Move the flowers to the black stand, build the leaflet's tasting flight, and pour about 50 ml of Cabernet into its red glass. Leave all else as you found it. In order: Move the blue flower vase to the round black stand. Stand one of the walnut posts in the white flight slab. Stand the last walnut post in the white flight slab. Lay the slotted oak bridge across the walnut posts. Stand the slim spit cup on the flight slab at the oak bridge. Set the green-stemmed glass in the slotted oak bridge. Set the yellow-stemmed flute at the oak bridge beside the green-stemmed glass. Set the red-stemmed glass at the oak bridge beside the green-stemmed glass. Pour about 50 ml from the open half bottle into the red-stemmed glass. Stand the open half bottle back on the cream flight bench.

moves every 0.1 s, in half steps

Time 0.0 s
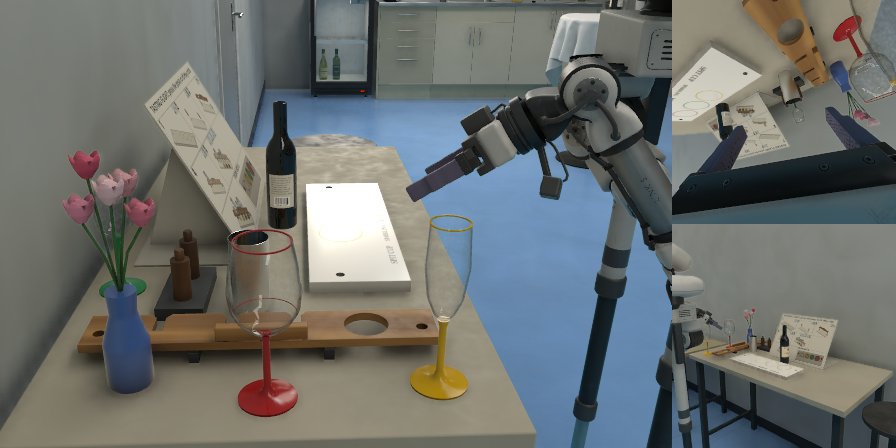C522 R530568462421558521467490406110e629607445

hold
R497502500500502497500
R492504500498504496500
R482508499497510489500
R473512497494514483500
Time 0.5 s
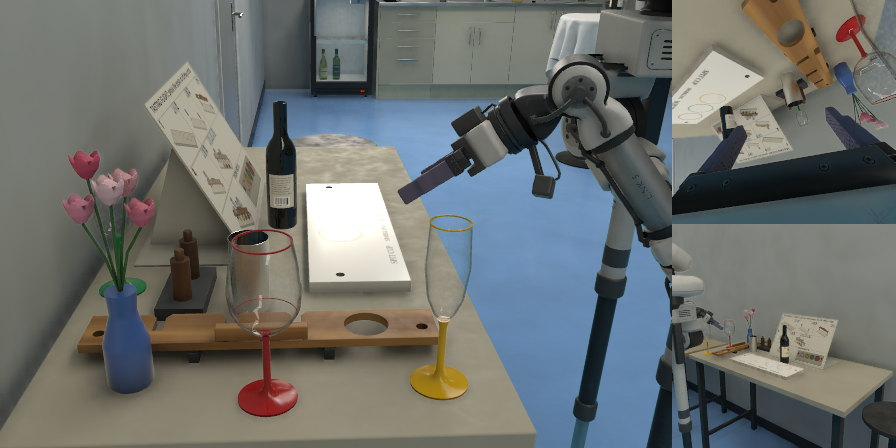C522 R527569462426563524462491408110e628605443

R463516496489520476500
R453520495486526471500
R446524494482530464500
R440526491479534461500
R436526490473536461500e421384473
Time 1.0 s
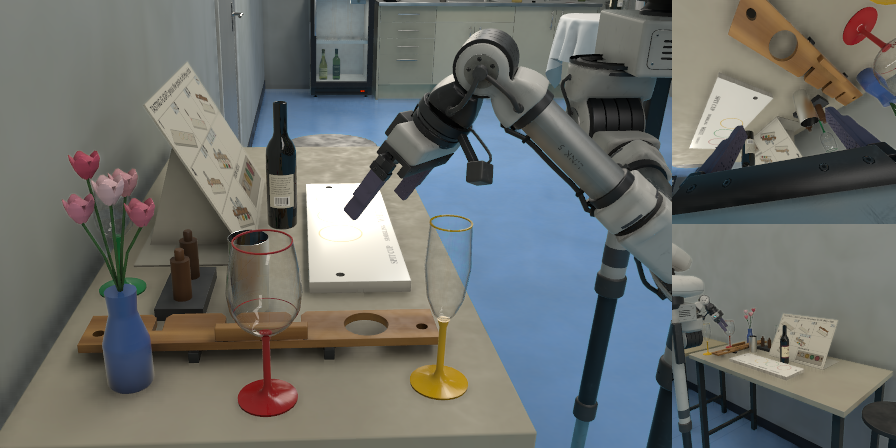C522 R514575460455585529437493423110e611586434

R433524487470534464484e423366483
R436522484469534466500
R434522483466534466462
R430522481463534469500e413366526
R428518480459534473460e418356539
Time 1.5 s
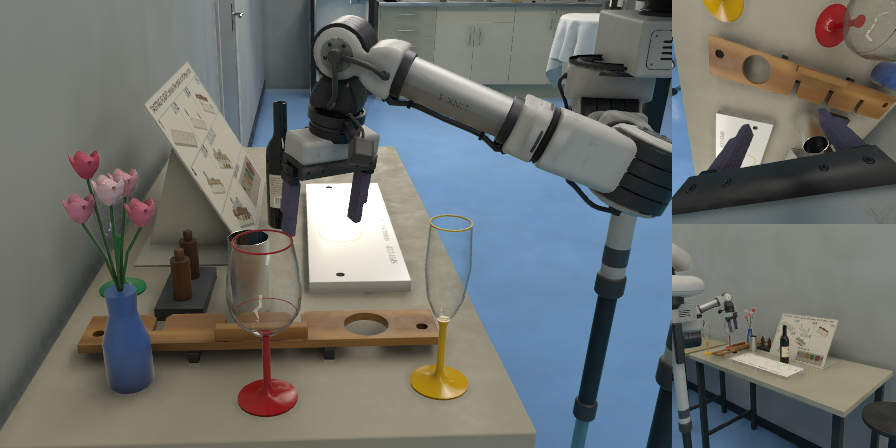C522 R496581456491599510415497448084e587555435

R430512476458532478471e407398550
R426514477458532478500
R421514476455534480500
R420510478453534483500
R418508476451534488500
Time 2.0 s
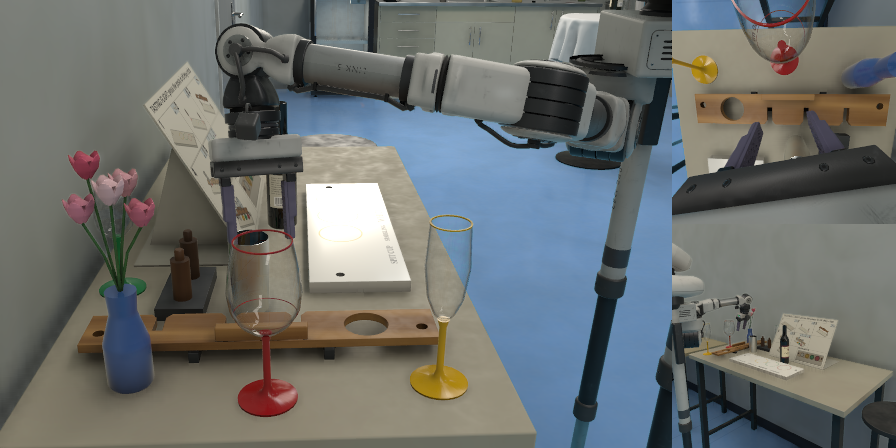C522 R476584450507596471403499476062e562539450

R414508475452534491500
R411508475452536493500
R410506477452536496500
R414504478453534500500
R420502480456532503500
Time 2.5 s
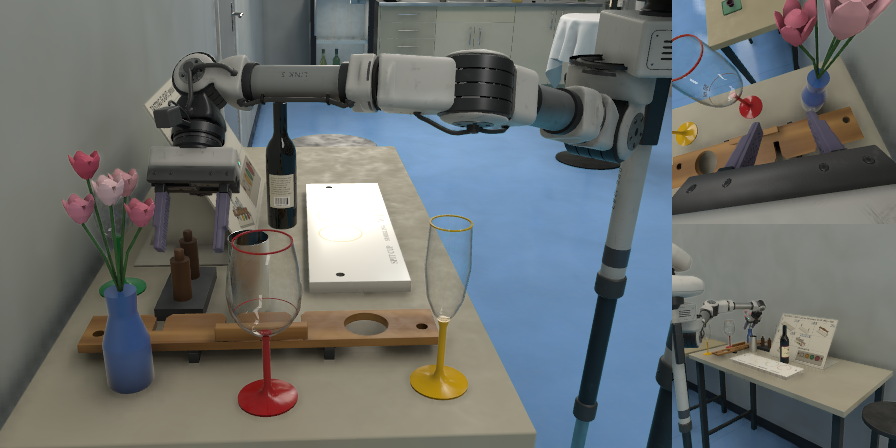C522 R454585444496575434400500506062e545538465

R429502483463528504500
R440504488470524505500
R456504492477518504500
R470504494485514505500
R484502496492508503500
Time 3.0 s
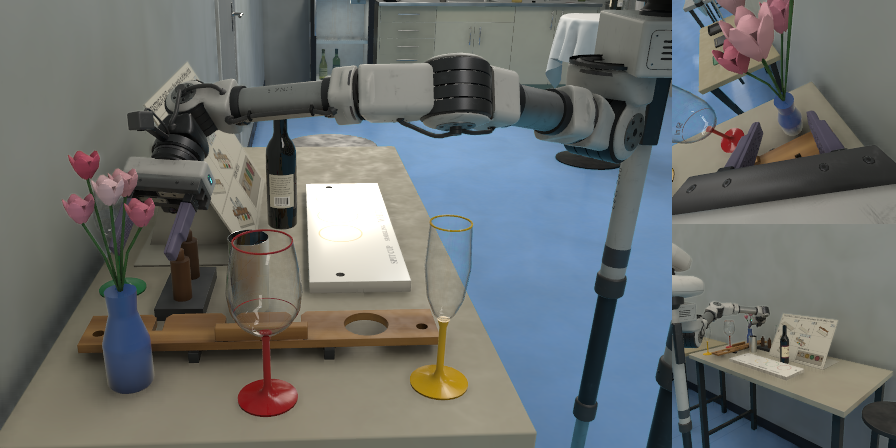C522 R442585441482559422403500522062e540540471

hold
hold
hold
hold
R497510489
R493522478
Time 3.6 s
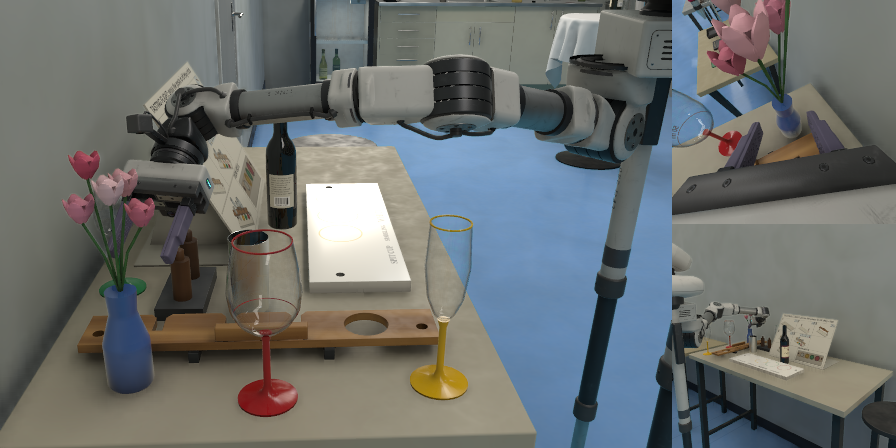C522 R441586440481559421403500523062e540541471

R491536462
R488546451500500500496
R487546447
R490540452500500500492
R491530462
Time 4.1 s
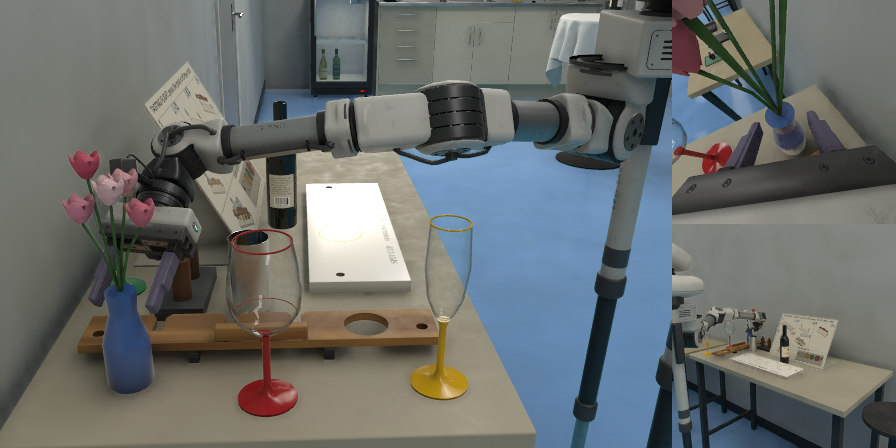C522 R438597428482559421403500522058e538549471

R495520470
R497512483
hold
hold
R499498501500500500475
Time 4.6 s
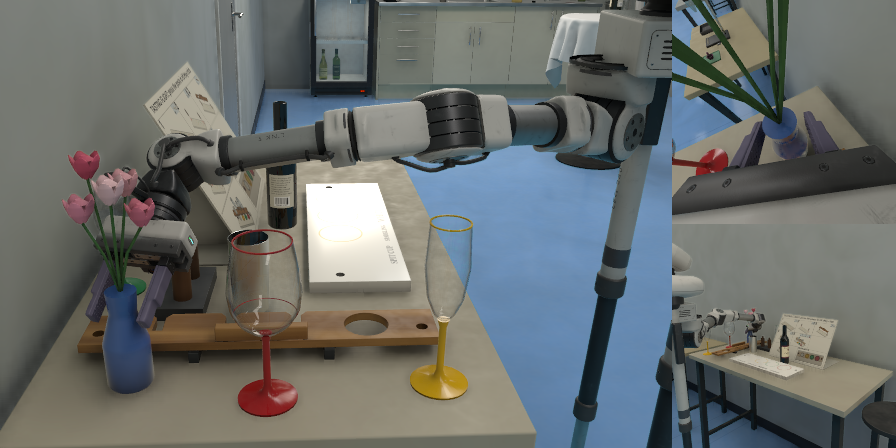C522 R438599425482559421403500523047e538552471

hold
R500500500
hold
hold
R500500500500500500493
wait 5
R500488500
R500470500
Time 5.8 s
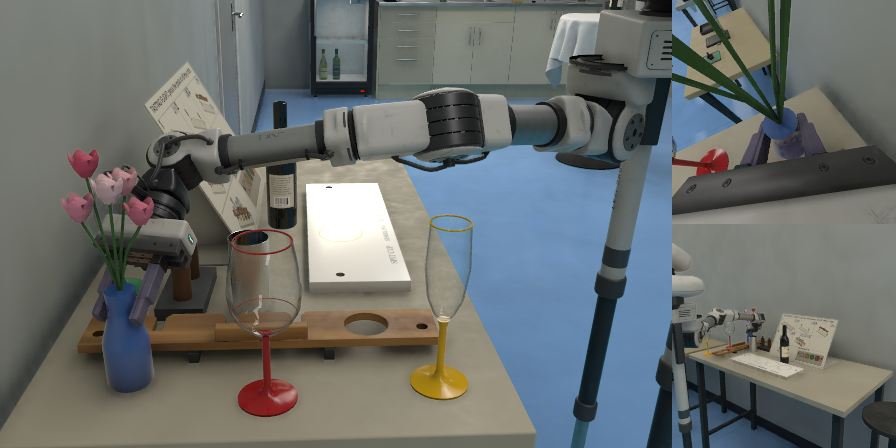C522 R438598425482559421403500523036e538551471

R500442500
R503424506500502500500
R507420531500508500500
R511424556500514500500
R514434582500520500500e539444476
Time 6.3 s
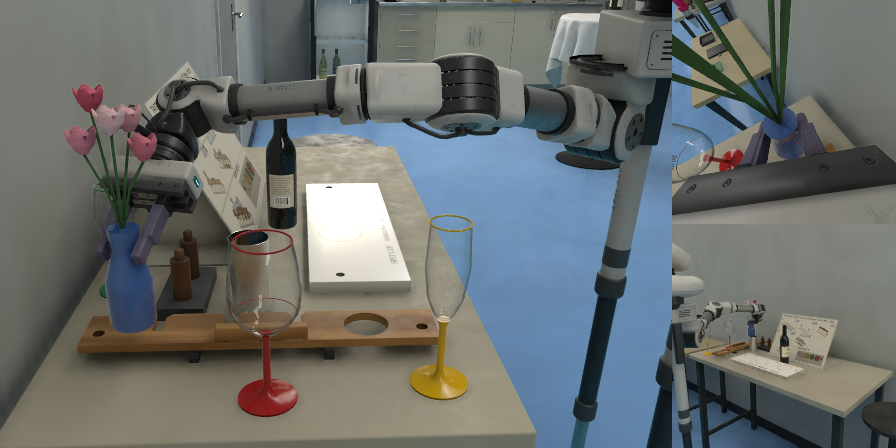C522 R439580433476559423405500530036e541540469

R519444594500524500500
R521454601500526500500e537462475
R524456601500526500500e533486470
R527458601500526500500e527500471
R529460601500526500500e525494479
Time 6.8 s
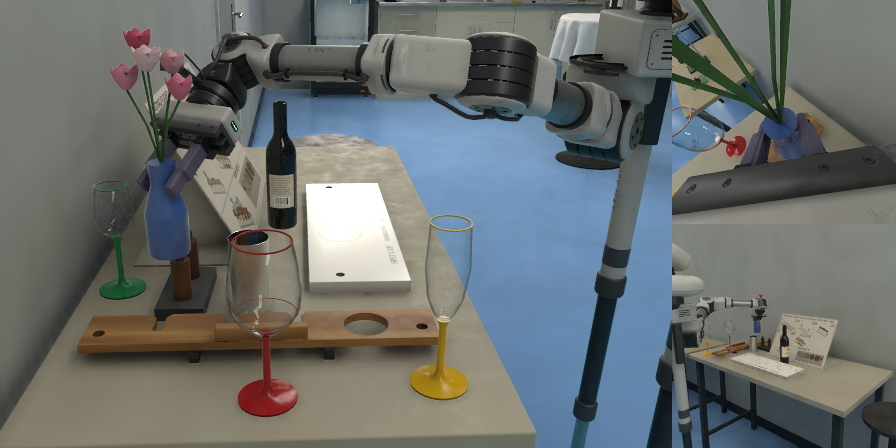C522 R445568458459559431414500551036e551533462

R532464603500526500500e519500482
R537468605500528500500e516498485
R541474603500528500500e517492488
R546478603500526500500
R551484604501526499500
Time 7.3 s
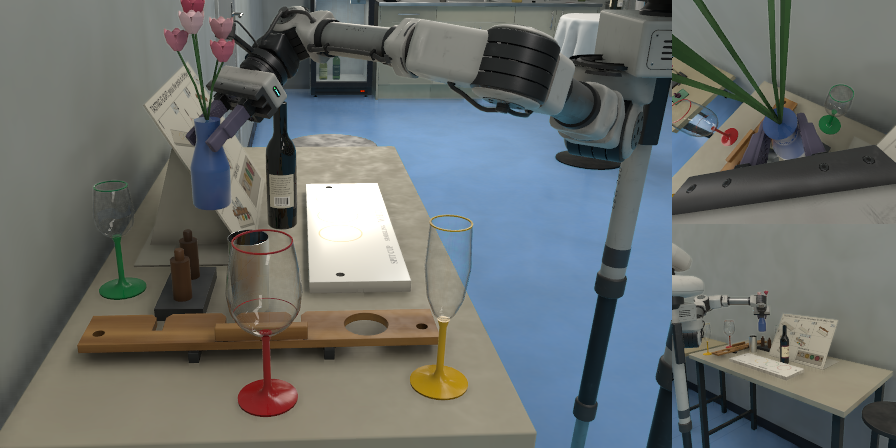C522 R456561485443559442429500570036e555530459

R553490601501526499500
R555496600501526501500
R558500600501526501500e504496498
R560502600500526500500
R560506600501526499500
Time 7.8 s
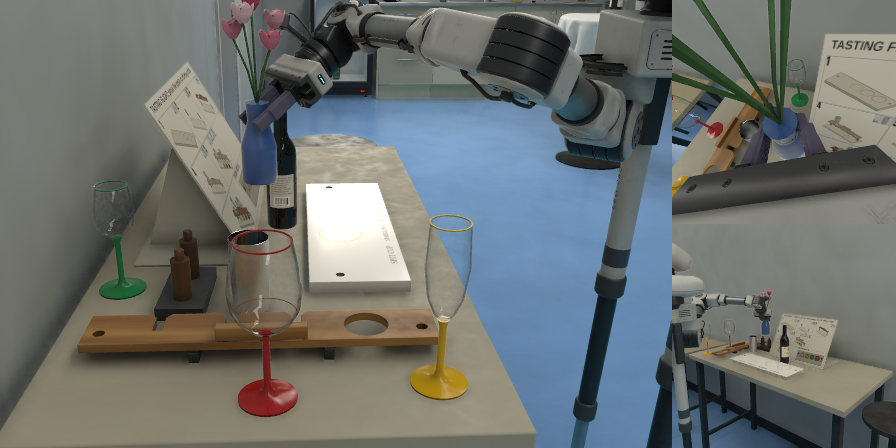C522 R471560511431559457447500585036e558527459

R560508600501526499500
R560510600500526500500
R559512601500526500500e478500521
R559514601500526500500e471504525
R555514603501526499500
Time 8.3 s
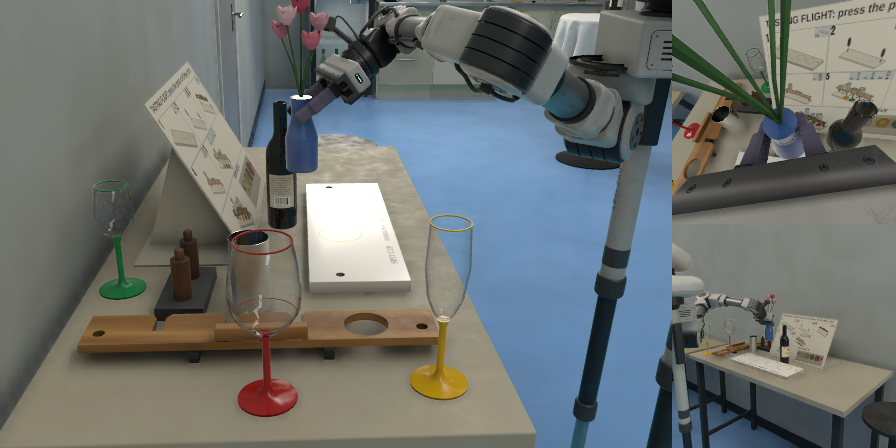C522 R486564537423559474469501595036e553526464

R549516606500526500500
R541518609500526500500e445518553
R531520611500526500500e434540556
R520522614501528499500e440534562
R513522613500528500500e452514567
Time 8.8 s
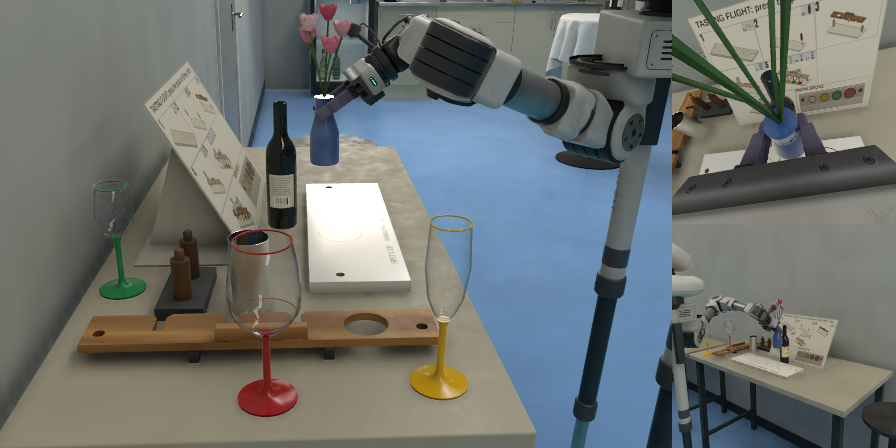C522 R494569565420559493492500600036e540531478

R507518604501526501500
R501516591501522501500
R497512565500516500500
R497508544500512500500
R498502520
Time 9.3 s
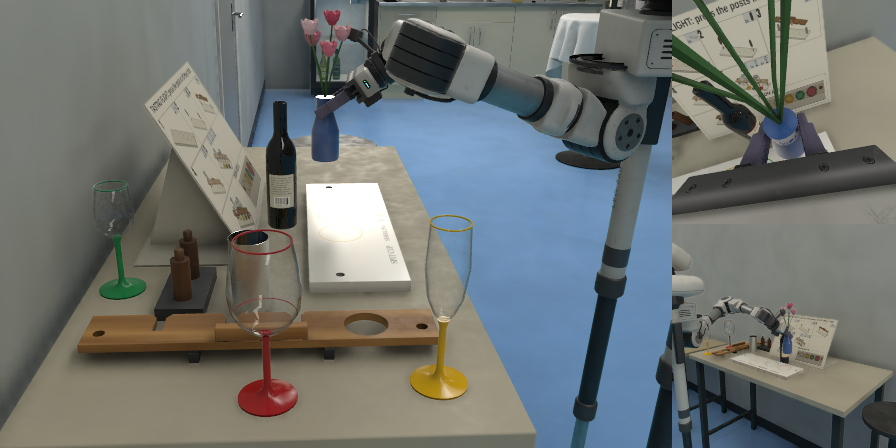C522 R494573584419559506508500600036e533532491

R500500506
hold
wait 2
B501496500
B502490500
B504482500
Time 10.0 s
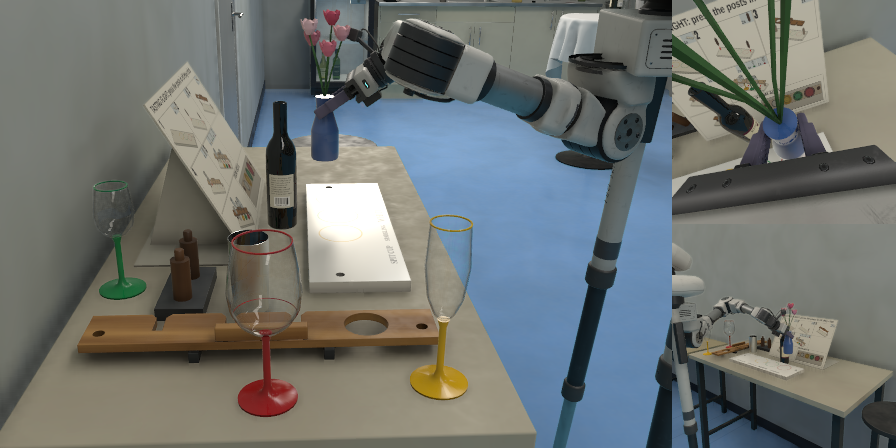C522 R494573585419559506508500600036e532532493

B505475500
B506469501
B507465501
B508461500
B509459500
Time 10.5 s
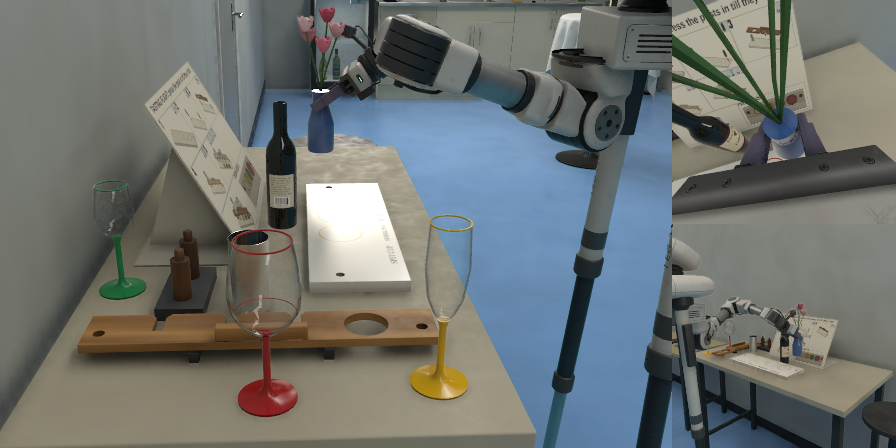C522 R492573601419559506508500600036e530532509

B509459501
B508460501
B508462500
B507466500
B506471500
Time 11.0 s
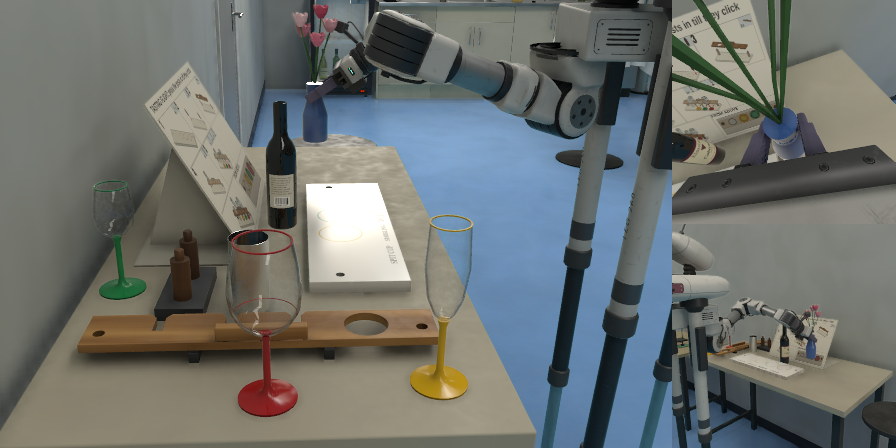C522 R488573622419559506507500600036e526532529

B505477501
B503484500
B502491500
hold
hold
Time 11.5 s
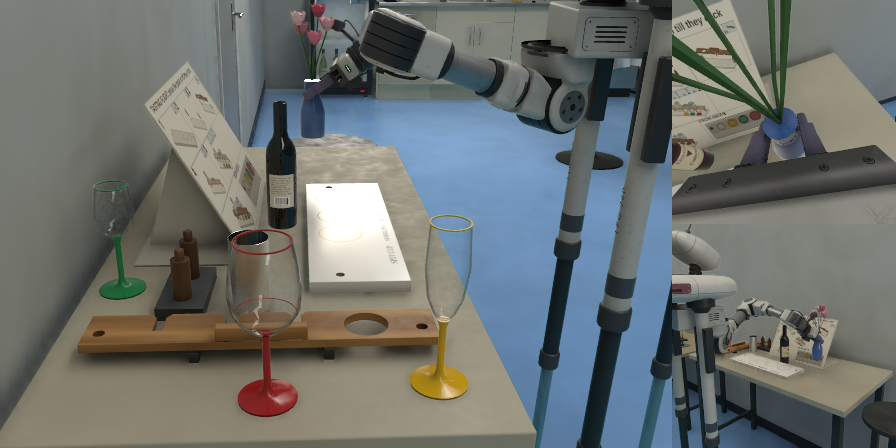C522 R487573630419559506507500600036e525532537

hold
hold
hold
R502500513500502500500
R504502528500506500500
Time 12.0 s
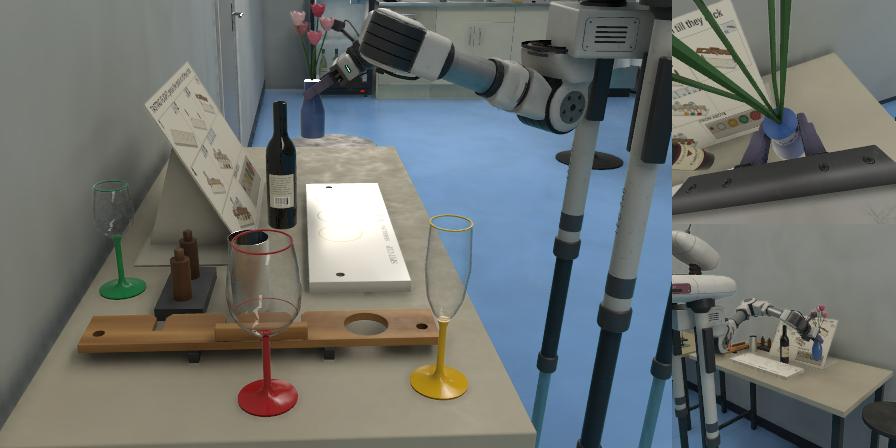C522 R487573630419559506508500600036e525532537

R506506555500512500500
R509510576500516500500
R512512596500520500500
R514514608500524500500e477516574
R516516613500526500500e480520577
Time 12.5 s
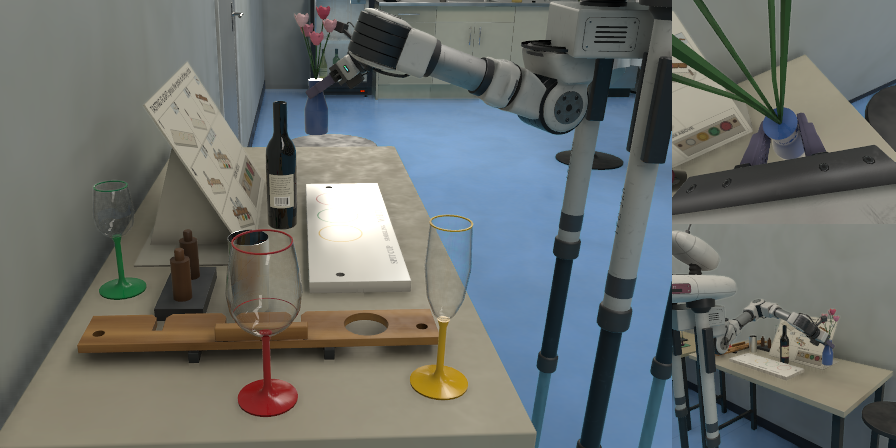C522 R489576651421559518523500597036e520534552

R516516613501526501500e485520578
R516516613501524501500e489516577
R517516614500524500500e490522578
R516520613500526500500e494524577
R517522611500526500500
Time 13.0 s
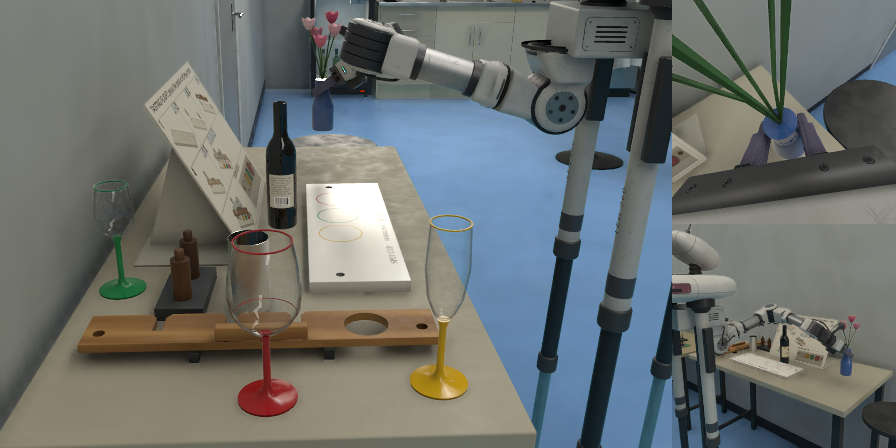C522 R493581680427559535543500590036e517539572

R516524610500524500500
R518524610500524500500
R517528608501524501500
R518532607501524501500
R517536605500524500500
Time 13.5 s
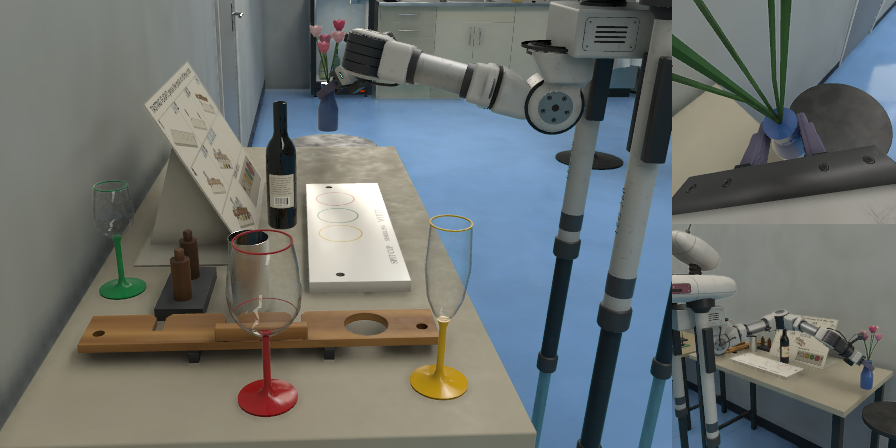C522 R497588709436559549561500579036e519546592

R520538605500526500500
R520540603500526500500e520544570
R519542600500524500500
R516544589500522500500
R514542573501518501500
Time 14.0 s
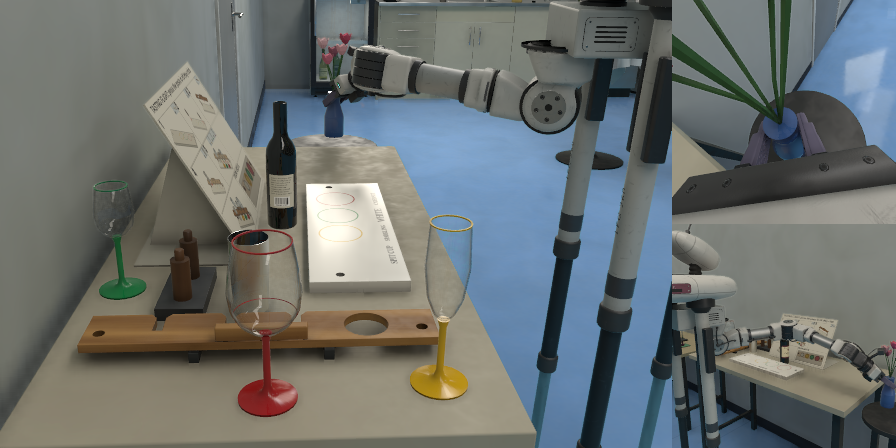C522 R501599735448559562577500564036e525556610

R507536542501512501500
R503528517
R499514501
hold
hold
hold
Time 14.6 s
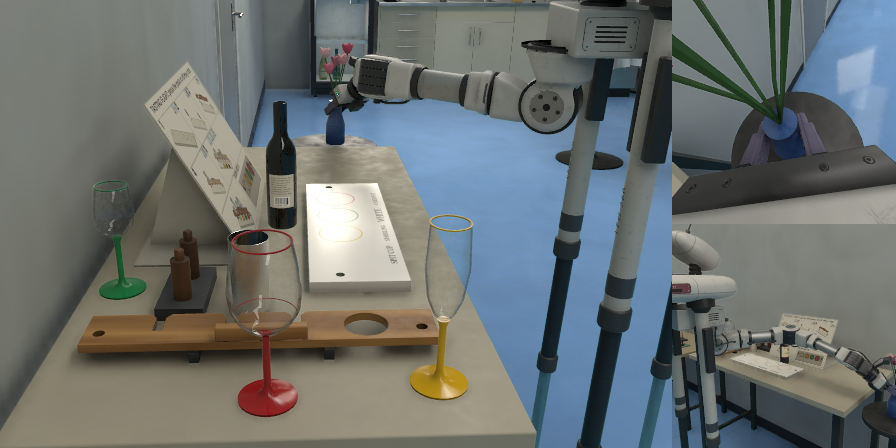C522 R502606741451559565580500560036e527560614

hold
hold
R500498497
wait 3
R500500500
R500504500
R500508500
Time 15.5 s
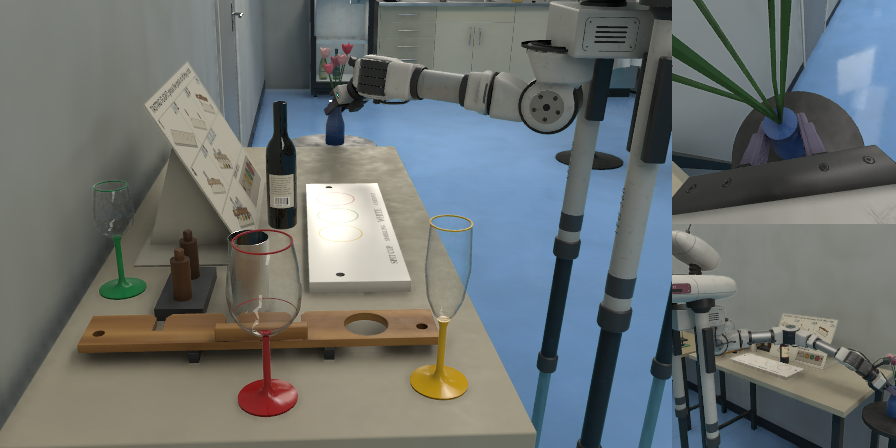C522 R502606741451559565580500560036e527560614

R500508500
R500508500
R501508499
R501510499
R501510499
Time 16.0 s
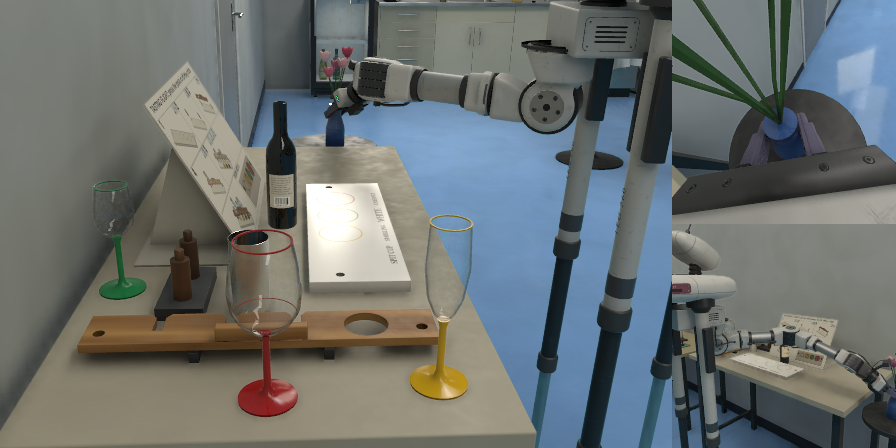C522 R502608741451558565580500560036e527561614

R500498500500500500500
hold
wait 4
R500500500500500500524
hold
R501500499
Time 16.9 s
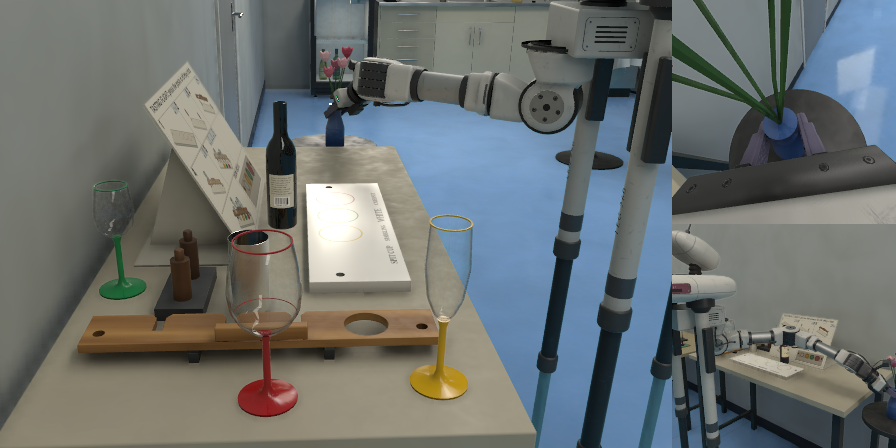C522 R502608741451558565580500560036e527561614

hold
hold
hold
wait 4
R499502501
hold
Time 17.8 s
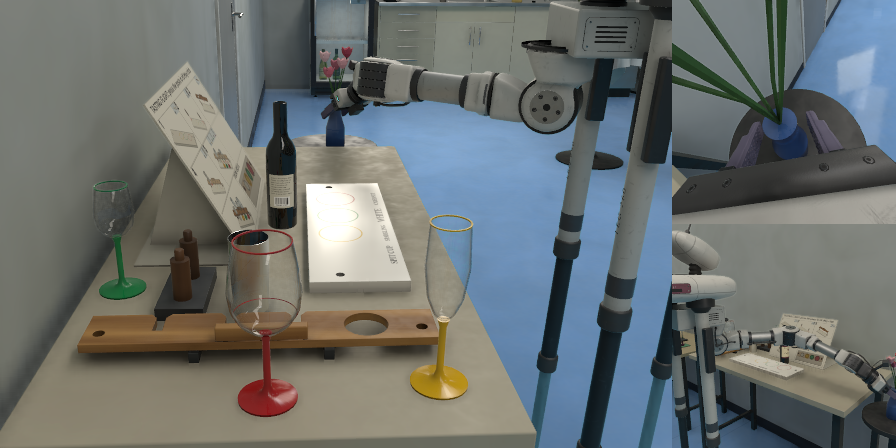C522 R502608741451558565580500560060e527561614

R501502501
hold
hold
R505492491
R513482480
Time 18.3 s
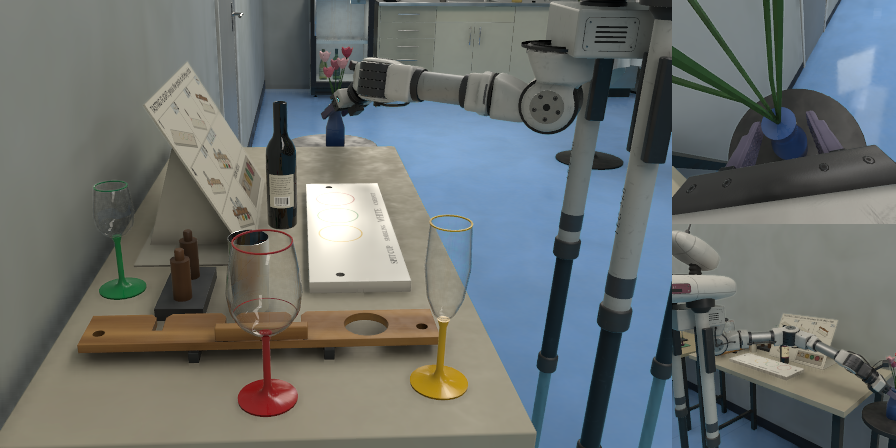C522 R503608740451558565580500560060e527561614

R521468462
R525462444499498499500
R515464422497494497500
R500472402497490497500
R489478391497488497500
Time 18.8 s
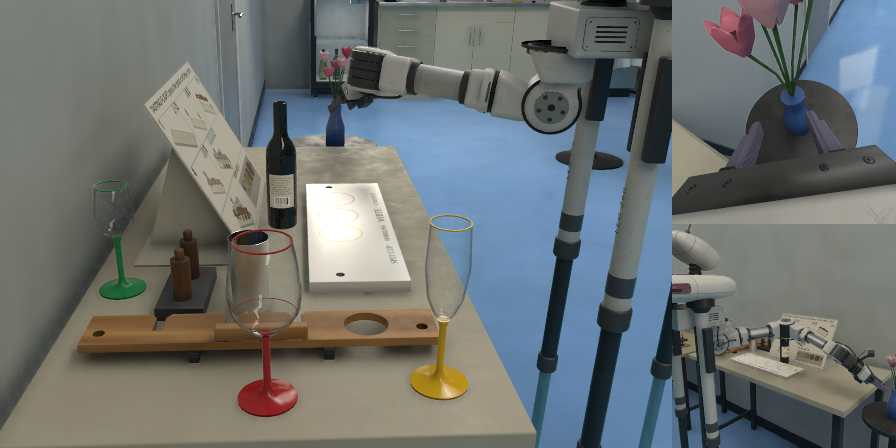C522 R507600724449560562578500563060e520554600

R484480387497488497500
R484480385497486497500
R484480385497486497500e485480407
R486482386497486497500
R484484387497486497500
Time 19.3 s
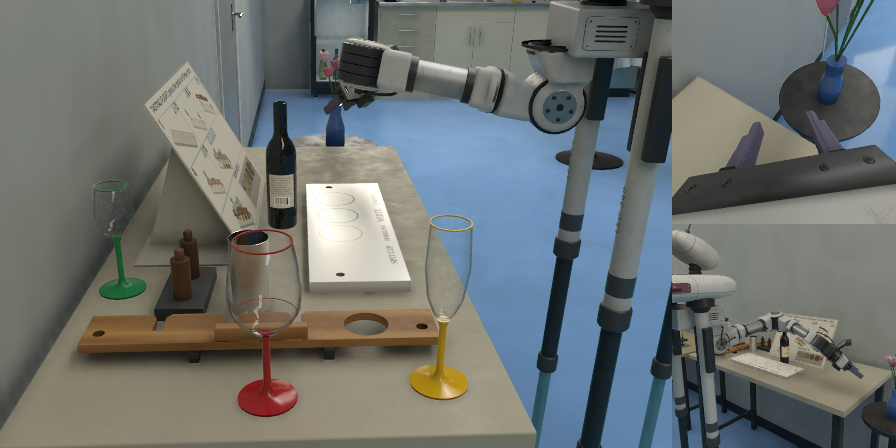C522 R504595694444562555570500571060e516547575

R484482387497486497500
R484482385496486496500
R484482385496486496500
R484482385498486496500e520484396
R484484385498486496500e526488396
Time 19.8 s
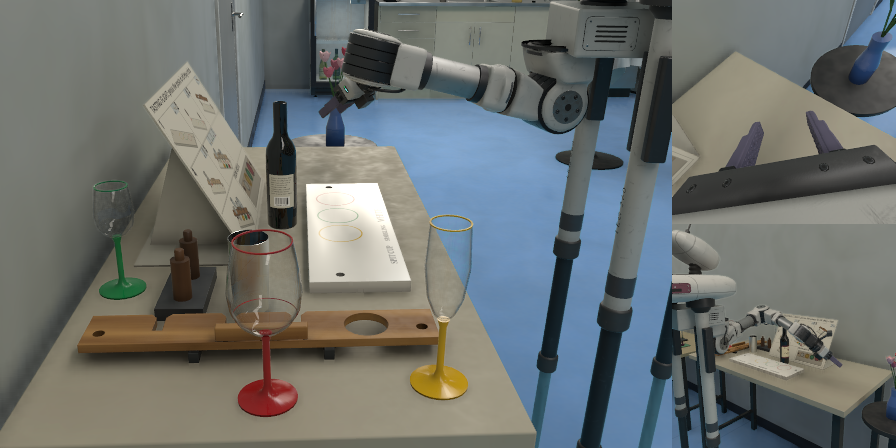C522 R500590665440565547561500579060e518541550

R486484383497486497500e533486397
R486482386497486497500e540486398
R487484387497486494500
R487484387497486494500
R487484384497486497496
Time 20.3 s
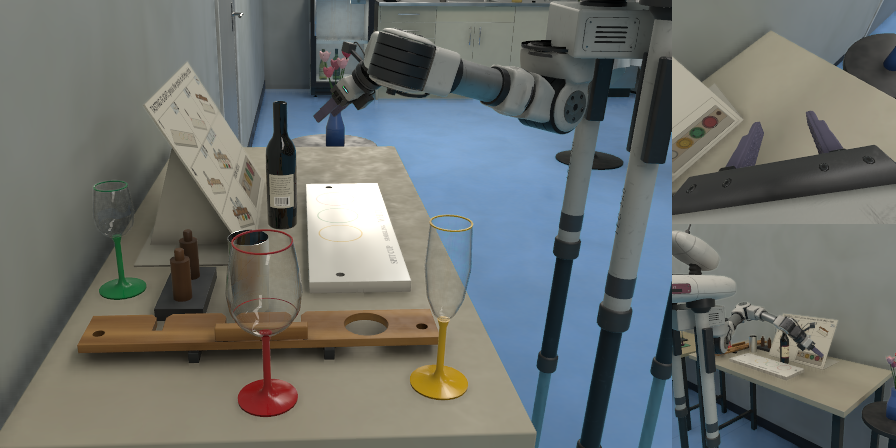C522 R497586635437568538551500586060e530538523

R490486384497488497500
R490486384498488496491
R490484387498486496500e580506413
R491484386498486496485
R491486386497486494500
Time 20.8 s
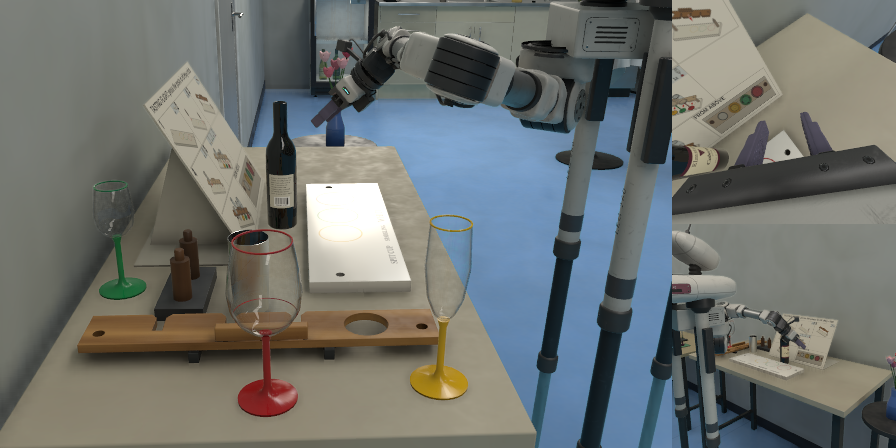C522 R495582605435570529541500591045e550538500

R493486384497486494494
R494486386498488496500
R494486386498488496500
R494488386498486496500e590520458
R491490386498486496500
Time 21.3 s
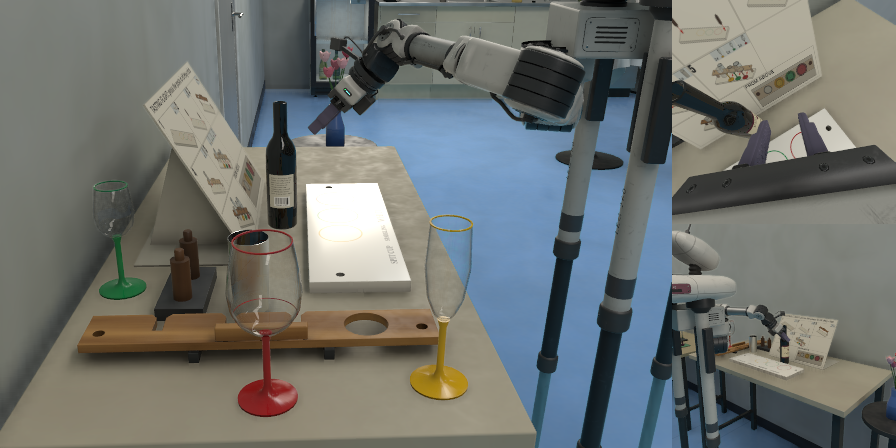C522 R493578575435573521530500595039e576541485

R486494386498486496500
R480496386498486496500
R473500388498484496500
R465504391498484496500
R455508396498484496500
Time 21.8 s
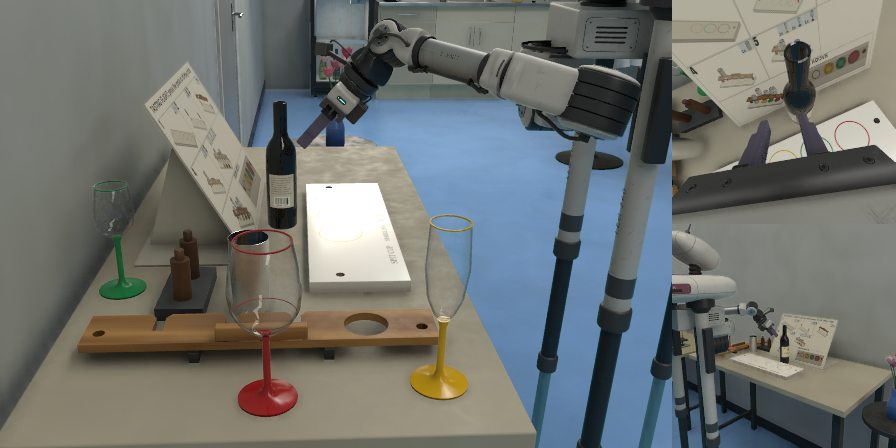C522 R488577546436576512517499599039e592546480

R448512397498484496500
R442514400498484496500
R438516405498484496500
R436518408498484496500
R434520409498482496500
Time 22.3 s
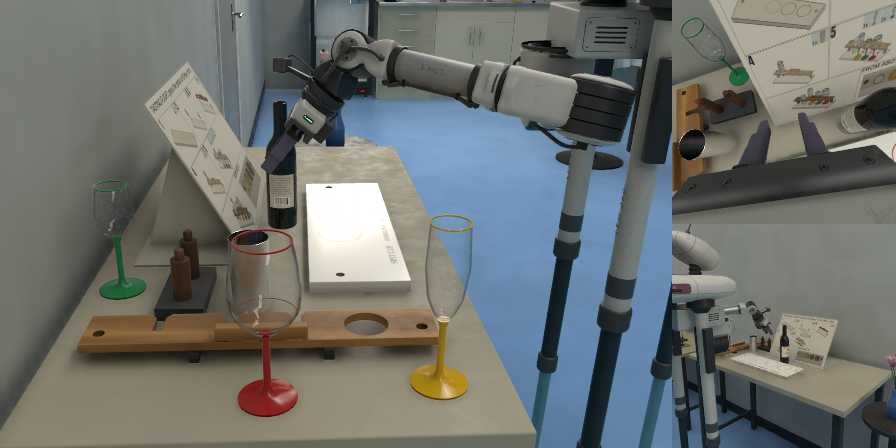C522 R473581520438578502503500600039e589548480

R434522409500482497500
R434522412499484499500
R439520419499486499500
R446518431500488497500
R461512451499490499500
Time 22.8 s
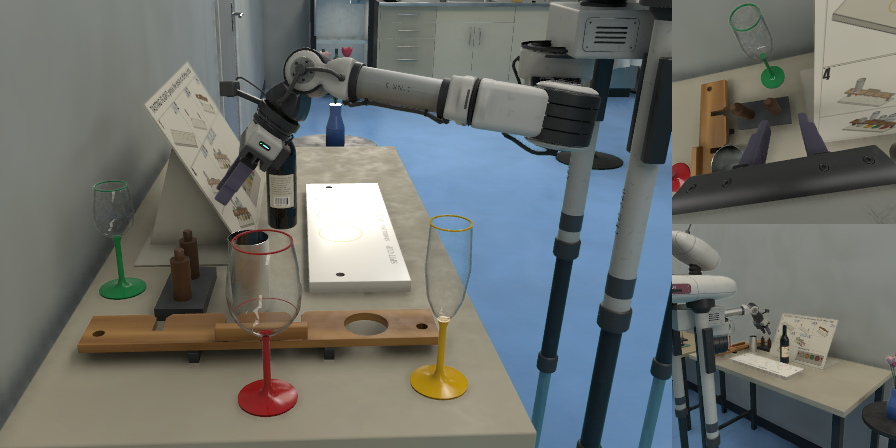C522 R457586498440580494490499599039e579550482

R475508468499492499500
R487504485
hold
hold
hold
hold
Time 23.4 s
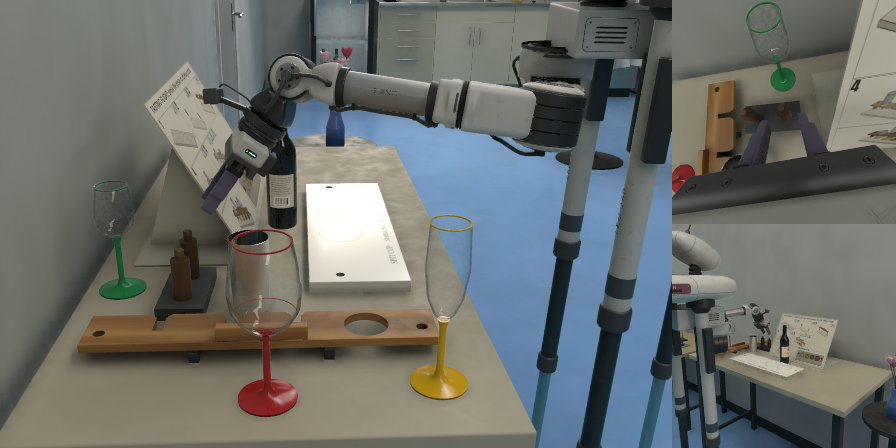C522 R453588494441580492486500599039e575551483

R496506499
R488516495500500500497
R479528494
R473536491
R471540493
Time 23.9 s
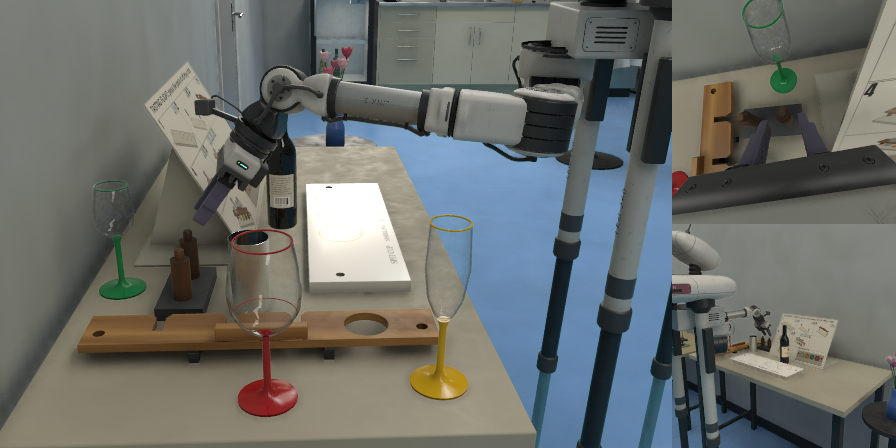C522 R449593492441581492486500599039e572554484

R473536494
R479530497500500500495
R484520499
R493510499
hold
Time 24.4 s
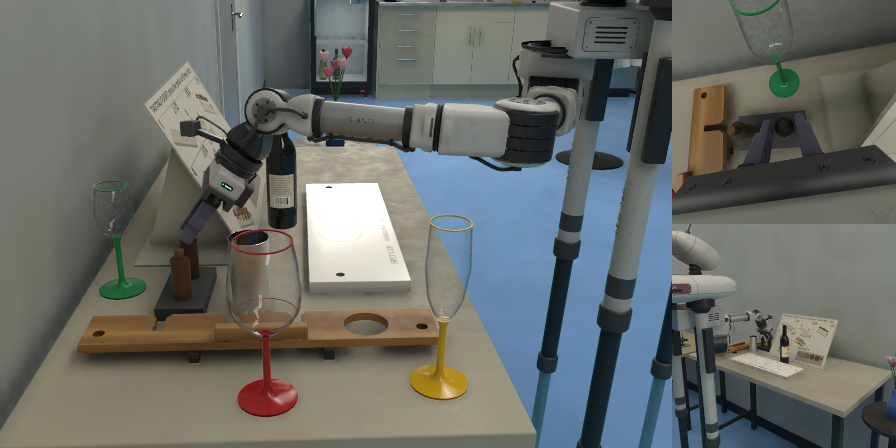C522 R444599491441581492487500599031e568557485

hold
R500500500499500501469
hold
R500500500500500500500
hold
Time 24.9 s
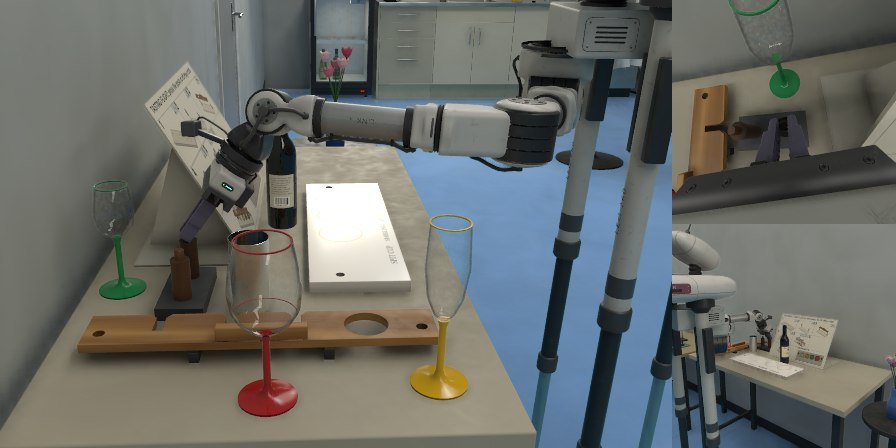C522 R444599491441580492486500599012e568557485

hold
hold
R500486500
R500470500e503494500
R500442500
R504426504
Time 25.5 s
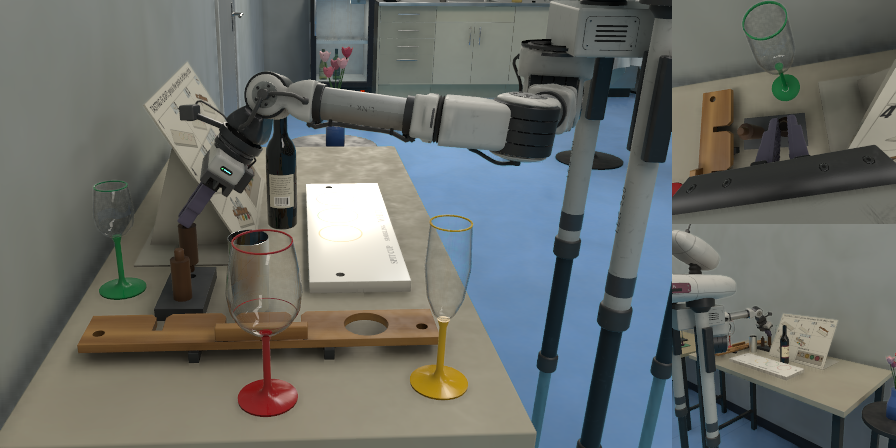C522 R444591491441580492487500599012e568555485

R532430519
R564448537501502501500
R584466553501504501500
R590478564501506499500
R589484574501508499500
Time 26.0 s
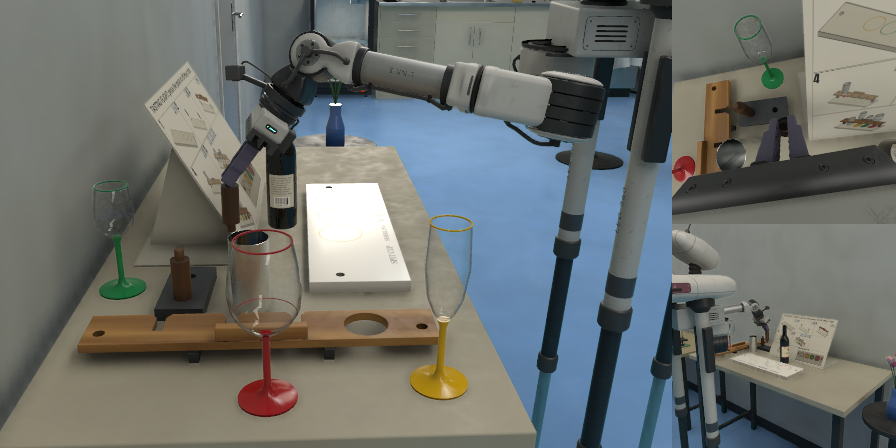C522 R462580504440580494489500599012e580547482

R585488582501508499500
R577490588500508500500
R572494593500508500500
R565498598501508499500
R562502601501508499500
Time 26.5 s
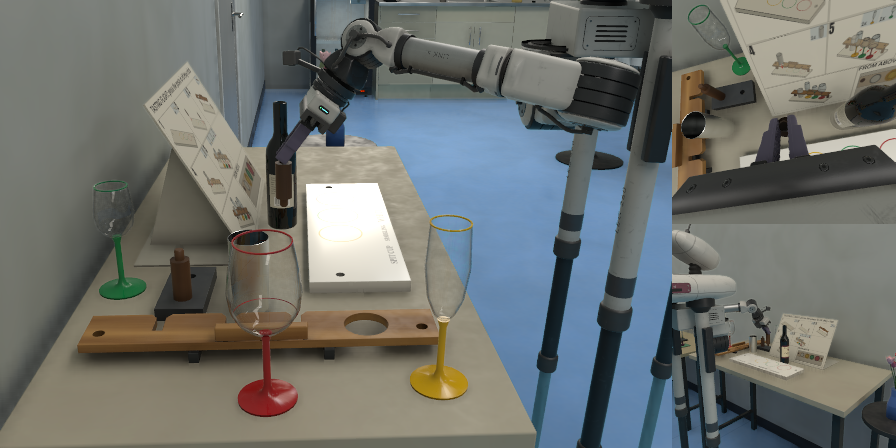C522 R481579527440580498496500600012e591542480

R559504604500510500500
R556506604500510500500e492490503
R551508607501510499500
R544512609501510499500
R534514613500512500500
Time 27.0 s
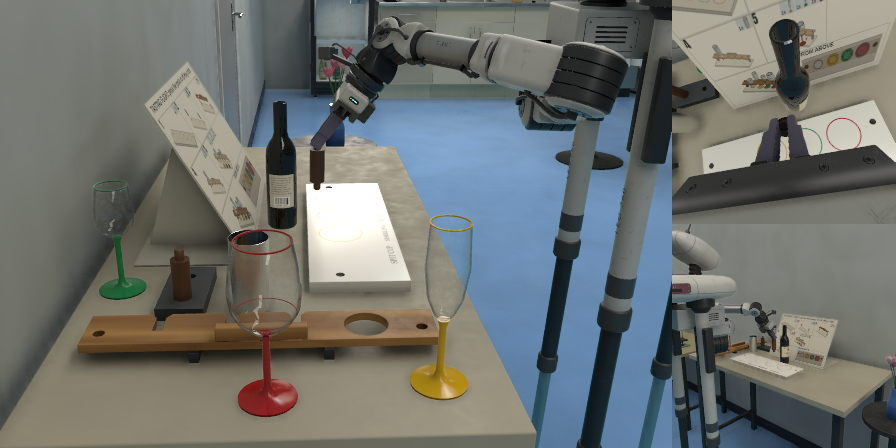C522 R494581555440580503505500600012e587538483

R526518616501512501500
R517520617503512500500
R513520616501512499500
R510520616500510500500
R507520616500510500500e388504562
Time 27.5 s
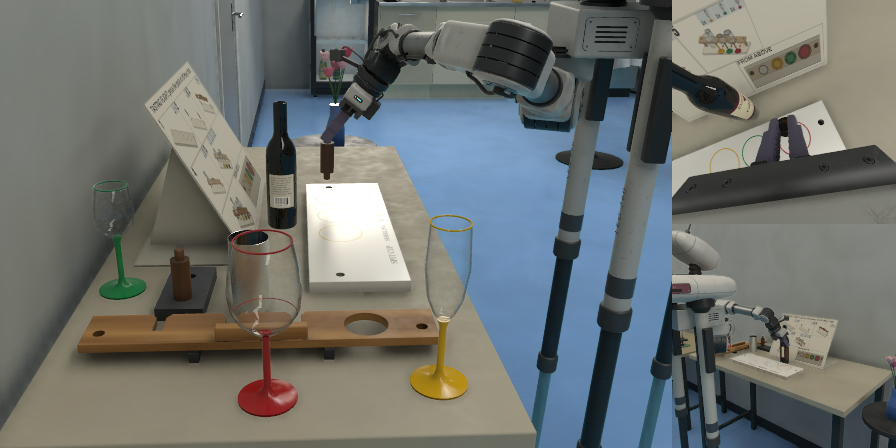C522 R498586585441580509515500599012e564532493

R505522606500510500500e391530562
R503524590500508500500e409524560
R502526557e444514540
R501526525500502500500e474512517
R502520504e493510502
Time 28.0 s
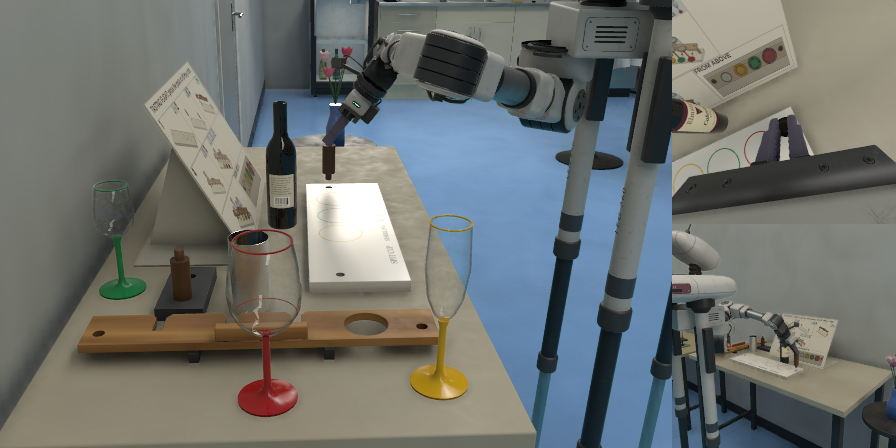C522 R499593601442580511519500598012e544537506

R500508500e500502497
hold
hold
hold
R500506497
R501512496
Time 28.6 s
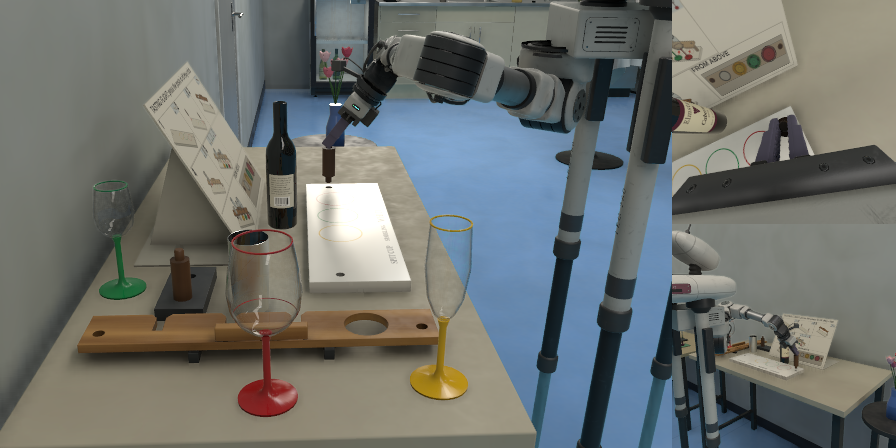C522 R499594601442580511519500598012e544537506

R501516496
R501516499
R501518499
R500518500
R500516500
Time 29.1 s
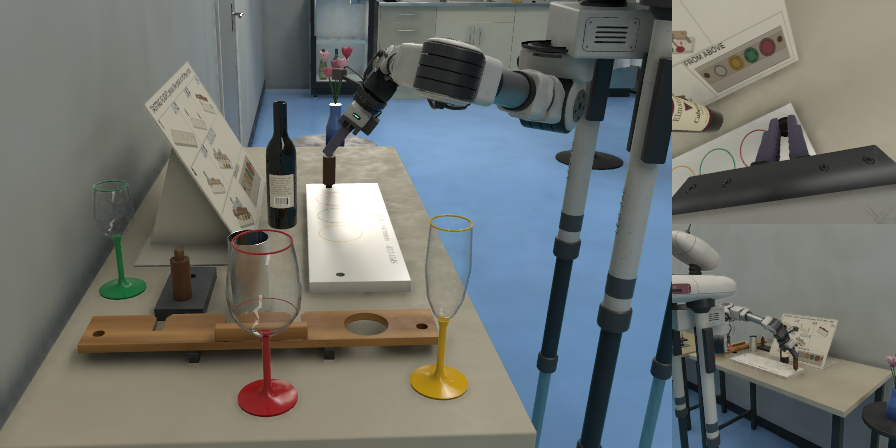C522 R499598600442580511519500598012e544539505

R501516501
hold
hold
hold
R500508500
R500514500
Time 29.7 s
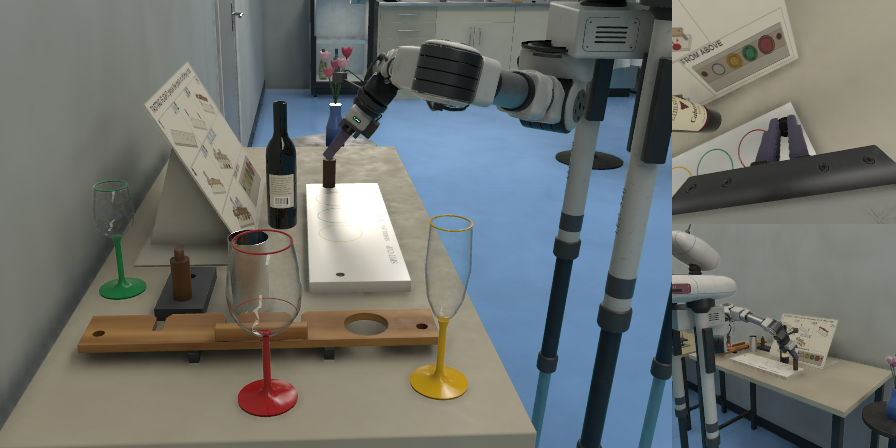C522 R499600601441580511519501598012e543540505

R500514500
R500514500
R500516500501500499500
R500518500
hold
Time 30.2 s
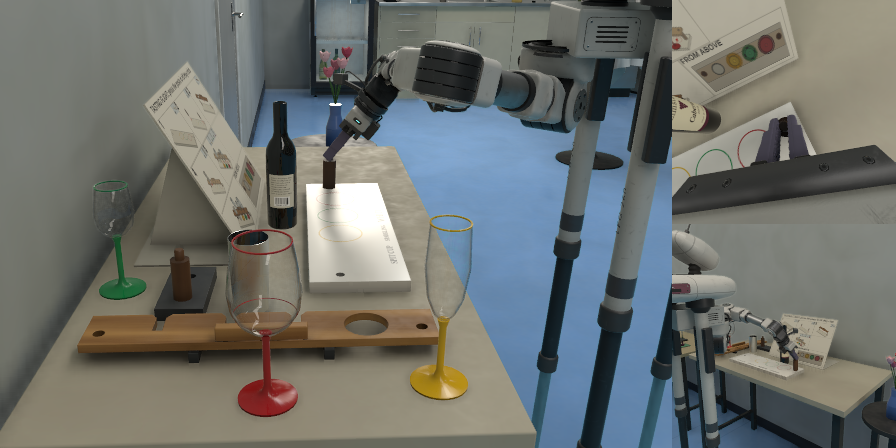C522 R499600600440579511519500598012e543540505

hold
R497510500
R497504500
R497502500
R499498501
hold
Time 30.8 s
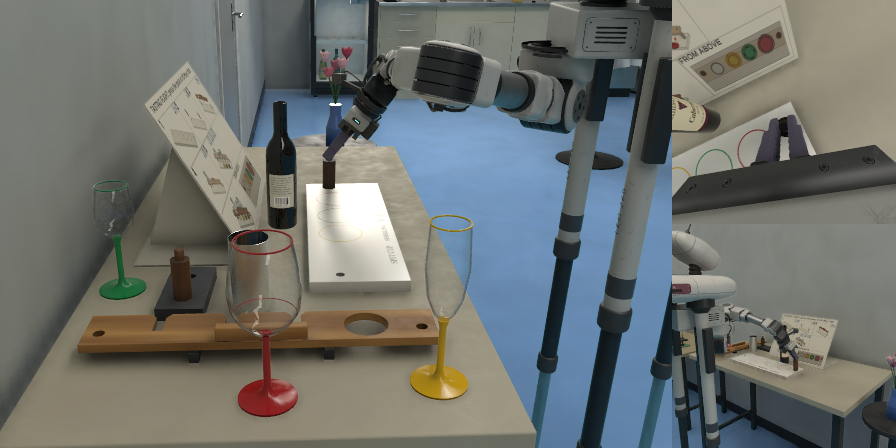C522 R499600601442580511519500598012e543540505

hold
hold
R500500500501500501524
hold
hold
R500502500
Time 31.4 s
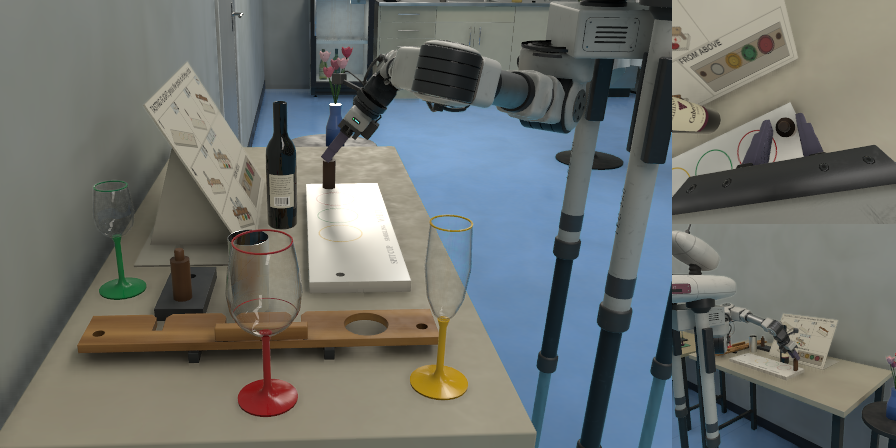C522 R499600601441580512519500598036e543540505

hold
hold
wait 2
R501488499
R504472496
R505456480500498500500
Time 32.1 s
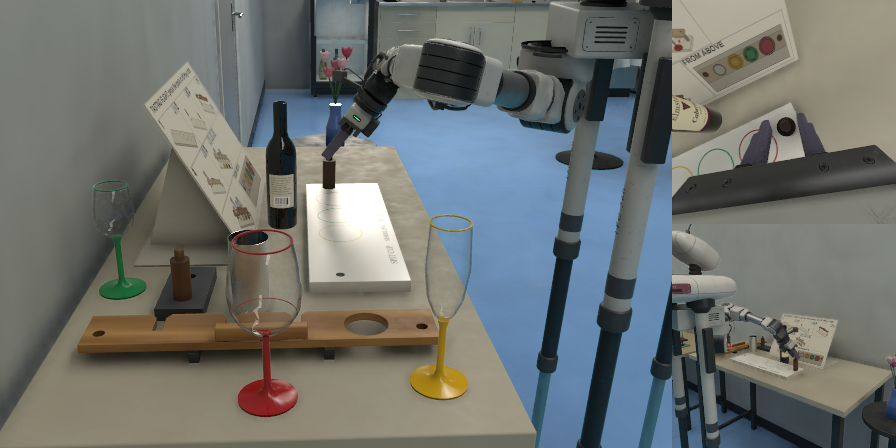C522 R499598600441580512519500598036e544539505

R503448459499494499500
R496452428500488497500
R491460404501484499500e581500442
R489468391500482500500e588508440
R489474389499482499500e587512447
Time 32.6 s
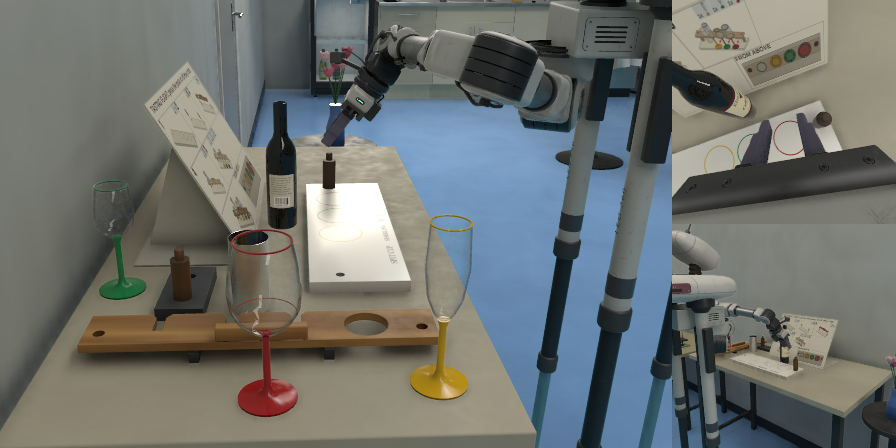C522 R498586581441581505509500600036e562536493

R487482387500480497500
R486486389500478497503
R480490389499478499500
R475494389500480500504
R467498391500480500500
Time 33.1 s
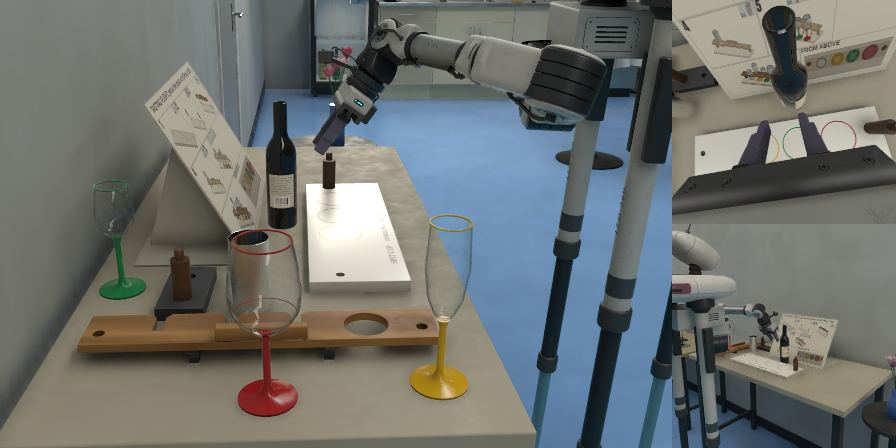C522 R494583552442582495491500600040e582540483

R459500394499480499500
R451502400499480499500
R445504400499482499500
R442506403500482500500e494516497
R441506405500482500500e487516499
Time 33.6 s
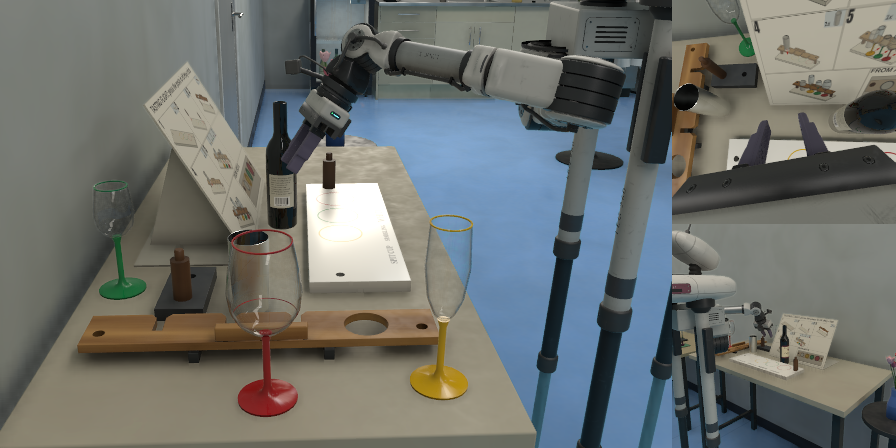C522 R481583525445582485474500597040e586543481

R440508406500480500500e479512502
R440506406499480499500e473506505
R440508406499480499500
R440508406500480500500
R440510406500480500500
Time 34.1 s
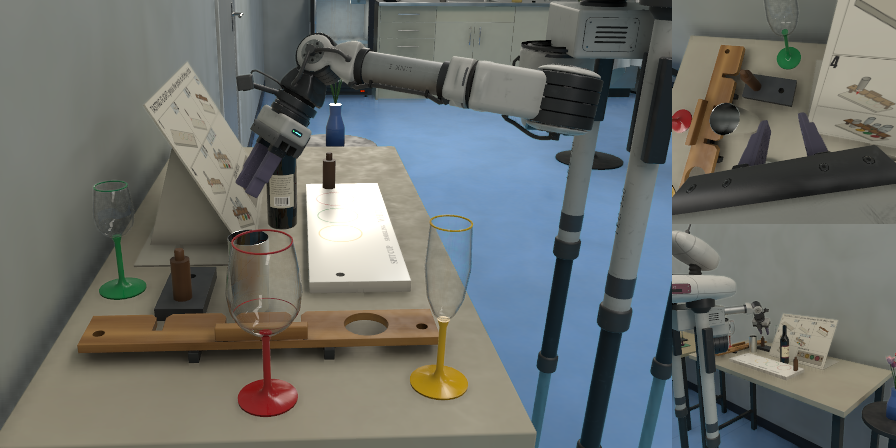C522 R466585500449583476457500590040e579545483

R441510407500480500500
R447508416500482500500
R455506428500484500500
R465504449500488500500
R476502467499494501500
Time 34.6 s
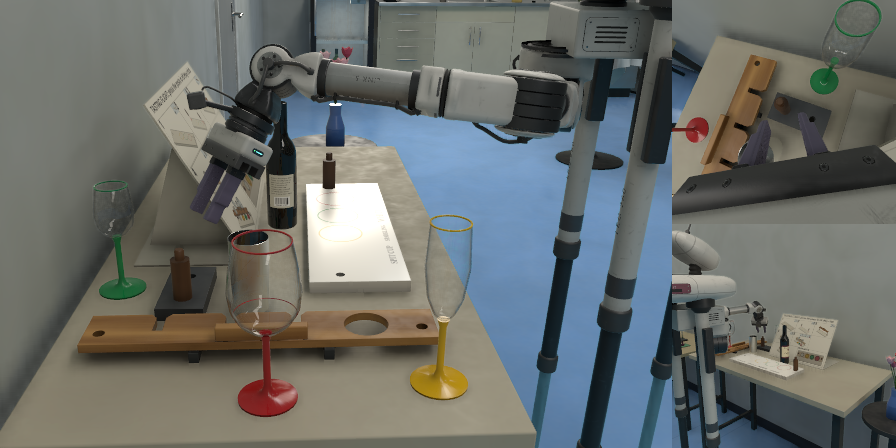C522 R453587480454584470444500583040e569547486

R490500485
R496500496
R499500501500498500500
hold
hold
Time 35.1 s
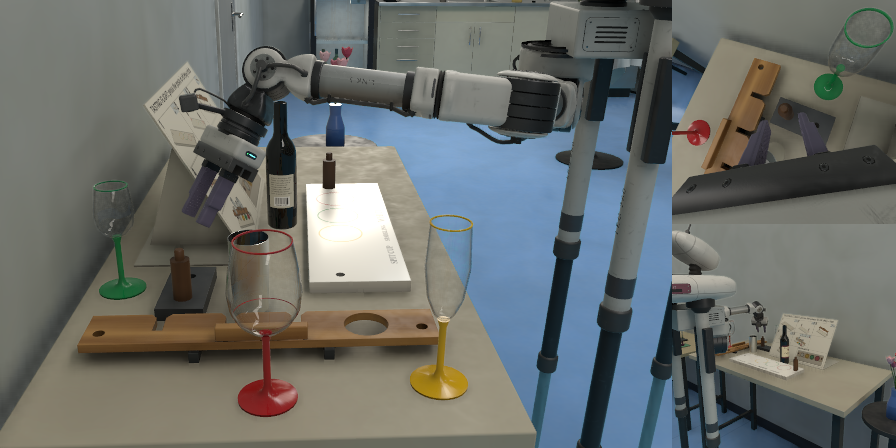C522 R452587478454583469443500582040e567547487

hold
R497506497
R490516493500500500497
R483530489
R477540487
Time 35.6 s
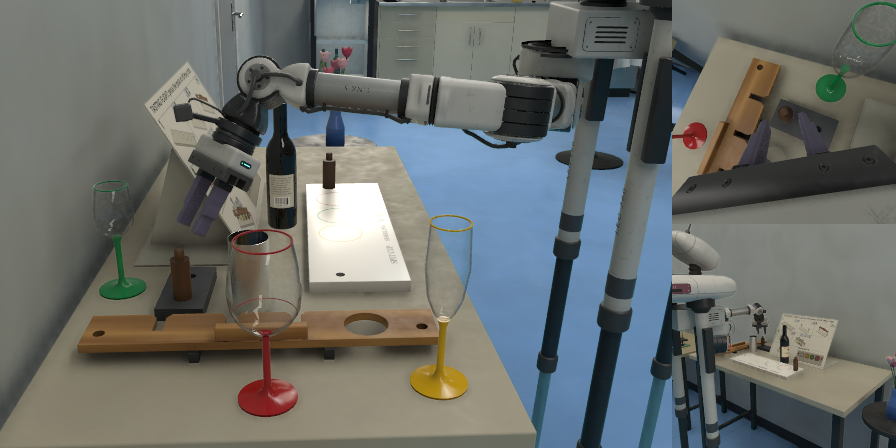C522 R449592476455583469443500582037e566549487

R477542487
R478538488500502500495
R484530488
R488522492
hold
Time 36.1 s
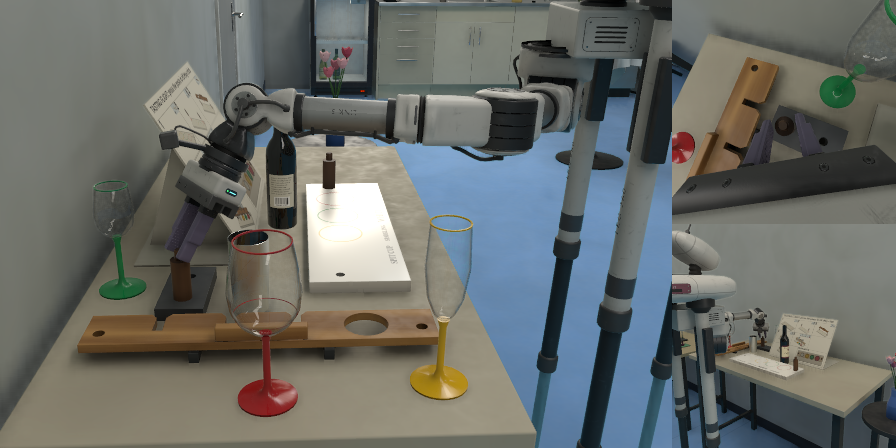C522 R445600473454583469443499582032e561554489

R499502499
hold
R500500500500498500468
hold
hold
hold
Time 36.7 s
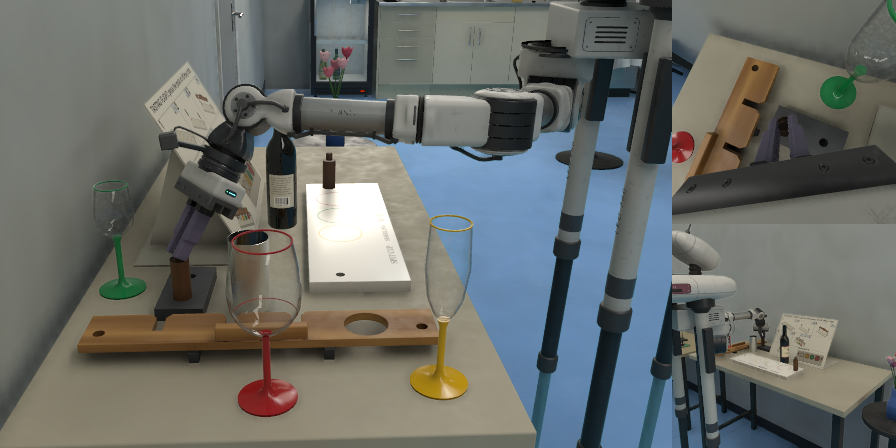C522 R445600473455583469443499582012e561554489

hold
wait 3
R499486499
R499470499
R500444500
R505428507499502501500e504474501
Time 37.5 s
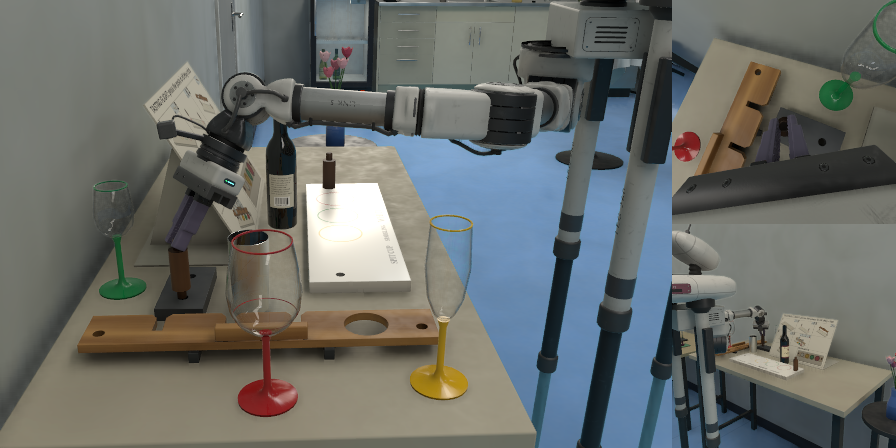C522 R445594473455583469443500582012e561551489

R522436532500506500500
R543460556500510500500
R562484574500512500500
R578500578500514500500
R592508566501516499500
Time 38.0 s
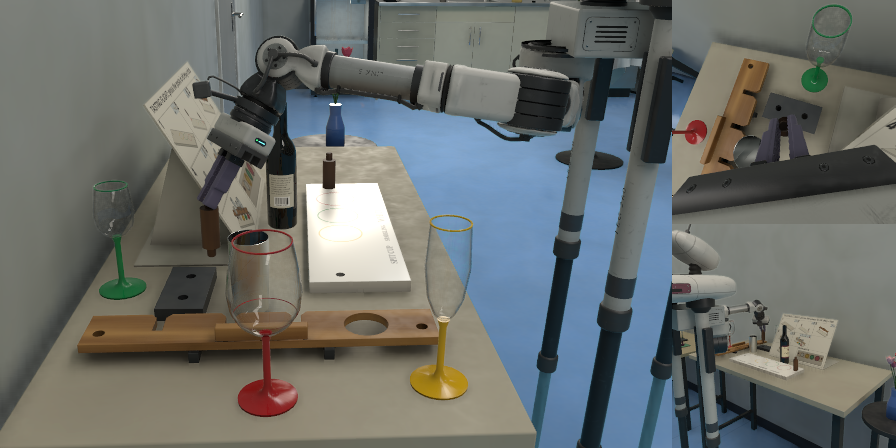C522 R457584487451583472450500587012e572546485

R602510546501516499500
R611508524501514499500
R615508508501512499500e614514477
R615508500501512499500
R612512497501512499500
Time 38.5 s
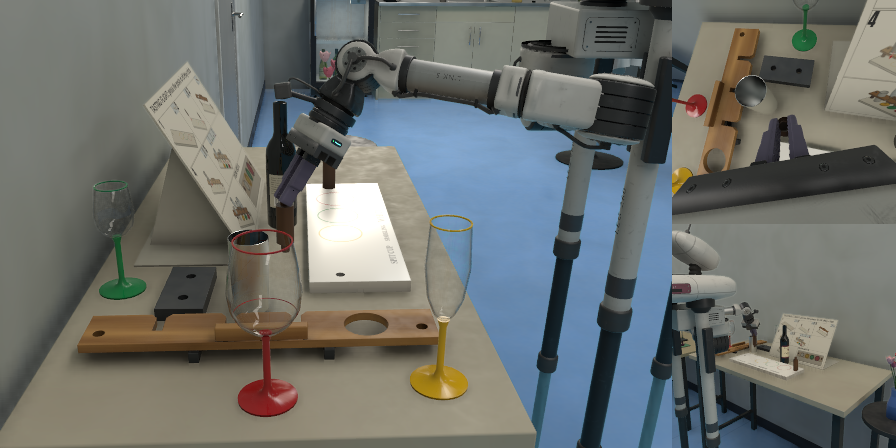C522 R485586494449583478461501592012e600548479

R603516497503512500500
R590522497501510499500
R557528498501506499500
R523530499
R504522498
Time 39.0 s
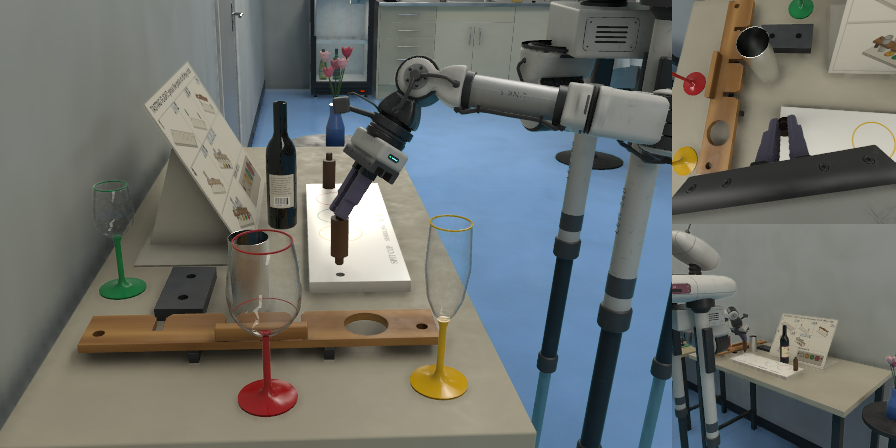C522 R503592493447583482468500595012e620553479

hold
hold
hold
hold
R501506501
R503512500
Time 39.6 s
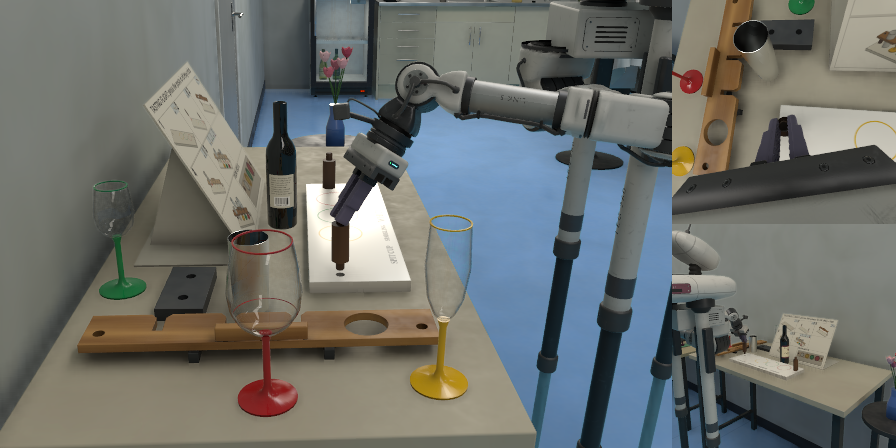C522 R503594493448583482468500595012e620553479

R503516500
R501516501
R501516501
R500516500
R501516499
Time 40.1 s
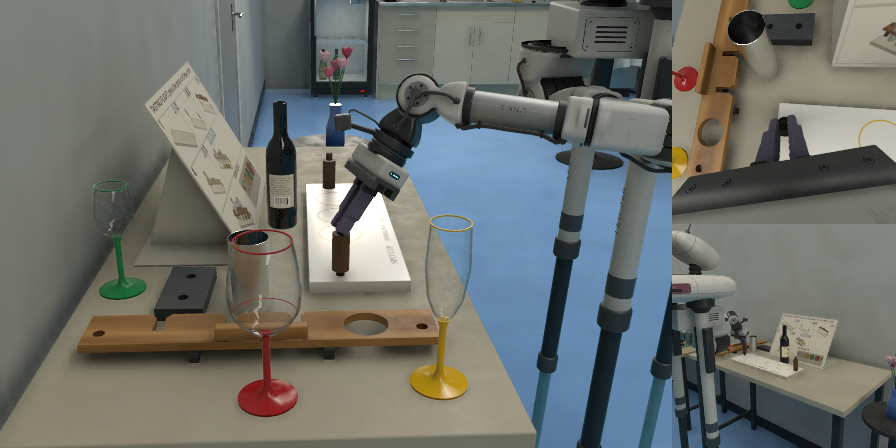C522 R504598493447583482468500595012e621555479

R503516500
hold
hold
hold
R501508499
R501514499
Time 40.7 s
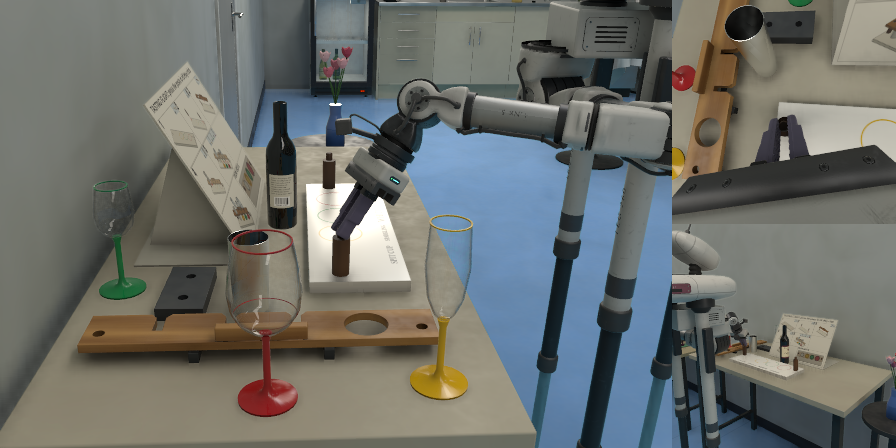C522 R504599493447583482468500595012e621557479

R501514499
R501514499
R501516499
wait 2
R500510500
R500504500
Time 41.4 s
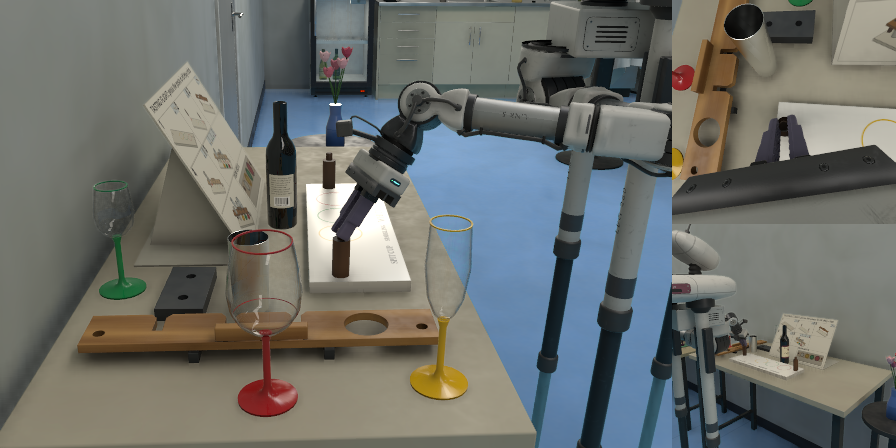C522 R504600493446583482468499595012e621557479

R501502499
R501500499
R501498499
hold
hold
R501500499499500499524
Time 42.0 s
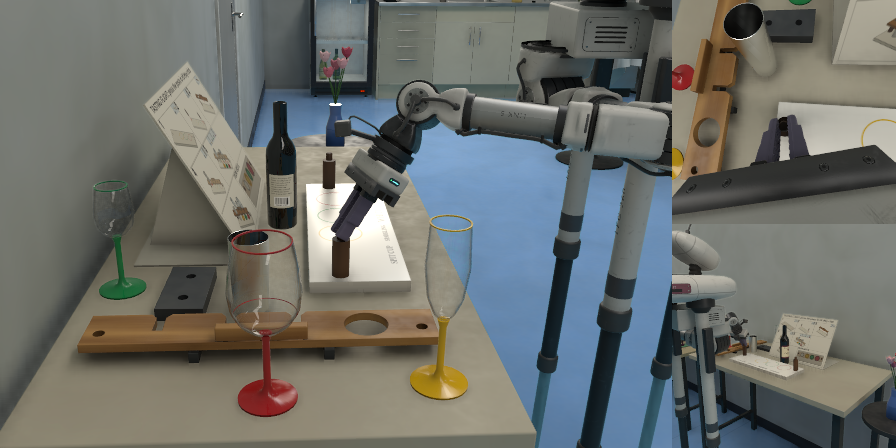C522 R504600493447583482468499595012e621557479

hold
hold
R501502499
hold
hold
hold
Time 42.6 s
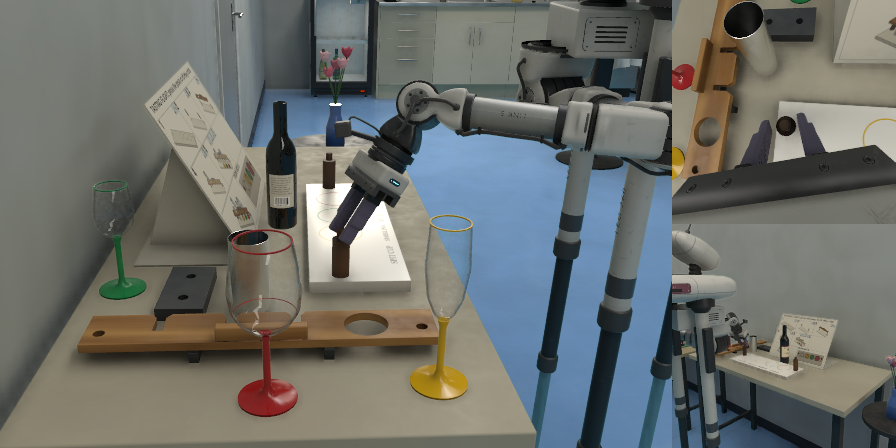C522 R504600493448583482468500595036e621556479

hold
R501486501
R504472501e501492501
R506462497501492499500
R507460493503484494500
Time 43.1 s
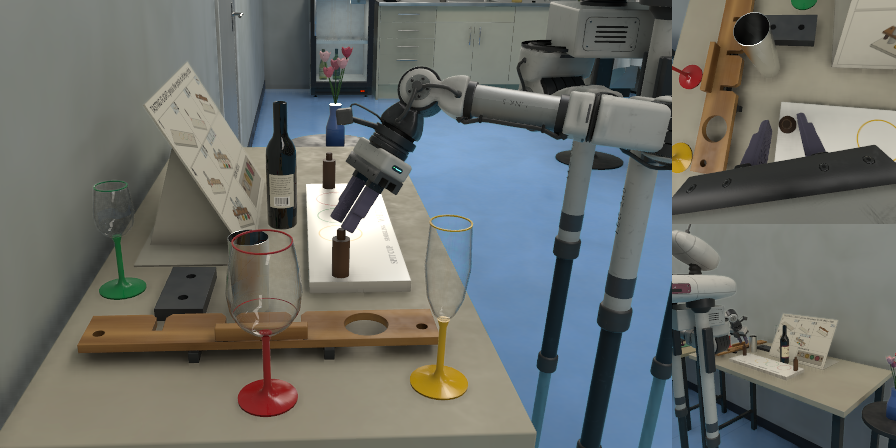C522 R505594493449584481464500593036e621555479

R504468484505472488500
R501480479508460486500
R499486475509452484500
R499488472512448484500
R499490472514448485500
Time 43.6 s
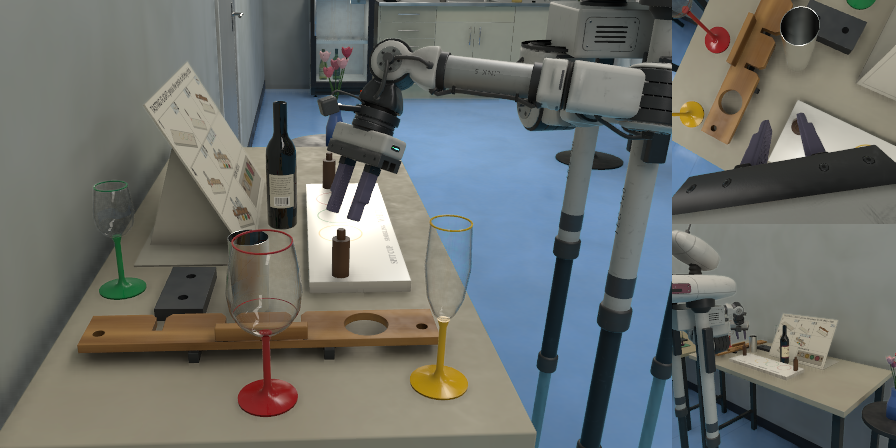C522 R505589487470591473431499573036e610544480

R499492472515446484500
R499492472516446485500
R498494473518446489500
R498498473518448492500
R496500472518448492503
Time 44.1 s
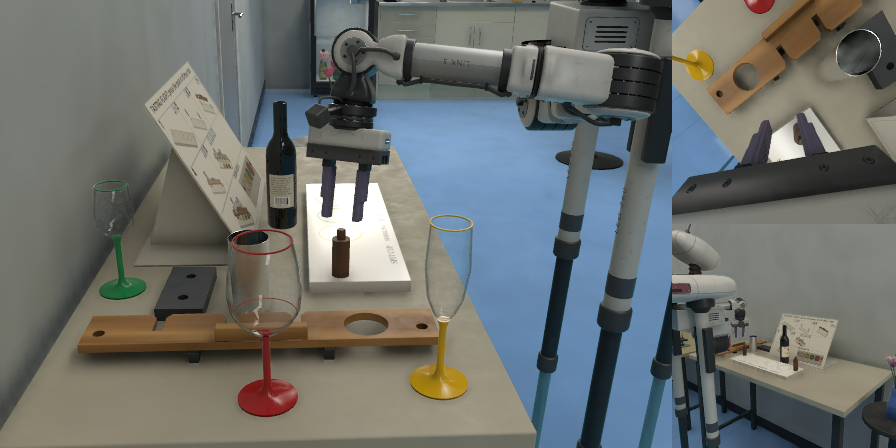C522 R504588479492598479405499532036e599539481

R496502472518446495500
R495506470520446496505
R495508470520446499500
R492508471521448501500
R490508472520448502500
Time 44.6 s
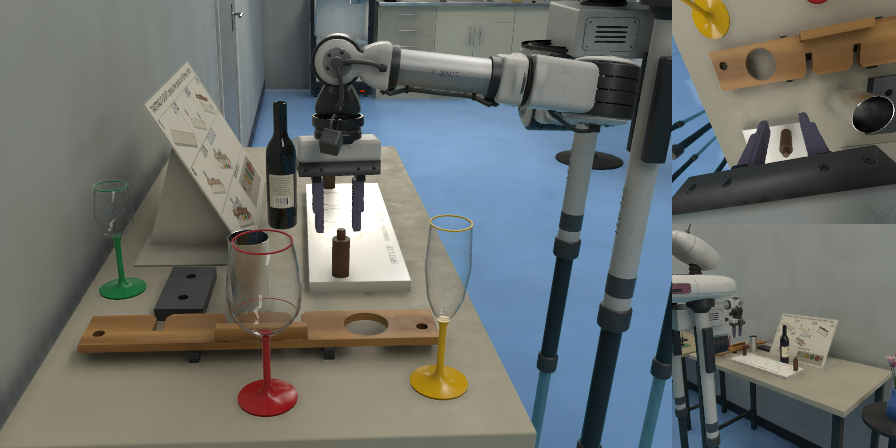C522 R503589472500600497401500484041e592542481

R489510471519448504500
R490512469517446508500
R489512468517446511500
R487510469517446511500
R486512468516448512500
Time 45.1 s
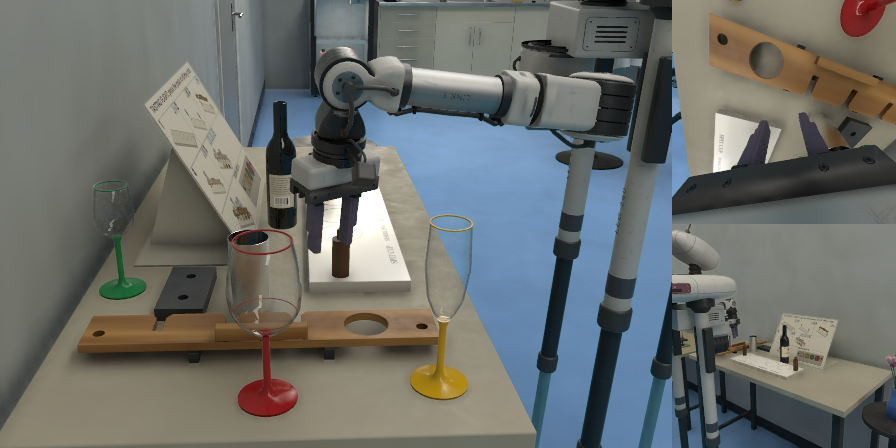C522 R500592464491599512420500440041e591547480

R485512467515448514500
R484512464513446515500
R484512464512446517500
R483512462511448518500
R484512461508448521500
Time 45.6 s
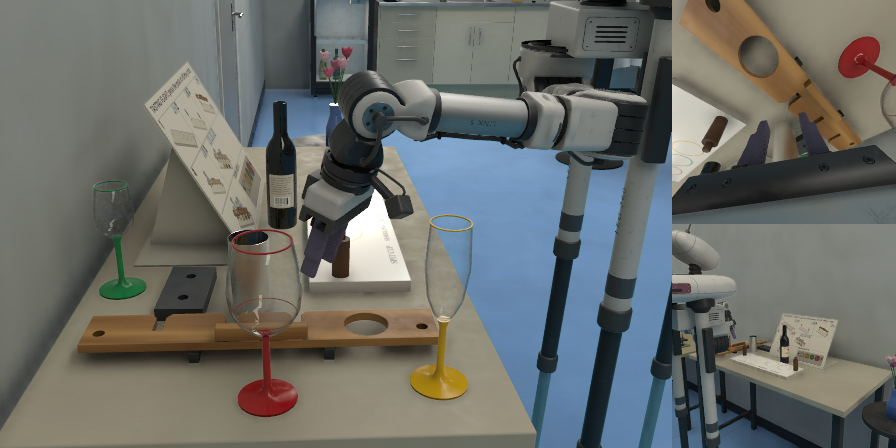C522 R495595454470594514457500409041e595552478

R484512461505448521500
R486510462505450518500
R486510465503454517500
R489508471502462515500
R492506476499472513500
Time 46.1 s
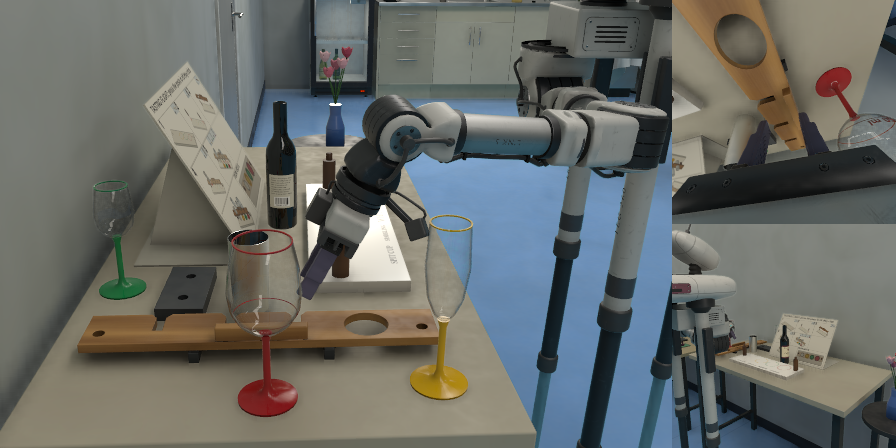C522 R492597445452588502497500400041e602556477

R494504483500480508500
R497504489500486506500
R498502496
hold
hold
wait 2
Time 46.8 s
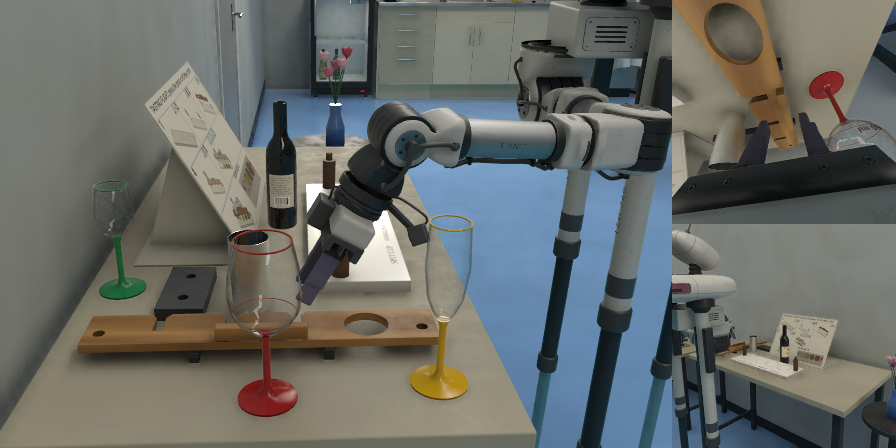C522 R491598443450586498505500400041e604557477

R496510499
R493520499
R489536500499500501500
R487546499499500501495
R487548499
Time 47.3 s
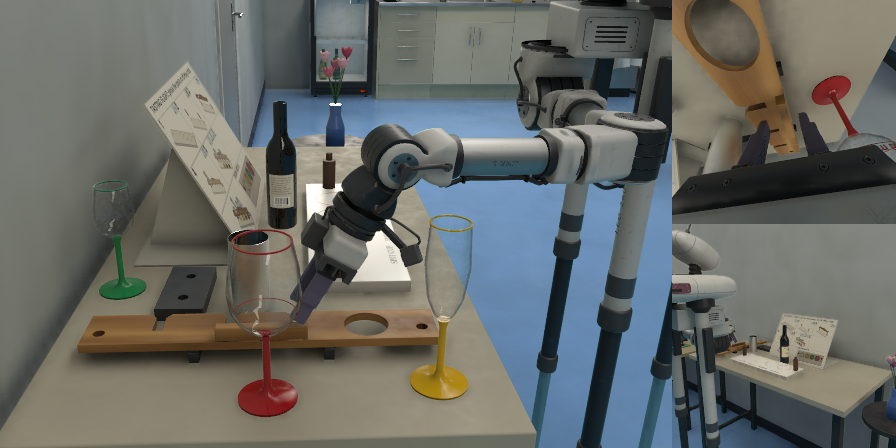C522 R489606443449586497505500400041e603561477

R487544499500500500493
R492536500
R494528500
hold
R499504499
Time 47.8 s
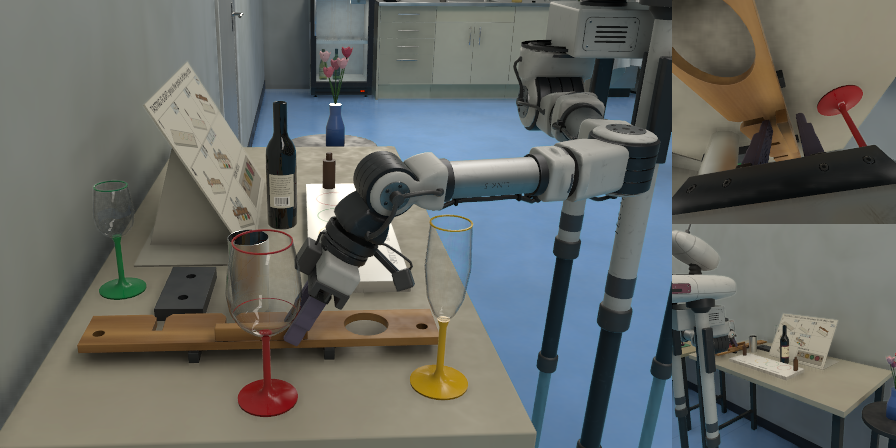C522 R487613443449586497505500400034e601565477

R500500500
R500500500500500500473
hold
hold
hold
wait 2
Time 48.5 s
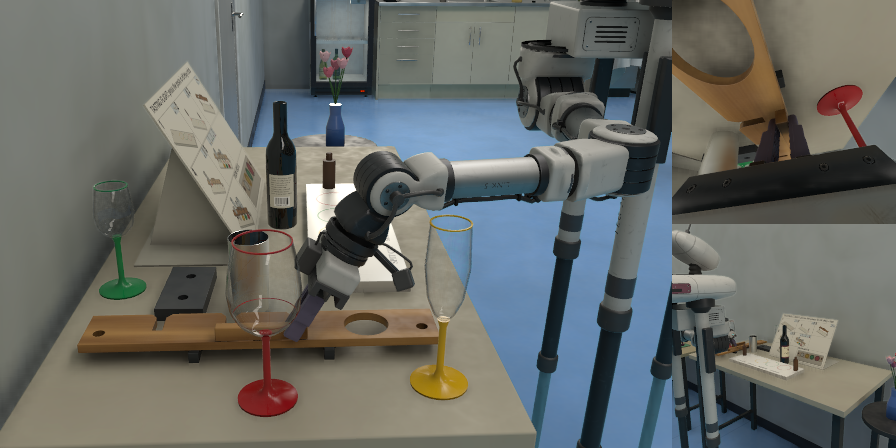C522 R487613443449586497505500400013e601565477

hold
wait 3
R503488500
R506472500
R511444500
R517422502
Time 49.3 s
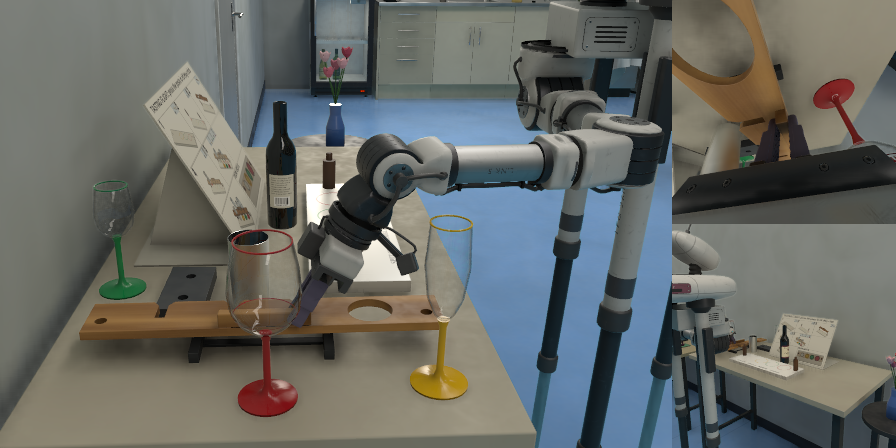C522 R489605443450586497505499400013e602562477

R520404502500502503500
R519398504501506501500
R516392509501510501500
R516390518501512501500
R518390528501516501500
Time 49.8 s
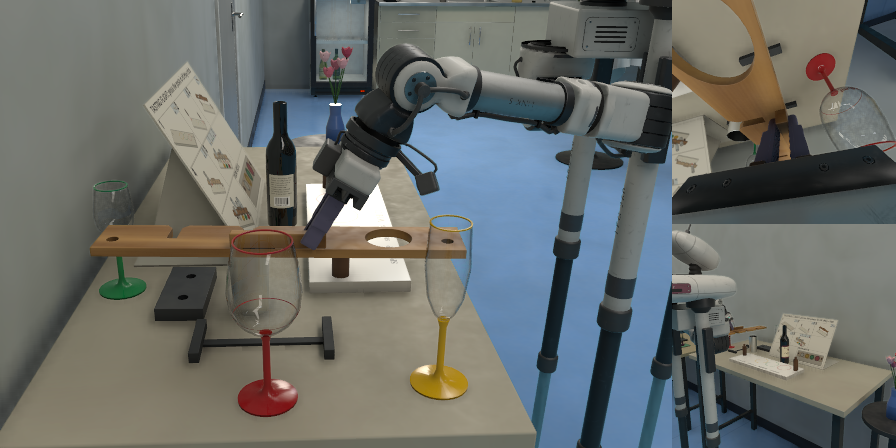C522 R494578446449586501497500400013e604550478

R517394540501522501500
R516400553500528503500
R518406563500532503500
R520414576501536501500
R519422586500538500500
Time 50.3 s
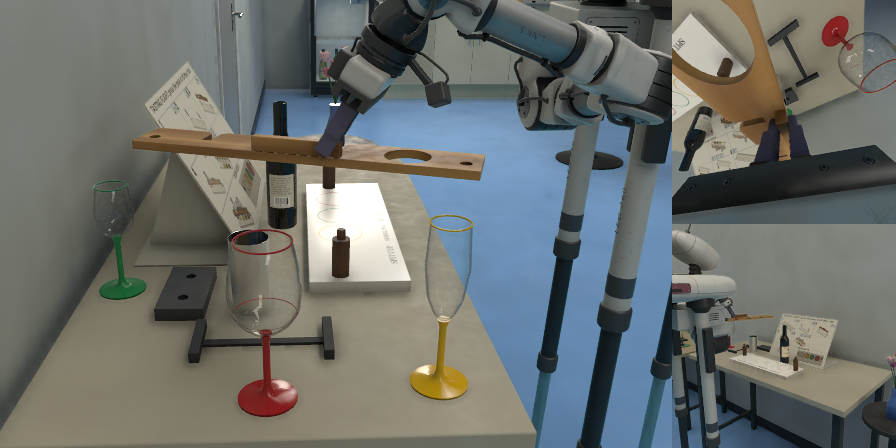C522 R499554462451586516468499405013e605540480

R518432593500540500500
R518440598501542501500
R518448604503546500500
R518456607503548500500
R517464611503548500500
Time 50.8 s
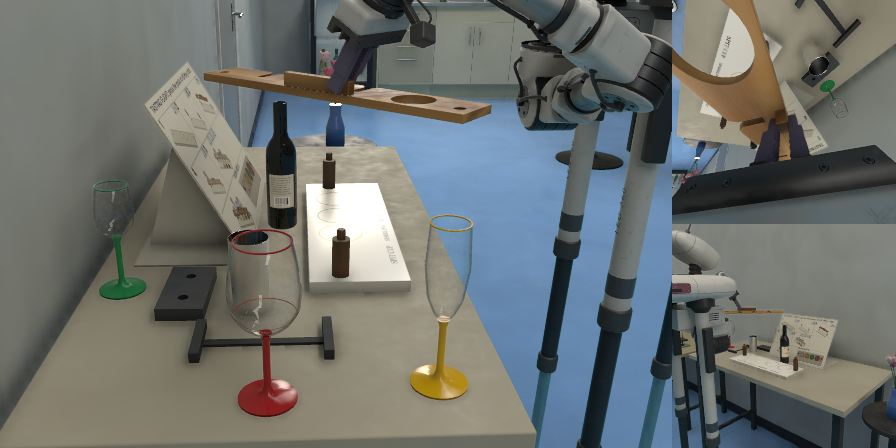C522 R504540488462586533433499425013e603535482

R517474611501546501500
R514490611501548501500
R510510610501548499500
R503536603501546499500
R497558595503542500500
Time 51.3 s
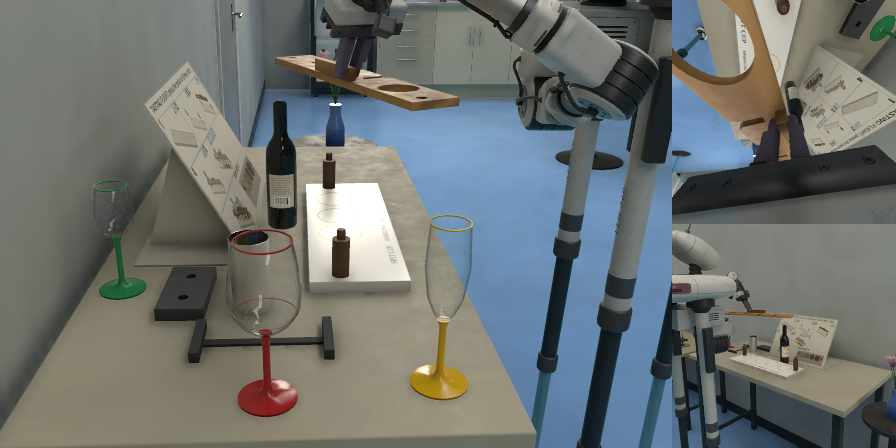C522 R506543516479587545409499459013e596538481

R490576581503538500500
R484588567503532500500e464548494
R481596556500528500500e469550496
R479600546500524500500e466550498
R479602538501520499500
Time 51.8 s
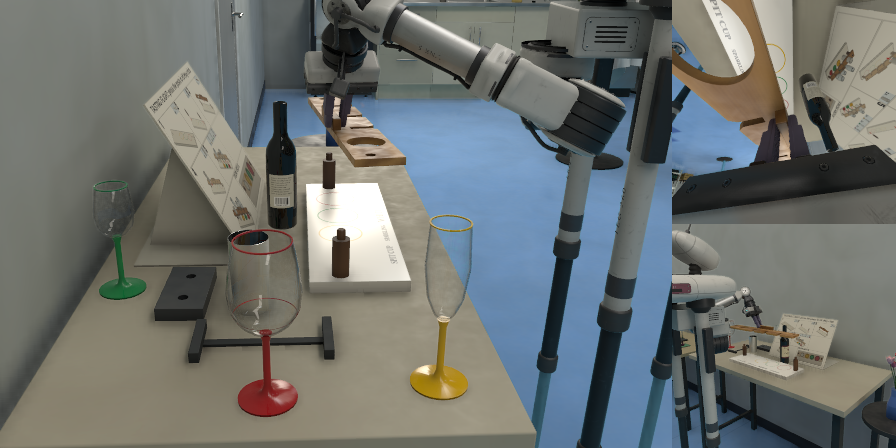C522 R502567532492587549401499485013e586551480

R477600533503518500500
R480592528503516500500
R482582522500512500500
R490560510500506500500
R496538504
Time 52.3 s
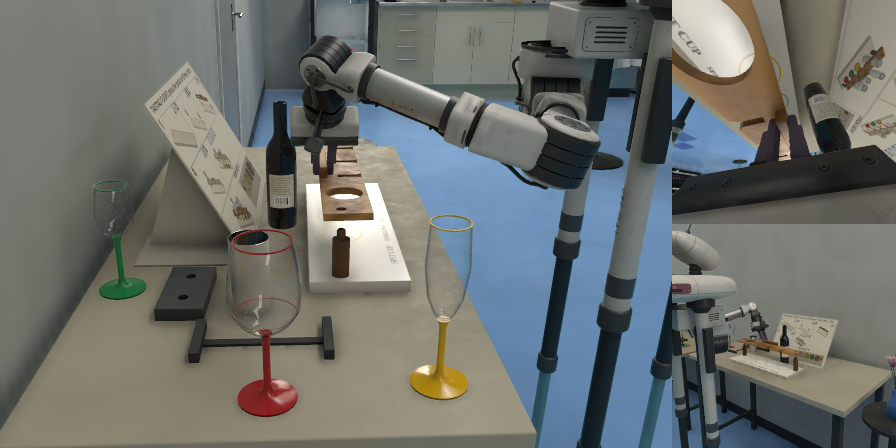C522 R497588537497587550400499496013e580563480

R500516500
R500504500
hold
hold
R501498499501502499500
hold
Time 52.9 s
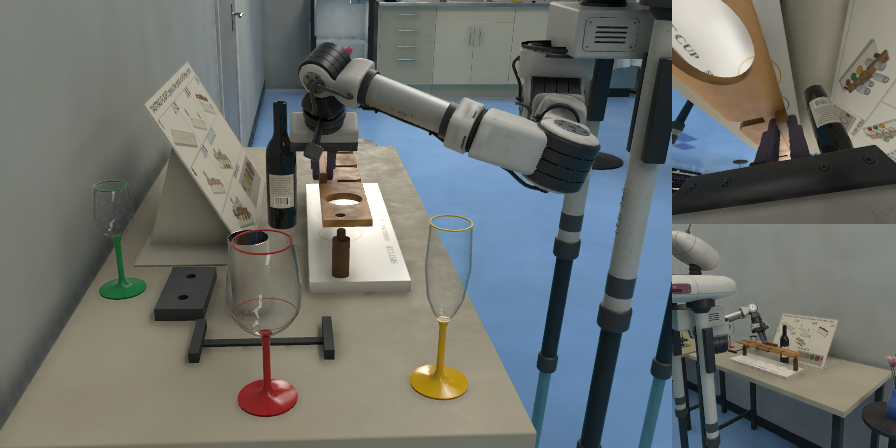C522 R497590537498587550400500496013e580564480

hold
hold
R501500501503498500500
R501504501
R501508501503500500500
R501510501
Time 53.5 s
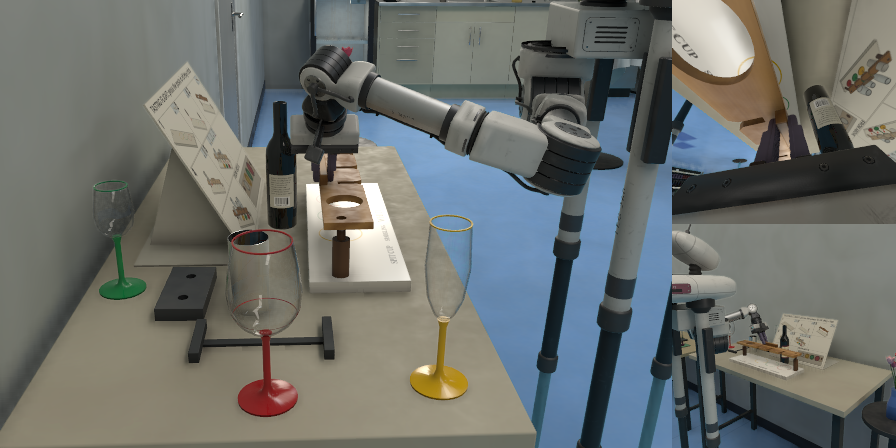C522 R497591537497586551400499496013e581566480

R501510501
R500510500
R500510500
R500510500
R500512500
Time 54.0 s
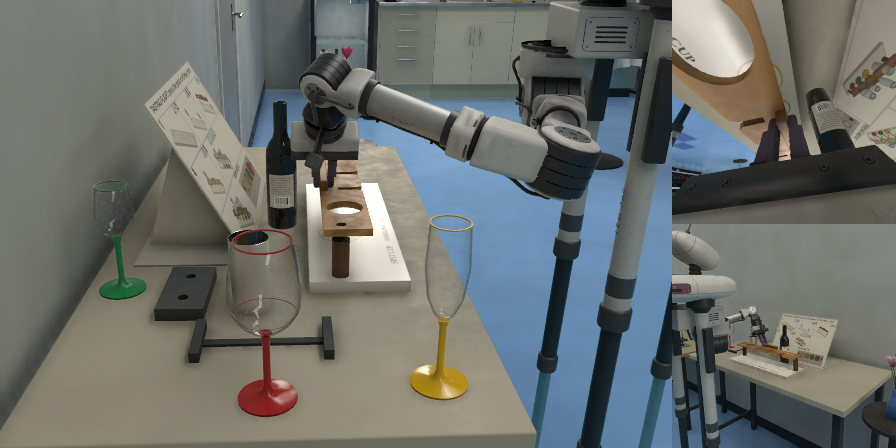C522 R498593537497586551400499496013e581567480

R500514500
R500514500
R500514500
R500514500
R500516500
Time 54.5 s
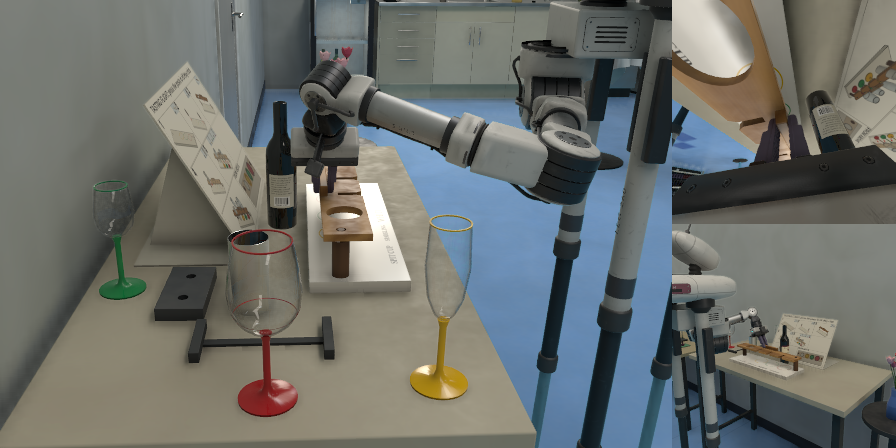C522 R498596537497586551400499496013e582569480

R500516500
hold
hold
R500518500501500501500
R500520500
R500522500501500501500
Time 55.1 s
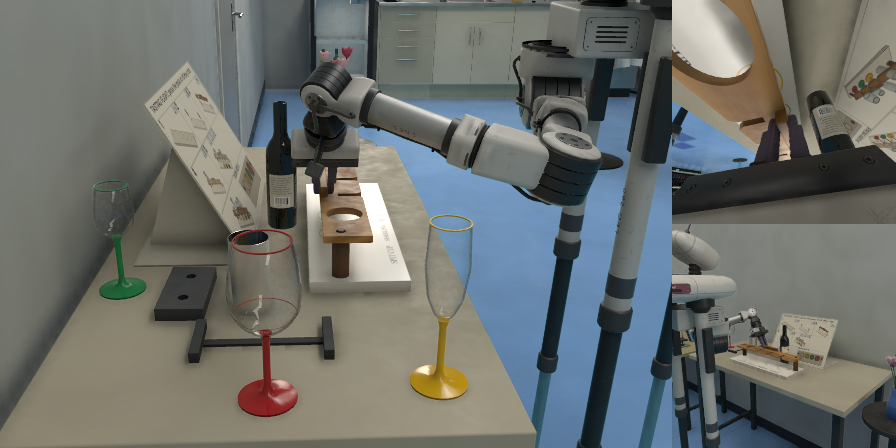C522 R498596537497585552400499496013e582569480

R501520501
hold
R500520500501500501500
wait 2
R499512501499500501524
R500504503
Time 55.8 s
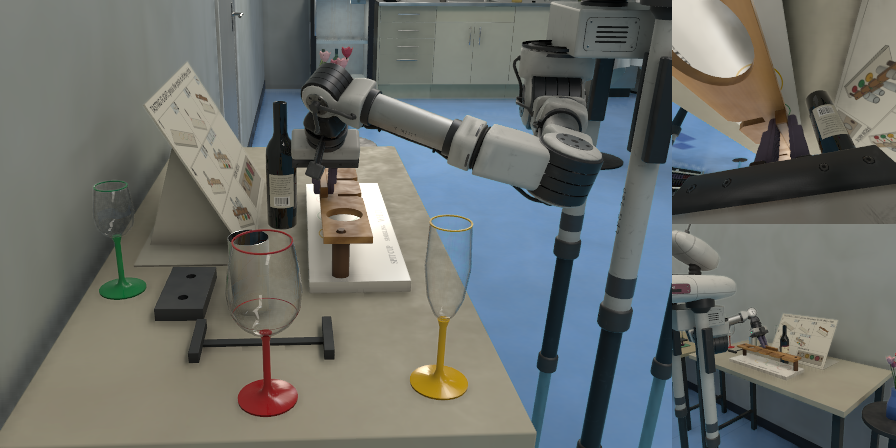C522 R498596537497585552400499496013e582570480

hold
R500502500
hold
hold
hold
hold
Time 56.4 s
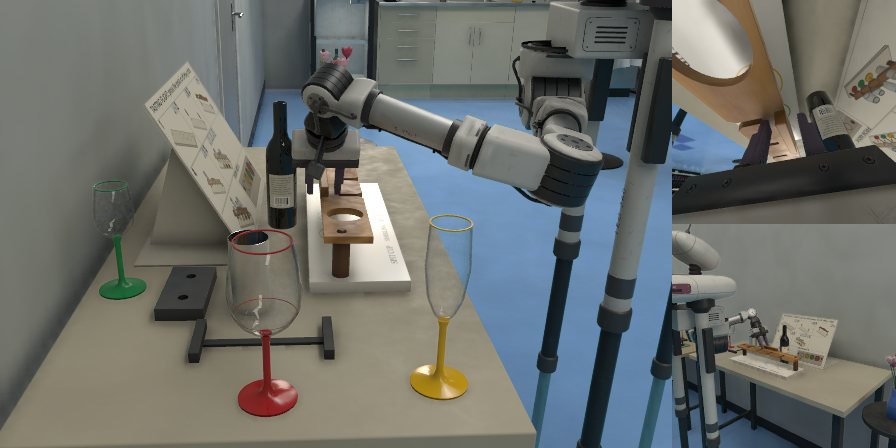C522 R498596537496585552400498496037e582570480

R500488500
R500474500
R498454496499502499500
R497444489494506500500
R493460472483514501500
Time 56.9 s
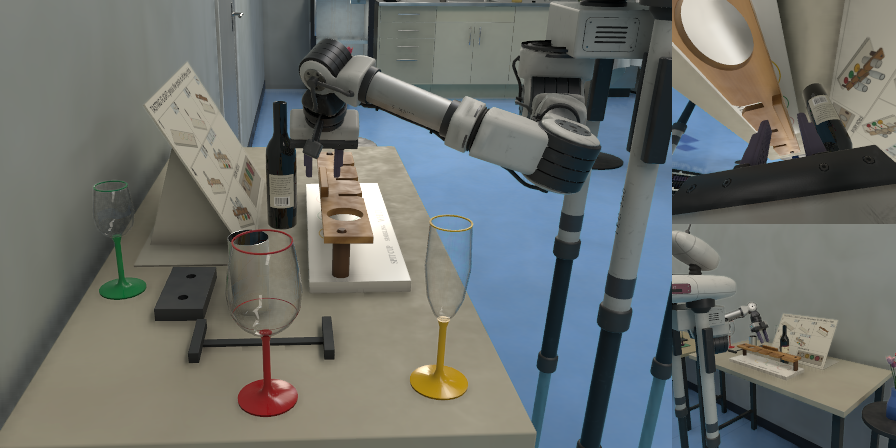C522 R497587536497587549400498499037e581564480

R490484452475522501500
R486498435466530501500
R482500429461534504514e475444512
R480498424458536507500e488424513
R479496423458536510540e498430511
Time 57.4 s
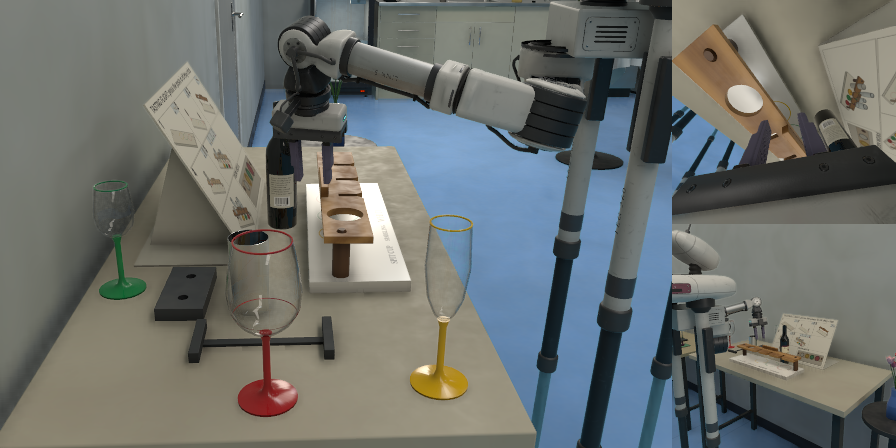C522 R493586518504598518404498528046e575550483

R477496422458536513540e503452508
R474496422461536516533e507470504
R473494423461536518500
R473492423463534520500
R472492427464536524500
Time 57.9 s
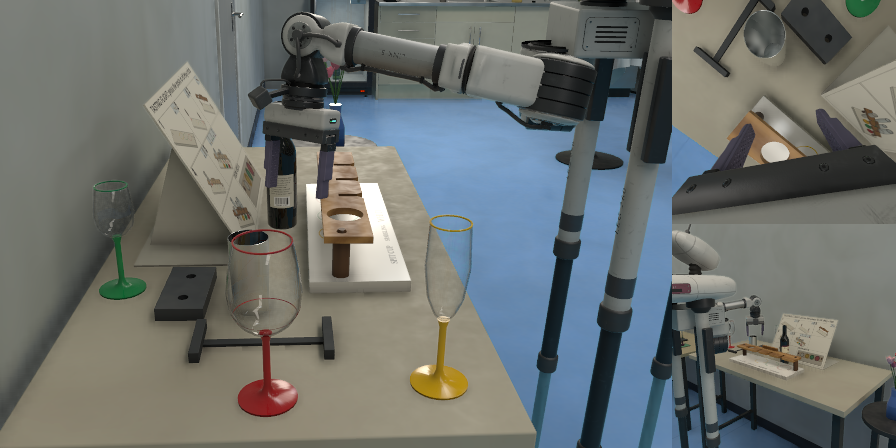C522 R486584498488598484418499557086e578542484

R470492429467536524500
R471492435471532525500
R474492440475528524500
R478494453480524522500
R483494465484520518500
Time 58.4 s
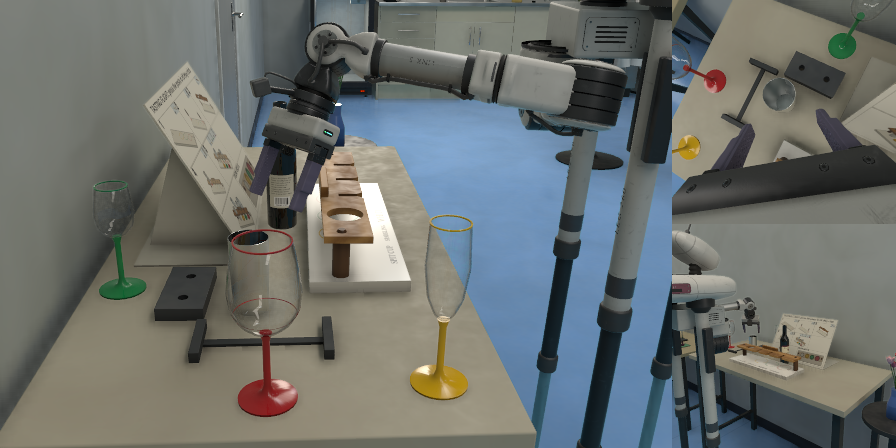C522 R480583483463587469436500577086e587543481

R488496475489514512500
R494496483495508509500
R495500493499504504500
R499500499
hold
hold
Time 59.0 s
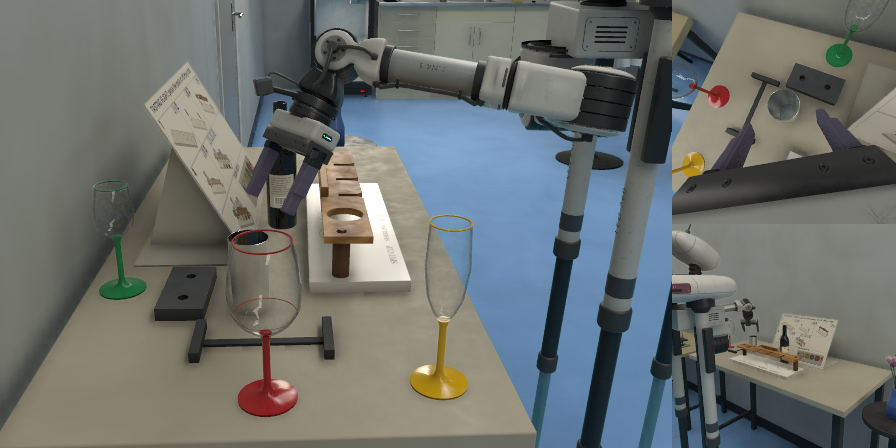C522 R478582480457584468440500580086e591545480

hold
R496508496
R490518493
R483534489
R478546485
R474552484
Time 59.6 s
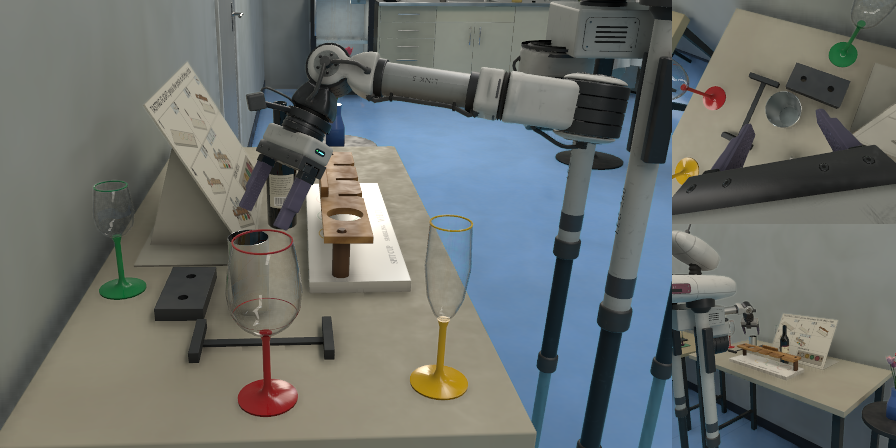C522 R475588478457584468440500580086e588548480

R475552483500500500495
R475546483
R480540484499500501493e480528501
R484532488
R488522492
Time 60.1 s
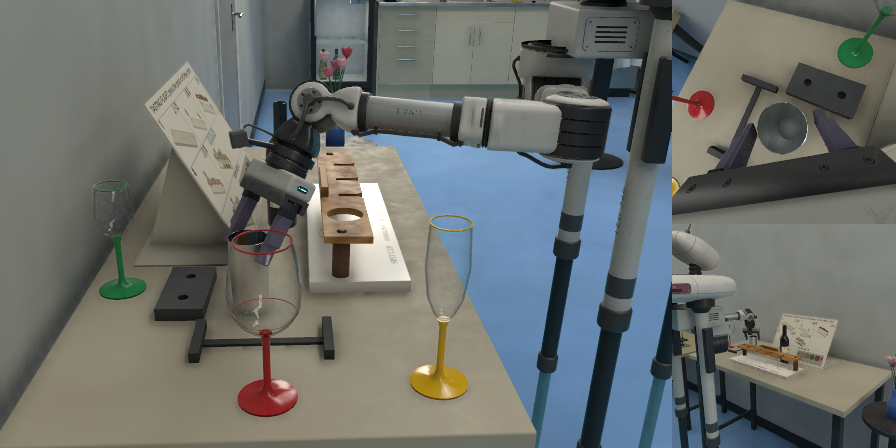C522 R469600474456584468440500580079e584555480

R494512497
hold
hold
R500498500500500500476
hold
hold
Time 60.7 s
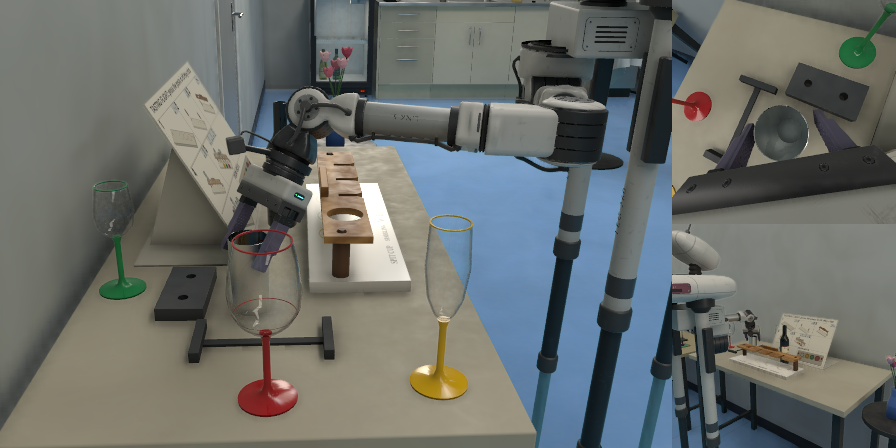C522 R468601473456584468440500580079e583555480

hold
hold
hold
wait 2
R501488499
R501474499
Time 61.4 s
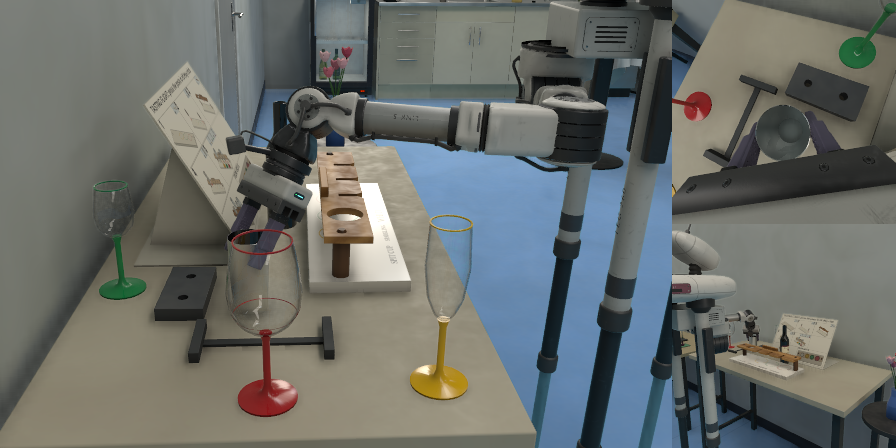C522 R468600473456584468440500580058e583555480

R500452500
R502436504
R510426512500502500500
R525426526500506500500
R543434545500510500500
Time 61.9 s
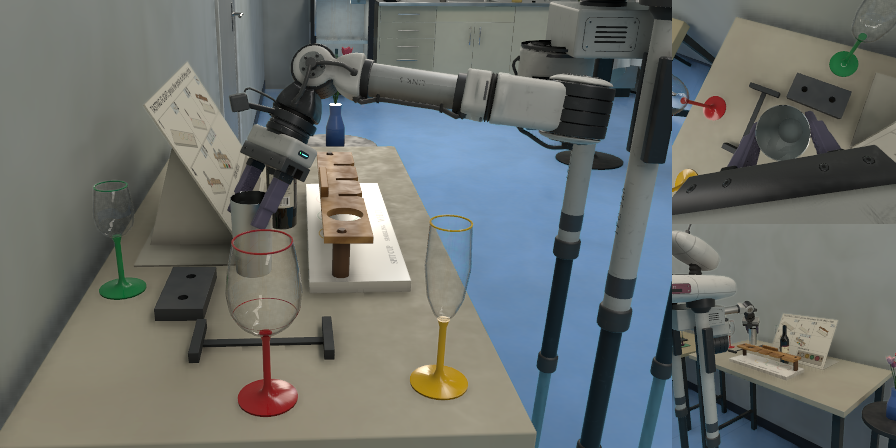C522 R471585476456584469442500581058e585547481

R553442560500512500500e544474497
R559446566500514500500e547480497
R561450567501514499500
R562458571501514499500
R565468574500514500500
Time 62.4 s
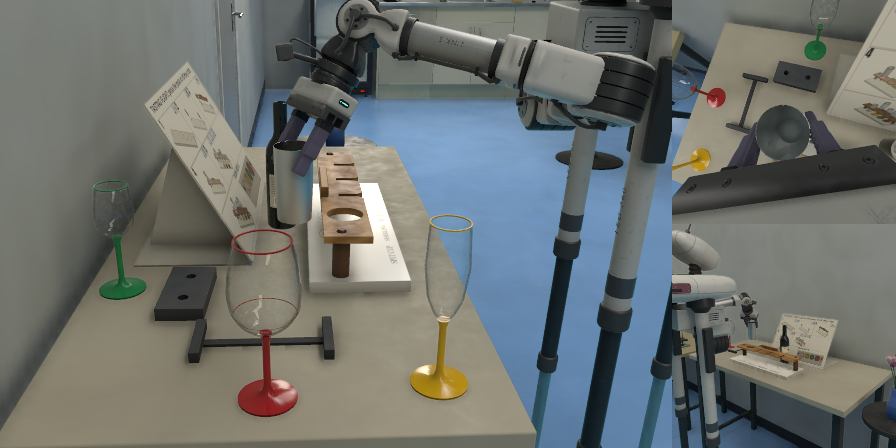C522 R486571493453584474452500588058e597540480

R568484577500514500500
R569498572501514499500
R562510563501512499500
R551520550500510500500
R531526529500506500500
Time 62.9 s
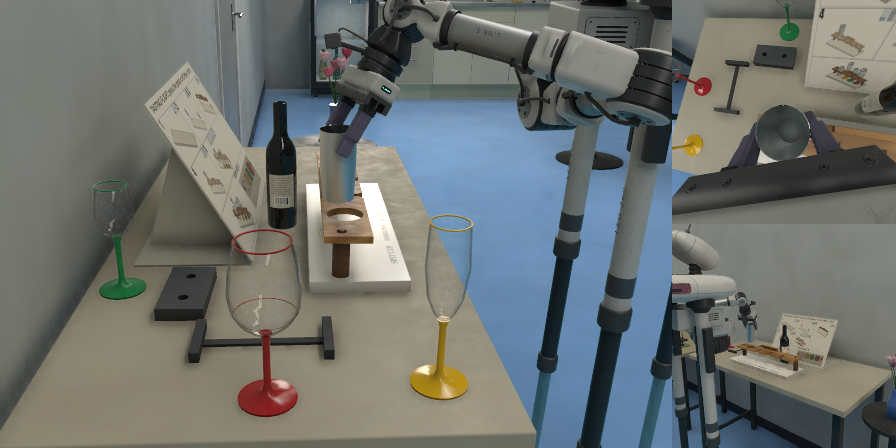C522 R502571510450584479462501592058e609540480

R512526511
R501516501
hold
R500500500
hold
hold
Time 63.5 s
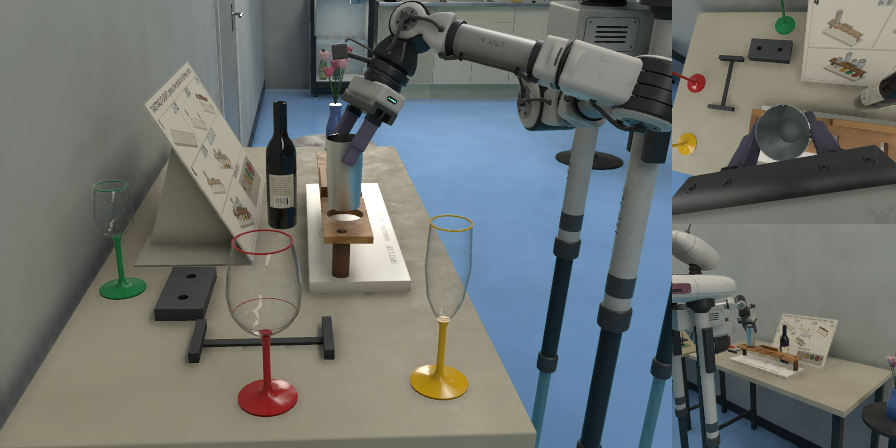C522 R504574511450584480463500593058e610542480

R501508499
R503516500503500500500
R503526500
R503534500
R503544500
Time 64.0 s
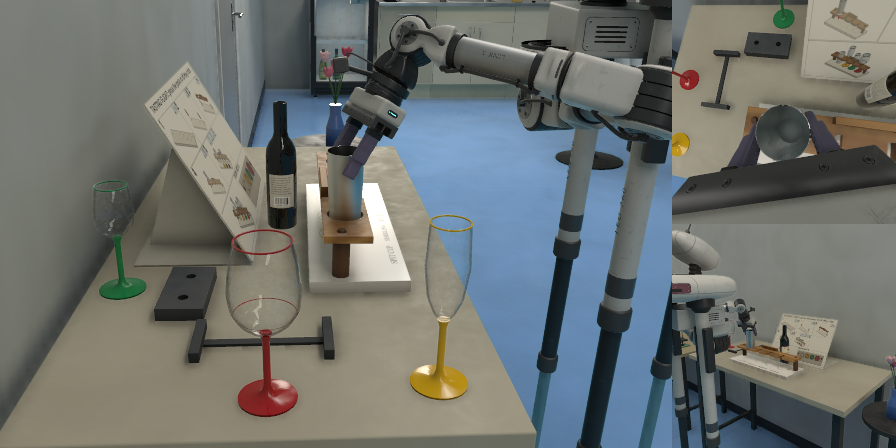C522 R504581511450584481463499593058e611545479

R501552499
R500556500
R500554500
R501544501
R501532501e500522497
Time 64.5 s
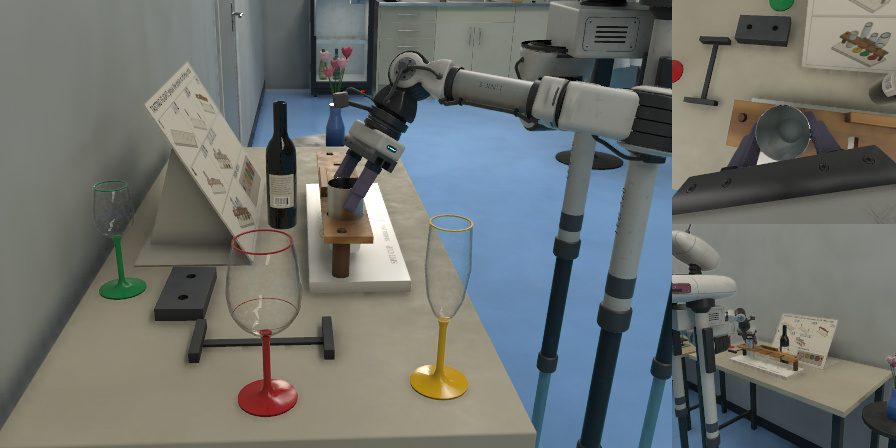C522 R504594511450584481463499593058e611551478

R500524500
R500518500
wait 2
R500504500
hold
R500504500500500500524
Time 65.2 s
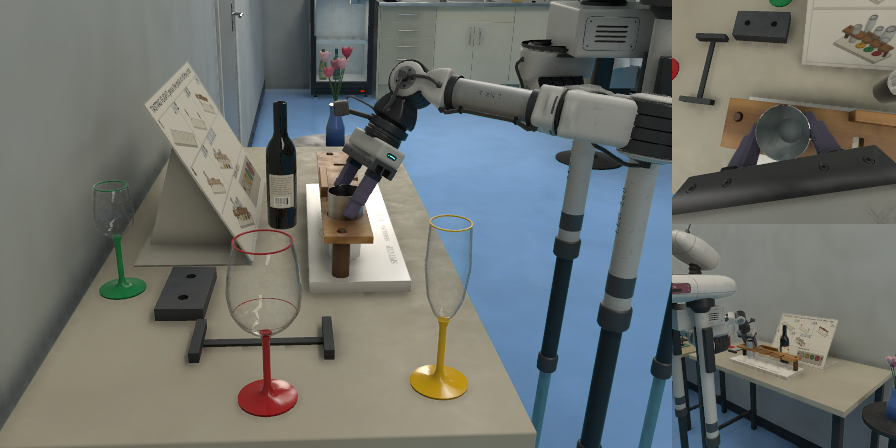C522 R504596511450584480463499593058e611554478

hold
R500500500
R500500500501500499500
hold
hold
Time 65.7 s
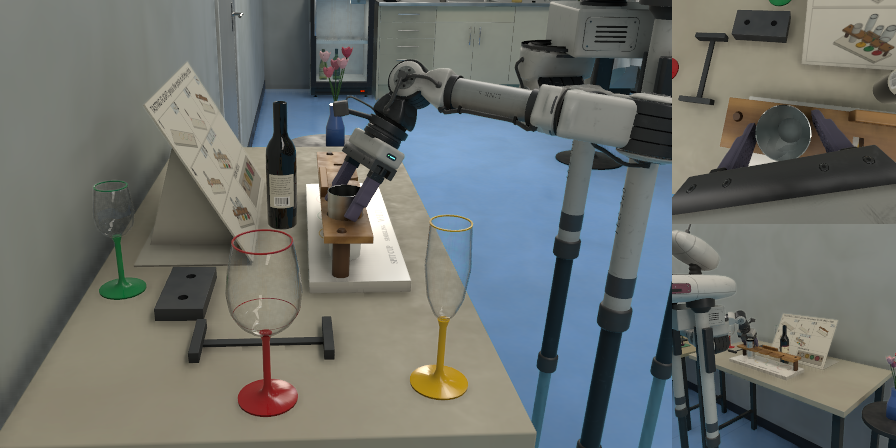C522 R504596511450584480463500593082e611553478

hold
hold
hold
R504488501
R510472504
R520450508
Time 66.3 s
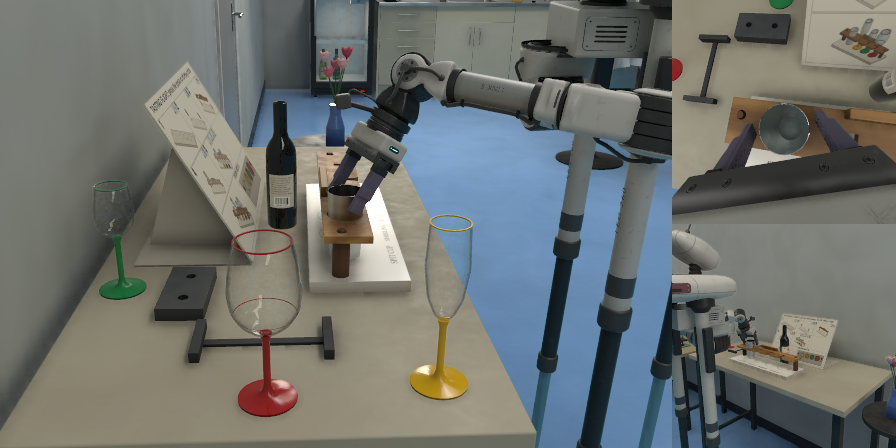C522 R506592512450584480463499593082e612552478

R523438508501498499500
R507446501502484491500
R487464493508470486500
R471480487512458481500
R464488483515452478500
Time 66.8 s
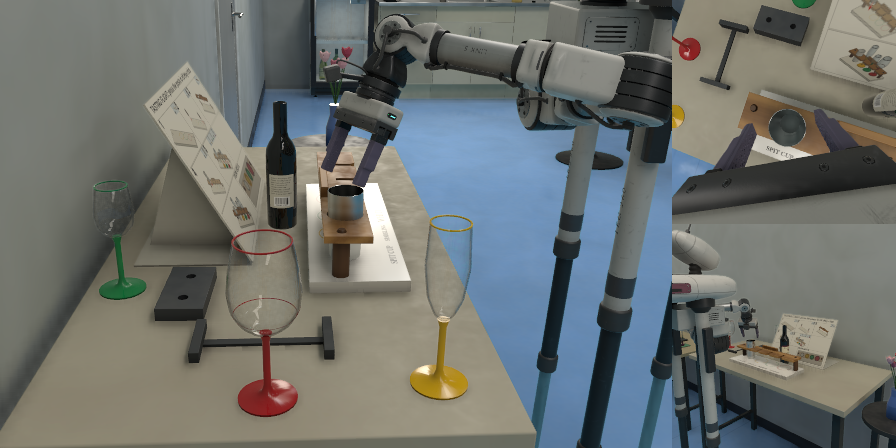C522 R504582511465591476442499582082e605541480

R460490485515448478500
R460492485518448481500
R458492486521448484500
R458492486522446485500
R457492488524446486500
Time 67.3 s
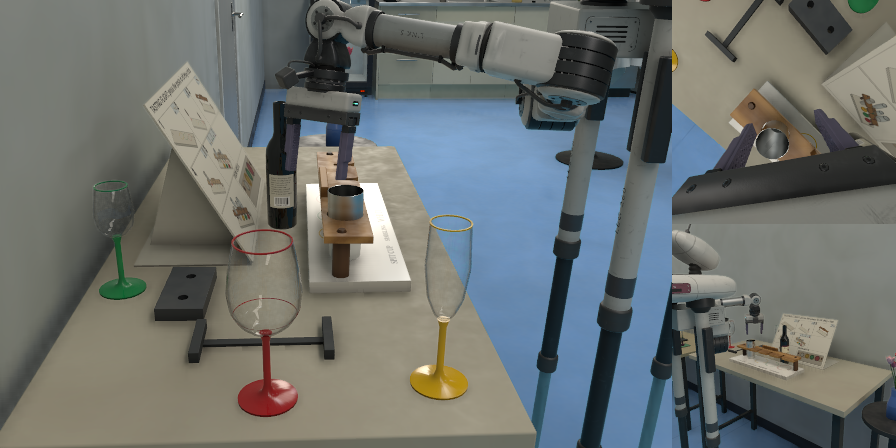C522 R493580507491598484411499545082e584534484

R454494488524448489503
R453496489527448492500
R453496489527448495504
R450496489527448498500
R446498488525448499504
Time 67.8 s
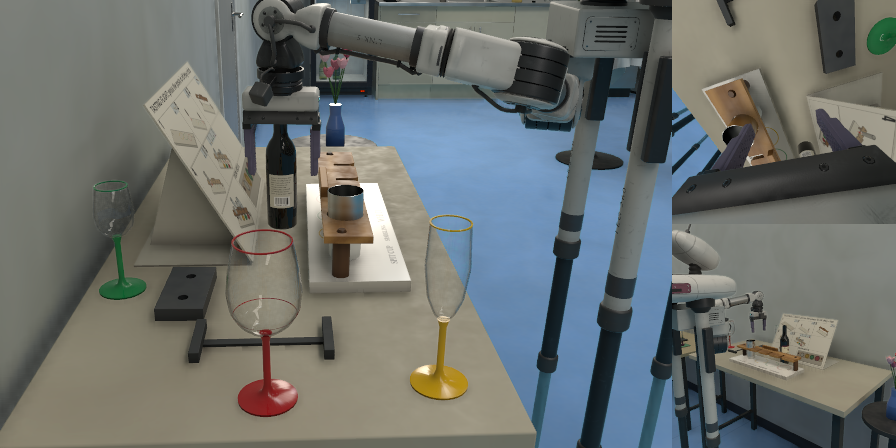C522 R481578504500600507400500499087e569537488

R444498487526448502500
R441498487527448506500
R440498485527448509500
R436498484525448512500
R433498481523448513500
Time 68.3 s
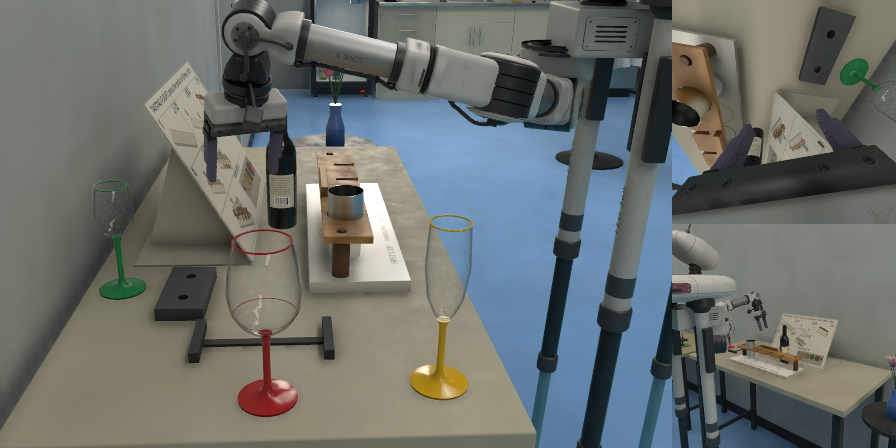C522 R465577500486595527411500454087e561542491

R430498481523448516500
R430500479522448518500
R428500477521448522500
R425500475518448525500
R425498475515450525500
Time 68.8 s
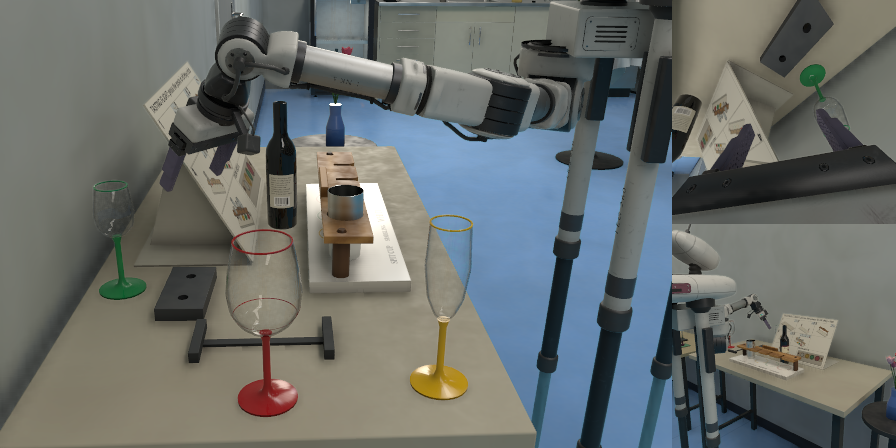C522 R446577494456584531442500418087e558548491

R428500474514452524500
R435500476511456524500
R445500479508462521500
R458498483503470517500
R470498488502480513500
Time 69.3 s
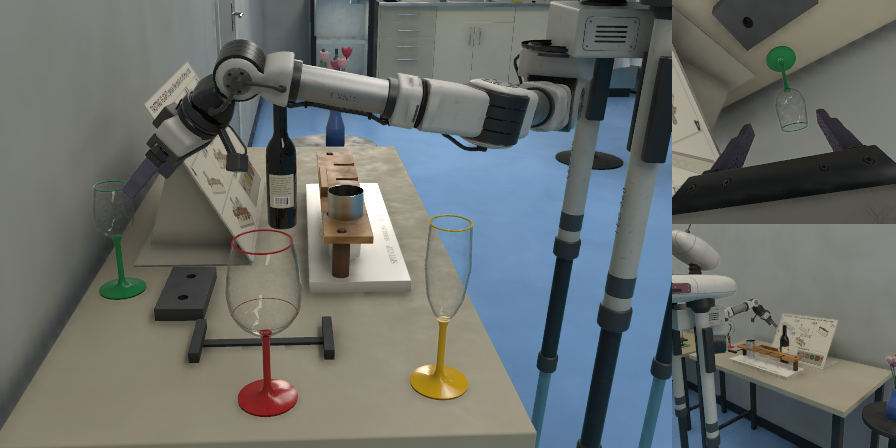C522 R432577488434572519473500404087e558552491

R480500492500488508500
R490502496500494506500
R497500500
hold
hold
hold
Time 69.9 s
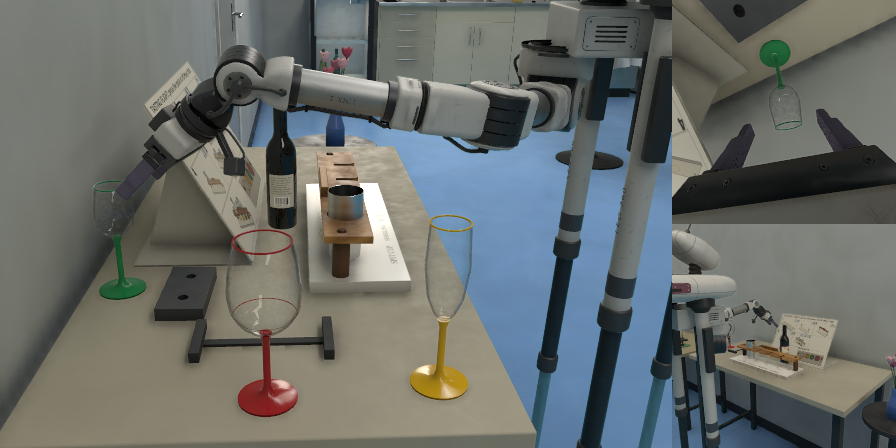C522 R430577488430570516477500403087e558552491

R493506502
R485514502
R473528505
R463538507
R456542509
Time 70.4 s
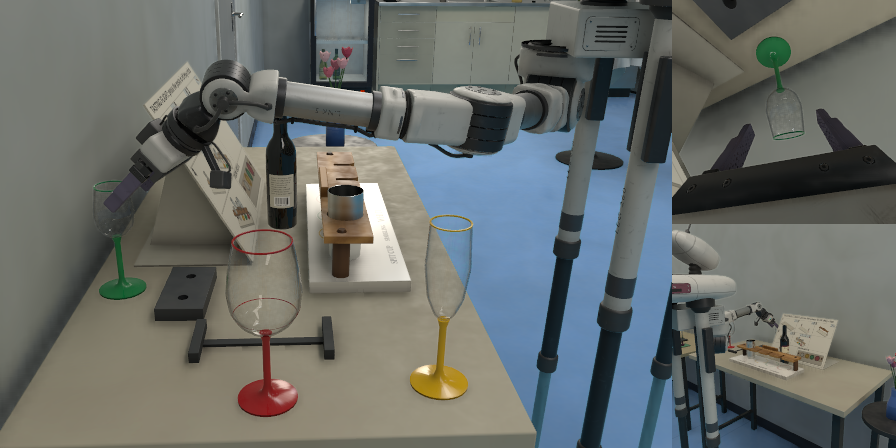C522 R423583489430570516477500403087e553555494

R456542509499500499495
R462540509
R468534508500500500492
R475524504
R483518503
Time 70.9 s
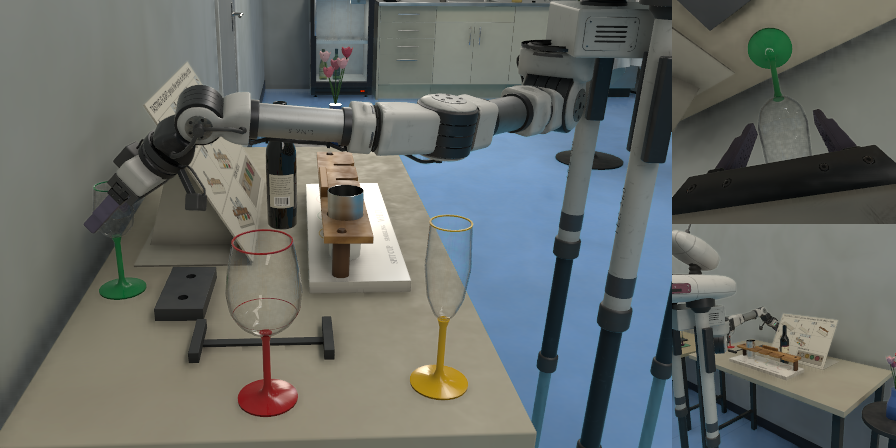C522 R415592490431570517477500403079e543559502

R490510502
hold
hold
R501500501500500500477
hold
R500500500
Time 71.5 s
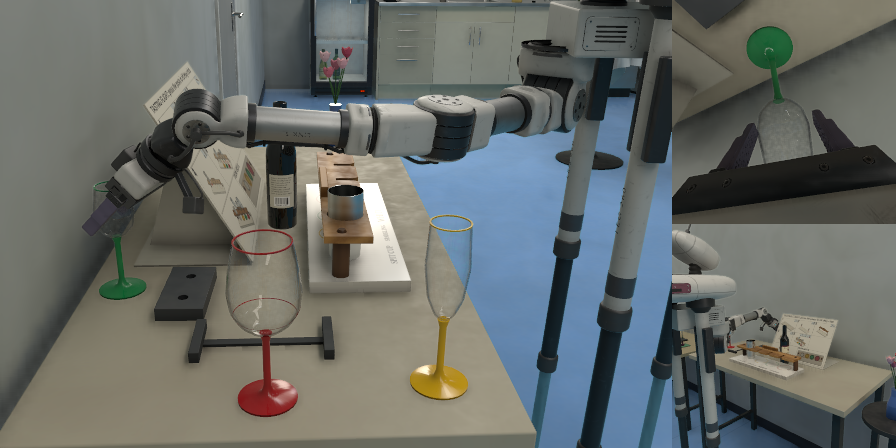C522 R414593491431570516477500403069e542560503

hold
hold
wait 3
R500486500
R500470500
R500444500
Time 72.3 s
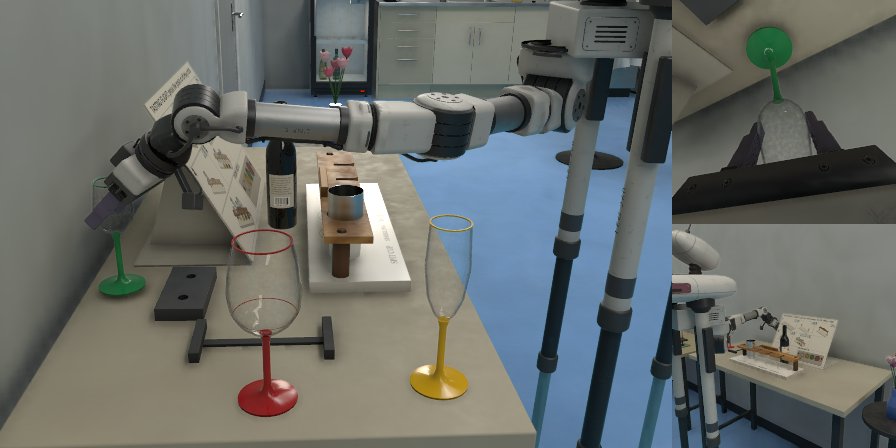C522 R414590491431570516477500403058e541559503

R506426500500498500500
R527416500
R552418499500498500500
R574424500500496500500
R585430505500496500500
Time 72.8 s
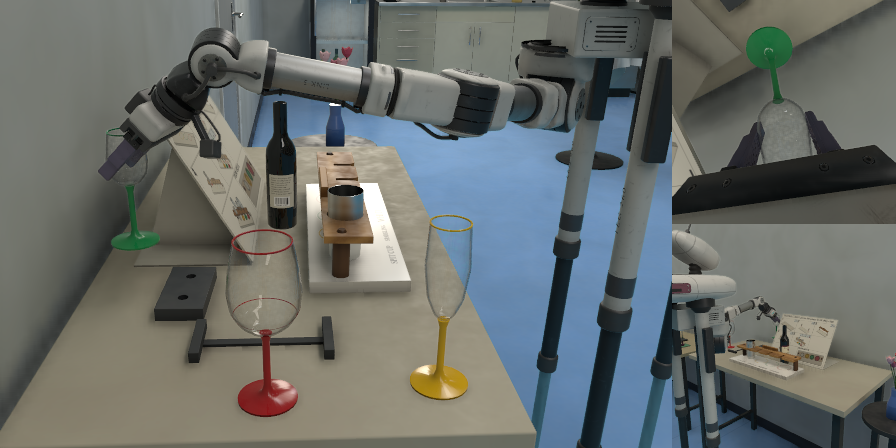C522 R423570491430570515479500402058e551548496

R591436511500496500500
R593438515500496500500
R593438523500494500500
R588438535501494501500
R578444554503494500500
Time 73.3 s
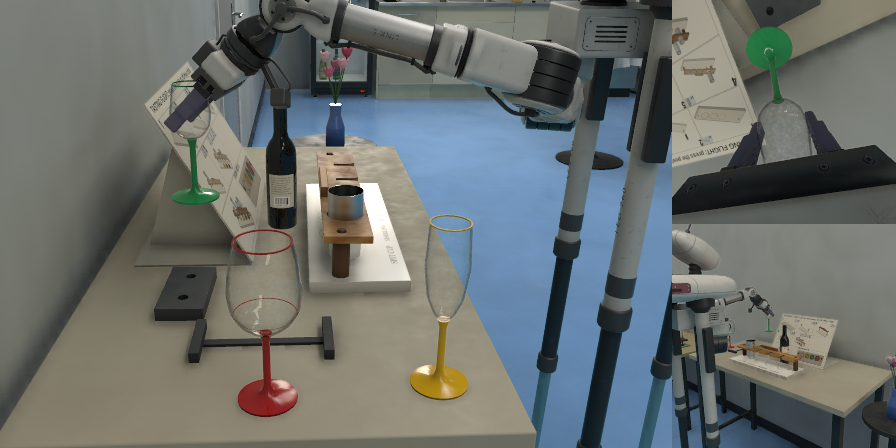C522 R447554496429570511484499401058e575537486

R566450570501494499500
R549458589500494500500e530468503
R531464599500494500500e502490504
R516474597e482500505
R508480586500498500500e478492509
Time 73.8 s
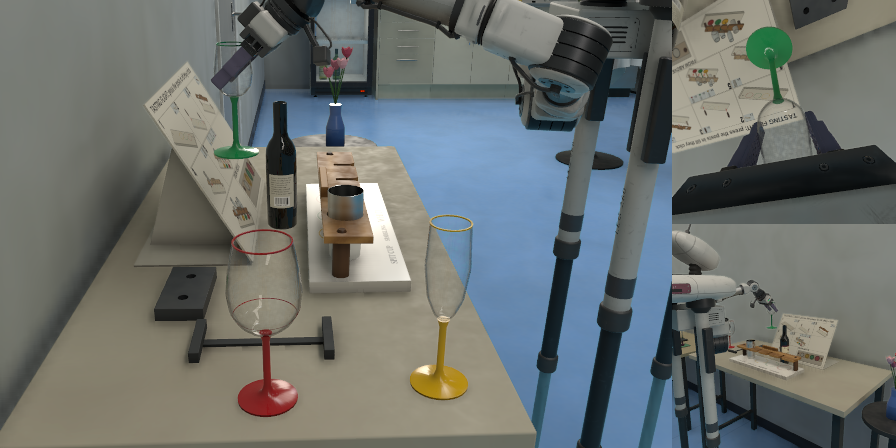C522 R458544518429570507489499401058e581530487

R505486565500498500500e479498508
R503492544e479512502
R501496520e484514499
hold
hold
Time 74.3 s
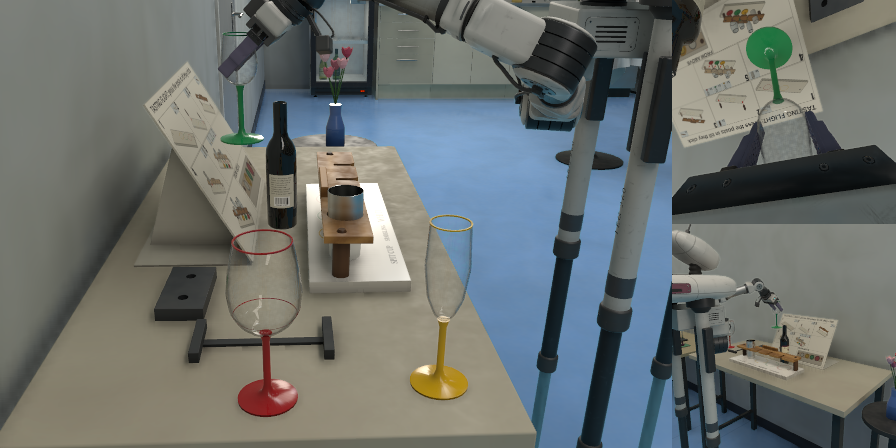C522 R459542528429571507490499401058e577531488

R500500500501500501500
R500500500
hold
B499501500
B492505500
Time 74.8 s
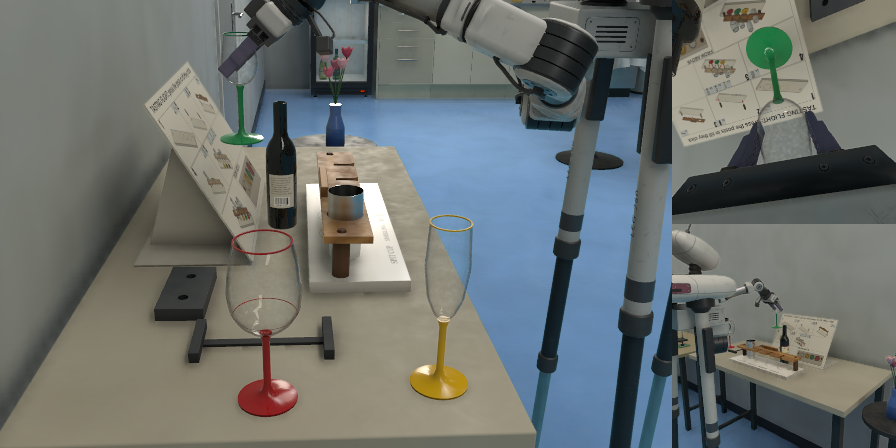C522 R459542528429570507490500401058e577531487

B480512500
B467520500
B457526500
B452529501
B453529501
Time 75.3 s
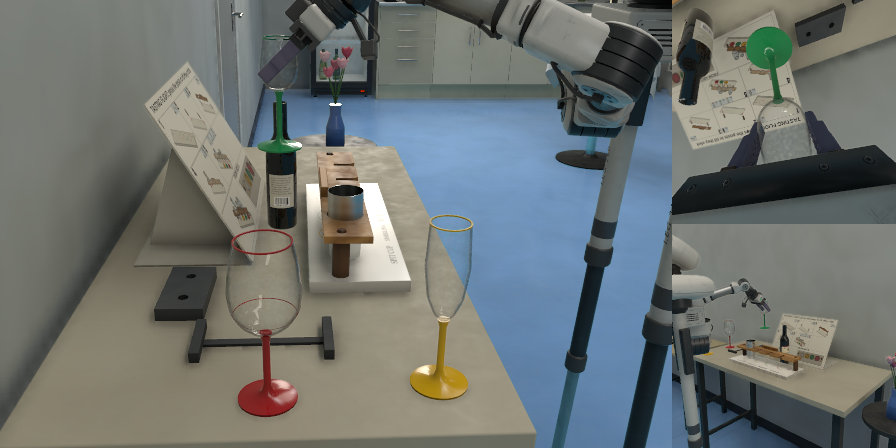C522 R478542515429570507490500400058e594531476

B460525500
B472517500
B487508500
hold
hold
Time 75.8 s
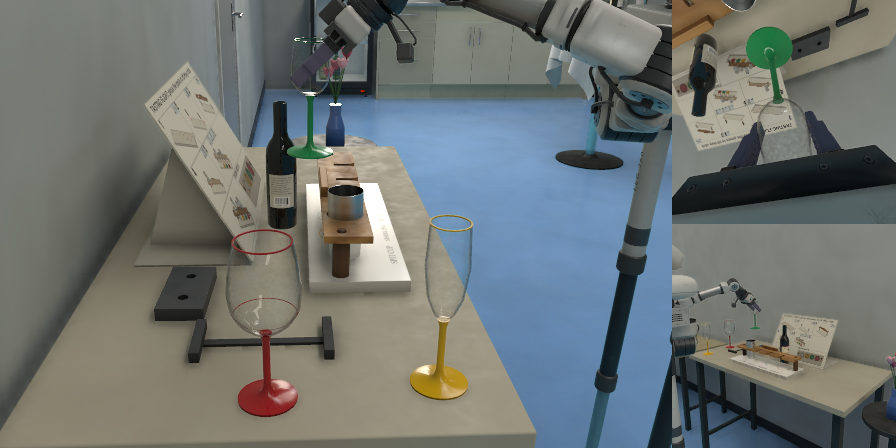C522 R488542508429570507490500401058e606531467

hold
hold
hold
hold
R509502508
R519506518500498500500
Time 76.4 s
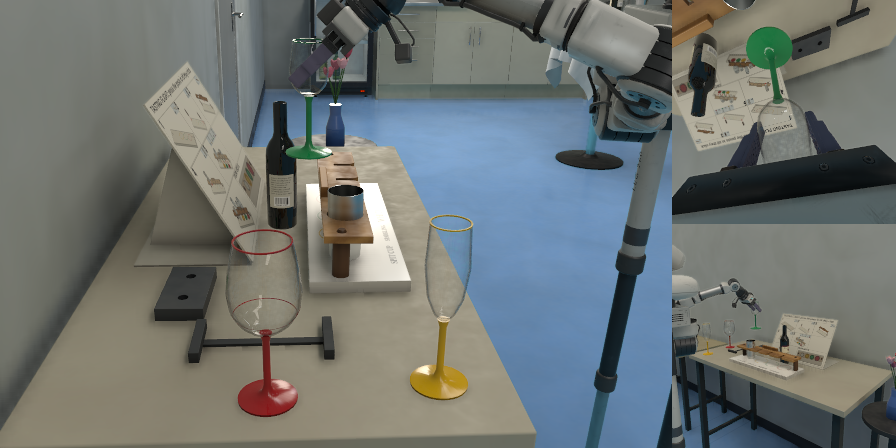C522 R488542509429570507490500400058e606531468

R535512533500496500500
R549516548500494500500
R562522560500494500500
R572528567500494500500e517512491
R576532568501494499500e510520490
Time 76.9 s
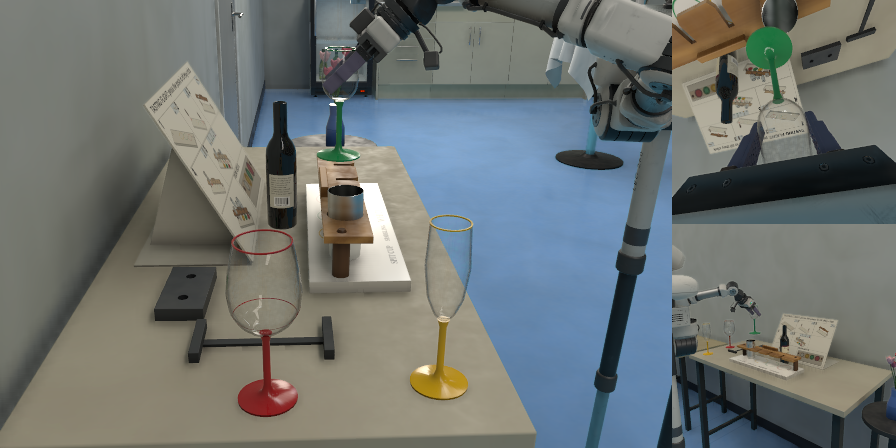C522 R502548522429570503495500400058e612530466

R575534566501494499500
R575538564500494500500
R575544564500494500500
R569550564501494499500
R560556564501494499500e468514503
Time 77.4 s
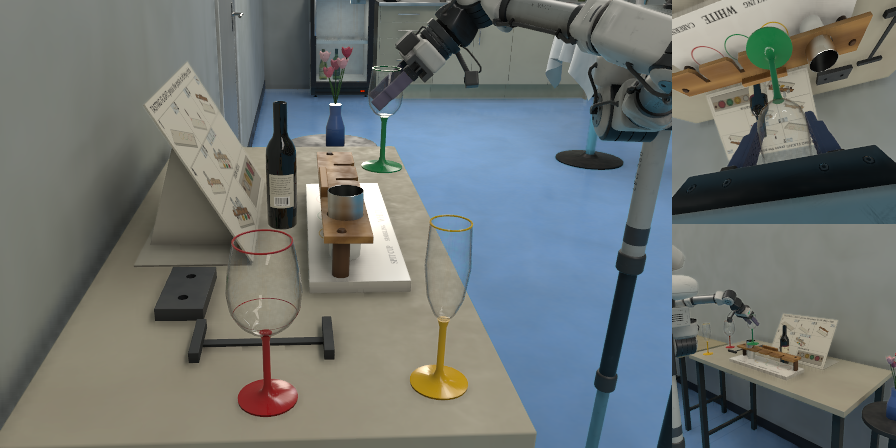C522 R521559539429570499501500400058e615528466

R541566565500494500500e440518509
R517576567500492500500e419508520
R488580563500490497500e392520534
R468578555500490497500e387530543
R453566541500492500500
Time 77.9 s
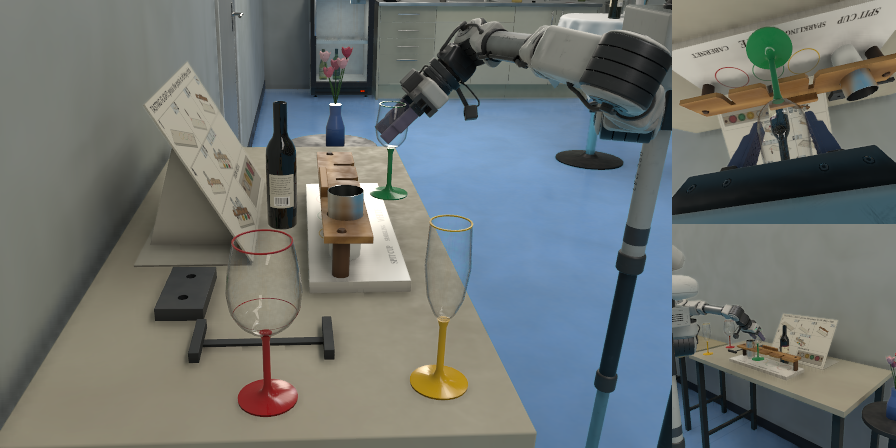C522 R523578555430571494509500400058e592534473

R453550530500494500500
R460530514500496500500
R468516503
R483506498
hold
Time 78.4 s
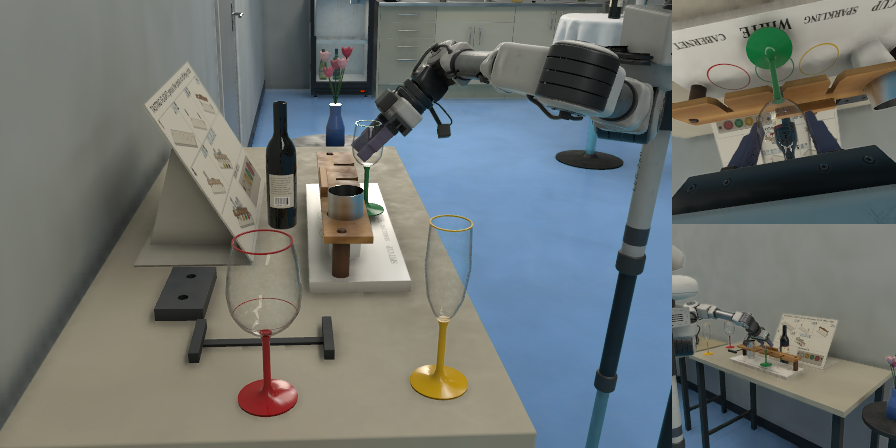C522 R513586558430571492512500401058e582537478

R500498500
hold
R500498500
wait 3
R492504500
R482506499499500499500
R473508500
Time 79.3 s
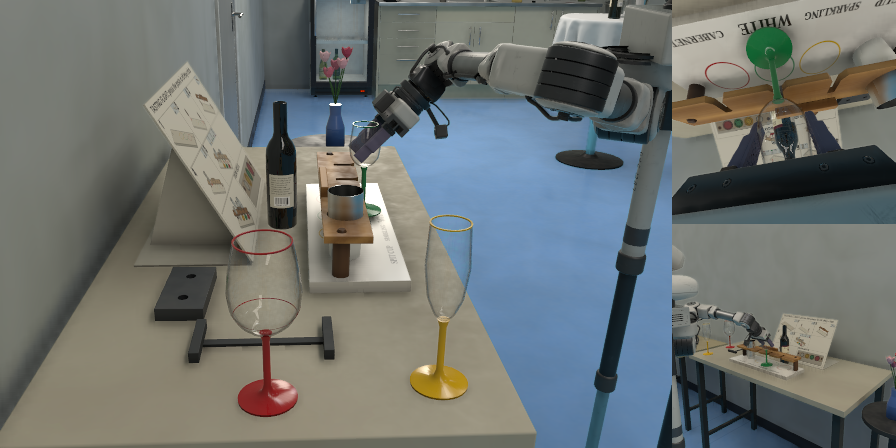C522 R511586558430571492512500401058e581537478

R469504498
R466502498
R463500499
R466502498
R473504500
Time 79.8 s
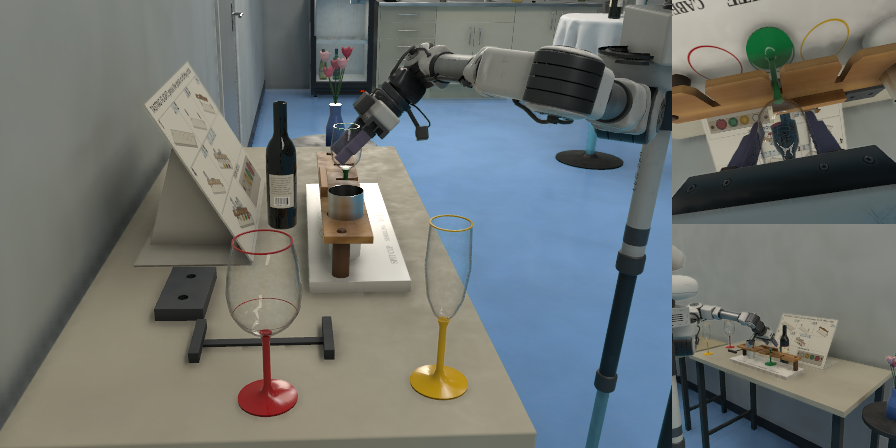C522 R502587558430571491512499401058e578539480

R484506499
R493506499
hold
R500502500
hold
hold
R500502500500500500524
R500500500
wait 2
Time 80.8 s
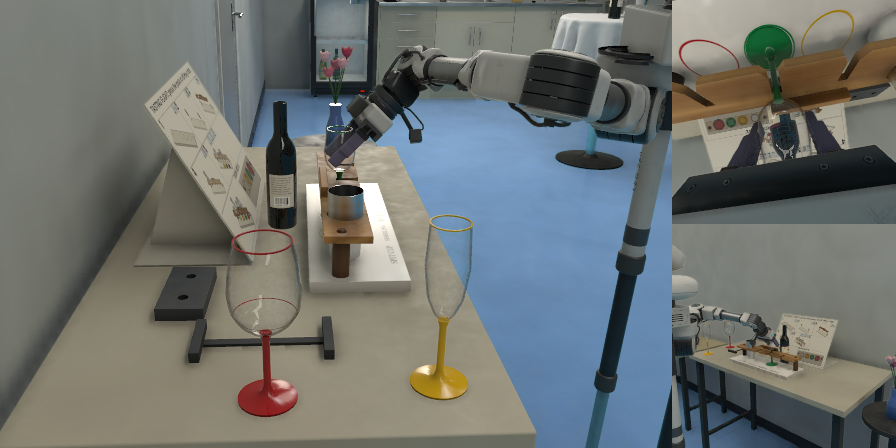C522 R500588558430571491512500401058e577540481

hold
hold
hold
hold
hold
R510490501
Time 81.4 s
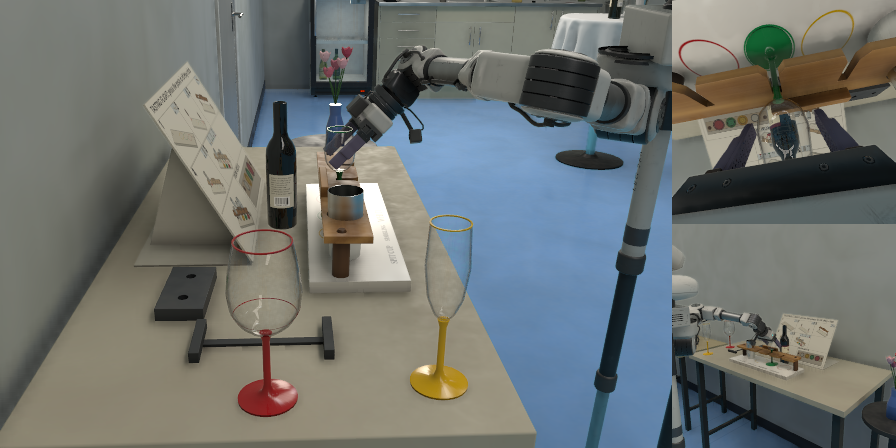C522 R500588558430571491512500401082e577540481

R520478502
R534460504
R547450502501498499500
R565452486500494497500e539464484
R575462463500490497500
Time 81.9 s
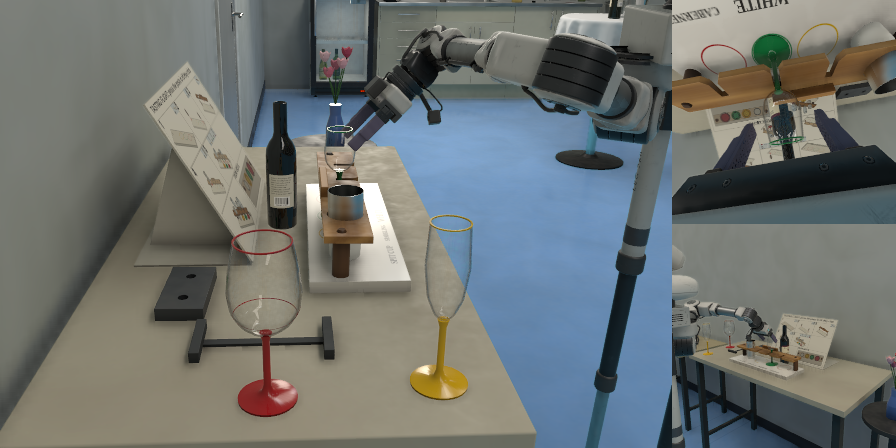C522 R511579557431571490513500401082e583534479

R571472435501484496500
R559482410503478494500
R541488394501476493500
R527490386500478494500
R518492383501478496500
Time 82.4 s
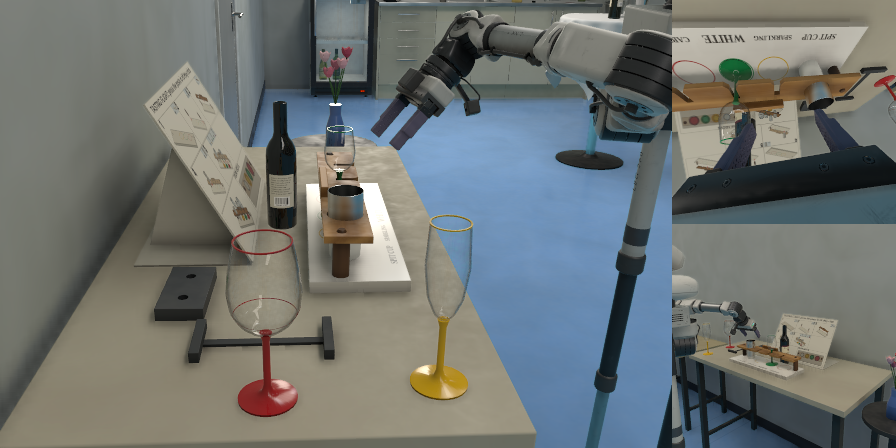C522 R524574535436574480530500405082e604534467

R517492382501476496497
R515492383501476496500
R515492383501476496500
R515492383501476496500
R517492385501476496500
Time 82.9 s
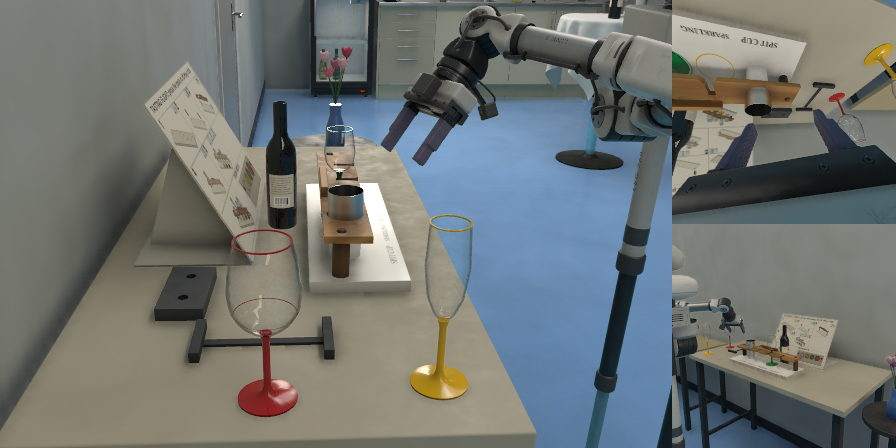C522 R529572504445577468549500413079e626539461

R515490386501478496500
R515490386503478497500
R515490386503476497500
R517490385503476497500
R517488385501478496500
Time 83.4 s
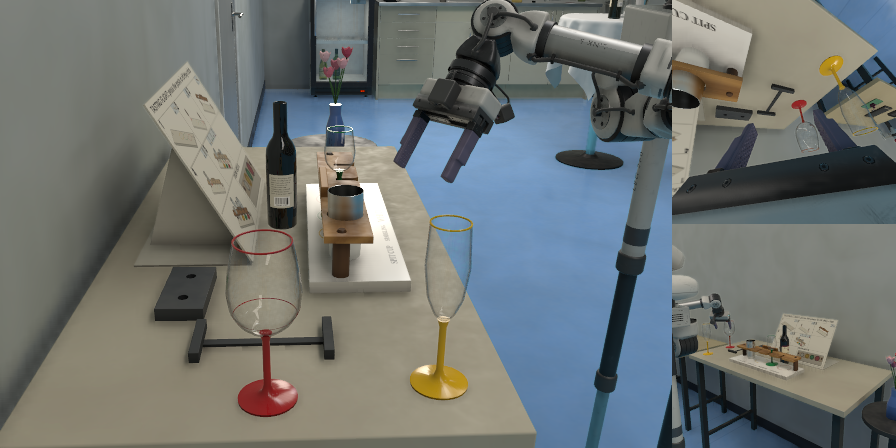C522 R533569474455580460566500425079e639541460

R517488388501478496500
R517488388503476497500
R518490389503476497500
R516490397503480497500
R514490412503482497500
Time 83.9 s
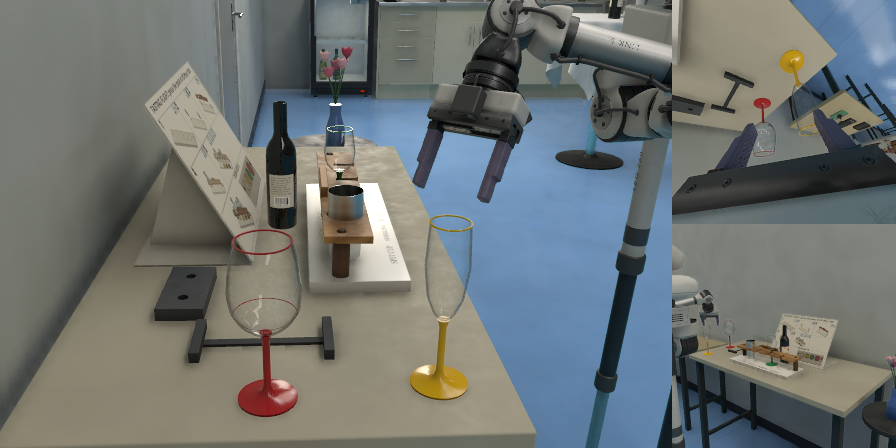C522 R537566446466582455580500440079e643542461

R510492436501486499500
R505496459500492500500
R502498480
hold
hold
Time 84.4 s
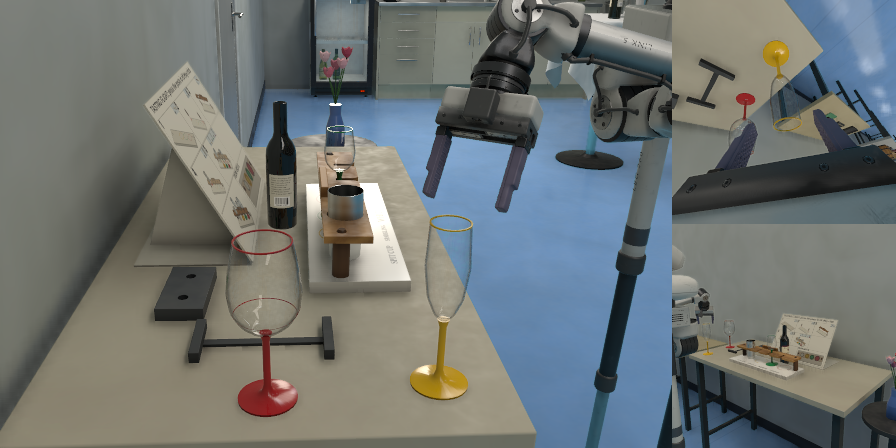C522 R539565435469583453584500445079e643541461

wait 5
R499500501
hold
hold
hold
R495510493
R491524486
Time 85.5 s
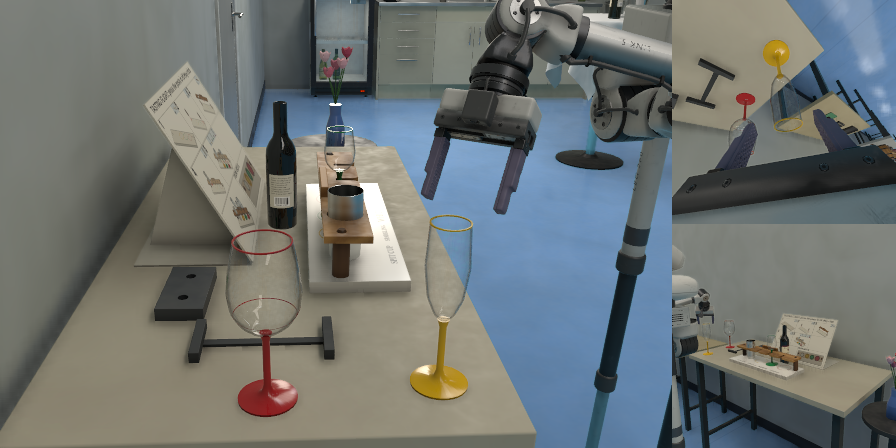C522 R538566435469583453584500445079e643542461

R483546474
R479558467500500500496
R480560465
R482554470500500500493
R485542475
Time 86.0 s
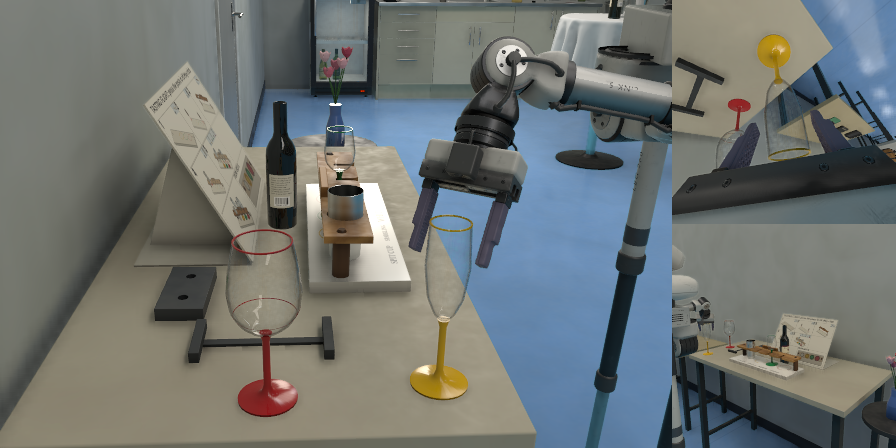C522 R533580427469583454584500445072e640549459

R488530483
R494516492
hold
R500500500
R500500500499500499477
hold
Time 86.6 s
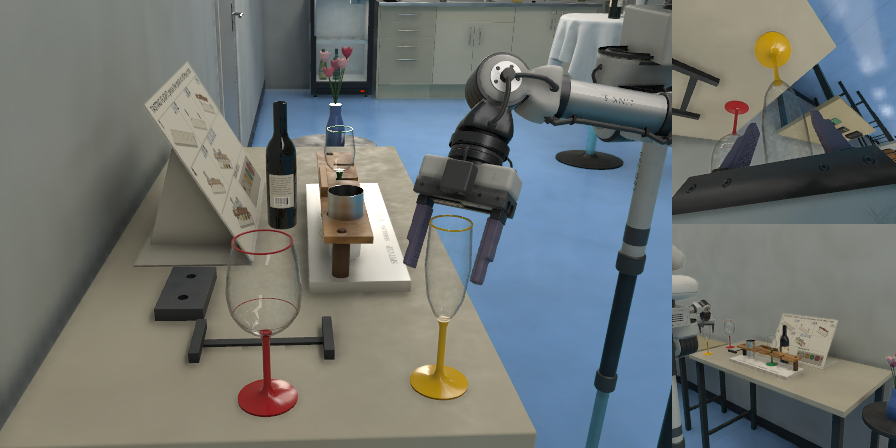C522 R532583425470583453584500445072e638551459

R500500500500500500500
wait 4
R500500500500500500496
hold
hold
R500486500
R500470500
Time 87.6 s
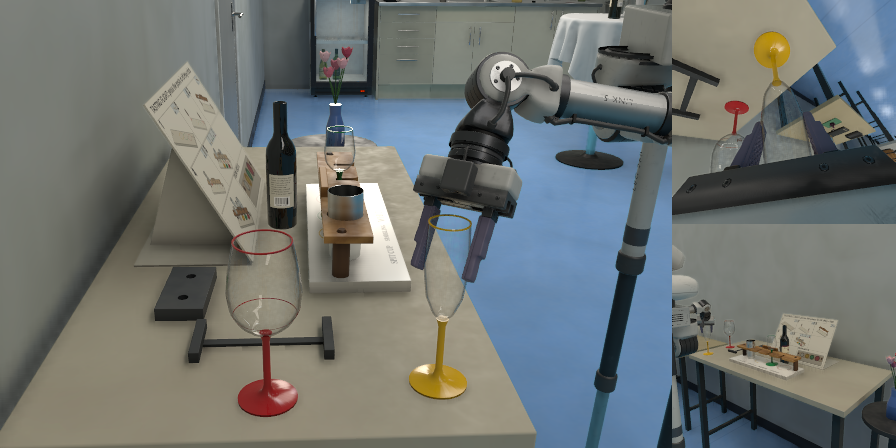C522 R532582425470583453584500445052e638550459

R500444500
R500428506
R500436535
R500456571500502500500
R500478598500504500500
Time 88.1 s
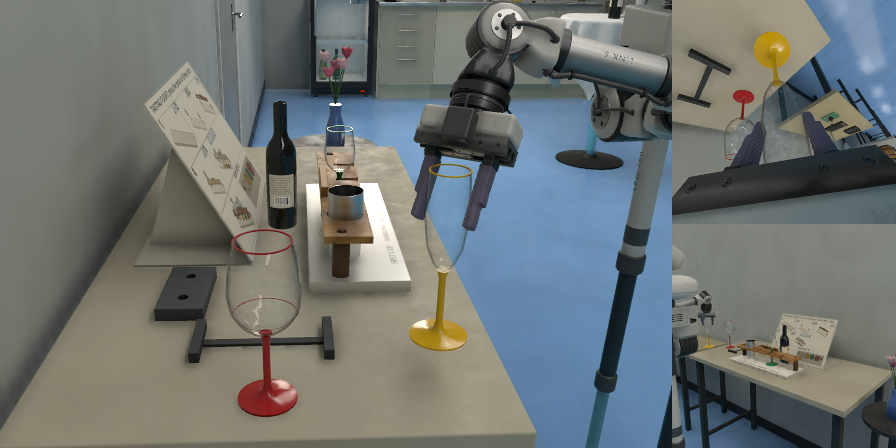C522 R532568432469583453583500445052e637542460

R501490608500504500500
R502498613500504500500
R500500615500504500500
R499500616500506500500
R497498615501506501500
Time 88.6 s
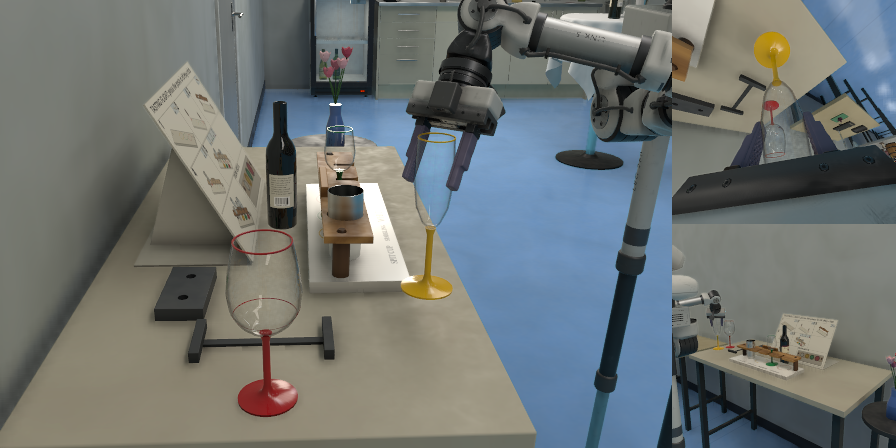C522 R532567462467583454581500441052e635538461

R497500615503506500500
R497500615501506499500
R497500615500506500500
R496502613500506500500
R493504613500506500500
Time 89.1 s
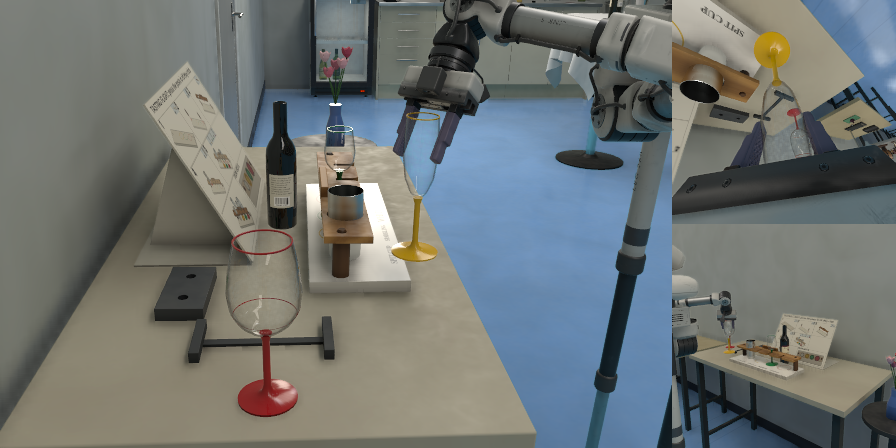C522 R532567491465583456578500437052e623532464

R490506614500506500500
R484510611500506500500
R477514610500506500500
R470518609501506501500
R464522603
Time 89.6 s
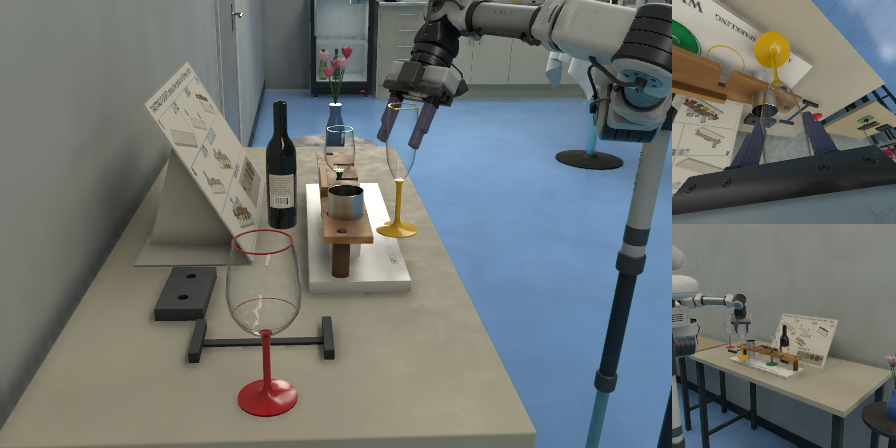C522 R527571520462583458574500433052e601525472

R459524585501504499500
R460522564
R463518534500502500500
R468512511
R482506499
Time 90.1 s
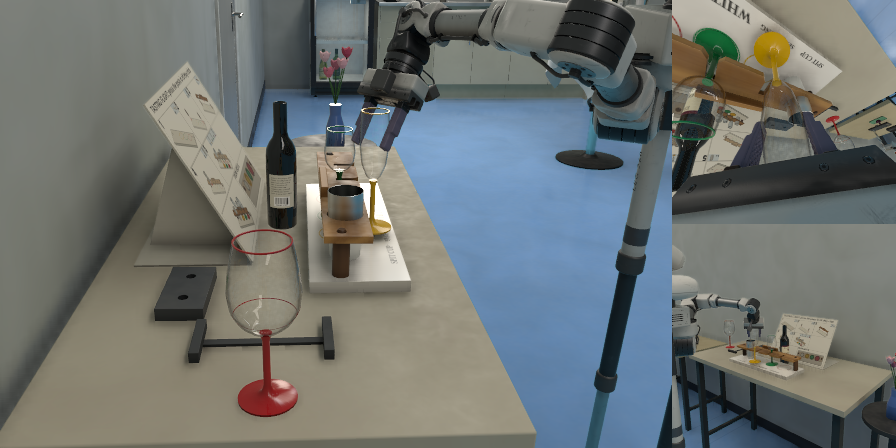C522 R517576534462583459573499432052e585524481

R493500499
hold
hold
hold
R492502500
R482504499
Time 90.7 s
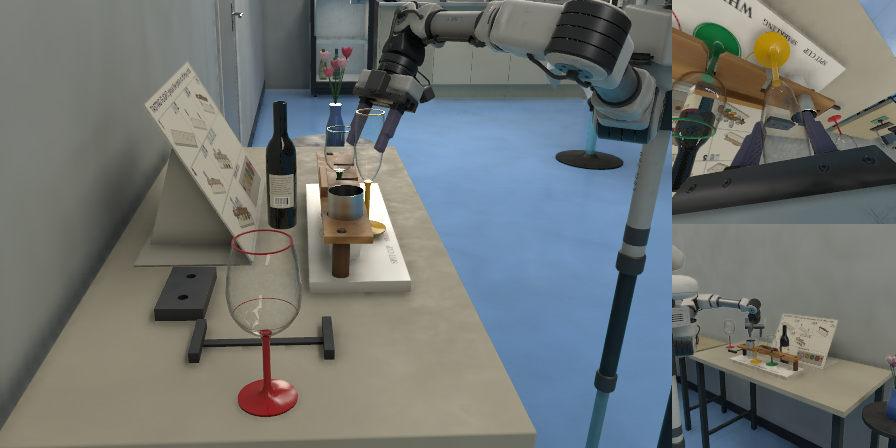C522 R515576534462583459573500432052e585525482

R473506500
R467504497
R465502497
R465500497
R469502498
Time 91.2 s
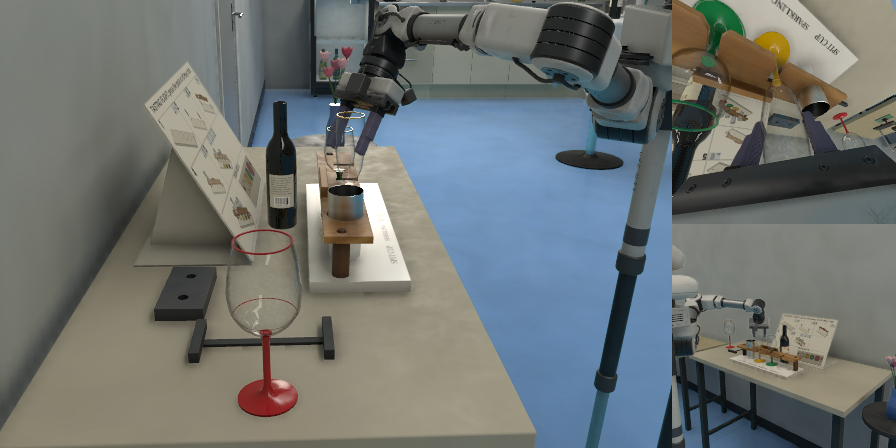C522 R506577533462583459573500432052e581526484

R475504501
R483506501
R492506500
hold
hold
R500502500500500500524
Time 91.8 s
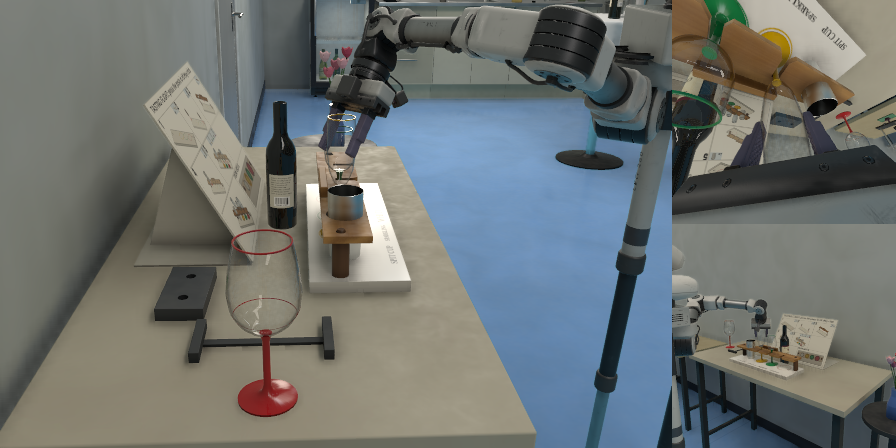C522 R503578533462583459573500432052e579527485

R499500501
hold
hold
hold
hold
hold
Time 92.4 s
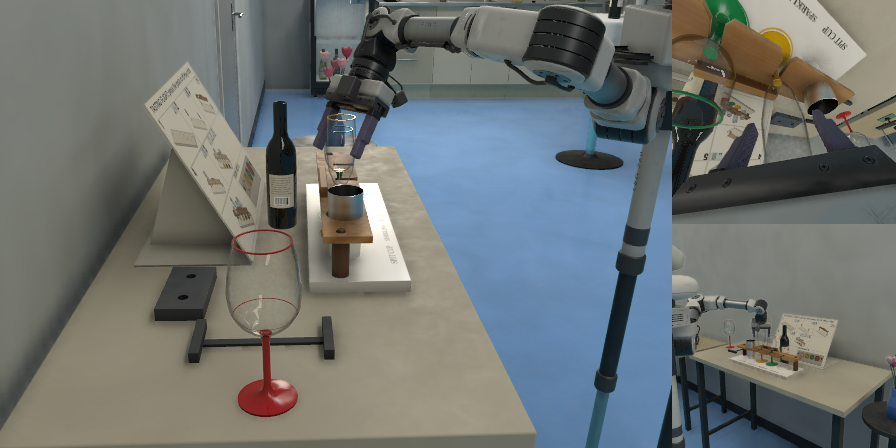C522 R503578534462583459573500432076e578527486

hold
R504488504
R510476510
R518456519
R521442522
R506432503
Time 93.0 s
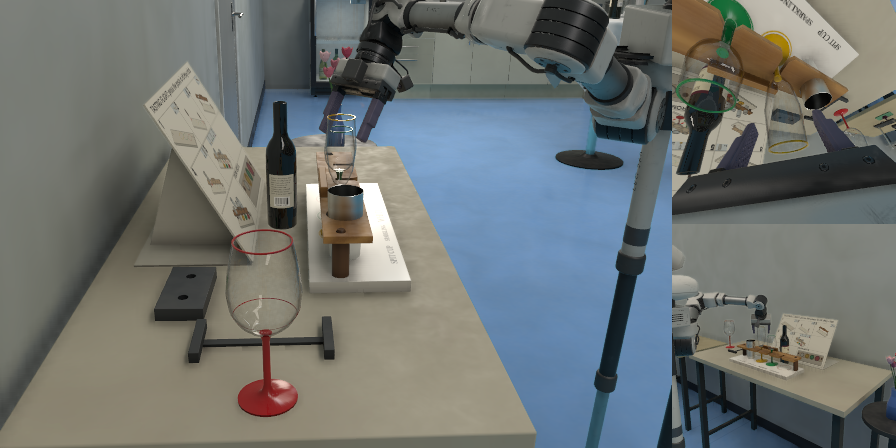C522 R506570537462583459573500432076e580523487

R486434471499498501500
R472448433497496503500
R468468408496498504513e526518466
R472488395496500504500e529534456
R479504390496500504529
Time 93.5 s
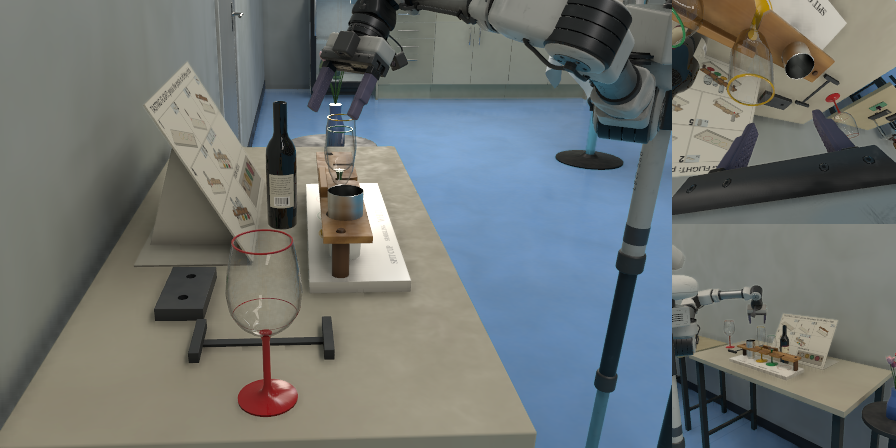C522 R500559520460581457574500433076e586523482

R483512389
R487516390496500502526
R487518390496500502500
R489516391496500504500
R490516390
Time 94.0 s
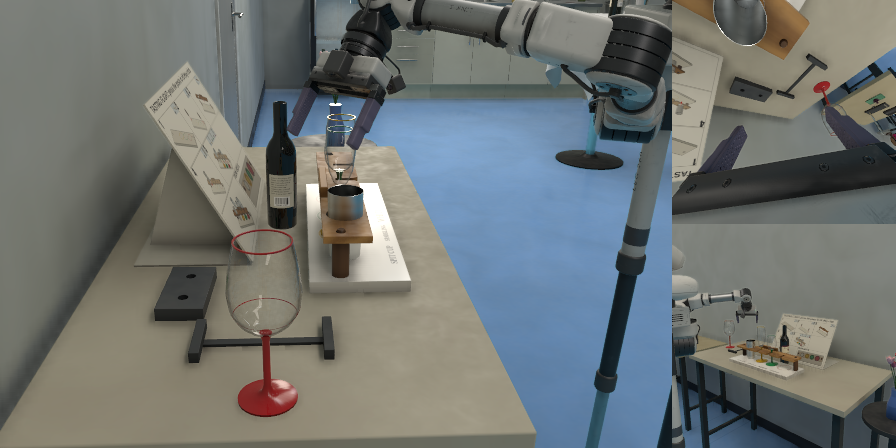C522 R497563491459579454574500433110e597529472

R490514390497500503500
R490514390497500503500
R492516391496502504500
R491514389
R490514390496500502500
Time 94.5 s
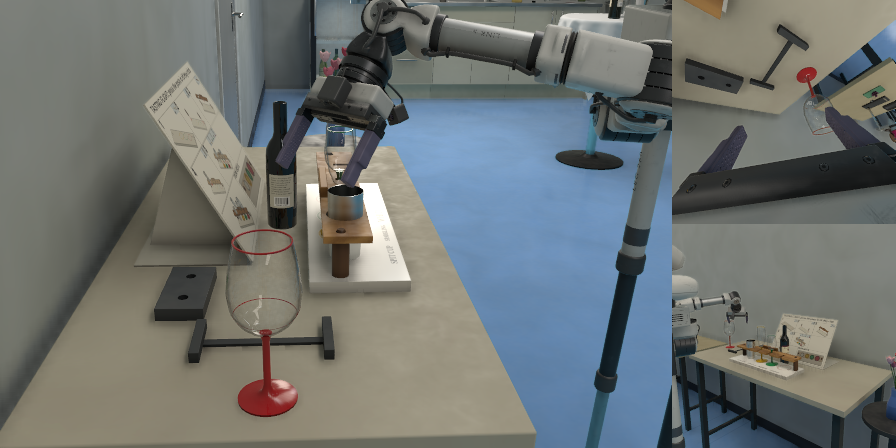C522 R494566462456577453573500432110e605536466

R489514391494500503500
R492514394496500504500
R493512401497500503500
R492510414497500503500
R493508439497502503500
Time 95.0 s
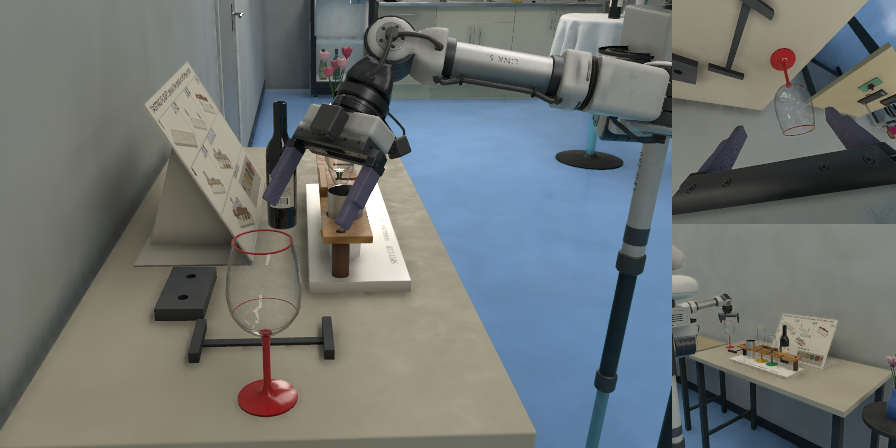C522 R492570436454574451573500432110e607541464

R496506461
R499502480
hold
hold
hold
hold
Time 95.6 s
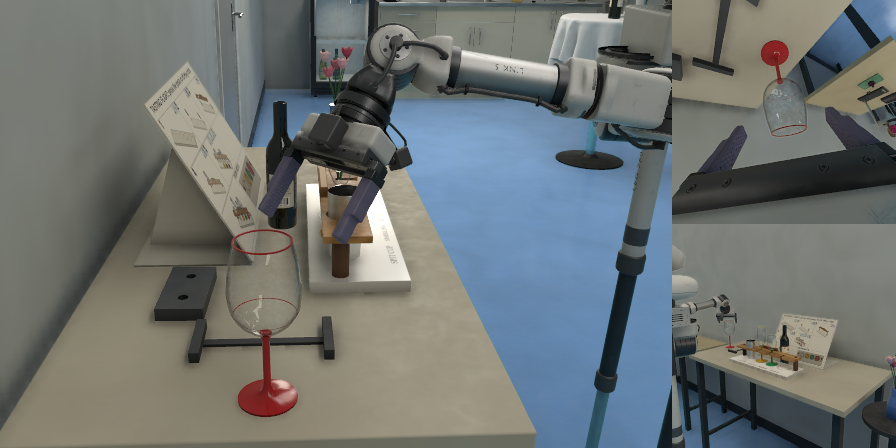C522 R491570430453573451573500431110e607543464

R496508496
R488518489
R479532478
R472540471
R470546467
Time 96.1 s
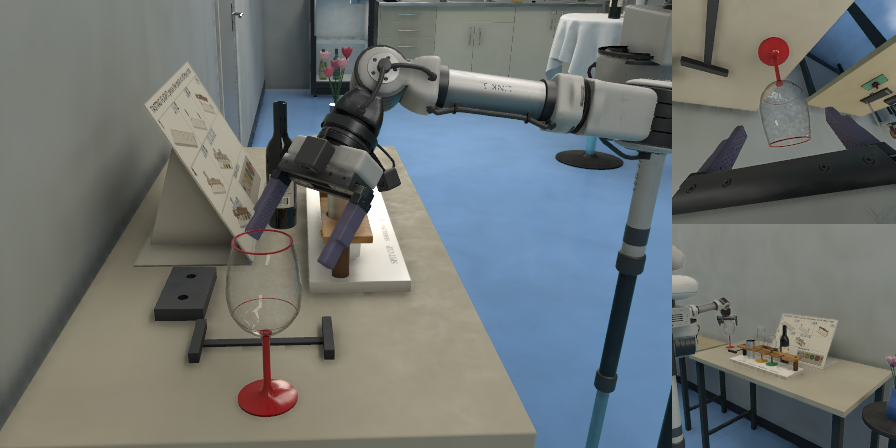C522 R487577425453573451573500431110e603546464

R468548467500500500496
R471544470
R476538475497500500494
R482528481
R488520486500500500500
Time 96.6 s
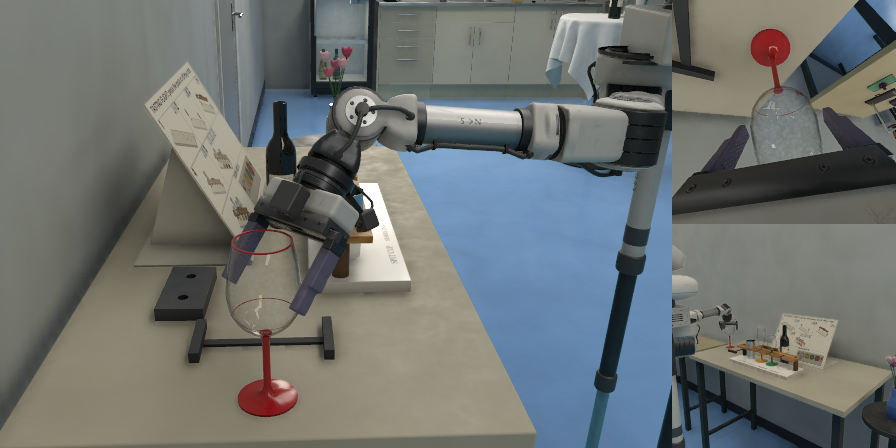C522 R480587418454573450573500432104e596552466

R493510493
hold
hold
R500500500500500500477
hold
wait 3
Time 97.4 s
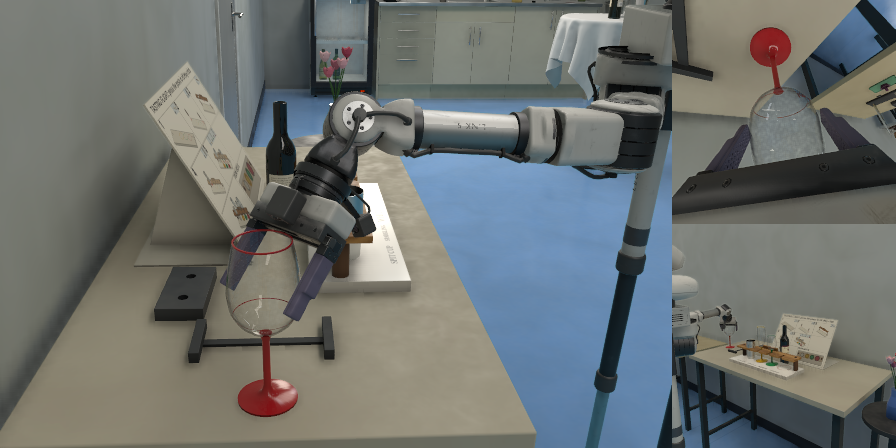C522 R480588418453573450573500432089e594553467

hold
hold
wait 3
R500486500
R500468500
R500442500
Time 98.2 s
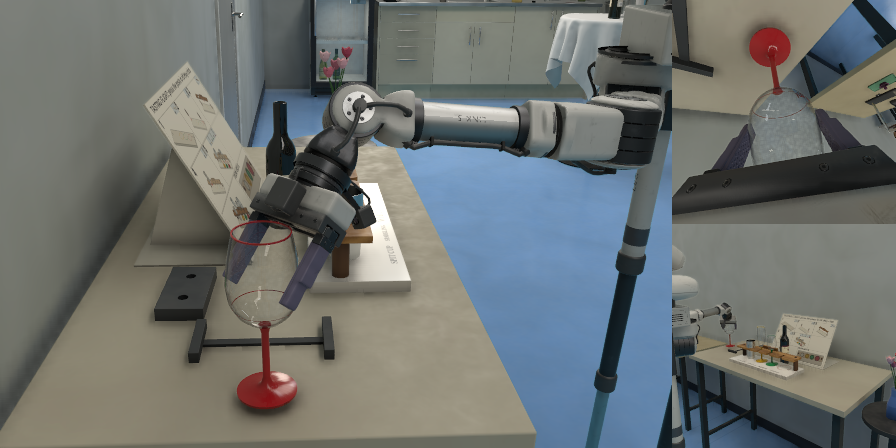C522 R480584418454573451573500432085e594552467

R503426506
R515430531
R531442561
R543458583499502501500
R549468594
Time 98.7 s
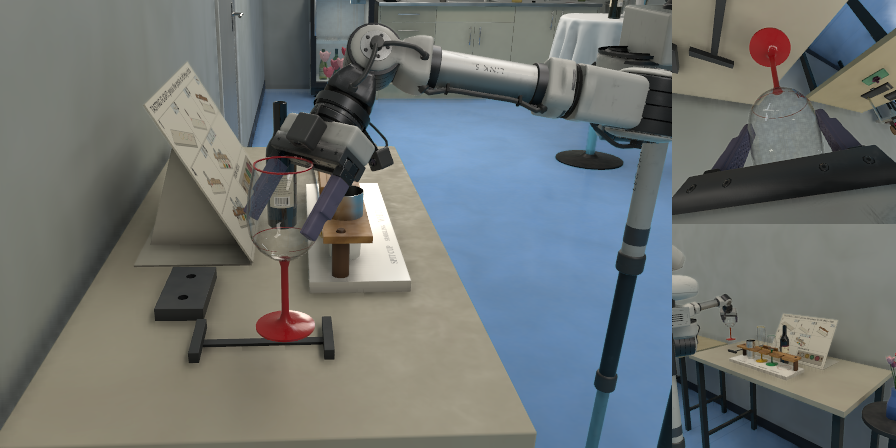C522 R487569431453573450572500431085e601543466

R552474597500502500500
R555476597501502499500
R558474597
R559472595503502500500
R562472592501504501500
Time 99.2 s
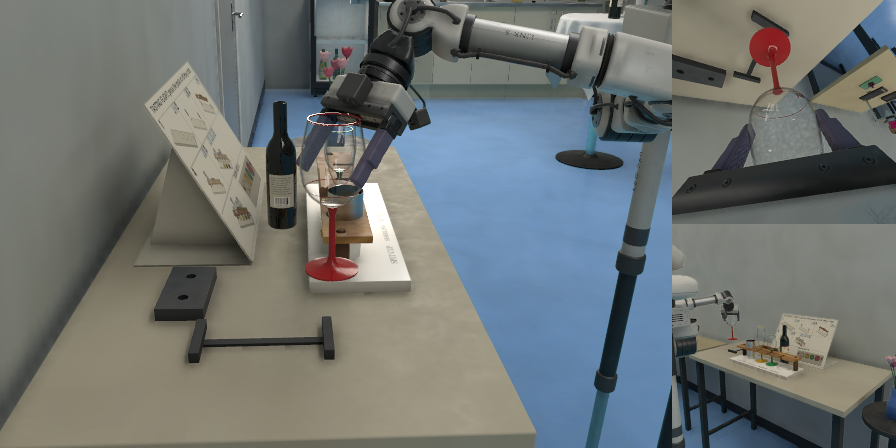C522 R501562456452573452571500429085e614536464

R563474591
R566474591500504500500
R567476592501504499500
R567482592501504499500
R564488592501504499500e515500498
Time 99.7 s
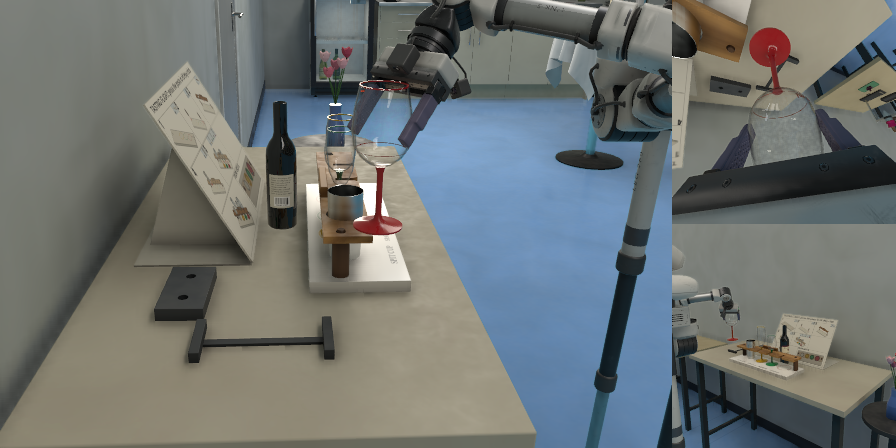C522 R518557480450573453568500427085e624529465

R560496597500506500500e500520492
R555502600500506500500e490512496
R548508604500506500500
R542514607
R533522609501504499500
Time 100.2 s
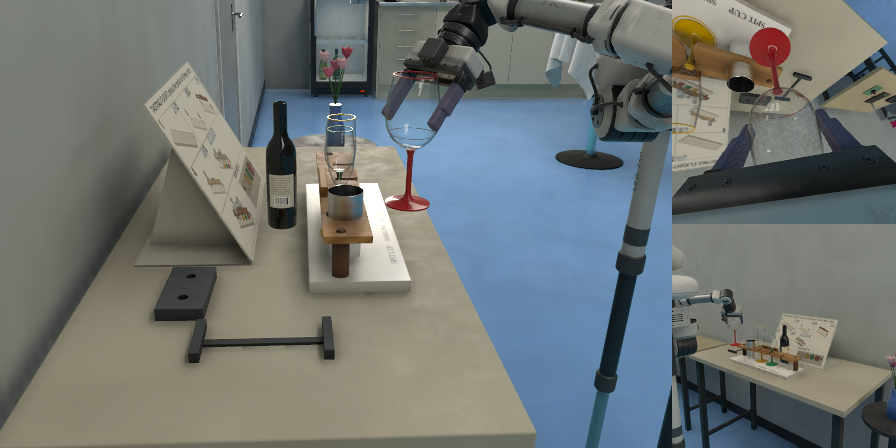C522 R531558506448573455565500424085e621529465

R523526611
R511530611
R503530612501502501500
R496530611
R490532611500500500500e378494561
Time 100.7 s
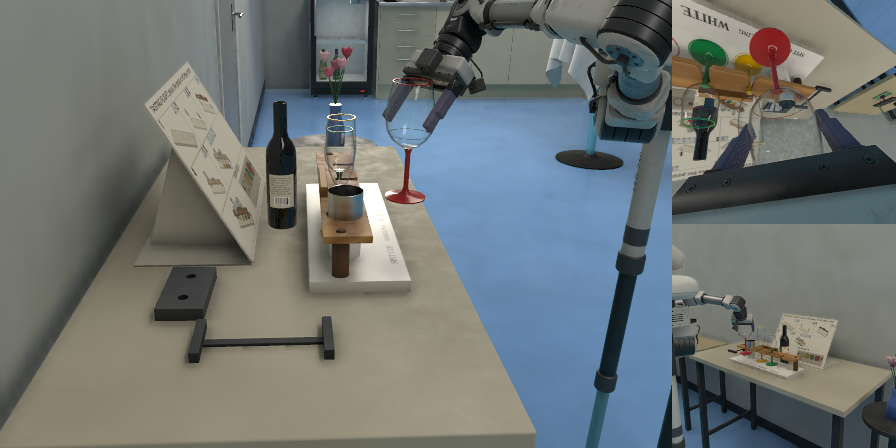C522 R532566535447573456564500423085e600520476

R483532610500498500500e371504574
R477532607e386498585
R474530604500498500500
R473530606500496500500
R469530607
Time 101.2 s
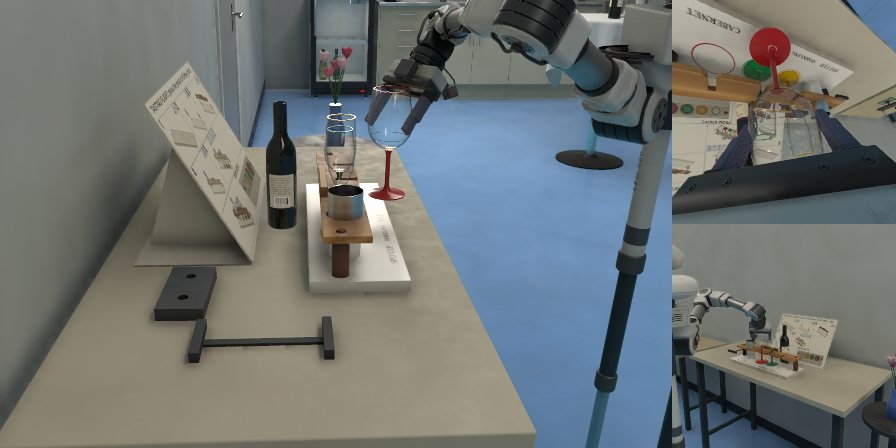C522 R526575563449573454566499425085e571518499

R467528603501496501500
R464526589
R460524572500498500500
R461518543
R468512517
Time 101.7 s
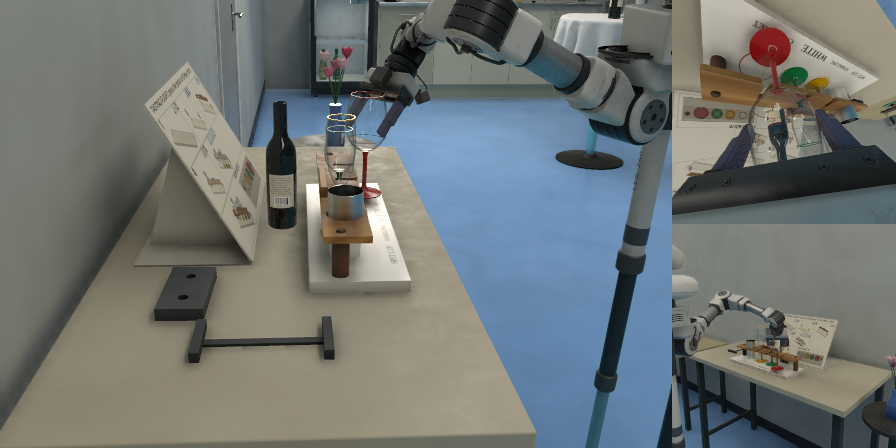C522 R516581581450573453568499427085e557521521

R482506499
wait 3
R500498500
hold
hold
R492502500
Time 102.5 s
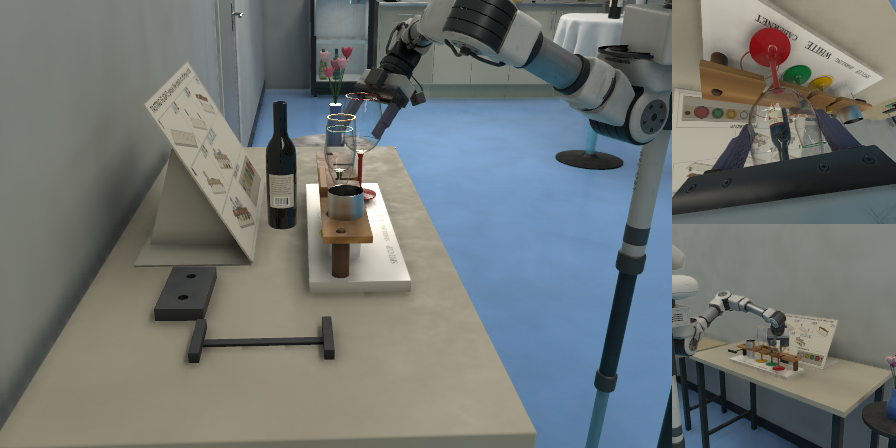C522 R514581581450573453568500427085e557522521

R483506498501500499500
R473506497
R467504497
R466500498
R465500500
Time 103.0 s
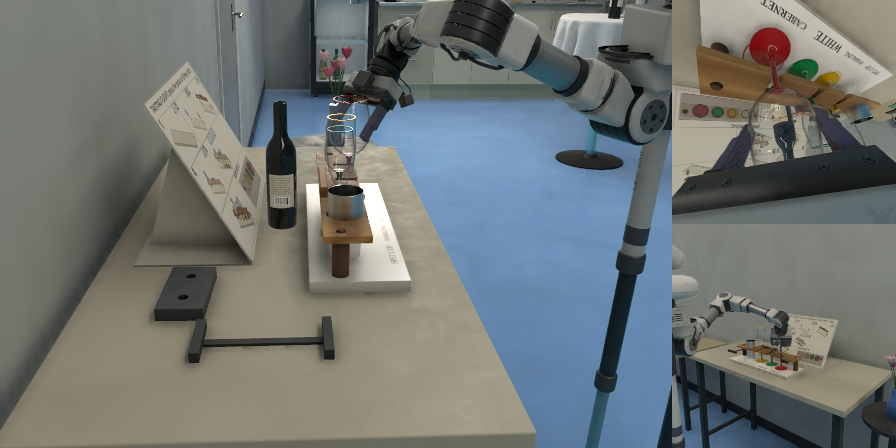C522 R508583580451574454568500427085e556524521

R467502500
R474504498
R484506499
R492506500
hold
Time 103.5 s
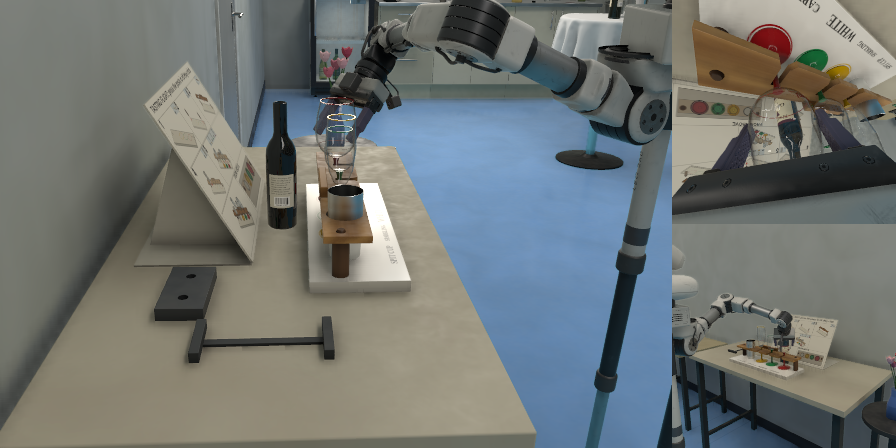C522 R502584580451574454568499427085e555525522

hold
R500504500
hold
R500504500501500501524
R500502500
R499500501
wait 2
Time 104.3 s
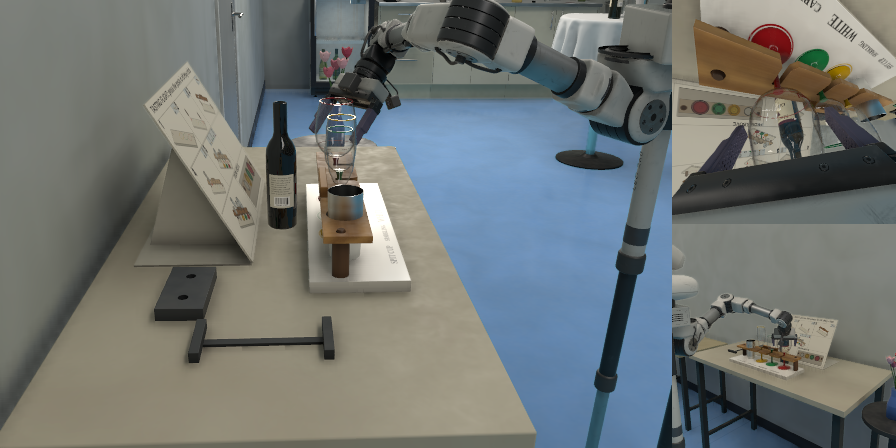C522 R502584580451574454568500426109e555525522

hold
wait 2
R506490505
R513478512
R523462522
R529450527501498499500
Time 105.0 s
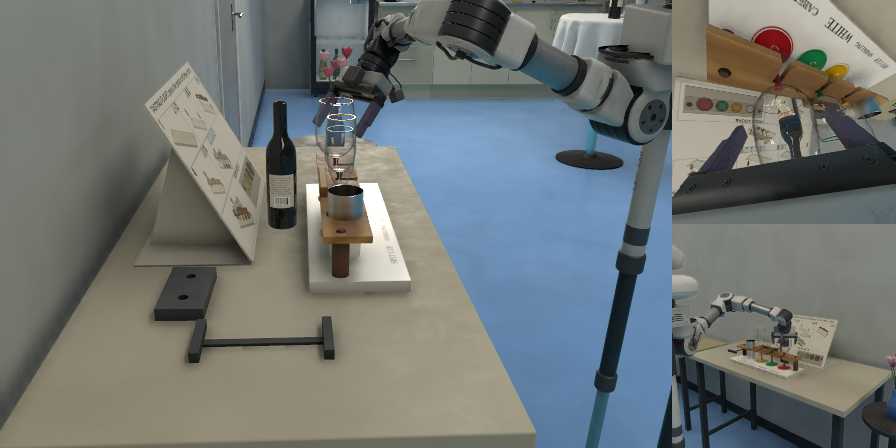C522 R504579583450574454568500426109e555523523

R526444524508494491500
R518446519518488481500
R505448510527484473500
R494452500534480469500
R482454487538476467500
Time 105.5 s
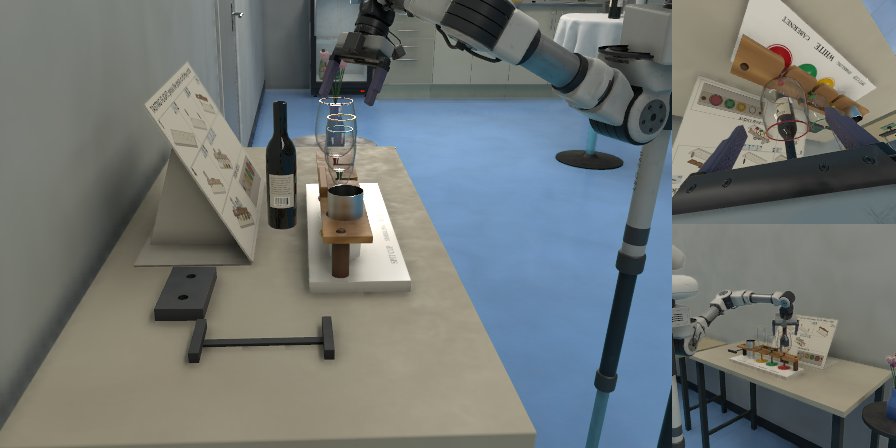C522 R508565587469588465575500434109e556521523

R474458476540474469497
R465464465540474472500
R454468455541474473500
R444474443542474476489
R438480434542474479480
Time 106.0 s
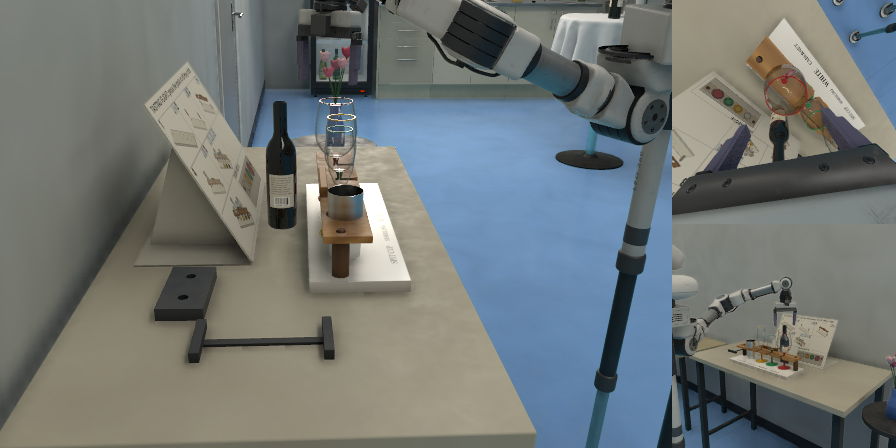C522 R497556577499600497589500454095e556527517

R435486429542474481500
R435490429542474484500
R436500427542476487500
R438514429545476487500
R447538434548480487500
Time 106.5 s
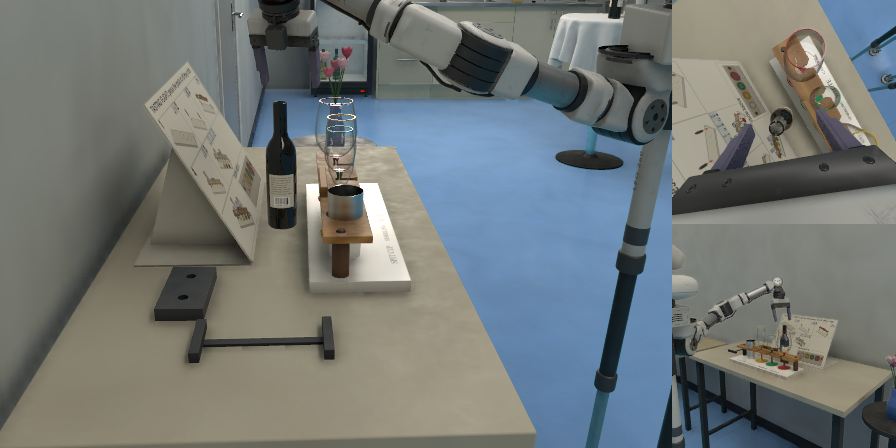C522 R481554558510592537597500475086e554536513

R458560442548484490500
R474578454546488491500
R489586465542492493500
R498584476535496494500
R501574484530498495500
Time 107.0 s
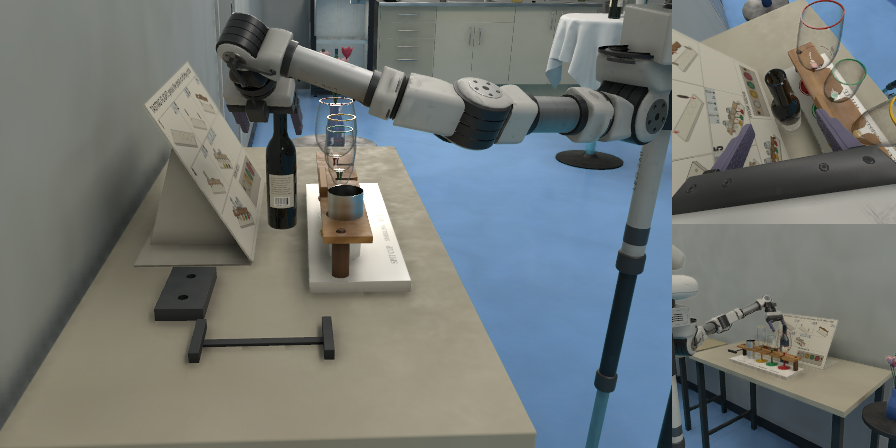C522 R475573547511570571599500484086e555557503

R502556491520500496500
R501536496513500498500
R501516499
hold
hold
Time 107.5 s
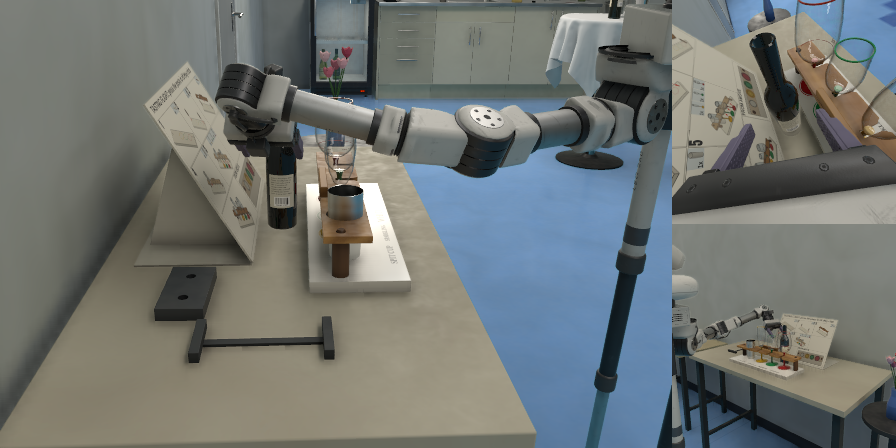C522 R475581545512562578599500484086e556565501

hold
hold
R503508511
R505520524e504524496
R507534542e503538497
R509542555500500500495
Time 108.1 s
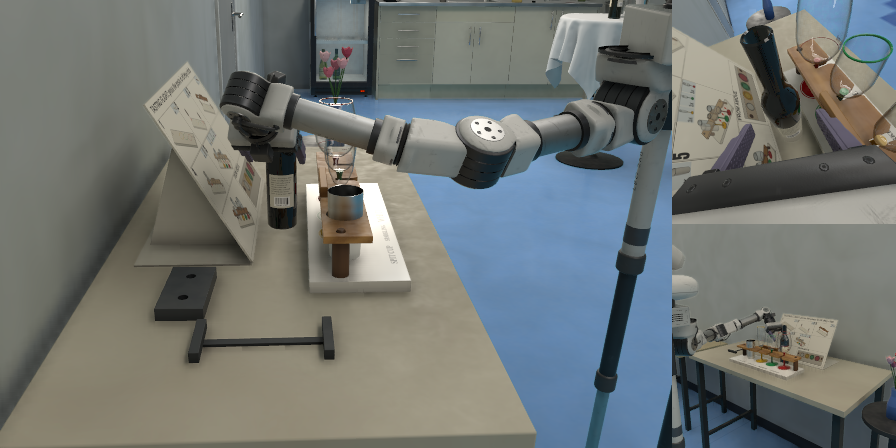C522 R476586552512562578599500484086e556569500

R511544556
R509540549500500500492
R507530539
R505522530
R503512517
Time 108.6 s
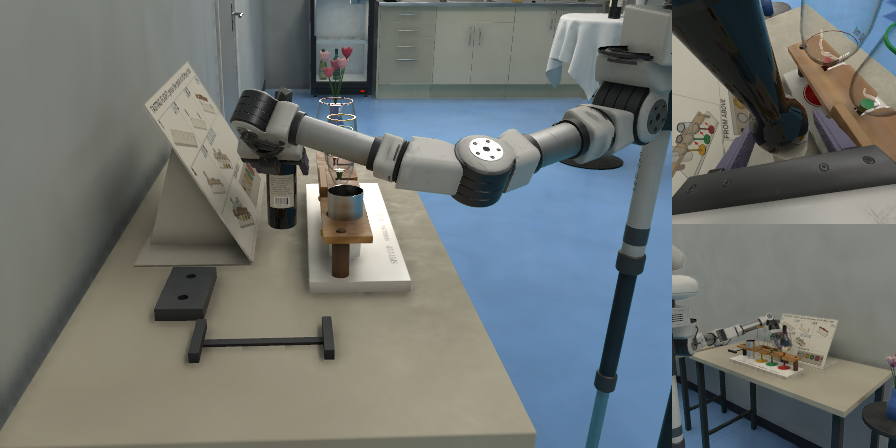C522 R478595562512562578599500484078e557576500

hold
hold
R499500499500500500470
hold
hold
hold
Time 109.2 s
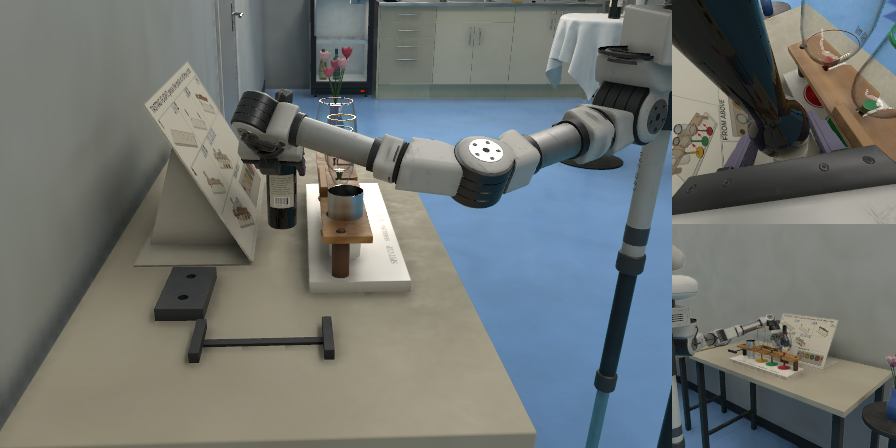C522 R478595562512562578599500484057e557577501

hold
hold
hold
hold
R501488499
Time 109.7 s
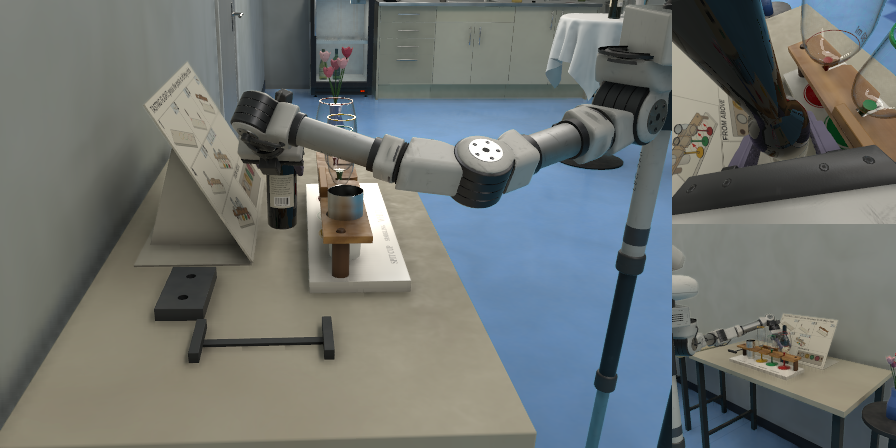C522 R478595562512562578599500484056e557577501

R500472500
R500444500
R500424500
R500430500495502509500
R500450500488506516500
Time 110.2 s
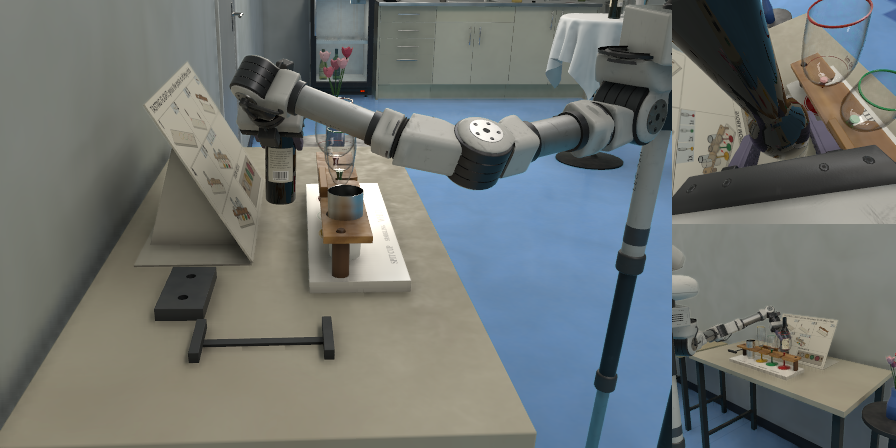C522 R478581563511565575599503483056e556569501

R500472503482508519500
R500486503480508522500
R500492503478508523500
R499492501478508523500
R499492501478508523500
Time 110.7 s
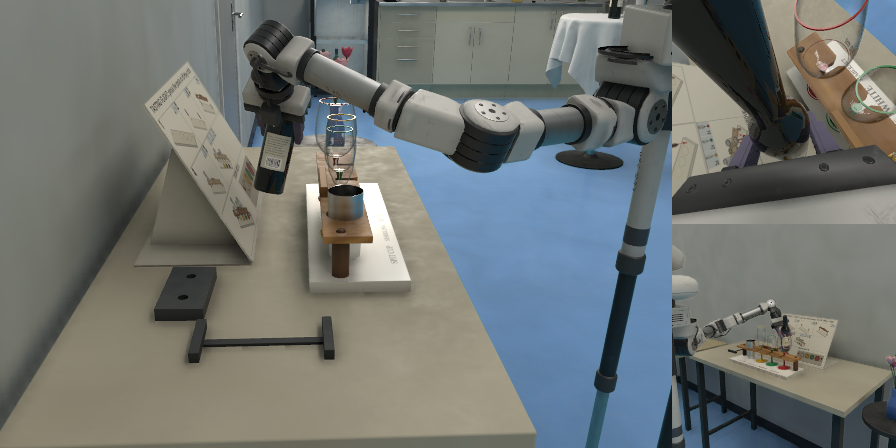C522 R478578563502579561595518474056e557562499

R499492501477508525500
R499490501477508525500
R499490501478508523500
R499490501478508523500
R497488500477508525500
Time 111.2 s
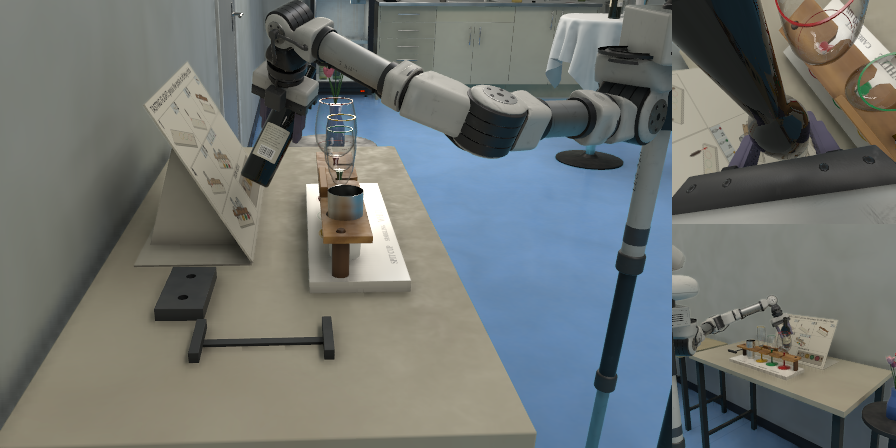C522 R477577564487589544587532462056e559556497

R496486502477508525500
R497488500478508523500
R497488500478508523500
R497486500477506525500
R496484502477508525500
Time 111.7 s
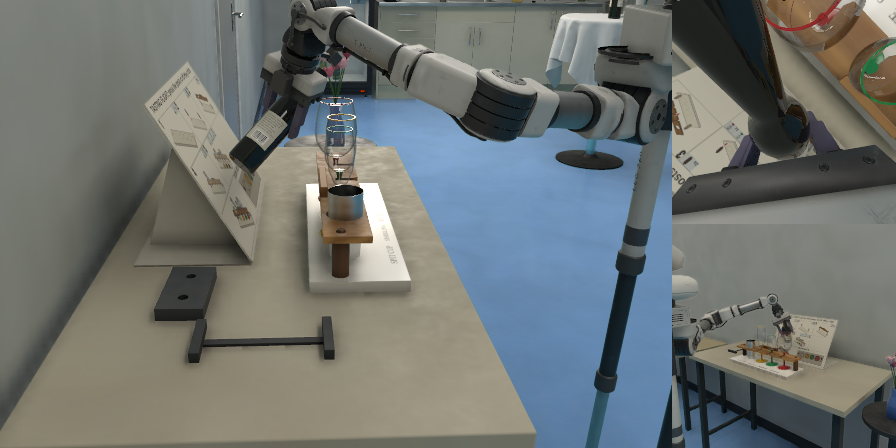C522 R476574564469591526576540450056e561550495

R497484500477508525500
R497484500478508523500
R497486500481506521500
R497488500485504516500
R500492500490502510500
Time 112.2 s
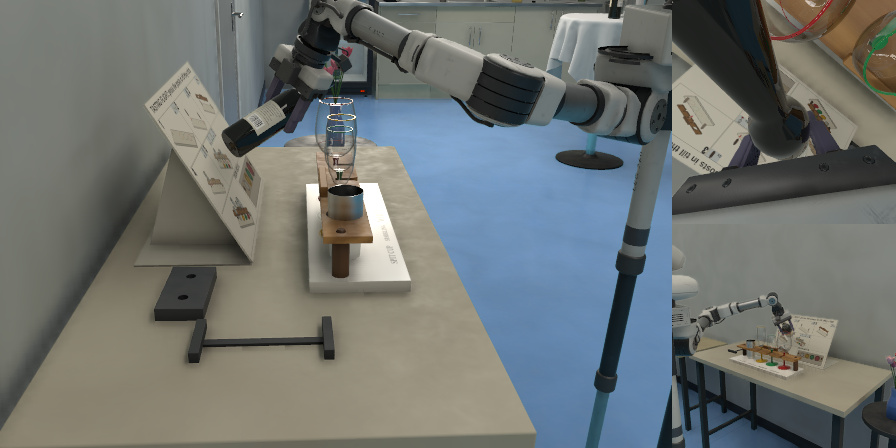C522 R475572565455588513566543438056e562544495

R500494500495502506500
hold
hold
hold
hold
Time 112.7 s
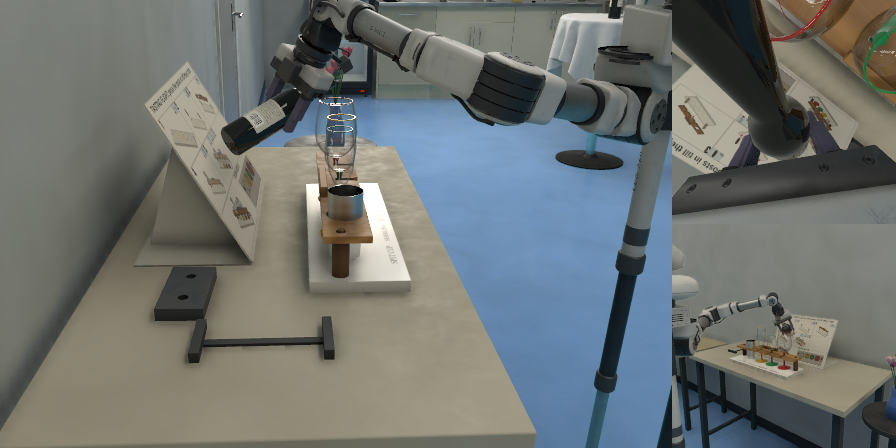C522 R475572565454588513565543438056e563543495

R496494496493500510500
R490492493488500519500
R490484493484500523500e507490495
R493476493483500525500
R494474495484500523500
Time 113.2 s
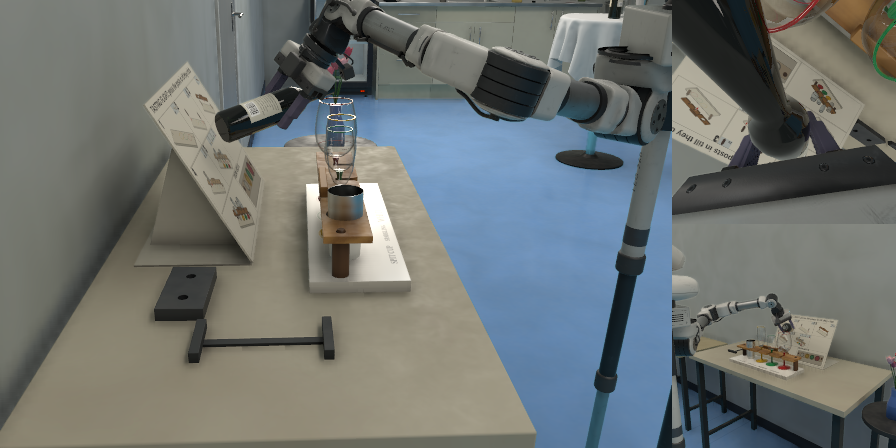C522 R473569563440580503558546432056e564541494

R497476497487500520500
R499478499489500517500
R499480499491500516500
R500484500493500510500
R500488500495500506500
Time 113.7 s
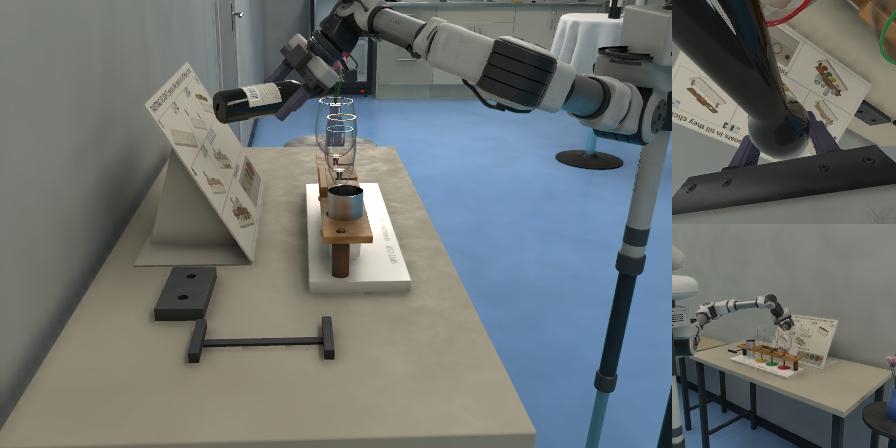C522 R472565563430572496552547429056e566538493

hold
hold
R503498500
hold
hold
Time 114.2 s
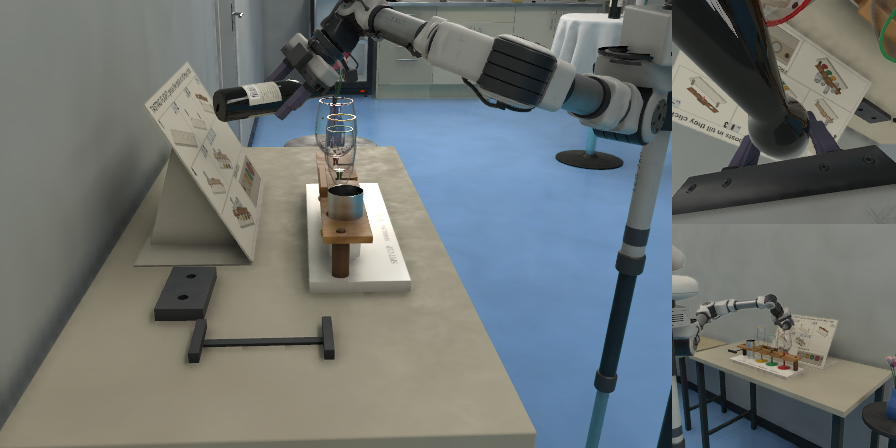C522 R472564563430571496552547428056e566537493

hold
hold
hold
R501496499
hold
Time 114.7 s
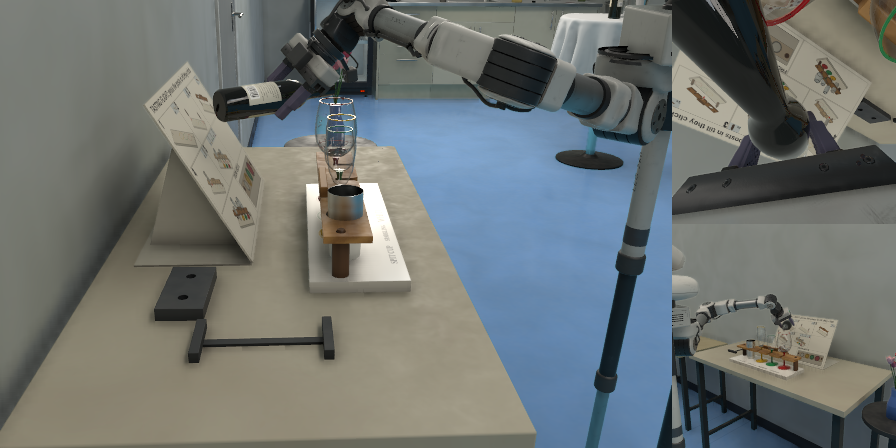C522 R472564563430571496552547428056e566537493

hold
hold
hold
hold
hold
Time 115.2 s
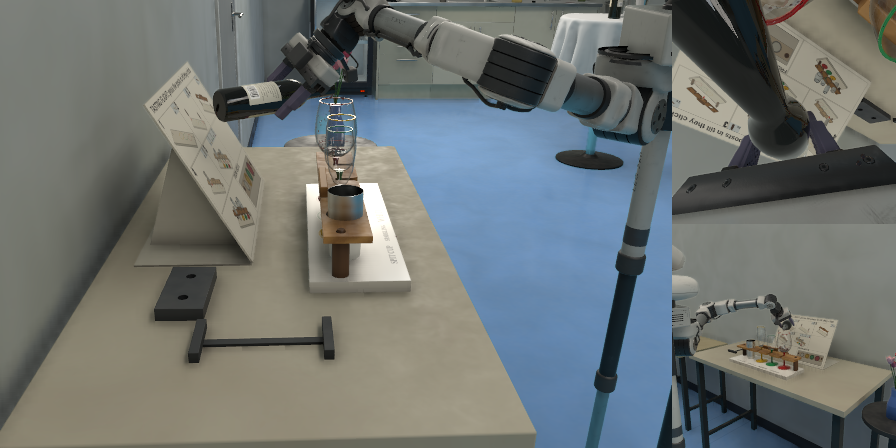C522 R472564563430571496552547428056e566537493

hold
hold
hold
hold
hold
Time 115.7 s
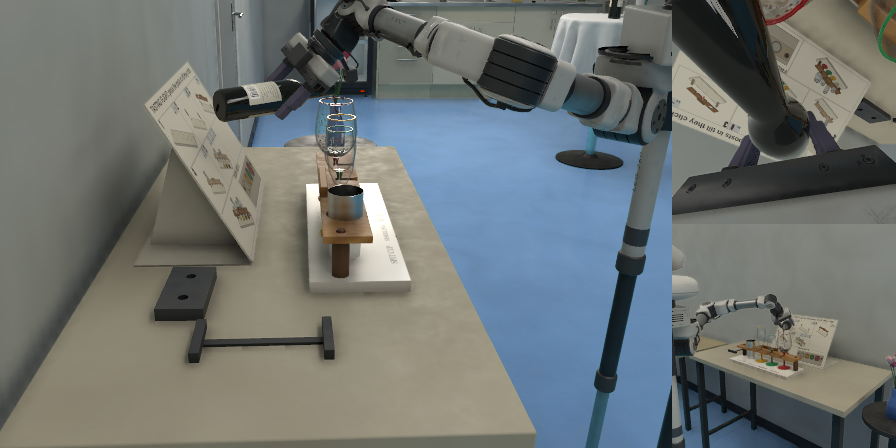C522 R472564563430571496552547428056e566537493

hold
hold
hold
hold
hold
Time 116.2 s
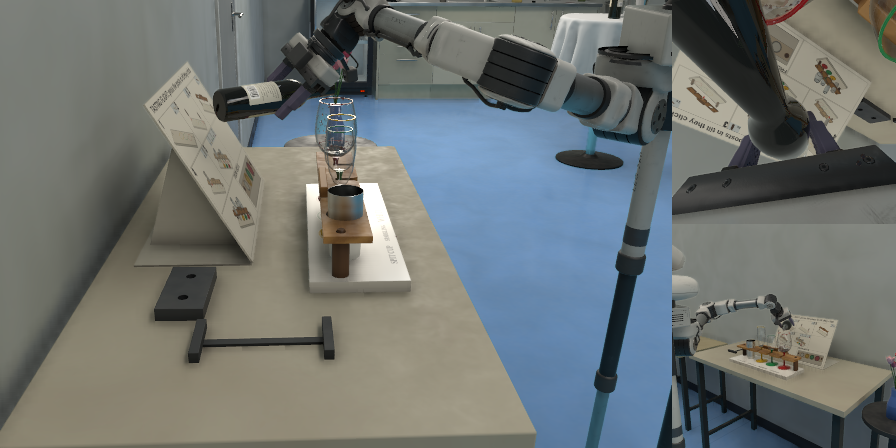C522 R472564563430571496552547428056e566537493

hold
hold
hold
R500492500499500504500
R500490500497500506500
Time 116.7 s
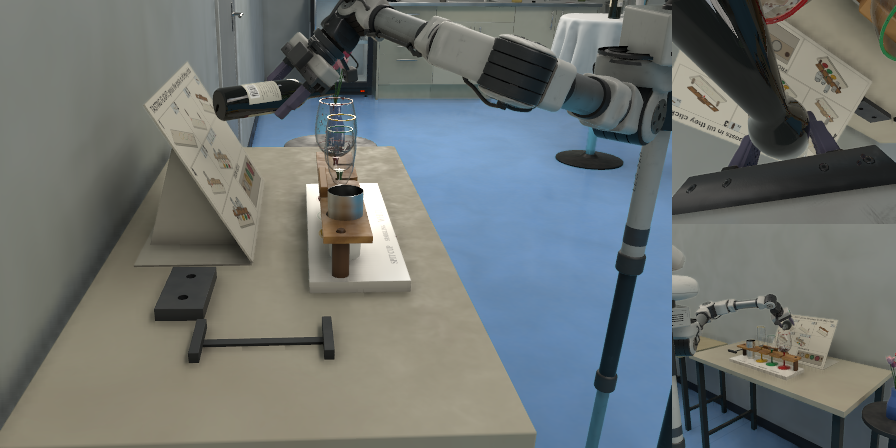C522 R472564563429570496551547428056e566537493

hold
hold
R501496499499500501500
hold
hold
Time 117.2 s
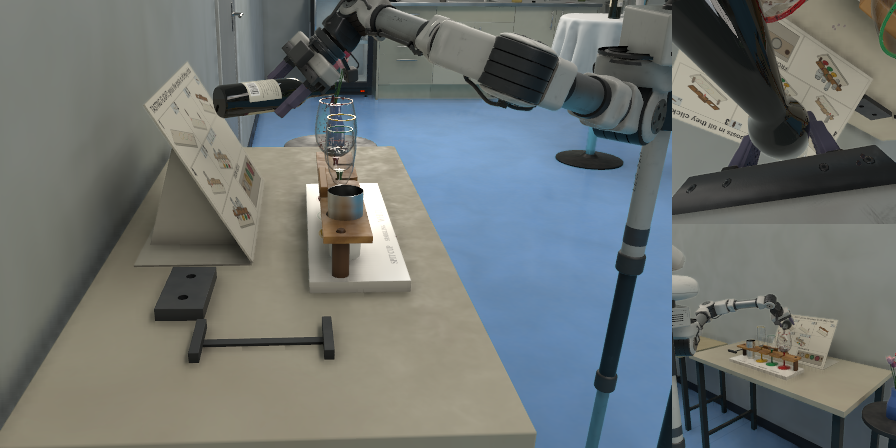C522 R472563562428569495551547428056e566536493

hold
R501498501
hold
hold
hold
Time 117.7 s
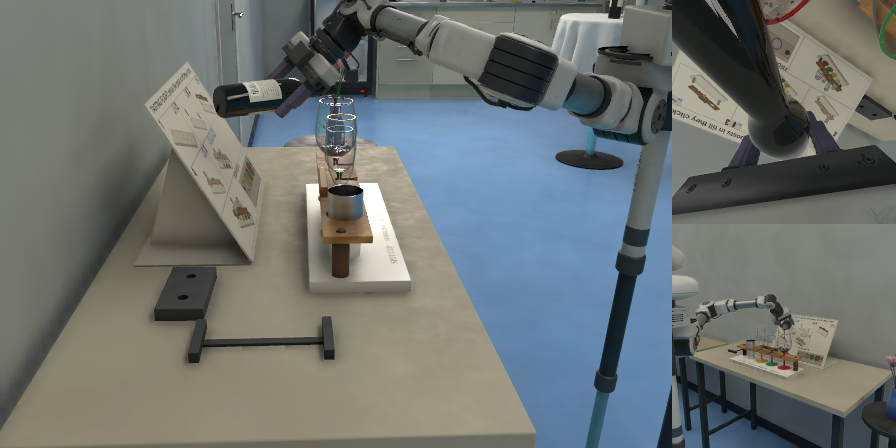C522 R472563563428570495551547428056e566536493

hold
hold
hold
R500494500497500503500
R500492500
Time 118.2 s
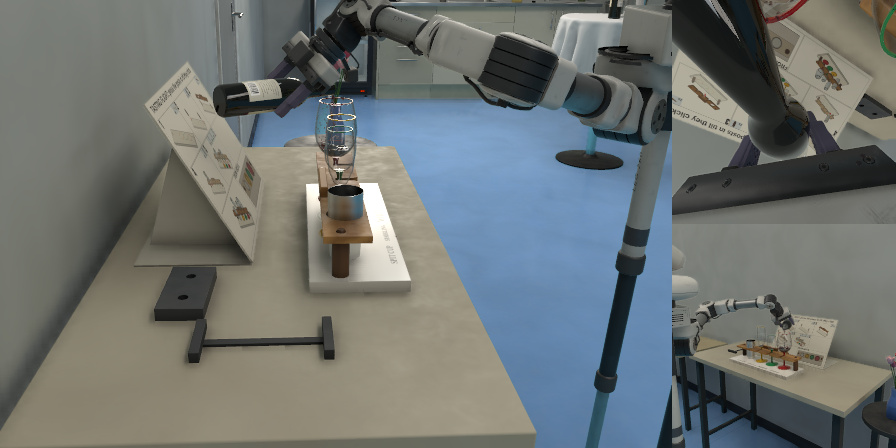C522 R472563563428569494550547427056e566536493

R503494500499500504500
R501496499
hold
hold
hold
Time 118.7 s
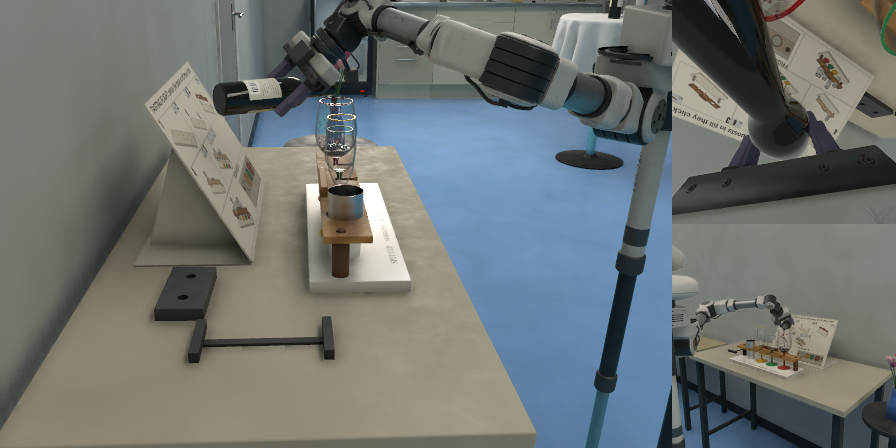C522 R472563562427568494550547427056e566536493

hold
hold
hold
R501508501504500493500
R501518501509500484500
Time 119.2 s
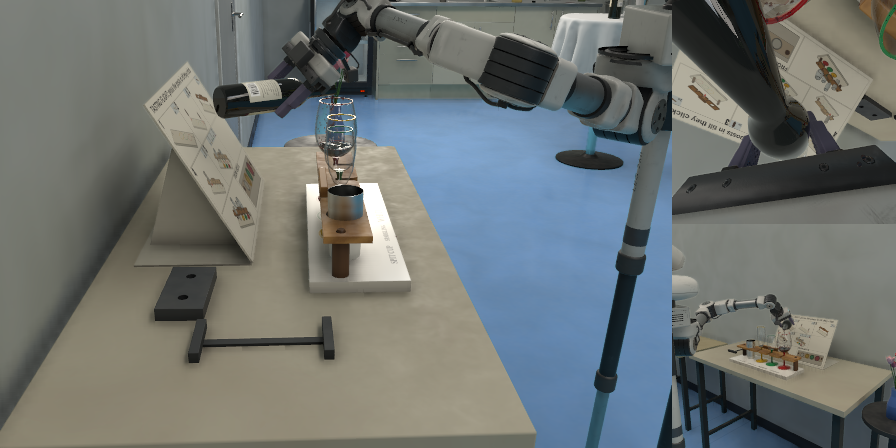C522 R472564563430571496551547428056e566537493

R501520501512500484500
R504516501509500487500
R504512501508500488500
R506512503509500487500
R503512503509500487500
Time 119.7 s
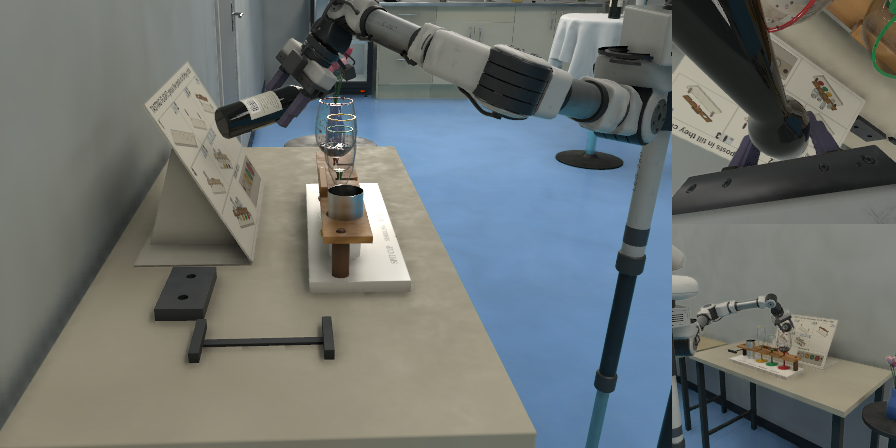C522 R473569563440580503558546433056e564541493

R503508503508500488500
hold
R503498500
R501498499
hold
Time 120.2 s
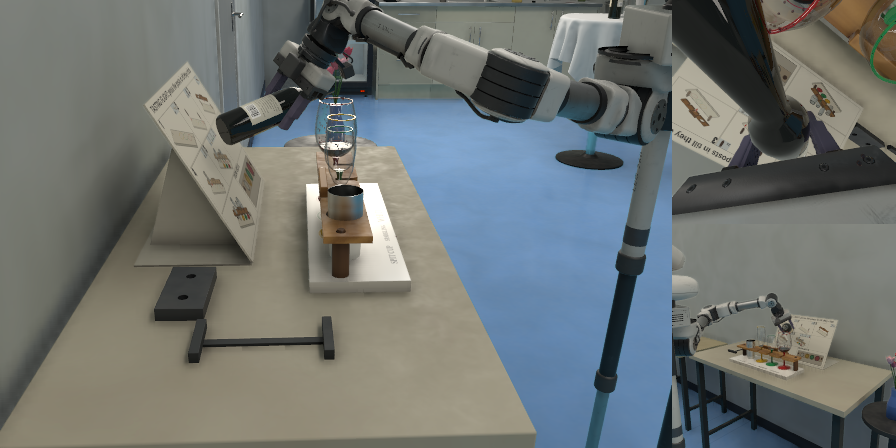C522 R473570563443582506560546434056e564542494

hold
hold
hold
hold
hold
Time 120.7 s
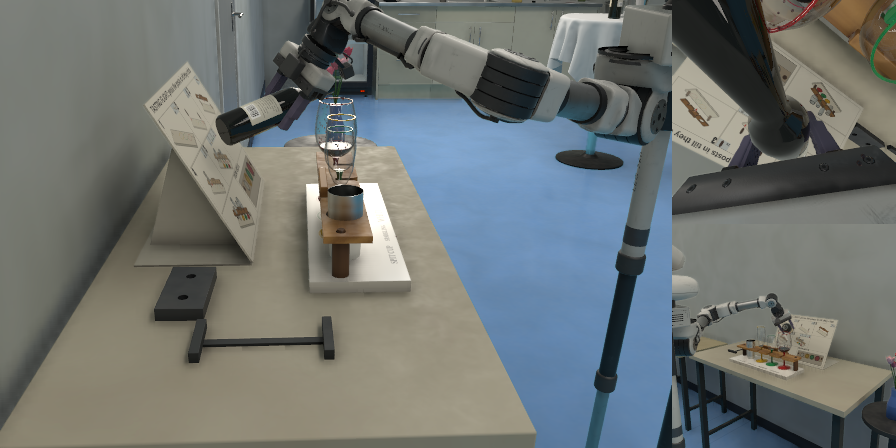C522 R473570563443582506560546434056e564542494

hold
hold
hold
R503500500503500497500
R504504501505500491500
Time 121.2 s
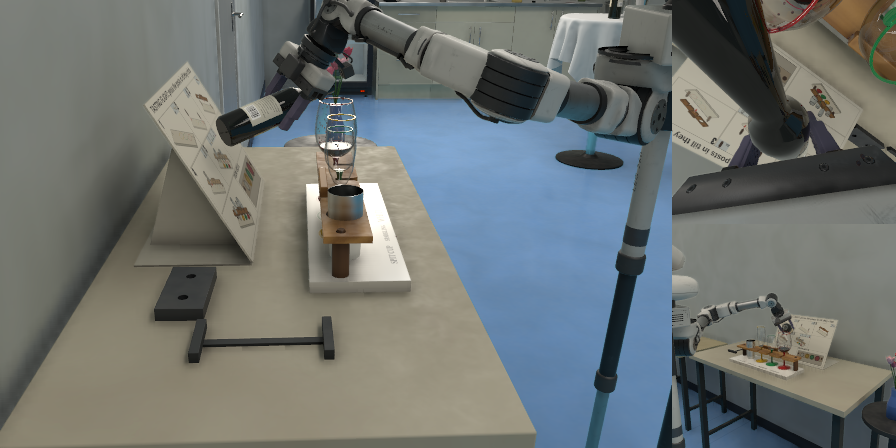C522 R474570563445583507561545435056e564542494

R507508504509500487500
R509512505513500482500
R510514504519498477500
R507512501522496474500
R506510500523494475500
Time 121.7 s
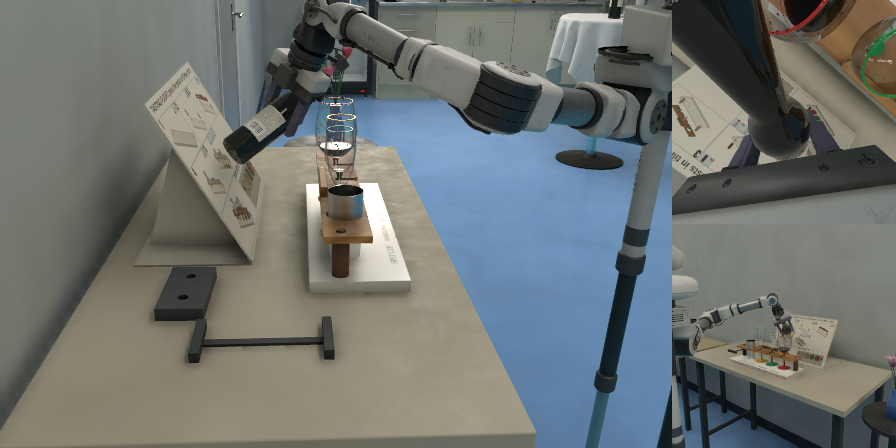C522 R475574564462590520570542443056e562547495

R506508497523492475500
R505508494523490475500
R504506496525490476500
R504508498525490476500
R504508498523492475500
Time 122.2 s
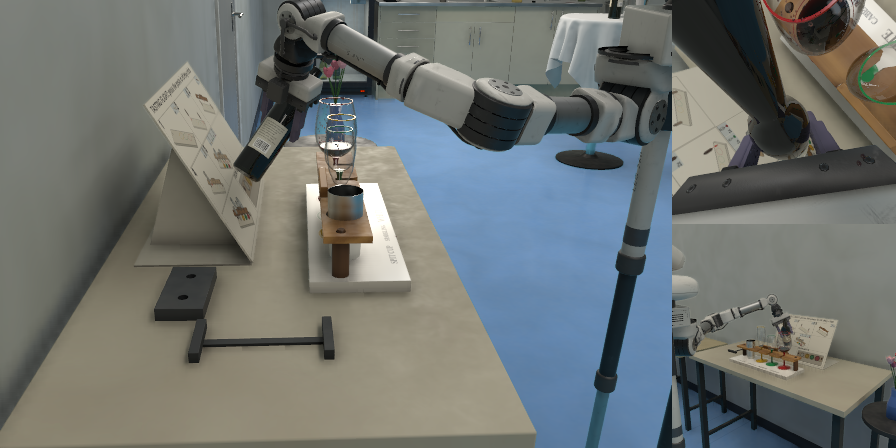C522 R477577563481590539584535458056e560553496

R504510498523492475500
R504512498524490474500
R506514497524490474500
R504516498525490476500
R504518498525490476500
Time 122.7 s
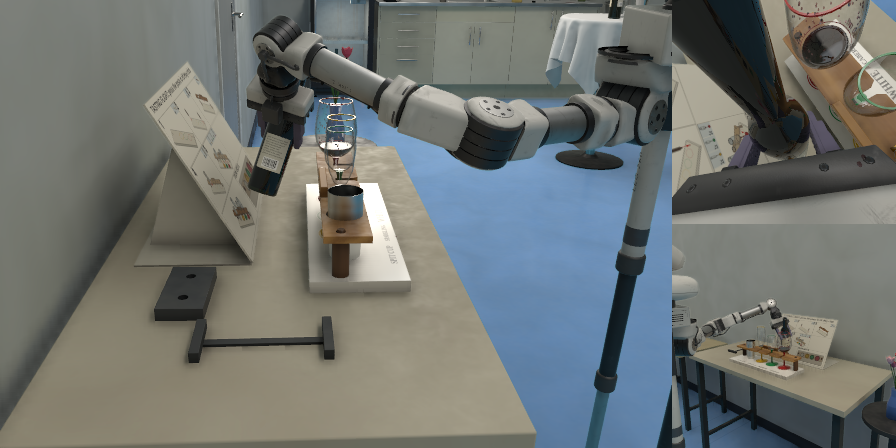C522 R478581563498582557593522472056e558561497

R504522498524492474500
R503524497524492474500
R501524499523492475500
R503522497522492477500
R501522499520492478500
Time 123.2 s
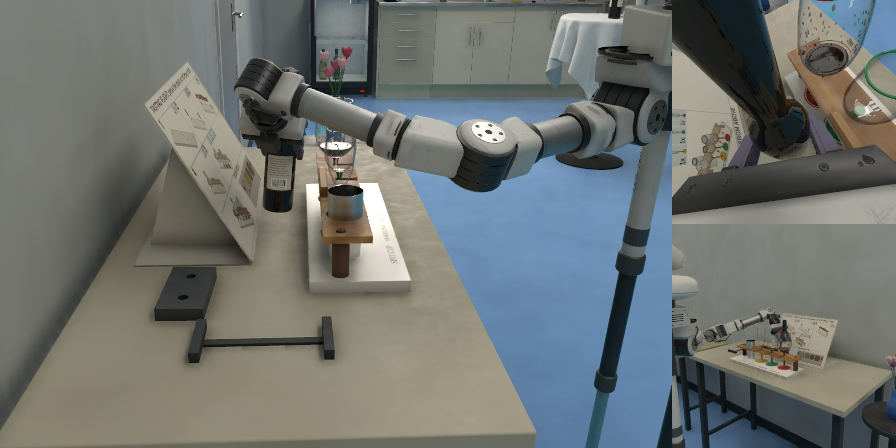C522 R478587562510566574598505482056e557570499

R501528499514494485500
R501532499507498493500
R501528499503500497500
R501520499
R500512500
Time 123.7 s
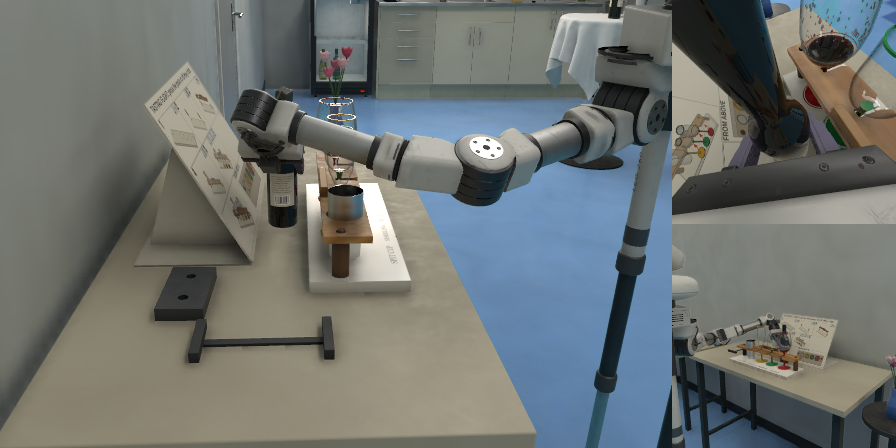C522 R478594562513562578599500484056e557576500

R500508500
hold
hold
R500502500500500500524
R500500500
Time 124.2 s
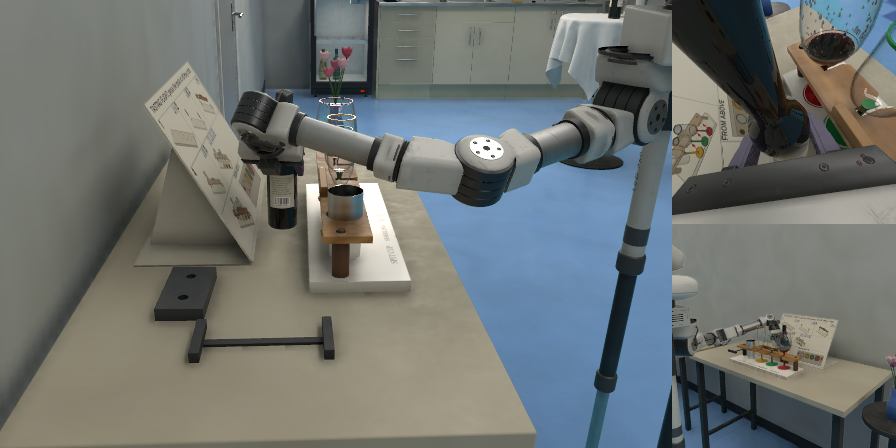C522 R478595562513562578599500484058e557576500

hold
R500498500
hold
hold
hold
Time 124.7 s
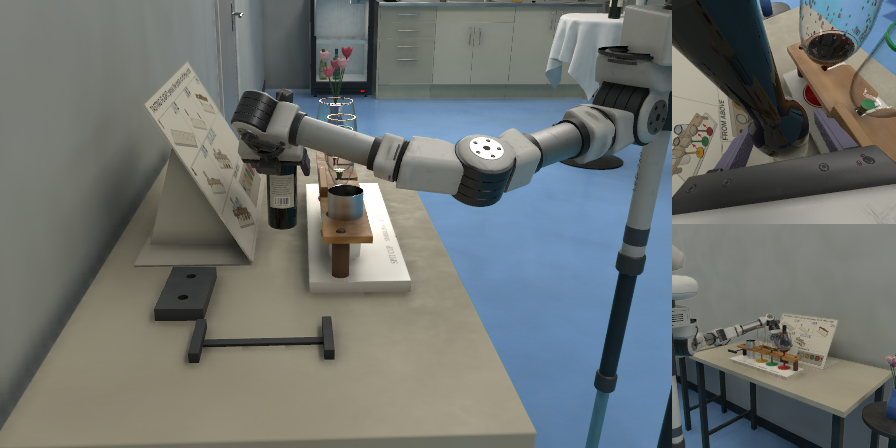C522 R478595562513562578599500484080e557576500

hold
R500494492
R498486482
R496472466
R493462455500500500504
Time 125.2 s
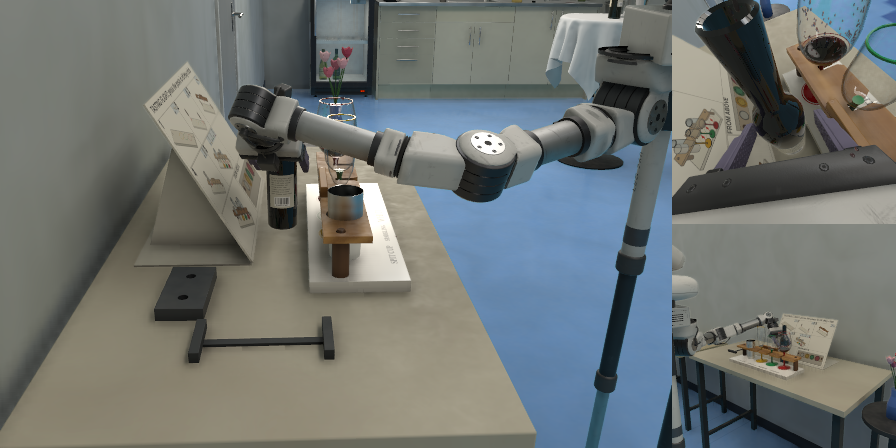C522 R477591557512562578599500484080e557574500

R492446452
R493432458494500500513
R496416466492500500500
R498408476490500502509
R501406479490500502500
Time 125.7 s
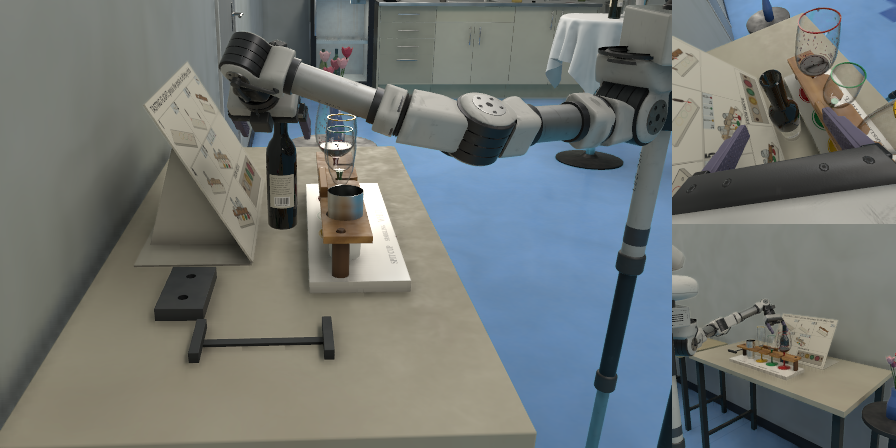C522 R476571548512566574599500484102e556560501

R499408480490500502506
R498416482490500502500
R499430486492500500500
R500450489494500500500
R500468492496500502500
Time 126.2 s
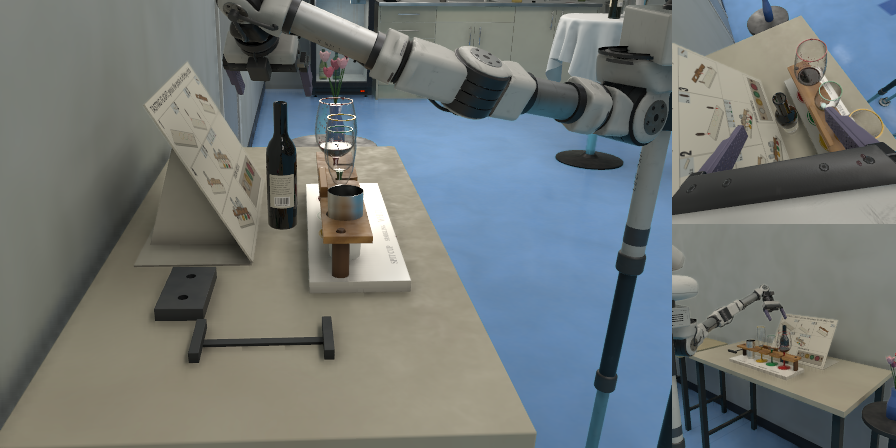C522 R476553544511571569599500484108e554544509

R500486497
hold
hold
hold
hold
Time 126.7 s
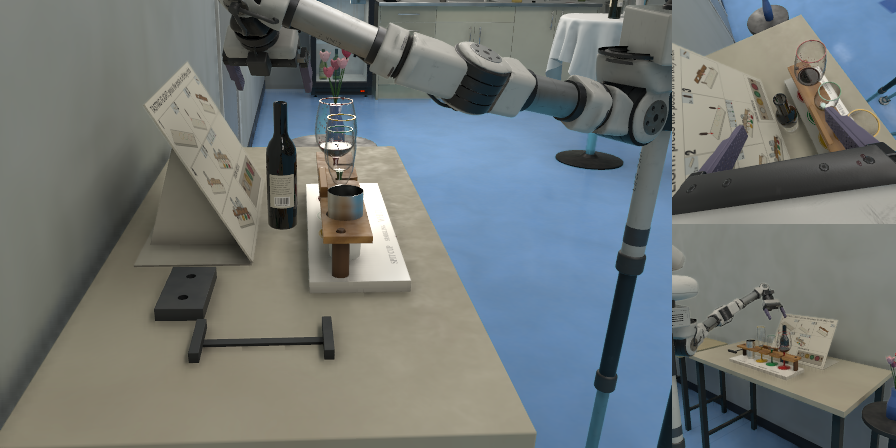C522 R476552544511572569599500484108e554542510

hold
hold
R499502499
hold
hold
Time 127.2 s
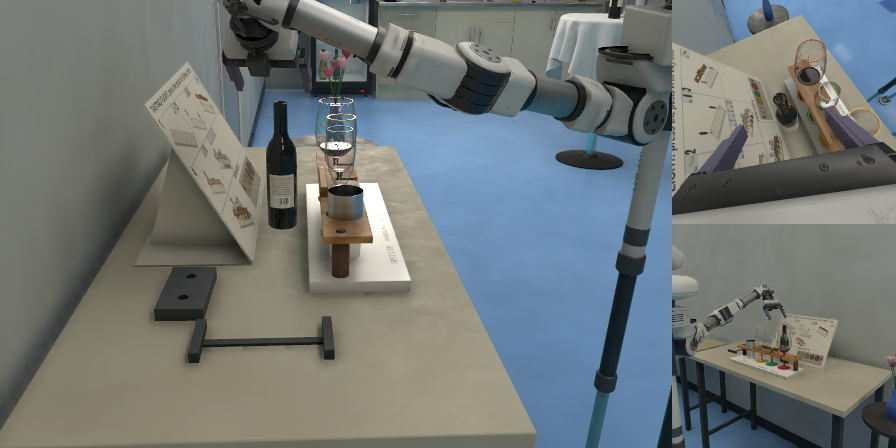C522 R476552544511572569599500484108e554542510

hold
hold
hold
hold
hold
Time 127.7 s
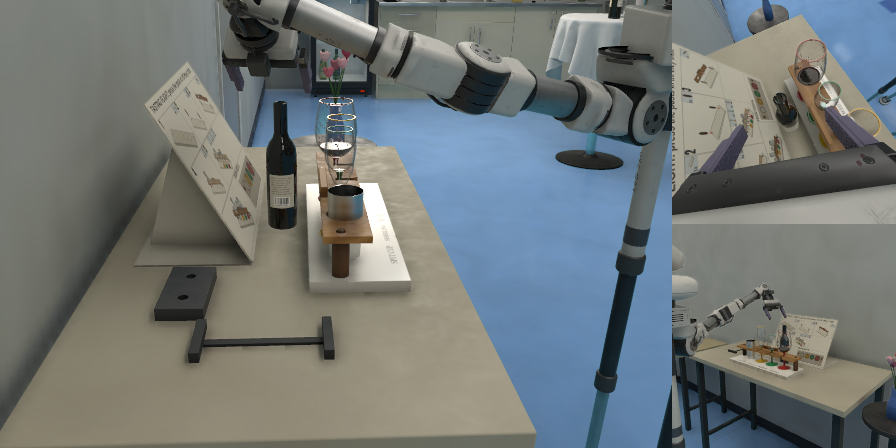C522 R476552544511572569599500484108e554542510

hold
hold
hold
hold
hold
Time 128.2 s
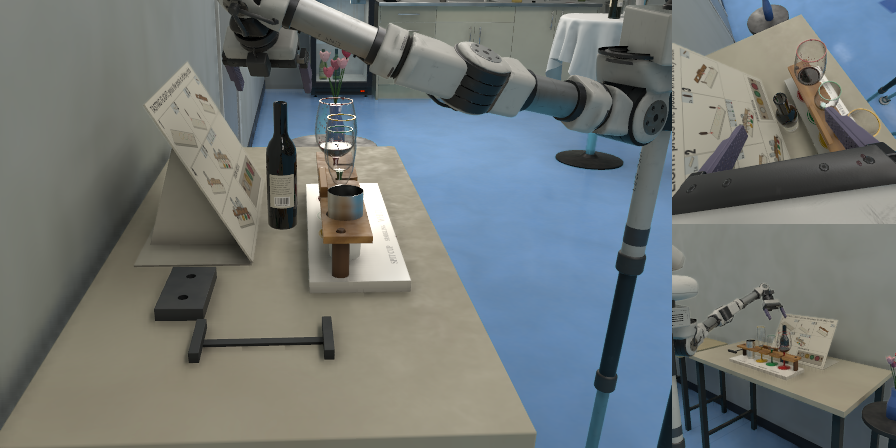C522 R476552544511572569599500484108e554542510

hold
hold
hold
hold
hold
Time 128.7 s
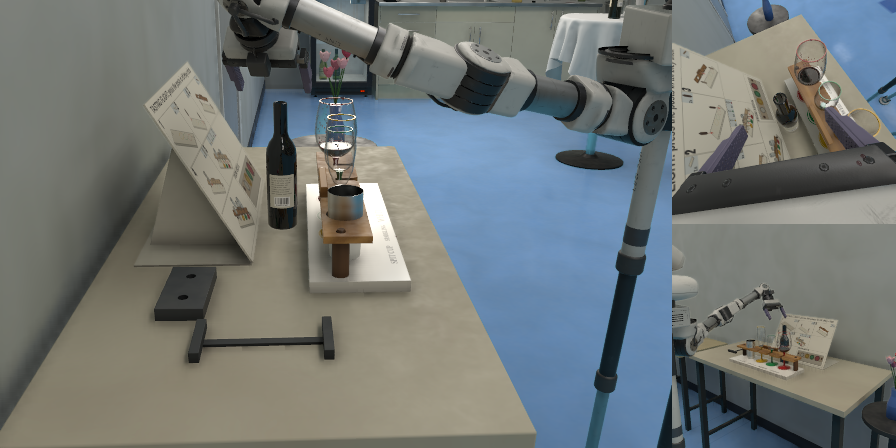C522 R476552544511572569599500484108e554542510

done
